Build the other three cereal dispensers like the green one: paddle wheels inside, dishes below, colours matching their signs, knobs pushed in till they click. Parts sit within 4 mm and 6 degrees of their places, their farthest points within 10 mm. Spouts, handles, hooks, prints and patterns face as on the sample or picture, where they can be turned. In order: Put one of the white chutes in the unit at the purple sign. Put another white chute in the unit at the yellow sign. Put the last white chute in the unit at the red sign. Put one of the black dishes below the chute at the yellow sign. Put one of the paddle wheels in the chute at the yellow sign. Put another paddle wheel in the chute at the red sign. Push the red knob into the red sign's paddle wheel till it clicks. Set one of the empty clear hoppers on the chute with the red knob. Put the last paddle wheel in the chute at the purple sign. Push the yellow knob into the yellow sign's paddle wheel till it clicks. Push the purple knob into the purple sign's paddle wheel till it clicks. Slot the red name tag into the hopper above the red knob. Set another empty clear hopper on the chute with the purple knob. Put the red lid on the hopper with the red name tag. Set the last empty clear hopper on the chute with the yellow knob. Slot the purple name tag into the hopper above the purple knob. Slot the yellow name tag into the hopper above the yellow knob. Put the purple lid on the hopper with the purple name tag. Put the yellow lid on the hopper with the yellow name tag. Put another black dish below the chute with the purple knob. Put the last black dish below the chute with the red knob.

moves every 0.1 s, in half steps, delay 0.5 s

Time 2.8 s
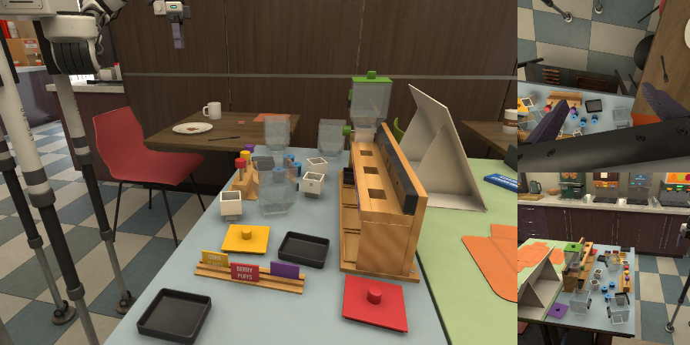C524 R434506522500600499484500599110e356470560

hold
R504512494
R513528483
R525554467500498500500
R536576456500496500500
R540590448500494500500e575532519
R542596444500494500500e583536518
R542598444500494498500e584530510
R540598444500492498500e580518499
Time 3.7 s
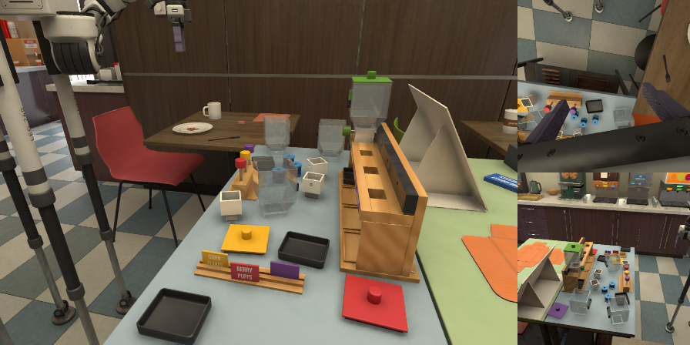C524 R437511519500600500483500599110e359470561

R538598446500490498500e582518496
R536600446500490500500e584520494
R532596451500490500500e580524491
R526586457500492498500e571528489
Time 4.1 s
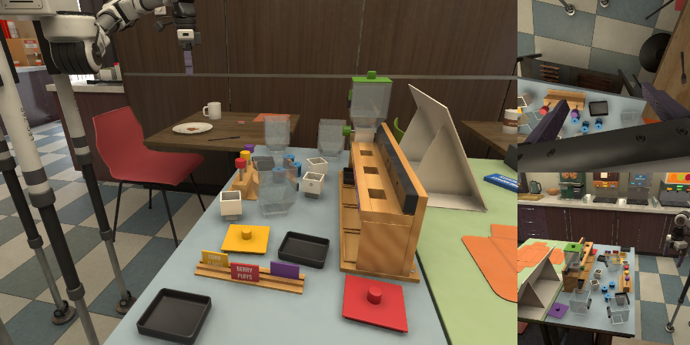C524 R445530508499600500479500598110e375475563

R517566467e552528492
R511542478e534518493
R506520490
hold
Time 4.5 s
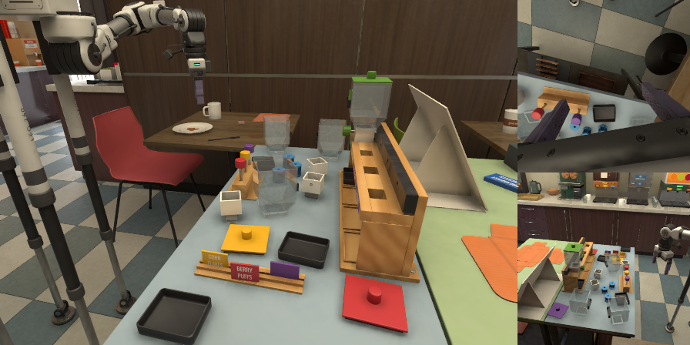C524 R453551497499600500473499596110e393480562

hold
R500500500500498500500
hold
hold
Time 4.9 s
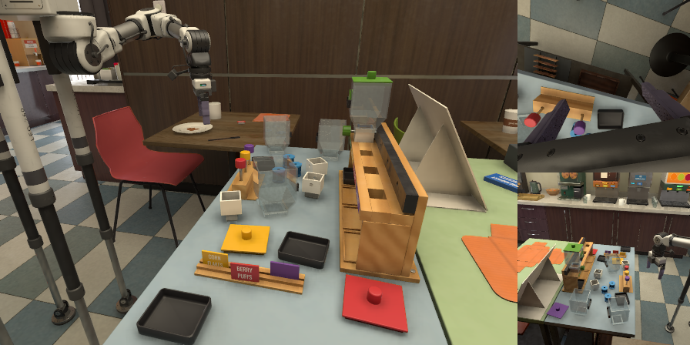C524 R455561492500600501471499596110e401483561

B502496497
B505489493
B509481488
B513474485
B516468481
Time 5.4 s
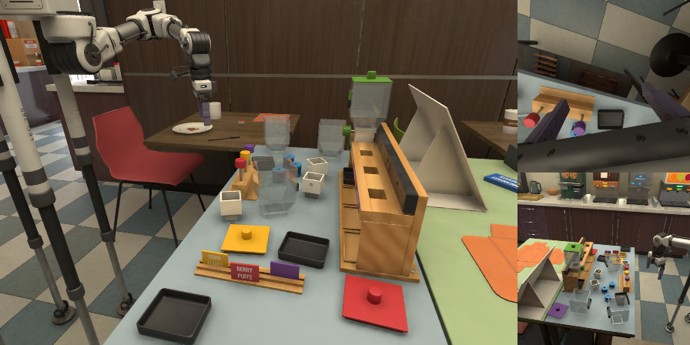C524 R455561492500600500470500595110e401484561

B518463478
B519460475
B520457473
B520456473
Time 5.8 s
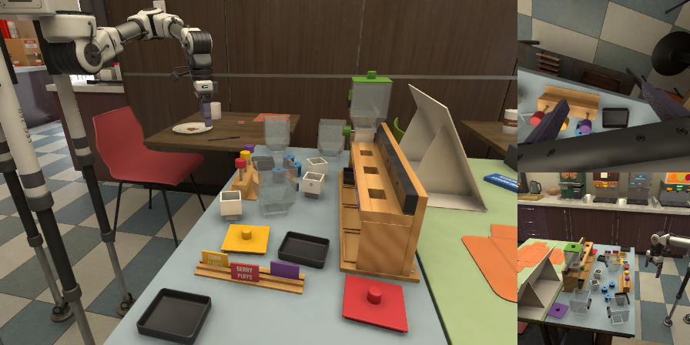C524 R459561484500600500472500596110e407484552

B520457473
B519460475
B518463477
B516468480
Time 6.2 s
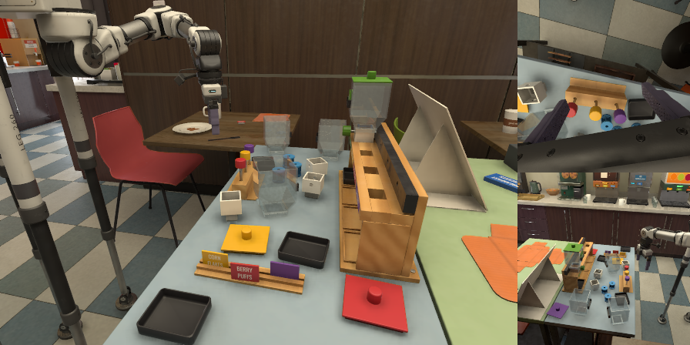C524 R469561461500600500478500598110e423484531

B513473483
B509480488
B506488493
hold
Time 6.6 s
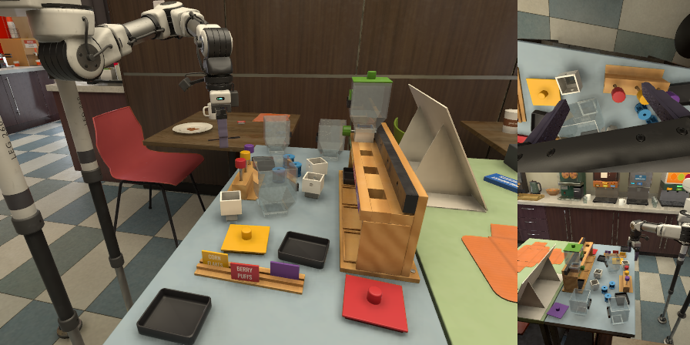C524 R478561433500600501486499599110e437484507

hold
hold
hold
hold
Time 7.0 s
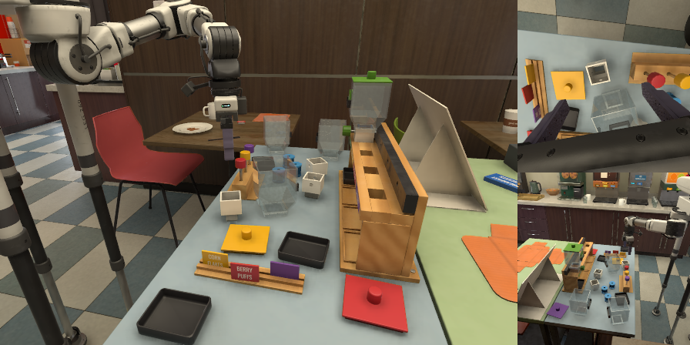C524 R483561416500600501490499600110e444483495

hold
hold
R500520500500500500462
R498546502
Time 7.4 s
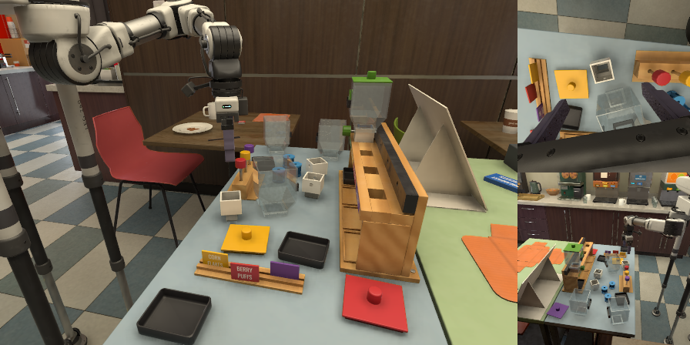C524 R483561416500600500490500600110e444484495

R498580504
R498598504e520550499
R498598502498500500500e516550501
R498582504e512544499
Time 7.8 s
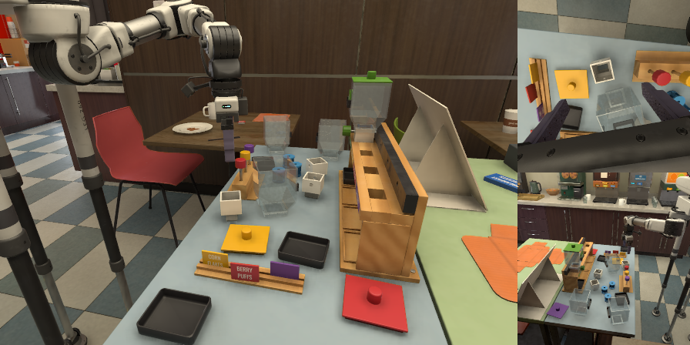C524 R483562416500600500490500600110e444484495

R498558504e506532502
R500534502
R500516500
hold
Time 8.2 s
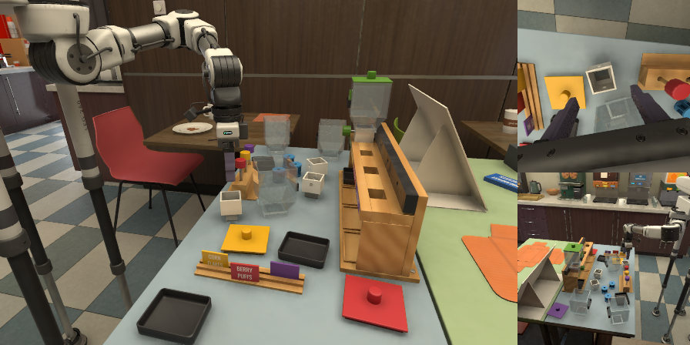C524 R483580416500600500490500600072e447493495

hold
hold
R498500496
R498502494
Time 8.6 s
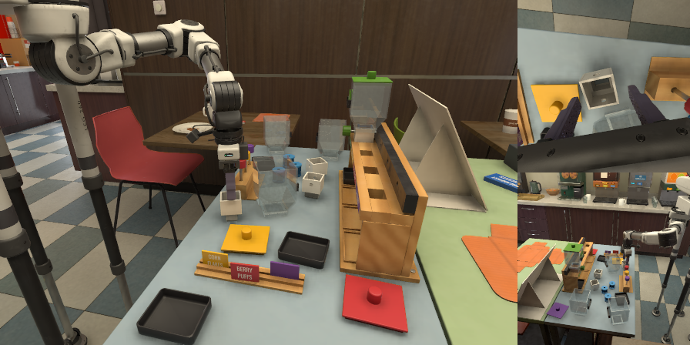C524 R482588417500600500490500600072e449498495

R498504492
R498506494
R498518498
R500528500
R500528500
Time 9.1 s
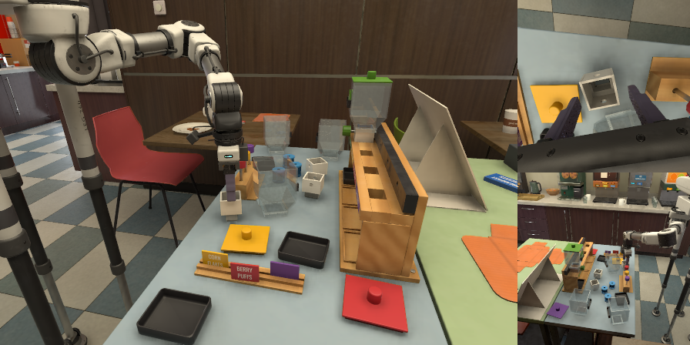C524 R482589416500600500490500600072e449499494

R500522500502500500476
R500512500
R500506500
R500502500
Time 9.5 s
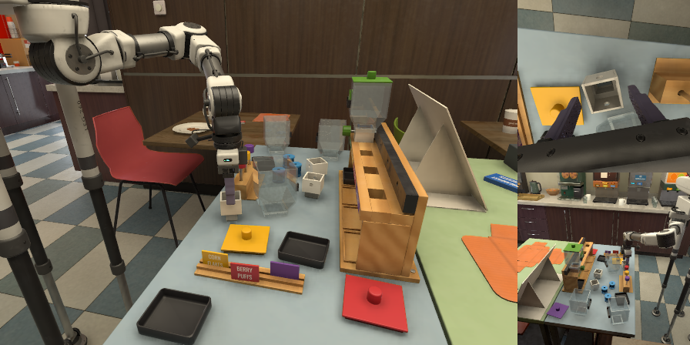C524 R482593415500600500490500600072e450501494

hold
hold
hold
hold
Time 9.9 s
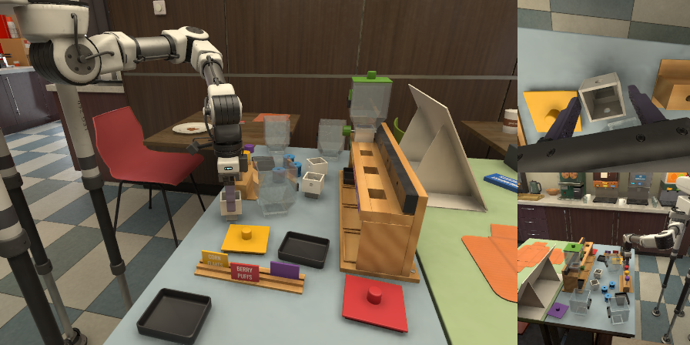C524 R482595415500600501490499600072e451503493

R500500500500500500496
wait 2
R500484500
R500466500
R502442496e494460502
R504424490e494452500
R509406484500502500500e496446494
R511398478500504502500e498446492
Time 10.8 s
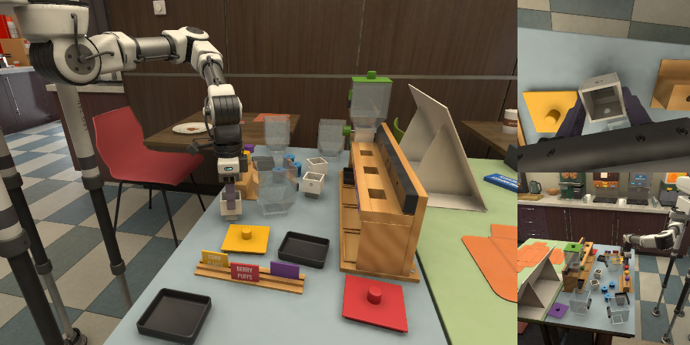C524 R482595415500600501490499600051e451503493

R521396471500506500500e509446480
R530402463500510500500e519456473
R546416452500516500500e536468460
R561432443500522500500e550480448
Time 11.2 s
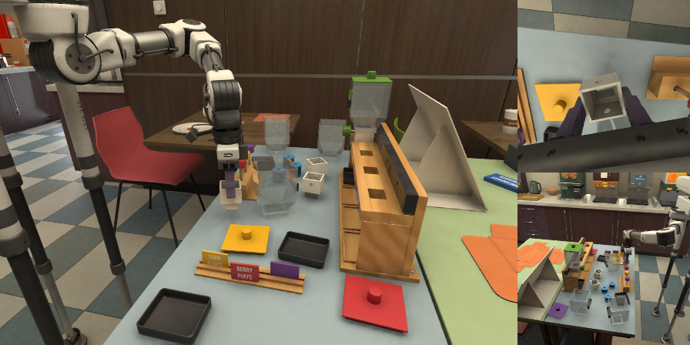C524 R482582414500600501490499600051e450494493

R575454435500526500500e561492439
R587468438500524500500e563500433
R595480444500520500500e559506432
R598484450500516498500e553510434
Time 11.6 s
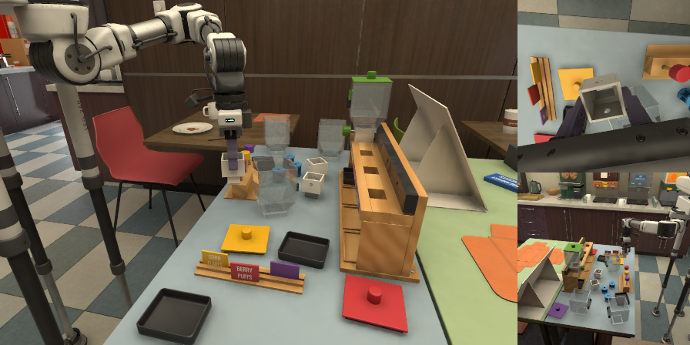C524 R487562408500600501496499600051e454485488

R602486456498512498500e549512432
R606488461498508498500e545512432
R608492465e543514428
R610494467500502498500e539516426
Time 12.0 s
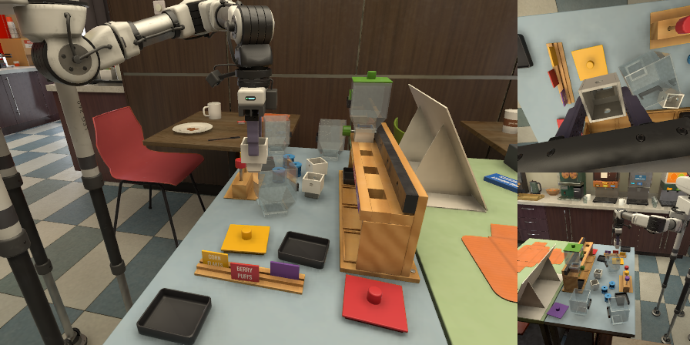C524 R503553396499600501512499599051e466484475

R609496469500502498500e538518420
R607500471500502498500e536518411
R595508474500502498500
R579514479
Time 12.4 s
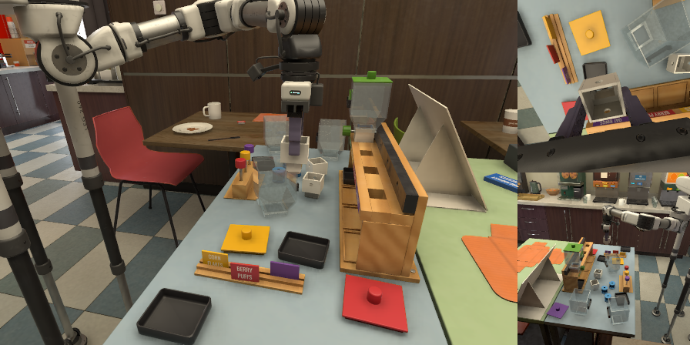C524 R524550388499600500520500598051e476487461

R553514488
R530514495
R512510501
R504504500
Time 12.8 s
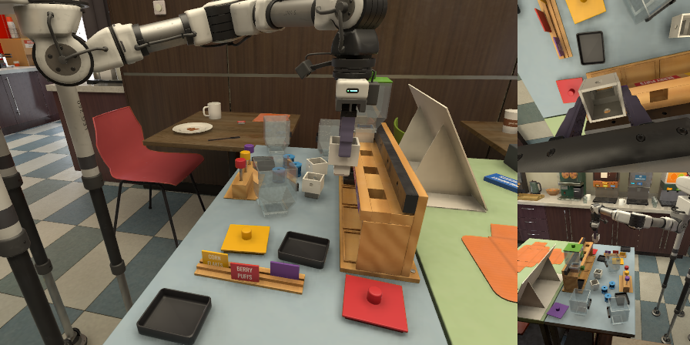C524 R545550382499600500522500598051e483491443

hold
hold
R506506500500502500500
R512514501
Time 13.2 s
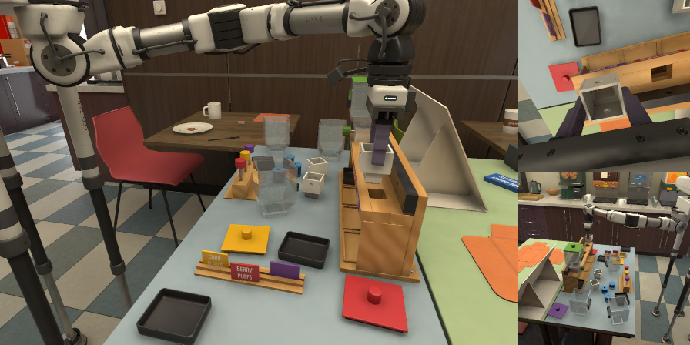C524 R555553379499600500522500597051e485494436

R514522501
R512524501
R506522500
R502516500
R500514500
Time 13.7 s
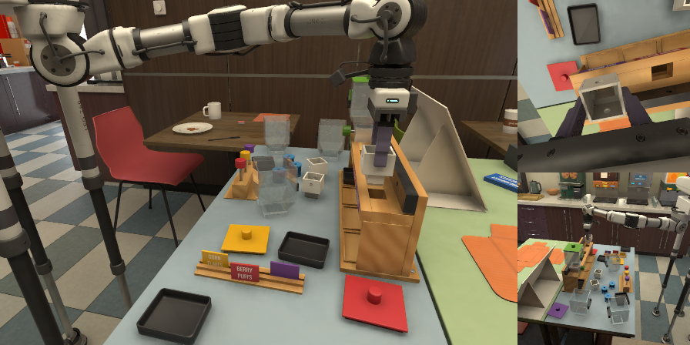C524 R556554379500600500523500597051e486495435

R500516500
R500522500e502504498
R500528500
R500524500
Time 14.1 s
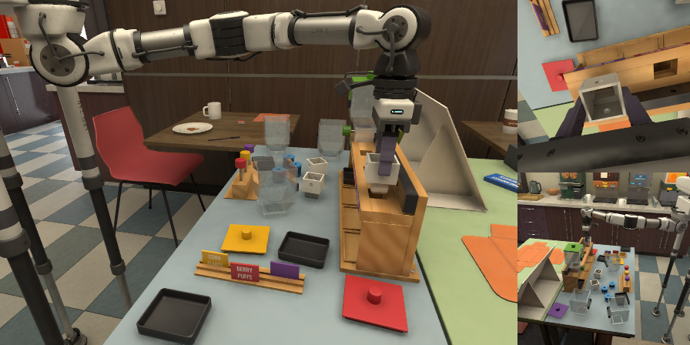C524 R558559379499600500523500597051e486498434

R500520500
hold
R500504500
hold
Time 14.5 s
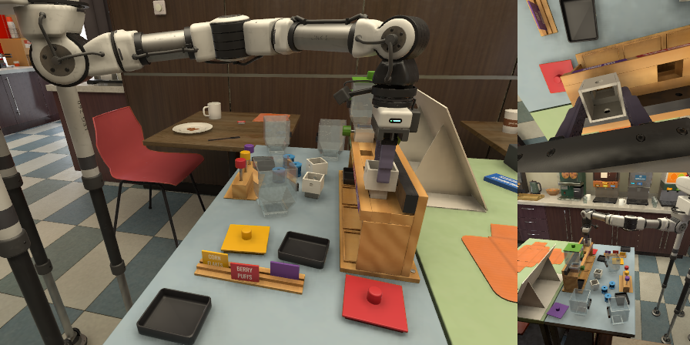C524 R558563380499600500523500597051e486499434

hold
R500500500500500500514
hold
hold
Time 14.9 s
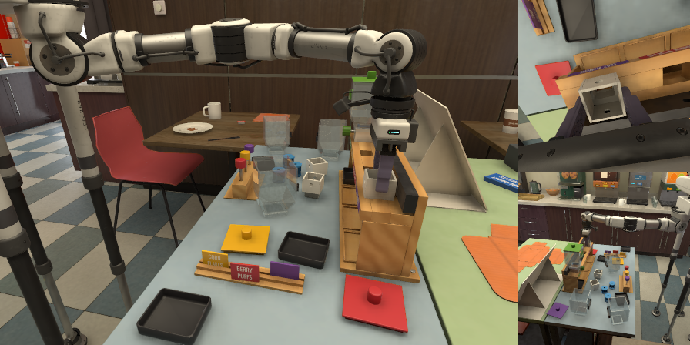C524 R558566379500600500523500597051e486501434

hold
hold
hold
R500492500
R500476500
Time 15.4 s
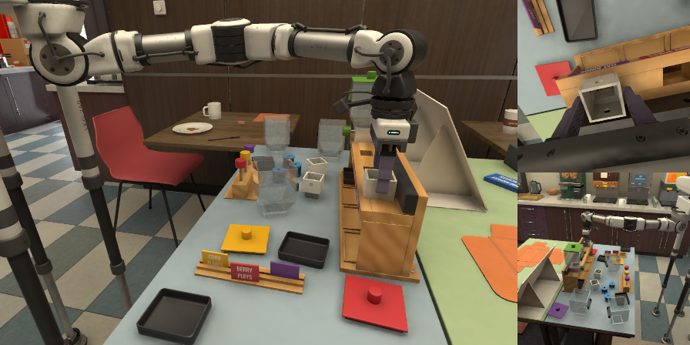C524 R558566379500600500523500597065e486501434

R498460504500498500500
R493452512500494500500
R485454529500486500500e490470536
R472462555502472502500e481468563
R458476582500458502507e472468593
R451488604500446500500e461474612
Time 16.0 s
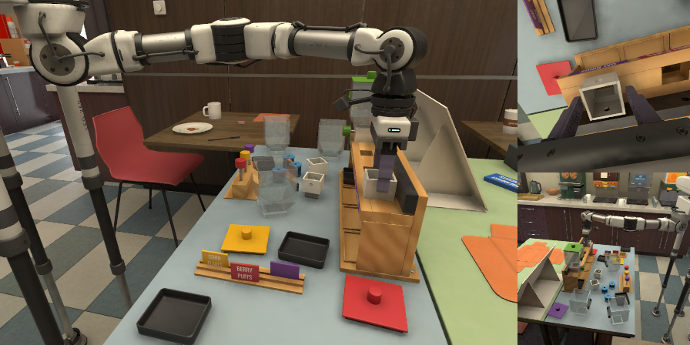C524 R557562380500600500523500597065e486499434

R453508614500438500500e455484612
R459528612500434502500e454496600
R469550609500434502500e456510586
R477564605500434502500e459518574
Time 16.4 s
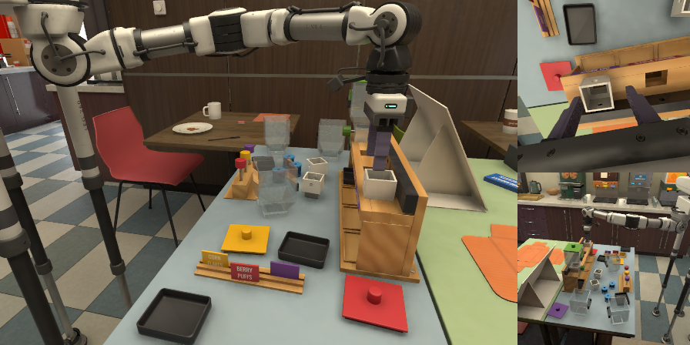C524 R553554387499600501509499600065e483493446

R482572603500434500500e461526566
R486576601500432500500e466528557
R488576596500434500500e468528549
R490572588500440500500e470526541
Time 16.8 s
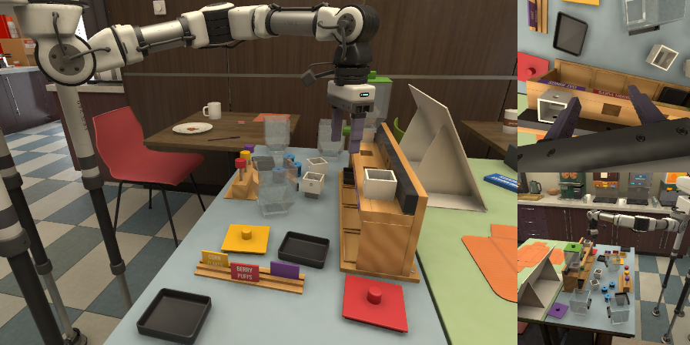C524 R544557409499600501467499594072e473491467

R493566574500450500500e477528531
R496558554500464500500e483528521
R499548532500478500500e494524510
R499534514500490500500
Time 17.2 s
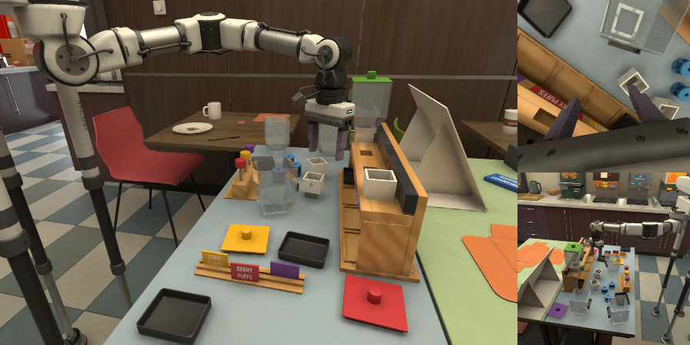C524 R540571430499600500428499569072e466496479

R500520504
hold
hold
R500500500
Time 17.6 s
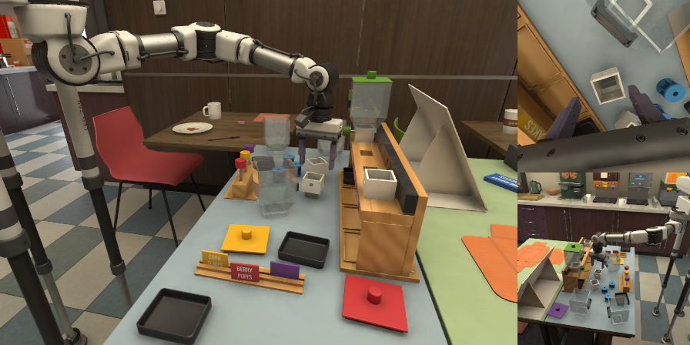C524 R538586443499600500409499542072e462502483

hold
hold
R498506498500498500500
R496512496500496502500
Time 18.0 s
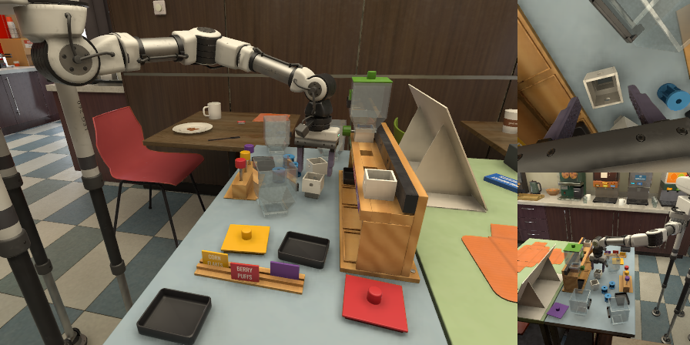C524 R538588444499600500409499541072e462503484

R496524498
R498532500
R500530500
R502522500500500500476
R500512500
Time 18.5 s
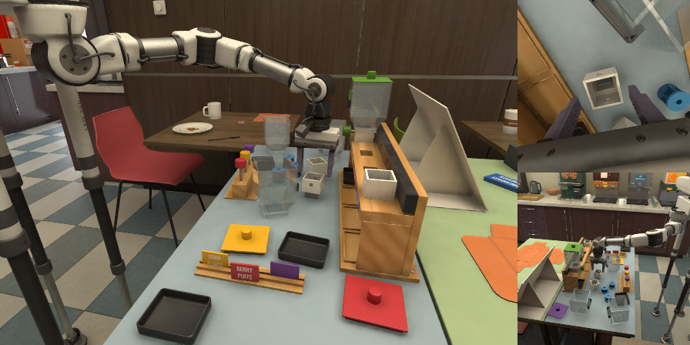C524 R538589444499600500408499540072e462504483

hold
R500502500
hold
hold
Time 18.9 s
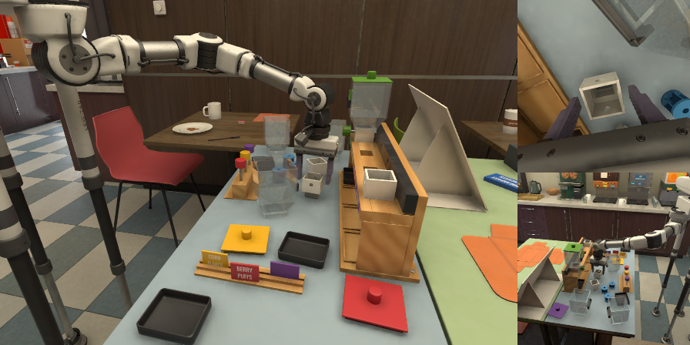C524 R538595444498600500408498539072e463508483

R500502498500500498496
hold
R500502500
hold
hold
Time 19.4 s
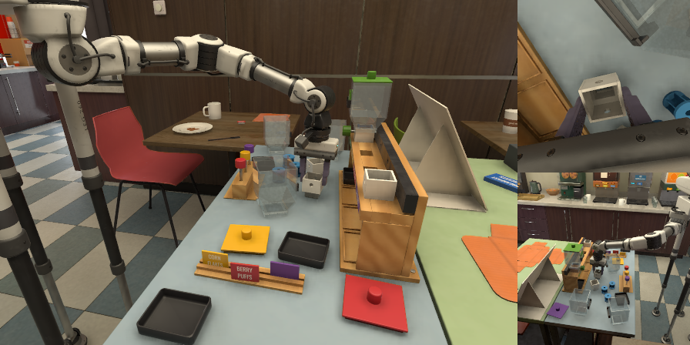C524 R538596444498600500408498539051e463508483

R500486500
R500468500e498476502
R502446494500510500500e502466498
R507434488500524500500e504464494
R511422478500542500500e509464488
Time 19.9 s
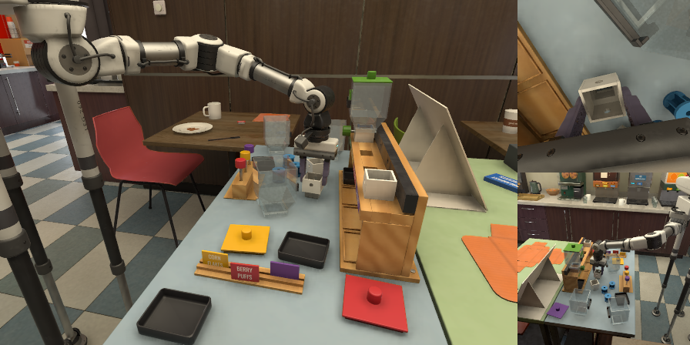C524 R538596443499600500408499539051e463508483

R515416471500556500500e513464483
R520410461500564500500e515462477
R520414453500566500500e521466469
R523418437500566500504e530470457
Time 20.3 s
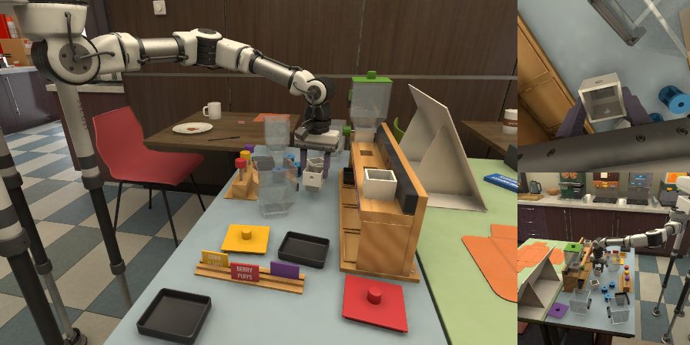C524 R538587442499600500411499546051e463503483

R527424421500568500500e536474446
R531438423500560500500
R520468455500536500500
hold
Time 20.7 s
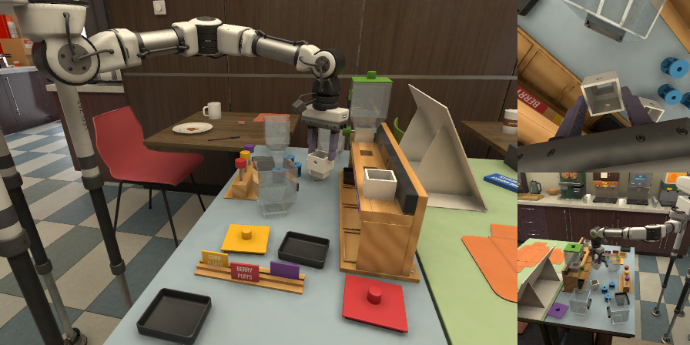C524 R542569435499600500437499578048e465495479

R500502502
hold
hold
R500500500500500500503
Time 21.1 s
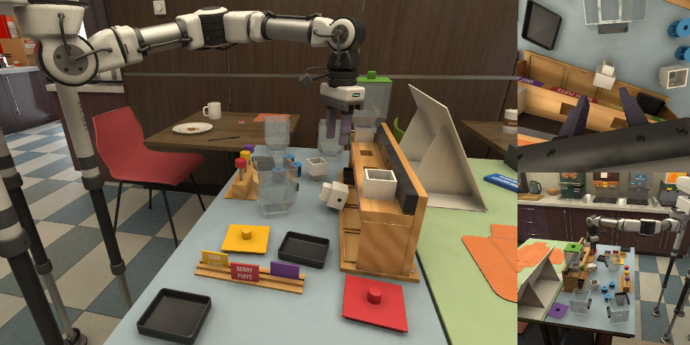C524 R548557422499600500472499596046e472492469

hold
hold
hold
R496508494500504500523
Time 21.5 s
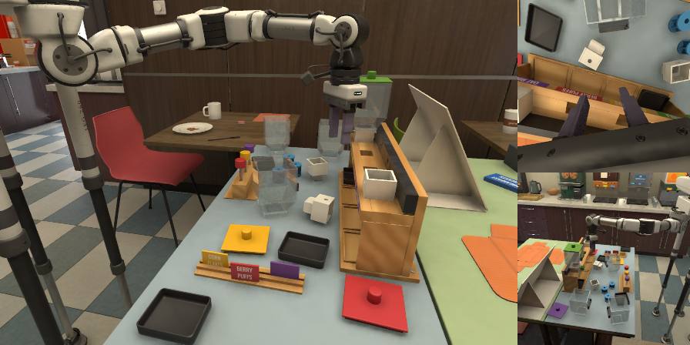C524 R548557422499600500472499596046e472492469

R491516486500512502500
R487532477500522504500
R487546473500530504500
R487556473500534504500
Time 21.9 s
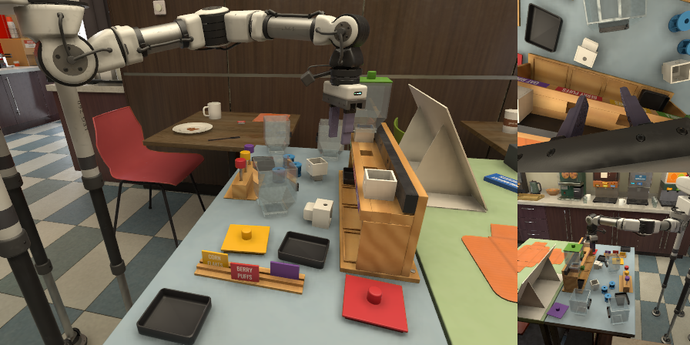C524 R548557422499600500472499596049e472492469

R487556473500536504500e513526487
R485554473500538504500e513522485
R485554475500538506500
R483552479500538506500
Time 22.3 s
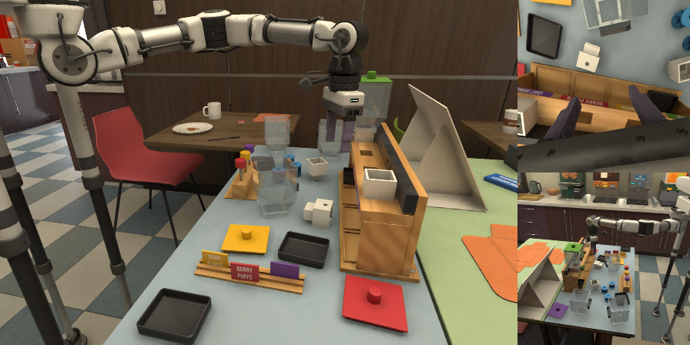C524 R546563418497600500485499599072e473495468

R485548483498538504500
R485550487498532504500
R486552491500524504500
R492542496500514502500
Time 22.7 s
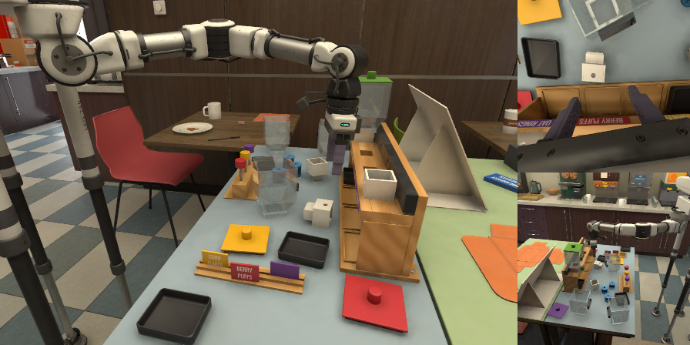C524 R543574413494600501512499599072e475501466

R496528498e502508498
R498512500
hold
hold
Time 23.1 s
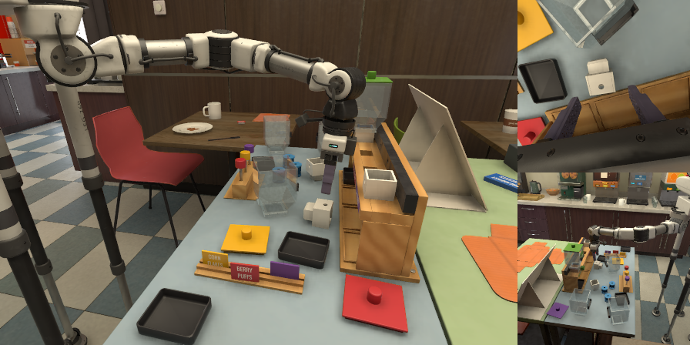C524 R540584410491600502534501594072e477507464

hold
R500512498
R498526498502500498500
R496538498
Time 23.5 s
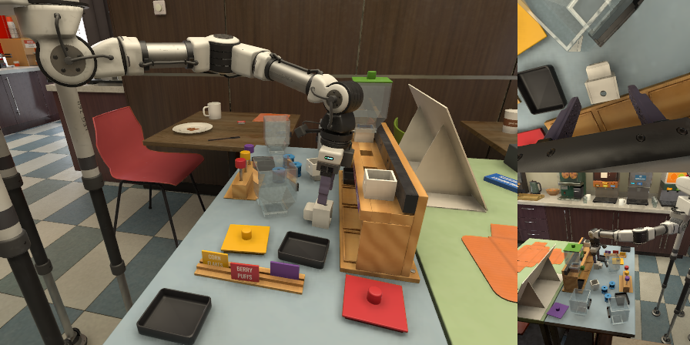C524 R539588410491600502536501593072e477508464

R496540500
R498542500502498500500
R498540502
R498530500
R498520502500500500474e500506498
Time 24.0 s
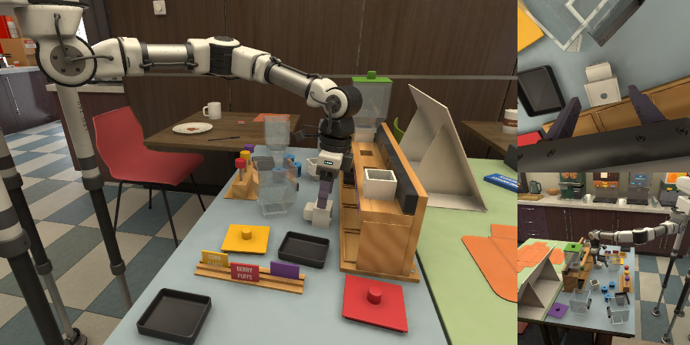C524 R539592409491600503536500593072e477511464

R500510500
R500506500
R500504500
hold
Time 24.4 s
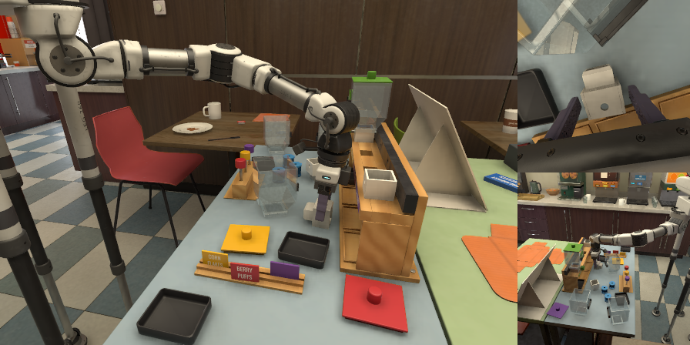C524 R538600409491600504535499594072e477515463

hold
hold
hold
hold
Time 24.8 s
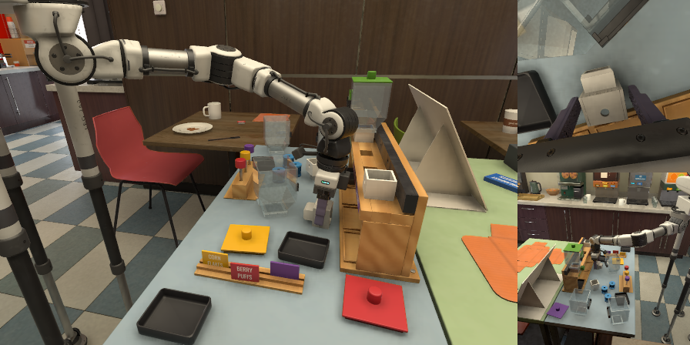C524 R538602409491600504535499594072e477515462

hold
R500484500500500500494
R500466502498500498500
R504450506497500488500
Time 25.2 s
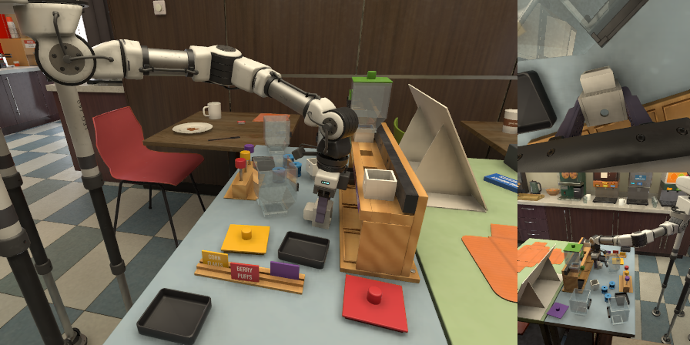C524 R538602410491600504535499594051e477515462

R508446510493498476500e476460547
R511450513491498466500
R513458517490496462500
R515462517490496462500
R515464519488496461500
R513460523488498459500
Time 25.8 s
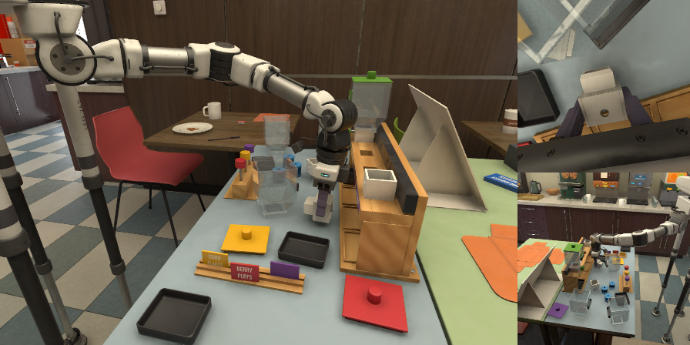C524 R538595410497600502535499594051e475510468

R511458528488498459500e443486560
R509452534488498459500
R504446542488498459500
R500436552488496459500
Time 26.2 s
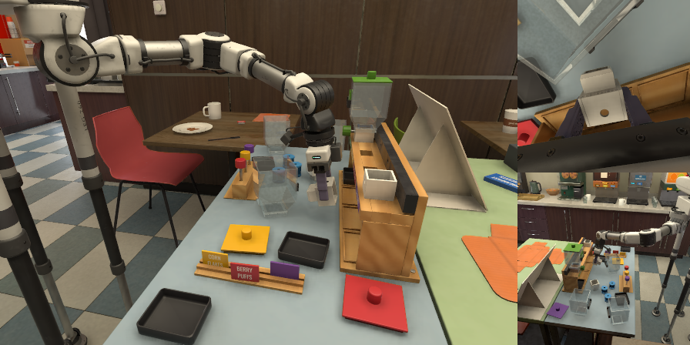C524 R541586413523597496532496595051e466506480

R497430562488496461500
R503428562488498461500
R512434557488498461500
R524446543488498459500e437550529
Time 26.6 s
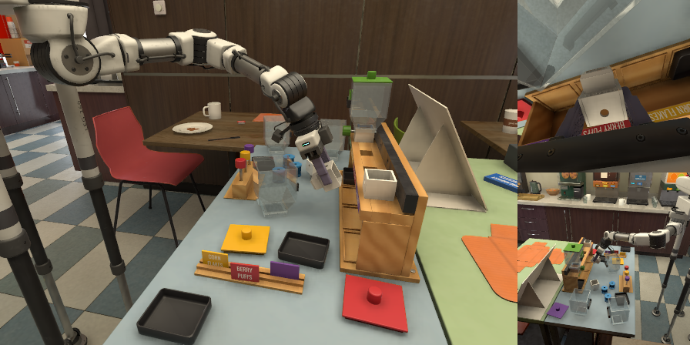C524 R544577420550586489529495596051e453504492

R537458532488498459500e453572516
R549468518486498459500e472596501
R558474510486498459500
R562482505486498459500
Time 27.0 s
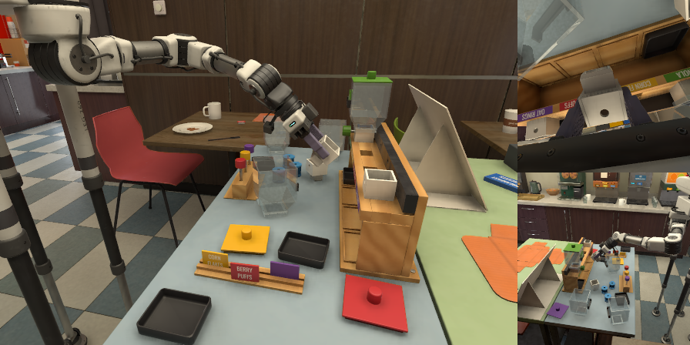C524 R544563431572568484526495597051e436509503

R564486499486500459500
R564498497488500461500
R558506497489500468500
R540514496493498480500
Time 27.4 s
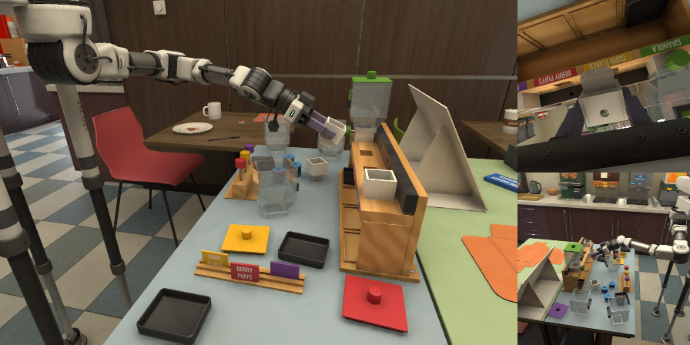C524 R552555437588544480523497597051e429526503

R524514497496498490500
R510510498498500496500
hold
hold
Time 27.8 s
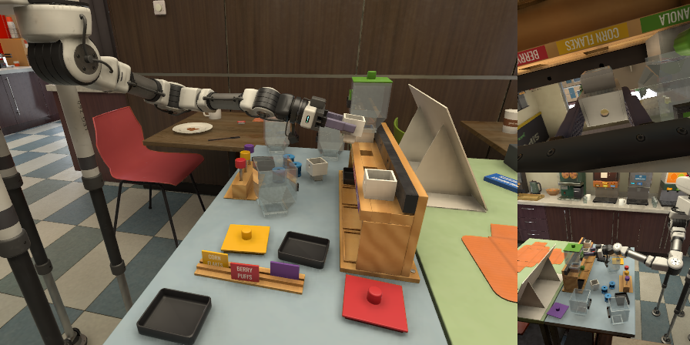C524 R565553437596517478523499597051e430551493

hold
R508504496
R514508493
R516514491502500500500
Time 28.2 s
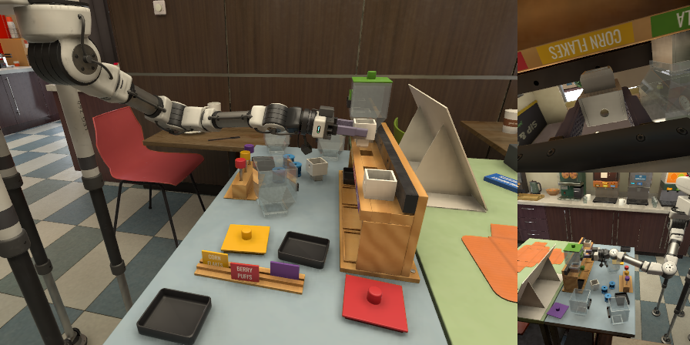C524 R569556437597509478522500597051e431557489

R512516495
R506516498
R502514498
R500514500
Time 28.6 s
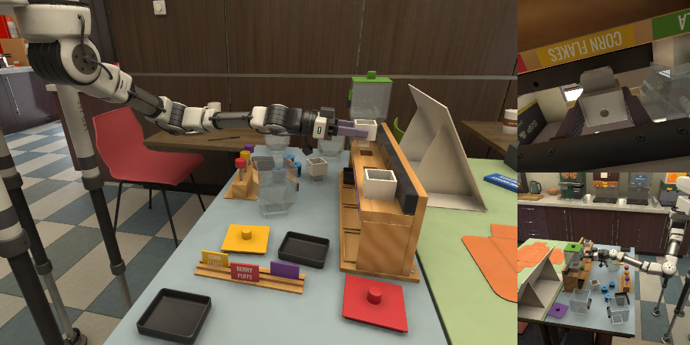C524 R570556436597509478522501597051e433557488

R500516500
R500522500
R500528500
R500526502
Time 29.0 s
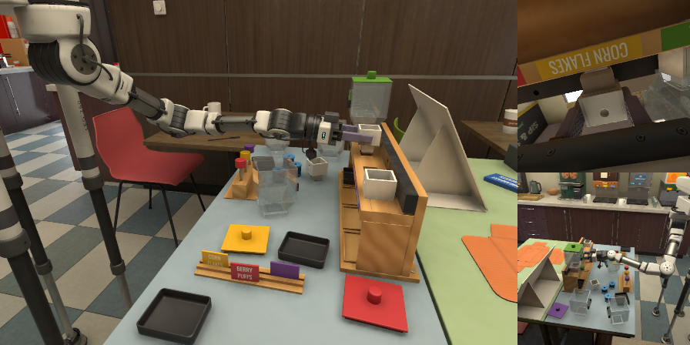C524 R572560435597510478522500597051e434559486

R500520502
R500510500
hold
hold
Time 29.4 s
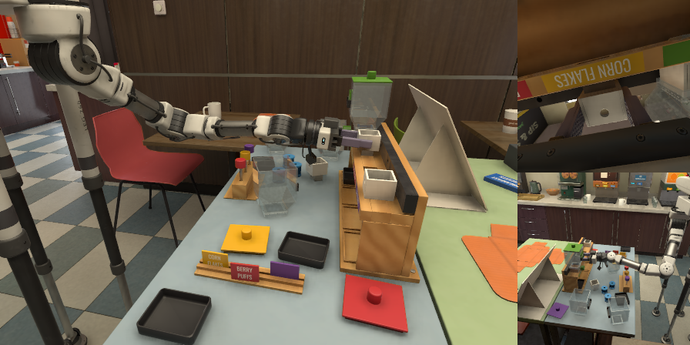C524 R572564435597510478522500597051e433562484

R500504500500500502514
hold
hold
hold
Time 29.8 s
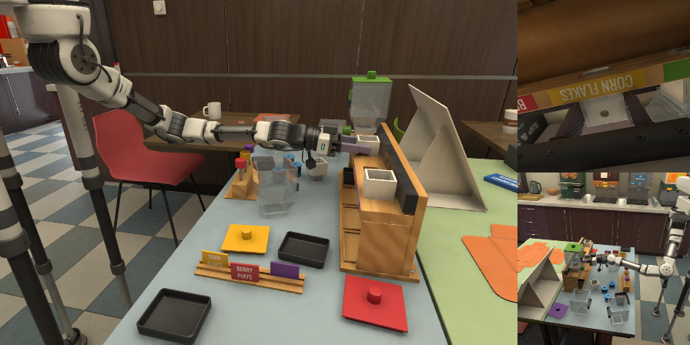C524 R572566435597509478522500597051e432564483

hold
hold
R492496502
R476492505e481494515
R460486510e467490525
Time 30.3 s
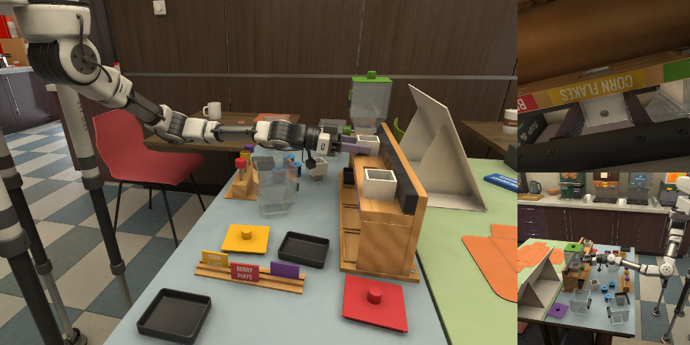C524 R572567435597510478522500597065e432563483

R451482514500498502500
R457484514499498514500
R465488515499498532500
R475492517498498550507
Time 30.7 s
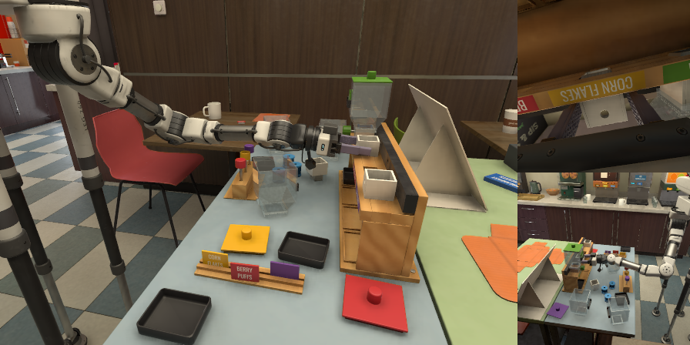C524 R571566436597510478522500597065e431563485

R483498519497496562500
R487508527497492568500
R484518539497488570500
R475534559499486570500
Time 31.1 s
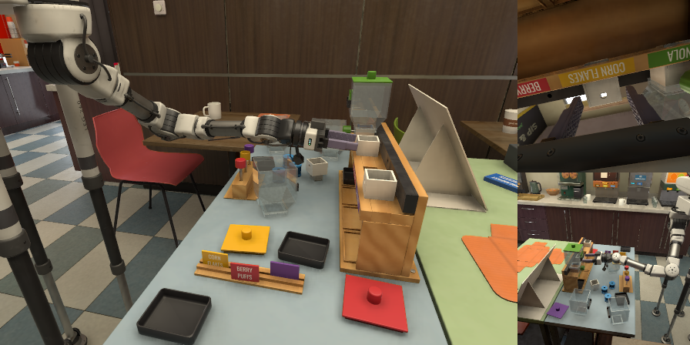C524 R562563438596516479521502598065e426554493

R470548581501484568500
R466560593503482568500
R466562591503482568500
R469556579505480568500
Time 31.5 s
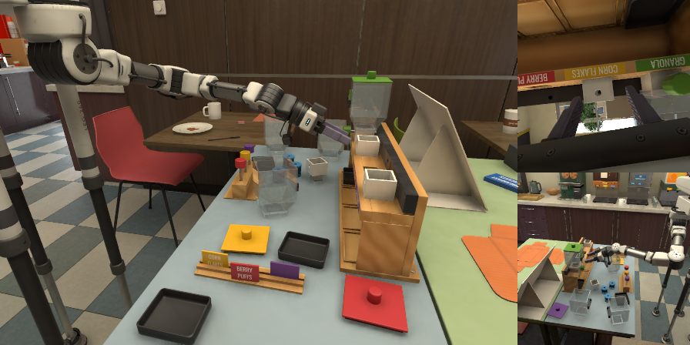C524 R558564443582554482514512598071e436515502

R471544565507480566500e568496453
R478540547507480560500
R482540535508484548500
R489540522507488532500
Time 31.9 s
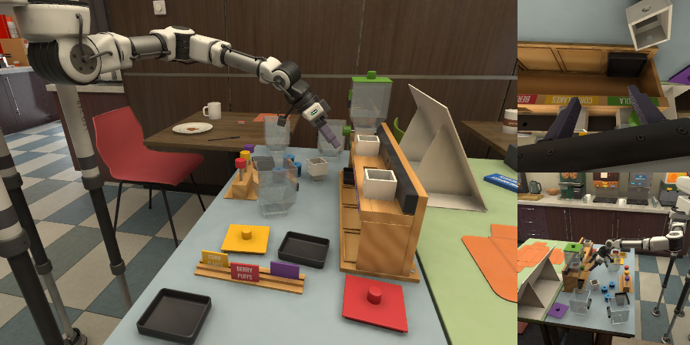C524 R552574460550586490496514599072e443500498

R493532512505494516500
R498520506
R498510502502500502500
hold
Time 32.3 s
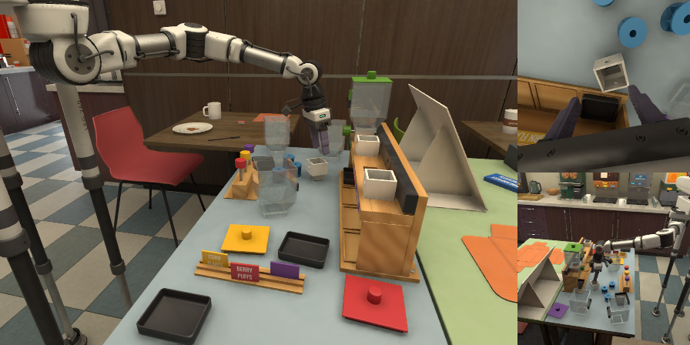C524 R547583472510599497478505597072e456502489

hold
hold
R502506498
R502512496500498500500
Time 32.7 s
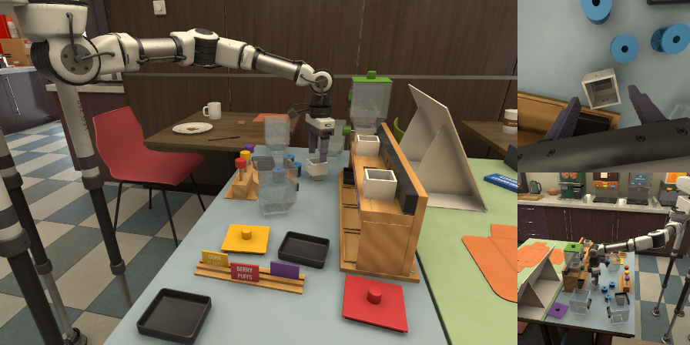C524 R545588474499600500474500597072e460505486

R502524496
R500532498
R500530500
R500522500498500498476e502504500
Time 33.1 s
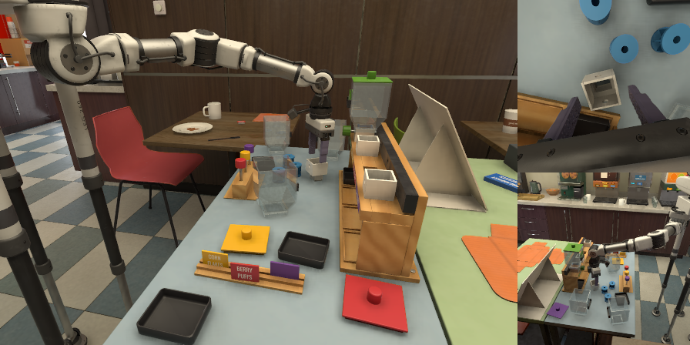C524 R545589474499600500475499597072e460505486

R500512500
R500504500500500500500
hold
R500502500
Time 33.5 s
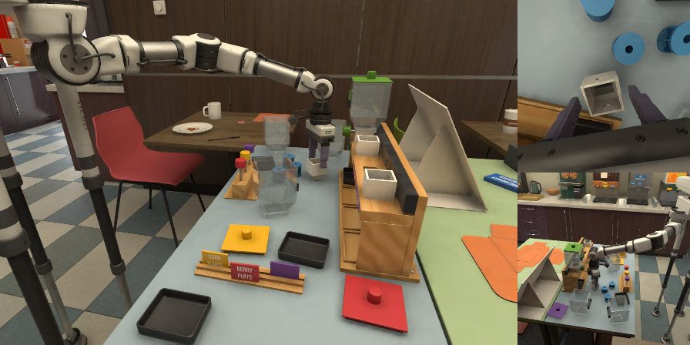C524 R545594473498600500474499596072e461508485

hold
hold
hold
R500500500500500500496
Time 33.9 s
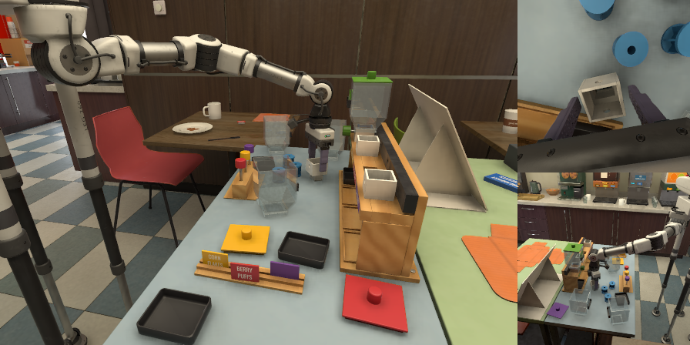C524 R545596473499600500474500596062e461508485

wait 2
R500486500
R498468498
R492450494500504500500
R487442485500510500500
R483446473500514500500
R486452455500516500500
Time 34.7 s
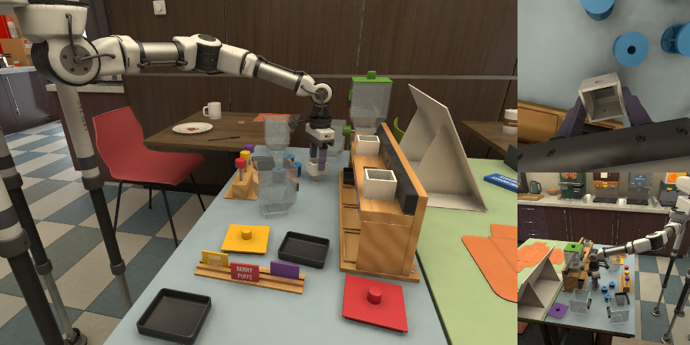C524 R545595473499600500474500596051e461508485

R493452434500518500500e506464490
R500444414500518500500e517462479
R504440402500518500500e525462469
R508442400500516500500e528470465
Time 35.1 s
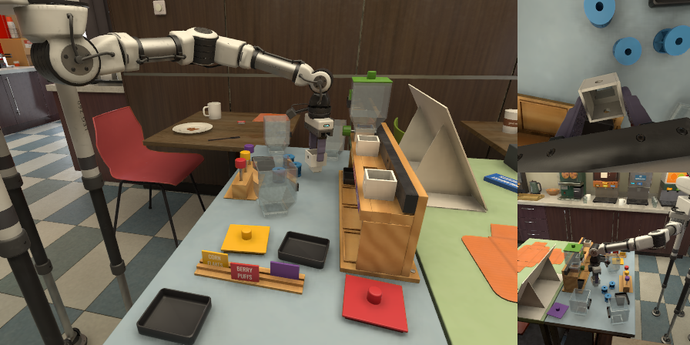C524 R543584470499600500481500598051e458502487

R512442400500516500500e530470459
R512442400498516502500e530472455
R512442400500516500500
R514442401500514500500
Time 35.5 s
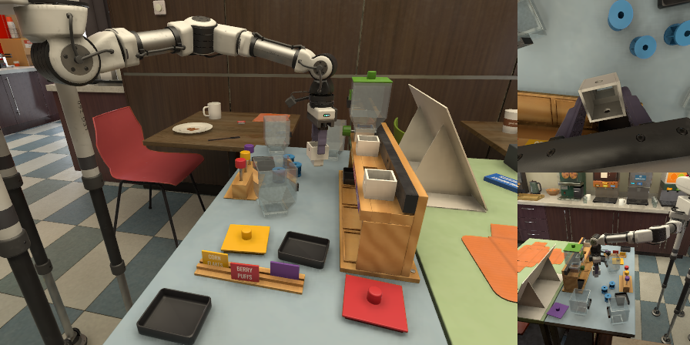C524 R543574455499600501491499600051e461495484

R520444399500516500500
R526448403500516500500e539486432
R532458417500518500500e537488430
R539470436500516500500e533500433
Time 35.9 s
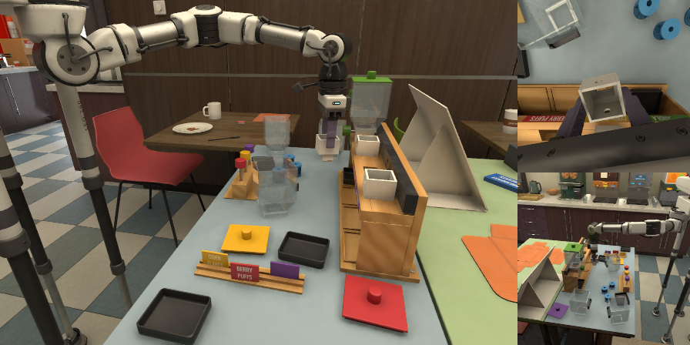C524 R546562435499600500502500600051e467489475

R546492456498514500500e533514437
R547512470500512500500e529522441
R537522482500508498500
R522520491500504498500
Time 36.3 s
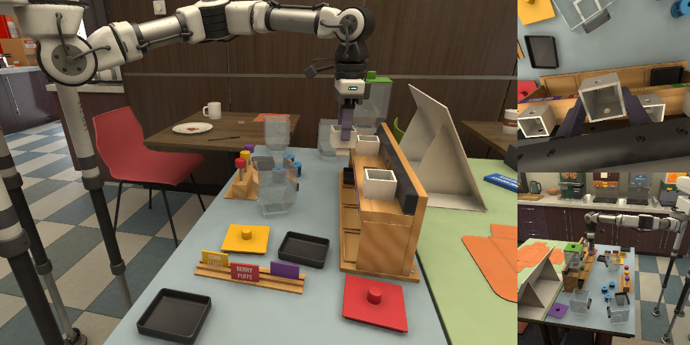C524 R551552416499600501514499599051e475486462

hold
hold
hold
R508506498
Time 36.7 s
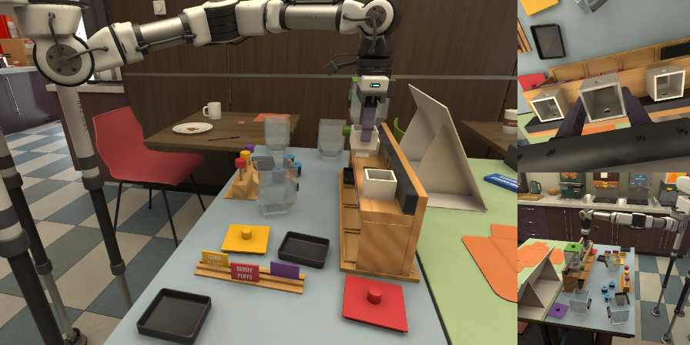C524 R560553409499600501522500597051e481490450

R514512495
R516518493
R514518495
R508518498
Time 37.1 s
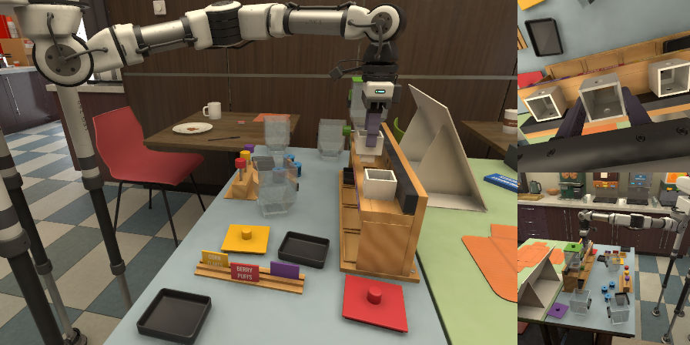C524 R561554409499600500523500597051e481491450

R504516500
R500514500
R500514500
R500520500
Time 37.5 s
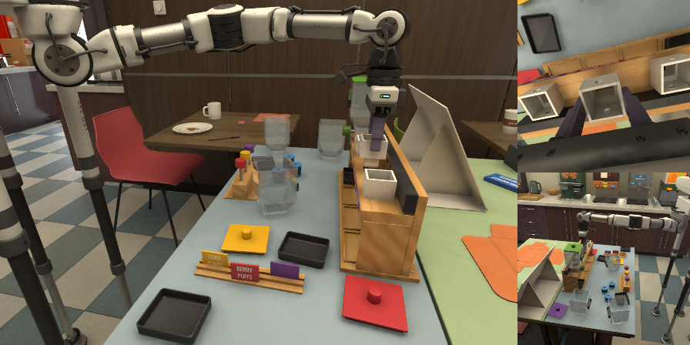C524 R564558408499600501523500597051e483494446

R500528500500500502500
R500528500
R500520500
hold
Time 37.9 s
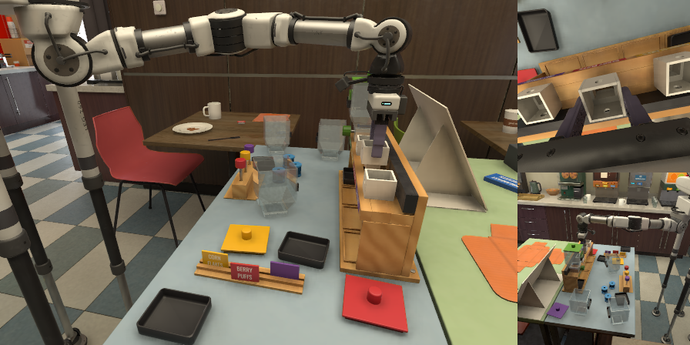C524 R564561408499600501523500597051e483496446

R500502500
R500502500
hold
hold
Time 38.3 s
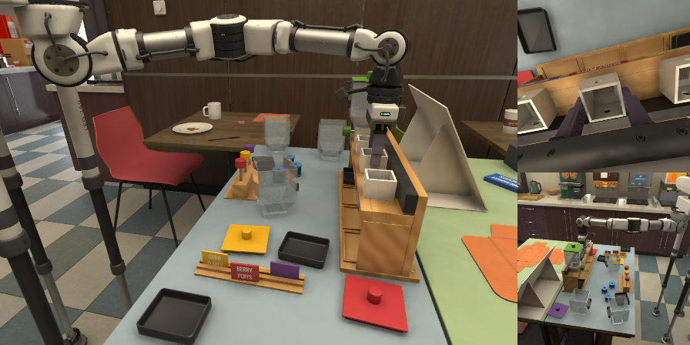C524 R564566408498600501523500597051e484499445

R500502500500500500514
hold
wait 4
R500490500e498486498
R500474500
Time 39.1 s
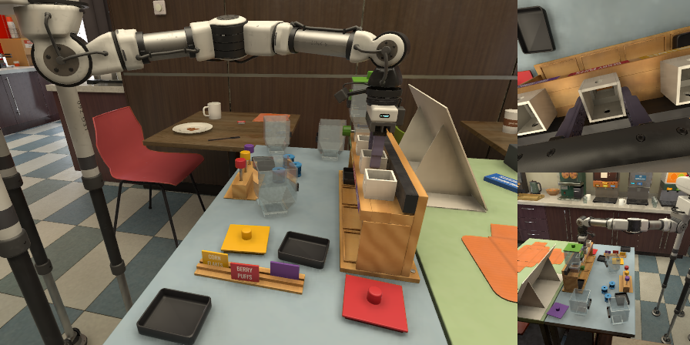C524 R564566408499600501523500597052e484499446

R496458496500504500500
R488452491498508502500
R469458481492516502500
R445466466484528501500
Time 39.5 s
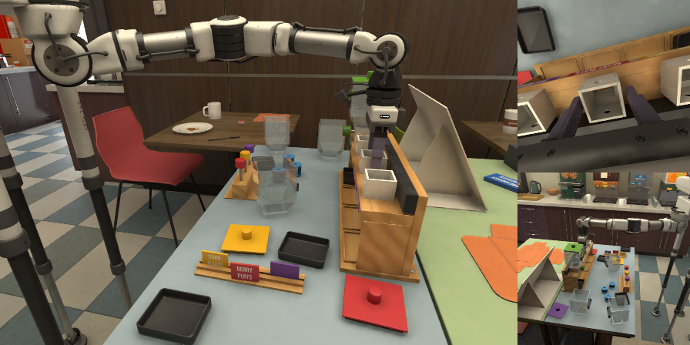C524 R564566408498600500523500597065e484498445

R420478449478542501460e473484567
R399492436474554501460
R389512427470558501460
R389532425468556499500e475542563
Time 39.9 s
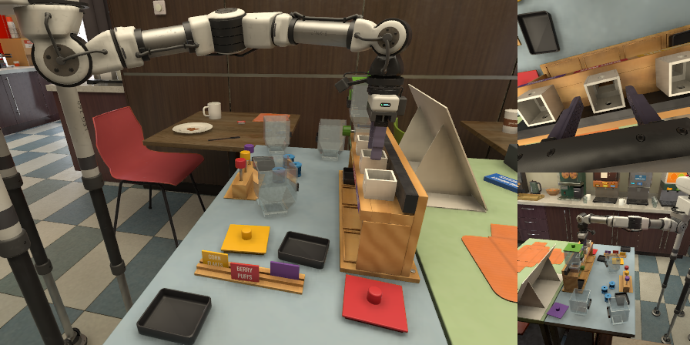C524 R563558407498600500526501596065e482493447

R393548425470552497460e482552547
R397558425470550493469e484562539
R399564426470548491500
R401566428470546489500e485574527
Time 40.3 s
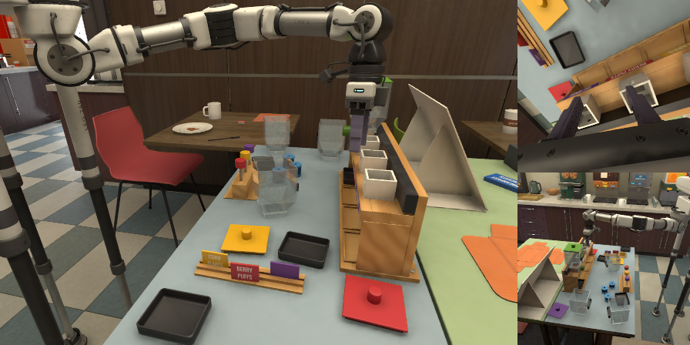C524 R546554396496599485554515583065e477493461

R401568430469546487500e483576523
R403566432469546485500e483580515
R401566434467546483500e479584513
R401564434465546478500
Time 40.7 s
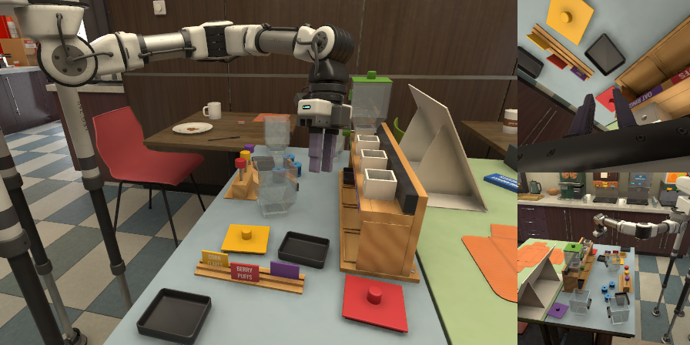C524 R525564380491594467580526554019e473505470

R403562434465544476500
R409558436467542477500
R422554443471534479500e478572491
R442546453479524483500
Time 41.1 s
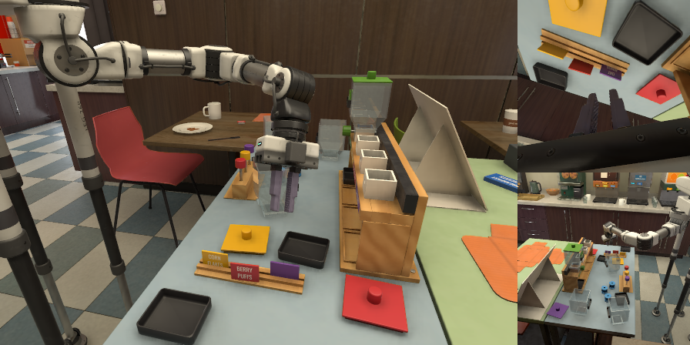C524 R506577366487586451595525519019e470521473

R462536464486514489500
R479524475
R491516486498502498500
hold
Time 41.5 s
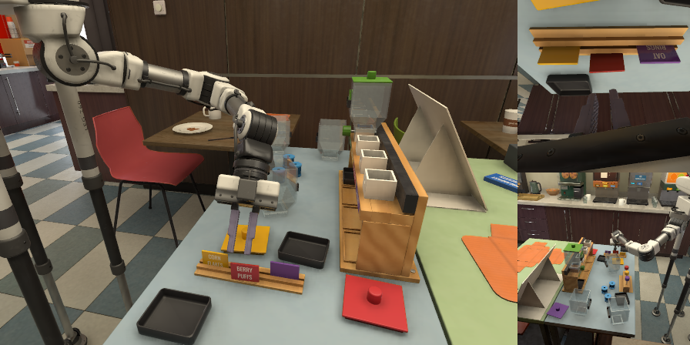C524 R486589352483575436598509485019e465538473

hold
hold
hold
R498506492
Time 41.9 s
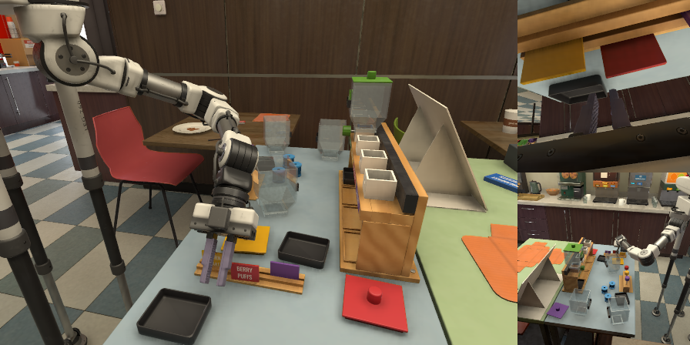C524 R480596345482571432597501476019e464544471

R497512484500502500500
R493522474
R493528472
R491526474
R497520482500498500482
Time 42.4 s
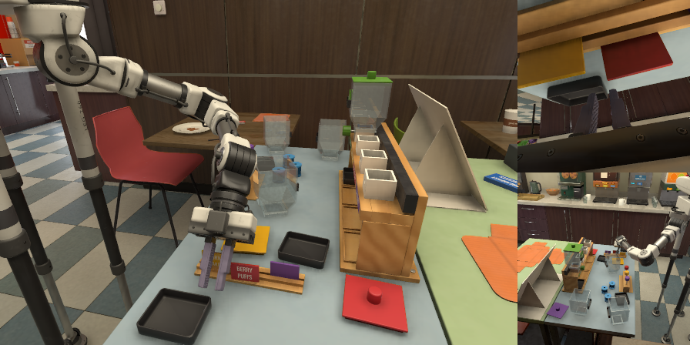C524 R479597344483571432597500476019e464544470

R498510490
R500506496
R500502498
hold
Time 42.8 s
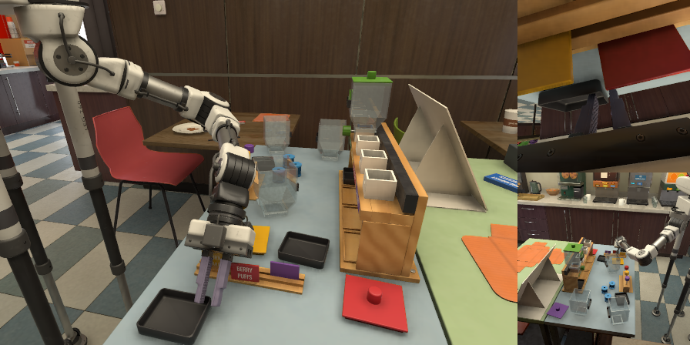C524 R478602339482571432597501475019e466547465

hold
hold
hold
R500484500
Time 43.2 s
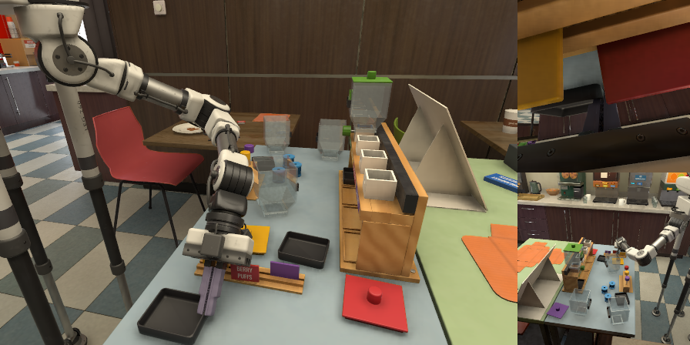C524 R478603337482571432597501476002e466548464

R502468498e510480502
R522448499e518468497
R542444500502498500500
R558448505504494500500
R562460513506488502500
R564462541512478503500
R561458571516468503500e494442548
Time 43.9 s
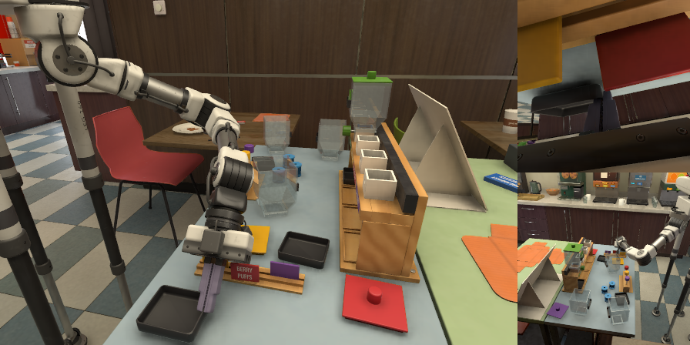C524 R478599337482571432597501476002e467545464

R558452599518458503500e481430567
R555450612520452503500e471430573
R553450620518448501500e459432576
R549450622516446501500e451438574
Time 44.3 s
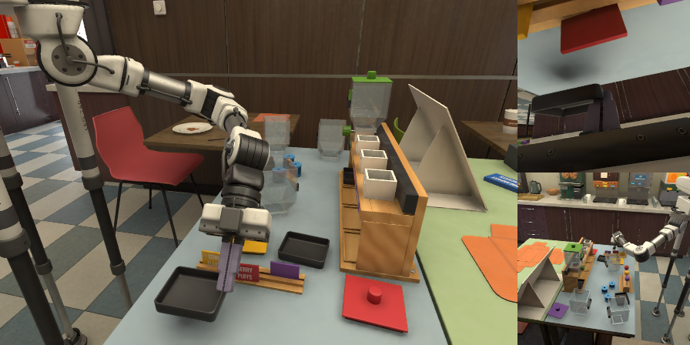C524 R490590339486573433598502481002e470538465

R545452624512446499500e441444574
R543452624510446496500e437448567
R543452626506444494500e431458561
R545452626502444494500e425466559
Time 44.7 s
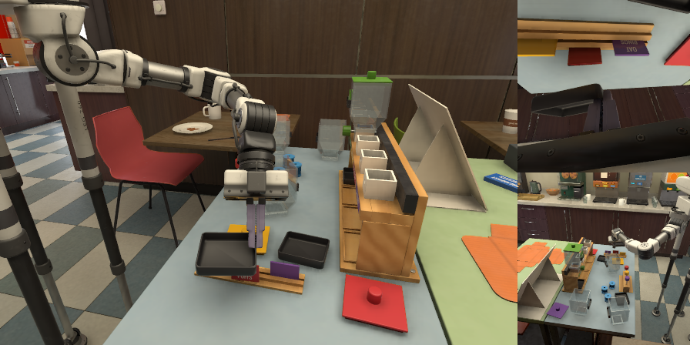C524 R501580359503581442599505512002e464524479

R547454626500444492500e426476551
R547460628498446490500e422484549
R551466628495446488500e424500541
R554474628491448486500e426508535
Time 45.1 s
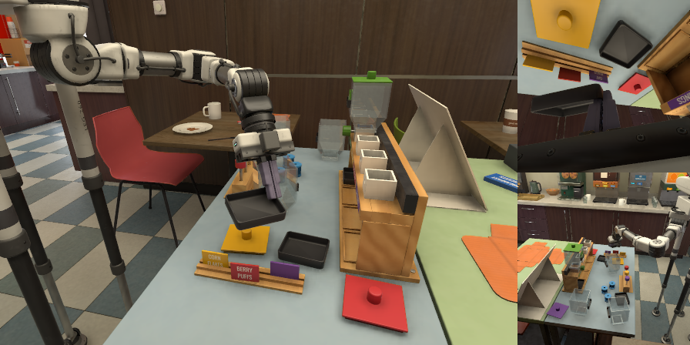C524 R510570385525585454587500548002e451514493

R563484625489450483500
R569502621489454483500
R575526607489462485500
R578552589491472488500e490556496
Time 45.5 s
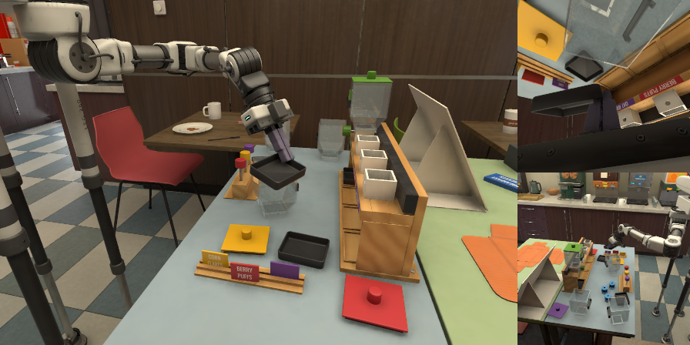C524 R519561411546583468562496578002e436511503

R577580561494484492500e515556485
R576598539e531554477
R577608521e545554470
R577606515e552548464
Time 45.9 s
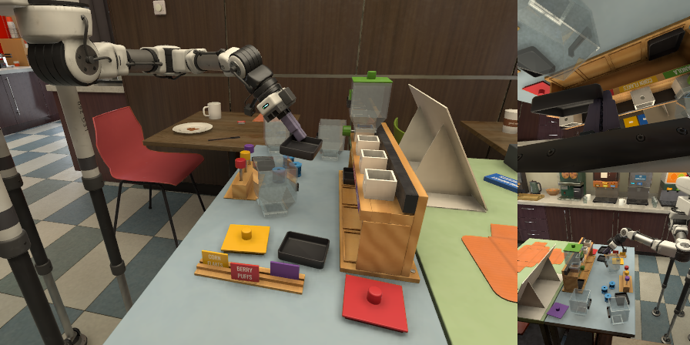C524 R533560439565574481529498596002e425518506

R570590509e550542464
R558570505e543530468
R540546498e533520475
R524526495e523510483
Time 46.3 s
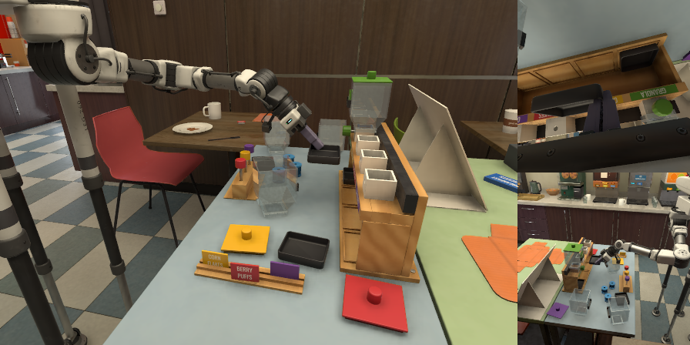C524 R547575448568571484522500597002e430529502

R512510495
hold
hold
hold
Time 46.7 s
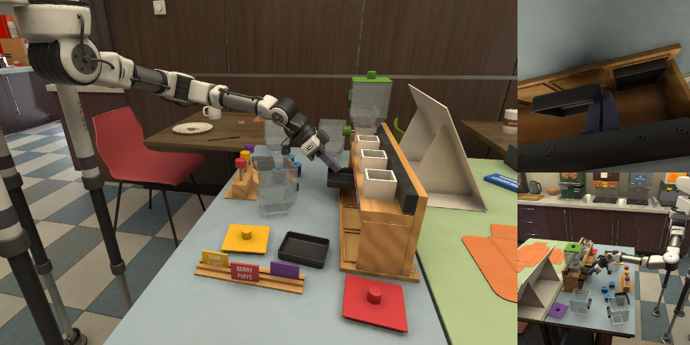C524 R560592451568571484522500597002e439535496

R518506495498500500500
R535512487
R539518486
R528518489
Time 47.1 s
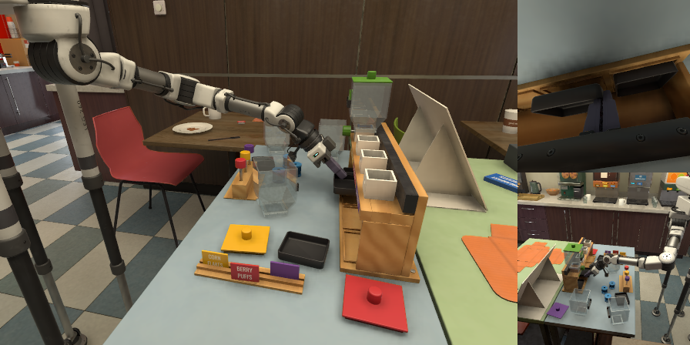C524 R562595450568571484523500597002e441536495

R516518495
R506516498
R500514500
R500510502
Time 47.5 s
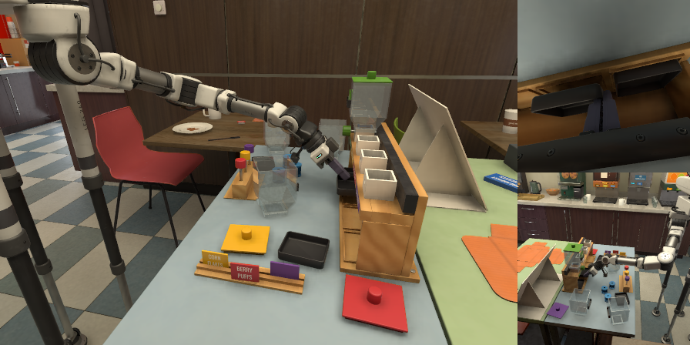C524 R566596449568571484523501597002e445537492

R500506500
hold
R500500500498500500500
hold
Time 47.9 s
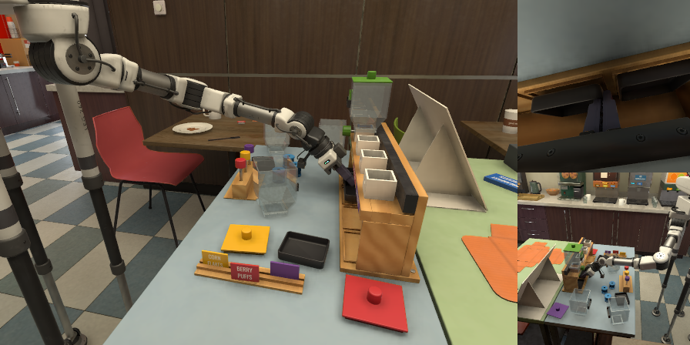C524 R569600448568571484523501597002e447539490

hold
hold
R500500500500500500512
hold
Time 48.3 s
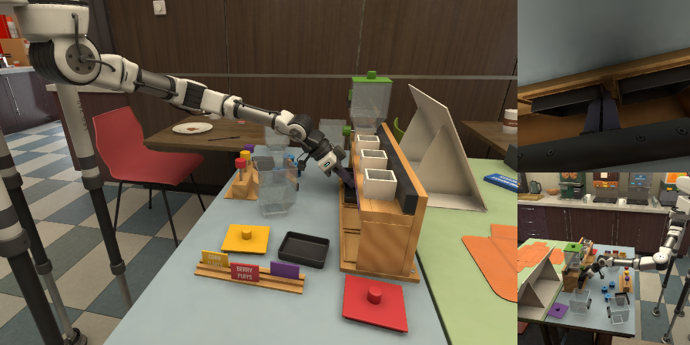C524 R569601448568571484523500597002e447539489

hold
hold
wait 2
R494494502
R482484503e487488515
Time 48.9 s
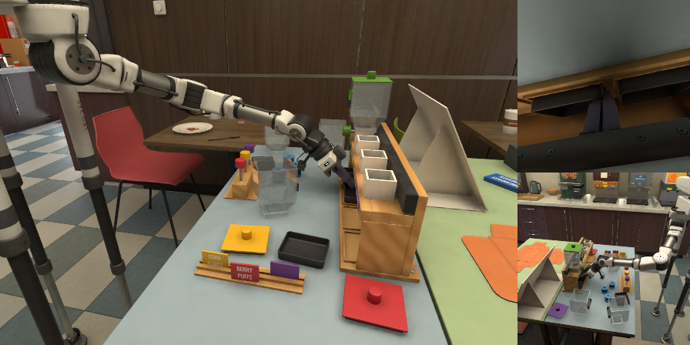C524 R569601448568571483523501597003e447539489

R472472507
R466464509
R455460520502502502523
R440458535
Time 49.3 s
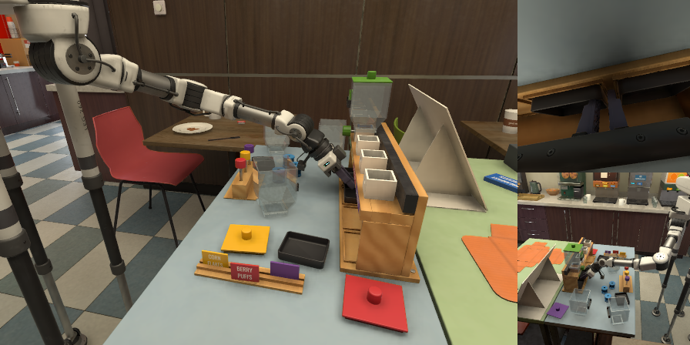C524 R569601448568571483523501597014e447539490

R430462555502508504500e434456549
R427468569504516508500e434444547
R433478573507524512500e442438540
R441488570507528516500
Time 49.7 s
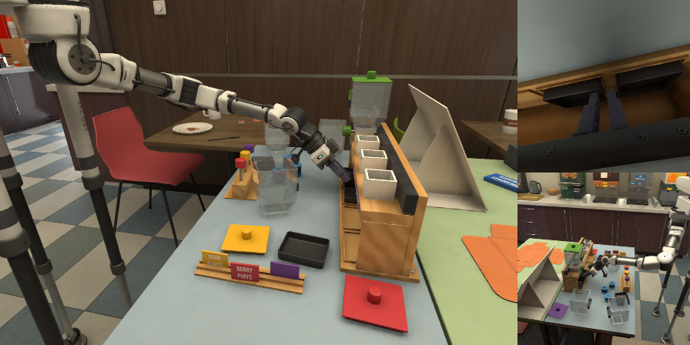C524 R562594450568571483523501597014e441536495

R441498566507530516500
R431506571505526514500
R421514575504520510500e427502519
R415520574502512506500e417508516
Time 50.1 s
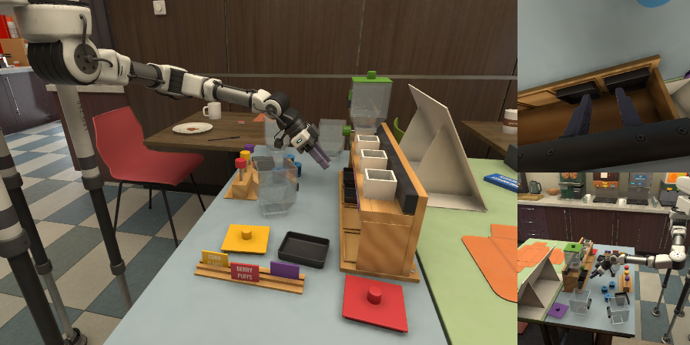C524 R548587462563575479532499595037e427526504

R423528565500508502500e425514511
R438534551500504502500
R461536532500502502500
R485528513
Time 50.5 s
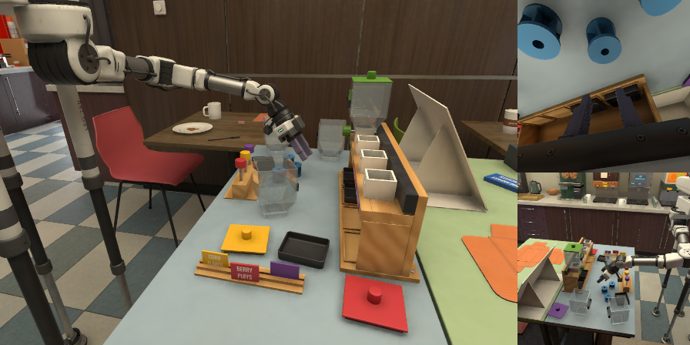C524 R534588476551581472548500588037e417523508

R500518504
R502510498
hold
R500500500
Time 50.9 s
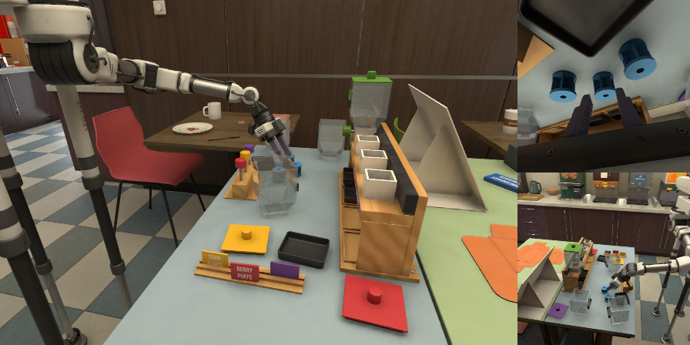C524 R521594486549582470552501586037e404526509

hold
hold
hold
R500502494500490500479
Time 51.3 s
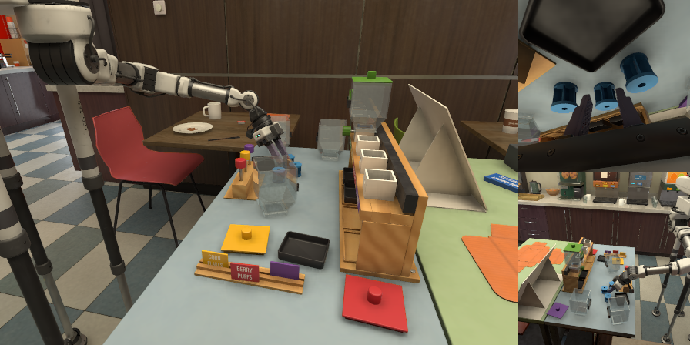C524 R520596487549582470552501586037e404528509

R502504490500480500500
R503508486500476500500
R505508486500474500500
R505510488500480500500e504488502
R506510490500486500500
R508514494
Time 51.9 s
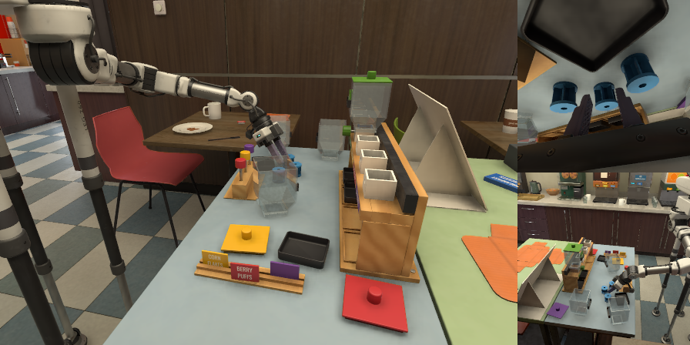C524 R521597486550582473546501589037e404527509

R510520494
R512520497
R512518497
R510514498
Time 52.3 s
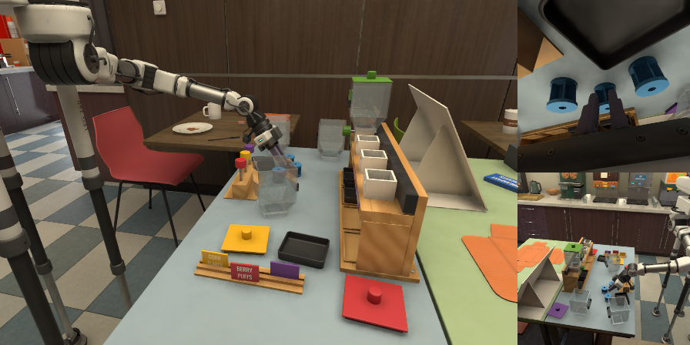C524 R522599484554582481533501594016e405525509

R508510498
R504506500
hold
hold
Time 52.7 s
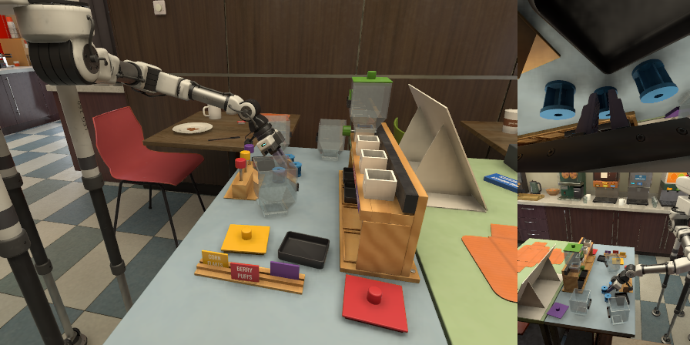C524 R524602483554582481532501595016e407528509

R500500500500498500485
hold
hold
hold
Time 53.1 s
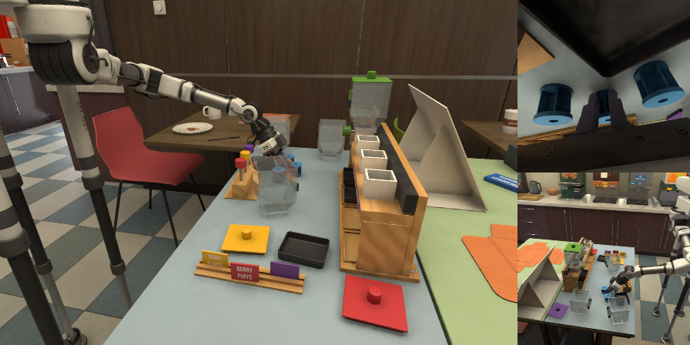C524 R525604482554582481532501595016e408529508

hold
hold
hold
hold
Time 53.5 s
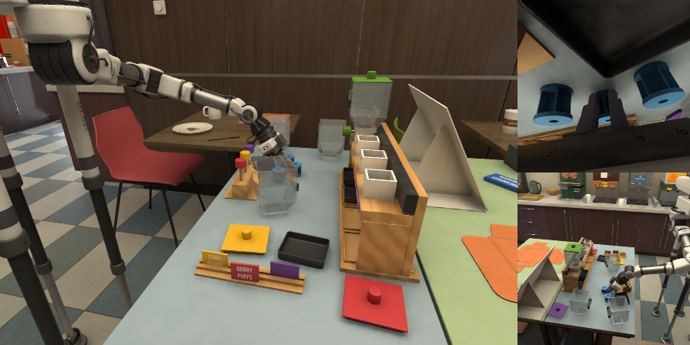C524 R525604482554582482531501595006e408529508

R500484500
R500466498502502498500
R502452494508512494500
R505450486516524491500e502466506
R509446478527538487500e506460506
R511442470533550481500e506454506
R513444469537556480500
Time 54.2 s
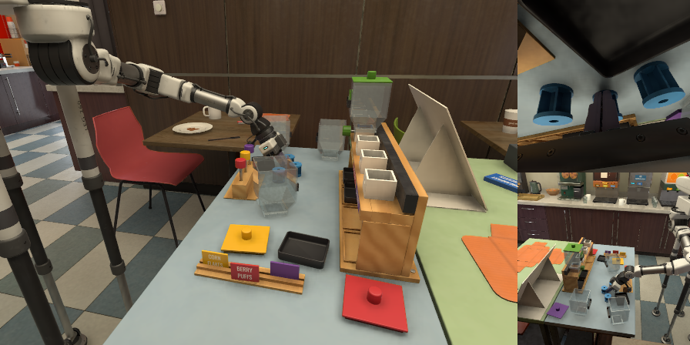C524 R525602482554582482531500595001e408527509

R513446471539556478500
R513448469541554478500
R515450469543552478500
R520450465543552478500e520452499
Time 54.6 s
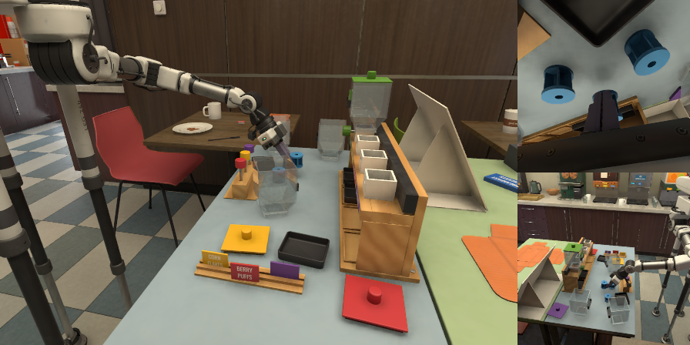C524 R526592479556581482549485586001e408520510

R522450465543552478500
R528446463543552478500
R532446459545552478500
R542444456545550478500
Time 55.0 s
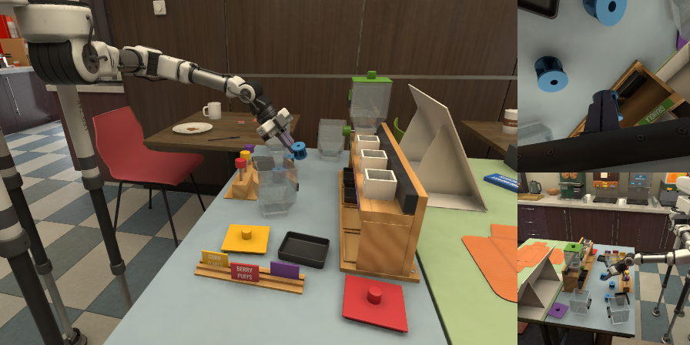C524 R529581473561577481572456554001e410512510

R550444452547550478500
R560442449547548478500e563440473
R564444447547548478500e567442467
R558448450549546478500
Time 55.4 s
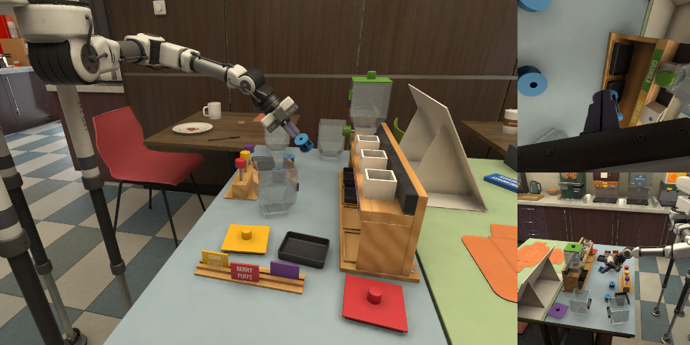C524 R534570466566573481575435509001e416502509

R548454456549546478500
R536462462549546478500
R528468465549546478500
R519474469551544478500
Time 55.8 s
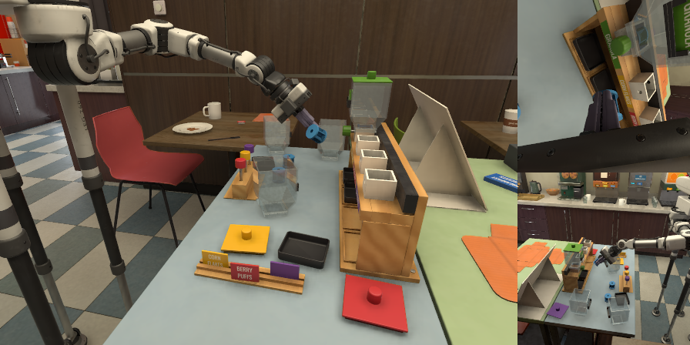C524 R545559457570569482560430462001e428491504

R513478471553544478500e515488489
R511482472553542478500e512496493
R511486474551540478500e512502495
R515492477547536480500e514506495
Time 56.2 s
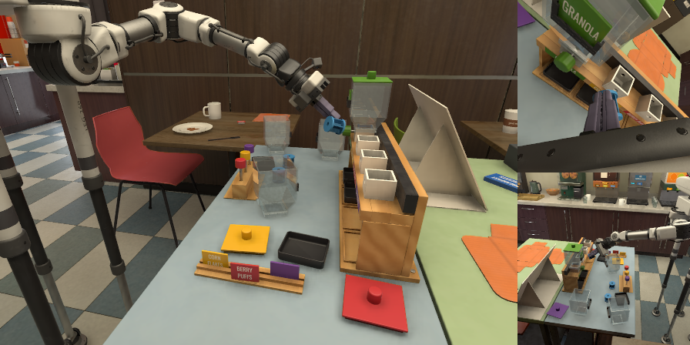C524 R554550448573566481531443424001e436483499

R515498481539530484500e516508493
R517506485524520489500e516508493
R514510491512510495500e514510495
R508508496
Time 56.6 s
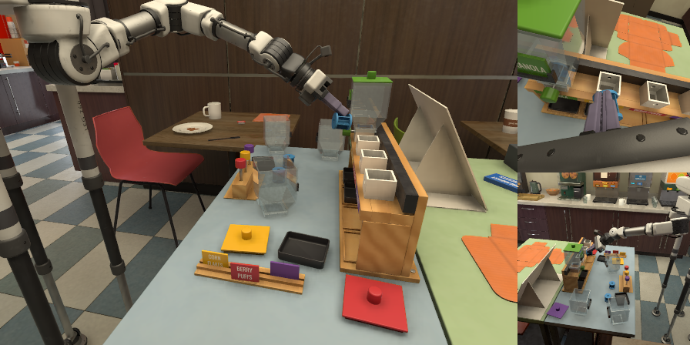C524 R558546442577561482498474403001e439480496

R502502500502500500500
hold
R500500500
hold
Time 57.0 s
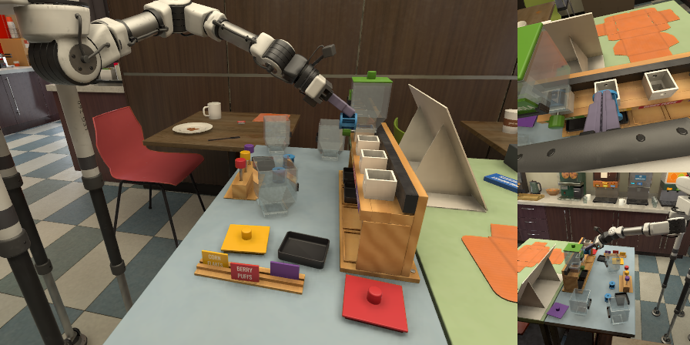C524 R561546439579558482478499402001e442482495

hold
R518502495
R538504490
R551506486500502500500
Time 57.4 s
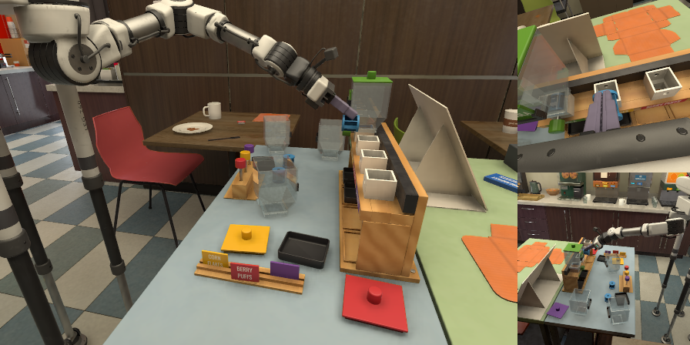C524 R561546439579558482478500403001e443482495

R549508488
R536508492
R524510493
R512512497
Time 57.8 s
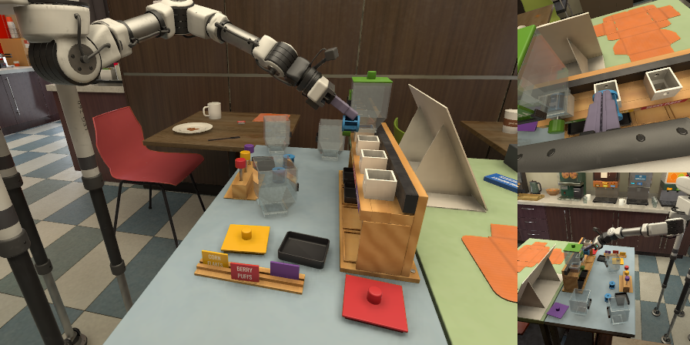C524 R564547438579558482478500402001e446483493

R506512498
R500514502
R500516500
R500522500
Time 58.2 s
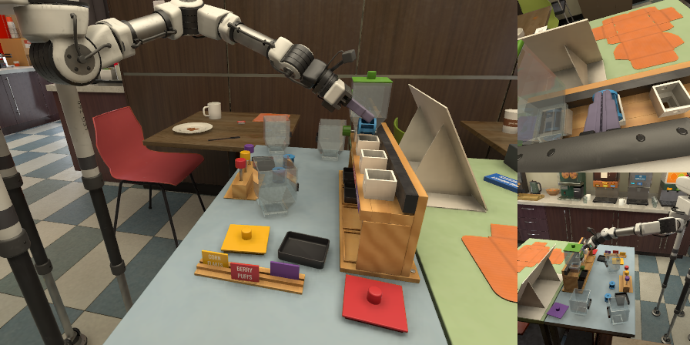C524 R572549436579558481477500403001e452484488

R500526500
R500530502
R500530502
R500524500
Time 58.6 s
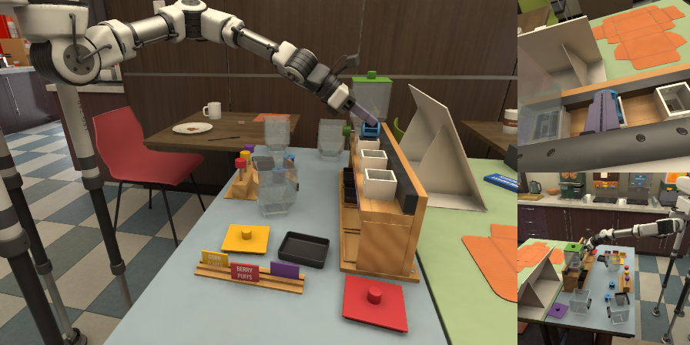C524 R573551436579558481477500403001e453487489

R500518500
hold
hold
hold
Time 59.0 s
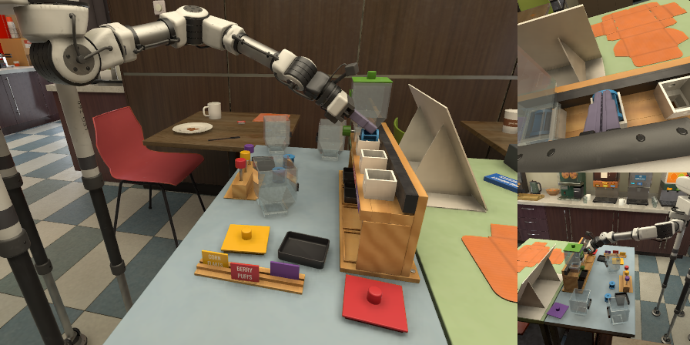C524 R573558436579558481477500403001e454492489

R500500500500500500510
hold
hold
hold
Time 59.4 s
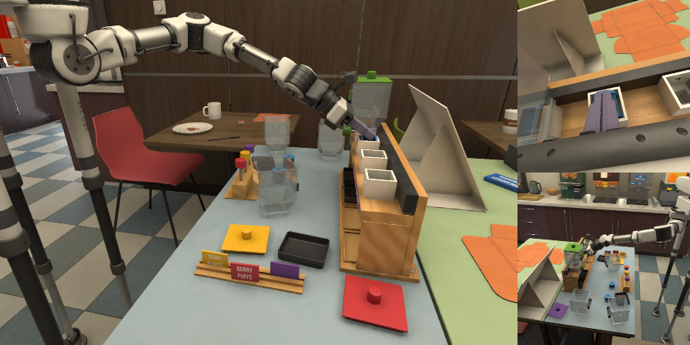C524 R573560436579558481477500403001e454494490

R492496502
R478486505
R466478509498500502500
R457474512496498506500
R455486518487494513500
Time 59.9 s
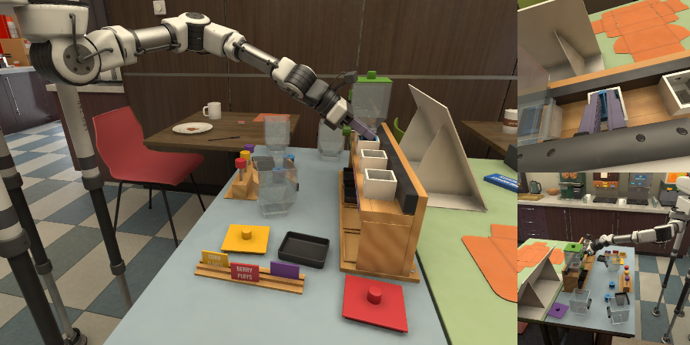C524 R573560436579558481477500403011e454494490

R453502528475488527500e472442503
R454518538464480538525e474470509
R456524540460476546500e473510521
R456534542460474550500
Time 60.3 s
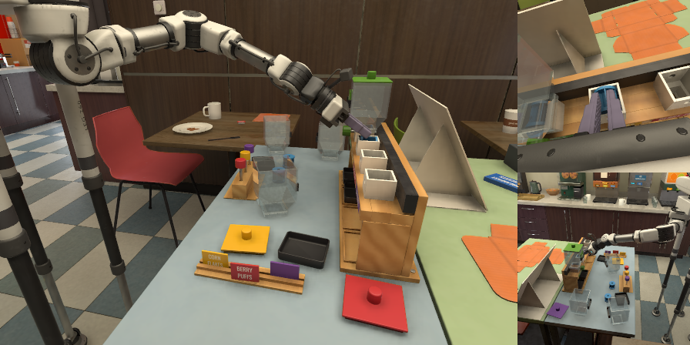C524 R567556437578559481478499403011e449490492

R456536546460472552500
R452542552462470552500
R449544560466470553500e485544517
R447548564470470555500e489536512
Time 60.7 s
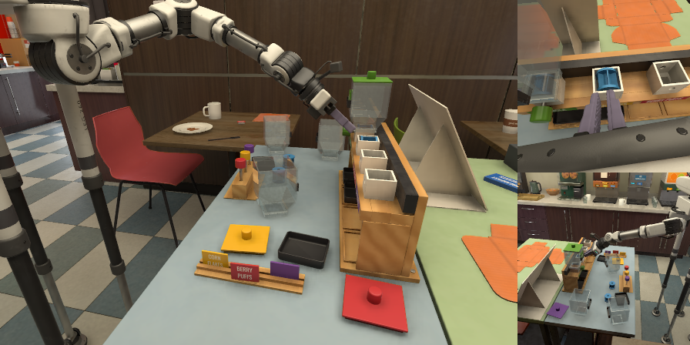C524 R559558443568569477490478403011e443484495

R447548568472468557500e498532506
R447552568474466557500e502530502
R445552566478466557500e508528498
R443552560482466557500e516528495
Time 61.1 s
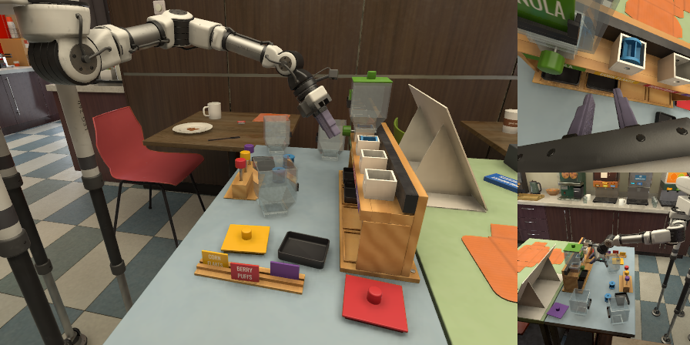C524 R549565453547582467521454414036e439494500

R444552556485466559500e522524489
R444554554487466560500e529528485
R444554548489468560500e529536483
R448552538492472554500e529538481
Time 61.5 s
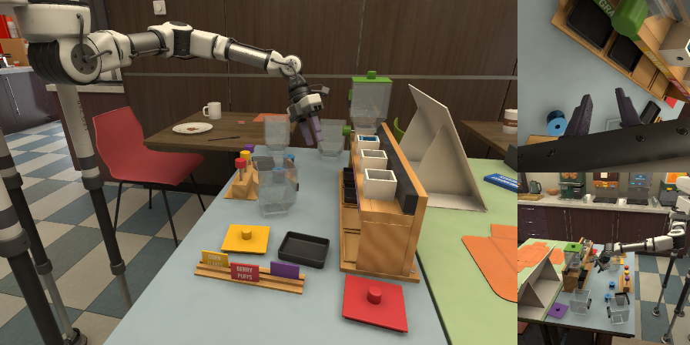C524 R538575466522588457557453433036e439501501

R457550522496478542500
R470542511499486528500
R480530499499494516500
R490518496500498506500
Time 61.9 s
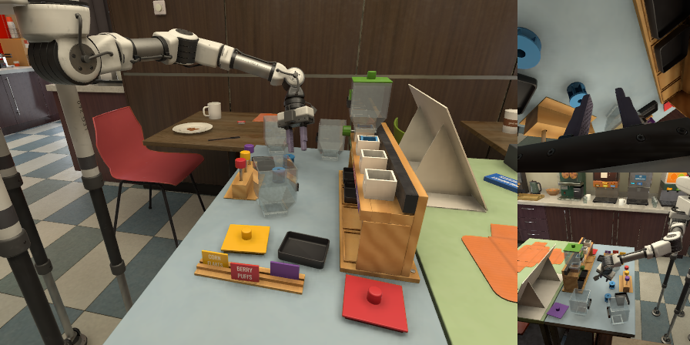C524 R526586477497586449586476455036e444507498

hold
R500502500
hold
hold
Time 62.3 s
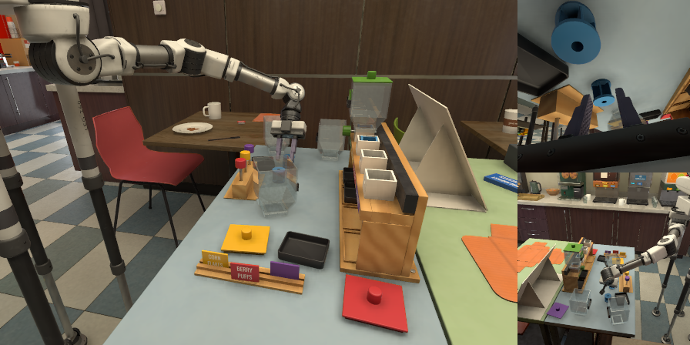C524 R518595481482581445595499468036e447513496

R500504496500500500479
R498508492
R497512488
R495516488
R495518486
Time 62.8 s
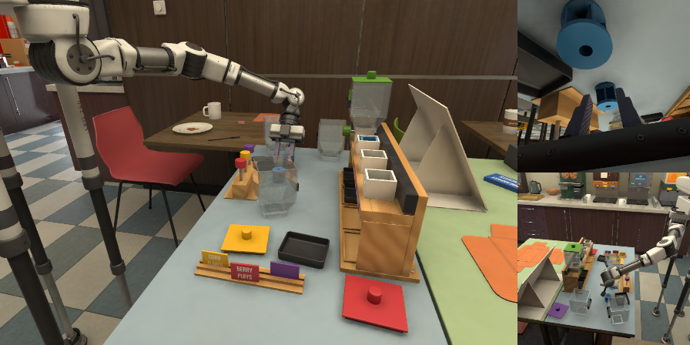C524 R518597480481581445595501468036e447514496

R495520488
R497520488e500500498
R497518488
R496514490
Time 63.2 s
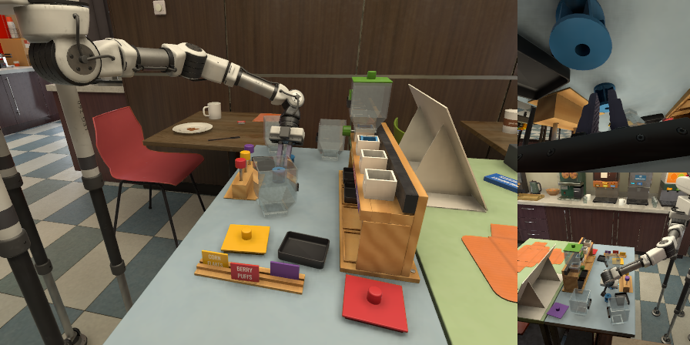C524 R517599478481581445595501468015e447515496

R496510492
R498506498
R500502500
R500500500500500500485
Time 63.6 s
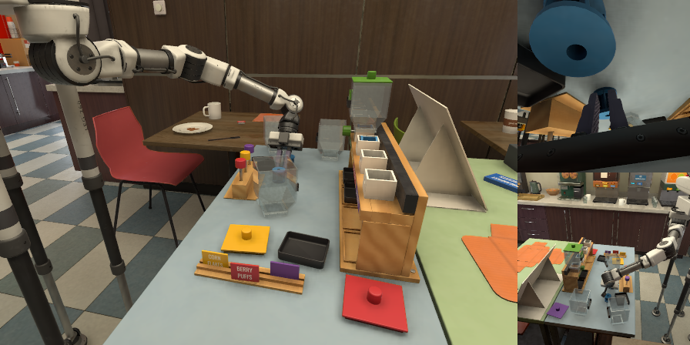C524 R516603476481581445595501468015e447515496

hold
R500500500
hold
hold
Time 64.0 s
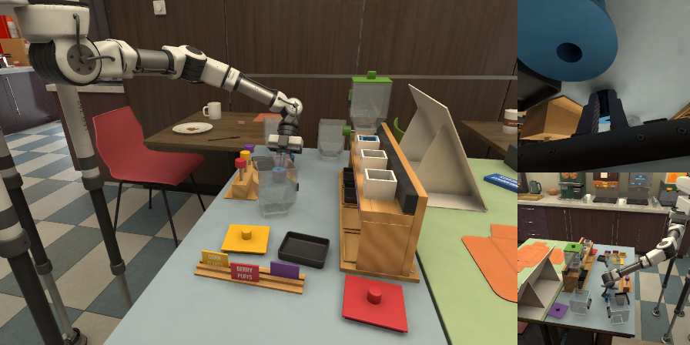C524 R516604475481581445595501468015e447516496

hold
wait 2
R500486500
R500468498502500498500
R504448496503504488500
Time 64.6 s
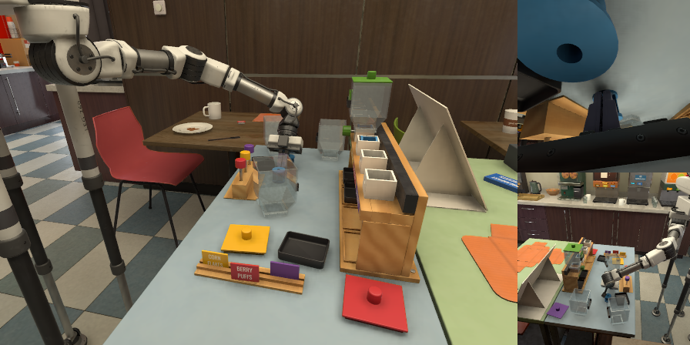C524 R516604475481581445595501468001e447516496

R506440492501512476500e467454523
R511430488504520462500e457442526
R515424483506526452500
R519424477508530444500
R523426473510532442500e441456523
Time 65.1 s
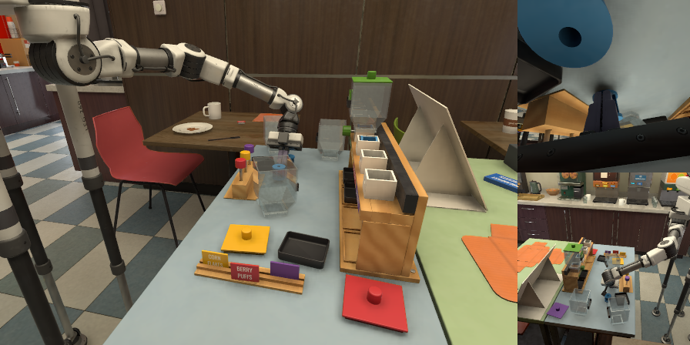C524 R516599474483582446594498467001e445512498

R528434463514534443500e453460516
R534438453518534445500e468464509
R543444438520532445500e484470501
R549444426522532445500e500466494
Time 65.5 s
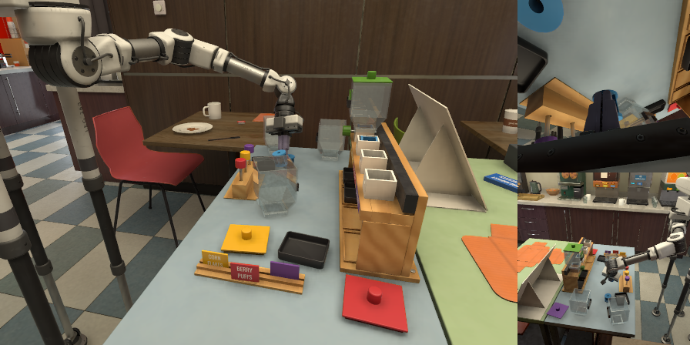C524 R519584471501587451583472451001e434502503

R556448412524532447500e519460485
R560454405526532447500e537452474
R563456397530530447500e550440462
R559454394532528449500e552454462
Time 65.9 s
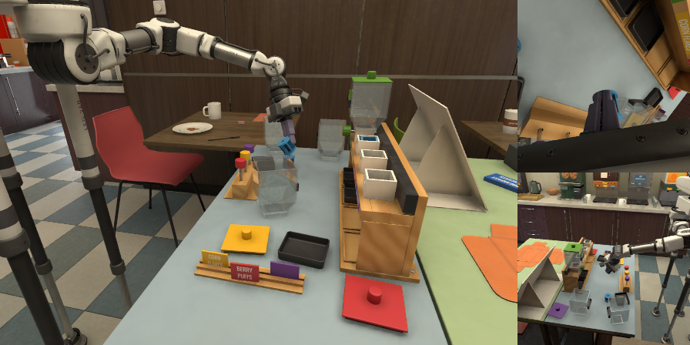C524 R526571462525588459553452430001e427494505

R551448390534528451500e551492470
R547446394536526452500e551516476
R540444402538524452500e551516474
R532446409538520456500
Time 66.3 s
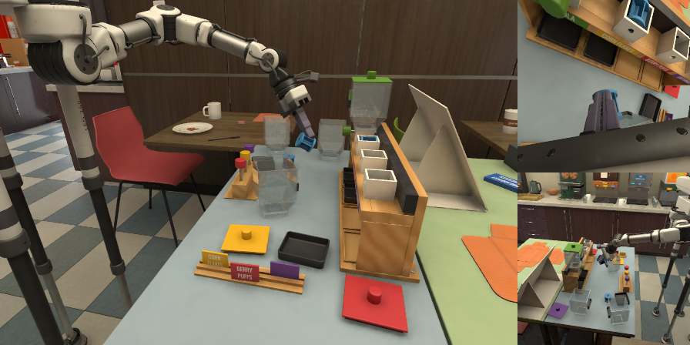C524 R539561444549581468518455412001e433484500

R525460425532516465500
R524478445523510475500
R523496469515506485500
R517506483
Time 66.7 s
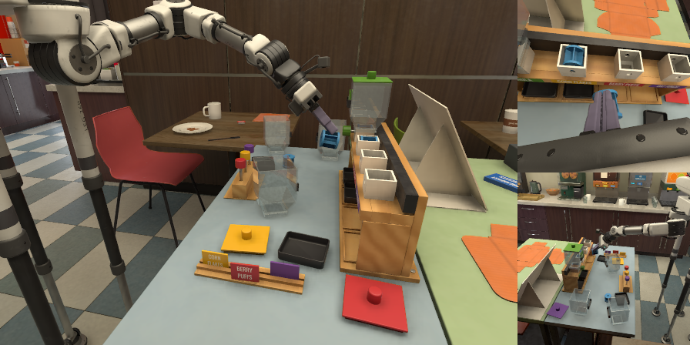C524 R549551423569569476489478403001e444484494

R508506494502502496500
hold
hold
hold
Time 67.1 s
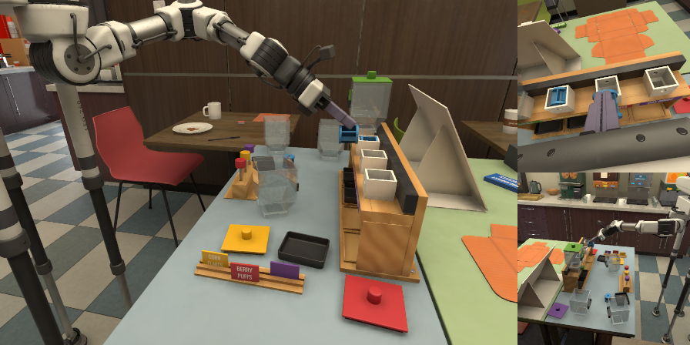C524 R554545411579559482478499402001e453486489

R520504495500500504500
R538506492502500506500
R551506488502500508500
R547506488502500508500
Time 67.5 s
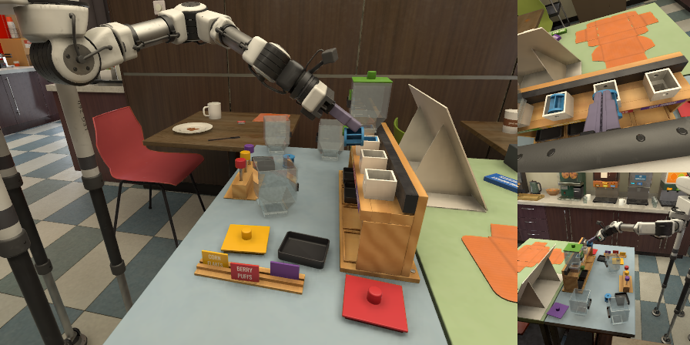C524 R555546410580557481477500403001e454487488

R536506490502498506500
R526510493502500504500
R514512499
R504514500
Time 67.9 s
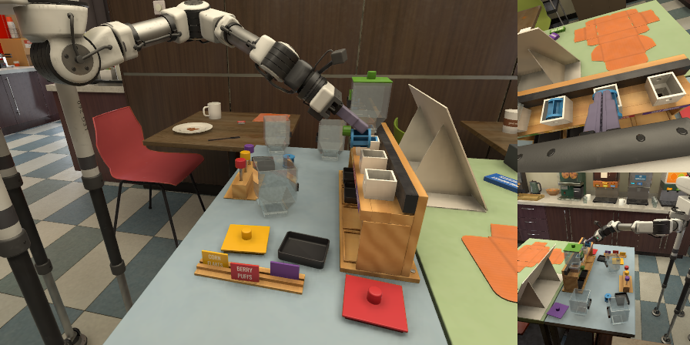C524 R561547409577561482477500403001e458486484

R500514502
R500516500
R500520500
R500526500
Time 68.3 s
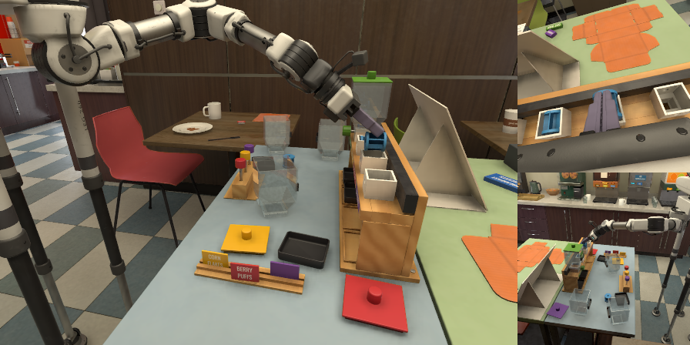C524 R567549407575563482477500403001e463485479

R500530500
R500530500
R500524500
R500518500
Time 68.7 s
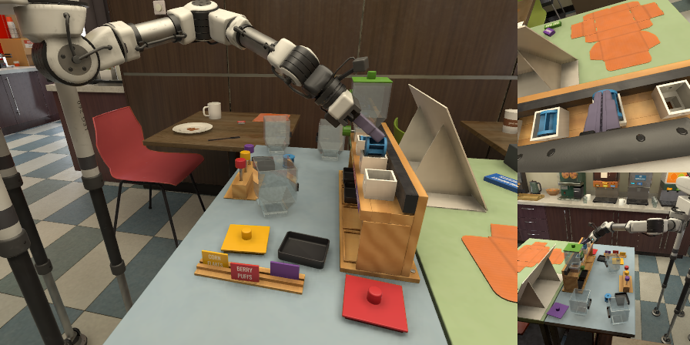C524 R567553407575563482477500403001e463488479

hold
R500504500
hold
hold
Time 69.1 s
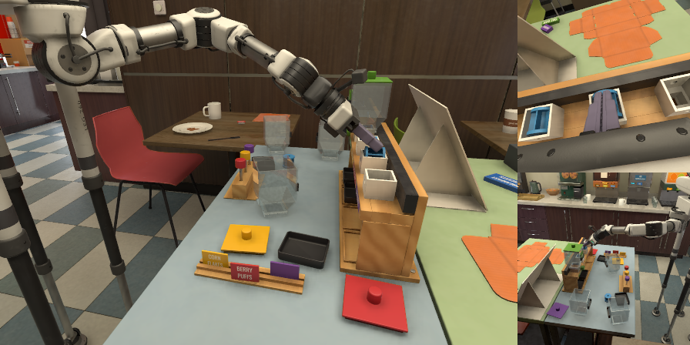C524 R567558407575563482477500403001e464492480

R500500500500500500510
hold
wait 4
R492494502
R478484505
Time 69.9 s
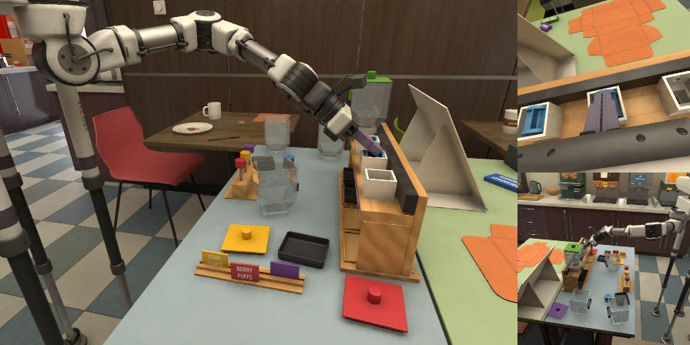C524 R567560407575563482477500403001e464493480

R466474511500498502500
R457472514498498506500
R449478522489494516500
R440492533481488531500
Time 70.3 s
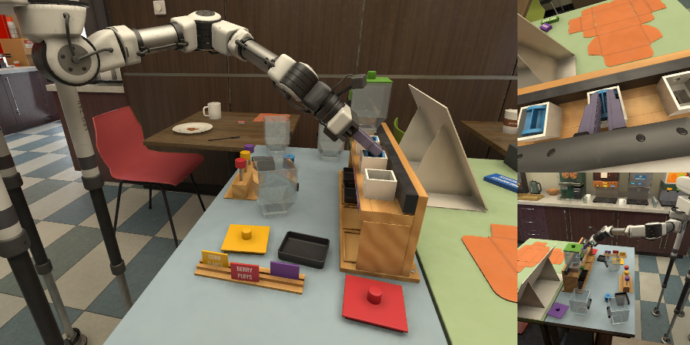C524 R567560407575563482477500403011e464493480

R434506545472484545536
R430514551470480555500
R425520563469476559500
R421524573471474561500
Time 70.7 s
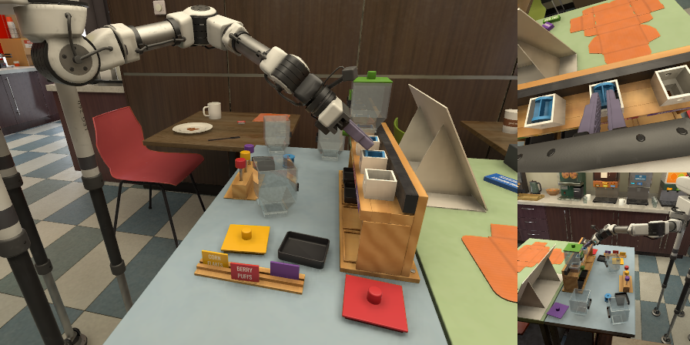C524 R560555409574565482478498402011e458487484

R412526582473474561500e446528546
R408526586477474561500e446526542
R404528586481472561500e452524534
R403530578483472563500e461518526
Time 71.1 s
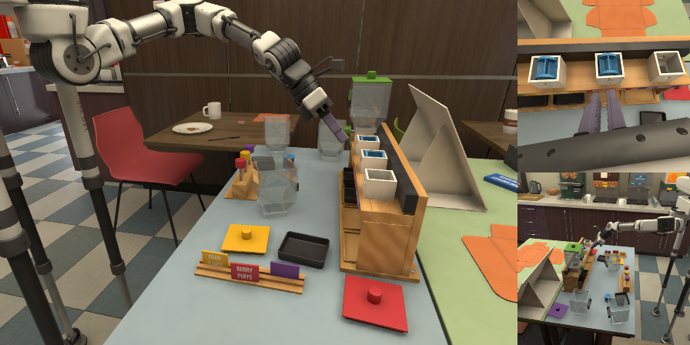C524 R546556418554581476495475403022e449481490

R401532566487472566500e475516517
R402532554489472566500e483514511
R402534546493472566500e490512508
R404536538497472564500e494512506
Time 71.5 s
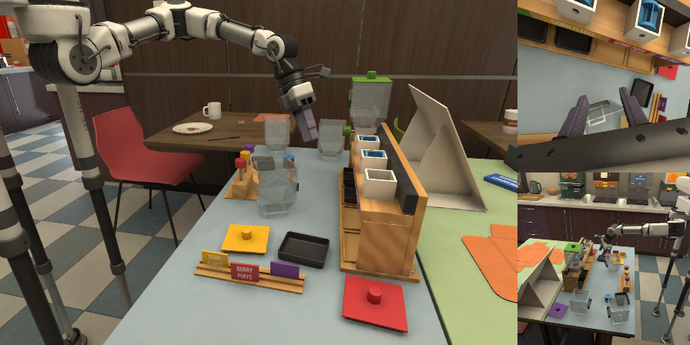C524 R528561434523592468526462411047e438486499

R415536526500476556500e500514504
R429536515502484544500e500518504
R450530508501490530500e502514502
R468526499501496516500
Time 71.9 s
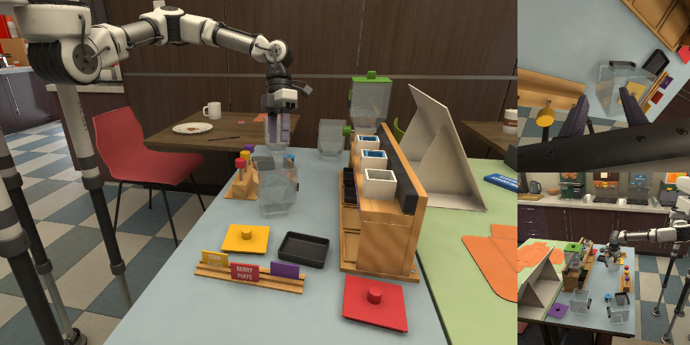C524 R508567446490591460557472423047e433489502

R484516497502498506500
hold
R500502500
hold
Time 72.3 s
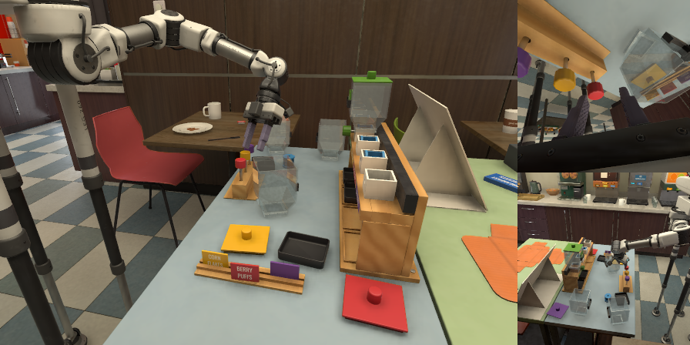C524 R492573451465582456574495433047e433492503

hold
R494512494
R489522485500500502500
R485532479
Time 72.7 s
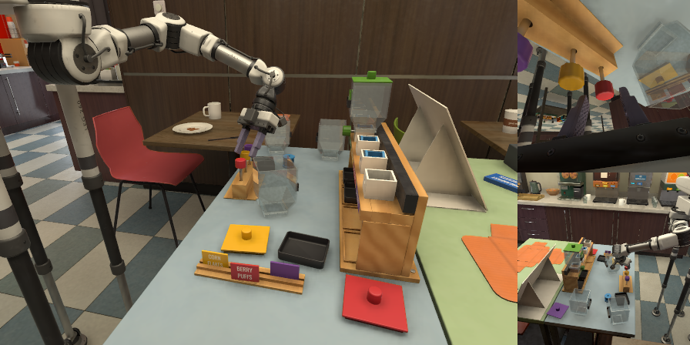C524 R489576450462581455575499434047e433493503

R483534479e504514500
R485532483e502508500
R488522489500500500460
R494512494500500500460
R498506496500500500460
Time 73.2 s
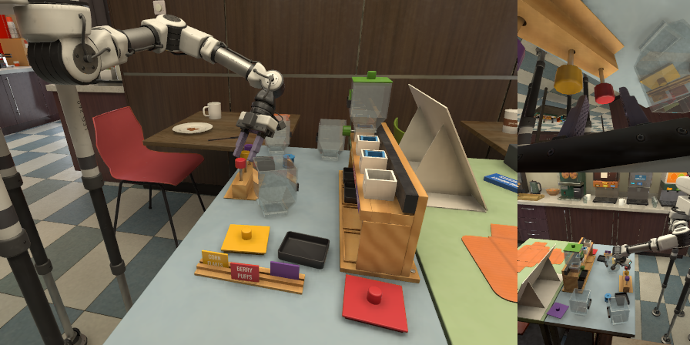C524 R487580448461581455575500434047e433495503

hold
R500500500500500500460
hold
hold
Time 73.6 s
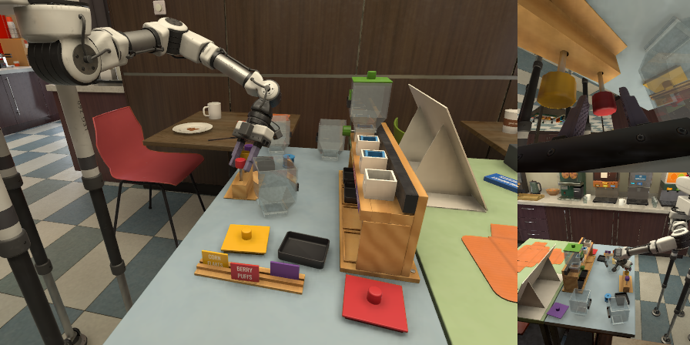C524 R484585445461580455575500434047e433497503

hold
hold
R500482500
R500462500
R500444500e488464499
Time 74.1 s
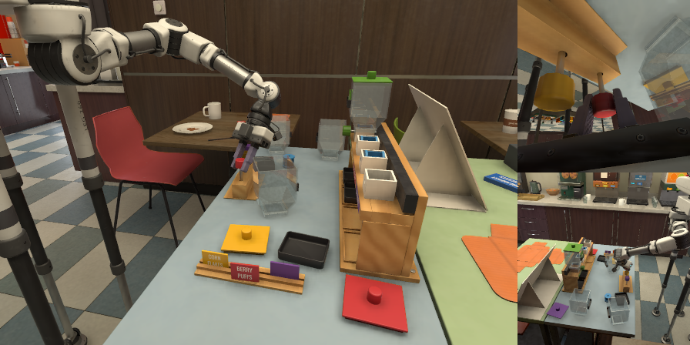C524 R484585445461580455575500434029e434497503

R500440500498500498500e486462499
R504432500498502494500e482460499
R510426496499506486500e478460499
R524410489499512472500e468464503
R539398486498516458500e458480510
R553396478500520446500e462482508
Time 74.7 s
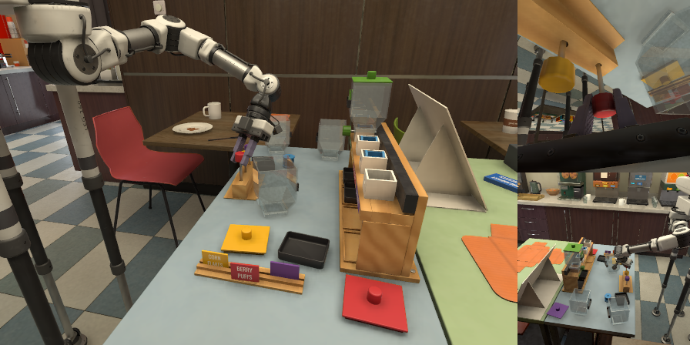C524 R484577445461581456575500434029e431491503

R565408471503524438500e476476501
R580436455505528436500e500480494
R593466444507528436500e522490489
R605498432511526436500e545500484
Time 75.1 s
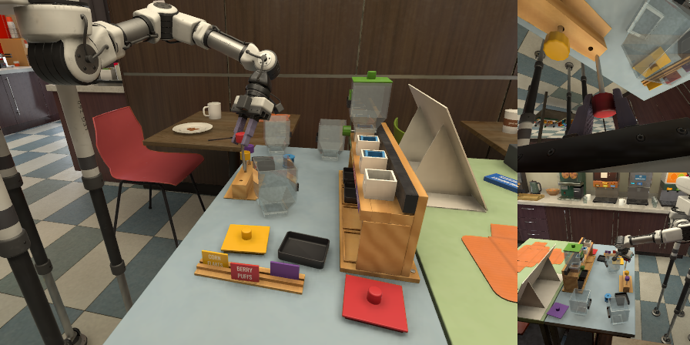C524 R488561444471585457570489430029e425484504

R611518429515526437500e561504477
R607534427519526439500e569504471
R599540430521524439500e565500469
R579542441523524437500e551496472
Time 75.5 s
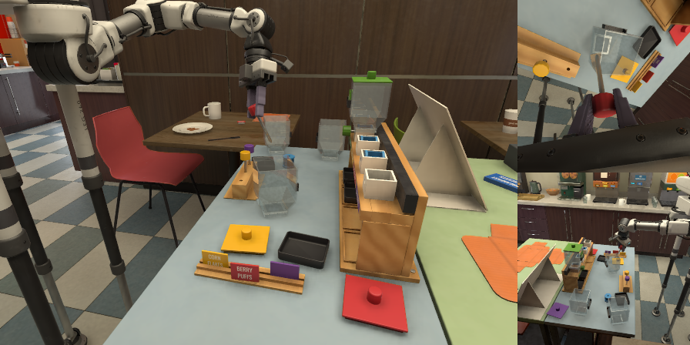C524 R502544437502592462547466419029e424480503

R554540454525524437500e537504480
R519540473529522441500e516550507
R497538486530520443500e499600528
R492534496526516451500e493610528
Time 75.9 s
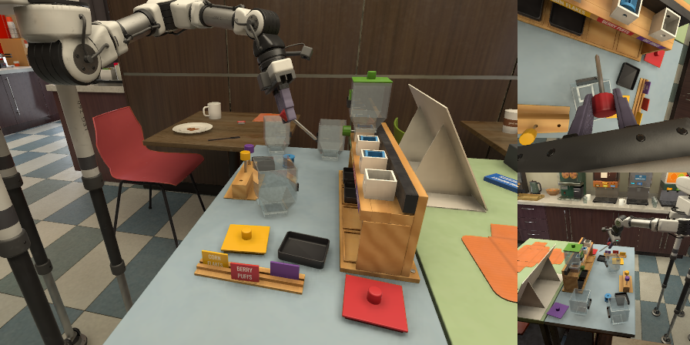C524 R524548424534589470515463408029e437481497

R500530496522512459500
R510524494515506475500
R514518495509502486500
R512510497
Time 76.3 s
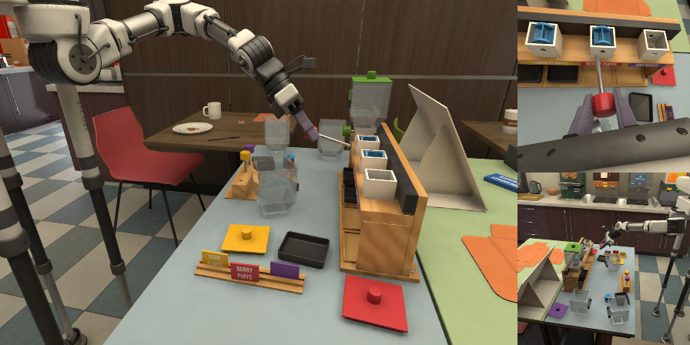C524 R533556416564573477487481403029e441490498

hold
hold
hold
R504510500
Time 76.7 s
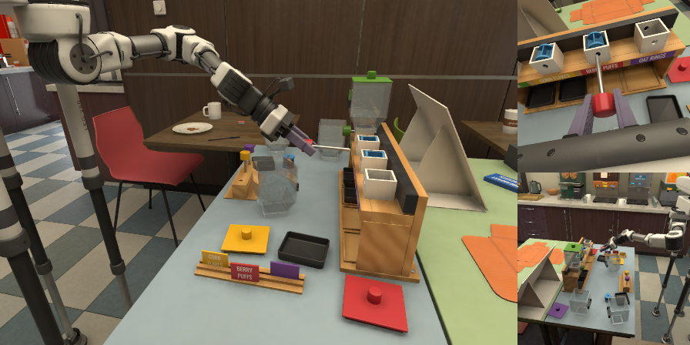C524 R533561415579559481478499402029e442503499

R508522500
R512526499
R512520499
R512510497
R512502497
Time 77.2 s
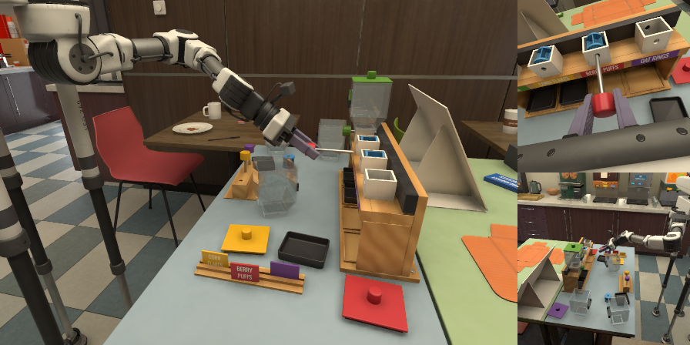C524 R534562414580558482478500402029e443504499

R514500497
R516498497
R528498493
R538498490
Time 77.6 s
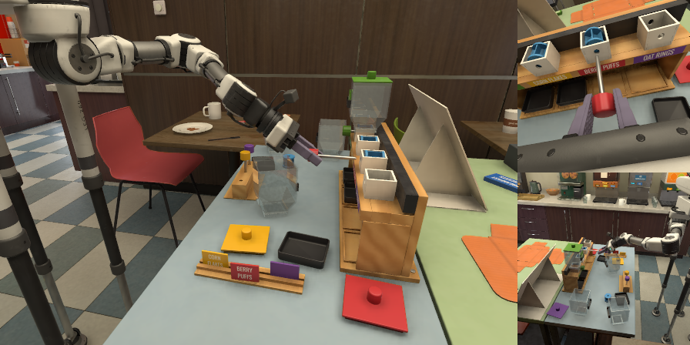C524 R537567414579558482478500402029e444508498

R547500488
R547500488
R547500488
R545498488
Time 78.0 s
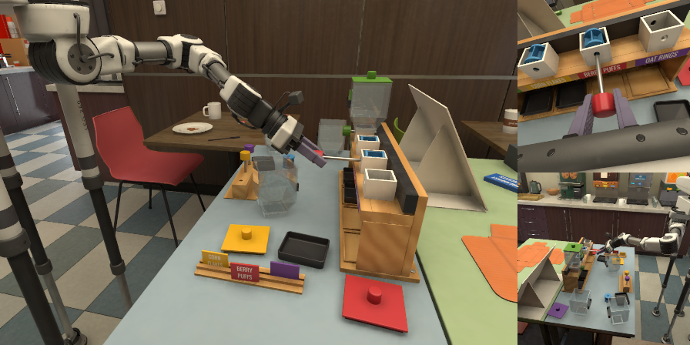C524 R540567413579558482478500402029e447507496

R547498488
R544498490
R536500490
R532500493
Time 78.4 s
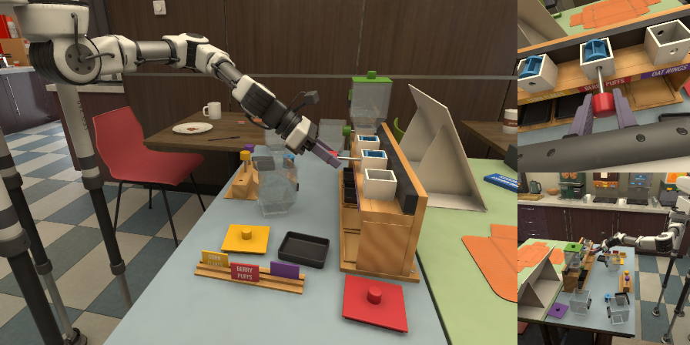C524 R549567411579558482478500403029e453507492

R526500497
R516500499
R506500502
R498500502
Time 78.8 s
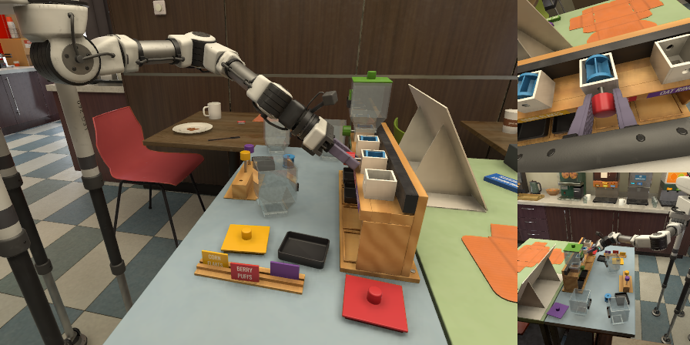C524 R556567409579558482478500403029e458506488

R496500502
hold
hold
R496500502500500500516
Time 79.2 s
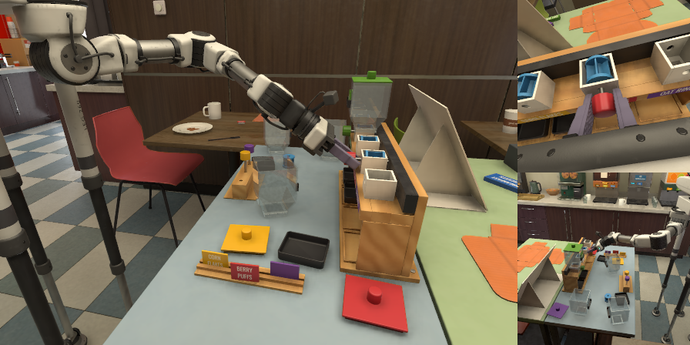C524 R556567409579558482478500402029e457506488

hold
R496500502
hold
R498498502
R486492503
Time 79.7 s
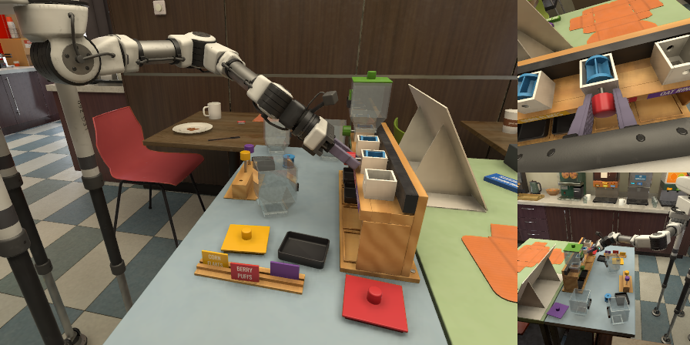C524 R556567409579558482478500403029e457506489

R474482507
R464474510500500502500
R459472516
R460476534494494508500
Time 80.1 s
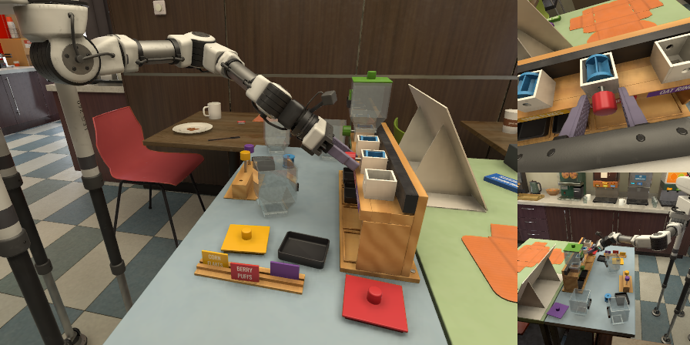C524 R556567410579558482478500403045e457506489

R462484554485486517500
R464490583477476527500
R465496605471468533540
R467500621468462537540e424462535
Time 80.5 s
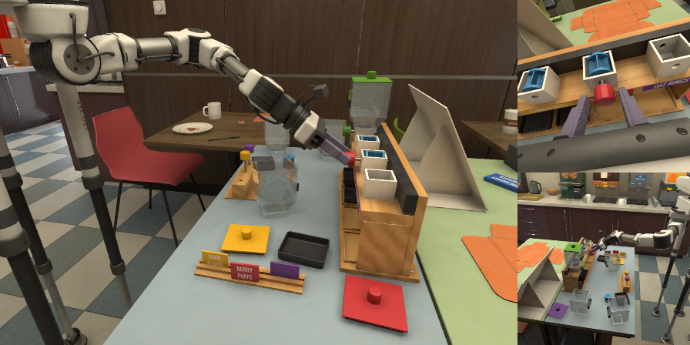C524 R549562412579559482478500402045e452502492

R468504627468458539540e431466527
R468504629468454539540e435468521
R468504629470452539540e443478518
R468506629474452537540e449488516
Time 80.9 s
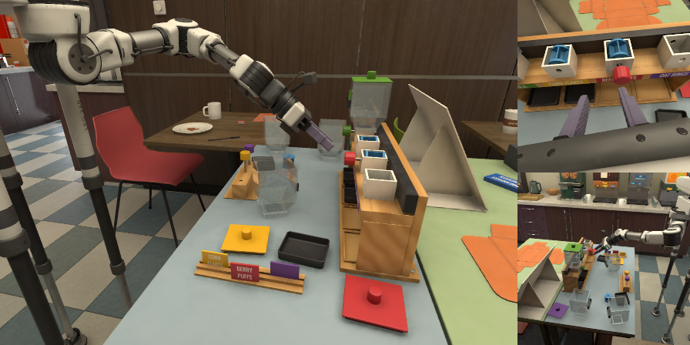C524 R541560427572568484494483402045e440494499

R468506631478452537531e459494512
R468506631480450537500e472494507
R468504629482448535500e480496505
R468504629487446533500e492496502
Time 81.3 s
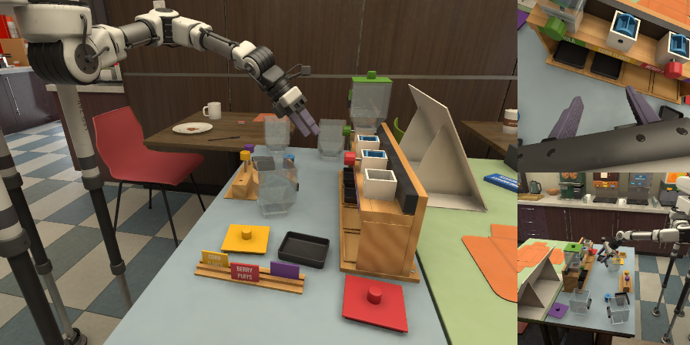C524 R534560453556582487531465412079e426488504

R470506629489446534500e502494498
R472506631491448532500e510498496
R474506631495450530500e518500495
R476504631497450528500e526506493
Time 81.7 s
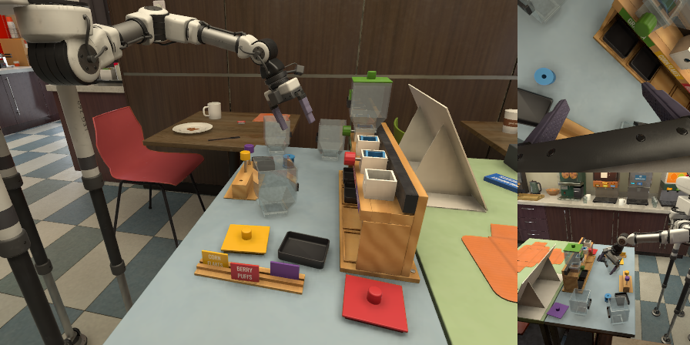C524 R527561479538592491567465435110e420487506

R478506629499452526500e538508490
R482508627501458522500e545516488
R487512620503464520500e553524484
R492520598505470516500
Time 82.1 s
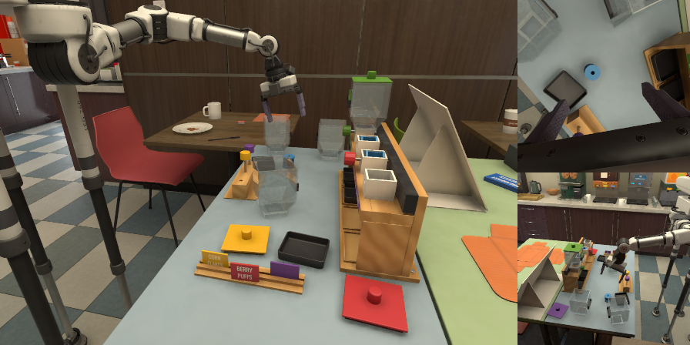C524 R521563505520598494592479466110e421487506

R495526570506478510500
R496528540504488506500
R499522520
R500514506
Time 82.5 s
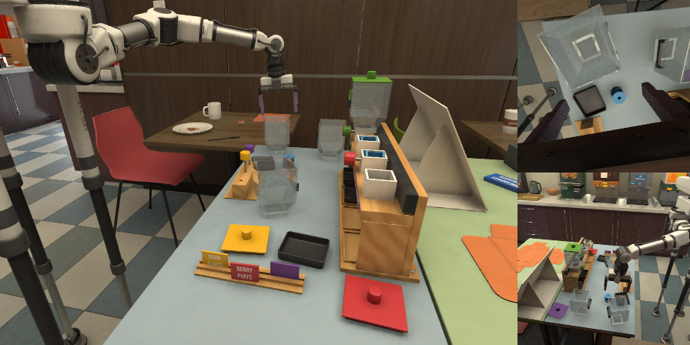C524 R517564530504600497600495496110e430491503

hold
hold
hold
R500504500
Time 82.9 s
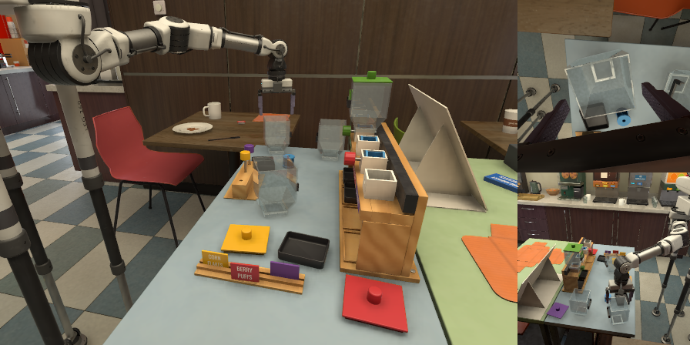C524 R515569540499600499600501507110e436496502

R500512498
R500528498
R500540498
R500540500
R500528500500500500482
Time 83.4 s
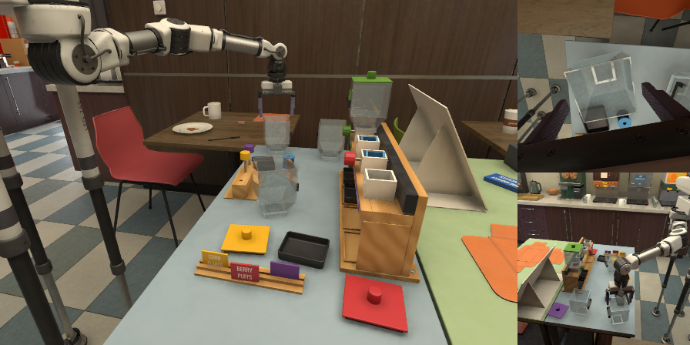C524 R515570540499600499600501506110e436497502

R500516500e504502498
hold
R502500500
R500500500
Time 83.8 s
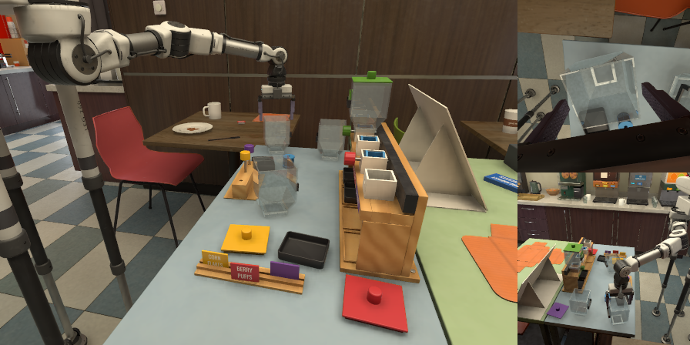C524 R515576540499600499600501506110e436500502

hold
R500500500500500500495
hold
R500500500
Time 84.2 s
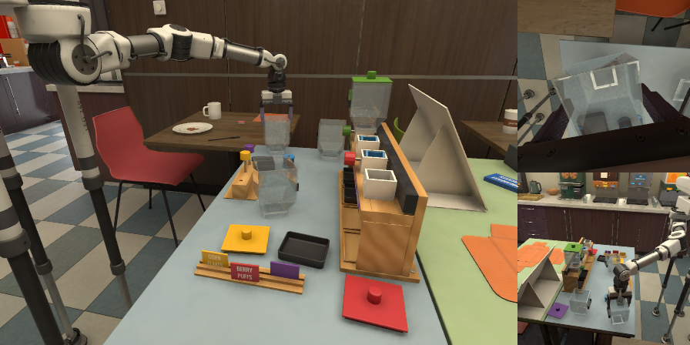C524 R515579540499600499600501506096e437501502

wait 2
R500484500
R500468498500498500500
R505450484500490500500
R509444466500478500500
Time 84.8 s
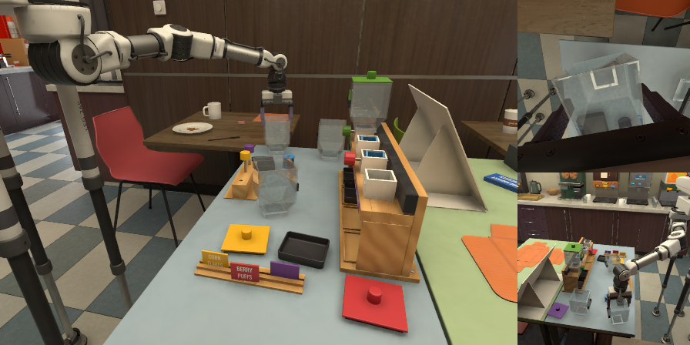C524 R515579540499600499600501506096e437501502

R519434441500462500500e494446494
R523430421500450500500e499436488
R528428403500440500500e505434482
R531432393500434500500e509440478
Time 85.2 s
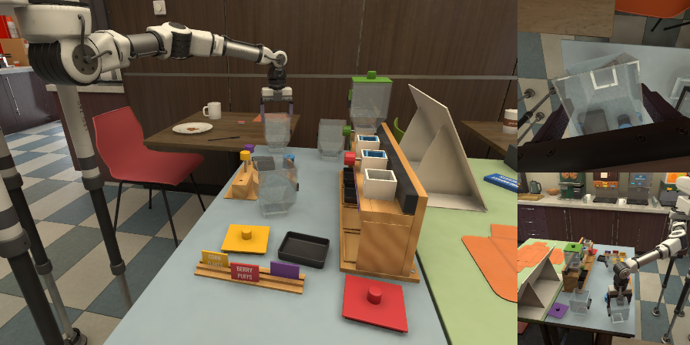C524 R516572538499600499599501511096e436498502

R533434389500430500500e517450477
R535440387498430502500e519472479
R535446389498430500500e523488483
R535450387500430500500e527502485
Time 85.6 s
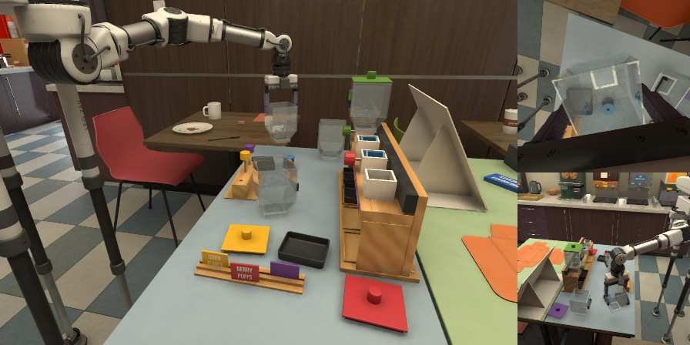C524 R520560525499600500591501540096e435486500

R533452387500430500500e533502481
R535454385500430500500e537502476
R535458385500430500500e544486464
R535460383498430500500e548498464
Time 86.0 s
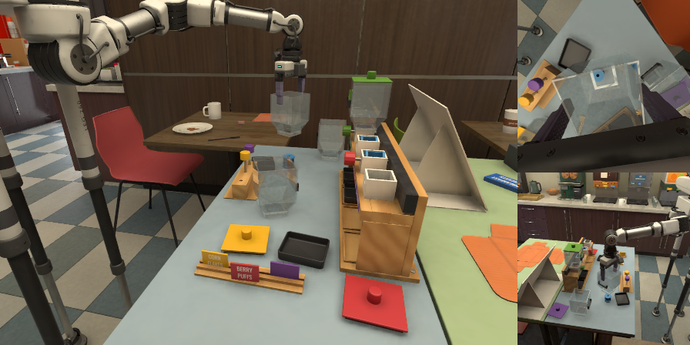C524 R528548503499600500562501578096e439479496

R535460383498430500500
R535462385500428500500
R535464385500428500500e554490444
R535466385500430500500e555496440
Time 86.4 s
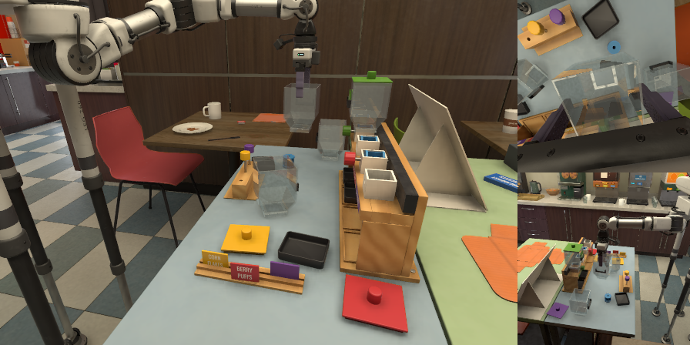C524 R535538480499600501518500598096e446478491

R535470387500430500500e553494434
R535472387500430500500e551486426
R535478387500430498500e547486422
R537482389500432498500e548490416
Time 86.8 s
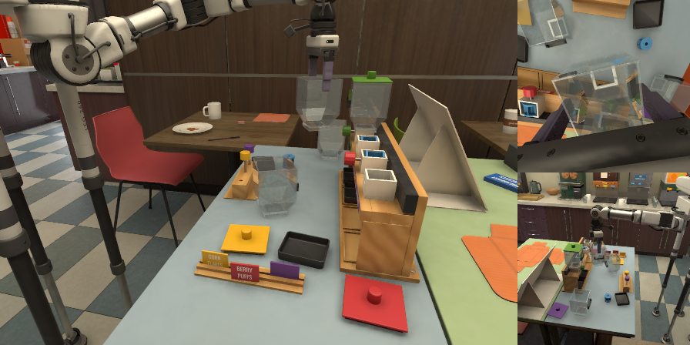C524 R543531457498600501469499595096e457477481

R537490393500434498500e546498414
R536496399500436500500e540504414
R532506419500448500500e535510423
R529510439500462500500
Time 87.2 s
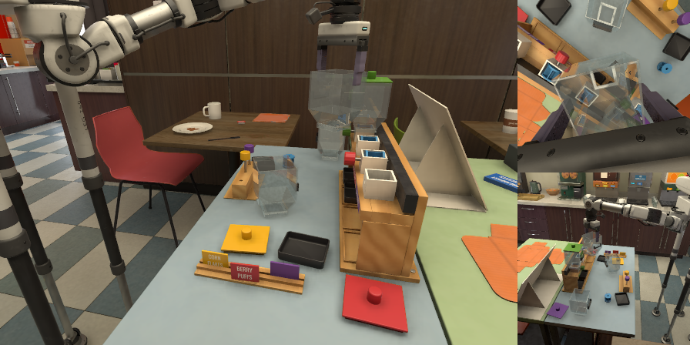C524 R550525434498600501428498569096e468475466

R522514465500478498500
R513514481500488498500
R506510494
hold
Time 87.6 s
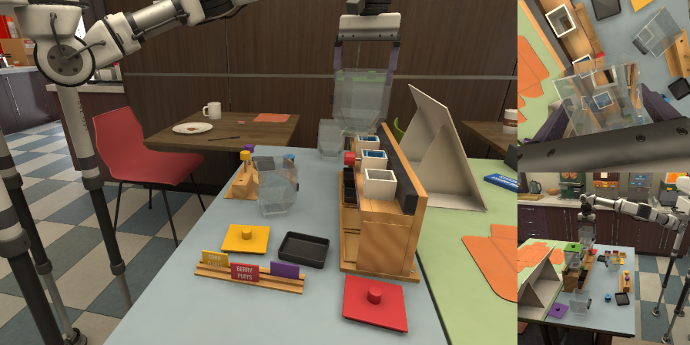C524 R558524414498600501406498533096e477475449

hold
hold
R508504498
R514512497
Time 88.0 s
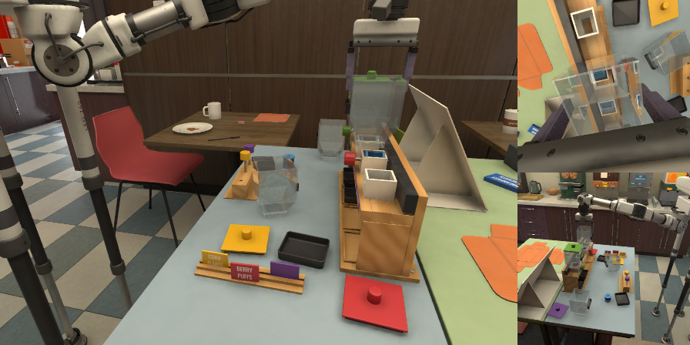C524 R561527409499600501402498522096e479478444

R516518495
R514520497
R508518498
R504514500
R500510502
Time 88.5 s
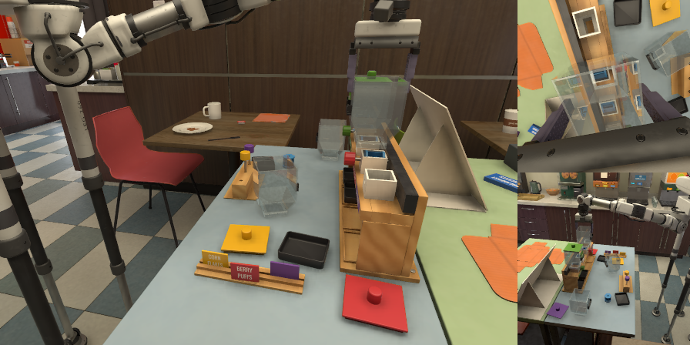C524 R563529409498600501403498522096e480479442

R500508500
R500508500
R502506498
R502506500
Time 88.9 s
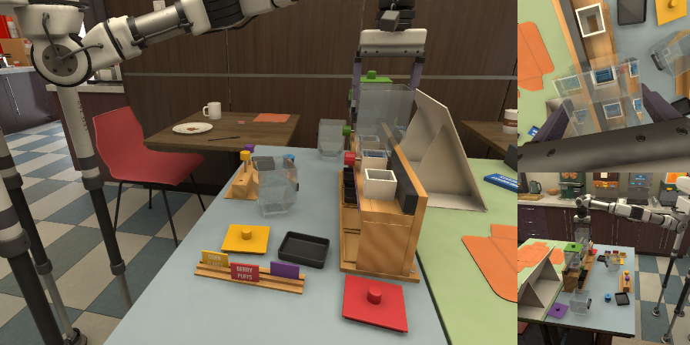C524 R564532408499600501403498522096e482482440

R500506500
R498508500
R496506500
hold
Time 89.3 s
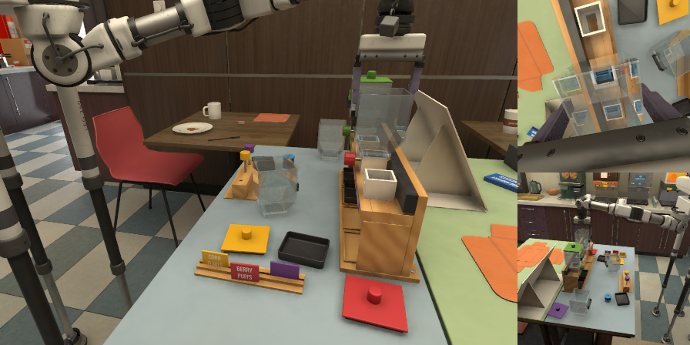C524 R565534408499600501403498522096e482482441

hold
hold
R500502500500500500514
hold
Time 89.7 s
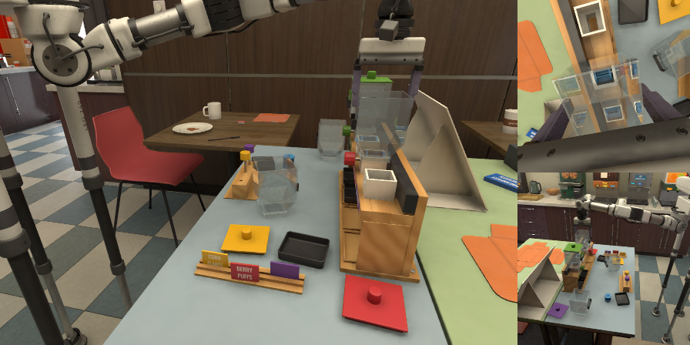C524 R564535408499600501403498522096e482483441

hold
hold
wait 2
R500496500
R500482500
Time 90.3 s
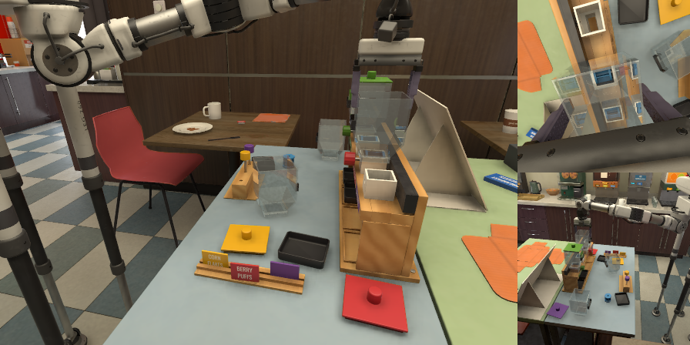C524 R564535408499600501403499522104e482483442

R500466500
R498452502e497476488
R496448510e494472492
R486452535506496500500e485468513
R475462567512492501500e478468541
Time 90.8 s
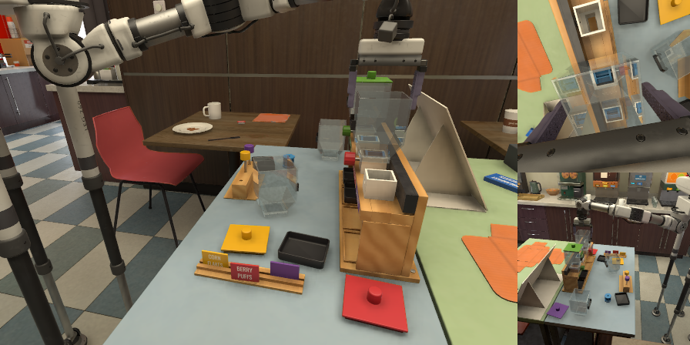C524 R564534408499600501403498522110e482483441

R464476595516490503500e469466563
R457494606518490503460e463470572
R453518606520488501460e461476576
R454540602522488501460e463496578
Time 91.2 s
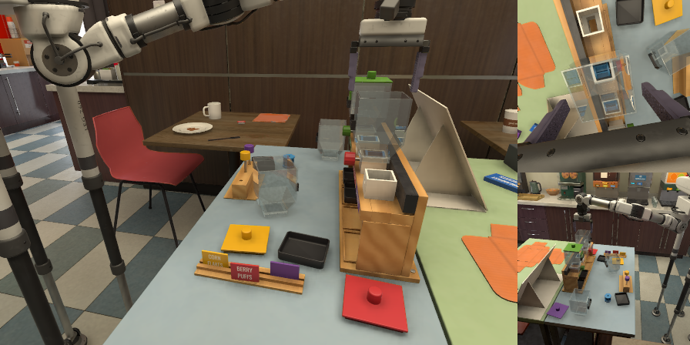C524 R563525411499600502402498522110e480477441

R454554596522488501500e467512577
R454562590520488501460e467514569
R454568586518490501460e469522565
R456572584518490501462e471530561
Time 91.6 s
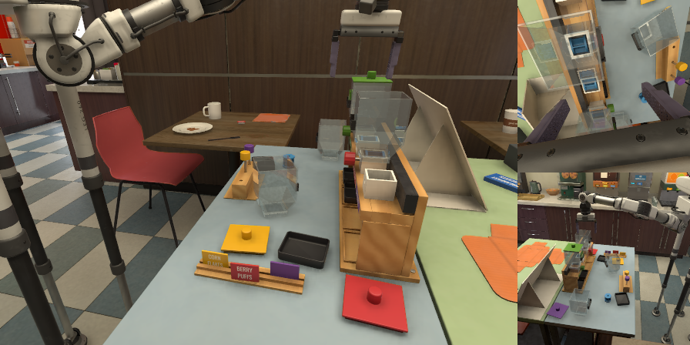C524 R553524433497599516401495513109e472471455

R458578580518490499500
R461580576520490499500
R463584572518490499500
R465586571516490499500
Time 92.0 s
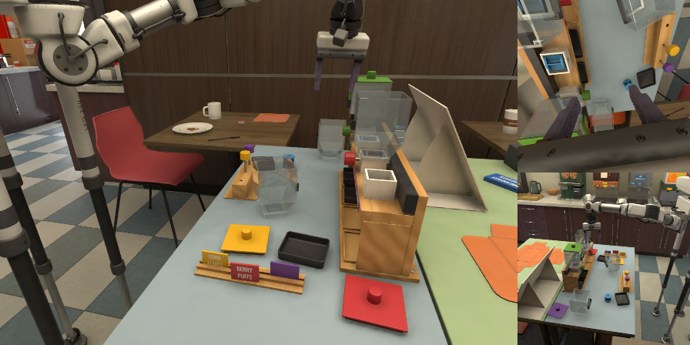C524 R545535449495596528400494505059e465474469

R469590567516492499500e487528525
R473594563516492499500e493532520
R478598555514492499500e499538514
R480602553514492497500e503546512
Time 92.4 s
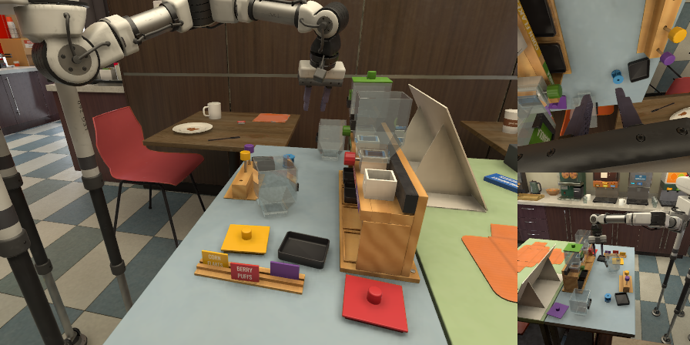C524 R537551465494592540400494498036e460480479

R484602551512494497500e506552510
R484598549512496499500e506554508
R486586543510496498500e504548506
R490570536e502536504
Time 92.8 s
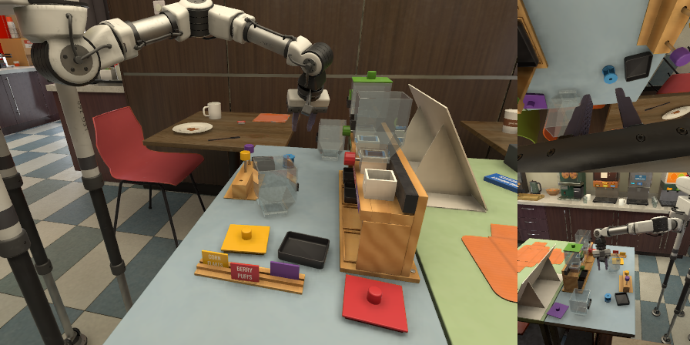C524 R530570477492587549400496491036e459487484

R495546526504498498500
R497528516
R500512508
hold
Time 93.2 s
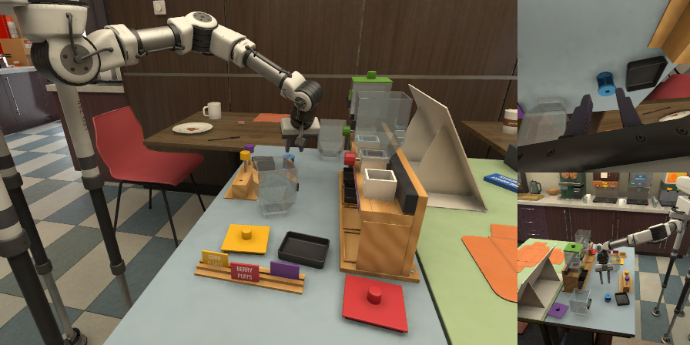C524 R527590487491583556401498487036e460497485

hold
hold
R500504502500500500479
R500508506
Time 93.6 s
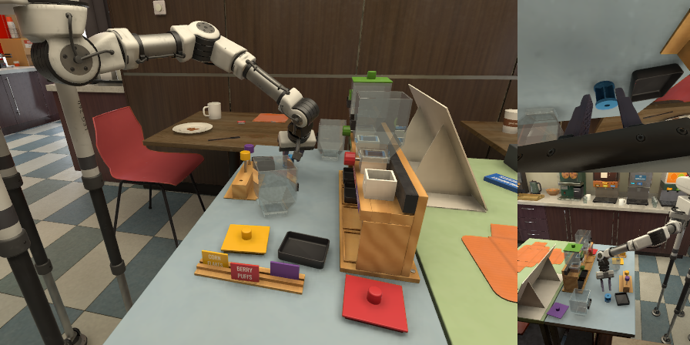C524 R526596491491581557401498486036e460501486

R500514510
R500516510
R499518512
R499518514
R497518514
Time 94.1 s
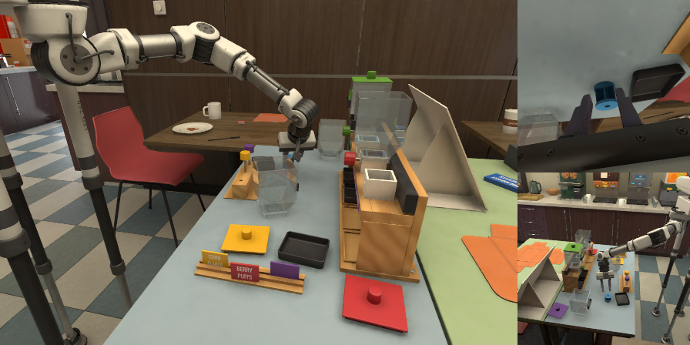C524 R526597491491582557401499486036e460501486

R497518512
R498514510
R500510508
hold
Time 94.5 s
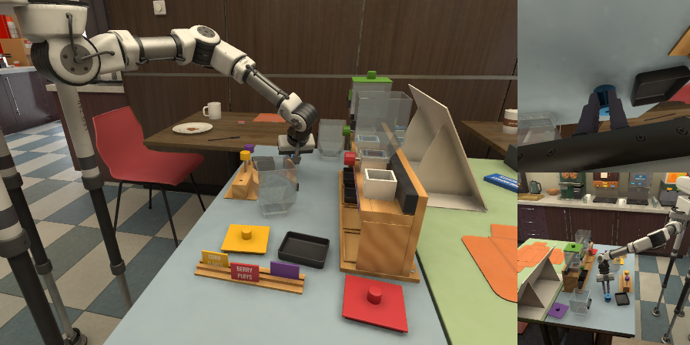C524 R526601494491582557401499487015e460504486

R500502502
hold
R500502500498500500485
hold
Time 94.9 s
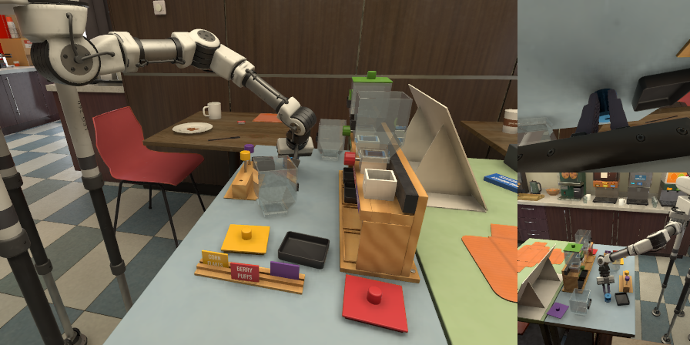C524 R525604496491582557401498487015e459506487

hold
hold
hold
hold
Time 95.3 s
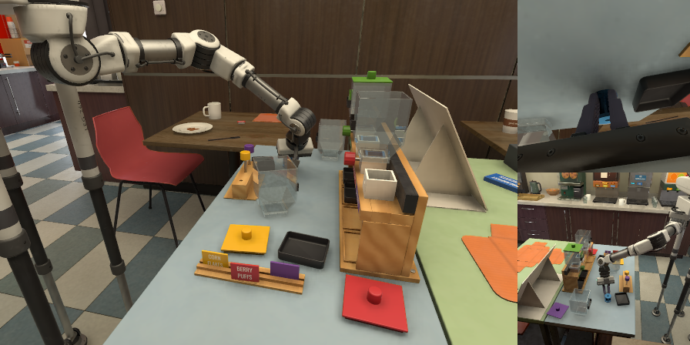C524 R525604496491582557401498487015e459506487

hold
hold
R500484500
R500468498500504500500e498474502
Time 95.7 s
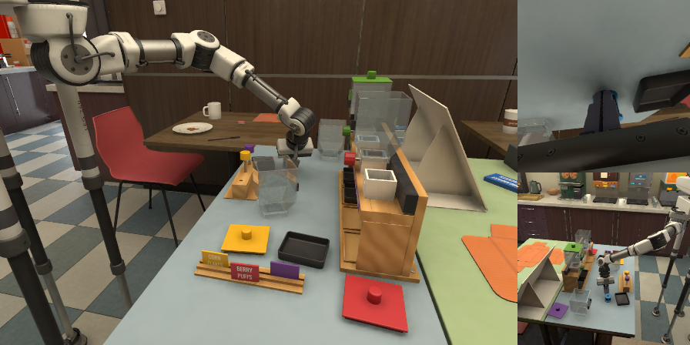C524 R525604496491582556401498487001e459506487

R498456490498512504500
R497456480494524510500
R497454466491540518500
R498450456489554522500e482448507
R496448446489562524500e482446505
R494448446489564524500e480448505
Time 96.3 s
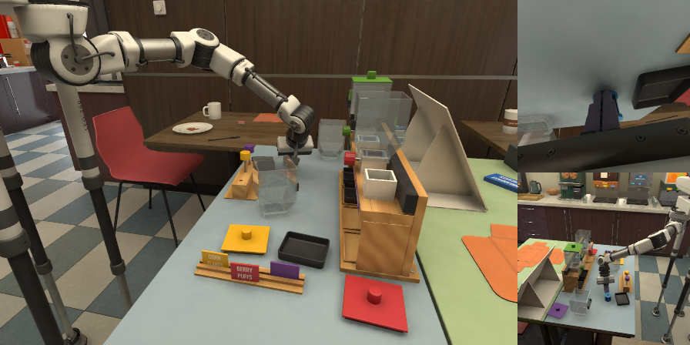C524 R525600496492582557401498488001e458502488

R494452446491564522500e482454503
R496454446493566522500e482456501
R496454446495568520500e482466503
R496456444495568518500e473484515
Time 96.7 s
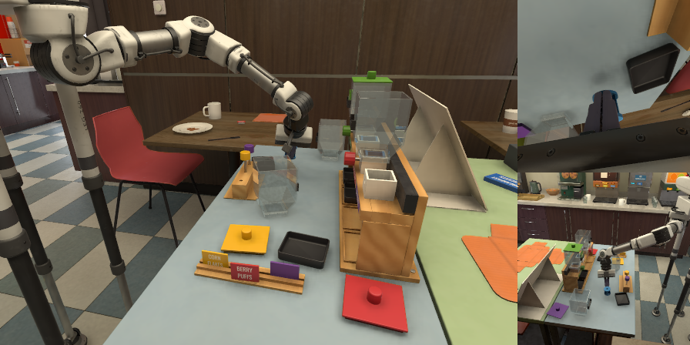C524 R525590488498585552403487519001e454492489

R496458444497568516500e475490515
R496460446499568516500e480484509
R500460444503568514500e483498511
R501460442503568512500e488502509
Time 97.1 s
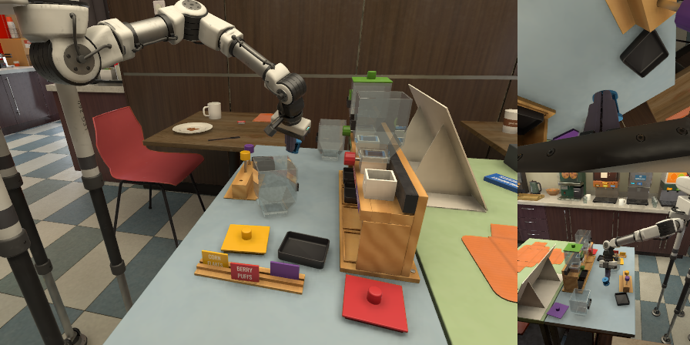C524 R524581477508589545424476561001e450484490

R503464442506568510500e490500508
R503466442508570510500e492504508
R505468440510570508500e498508504
R505470440510570506500e500496498
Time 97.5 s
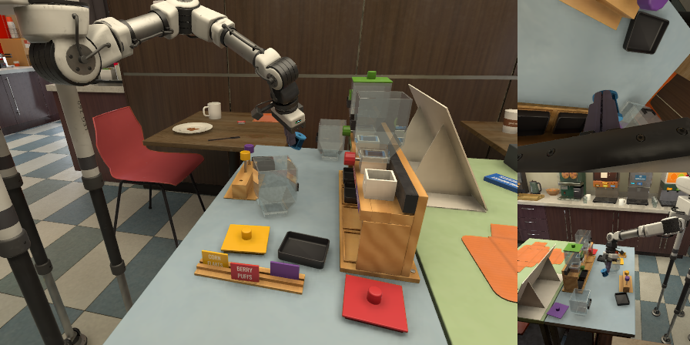C524 R524572466518591537464471589001e446482492

R507470440512568505500e502482492
R507472438514568503500e504496496
R509474436516568501500e510516498
R511478436516568501500e512510495
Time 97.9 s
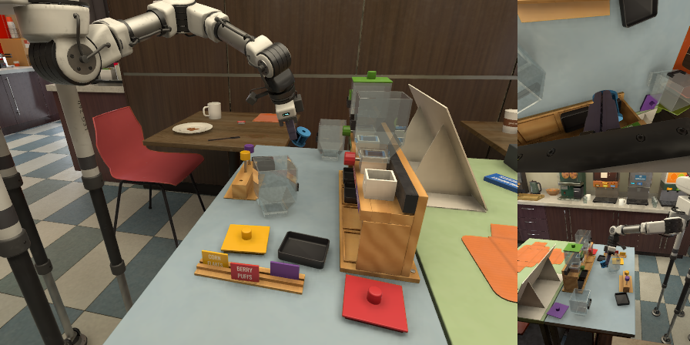C524 R525564454527591530512466593001e445483494

R513480436518568499500e515492487
R513478436520568497500
R513480434522566495500
R515482435524566495500e523514487
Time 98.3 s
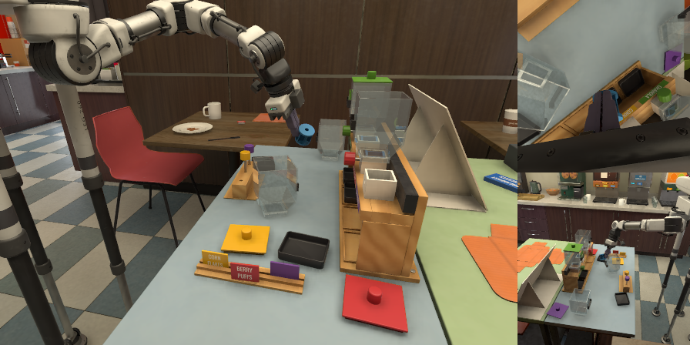C524 R526558442537590522554459574001e446482493

R517484435526564493500e525516487
R515484437526564491500e523502481
R515482437528564489500e521482475
R515484439529562487500e523502479
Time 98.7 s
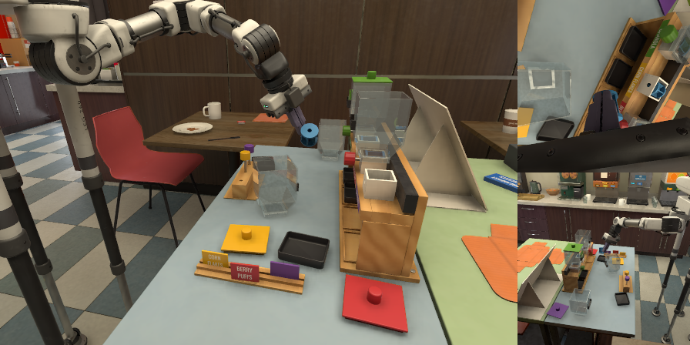C524 R529554429547587514580452535001e449480490

R517486439531560487500e525514483
R517486441533560485500
R517484441535560483500
R516484443535558481500e521504481
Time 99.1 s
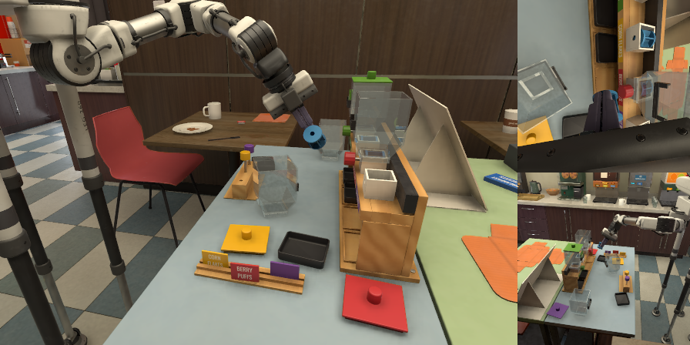C524 R532550416555583506583446488001e454480486

R516486447537556482500e523510479
R518488449537554480500
R520488453539554478500e517496479
R520490457541552478500e517506483
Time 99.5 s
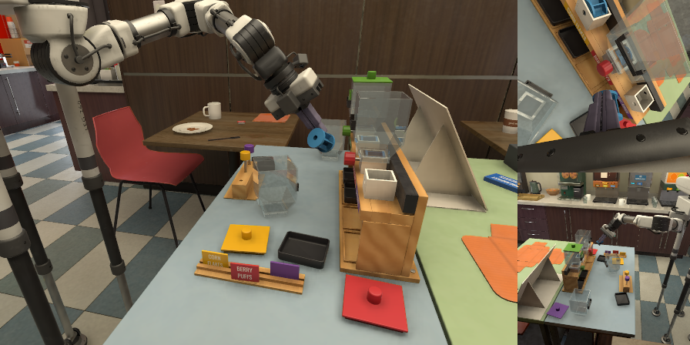C524 R536547404564577498563447443001e459481481

R522494461543550476500
R522498461541548476500e517504481
R524502465537542478500e517516489
R523508473529532481500e517520487
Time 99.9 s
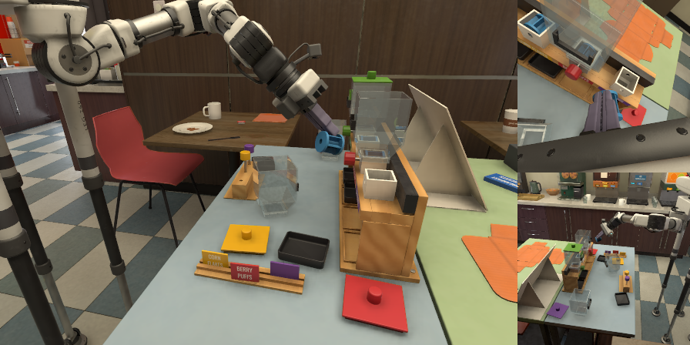C524 R540545393571570491528460413001e463481477

R521512483519520489500e513510487
R515512489510510494500
R508508496
hold
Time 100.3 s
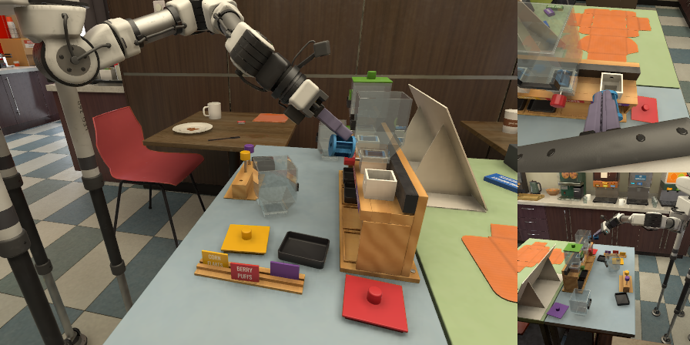C524 R544544385577561485491487401001e466483473

hold
hold
R518502495
R538504490
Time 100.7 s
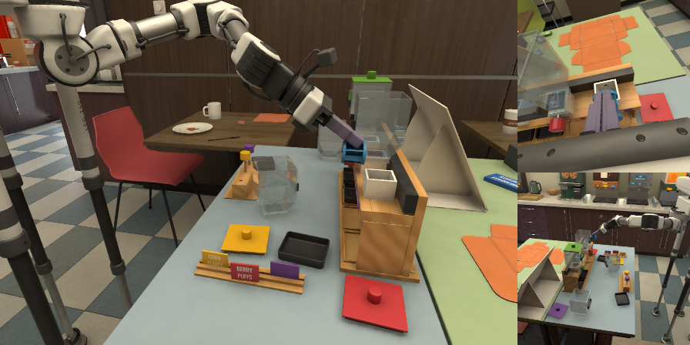C524 R548546381579558482478500403001e469484471

R551506486
R549508488500500498500
R536508492
R524510493
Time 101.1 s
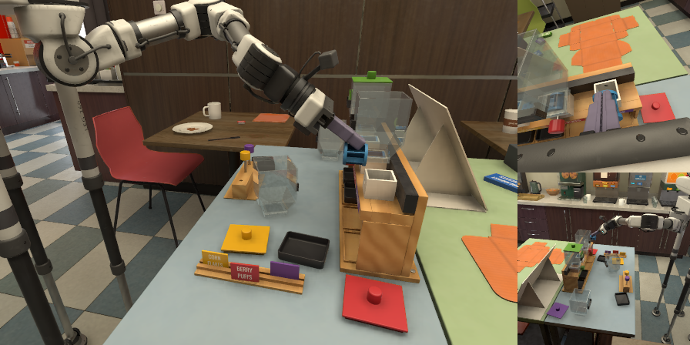C524 R550546381579558482478500403001e469484471

R512512497
R506514498
R502514500
R500514500
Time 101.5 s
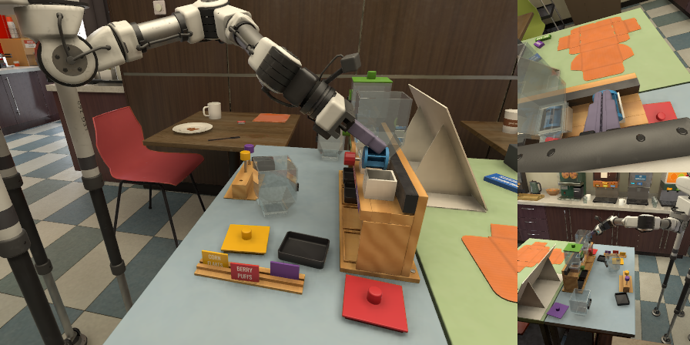C524 R559548379580557482478501403001e473487466

R500520502
R500528500
R500532500
R500530500
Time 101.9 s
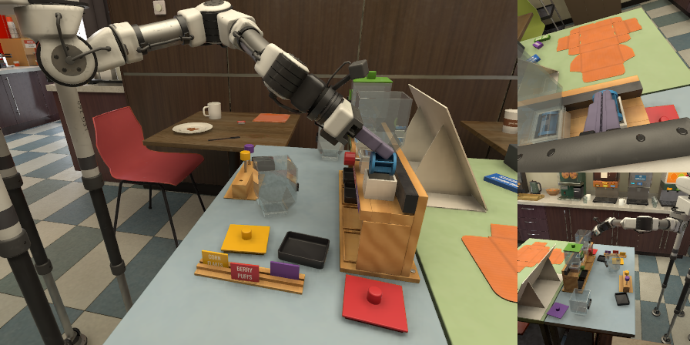C524 R560551379580557482478501403001e474489465

R500522502
R500518500
hold
hold
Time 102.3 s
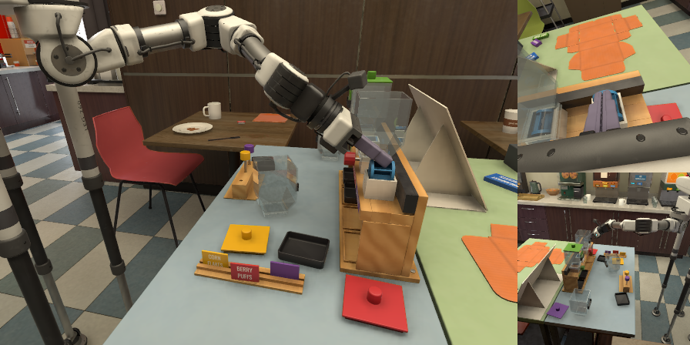C524 R560556379580557482478501403001e475493465

hold
R500500500500500500510
hold
hold
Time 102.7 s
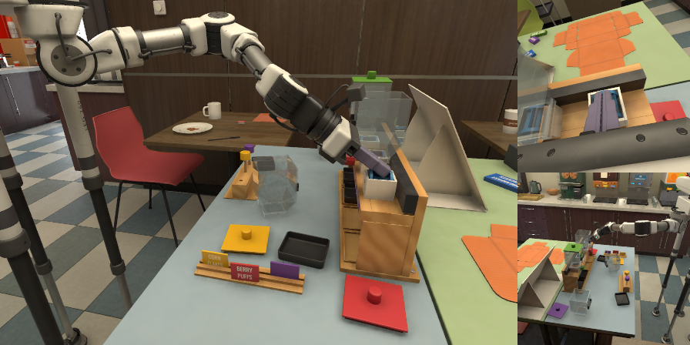C524 R560560379580557482478501403001e475496465

hold
R496498502
R484490503
R472480509
R459474514500500504500
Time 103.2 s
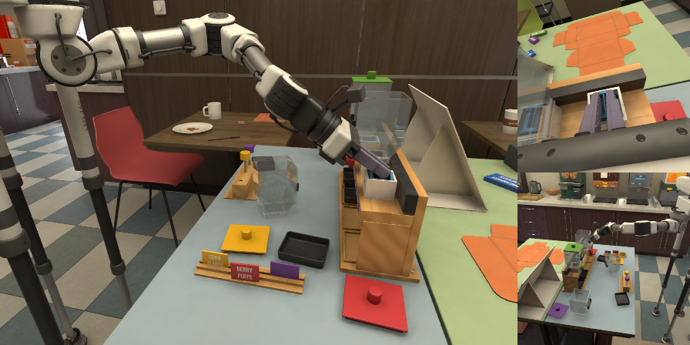C524 R560560379580557482478501403011e475496465

R451478524500498510500
R438488541499498522500
R427502563496496536536
R416512586498494552500e437454563
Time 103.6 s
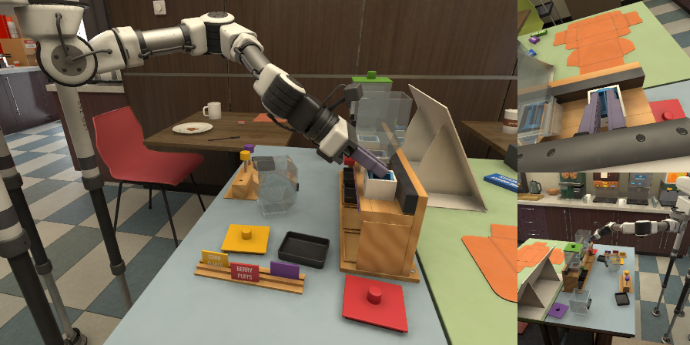C524 R557558379580557482478501403011e474494467

R411520602497492562500e431468567
R415520614499492568500e431478563
R421518621499492568500e438490553
R431512623499490568500e448504546
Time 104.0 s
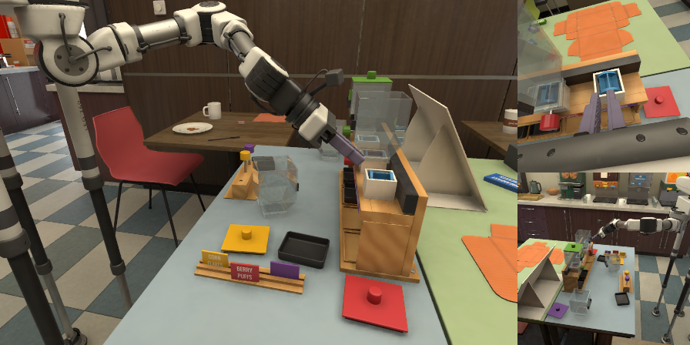C524 R545555387572568482479496402011e467486474

R434512627501490570500e462512534
R436516627503490568500e475516525
R436522627505490568500e487518515
R435530623507490566500e498526510
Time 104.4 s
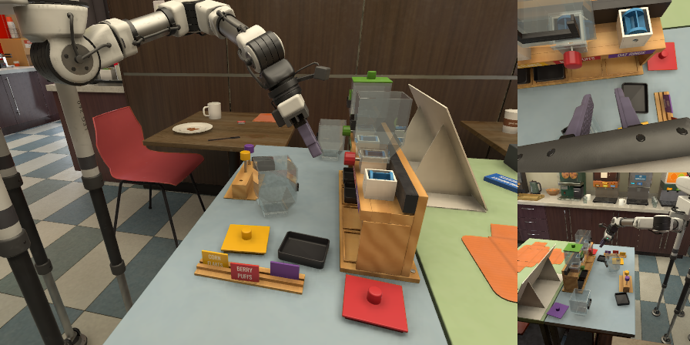C524 R528558409537591484489488401047e453481487

R433536619507490564500e504528506
R431542611509492558500e506528504
R434544601510492552500e508530502
R441544580508494542500e506534504
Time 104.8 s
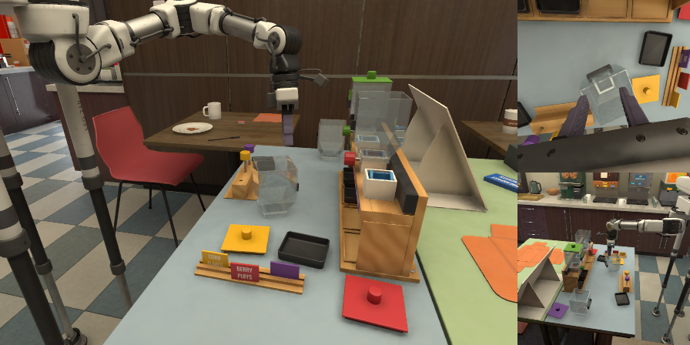C524 R514561434493599486502486401047e447484493

R454542556507496532500e502528504
R467532531503498518500e500518504
R479522513502500508500
R490512504502500502500
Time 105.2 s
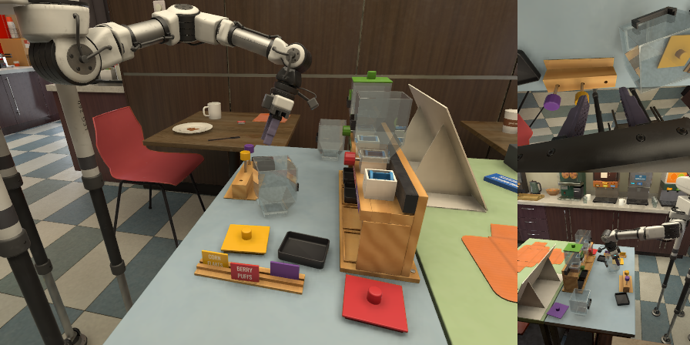C524 R500569455455589489512494401047e447489494

hold
hold
hold
R492510500498500502500
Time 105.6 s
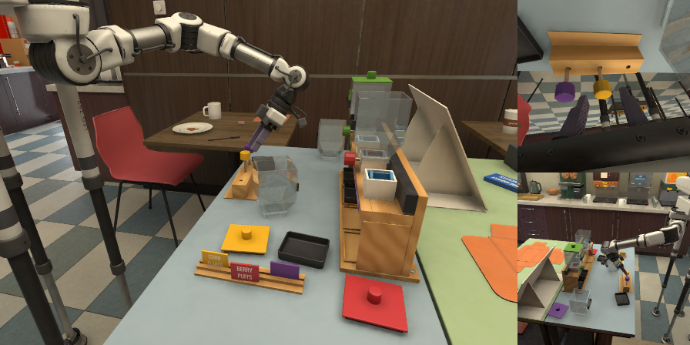C524 R493576463443581489515498401047e447494495

R484522499
R476534497
R474536497
R478530495e494510506
R484522497500500500460e496506504
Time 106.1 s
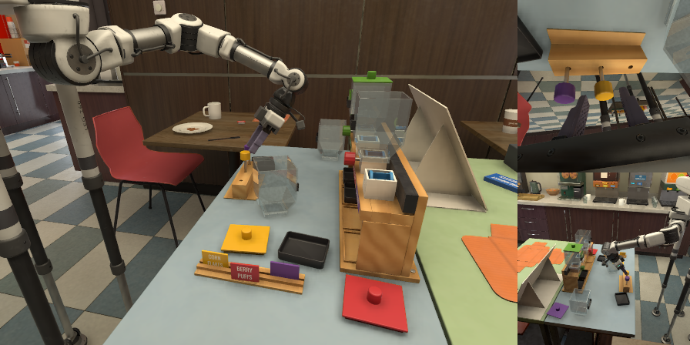C524 R492576463442581490515499401047e447494495

R492512500500500500460e498504502
R496506500500500500460e498504502
R498502500e500500500
Re500498500
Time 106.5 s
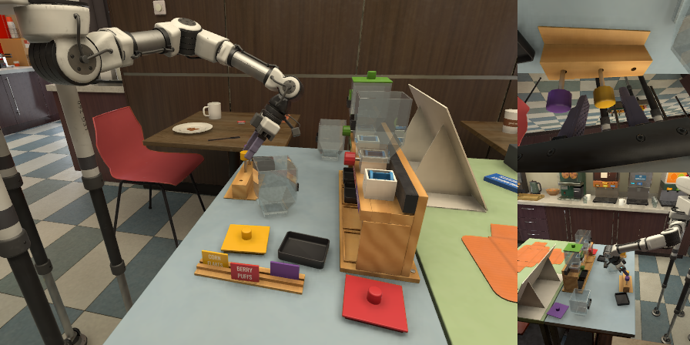C524 R487583462442581489515498401047e445498497

R500500500500500500466
hold
hold
hold
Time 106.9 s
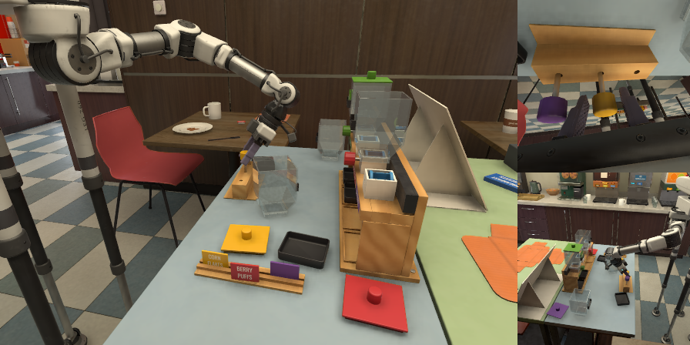C524 R486585462442581489515498401041e444498497

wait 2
R500482500
R500462500
R500446502e492466500
R500442500e488460499
R506446498498502496500e488464499
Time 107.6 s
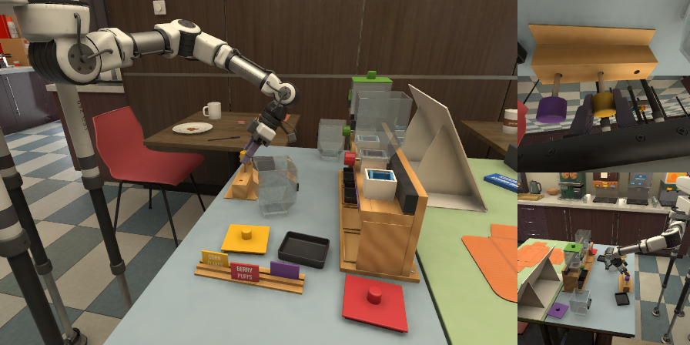C524 R486585462442581489515498401029e444498497

R516454495497502488500
R536466490493504470500
R555476484492506452500e463478514
R571486479491508440500e457484518
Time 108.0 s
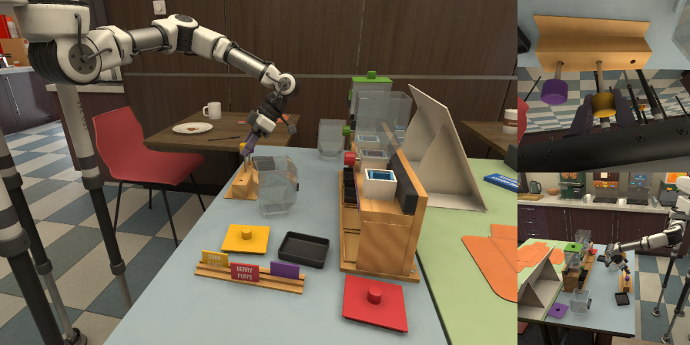C524 R486576462442581489515498401029e443492498

R579490473491510436500e457496520
R589490470491510432500e463506518
R600488464493510432500e473512515
R612484459495510432500e492516508
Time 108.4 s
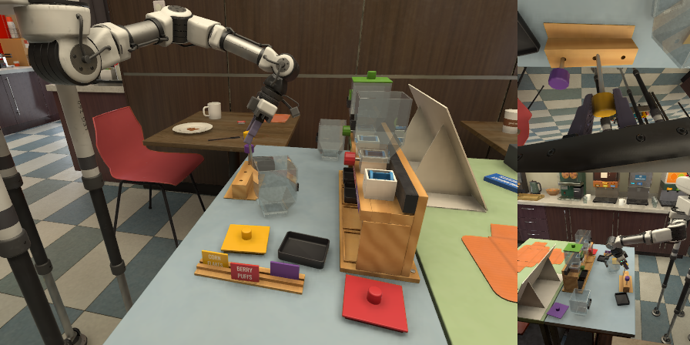C524 R493568461458590488511492401029e438487499

R618482453497510432500e502518504
R606482455499510430500
R586482462499510430500
R555484474501508430500
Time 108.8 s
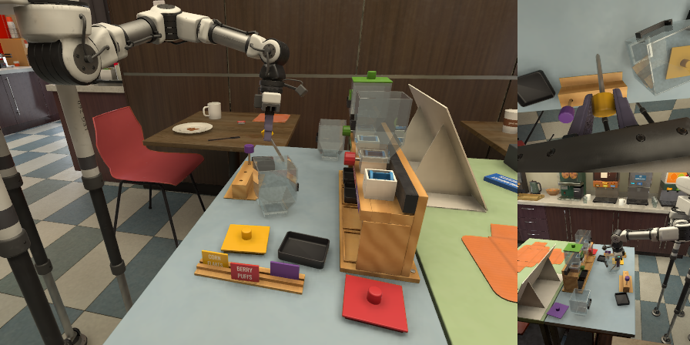C524 R510566455501599485499485401029e431487502

R535488483501508432500
R525496485501506440500
R527502487502506452500
R526506491501502470500
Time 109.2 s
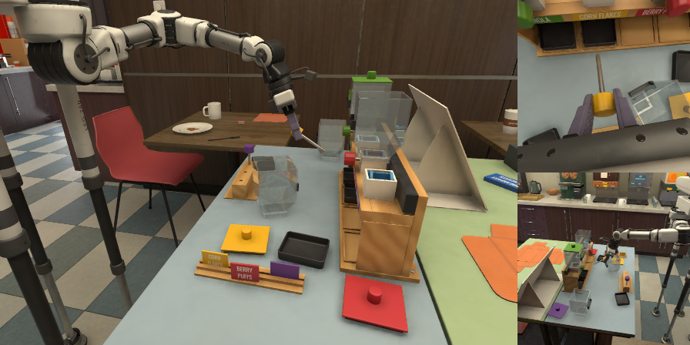C524 R532563447545588483485488402029e430492503

R522508495
R512506497500500496500
R504504498
hold
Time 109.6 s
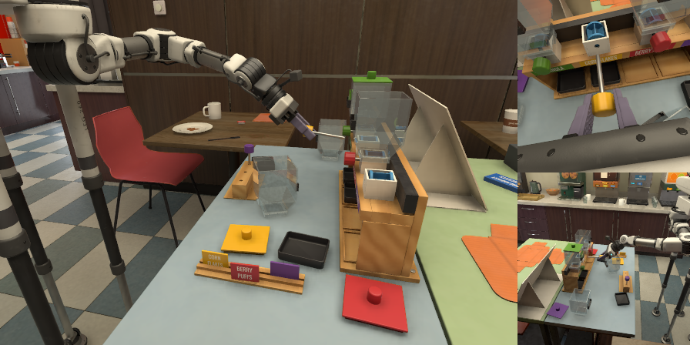C524 R538561444576562481478498402029e423507508

hold
hold
R502512500
R506522500
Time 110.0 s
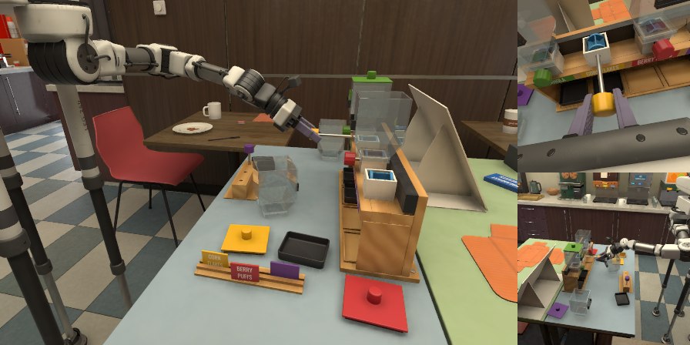C524 R541562443580558481477500403029e423513507

R508524498500498500500
R510518498
R512510499
R514504499
R514500497
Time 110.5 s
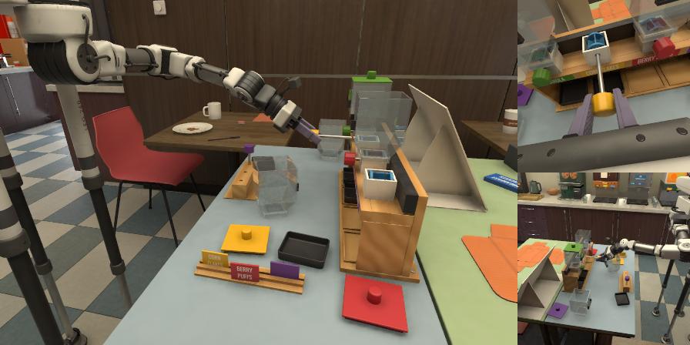C524 R541565443580558481477500403029e424515507

R516498497
R526498493
R538498490
R547500488500500498500
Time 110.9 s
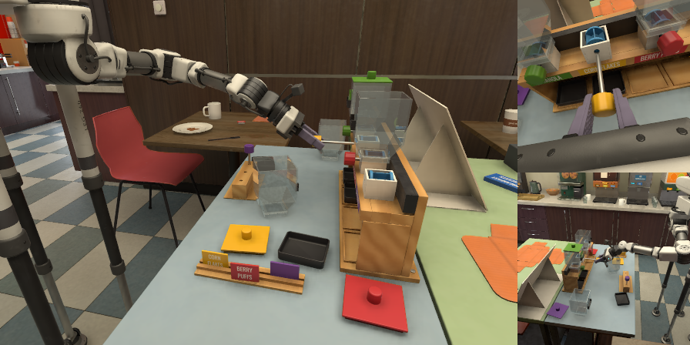C524 R544567443580558482478500402029e426517506

R546500490
R546500490e537506482
R547498488e539504480
R547498486
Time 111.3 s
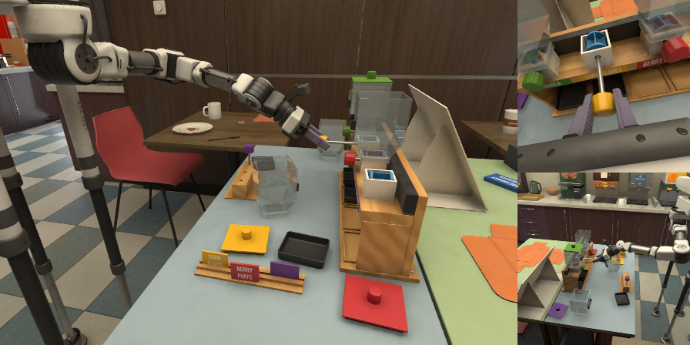C524 R549567441580558482478500402029e431517504

R545498488
R536498492
R530500495
R522500499
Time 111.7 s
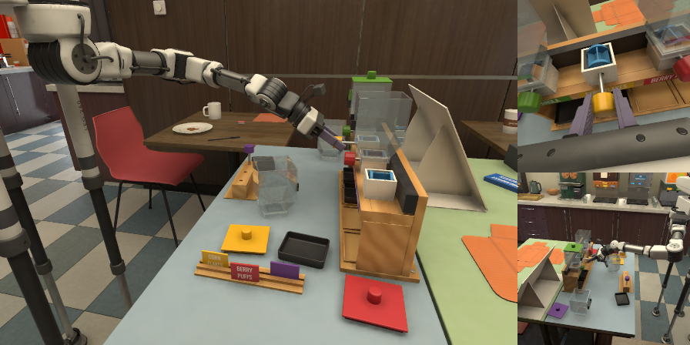C524 R559567439580557482478500402029e439517501

R512500503
R502500504
R494500506
R494500504
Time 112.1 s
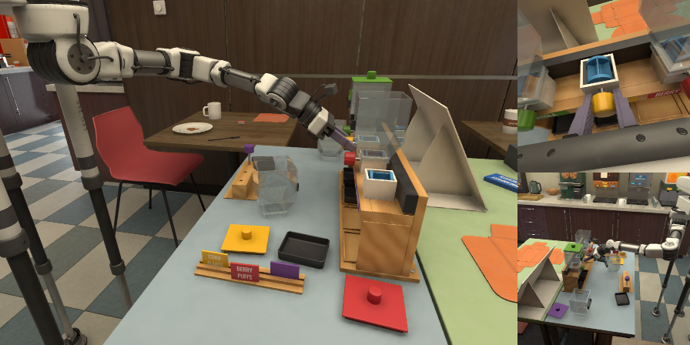C524 R563567438580558482478500402029e443517498

R494500504
hold
hold
R494500504500500498516
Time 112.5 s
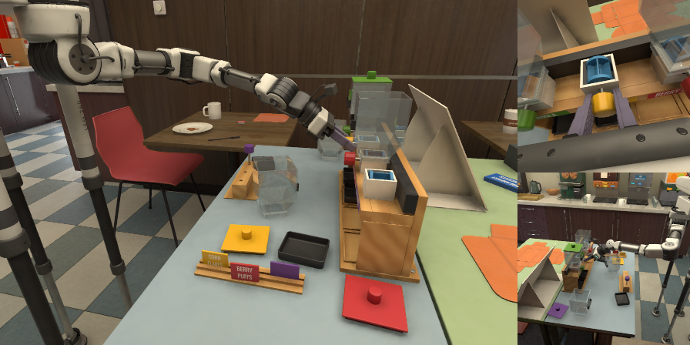C524 R563567438580558482478500402029e443516499

hold
hold
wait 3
R492496502
R480486505
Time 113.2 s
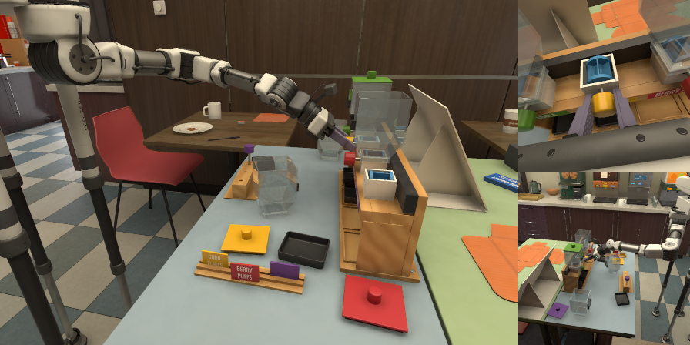C524 R563567438580558482478500402033e443516499

R466476509500500502500
R458472510
R453476516496498510500
R451486528491496526500
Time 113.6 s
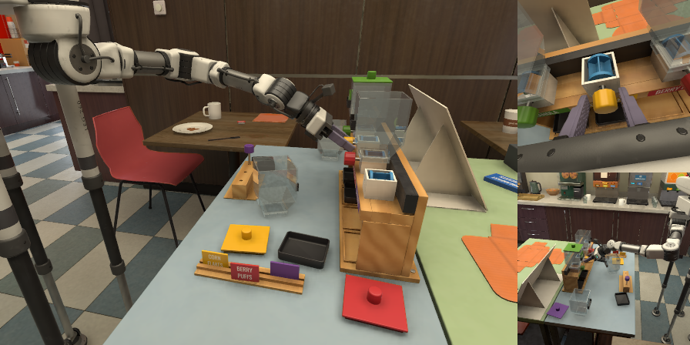C524 R561567438580557482478500402045e441517499

R448498538486494543503e480404507
R446508546484490555500e488414499
R438516551483486561500
R427518557483484565500
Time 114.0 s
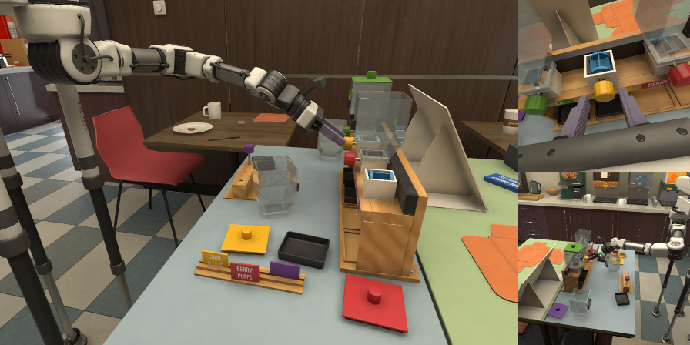C524 R553562441579559482479498402045e435512503

R415520562485484565500
R405520564487484566500e486488503
R401520568489482566500e490486502
R401518568493480568500e500488498
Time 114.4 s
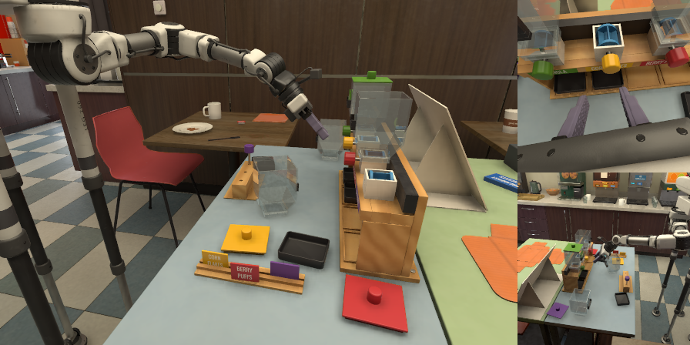C524 R542563449556580479489482402048e432496504

R407520566495480568500e510492494
R413520562499482568500e524496489
R423518559501482566500e537504486
R434518553503482566500e549510480
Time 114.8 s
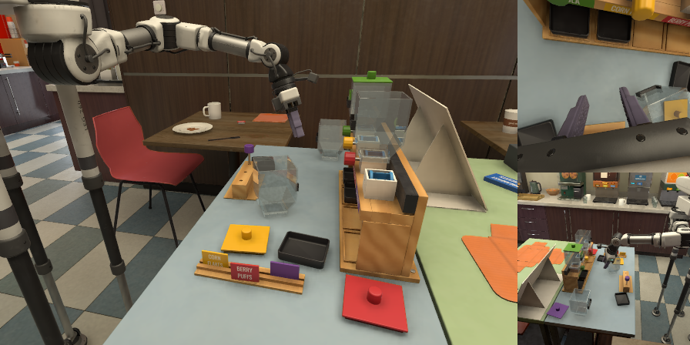C524 R524566462519595474511472405048e428493504

R444522542505484560500
R455526530506488548500
R463526516505492532500
R474524505503496516500
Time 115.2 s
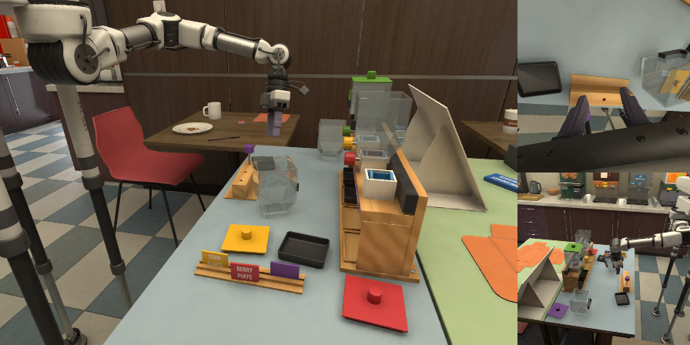C524 R506570474479593471535480409048e432492503

R486516499502500506500
hold
R500504500
R500502500
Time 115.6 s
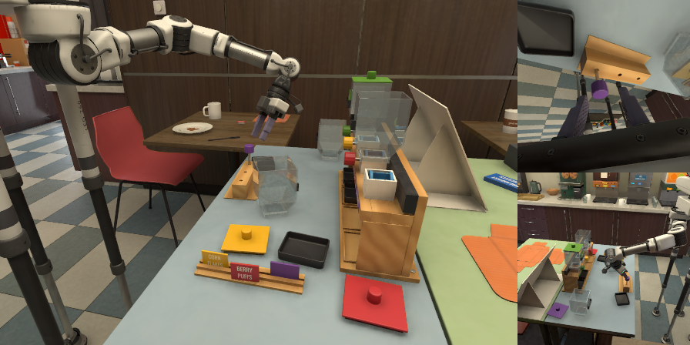C524 R496574480452582470548496412048e439496500

hold
R498502498
R494510496
R488522491502500500500e496500502
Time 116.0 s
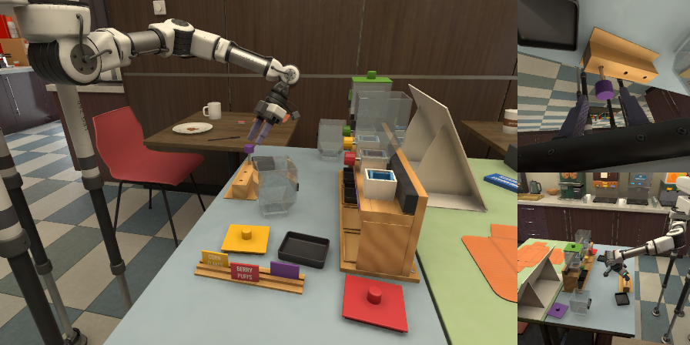C524 R494576480449581470548497412048e439497500

R480532489
R477534487
R480530489
R486522493500500500460
R492514496500500500460
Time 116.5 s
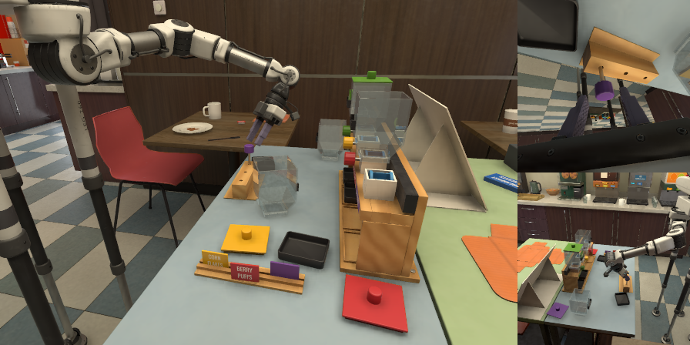C524 R493578479449581470548497412048e439498501

R496506498500500500460
R500502500500500500460
R500500500
hold
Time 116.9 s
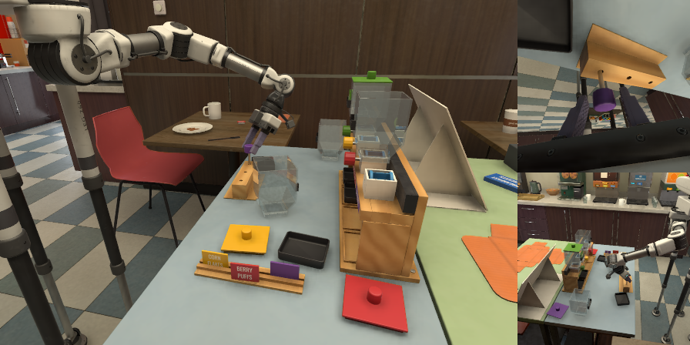C524 R489584477449581471548498412048e437500502

hold
hold
hold
hold
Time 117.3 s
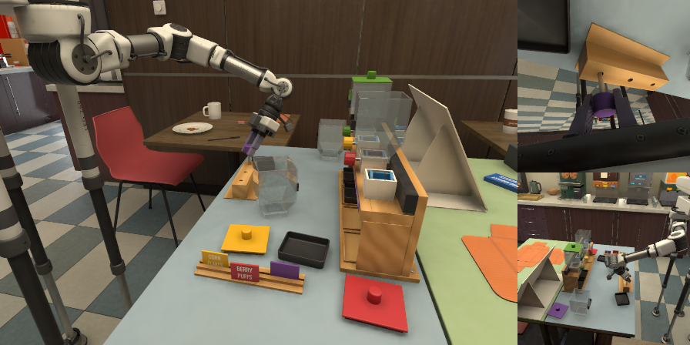C524 R489585477449581471548498412029e436501502

R500482500
R500464500e494474500
R500446502e496462498
R500440500
R502432492498500498500
R507426482498502492500e482456499
R516414465497506480500e474444499
R525406441495508470500e470440497
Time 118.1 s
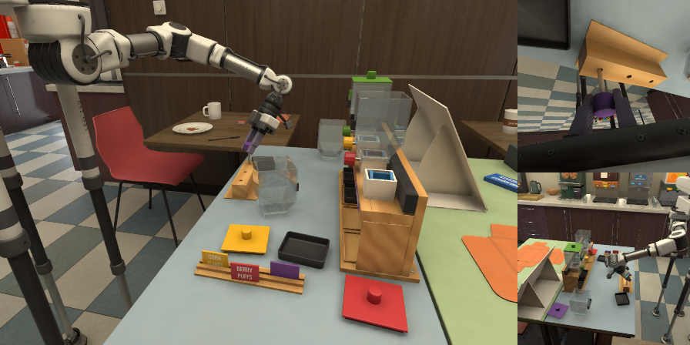C524 R489581477449581471548498412029e436496502

R533408421496510462500e470466503
R542420406496512456500e476486505
R549442392496514452500e490492502
R555464382498514450500e506488494
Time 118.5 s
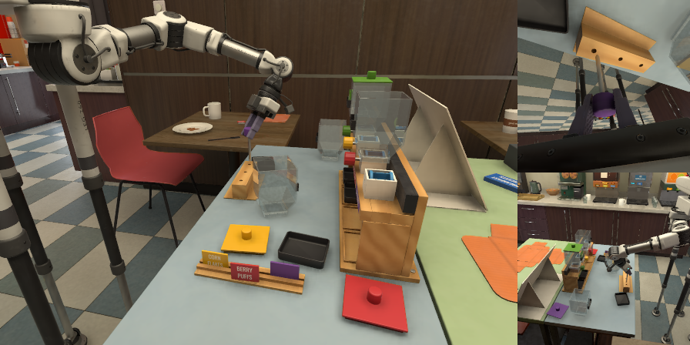C524 R490566475453583471547496412029e432487502

R557484376498516448500e518492491
R557498374500516448500e531494485
R557510374502516448500e541496480
R557516374504514448500
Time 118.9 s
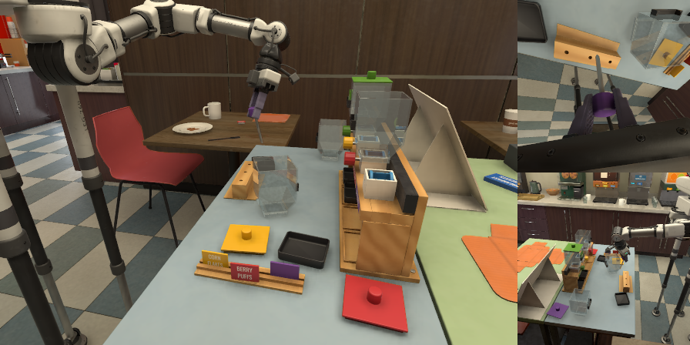C524 R498549458475593472536482409029e427482502

R555522374504516446500e561518473
R551524374509516442500e567518467
R541530380511516438500
R531532389515516437500
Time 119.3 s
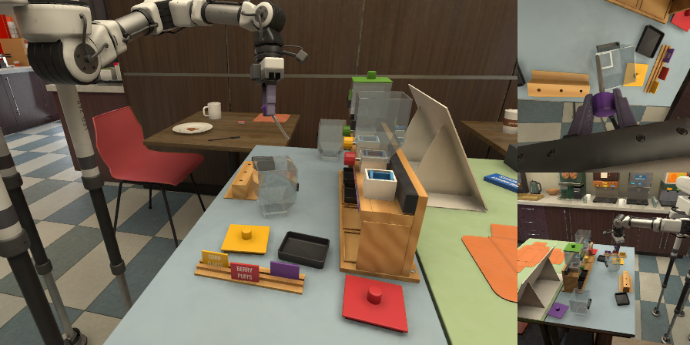C524 R509546434506596474518473405029e433480499

R518540407517516437500
R509542424517514439500
R510540442514510449500
R516534455512506460500
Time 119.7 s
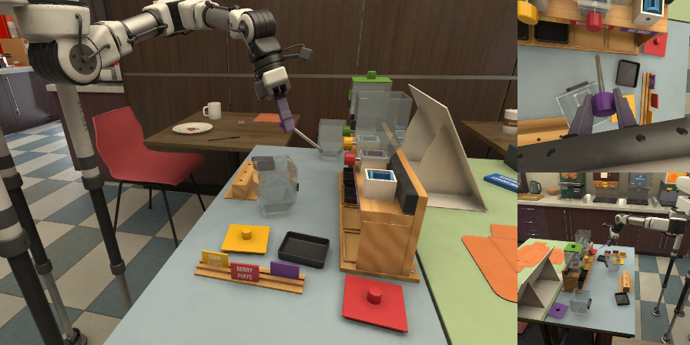C524 R521550409539589477498476403029e446482492

R519526471507504476500
R517516487
R512508499
R504502500500500498500
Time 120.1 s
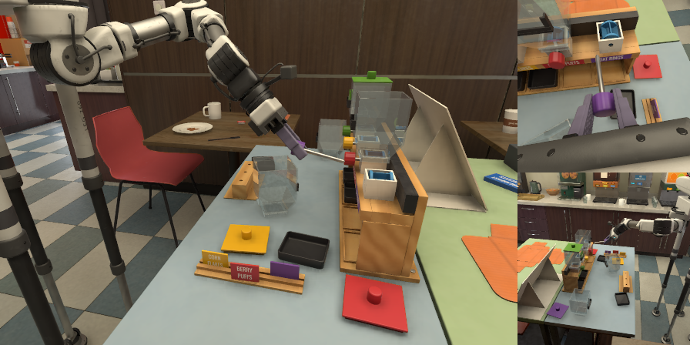C524 R524557391571568480481492402029e460491484

hold
hold
hold
R504512500
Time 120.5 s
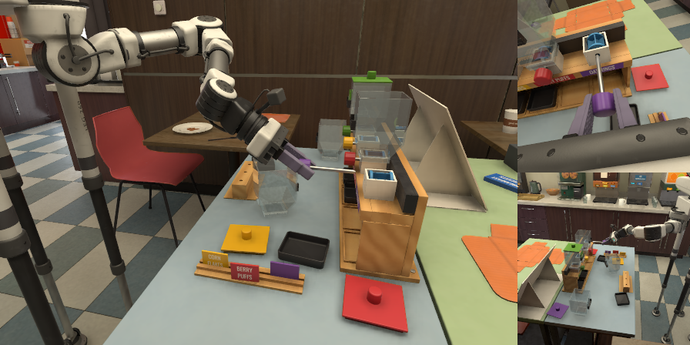C524 R528562386579558482478500403029e465497480

R508522498
R510526498500498500500
R510518498
R512510499
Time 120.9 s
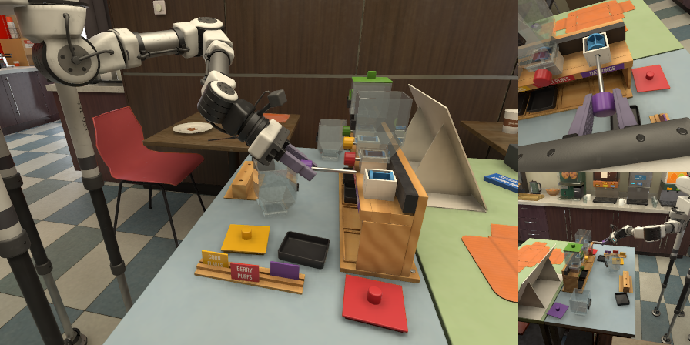C524 R528562386580557482478500403029e465498480

R514502499
R514500497
R516500497
R526500493
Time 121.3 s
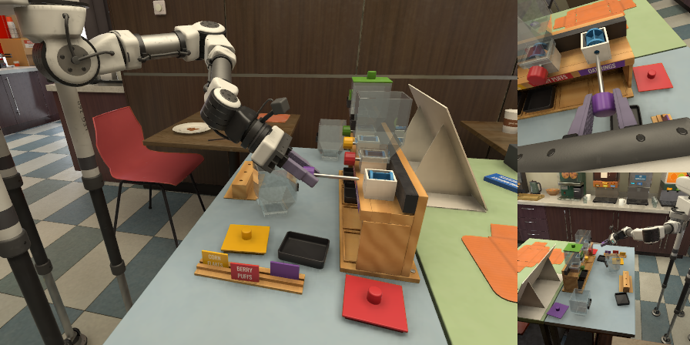C524 R530566386580557482479500402029e466501479

R538498490
R547500488
R549500488
R547498488
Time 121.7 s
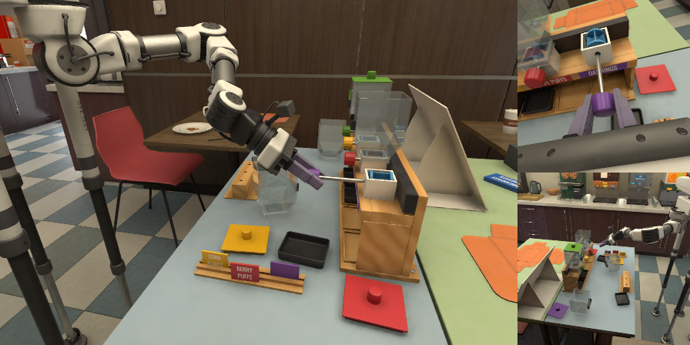C524 R532567385580557482479500402029e467501478

R547498488
R547498488
R544500490
R538498492
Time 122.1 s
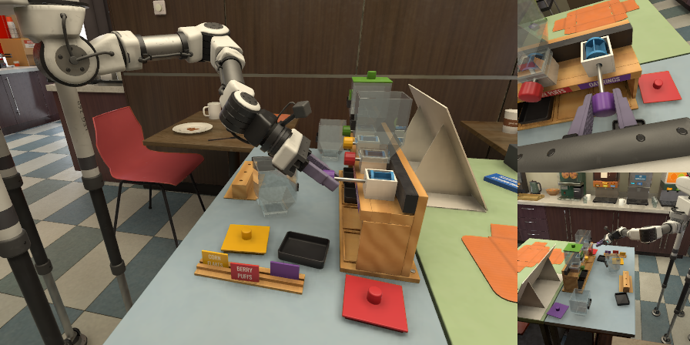C524 R541567383580557482479500402029e470501474

R532500493
R526500497
R516500501
R506500502
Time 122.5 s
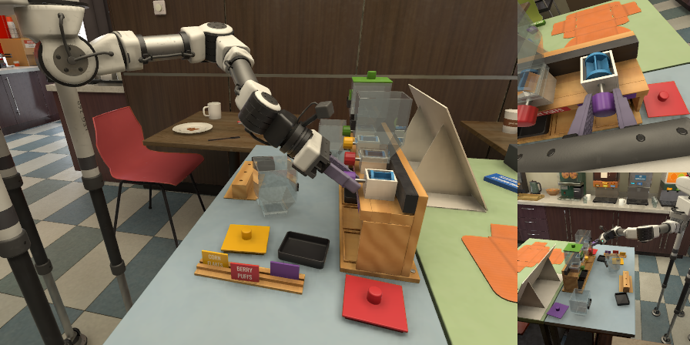C524 R549567381580558482478500402029e473501470

R498500504
R496500504
hold
hold
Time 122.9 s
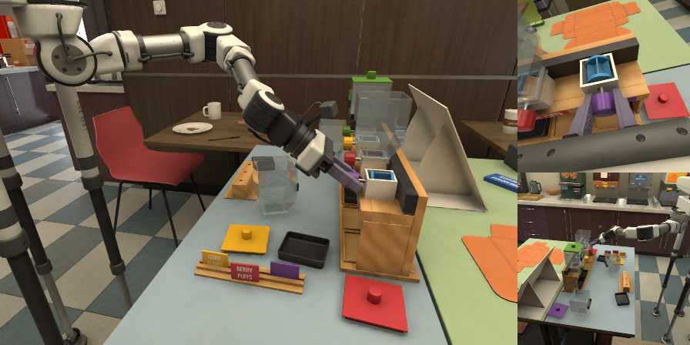C524 R549567381579558482478500402029e473501470

R496500502500500500516
hold
R496500504
hold
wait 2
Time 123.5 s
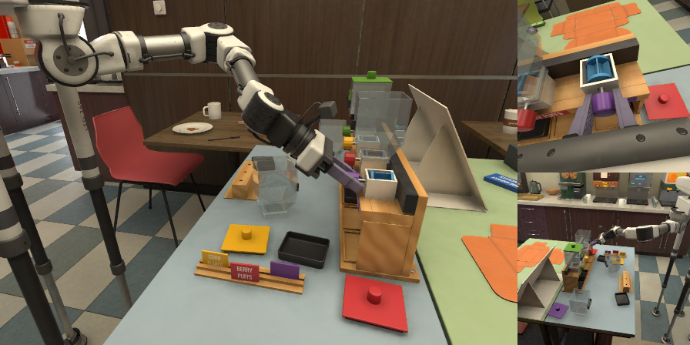C524 R549567381580557482478500402029e473502471

R498498500
R486490503
R472480507
R460474508500498502500
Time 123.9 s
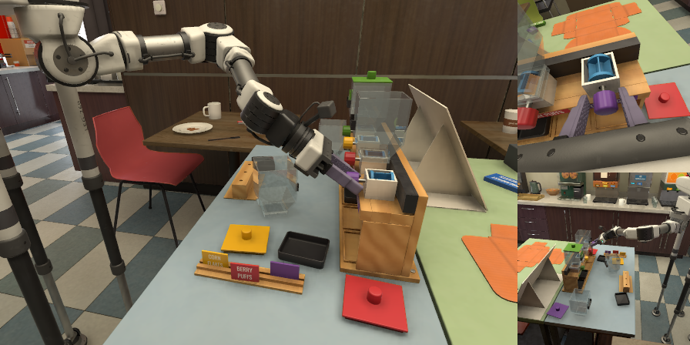C524 R549567382580557482478500402045e472501471

R456474506498496504500
R456486498489488514500
R458498490481478525515
R459512482474466537500
R459520476472456543500
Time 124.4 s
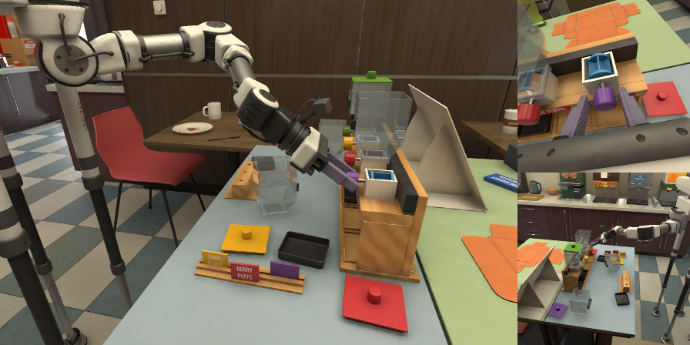C524 R545564382580557482478500402045e470499473

R459528470474452543500
R458532464476448541500
R448540456478446541500
R438546449480444539500
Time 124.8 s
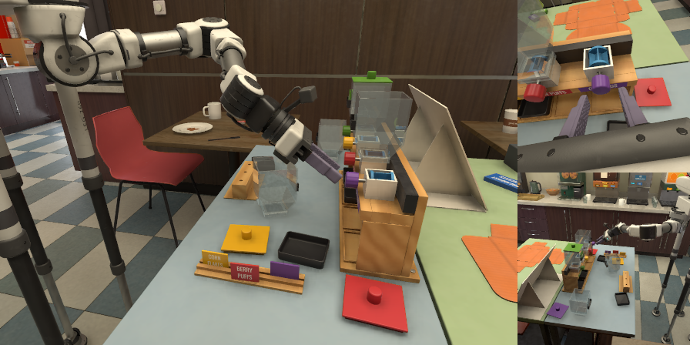C524 R537562381574565485490489401045e470499473

R428554441484442537500e533550425
R421558435488440536500e532552411
R417556440493440534500e524554417
R416550452497438532500e515556427
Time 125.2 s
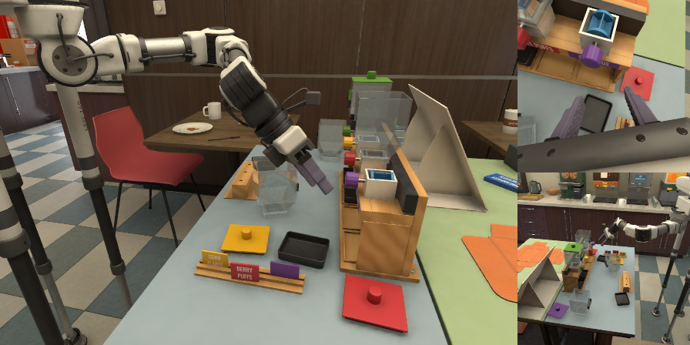C524 R528567375556582494529473408060e477507464

R421540467499438530500e509548438
R425538477503438528500
R438538487505448522500
R454540494505460516500
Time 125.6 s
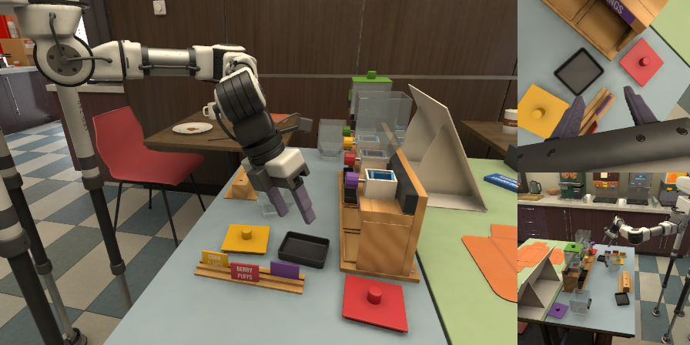C524 R513578363534594503569477432060e483518448

R476534499504476510500
R488526501
R496514502500498502500
hold
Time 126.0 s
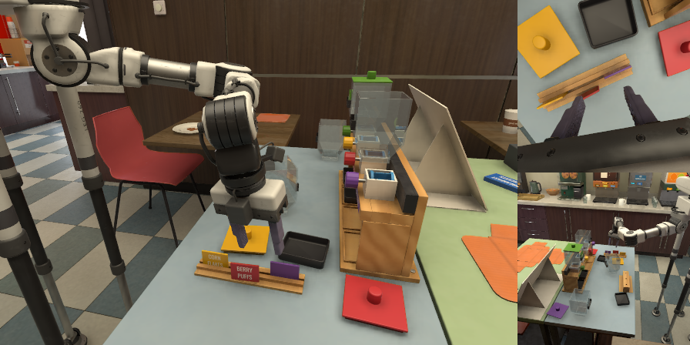C524 R497587356511599513594494468060e484528437

R502500500
hold
hold
R500502500
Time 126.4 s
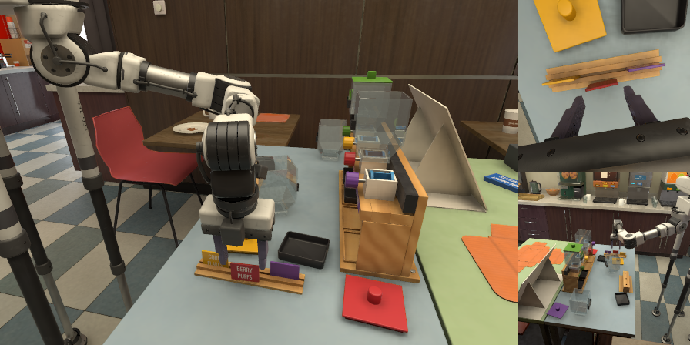C524 R492593356502599516598501482060e483532436

R500506500
R500508500
R500510500
R500514502
R502518504
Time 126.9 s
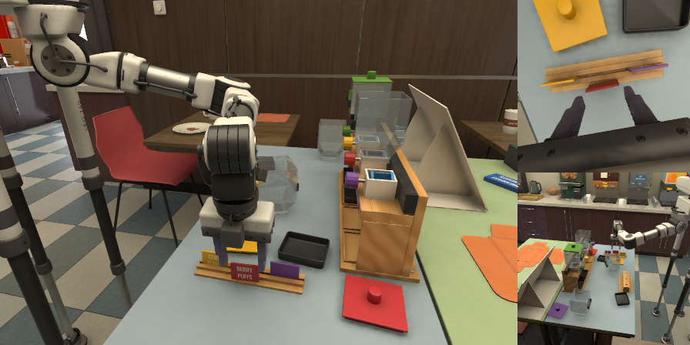C524 R493593356502599516598501482060e483532436

R502520504
R500520504
R500516502
R500512502
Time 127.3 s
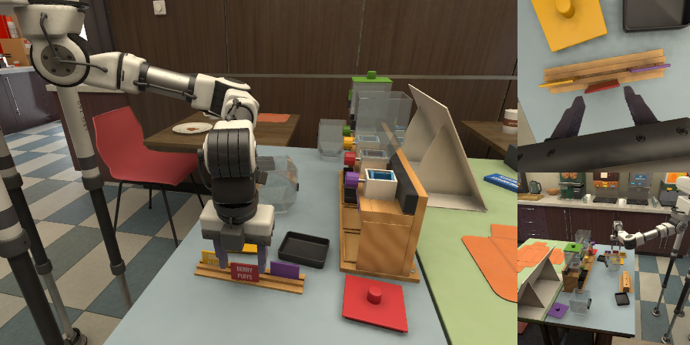C524 R492596356502599516598501482060e483533436

hold
hold
hold
R502500500500500500490
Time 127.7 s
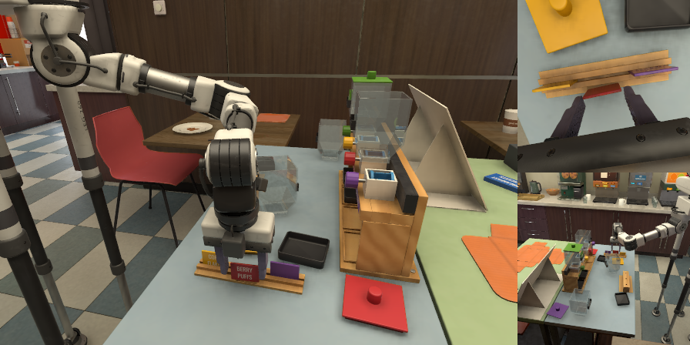C524 R493599357502599516598501482060e482535436

hold
hold
hold
hold
R500500500500500500496
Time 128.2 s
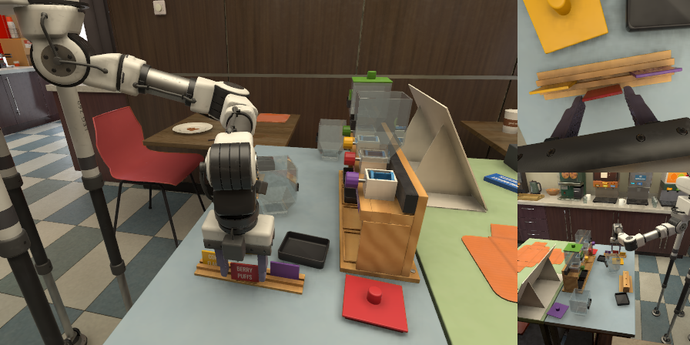C524 R493600357502599516598501482060e482536437

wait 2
R498486500
R500468502e506478504
R508448510498510500500
R519438523498520502500
R534426540498538502500
R546418552496550504500
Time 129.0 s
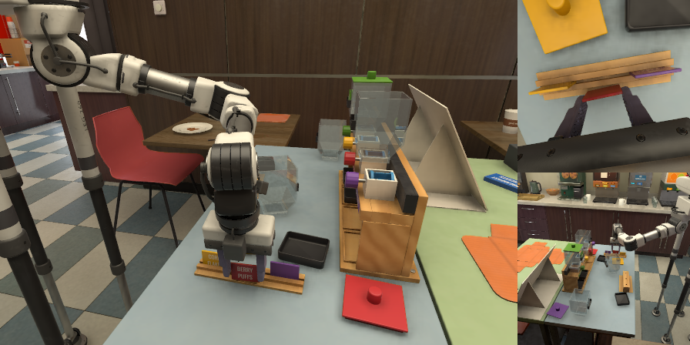C524 R493599357502599516598501482053e482535437

R557412561496560504500
R561410565496564502500e489436564
R565410565498566500500
R567410563498566500500
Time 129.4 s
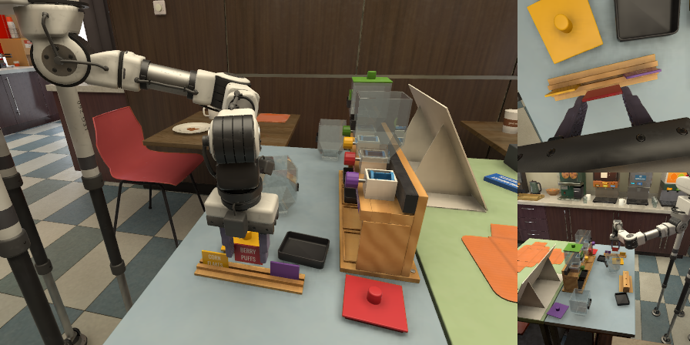C524 R496587361503599514595501468053e483528442

R569410563498566500500
R569408563498566500500
R569410563500564498500
R569412563500562496500e483452531
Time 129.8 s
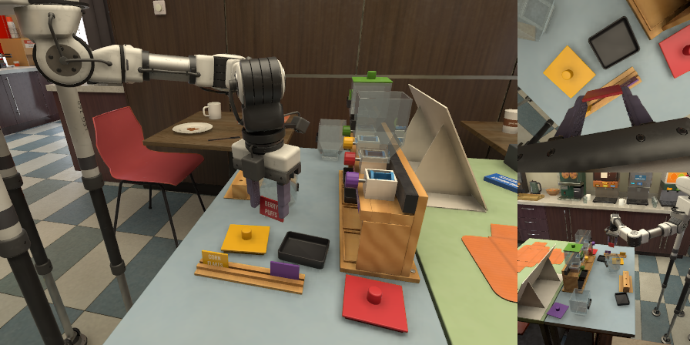C524 R508569374507599509573501431053e481516455

R569414567500560496500e483454527
R569414571500556496500e481458527
R565424573500550496500e483468521
R563428575502542494500e485470517
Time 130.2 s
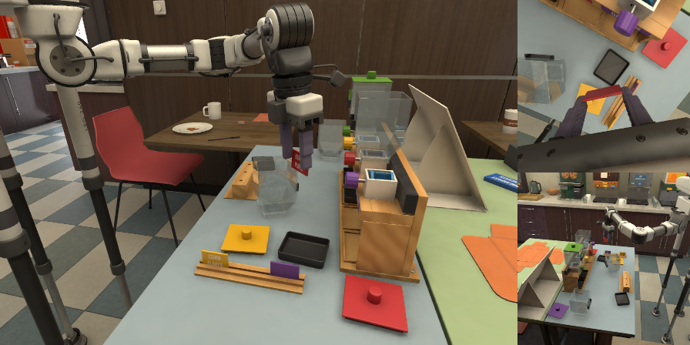C524 R524549388510599503530500405053e477507464

R555450564502534496500e494478506
R548470548502526496500e498484500
R537494526500516498500
R524504511
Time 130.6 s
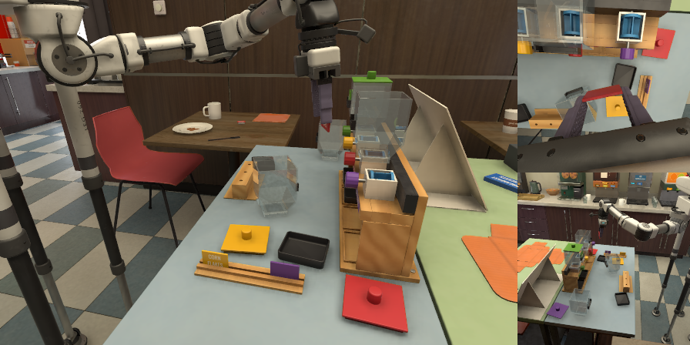C524 R536534401512599498497499400053e473499469

R512506503
hold
hold
hold
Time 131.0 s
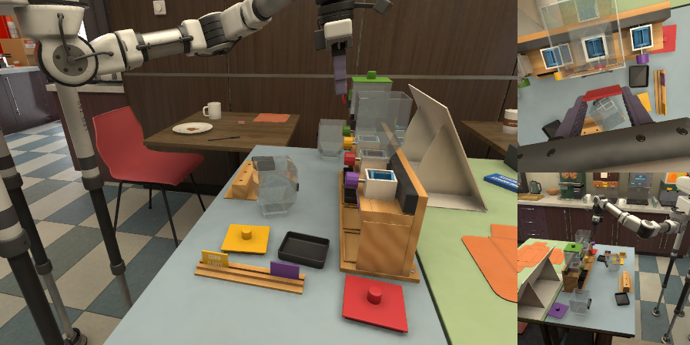C524 R545527412514599496478500402053e472496470

R508510496508500494500
R516518495515500489500
R518524493515502487500
R514526495511502488500
R508524498
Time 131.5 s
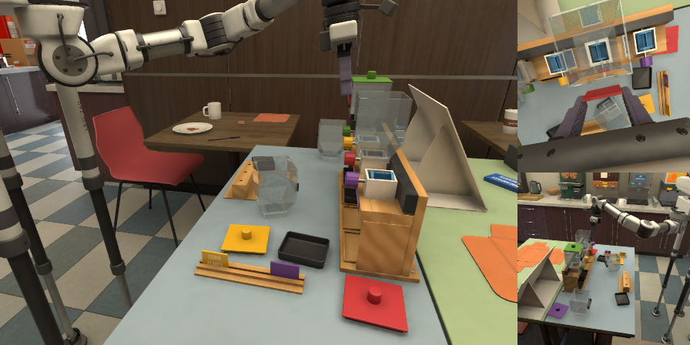C524 R547528412514599496478500403053e473496469

R502520500
R500514500
R500510500
R500506496
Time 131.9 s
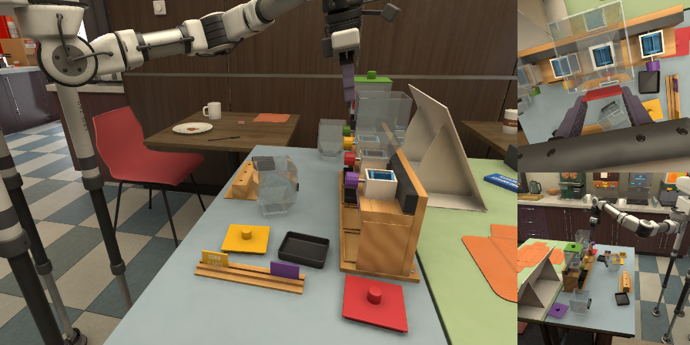C524 R550531411520598504477509403053e474496468

R498506496
R498508496498500500500
R498510500494500502500
R500514504490500508500
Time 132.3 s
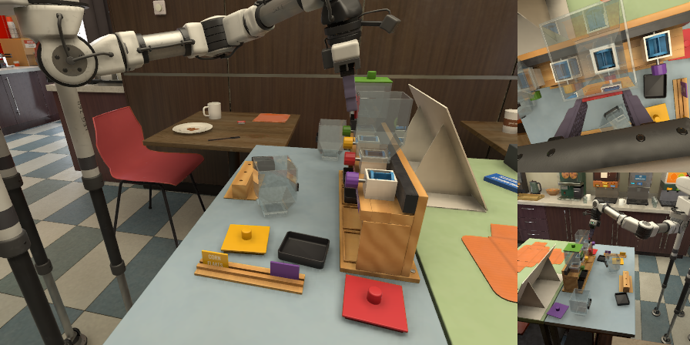C524 R550535411522597506477511403053e474498468

R500516504487500511500
R502516504489500512500
R500512502492500508500
R500506502
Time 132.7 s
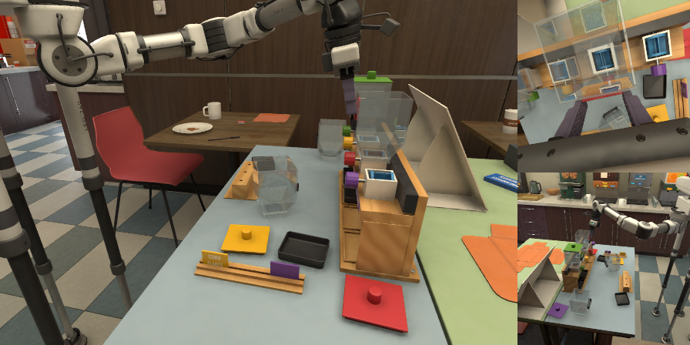C524 R550537410522597505477510403053e474499468

hold
hold
R500500500500500500512
hold
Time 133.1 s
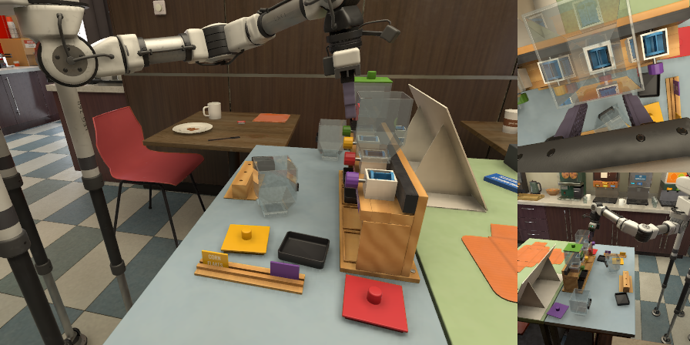C524 R550540411515599497477501403053e474503469

hold
hold
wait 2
R498498500
R492486502e496488506
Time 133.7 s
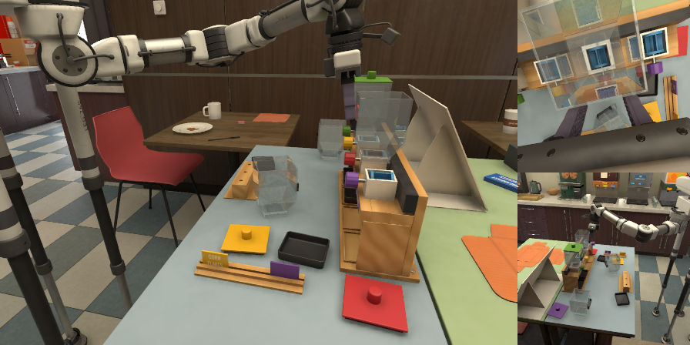C524 R550540411515599496477500403053e474503469

R484472503e494476508
R476466507e491478512
R468474511500498500540
R459506514500496502540
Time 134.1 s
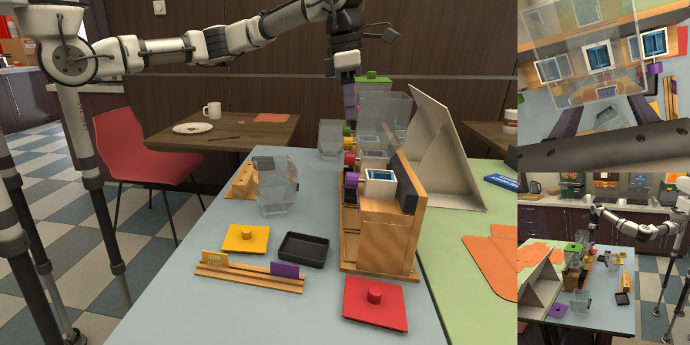C524 R550540411515599496477500403065e474503469

R451542520500494504540
R441572523500486508540
R435584525500476510540e466544547
R429582525499468514531
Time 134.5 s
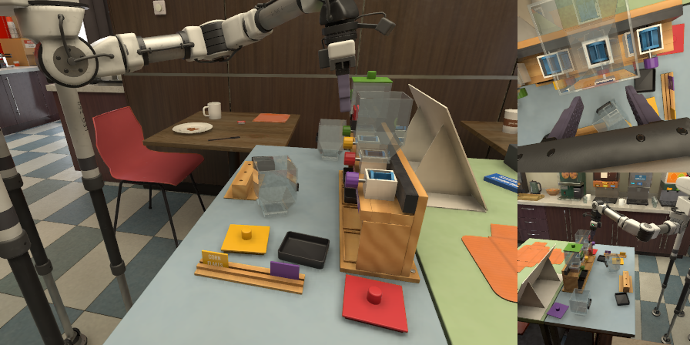C524 R545534412515599496477500403065e471500472

R427572527501466516500
R417566528501468516500
R411560528501470512500e454536540
R421558525502478510500e454530538
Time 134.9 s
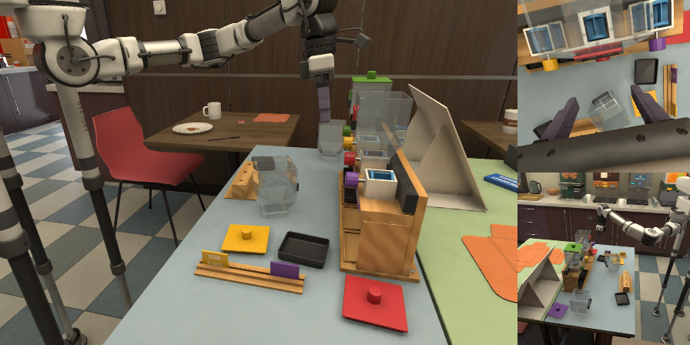C524 R534546416511599497487499401094e466507480

R443552518502486506500
R470544509500494504500
R486530503500498502500
R496514502
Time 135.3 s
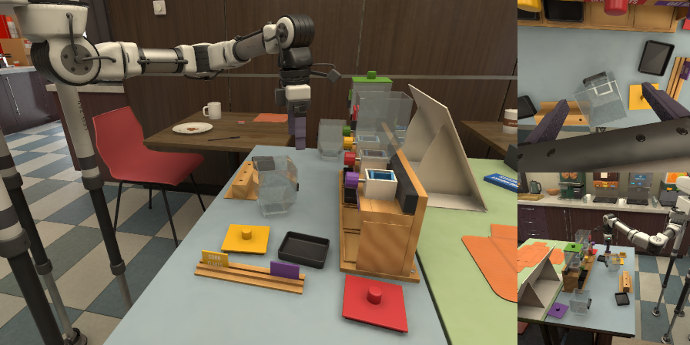C524 R517560421502600499510499400110e457515488

R500504500
hold
hold
hold
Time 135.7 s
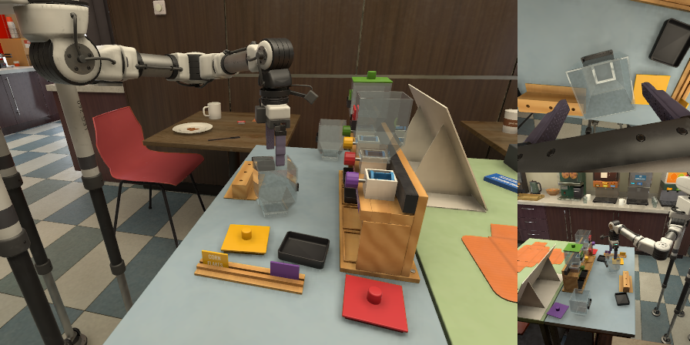C524 R509568423500600500516500401110e452520492

R500504500
R500510500
R500526500
R500538500
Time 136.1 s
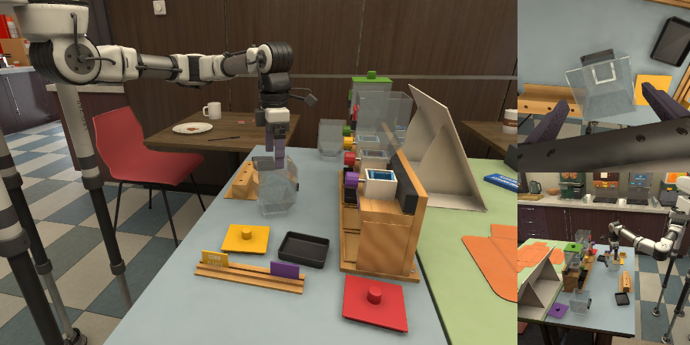C524 R509569423499600500516500401110e452520492

R500538500500498500500
R500528500500498500482
R500516500
R500508500
hold
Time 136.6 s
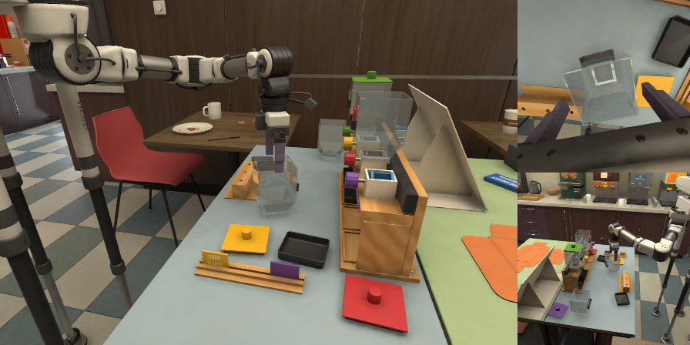C524 R509574423499600500516500401110e451523492

hold
hold
R500500500500500500495
hold
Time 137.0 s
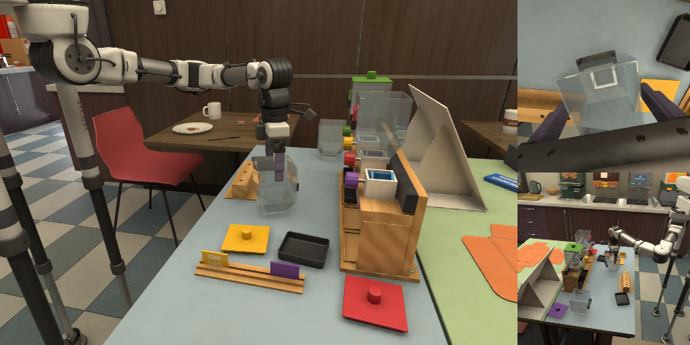C524 R509578423499600500517500401096e451525492

hold
R500484500
R500466498500498500500
R500446492500486500500e512472497
R499436484500472500500e516466495
R499430472500454500500e525460487
R500430464500440500500e529434483
R504430458500432502500e533430477
R508432456500428502500e535442471
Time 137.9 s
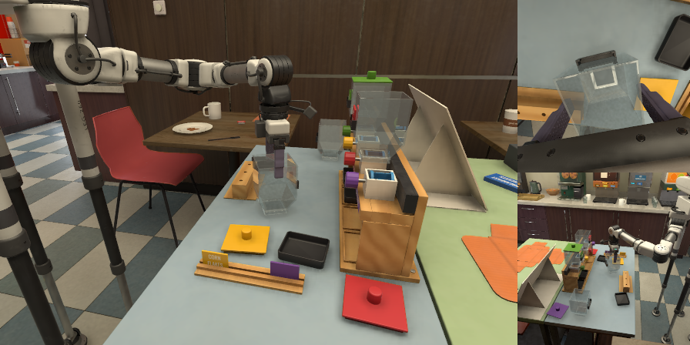C524 R509572423499600500520500402095e452522491

R514436455500428500500
R518438455500428500500e534452463
R520436453500430500500e528426463
R520436453500430500500e524420461
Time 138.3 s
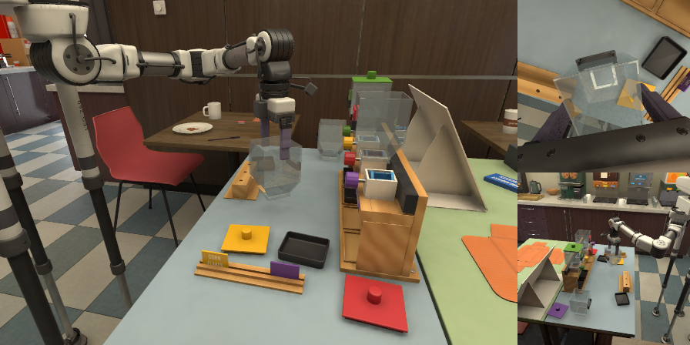C524 R509560418499600500550500414095e457511488

R524436453500430498500e524434457
R526440453500428500500e526448451
R530442453500428500500
R534446455500430500500
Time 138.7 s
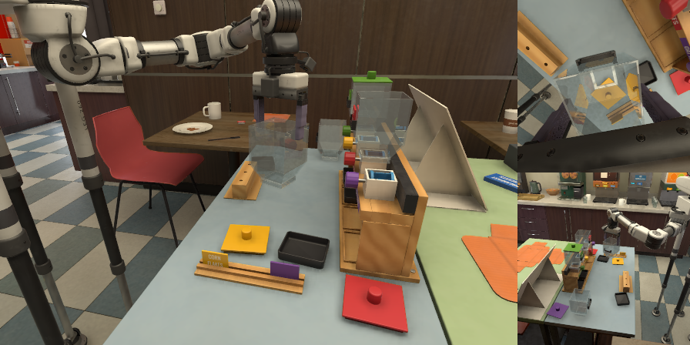C524 R512547409499600500586501449095e464500481

R538452458500430500500
R544458460500430500500e520464445
R550466462500428498500e521464441
R558472464502428498500e521472437
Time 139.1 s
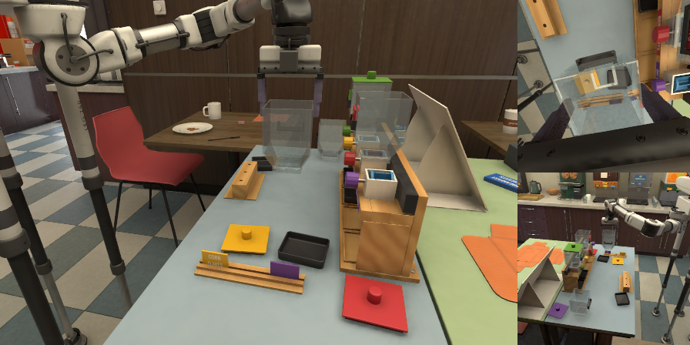C524 R518534399499600500600501496095e469488471

R565482467500430500500e523484433
R573492471500430500500e523492431
R579500473500430498500e525500427
R581506475500434498500e523506423
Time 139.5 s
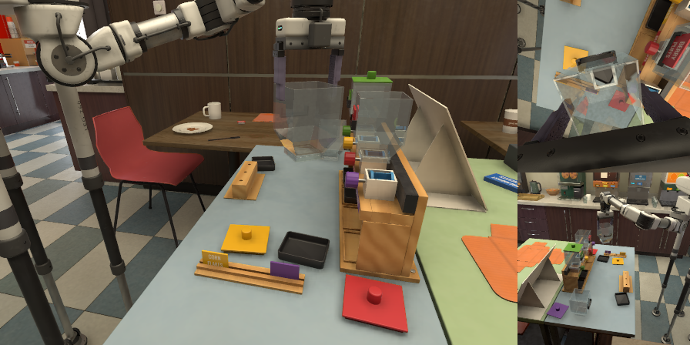C524 R526525391499600500590501544095e474481460

R571514479500446498500e521510429
R559520485500458498500
R538520490500474498500
R522518495500488500500
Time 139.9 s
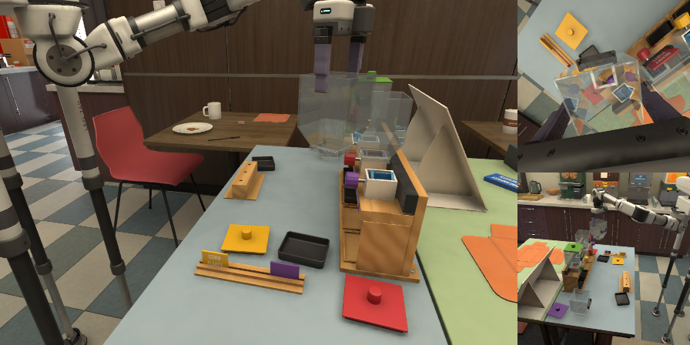C524 R540522385498600501558501582095e479479446

R510510498
hold
R500500500
hold
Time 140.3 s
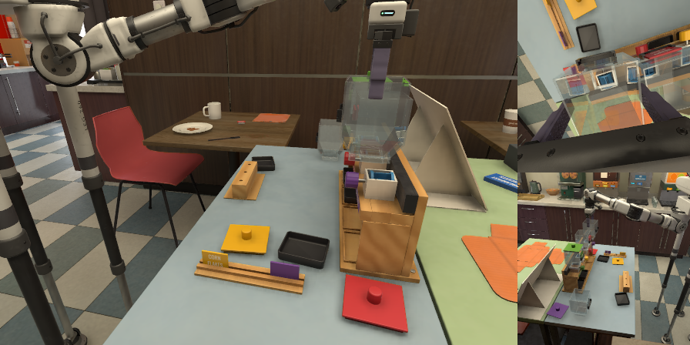C524 R553525381499600501525500597095e483482433

hold
R508506498
R514512497500498500500
R516518495
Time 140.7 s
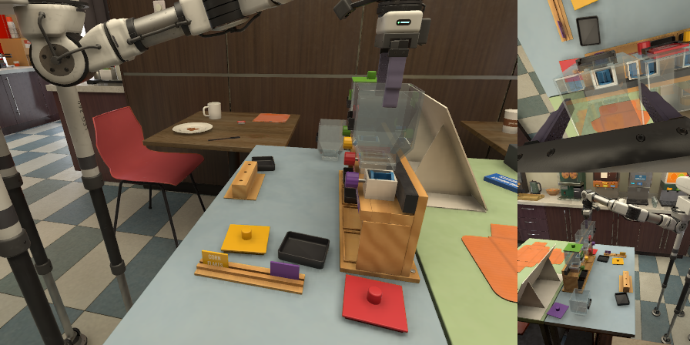C524 R555527380499600501523500597095e483483432

R512518497500500498500
R508516498
R502512500
R500510500
R500510500
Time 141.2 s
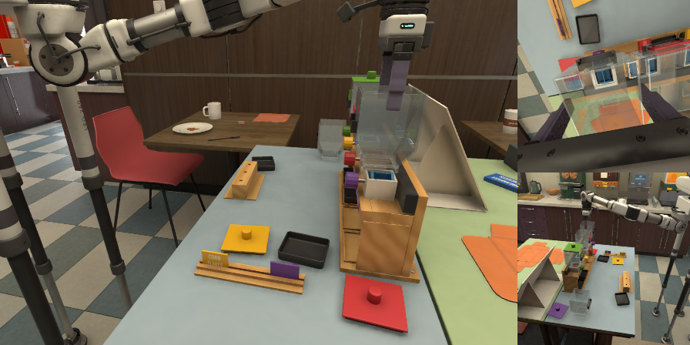C524 R557529380499600501522500598095e484484429

R502508500
R502506500
R502506500
R500506500
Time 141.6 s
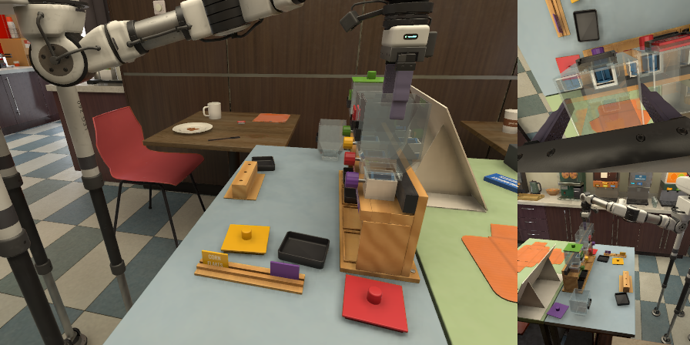C524 R558532380500600501522499598095e484486430

R498506500
R496506498
hold
hold
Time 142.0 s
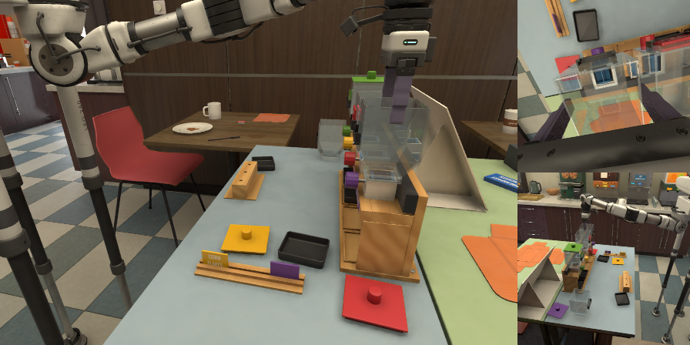C524 R558533380499600501522499597095e485487429

hold
R500502500500500500510
hold
hold
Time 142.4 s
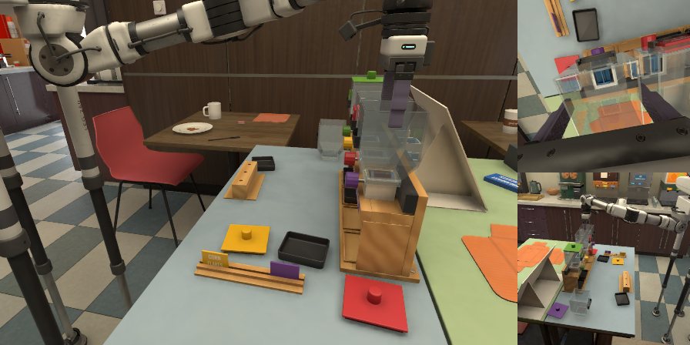C524 R558534380500600501522499598095e485487430

hold
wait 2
R500496500
R500482500
R500466500
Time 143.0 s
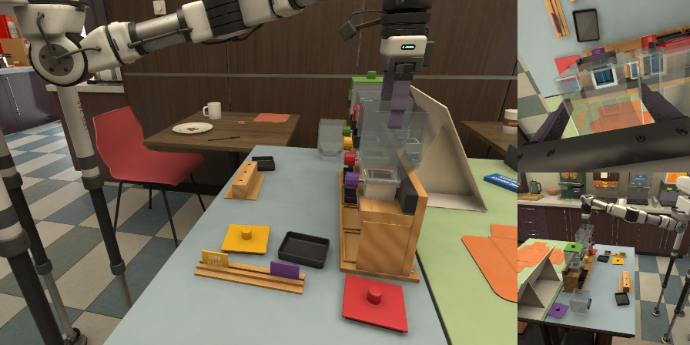C524 R558535379500600501522499597105e485487430

R496454500e494474490
R488454501e492470500
R464466504
R436482507500500502460
R412504504500500502460
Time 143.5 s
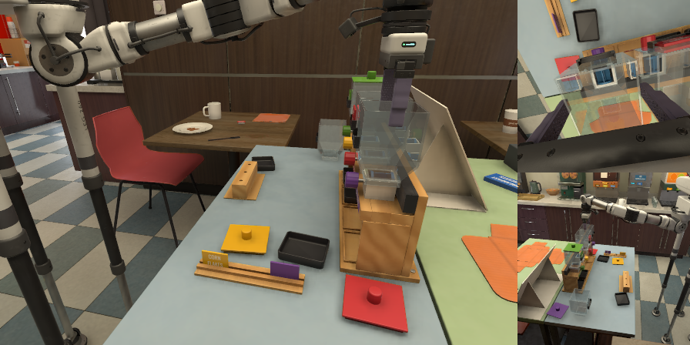C524 R558531380500600501522499598105e485486430

R402518496500500500460e479490579
R411536470500504500460e488496546
R430544443500506502460e502506502
R458552418500508502467e518522463
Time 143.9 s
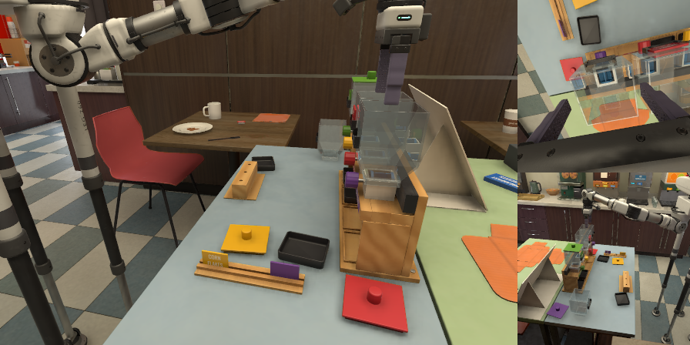C524 R551524380499600501522499598105e482481435

R480556407500508502500e523528439
R500564412500506500500e523534431
R511576422500506500500e521542431
R521588439e519550439
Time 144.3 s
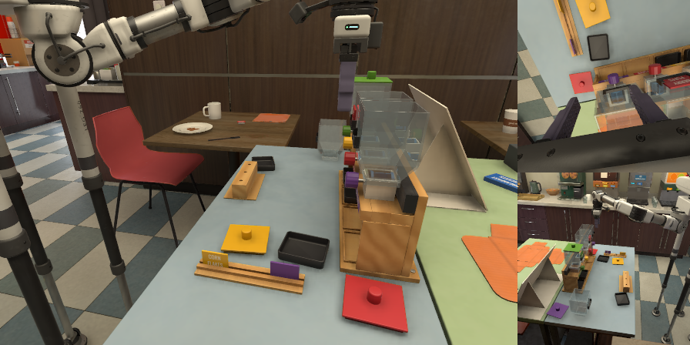C524 R534530375500600501524499597065e480480445

R526596451498504500500e516556447
R532600465e512556456
R535602475e510556456
R537602482e508558456
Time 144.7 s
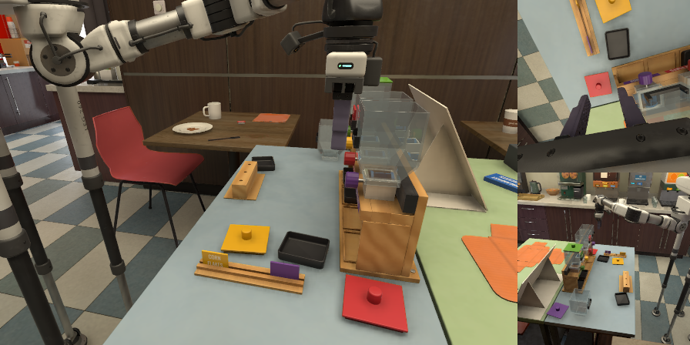C524 R533543357499600502529499596042e484487432

R537604486e504558458
R537606488
R534604489
R528592491
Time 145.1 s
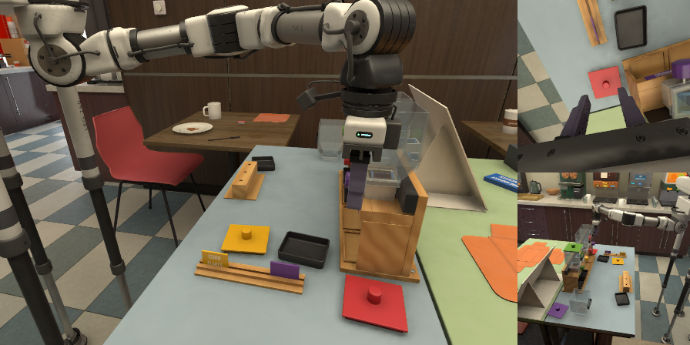C524 R540566349499600501530499595042e487498422

R522576493500502498500
R512552495
R506532498
R502512500
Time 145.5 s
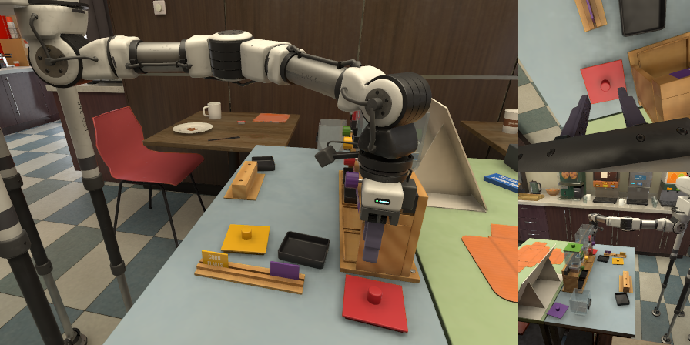C524 R546584347499600501531499595042e487511413

R500504500
hold
hold
R500504500
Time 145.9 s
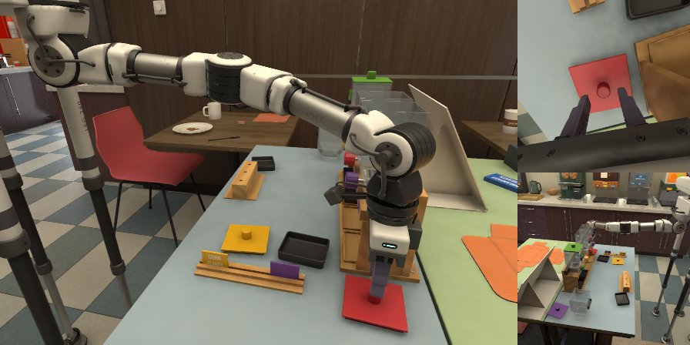C524 R549596346500600501532499595042e486518407

R500510500500498502500
R500522500e497504488
R500528500e494508492
R502524500
R500518500500500500476
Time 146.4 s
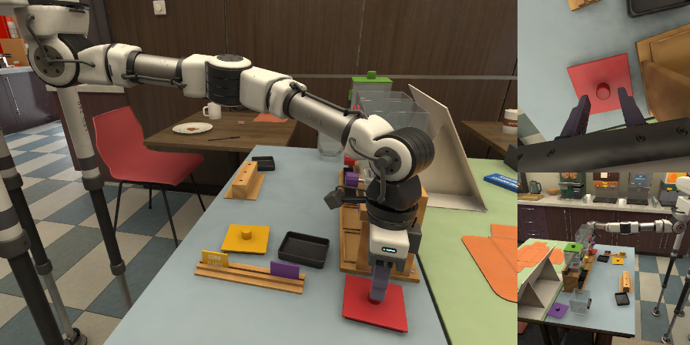C524 R549597346500600501531499595042e486519407

R500510500
R500506500
hold
hold
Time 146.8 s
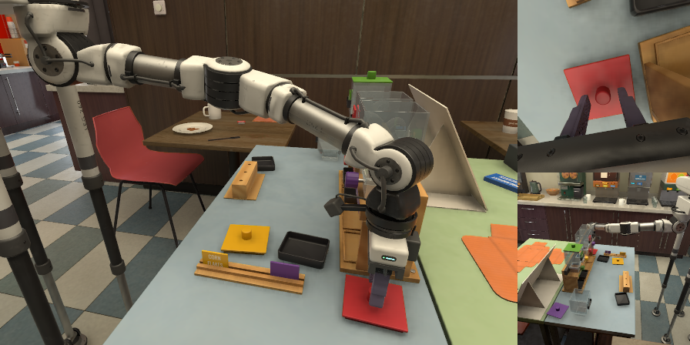C524 R549602346499600501531499595042e485521405

hold
hold
R500500500500500500496
hold
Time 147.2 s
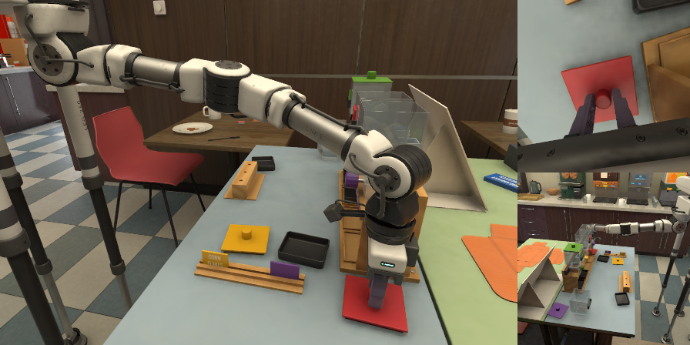C524 R549603346499600501531499595022e485522404

hold
R500486500
R496468502
R482446507500504500500
R459436514500508500500
R437428521500510500500e512442587
R421426529500512500500
R412426534500514502500
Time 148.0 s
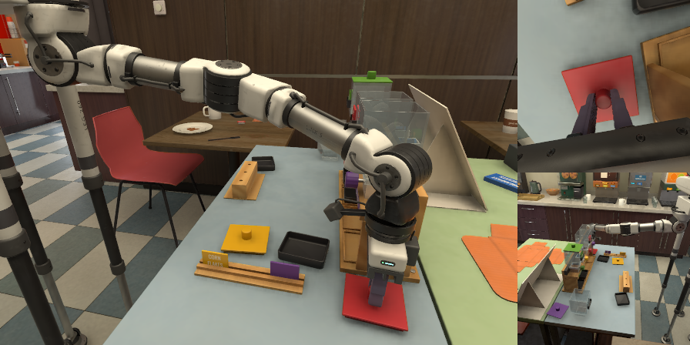C524 R548600346499600501531499595022e485520406

R412428538500518502500e494448586
R422426547500524502500e488448584
R433422557502528502500e482446581
R447416568502532502500e479450579
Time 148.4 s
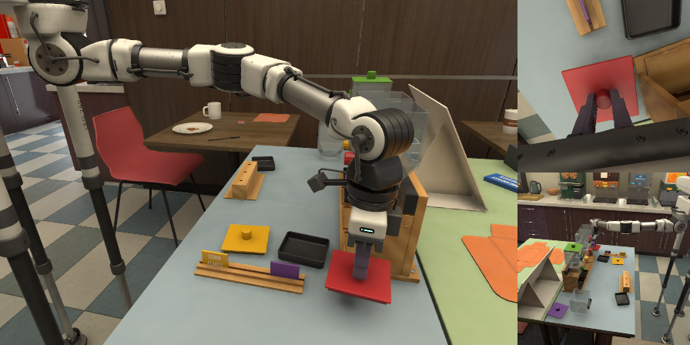C524 R537587349500600501537499593022e488510422

R461416572500536502500e472452581
R473418577500540502500e471458575
R483422579500542502500e467462573
R491424580502542502500e465468569
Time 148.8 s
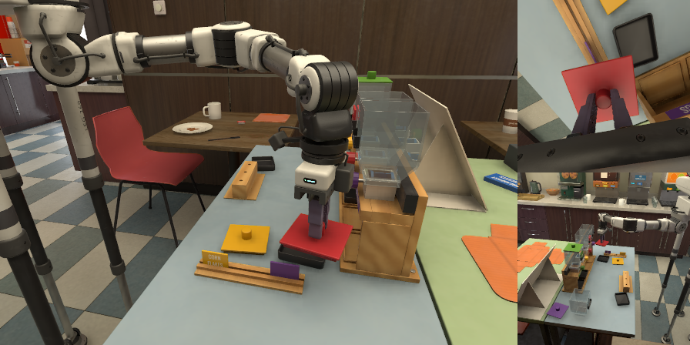C524 R522571358500600501551499586022e485499439

R496426582502542502500e463472564
R503428580500540502500e463476558
R507430578500540502500e464478552
R511432575500540500500e466480545
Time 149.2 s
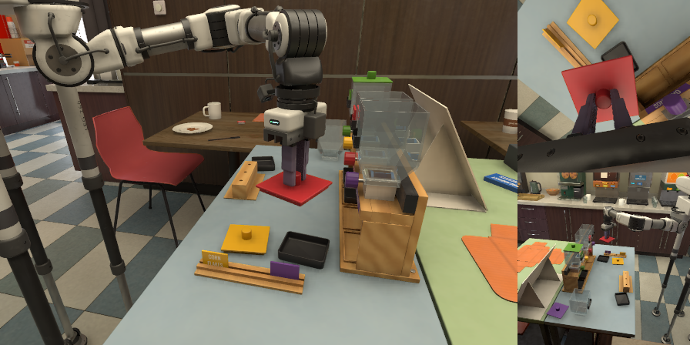C524 R515555373500600500571500570022e479491455

R517434571500542500500e470482537
R525436567500542500500
R535438564500540500500
R550440556500540500500
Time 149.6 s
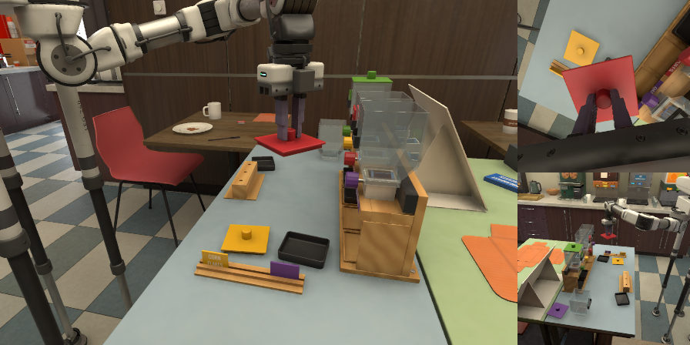C524 R515540389499600500588501547022e472486467

R564444545502540500500
R585454528502538500500e524484457
R604466510500534498500e537486436
R614478495500528498500e546494416
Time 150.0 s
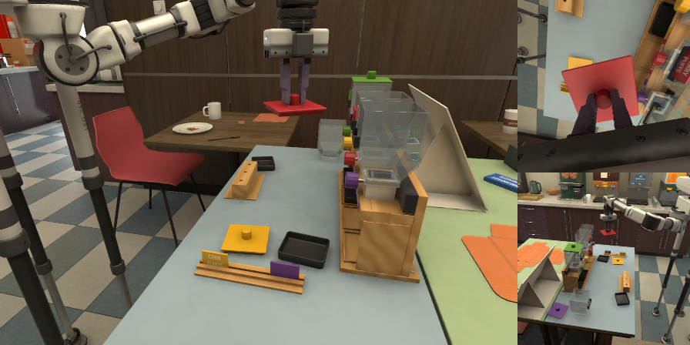C524 R520527403499600500598501520022e466483474

R615490489500524498500e550502402
R603500486500520498500e544502402
R583508488500514498500
R554512490500508496500
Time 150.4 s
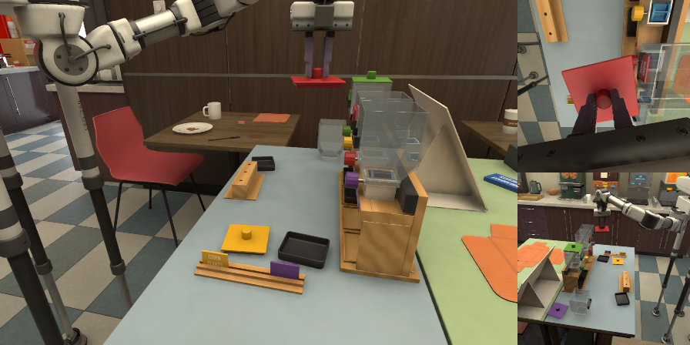C524 R536517410498600500600502494022e470481466

R530514493
R514512497500502498500
hold
hold
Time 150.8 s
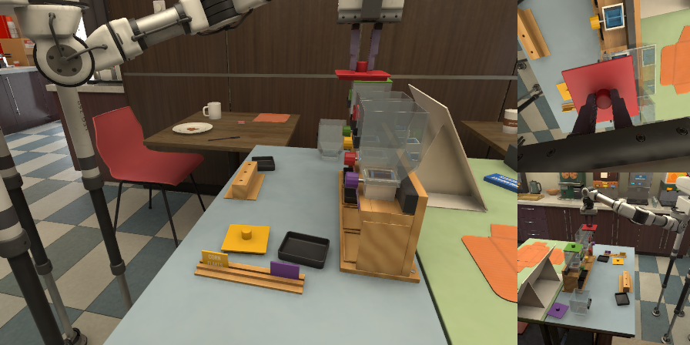C524 R556517409498600500598502480022e479481447

hold
hold
R510504500
R520510499502498500500
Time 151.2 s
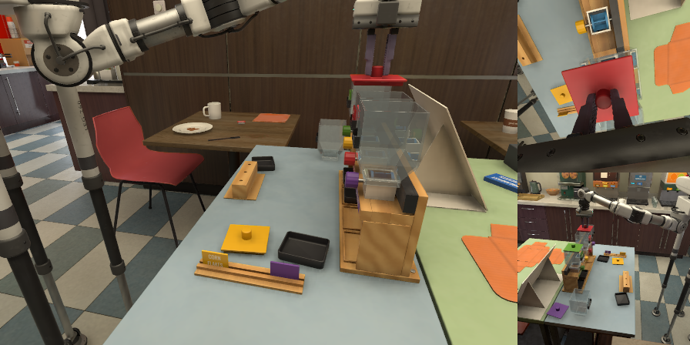C524 R560519408499600500597501477022e481483443

R522518499
R516520499
R510518500
R504516500
R500516500
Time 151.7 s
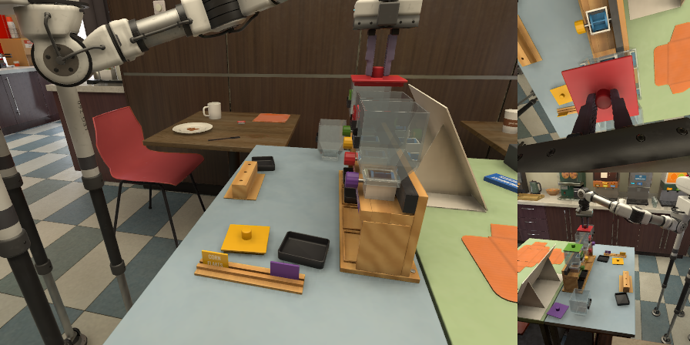C524 R561519408499600500597501478022e482483441

R498514500
R500512500
R500508500
hold
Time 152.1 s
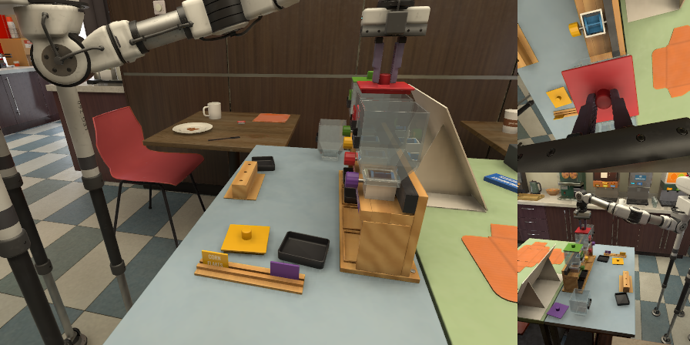C524 R564523408499600501598501478022e483485439

hold
R500500500
hold
hold
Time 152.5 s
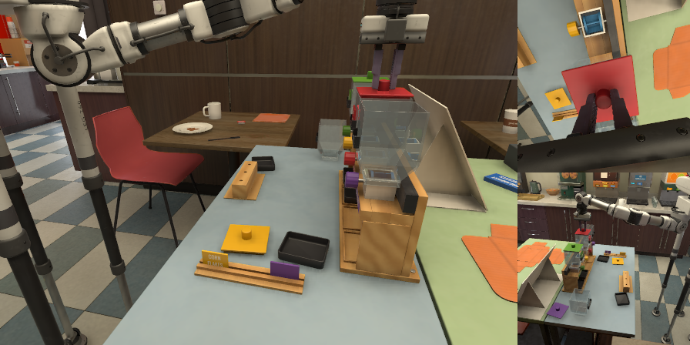C524 R564526408499600501598501478022e483487440

R500500500500500500514
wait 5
R500492500
R500476500
R494460504
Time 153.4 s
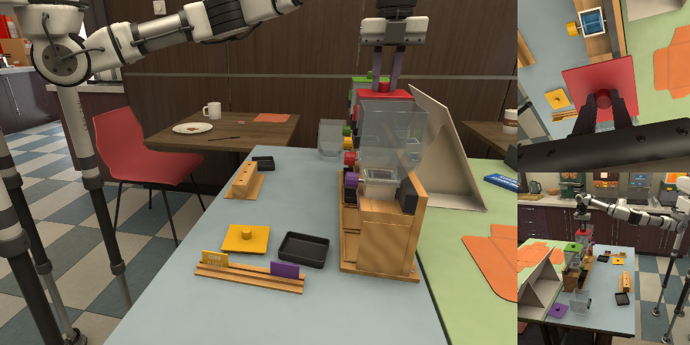C524 R564526408499600501598501478034e483487440

R482452507500502500500
R461452518500504500500e480472547
R437458533500508500500e466472587
R418462546500512500500e457476606
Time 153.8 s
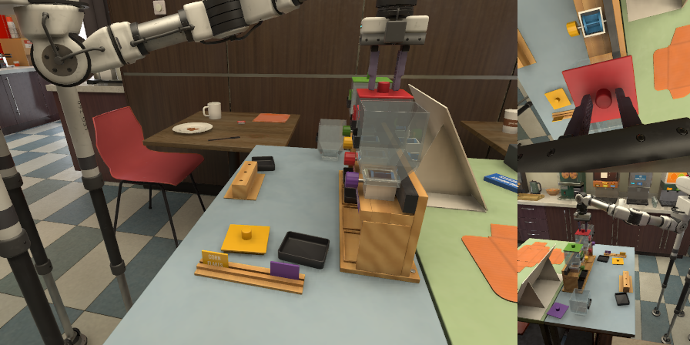C524 R564525408499600501598501478036e483486439

R414466552500516500500e451482604
R420466555500520500500e448486592
R425468559500524502500e449486580
R433468557498522502500
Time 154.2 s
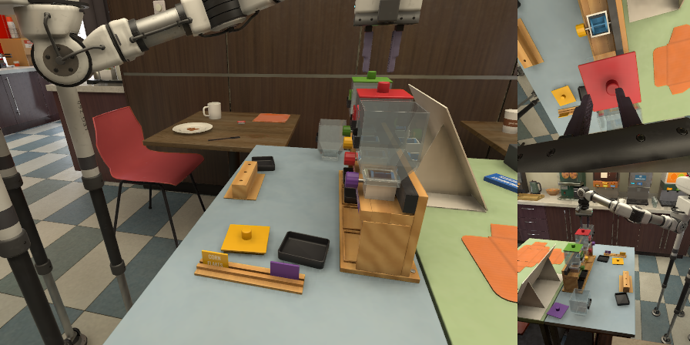C524 R557515411499600501597501476036e479481448

R442472550498514502500
R456478536500508500500
R473484521
R486490509
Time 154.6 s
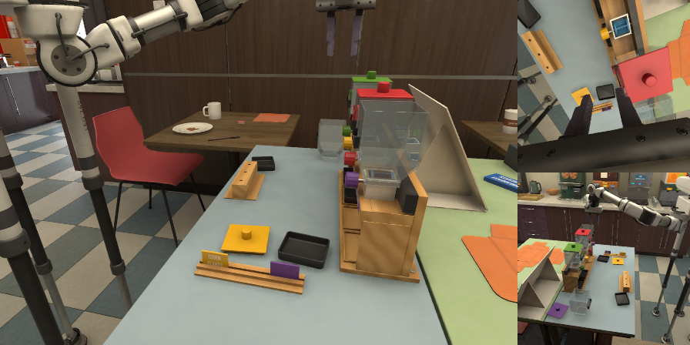C524 R541508422500600501593500463036e469477467

R494496504
hold
hold
hold
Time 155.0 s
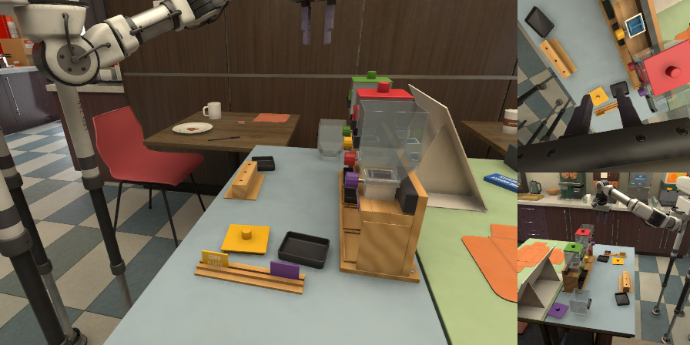C524 R531503429501600500590500456036e462476476

hold
B503503502
B508509506
B515517510
B521525514
B526531517
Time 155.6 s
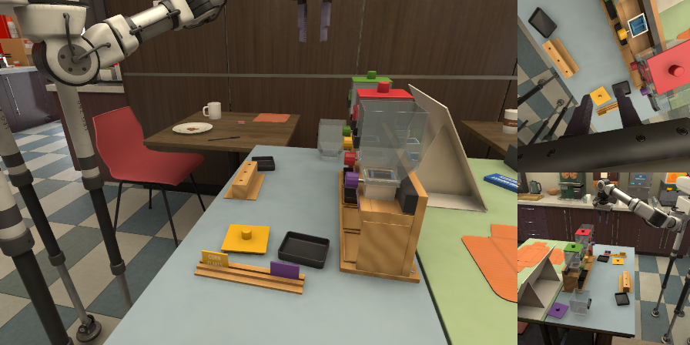C524 R531503430500600500590500456036e461476476

B530536521
B533539523
B535542525
B537544525
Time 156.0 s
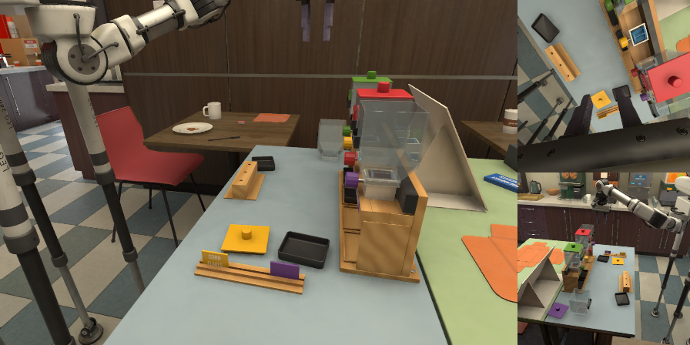C524 R536503440500600500591500459036e465476485

B537544525
B536543525
B534541524
B532538522
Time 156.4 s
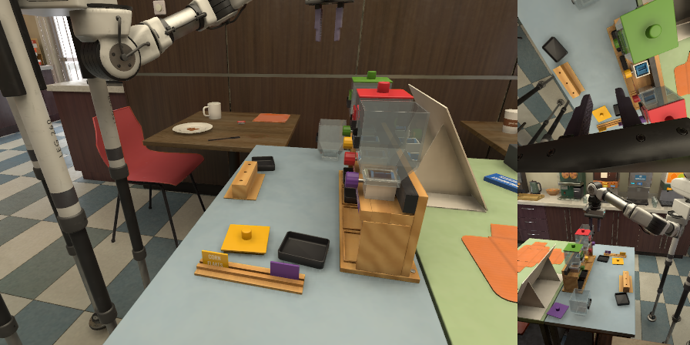C524 R548503467500600500593500464036e475476508

B528533519
B523527516
B518521512
B512514508
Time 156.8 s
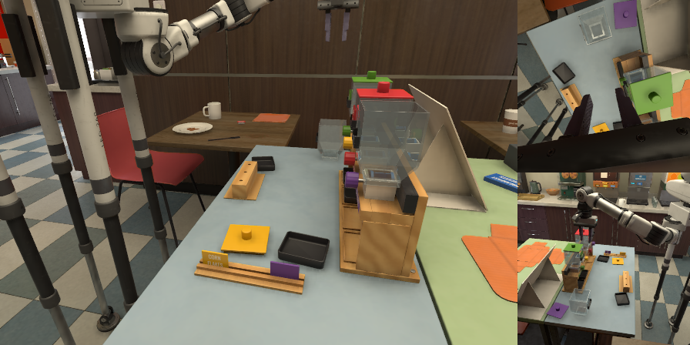C524 R560503499500600500596500471036e484476534

B506507504
hold
hold
hold
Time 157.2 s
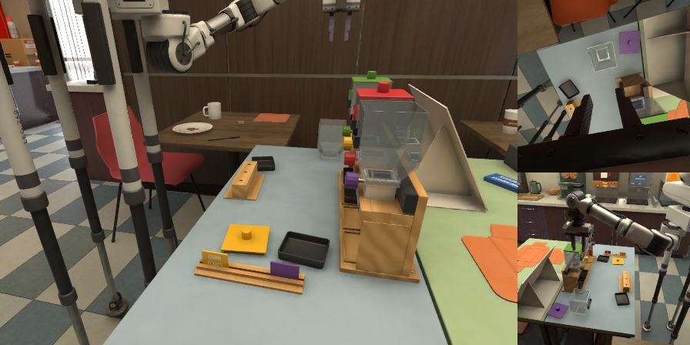C524 R567503521500600500597500476036e489476552

hold
hold
hold
hold
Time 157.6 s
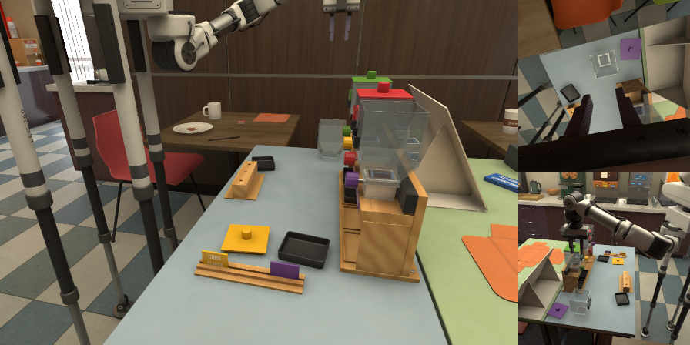C524 R567503524500600500597500476036e489476555

R500518500500500500540
R500540498500500500540
R500570498500500500540e493530518
R500590496500500500540e487518517
R498604498500500502540e485522519
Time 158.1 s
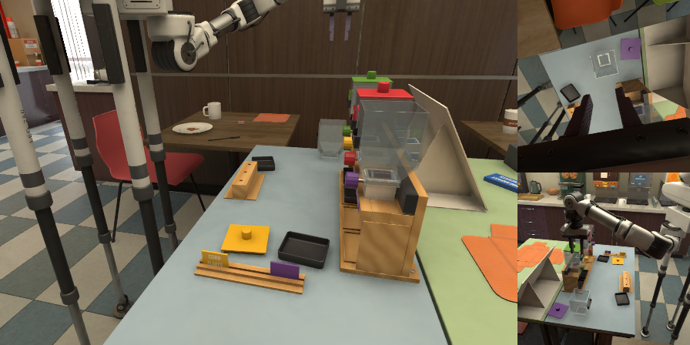C524 R567503524500600500597500476036e489476555

R498608496500500502539e489536520
R498612496e497552518
R500612496e499556516
R500610496e499554514
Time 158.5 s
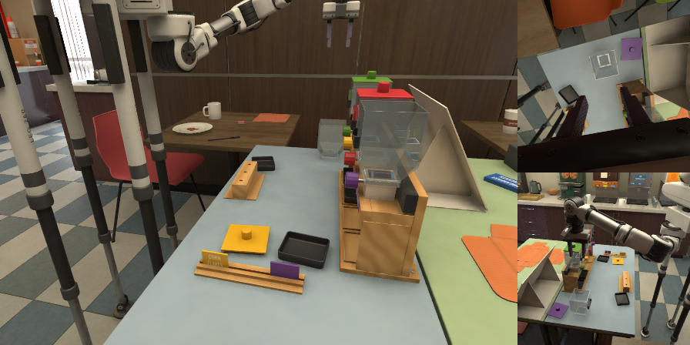C524 R567513524500600500597500476064e488481558

R500608496498500500500e502552510
R498608496e502554508
R500602496e500564508
R500584496e502558504
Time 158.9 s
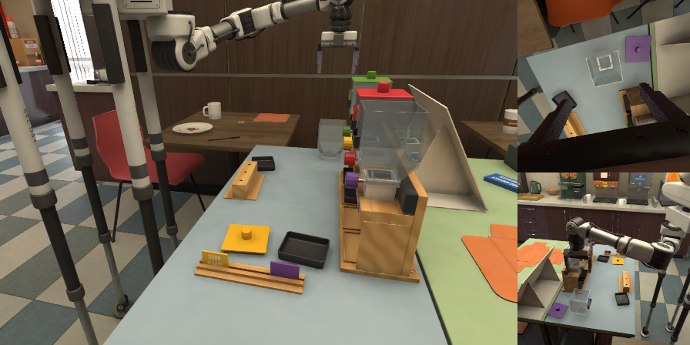C524 R567535523499600501597501476110e487489561

R500562498
R500540498
R500526500
hold
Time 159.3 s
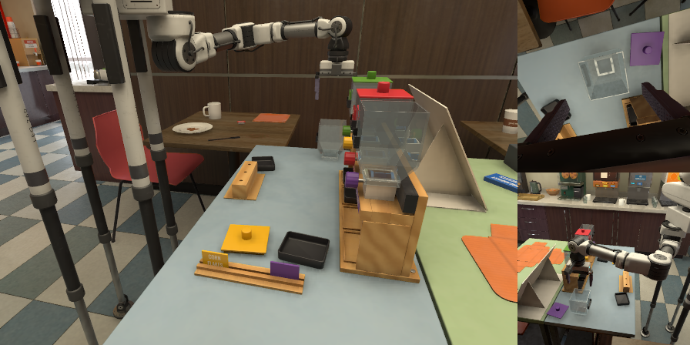C524 R567557522499600500597501476110e488501563

R500504500
hold
hold
R502504502
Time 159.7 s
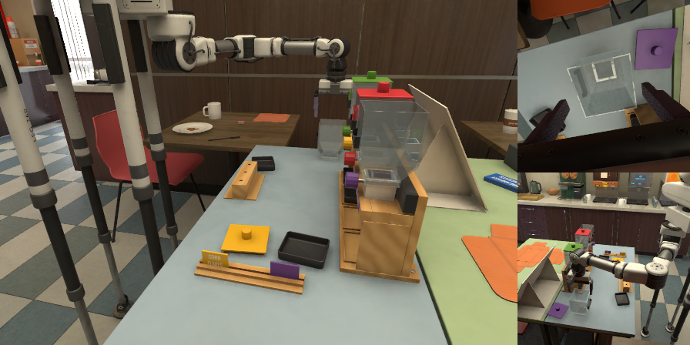C524 R567568521499600500597501476110e488507563

R504512502
R504528502
R502540502
R500538500
R500528500500500500482
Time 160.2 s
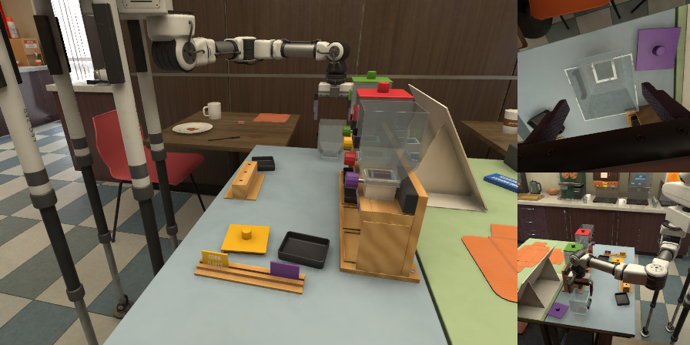C524 R567570521499600500597501476110e488508563

R500516500
R500508500
hold
hold
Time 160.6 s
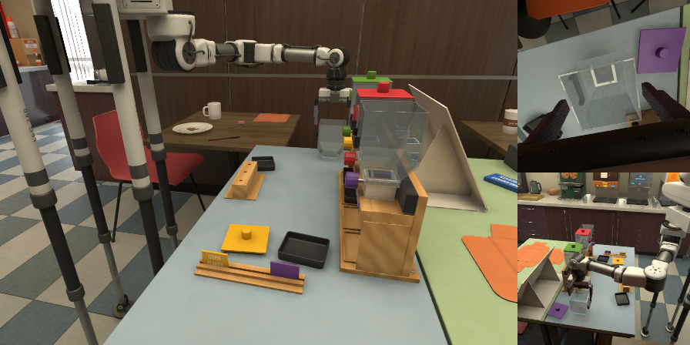C524 R567576521499600500597501476110e488512563

hold
hold
R500500500500500500495
hold
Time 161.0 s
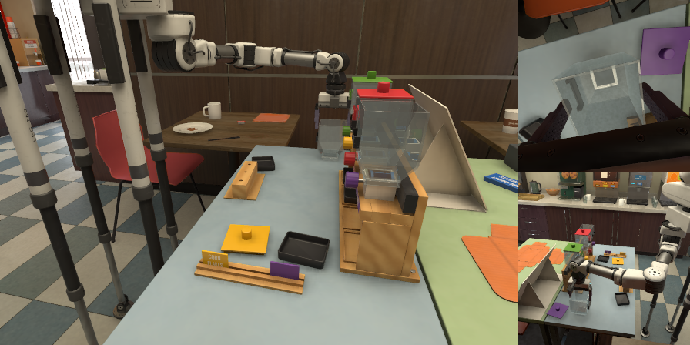C524 R567579521499600500597501476096e488513563

hold
R500484500e498484502
R498464498
R492438494
R483420487
R473402483e490450506
R467392477e486440505
R463390470e488438501
R462392464e492446498
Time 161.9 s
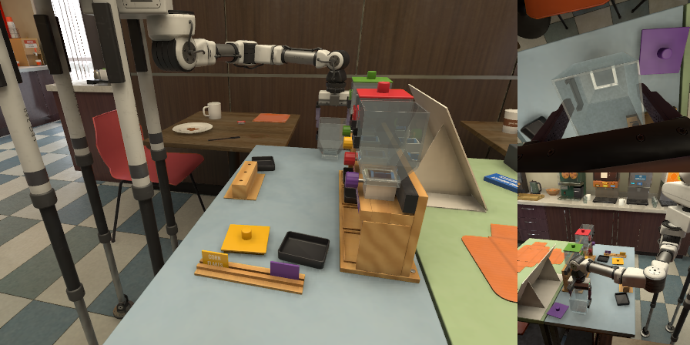C524 R567574521499600500597501476096e488509563

R458398452e496450494
R457408440e503450488
R455424422e513452481
R456438410e521454473
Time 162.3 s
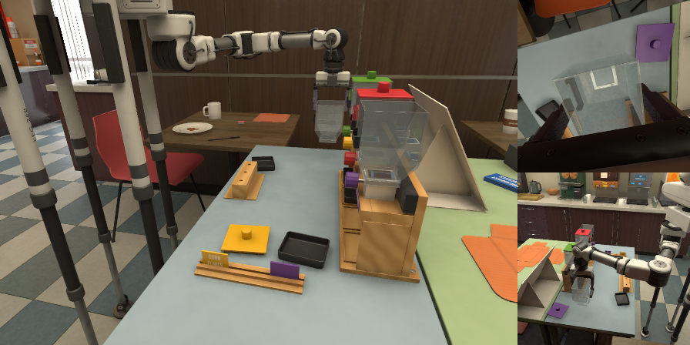C524 R562554517500600500597500476096e485498564

R456452398
R459462394
R461474388e546470452
R465484386e548468446
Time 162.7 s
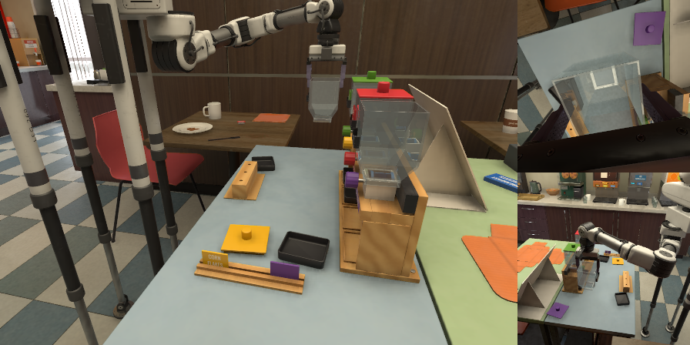C524 R554534507500600500597500476096e485488562

R469488385e553470438
R473488383500498500500e557474428
R485490381e560476418
R501492384e558478408
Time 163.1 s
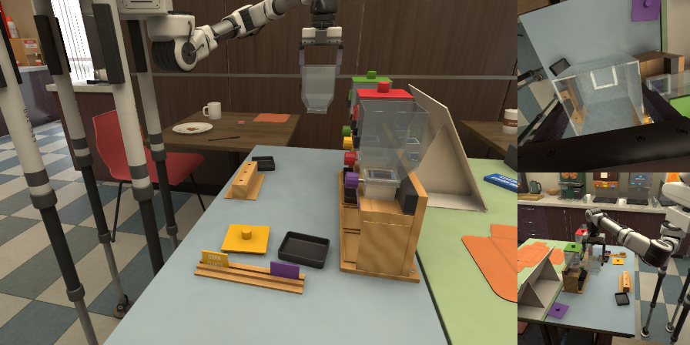C524 R545524483500600500597500476096e493481555

R531494393e556486406
R558496410e552498410
R587502436e546508420
R604508458e537516432
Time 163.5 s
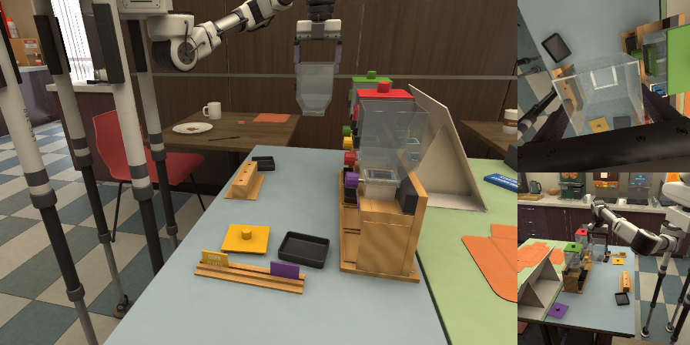C524 R540522463499600501597501477096e504475540

R601514474e531520441
R585520482e524522453
R557522488e515516471
R532520495
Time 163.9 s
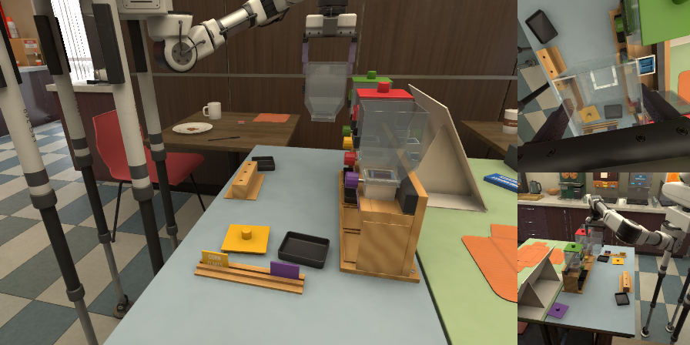C524 R548521442499600501597501477096e515474522

R514510503
R506504502
hold
hold
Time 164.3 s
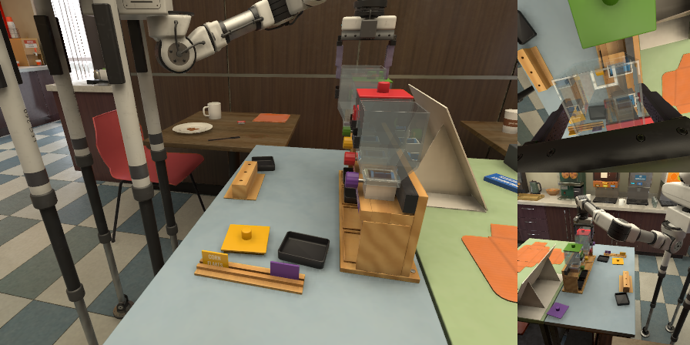C524 R566525437499600501597501477096e520478512

hold
R506504498
R512510497
R514518497498502500500
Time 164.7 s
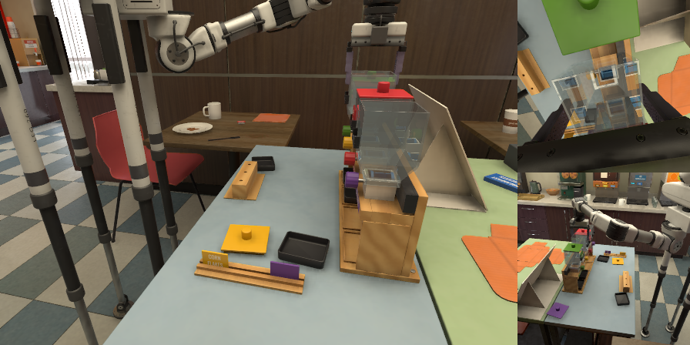C524 R569527437499600501597501477096e521479511

R510520498
R506518500
R502514500
R500512500
R500510500
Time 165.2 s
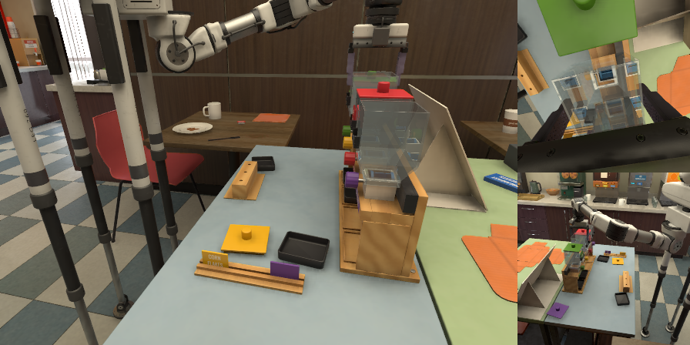C524 R570528436499600501597501477096e522480510

R502506500
R502506500
R500506500
R500508500
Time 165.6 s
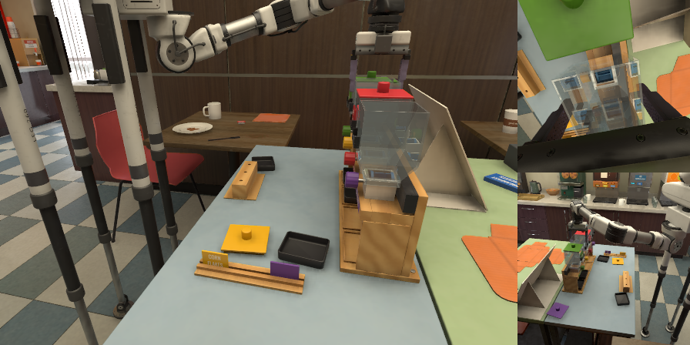C524 R571532436499600500597501476096e522482511

R500506500
R498506498
R498504498
hold
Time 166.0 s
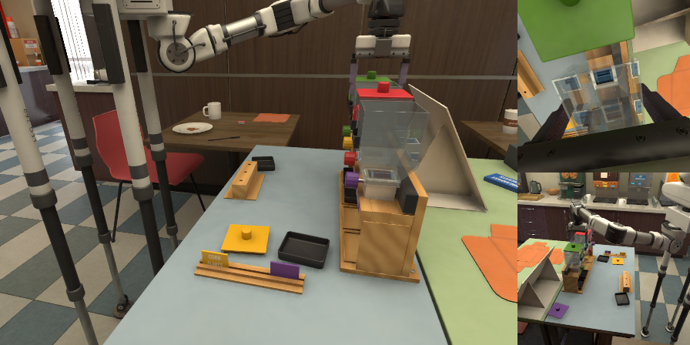C524 R572534436499600500597501476096e522483511

hold
R500502500500500500514
hold
hold
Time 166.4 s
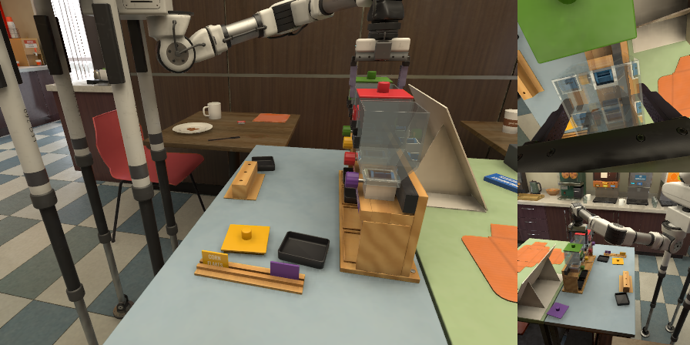C524 R571535436499600500597501476096e523484511

hold
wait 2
R500490500
R500474500
R498458500e492472496
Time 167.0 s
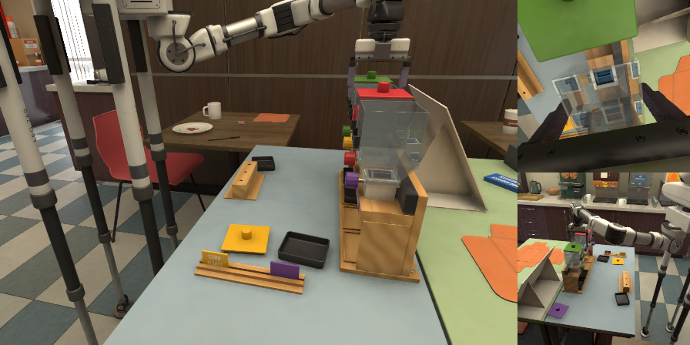C524 R571535436499600500597501476110e523484511

R494450500
R472452499
R440458497
R410466496e481472531
R390474493e476470535
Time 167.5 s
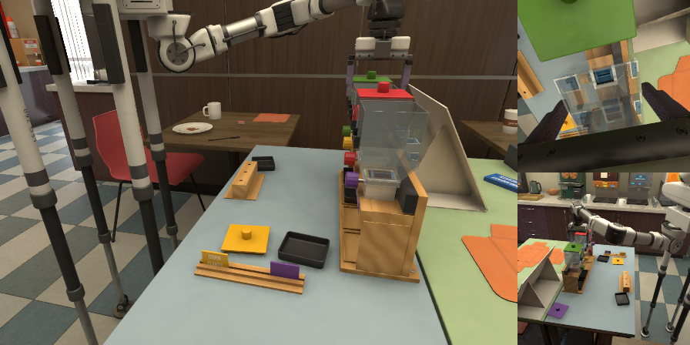C524 R571532436499600500597501476110e522481510

R385490483500500502460e481476525
R387506469500500502460e494492508
R396522451498500502460e515522487
R409538438e526532465
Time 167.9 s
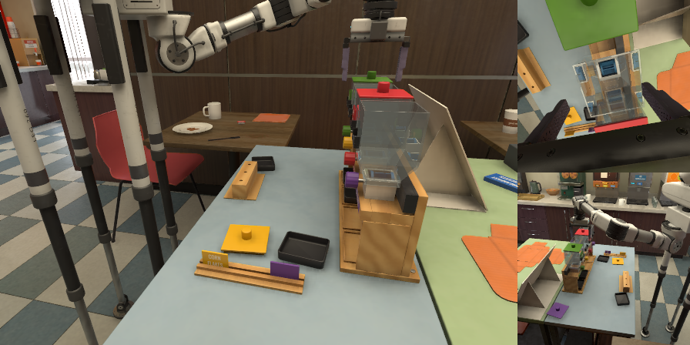C524 R563523435500600500597500476110e519476514

R421550427498500502460e526528447
R433558419500500502472e523516433
R442560415498500502500
R450564412
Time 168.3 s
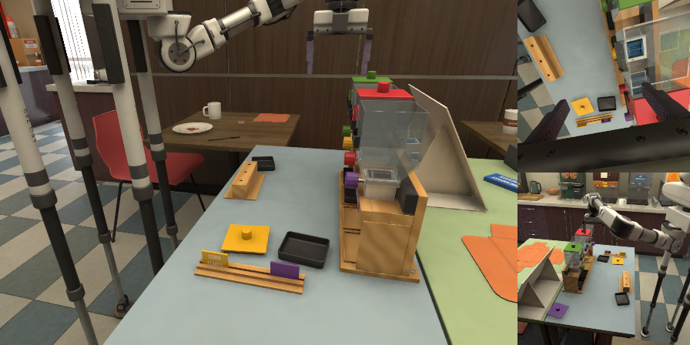C524 R541521431500600500597500476109e518474516

R456568412
R462570412498500500500e514526413
R466572412496500500500e510528416
R468574415e506536414
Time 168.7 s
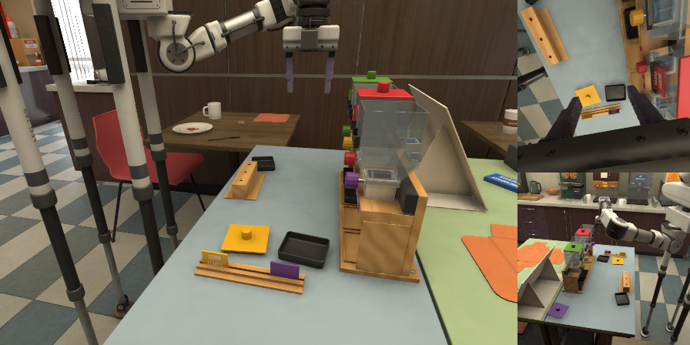C524 R526531415499600499597500476061e523479503

R472578417e502542412
R478582417e498546416
R487586419498500500500e495552422
R495590424e491556426
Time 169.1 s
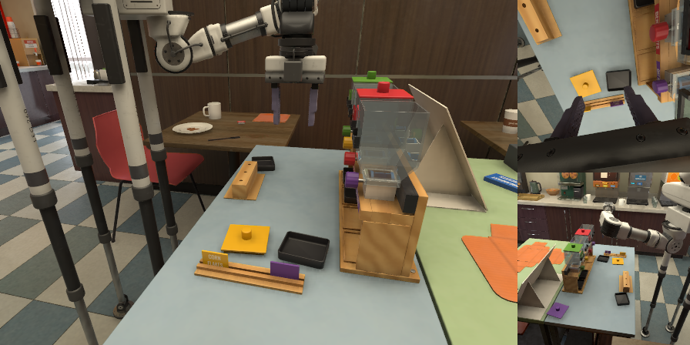C524 R517545397499600498597501477060e526484486

R501594428e487558429
R505598432498500500500e483556433
R507594442
R506582454
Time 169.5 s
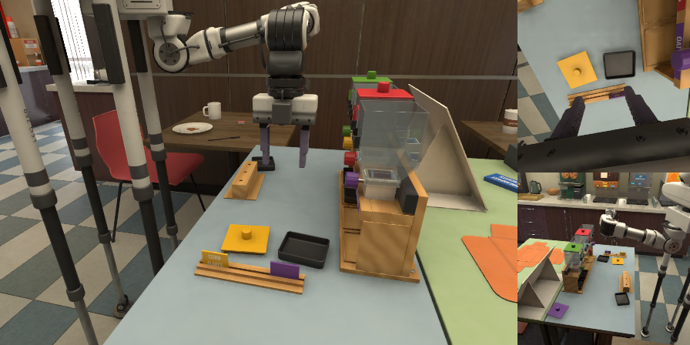C524 R512561380499600498597501476060e526494468

R503564470
R503542484
R502522494
R502508498
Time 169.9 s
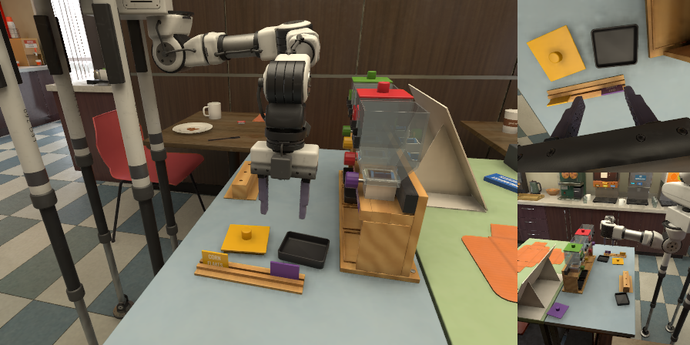C524 R512583365499600498597501476060e523505454

hold
hold
hold
R500502500
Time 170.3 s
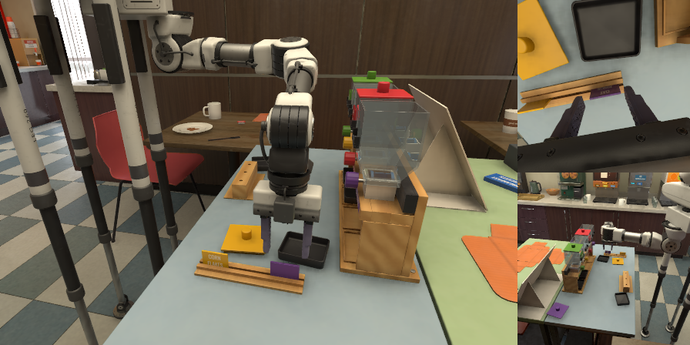C524 R513593361499600497597501476060e521512450

R498504500500502500500
R498508500
R498510500
R500514500e498500496
R500518500
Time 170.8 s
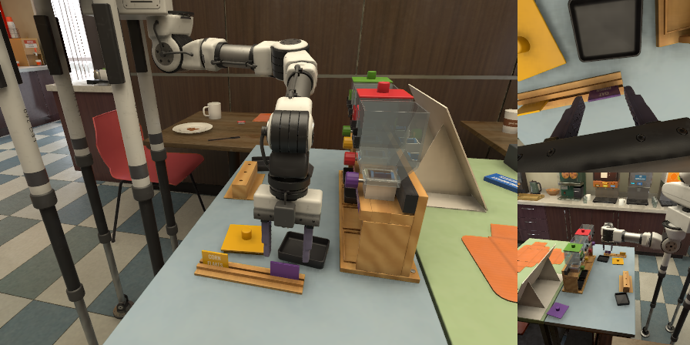C524 R513593361499600497597500476060e521512450

R500520500
R500522500
R500516500
R500510500
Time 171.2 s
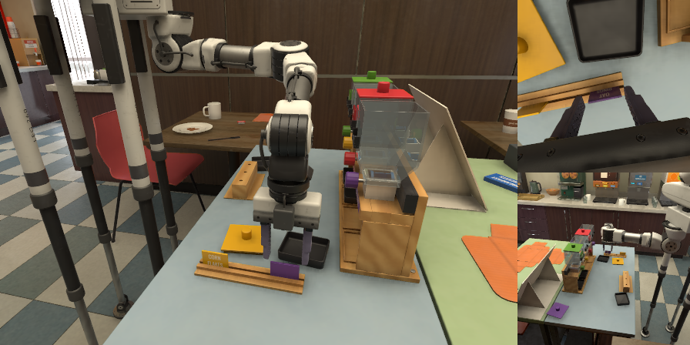C524 R513595361499600497597500475060e521513449

R500506500
hold
hold
R500498500500500500489
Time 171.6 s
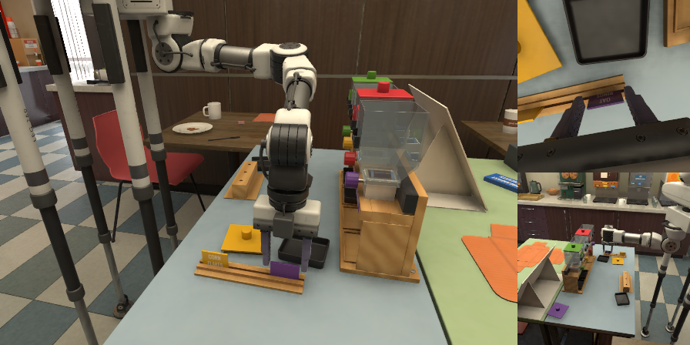C524 R513599361499600497597501475060e520515449

hold
R500500500
hold
hold
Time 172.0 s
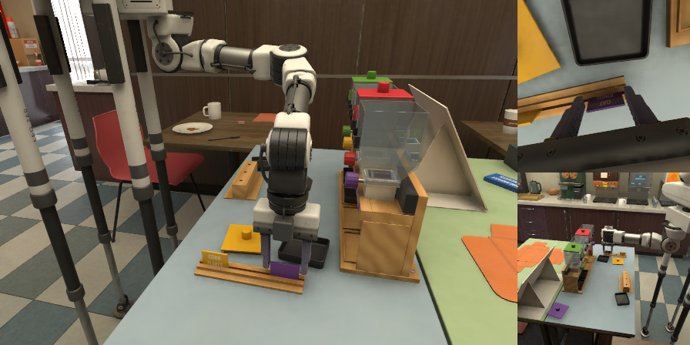C524 R513600361499600497597500475060e520515449

hold
hold
R500502500500500500496
hold
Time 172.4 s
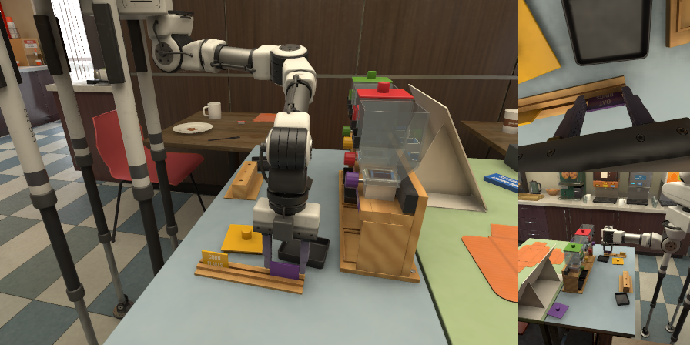C524 R512600361499600497597500475053e520515449

hold
R500486500
R500468500
R498444502500490500500e506464508
R492428506500478500500e508452510
R486406509502462500500e505442512
R481390513502448500500e505440516
R483380517502438500500e503432518
R489380520502434502500e501430520
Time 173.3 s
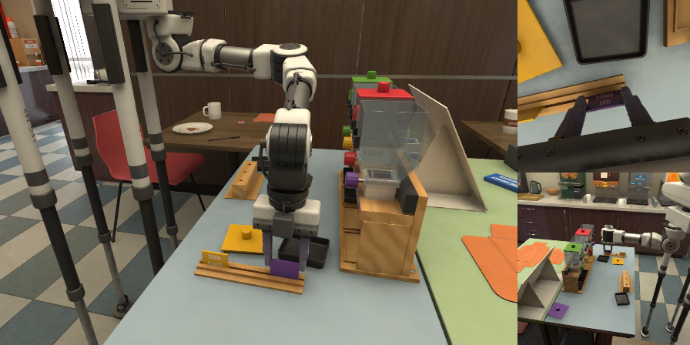C524 R513596361499600497597500476053e521512450

R503388522502432502500e499432524
R521396527502432500500e499436530
R549408532500432500500e500442536
R572420537500432500500
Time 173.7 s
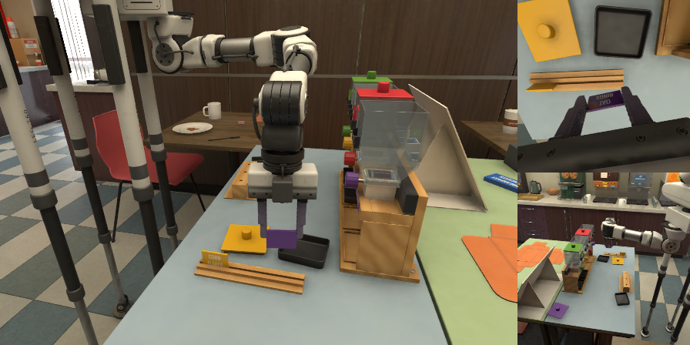C524 R510576363500600497600500505053e522499453

R590426542500432500500
R592424546500434498500
R578420545500436498500
R562420543500442498500e501478534
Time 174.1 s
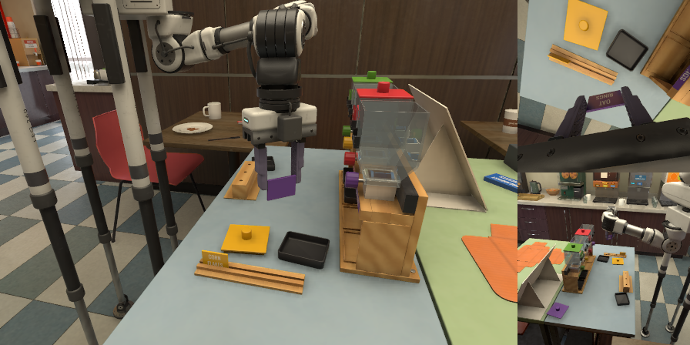C524 R512554368502600498587500550053e522486459

R549436534500452498500
R543460526500464500500
R531484513500478500500
R522502505500490500500
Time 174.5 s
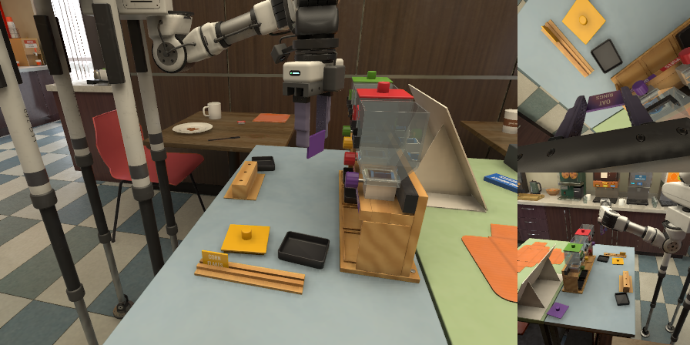C524 R529538377503600499554499584053e522479468

hold
R504504498
hold
hold
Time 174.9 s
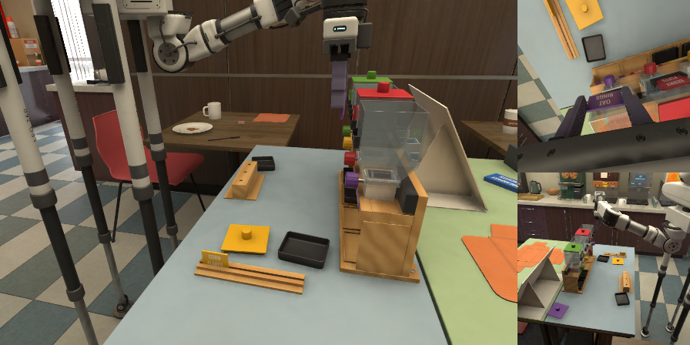C524 R539527383503600500525499597053e522477472

hold
R508508496506500494500
R516518495513500489500
R518526493515500489500
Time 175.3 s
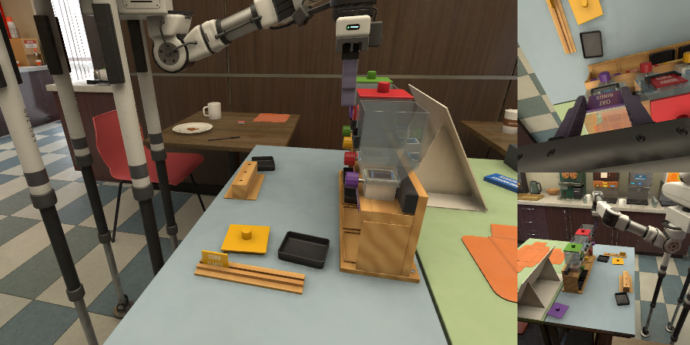C524 R541527383504600500523499597053e522477471

R516528495512500491500
R510524496
R504518498
R500512500
R500510500
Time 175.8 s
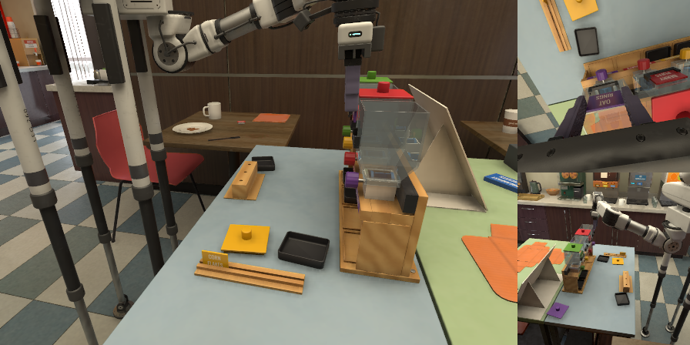C524 R543530382509599507523491597053e521477467

R500506498
R498506496
R498506498498500500500e500498502
R498510500494500502500e503500512
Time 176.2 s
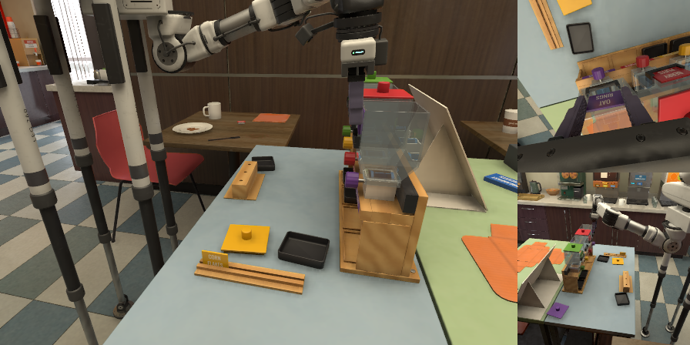C524 R544534382511599510523488597053e521479465

R500514504490500508500e509508524
R500516504485500511500
R500514504487500511500
R500512502492500508500
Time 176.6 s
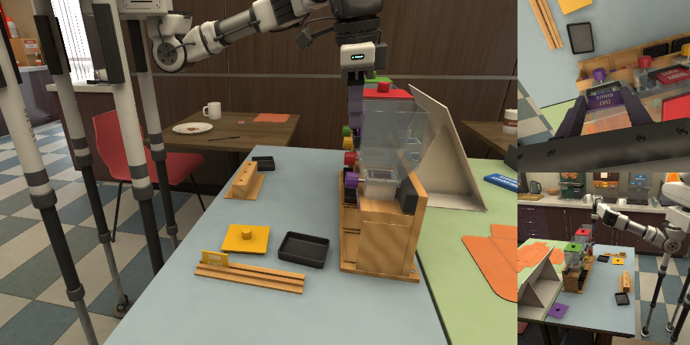C524 R544536381511599509523488597053e522480465

R500508500498500504500
R500504500500500502500
hold
hold
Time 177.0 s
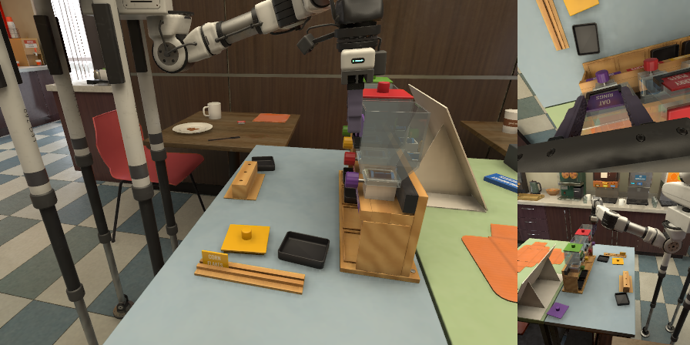C524 R544539382505600501523498597053e524482470

R500500500500500500512
hold
hold
hold
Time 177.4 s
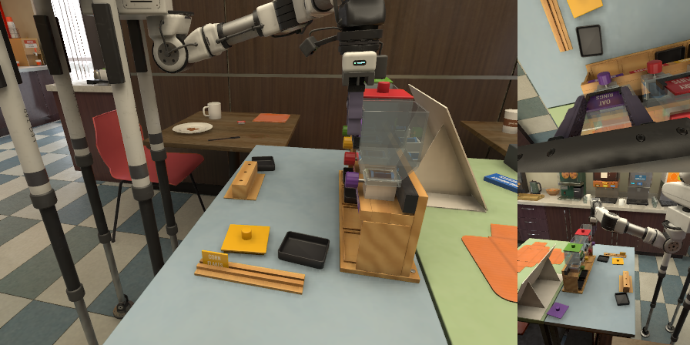C524 R544539382503600500523499597053e524483471

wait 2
R498498500
R492486504
R484472505
R476466505500504500500
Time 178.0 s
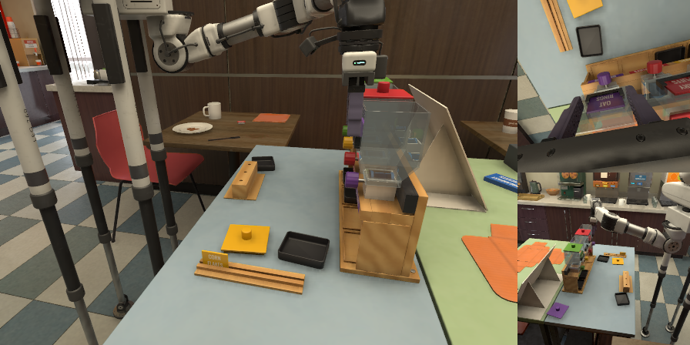C524 R544539382504600500523499597065e524483471

R468474501500510500500
R452496496502522500500e496490500
R436518491504534500495e498500494
R417542484504550500500e503516488
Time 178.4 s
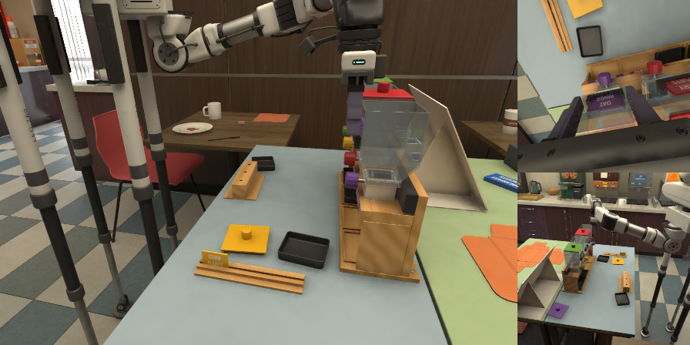C524 R543538383503600500523499597065e524482471

R405558480504560502500e503524478
R401570478504566502500
R407574474504566502500
R419578468504562502500
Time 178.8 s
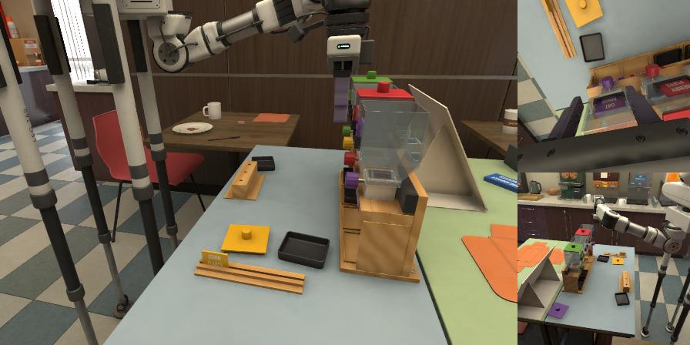C524 R535535382504600500533499594065e523480471

R434578463504558502500e494546448
R440582463504558502500e490544446
R435586465504560502500e486546443
R423592471504564502500e484552445
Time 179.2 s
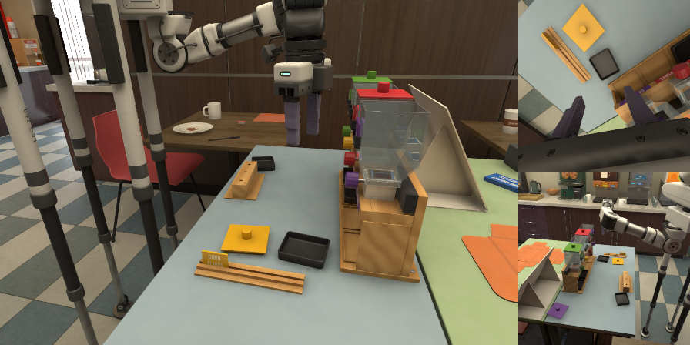C524 R516546378503600501569497573060e524486466

R415592476502564504500e482548449
R415588482502562504500
R422582489502554502500
R440572491502542502500
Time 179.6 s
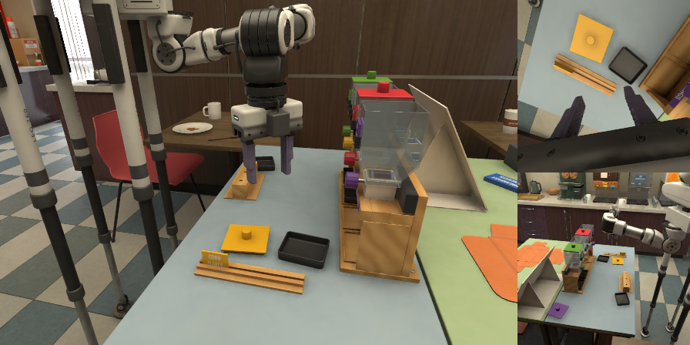C524 R503563371502600503592497538060e522496454

R458560494500528502500
R478542497500516502500e491522486
R490528500e494510492
R498514500500502500500
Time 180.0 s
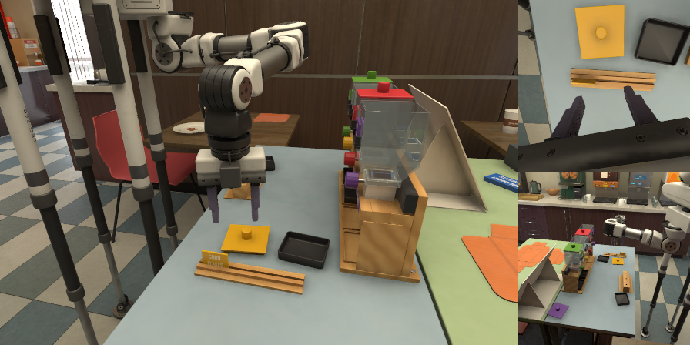C524 R486581366501600505600499495060e518506444

hold
hold
hold
hold
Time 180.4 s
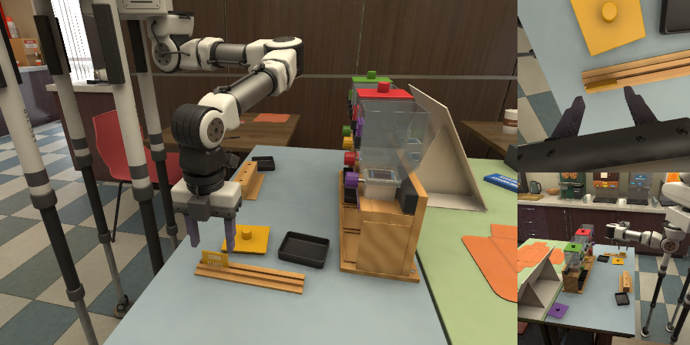C524 R478592365501600505597500476060e516511441

hold
R500502498
R500506498
R500508498500502500500
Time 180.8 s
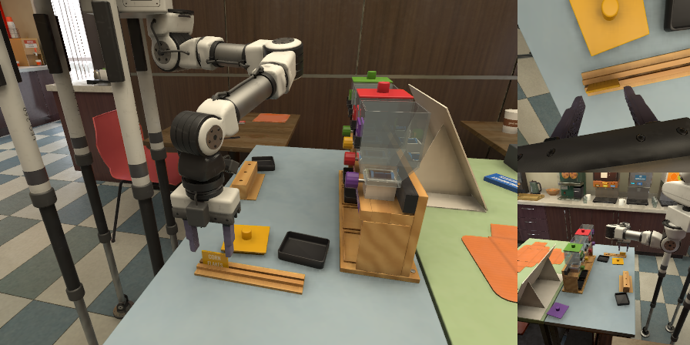C524 R478593365501600505597500476060e516511440

R500510500
R500514500
R500518502
R500520502
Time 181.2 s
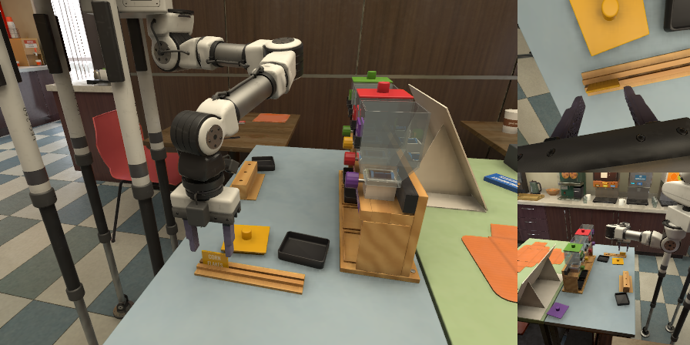C524 R478593365501600505597500476060e516512440

R500520500
R500516500
R500512500
hold
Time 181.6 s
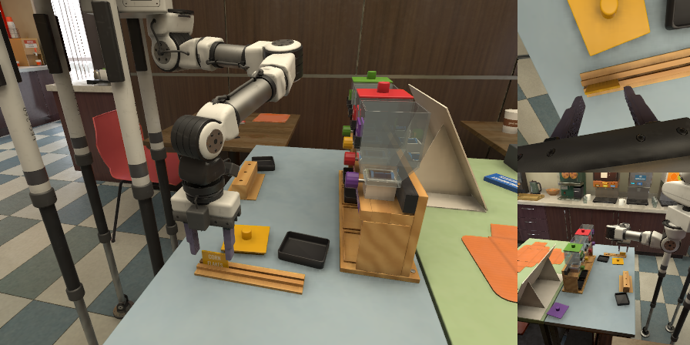C524 R478596365501600505597500475060e516513440

hold
R500500500
R500500500500500500490
hold
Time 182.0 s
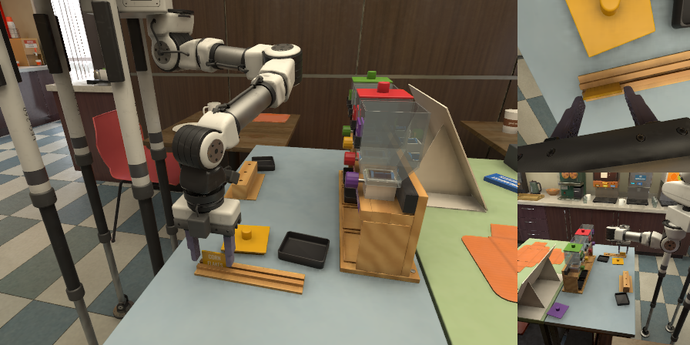C524 R478599365501600505597500475060e515515440

hold
hold
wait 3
R500502500500500500496
hold
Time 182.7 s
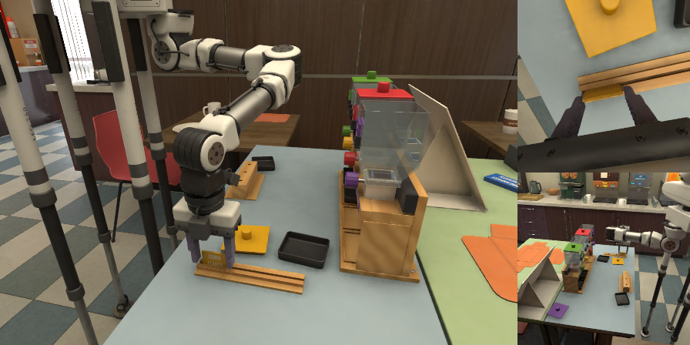C524 R478600365501600505597500475056e515515440

hold
R500486500
R502468502e504478502
R513452513500508500500e513464517
R529444525500516500500
R550436540500526500500
R564434551500534502500
R570436559500540502500e535456582
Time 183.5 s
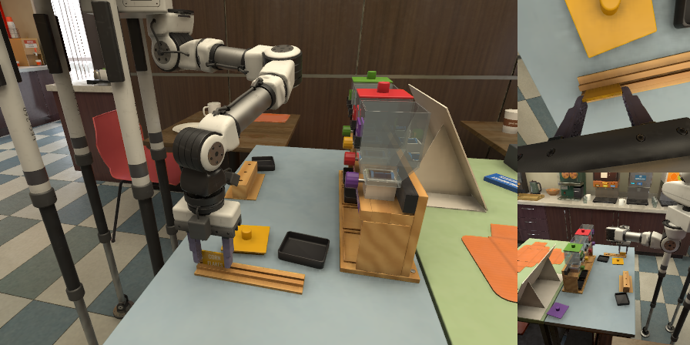C524 R478598365501600505597500475053e516514440

R569438561500540500500
R569440563500540500500
R567440563500540500500
R565440563500540500500e514466583
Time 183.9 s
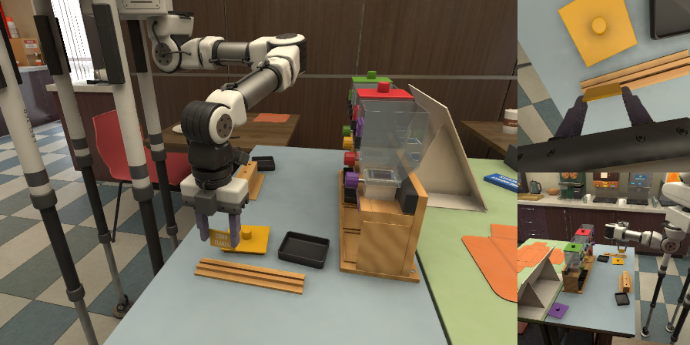C524 R485586371502600504593500463053e521506451

R565440565500540500500e509464580
R563440565502540500500e506468586
R563440567502540500500e502474586
R561440567500540500500e496474582
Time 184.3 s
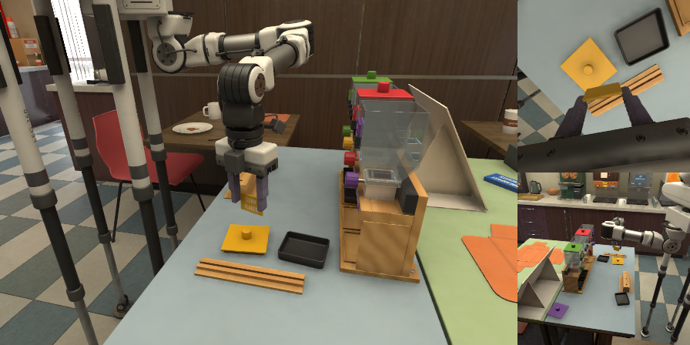C524 R499574384502600503579501438053e527499468

R559440567500540500500e493474580
R559440567500540500500
R561440569500540500500
R561440569500540500500
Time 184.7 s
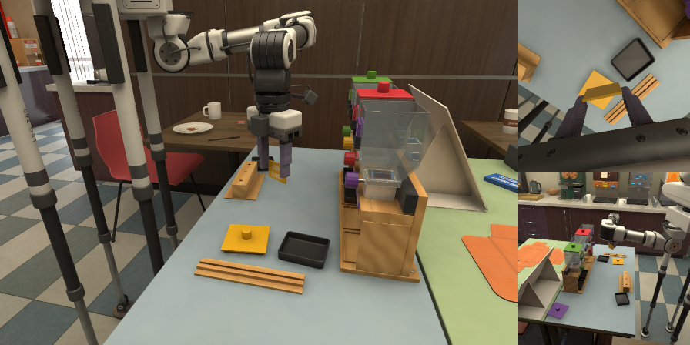C524 R512561397502600502559501419053e528492485

R563440569502540498500e483484567
R563438569502540498500e481484561
R565438571502540500500e479486559
R567440571500540500500e480492555
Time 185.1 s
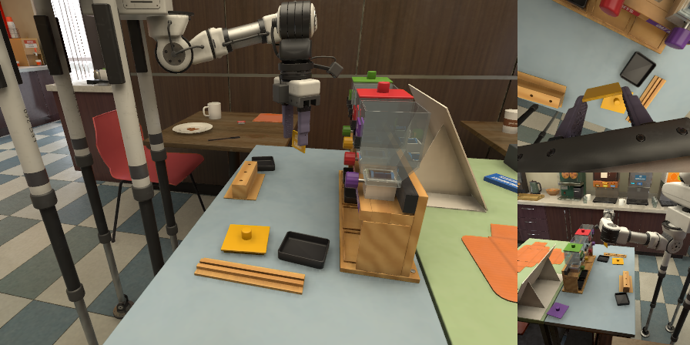C524 R524549411502600501534500406053e526488502

R567444569500538498500e482494545
R562458557500530498500e487496533
R552476542502524500500e491500522
R539494524502514500500
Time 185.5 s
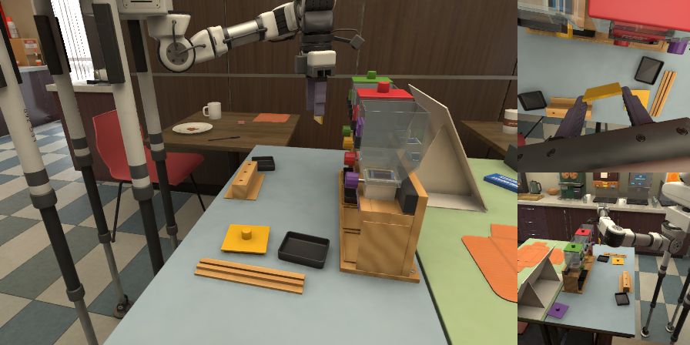C524 R538535427503600500503500400053e522486515

R526506511500508498500
R512508503
hold
hold
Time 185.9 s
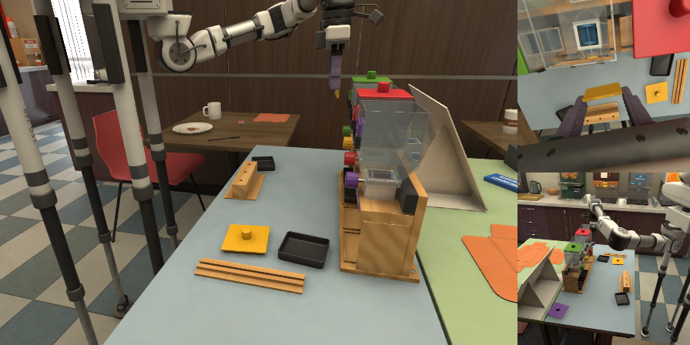C524 R549527438503600499483500401053e519485522

hold
hold
R508506496506500494500
R516516495513502489500
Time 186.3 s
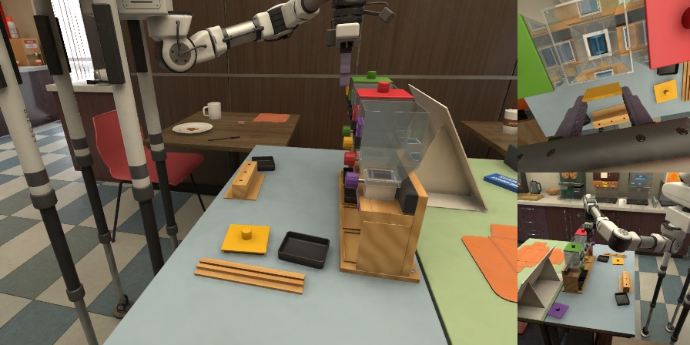C524 R554527440504600499478500403053e519486523

R518524493515502487500
R514526495511502488500
R508522496
R502518500
R500512500500500498500
R500510500
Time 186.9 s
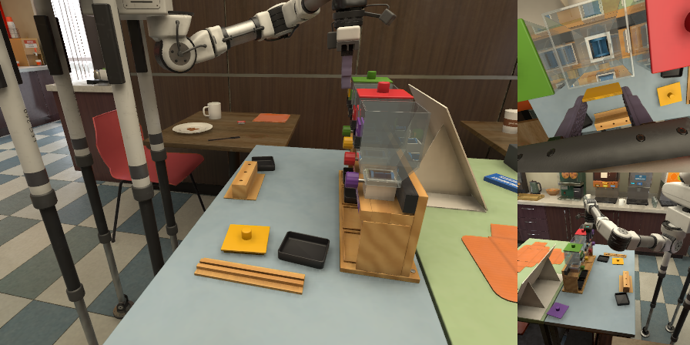C524 R556529440508600505477507403053e520485519

R500508498
R498506496
R498508496498500502500e500500502
R500510500494500504500
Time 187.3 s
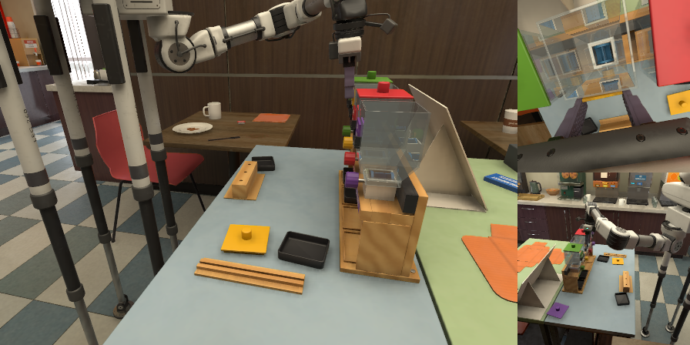C524 R557534439512599508477511403053e521486519

R500514504490500508500
R500516504485500511500
R502516504489500512500
R502512502494500508500
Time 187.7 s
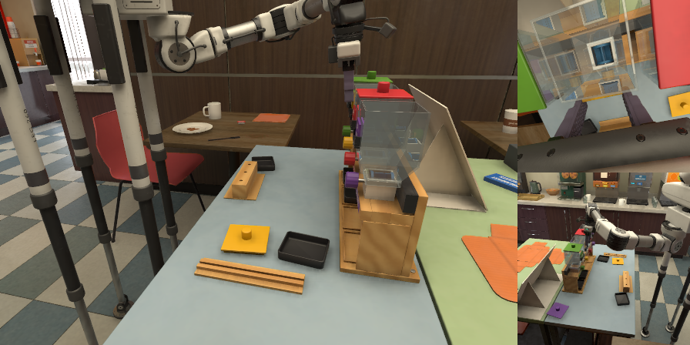C524 R557535439513599508477511403053e521487519

hold
hold
hold
R500500500498500500512
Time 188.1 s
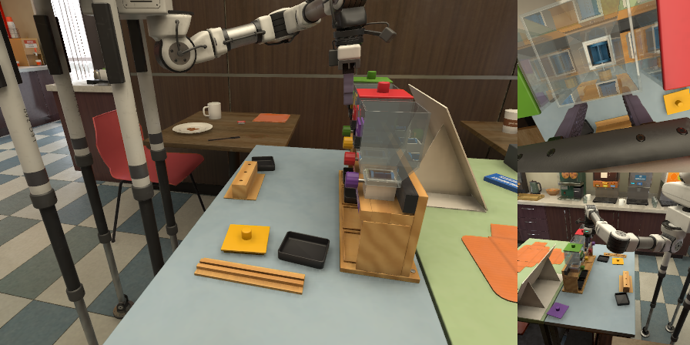C524 R557538439507600501476502403053e521491522

hold
R500500500500500500500
hold
hold
hold
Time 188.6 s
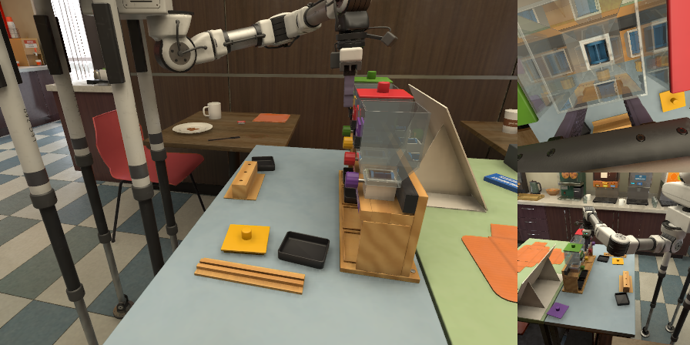C524 R557539439505600499476500403053e521492523

R496492502
R488478503
R480466509500498500500
R473466515500494500500e487478517
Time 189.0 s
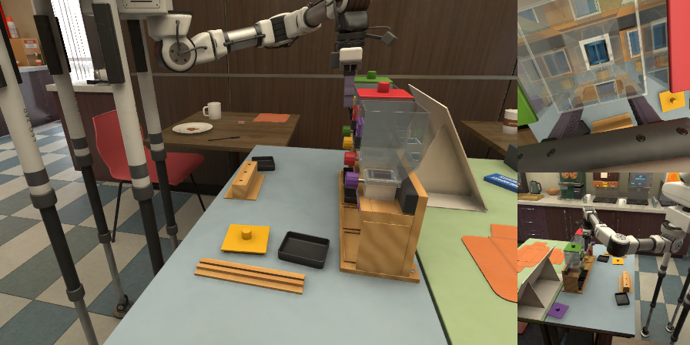C524 R557539439505600499476500403065e521492523

R467480531500484502500e481482531
R462500548498468502500e472492553
R461524572498452502500e461504572
R466542591498440504500e452518584
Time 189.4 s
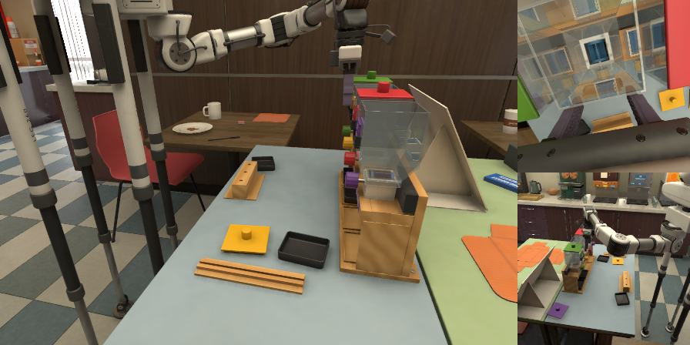C524 R555536440505600498476500403065e520491524

R476556601498434504478e444526588
R489560608498432504500e438528585
R503562610498432504500e435526579
R511564613498430504500e433528573
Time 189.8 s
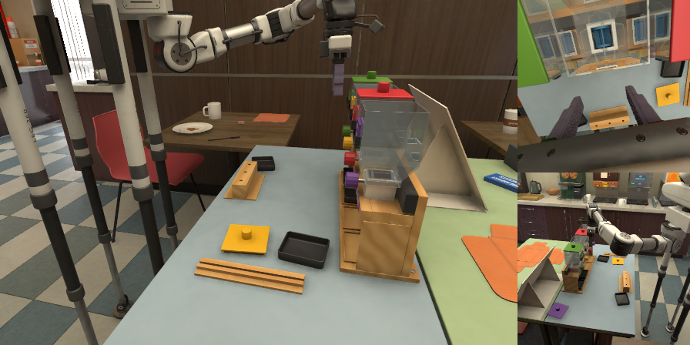C524 R548533447505600498492499400065e514489533

R517566613500430504500e437530561
R523566615500432502500e438530555
R531566611500432502500e446532544
R539566610500432502500e454528534
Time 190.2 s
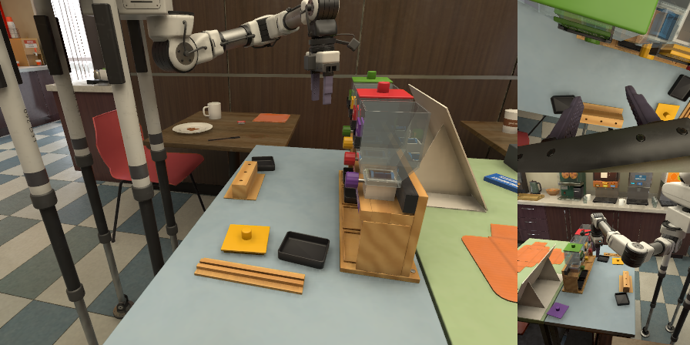C524 R544544467503600499537497407051e502494551

R550568600500432502500
R564566593500432502500
R581566578500434502500
R597562562502438500500
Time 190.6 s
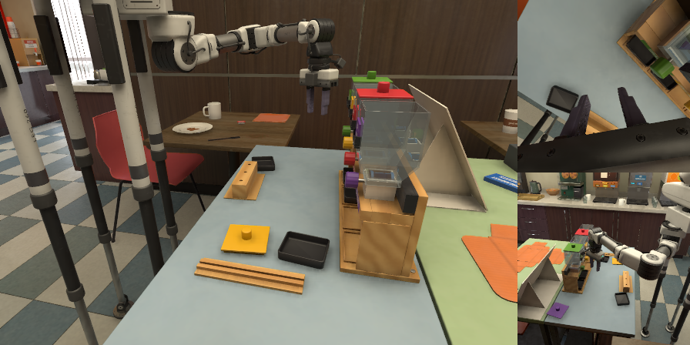C524 R547558490502600499576498435043e489500562

R612558539502446500500e562528455
R621552519500454500500e581524435
R626548505500462500500e585526422
R622550497502466500500e586534408
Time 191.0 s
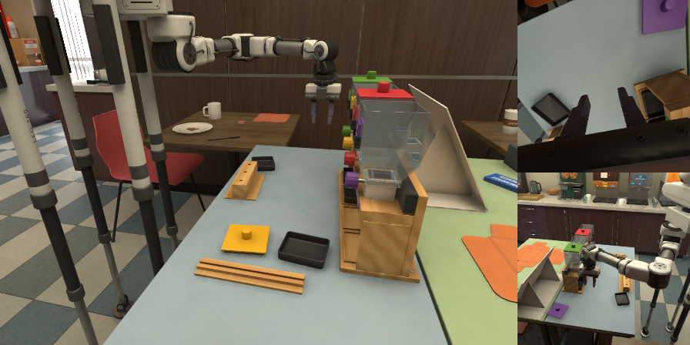C524 R558571510500600499598500478043e487508564

R608548495502470498500e578530407
R586546494502476498500e564526413
R558538497500484498500
R532528495
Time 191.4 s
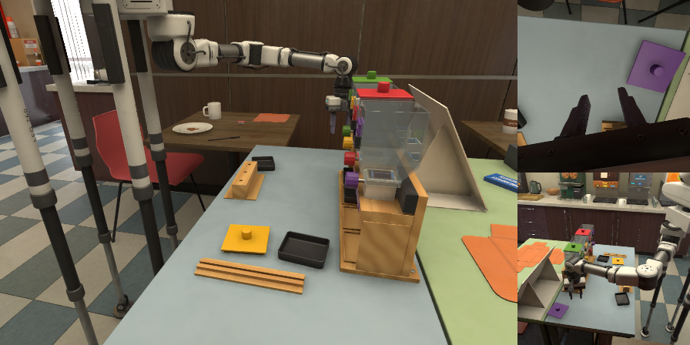C524 R580583518499600499599501515043e501514553

R516518495500498498500
R506508496
hold
hold
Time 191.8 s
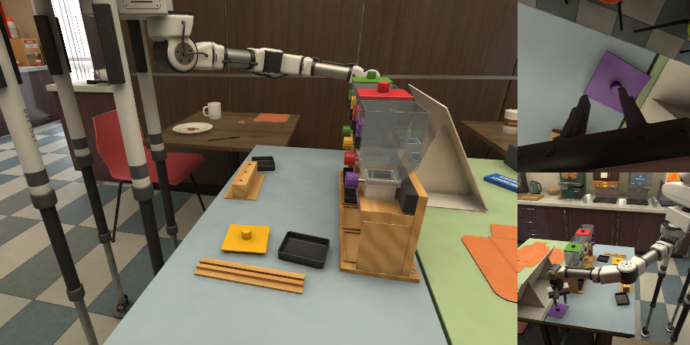C524 R599594519498600500594502535043e514520536

hold
hold
hold
R500506496
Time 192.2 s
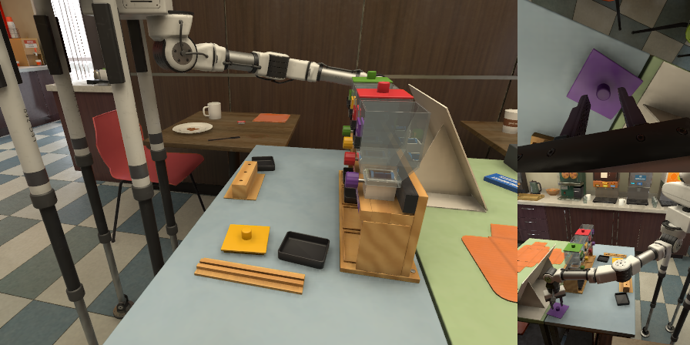C524 R602597518498600500593502537043e515521533

R500514494500502500500
R498524494
R498528498
R500526500
R500518502500500500476
R500510500
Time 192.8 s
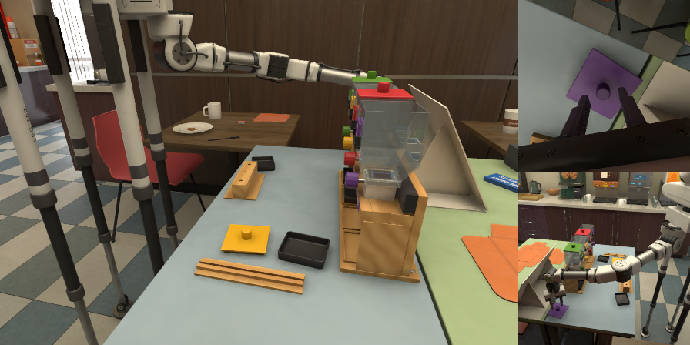C524 R602598518499600500593501536043e516522533

R500506500
hold
hold
hold
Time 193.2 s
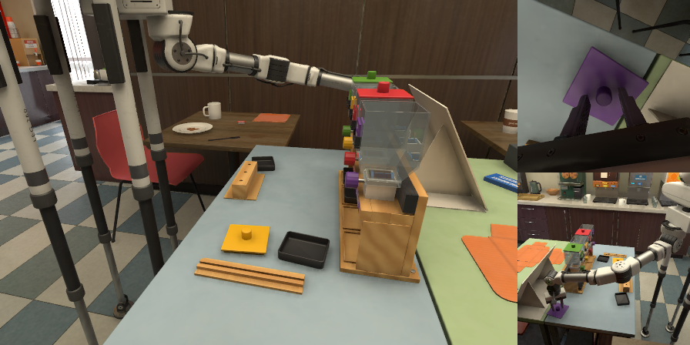C524 R602603518498600500593501535043e516525532

hold
R500500500500500500496
hold
hold
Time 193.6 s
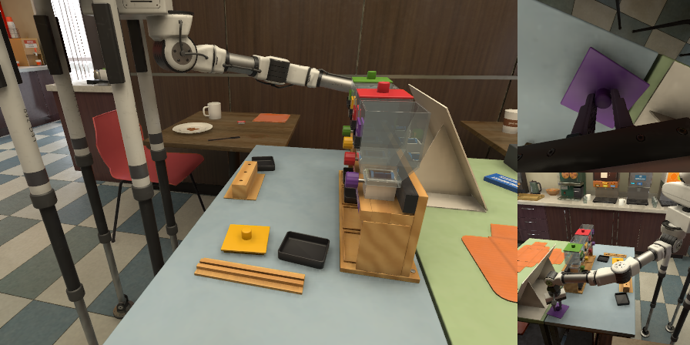C524 R602604518499600500593501536022e516525531

R500484500
R496466500
R480444499e482464539
R456430498
R434422499500498500500
R420420497
R414420496e445456570
R412420494
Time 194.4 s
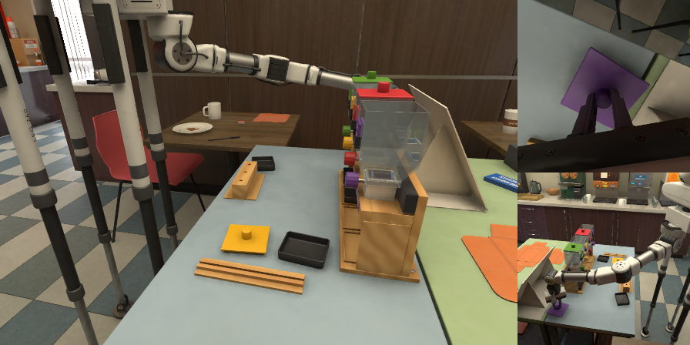C524 R601598517499600500593501536022e514522535

R410422490500498502500
R411426482
R415426470500498502500e456454534
R418428456500498502500e465454525
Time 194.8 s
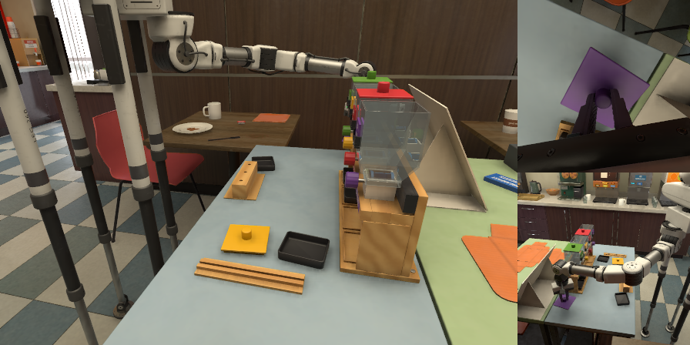C524 R586582517500600500593500537022e503513550

R422430443e477456513
R427432433500498502500e490464504
R433436425500496502500e500466496
R439440419e511464486
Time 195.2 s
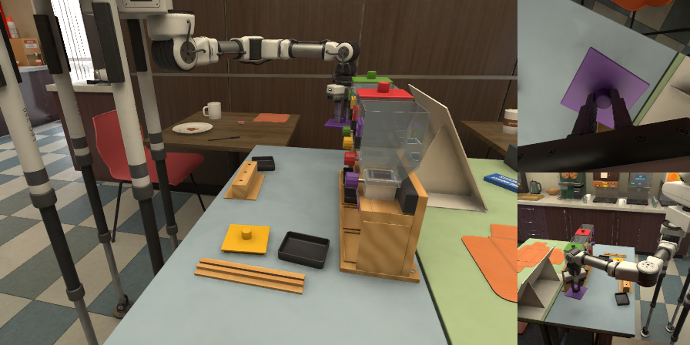C524 R569566513500600500593500538022e493505560

R444444411498496500500e519464479
R446446408498496502500e527464471
R450448404500496502500e536464464
R454450402500496500500e540462456
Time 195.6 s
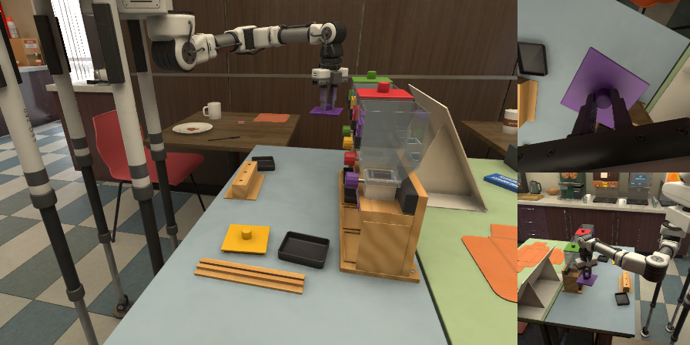C524 R555553500499600501592500539022e490497561

R456454400500496500500e544464448
R458456400500494500500e545462442
R462458398e547462434
R464458396498496500500e545462428
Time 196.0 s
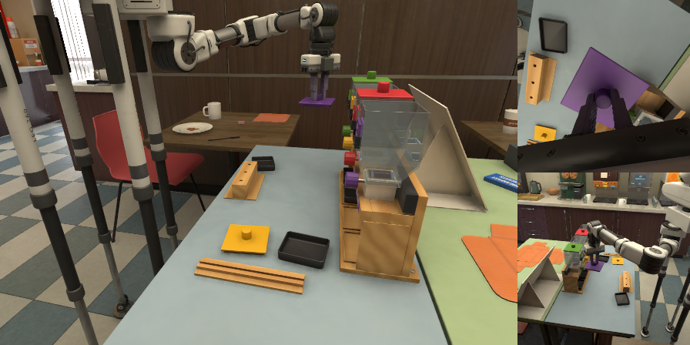C524 R544542482499600501591500542022e495489556

R469458395498496500500e544462420
R471458395500496500500e542464414
R475460393500496500500e538464408
R479460391498496500500e542484404
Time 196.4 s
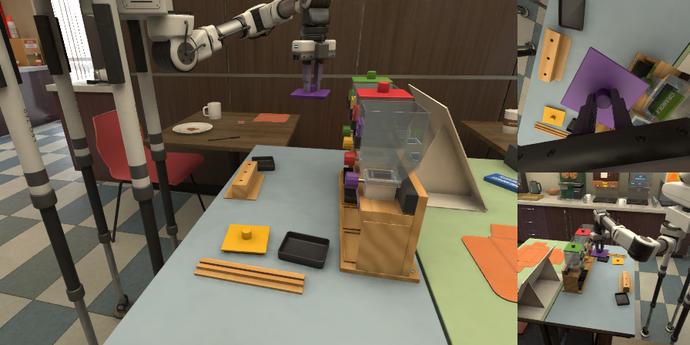C524 R536532462500600501589500545022e504481544

R485462391498496500500e544502398
R493466390500496500500e537498391
R503468388500496500500e523484389
R513470388500496500500
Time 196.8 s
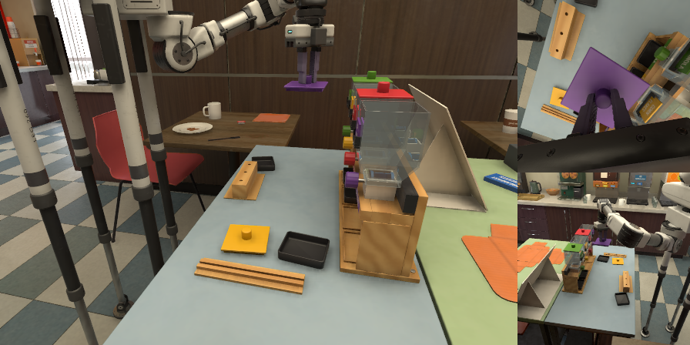C524 R531524440500600501588500548022e512474527

R529476393498496500500
R545484396
R564492405498498498500e500504396
R578498411e496510398
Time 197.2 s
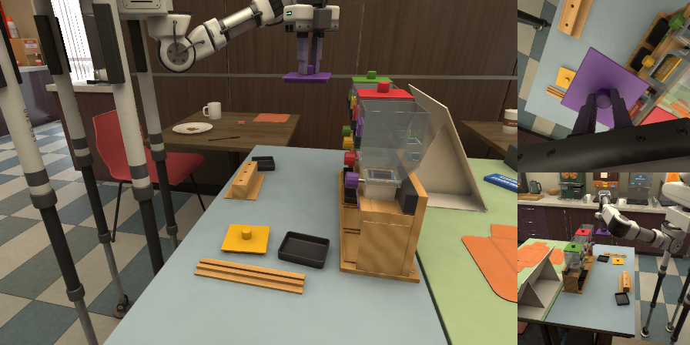C524 R530516415499600502586500551022e520472505

R586504420e492514398
R585512424e487522395
R581516431498498498500e482524399
R568520445e480526411
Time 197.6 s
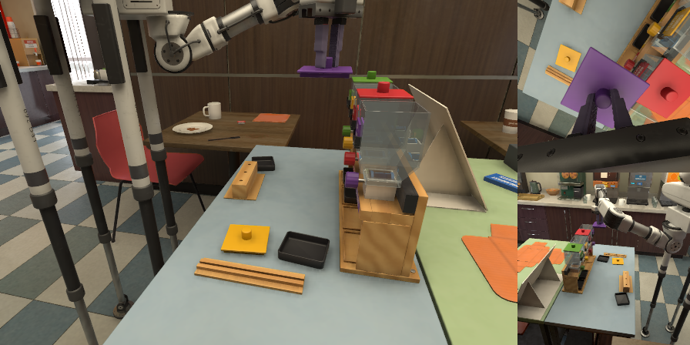C524 R538514397499600501585500552022e522472483

R548520466e487522439
R529518485e493514468
R514510497
hold
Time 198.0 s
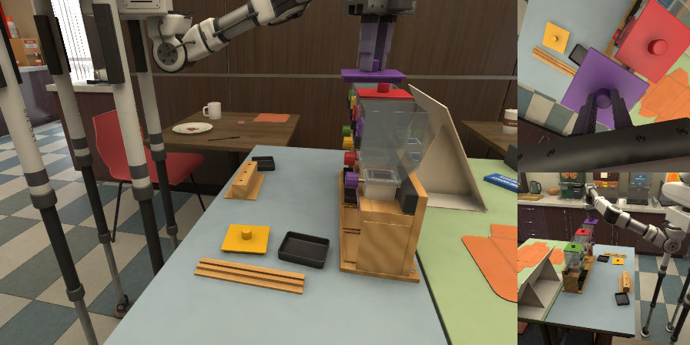C524 R554515381499600501585500553022e519476461

hold
R502500502
hold
hold
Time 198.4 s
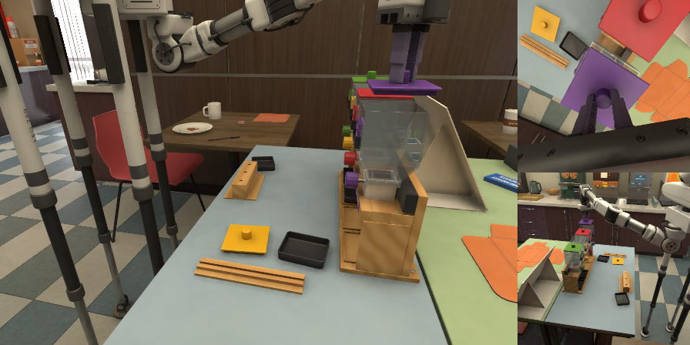C524 R561519377500600501585500553022e517479453

R496506504
R492514508500500502500
R490520508
R492522506
R496520504
R498516502
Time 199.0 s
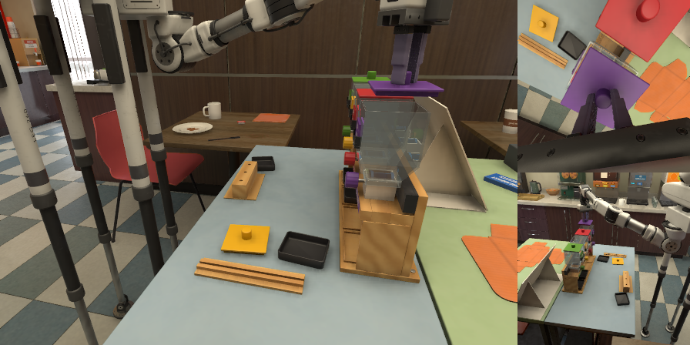C524 R561519377500600501585500553022e517479453

R500514500
R500514500
R498512500
R498510500
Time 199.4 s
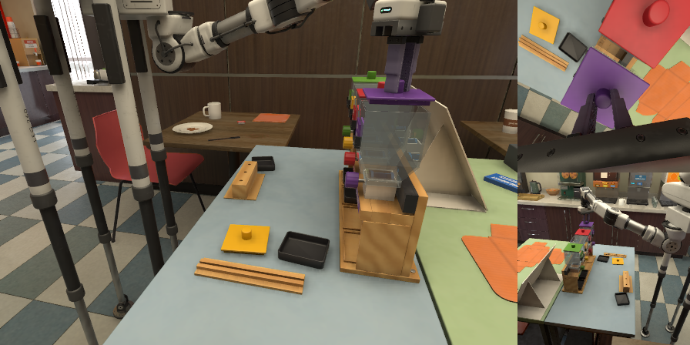C524 R559523378499600501585500553022e520481457

hold
hold
hold
hold
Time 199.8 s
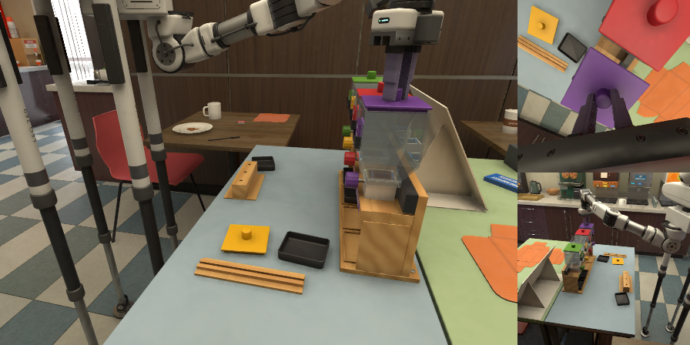C524 R559526378499600501585500553022e520483458

hold
hold
hold
hold
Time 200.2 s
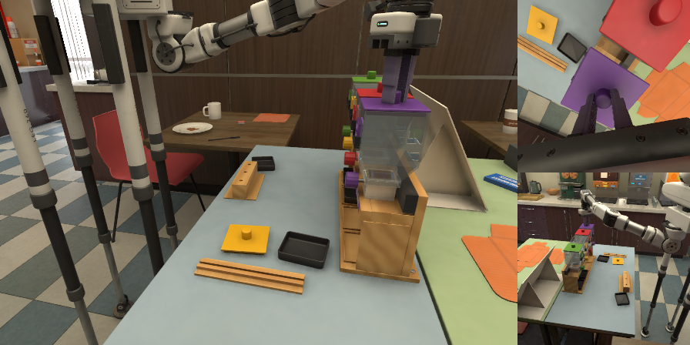C524 R559527378499600501585500553022e520483458

hold
R500502500500500500514
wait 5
R500492500
R500476500
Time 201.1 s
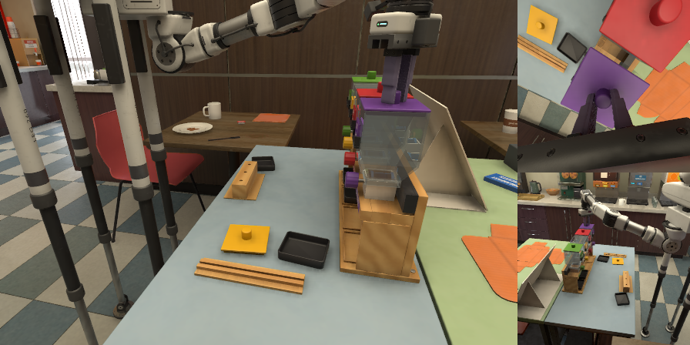C524 R559527378499600501585500553027e520483458

R494464502
R478462505500504500500e495474512
R451472512500508500500e503472532
R421486521500512500500e510478554
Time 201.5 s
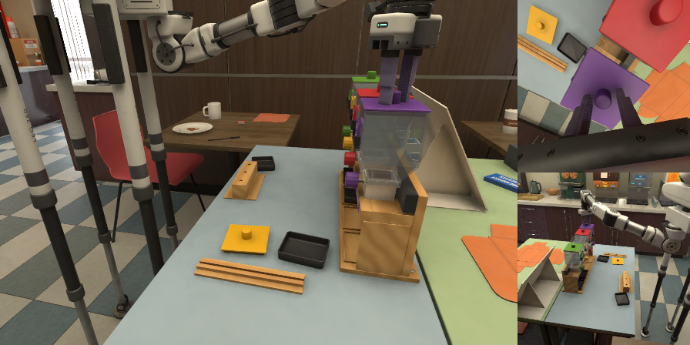C524 R559527378499600501585500553036e520483458

R397504526500514500507e513486565
R387518527500518502500e513494561
R389536527500518502500e512502551
R395556523500520502500e512514539
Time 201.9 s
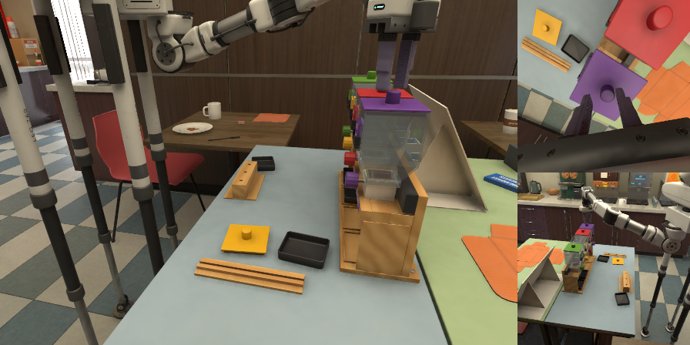C524 R554520379499600501586500551036e520478460

R405574520500522500500e513524527
R417588516500522500500e513532515
R427598513502522502500e514540509
R440606509502522502500e514548501
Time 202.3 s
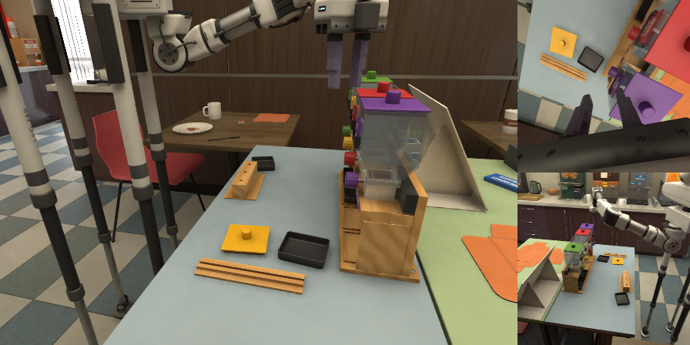C524 R533523384500600500591500541037e522477472

R446608508500522502500e512550495
R450610506500522500500e512552497
R452610506500522500500e509552488
R452612506500522500500e507554484
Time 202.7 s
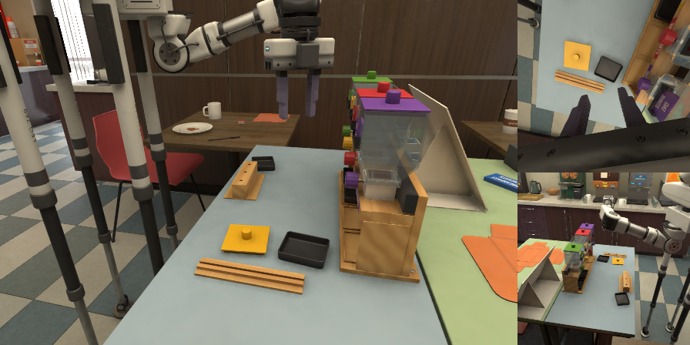C524 R516539387500600501596500527043e525482476

R454612506500522500500e505552484
R456612506500524500500e503554482
R460606506500524500500e501556482
R470594505500520500500e501552484
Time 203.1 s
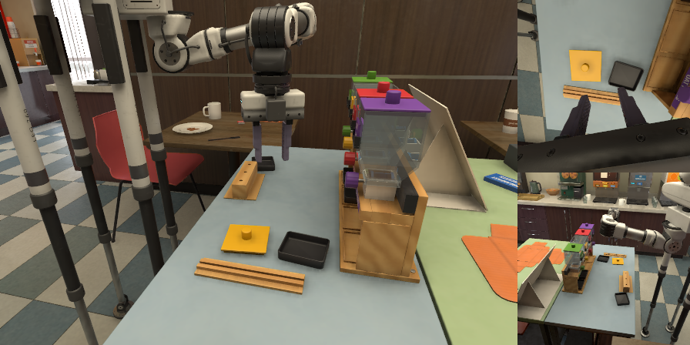C524 R505561388500600501599500511043e527493475

R480574503498514500500e499538486
R492550502
R496530500500502500500
hold
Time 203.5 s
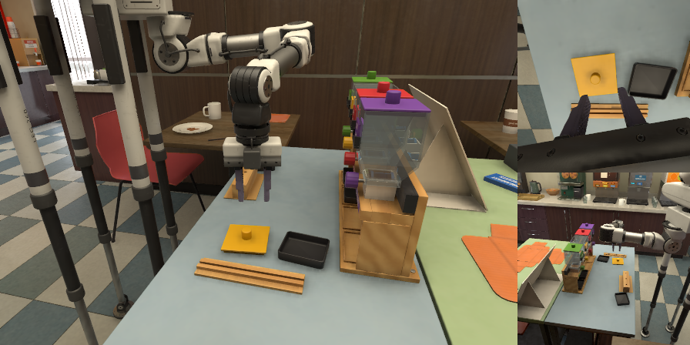C524 R496584390500600501600500495043e527504471

R500504500
hold
hold
R500504500
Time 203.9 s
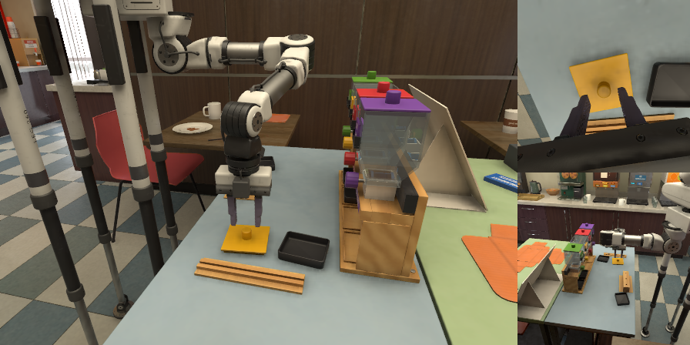C524 R493596390500600500599500489043e527510469

R500512500
R500522500500502500500
R500528500
R500526500
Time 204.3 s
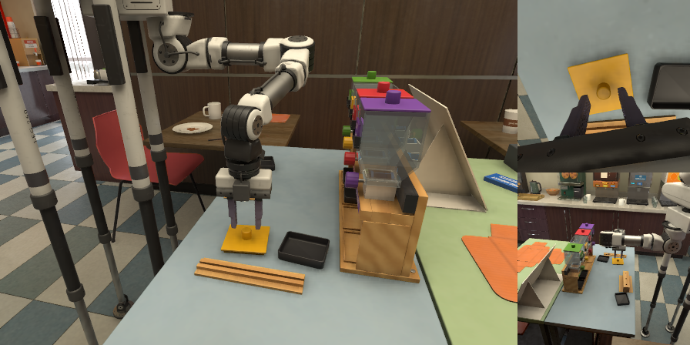C524 R493596390500600501599500489043e527510469

R500518500500500500476
R500510500
hold
R500502500
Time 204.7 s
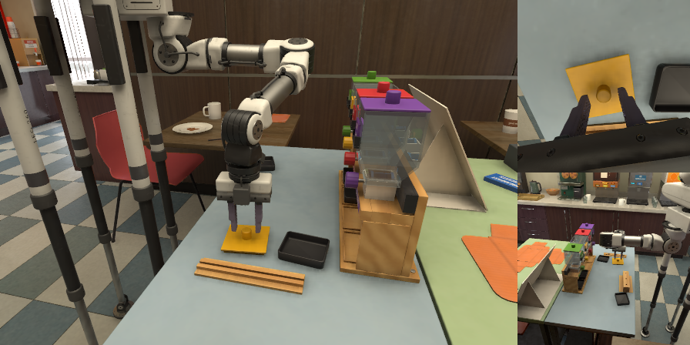C524 R493600390500600501599500488043e527513468

hold
hold
R500500500500500500496
hold
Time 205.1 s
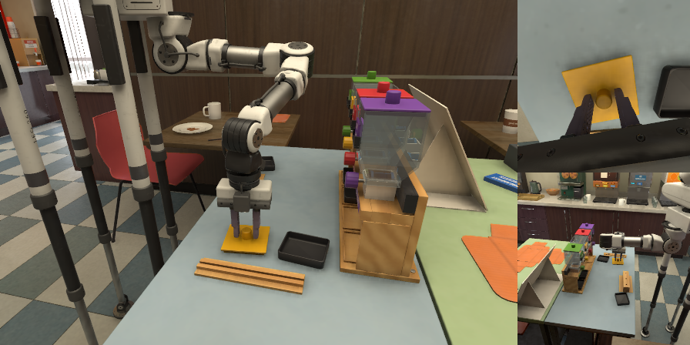C524 R493603390500600501599500488022e527514468

hold
R500486500
R502468502
R514446509e505466518
R527432519e509454534
R543420530
R556418538
R562418545e505450572
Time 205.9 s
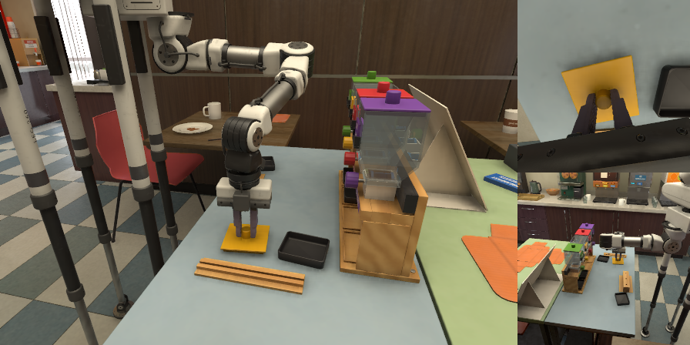C524 R493598390500600501599500488022e527513469

R564416547e499442570
R560414551
R556412552
R552412556500502500500
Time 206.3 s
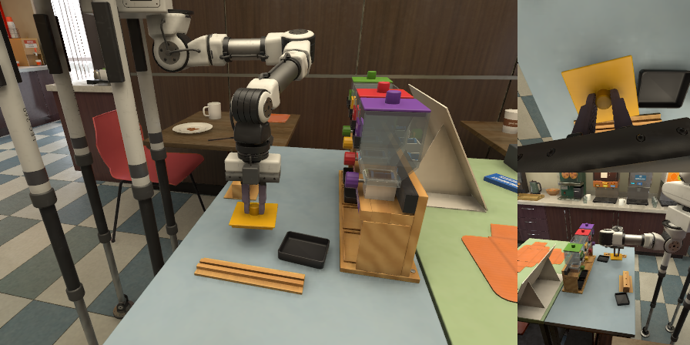C524 R501585396500600500599500488022e529504478

R548412558502504500500e485458569
R544412558502504500500e481456567
R539410560500504500500e477458565
R537410562500504500500e475464565
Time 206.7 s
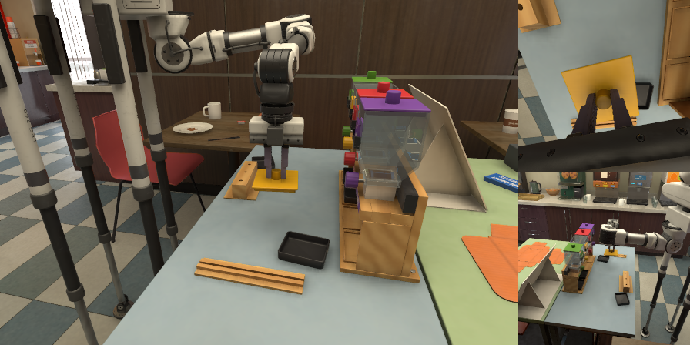C524 R513567406500600500599500488022e528494493

R537410562e473466559
R539412560502504500500e472466553
R541412560502506500500e472468549
R550414556e474472541
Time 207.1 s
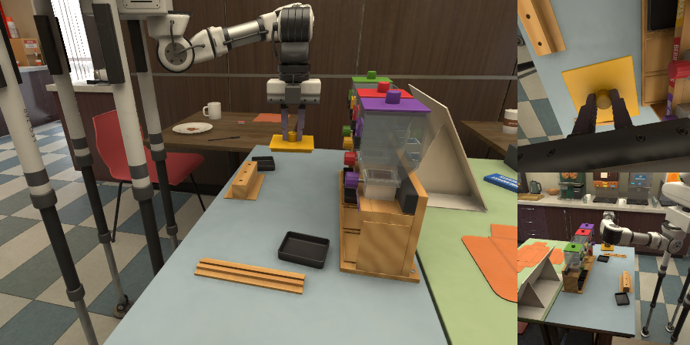C524 R522549418500600500599500485022e524485507

R560418549500504500500e481480529
R578430537500504500500e490486510
R593444522500504500500e501490488
R604466504e511496468
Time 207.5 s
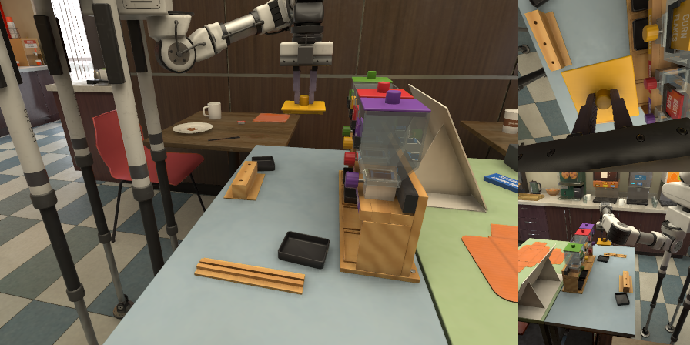C524 R530531430500600500598501482022e518479519

R609488489500502498500e522504449
R597506482500502498500e524512447
R579518483500502498500e520514455
R551520488
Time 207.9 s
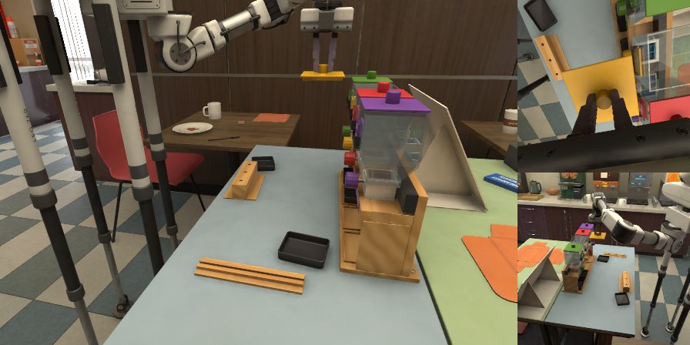C524 R545516439499600500598501479022e516475521

R528518493
R512512495
R504506498
hold
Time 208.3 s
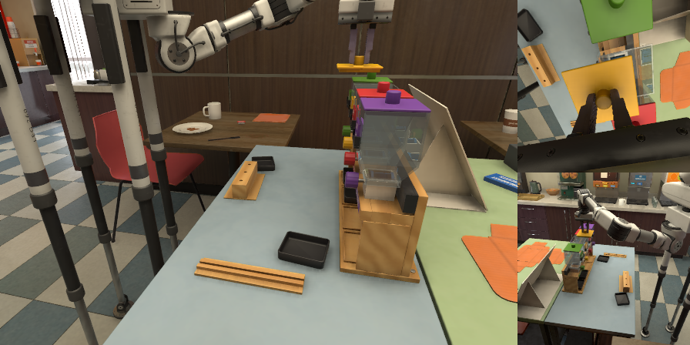C524 R565517437499600500597501478022e520477512

hold
hold
R510506498
R520512499500502500500
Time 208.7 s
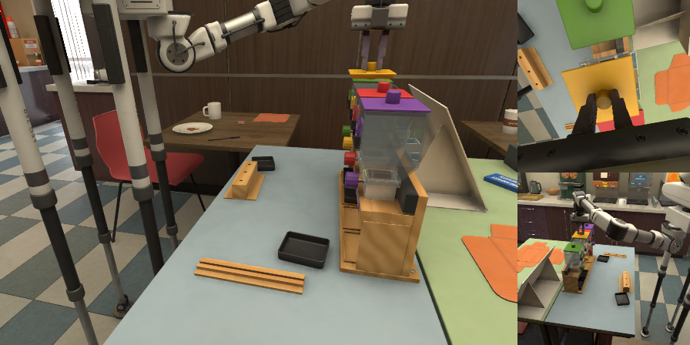C524 R567519436499600500597501478022e521479510

R522518499
R516520499
R508520498
R502516498
R500514500
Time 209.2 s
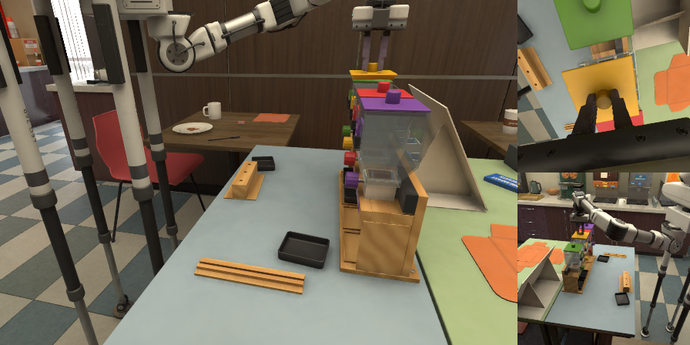C524 R570520436499600500597501477022e522479509

R500514502
R500512502
R500510502
hold
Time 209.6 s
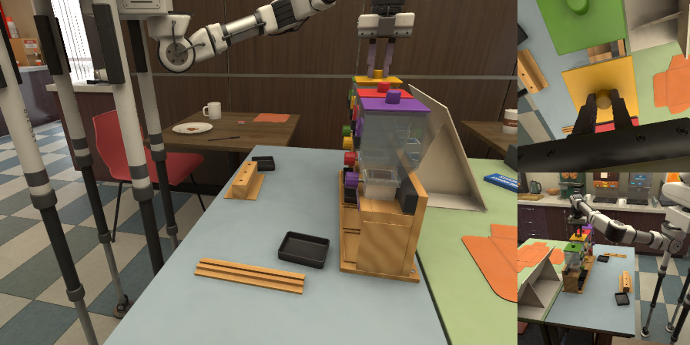C524 R571524436499600500597501477022e523482509

hold
hold
R500500498500500500514
hold
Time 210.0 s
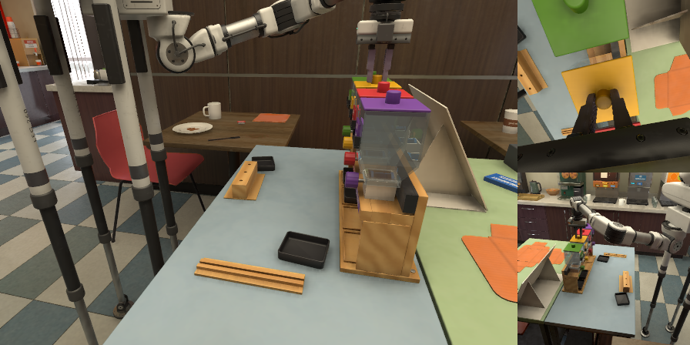C524 R571526436499600500597501477022e523483509

hold
hold
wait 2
R500490500e498488498
R500474500e496480494
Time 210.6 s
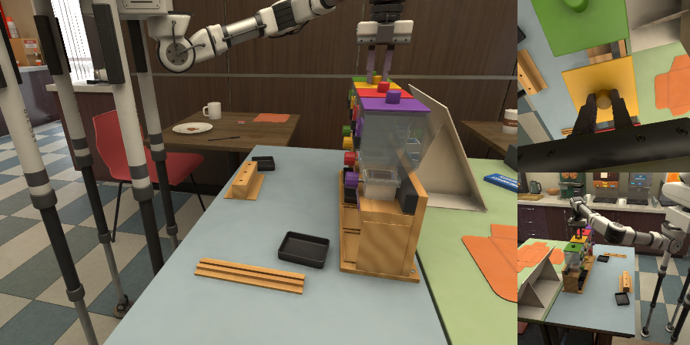C524 R571526436499600500597501477026e523483509

R490462504500502500500
R472462511500504502500
R445470522500508504500
R415486532500510506500e480490557
R394504541500516510500e475500573
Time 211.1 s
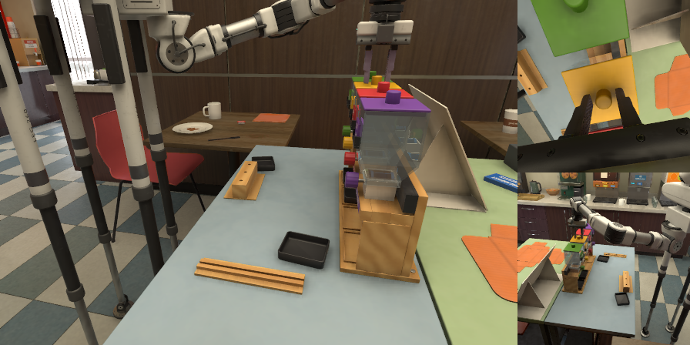C524 R571525436499600500597501477036e522481509

R390522549499520512500e475514575
R399544558499526516483e477536577
R413562562497532520500e475546577
R429574565495536522500e467534577
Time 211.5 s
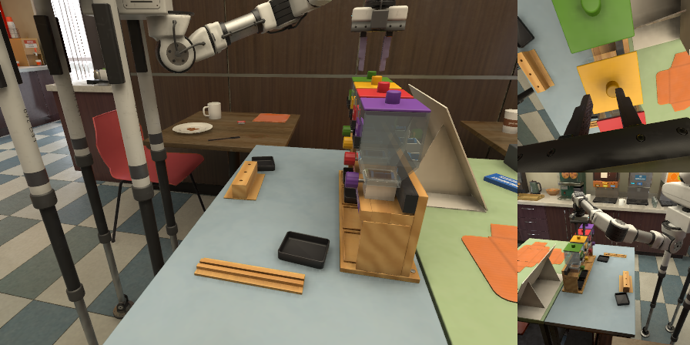C524 R564518438498600500596502473036e519479515

R441580566493536522500e467538569
R451584564493536522500e471556563
R457586562491536522500e476576555
R463586560489536522500e474576549
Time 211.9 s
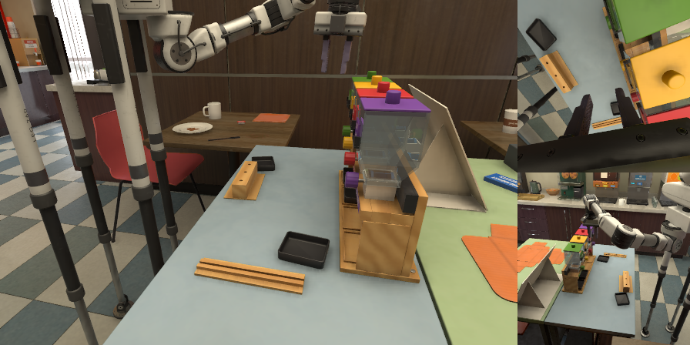C524 R543523448490600500591509459036e514484531

R467584559487536519500e468556547
R470584557487534519500e466536541
R472584557487534519500e468542535
R474584555485534519500
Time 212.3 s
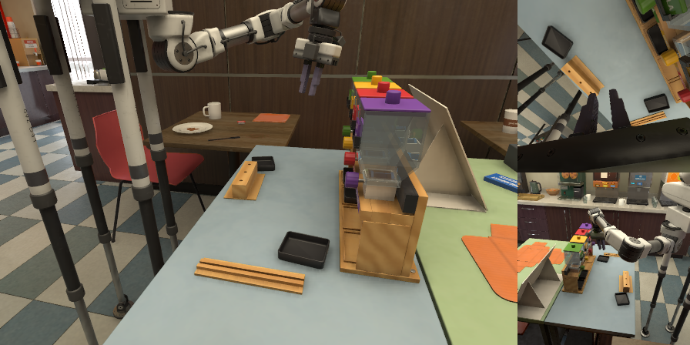C524 R531540461476597499575518437019e508495544

R476582551483534519500e471558527
R478580547481532519500e475530521
R480578543481532519500e481522515
R484576539481532519500e486536509
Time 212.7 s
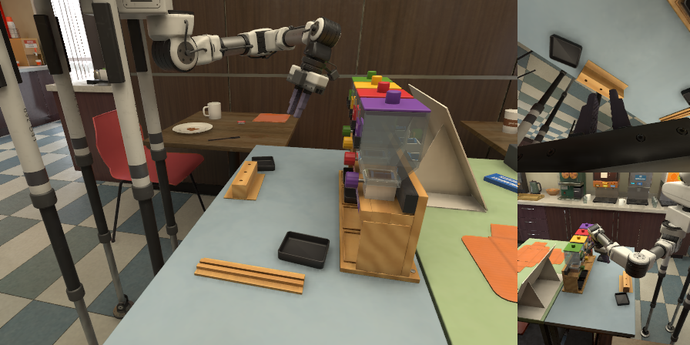C524 R524557472462592498555521419019e501505553

R489576534479530519500e490554502
R489572528479528517500
R483570519483522513500
R479558513488516509500
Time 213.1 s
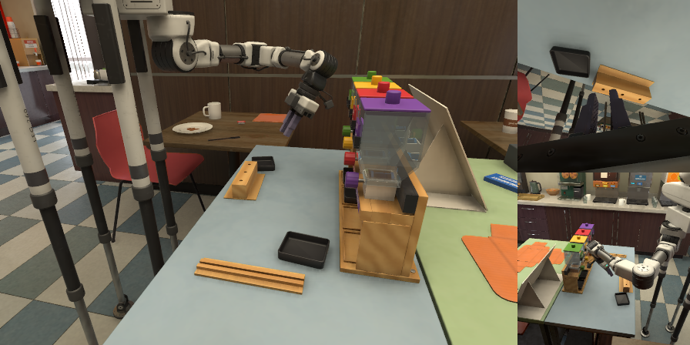C524 R519573482449586497531515406019e496513557

R484538507494508506500
R490520504498504502500
hold
R498502500
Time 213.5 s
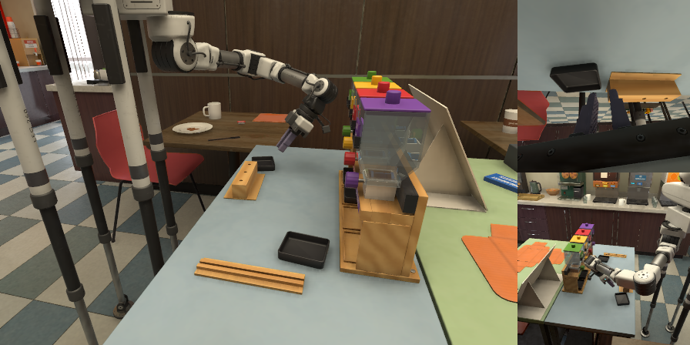C524 R516588489438578496510504401019e494525557

hold
hold
R494506500
R486516499500498498500e492502506
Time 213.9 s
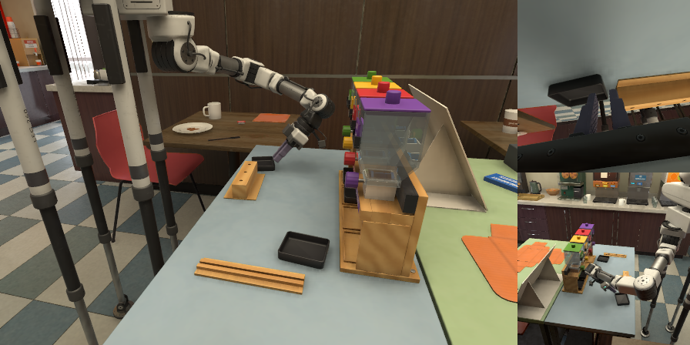C524 R512596490435576497505500400019e493529557

R478526499e488506507
R474530501
R476528499
R482522499500500500482
R490512500
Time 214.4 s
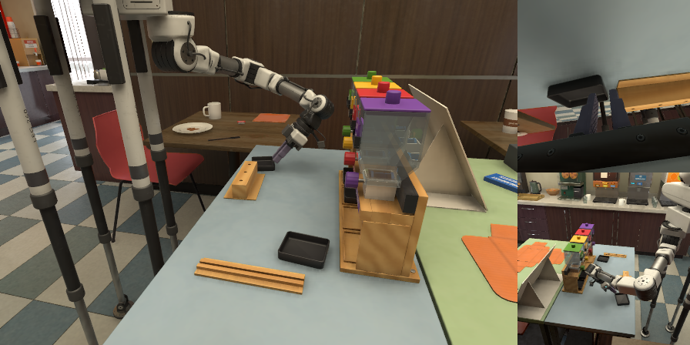C524 R512597490435576497505500400019e492529557

R494506500
hold
hold
hold
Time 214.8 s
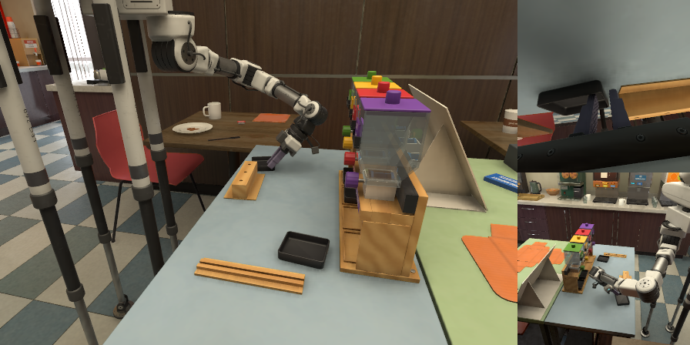C524 R507602490436576496505500400019e490531558

hold
hold
R500484500
R502466500500498500500
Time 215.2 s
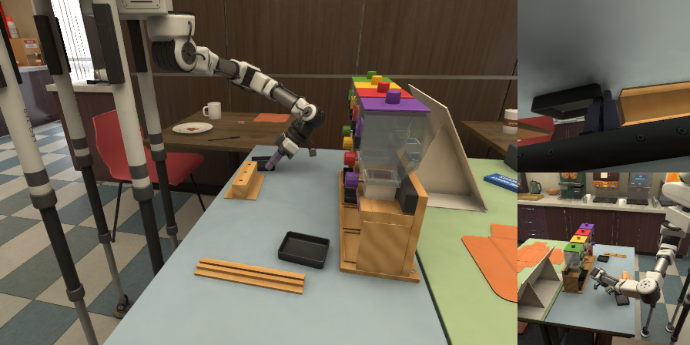C524 R506603490436576496505500400002e489532559

R506446496506492496500
R512432493512482491500e504452510
R522414489521468483500
R531404483527456477500
R535408475529448475500
R535420468529444473500e510428500
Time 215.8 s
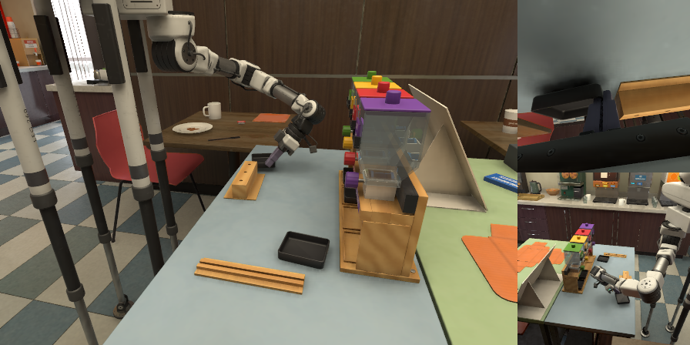C524 R506597489436577496508501400002e489529560

R534440455525440473500e518434493
R532458445523438473500e525444481
R531476435519438475500e531458475
R529486427515438475500e537464468
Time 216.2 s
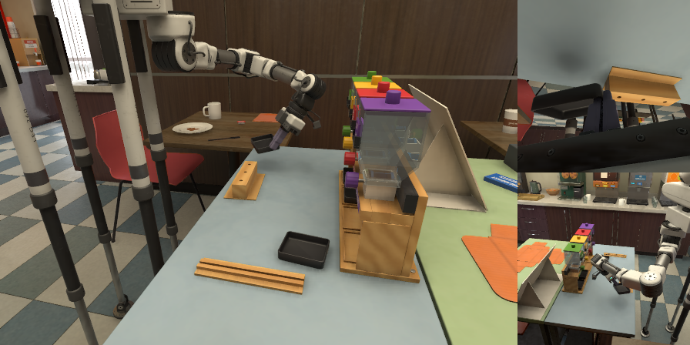C524 R512579486450586494536515408002e489516562

R527494421511436474500e540470466
R526502419509434474500e544476458
R526508417505434474500e546478452
R528510413501434476500e551482442
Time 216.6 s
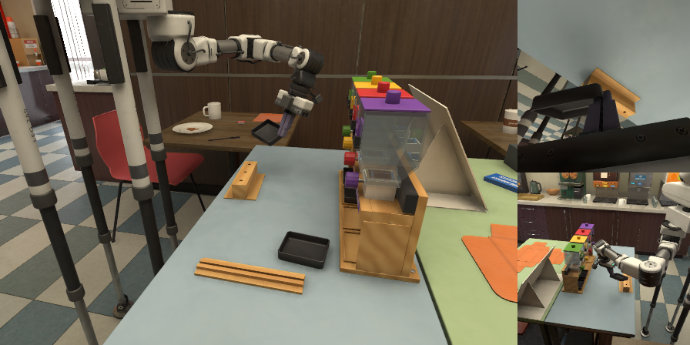C524 R519570476469595493573519434002e494504559

R526512409497434476500
R526516407495434476500
R524518407491434476500
R526518407487434475500
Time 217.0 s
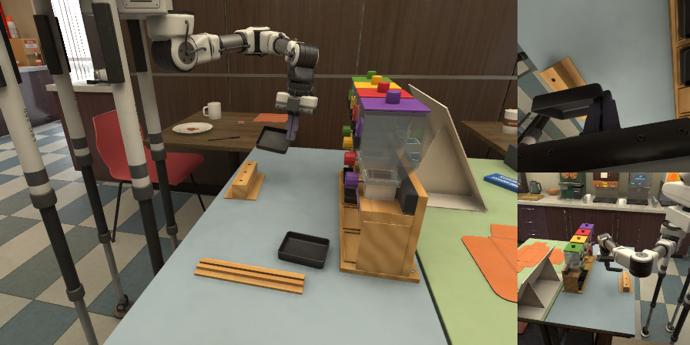C524 R525570460491599491596507474002e503499550

R526520409483434477500e548522414
R526522409479436477500e542530412
R524522407477436477500e540540410
R524526407473438479500e534554407
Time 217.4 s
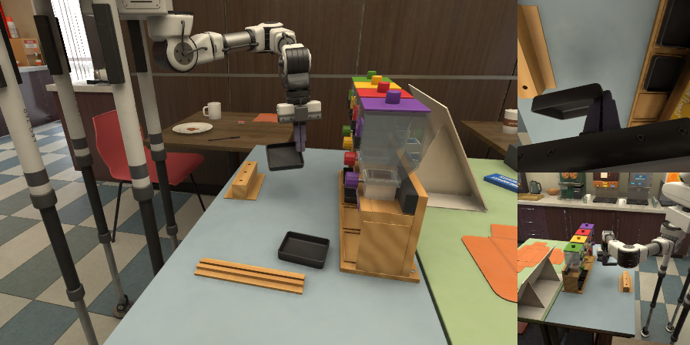C524 R530573441512599490598490519002e515498536

R524526407469440479500
R522538409467442479500
R526542411465444478500e510572408
R528550417467450481500
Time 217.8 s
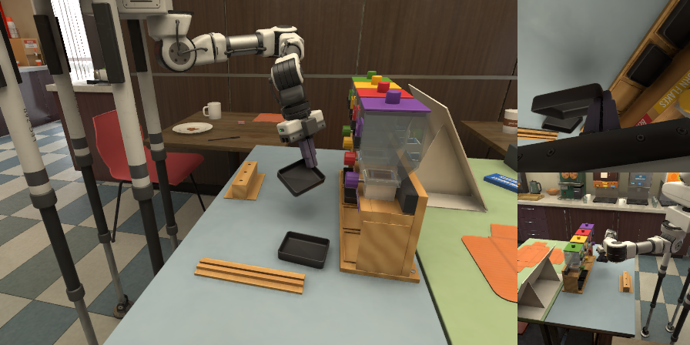C524 R536578423534593488577480561002e524504518

R531550433473462485500
R534544453480474489500
R531534475488486493500
R522522489
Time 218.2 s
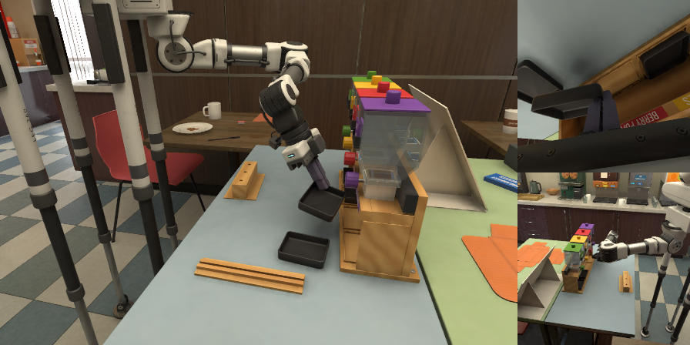C524 R541584404553584486543488590002e528517499

R512510497498498500500
hold
hold
hold
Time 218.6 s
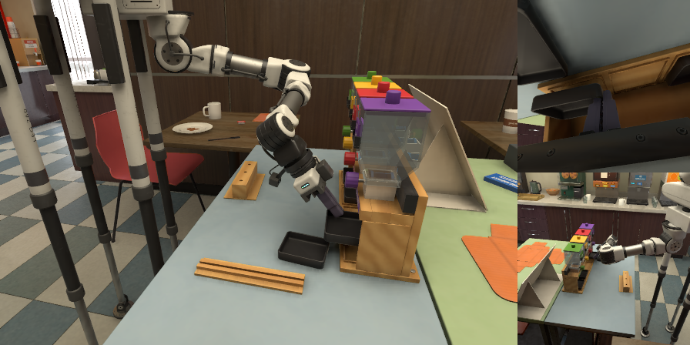C524 R547593394562577486523499597002e527528488

R518506495e502492496
R534512489500500502500
R538518490
R530520491500500502500
R516518495
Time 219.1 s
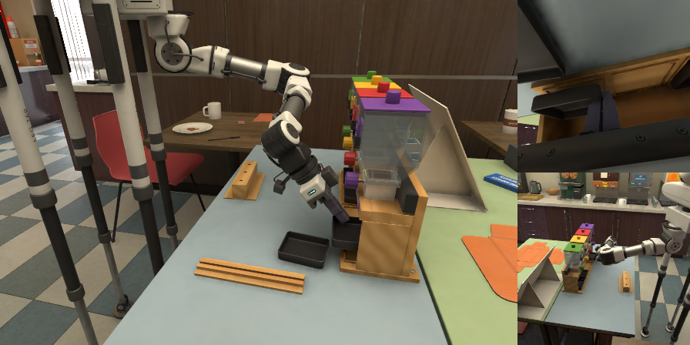C524 R549594393563577486522499598002e527529488

R506516498
R500514500
R500512500
hold
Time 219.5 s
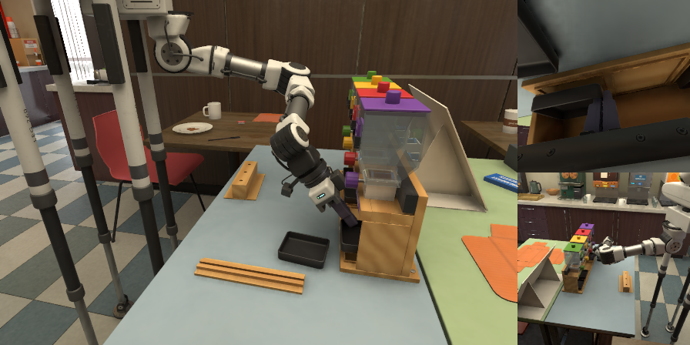C524 R554597392562578487522499598002e527529486

hold
hold
R500502500500500502512
hold
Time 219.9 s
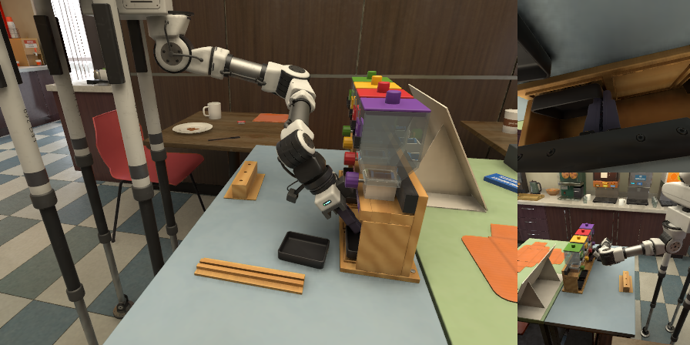C524 R556600391562578487522500598002e526531486

hold
hold
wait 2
R494494504
R484480505
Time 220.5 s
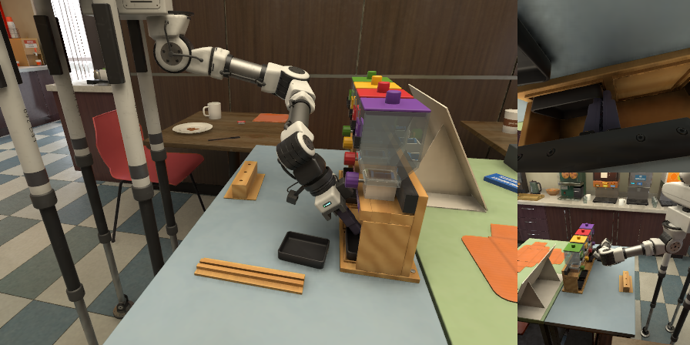C524 R556601391561578486522500598002e526531486

R474466505e506478506
R468460507502502500500
R462464508504510504500
R456474508508526510500
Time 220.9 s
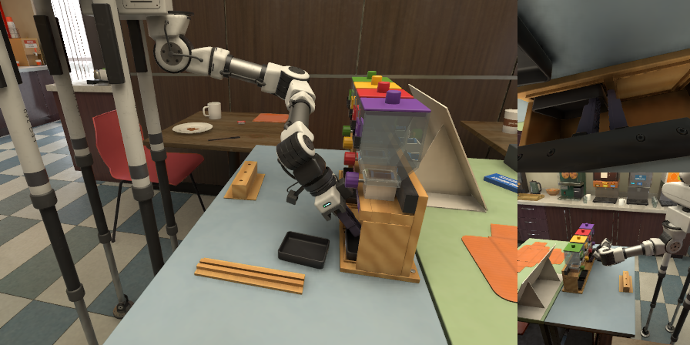C524 R556601391561578486522500598013e526531486

R450484508511544515505
R446492508513558519500e504464546
R446496508511564519500e502464548
R450500508507566518500e500466552
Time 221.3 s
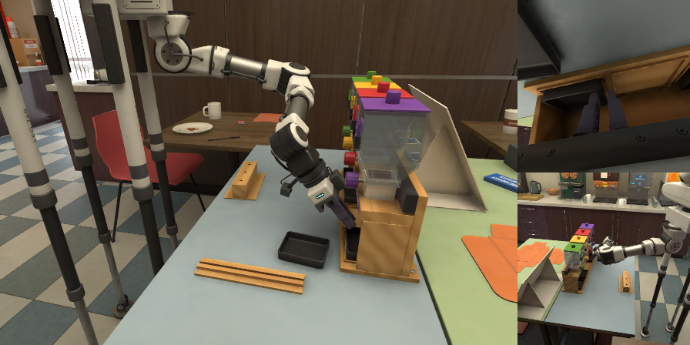C524 R550594392561578486523499597014e527527488

R452500506501568514500e498470554
R460498506497568512500
R464496504494570510500
R470494503490570508500e492478544
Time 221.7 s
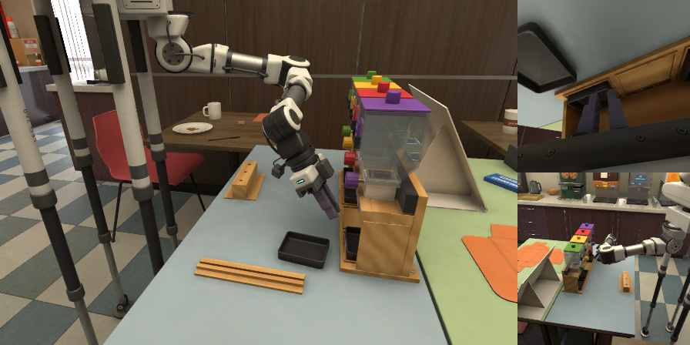C524 R540591394546585475553497585014e528521496

R470496503484568503500
R472500503480566501500
R468506505476566499500
R468510503472564495500
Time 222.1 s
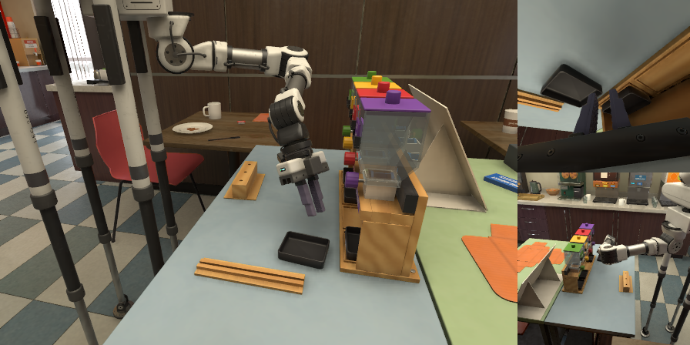C524 R531591395522589459586503551019e527516507

R466516499472558495500
R468522491474546495500
R475524487480532495500e486558503
R483522485488518497500
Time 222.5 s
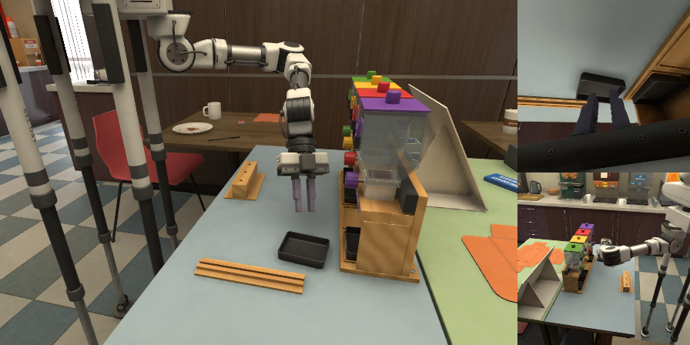C524 R525590395497583445599508506019e524516515

R490516490
R494508494
hold
hold
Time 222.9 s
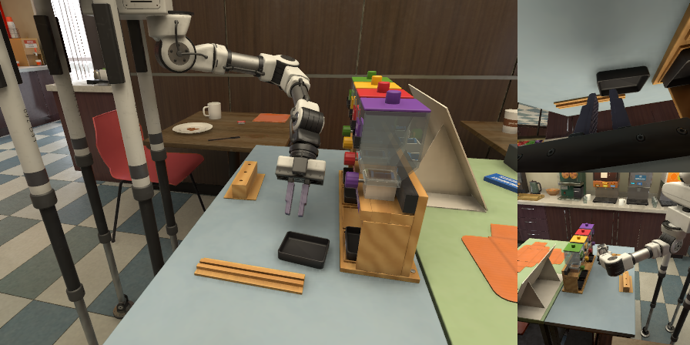C524 R518594394477572435595503469019e521529519

hold
R498506494
R493514486500500498500
R489524476
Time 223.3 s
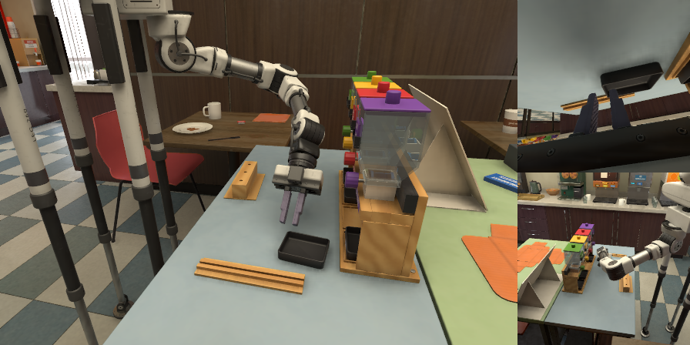C524 R516597392474570434593501464019e521532518

R489530472
R491526474
R493520482500500500482
R496510490
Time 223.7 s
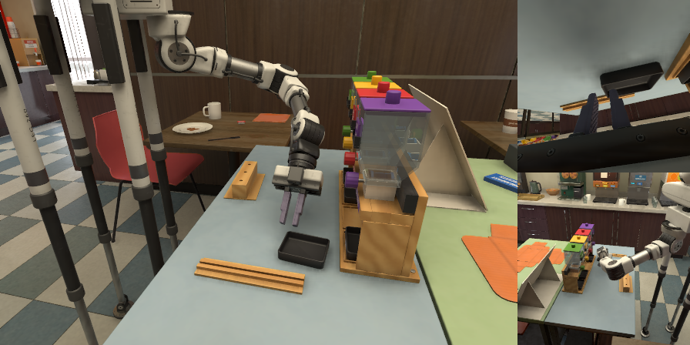C524 R516598391474571434593500464019e521532516

R498506496
hold
hold
hold
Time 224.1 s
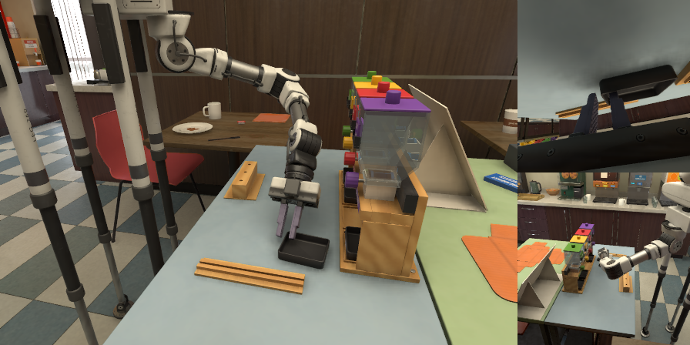C524 R514603386475571434593500464019e522535511

hold
hold
hold
R500484500e506484500
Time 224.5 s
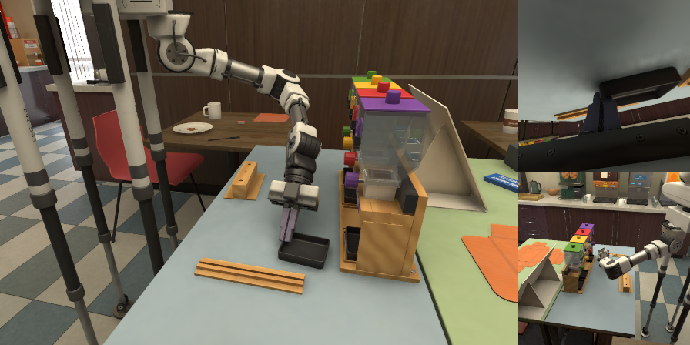C524 R514603385475571434593500464002e522536510

R500468500502498500500e508474502
R500454502506490500500e514450501
R502450506512480503500e516434499
R506446510520466503500e518418495
R509448512526452503500
R517454515526442501500
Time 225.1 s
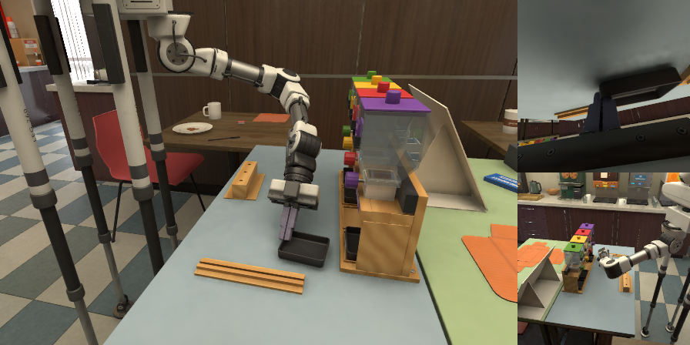C524 R514601386475571434594500465002e522533510

R525462517522438499500
R537472518518436499500
R549482518514436497500e505486484
R563492519510434494500e505494484
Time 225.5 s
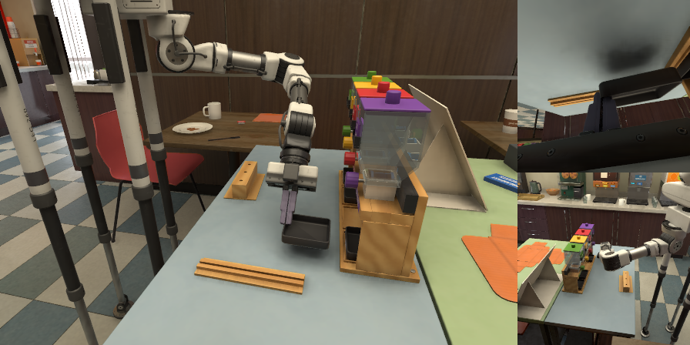C524 R515590387488579440599505486002e526518509

R571500521506434492500e503506480
R571506521502434490500e503516484
R567510519499436488500e501528476
R555514518493436486500e501532476
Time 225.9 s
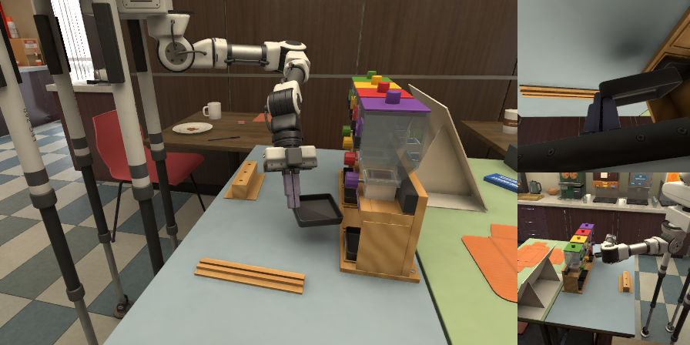C524 R522584391513586451595503530002e527513506

R545516516489438481500
R537522516485440479500
R533526513483444479500
R534530509485454481500e493548470
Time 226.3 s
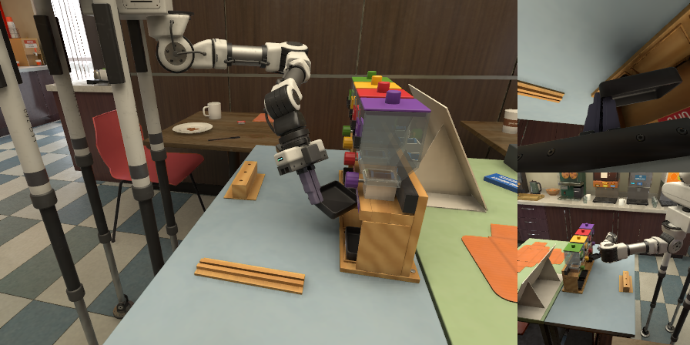C524 R536585396538586465572496569002e527515503

R536528504489468485500e495532474
R530524497494484492500
R520516497498494498500
R510508498498498500500
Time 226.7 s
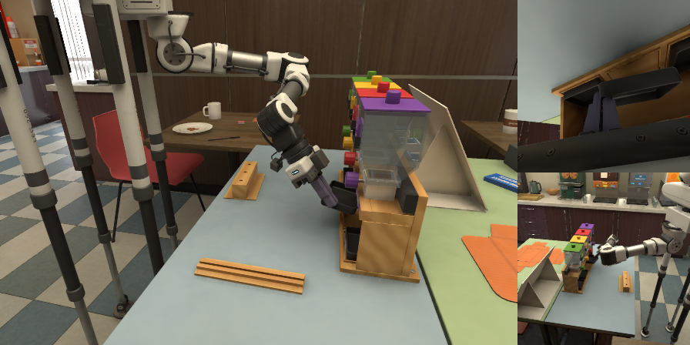C524 R545590399563575480533497594002e527525497

hold
R500500500500500500500
hold
hold
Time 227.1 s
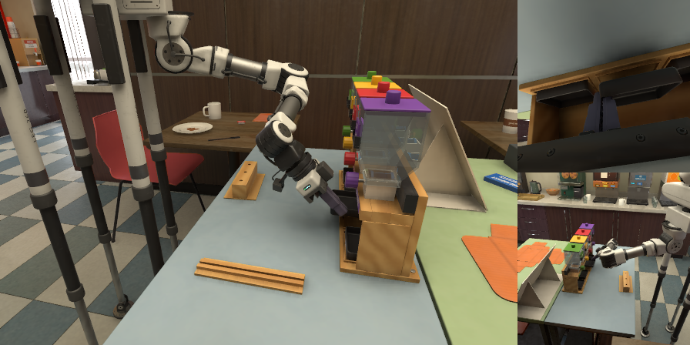C524 R550594399569571485523499597002e526530494

hold
R518506495
R534512489498502498500
R541518488e500500496
R530520491
R518518495
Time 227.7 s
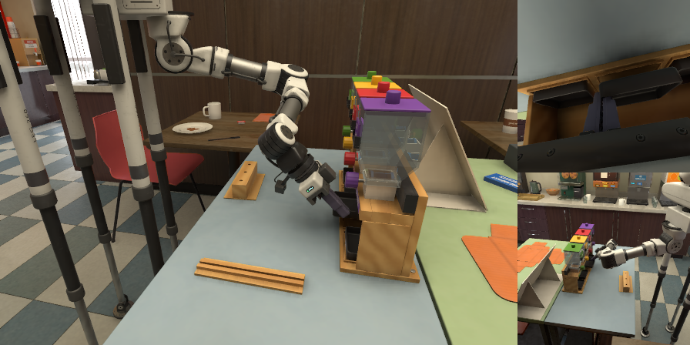C524 R551594399569571485522499598002e526530494

R506518498
R502514500
R500510500
R498506500
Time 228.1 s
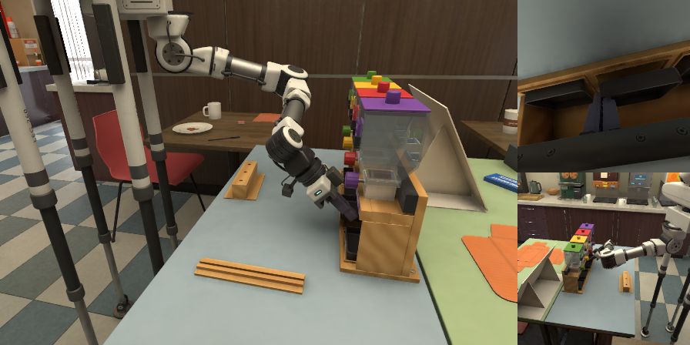C524 R557597397569570484523500597002e526531493

hold
hold
hold
R500500500500500500512
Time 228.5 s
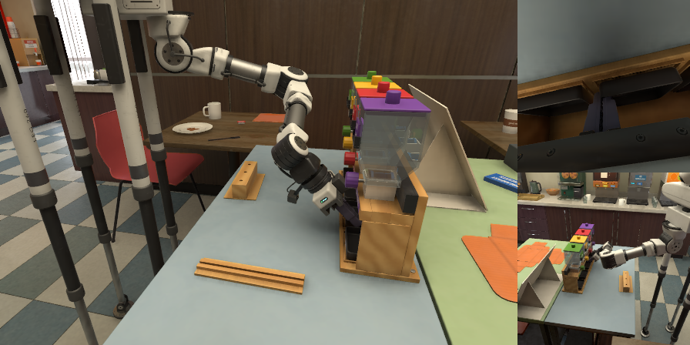C524 R558600397569570484523500597002e526533492

hold
hold
hold
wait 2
R498498502
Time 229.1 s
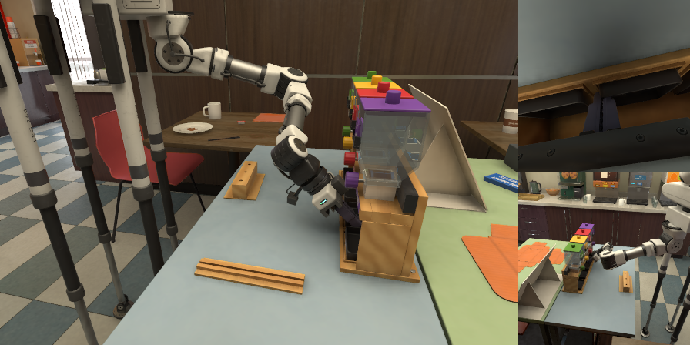C524 R558601397569570484523500597002e526533492

R488488503
R476476507
R466464509e504484508
R457458512500500500540e506478510
R441446515500500500540e506476510
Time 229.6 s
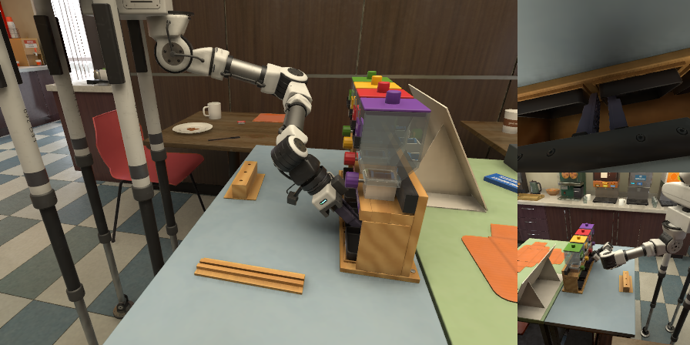C524 R558601397569570484523500597014e526533492

R429438519500500500540e504480510
R431438517500500500540e504480504
R441450515502500500540
R460468510502500500540
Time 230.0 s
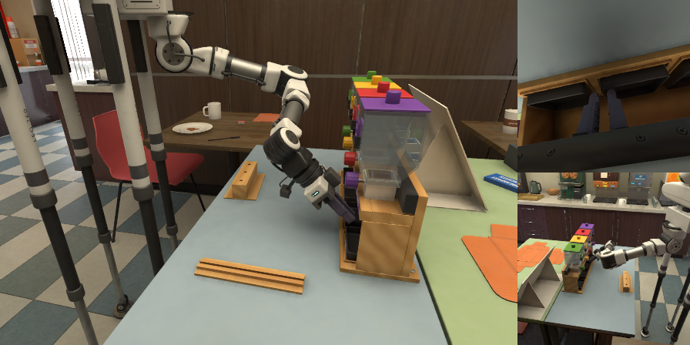C524 R551594398569570483523500597014e526530494

R474480505500500500540
R488490501500500500540
R496496502500500500529
hold
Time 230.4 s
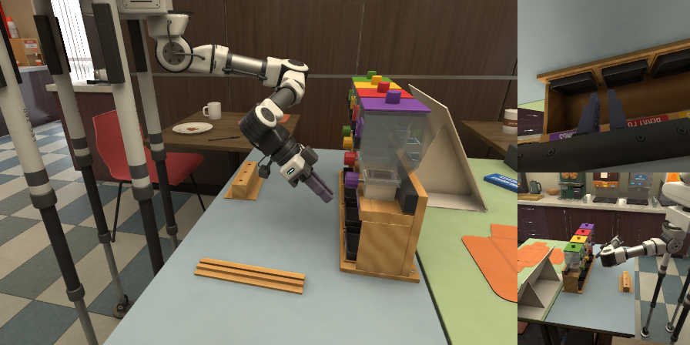C524 R538582402569570483523500597014e527526495

hold
hold
hold
hold
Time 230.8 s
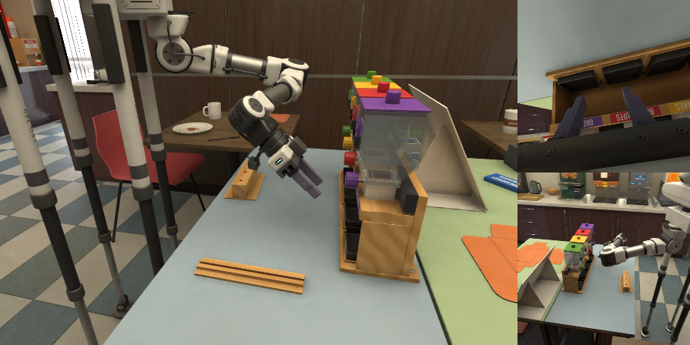C524 R535579402569570483523500597069e527526495

hold
hold
hold
hold
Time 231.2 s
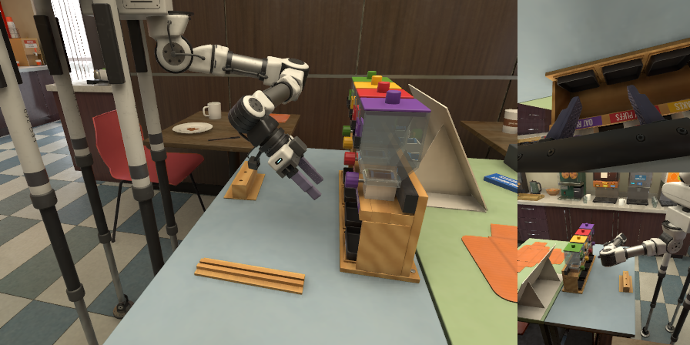C524 R535579402569570483523500597070e527526495

hold
hold
hold
hold
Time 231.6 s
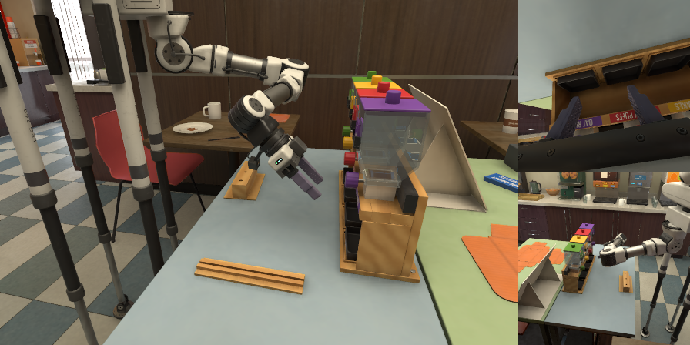C524 R535580402569570483523500597070e527526495

done
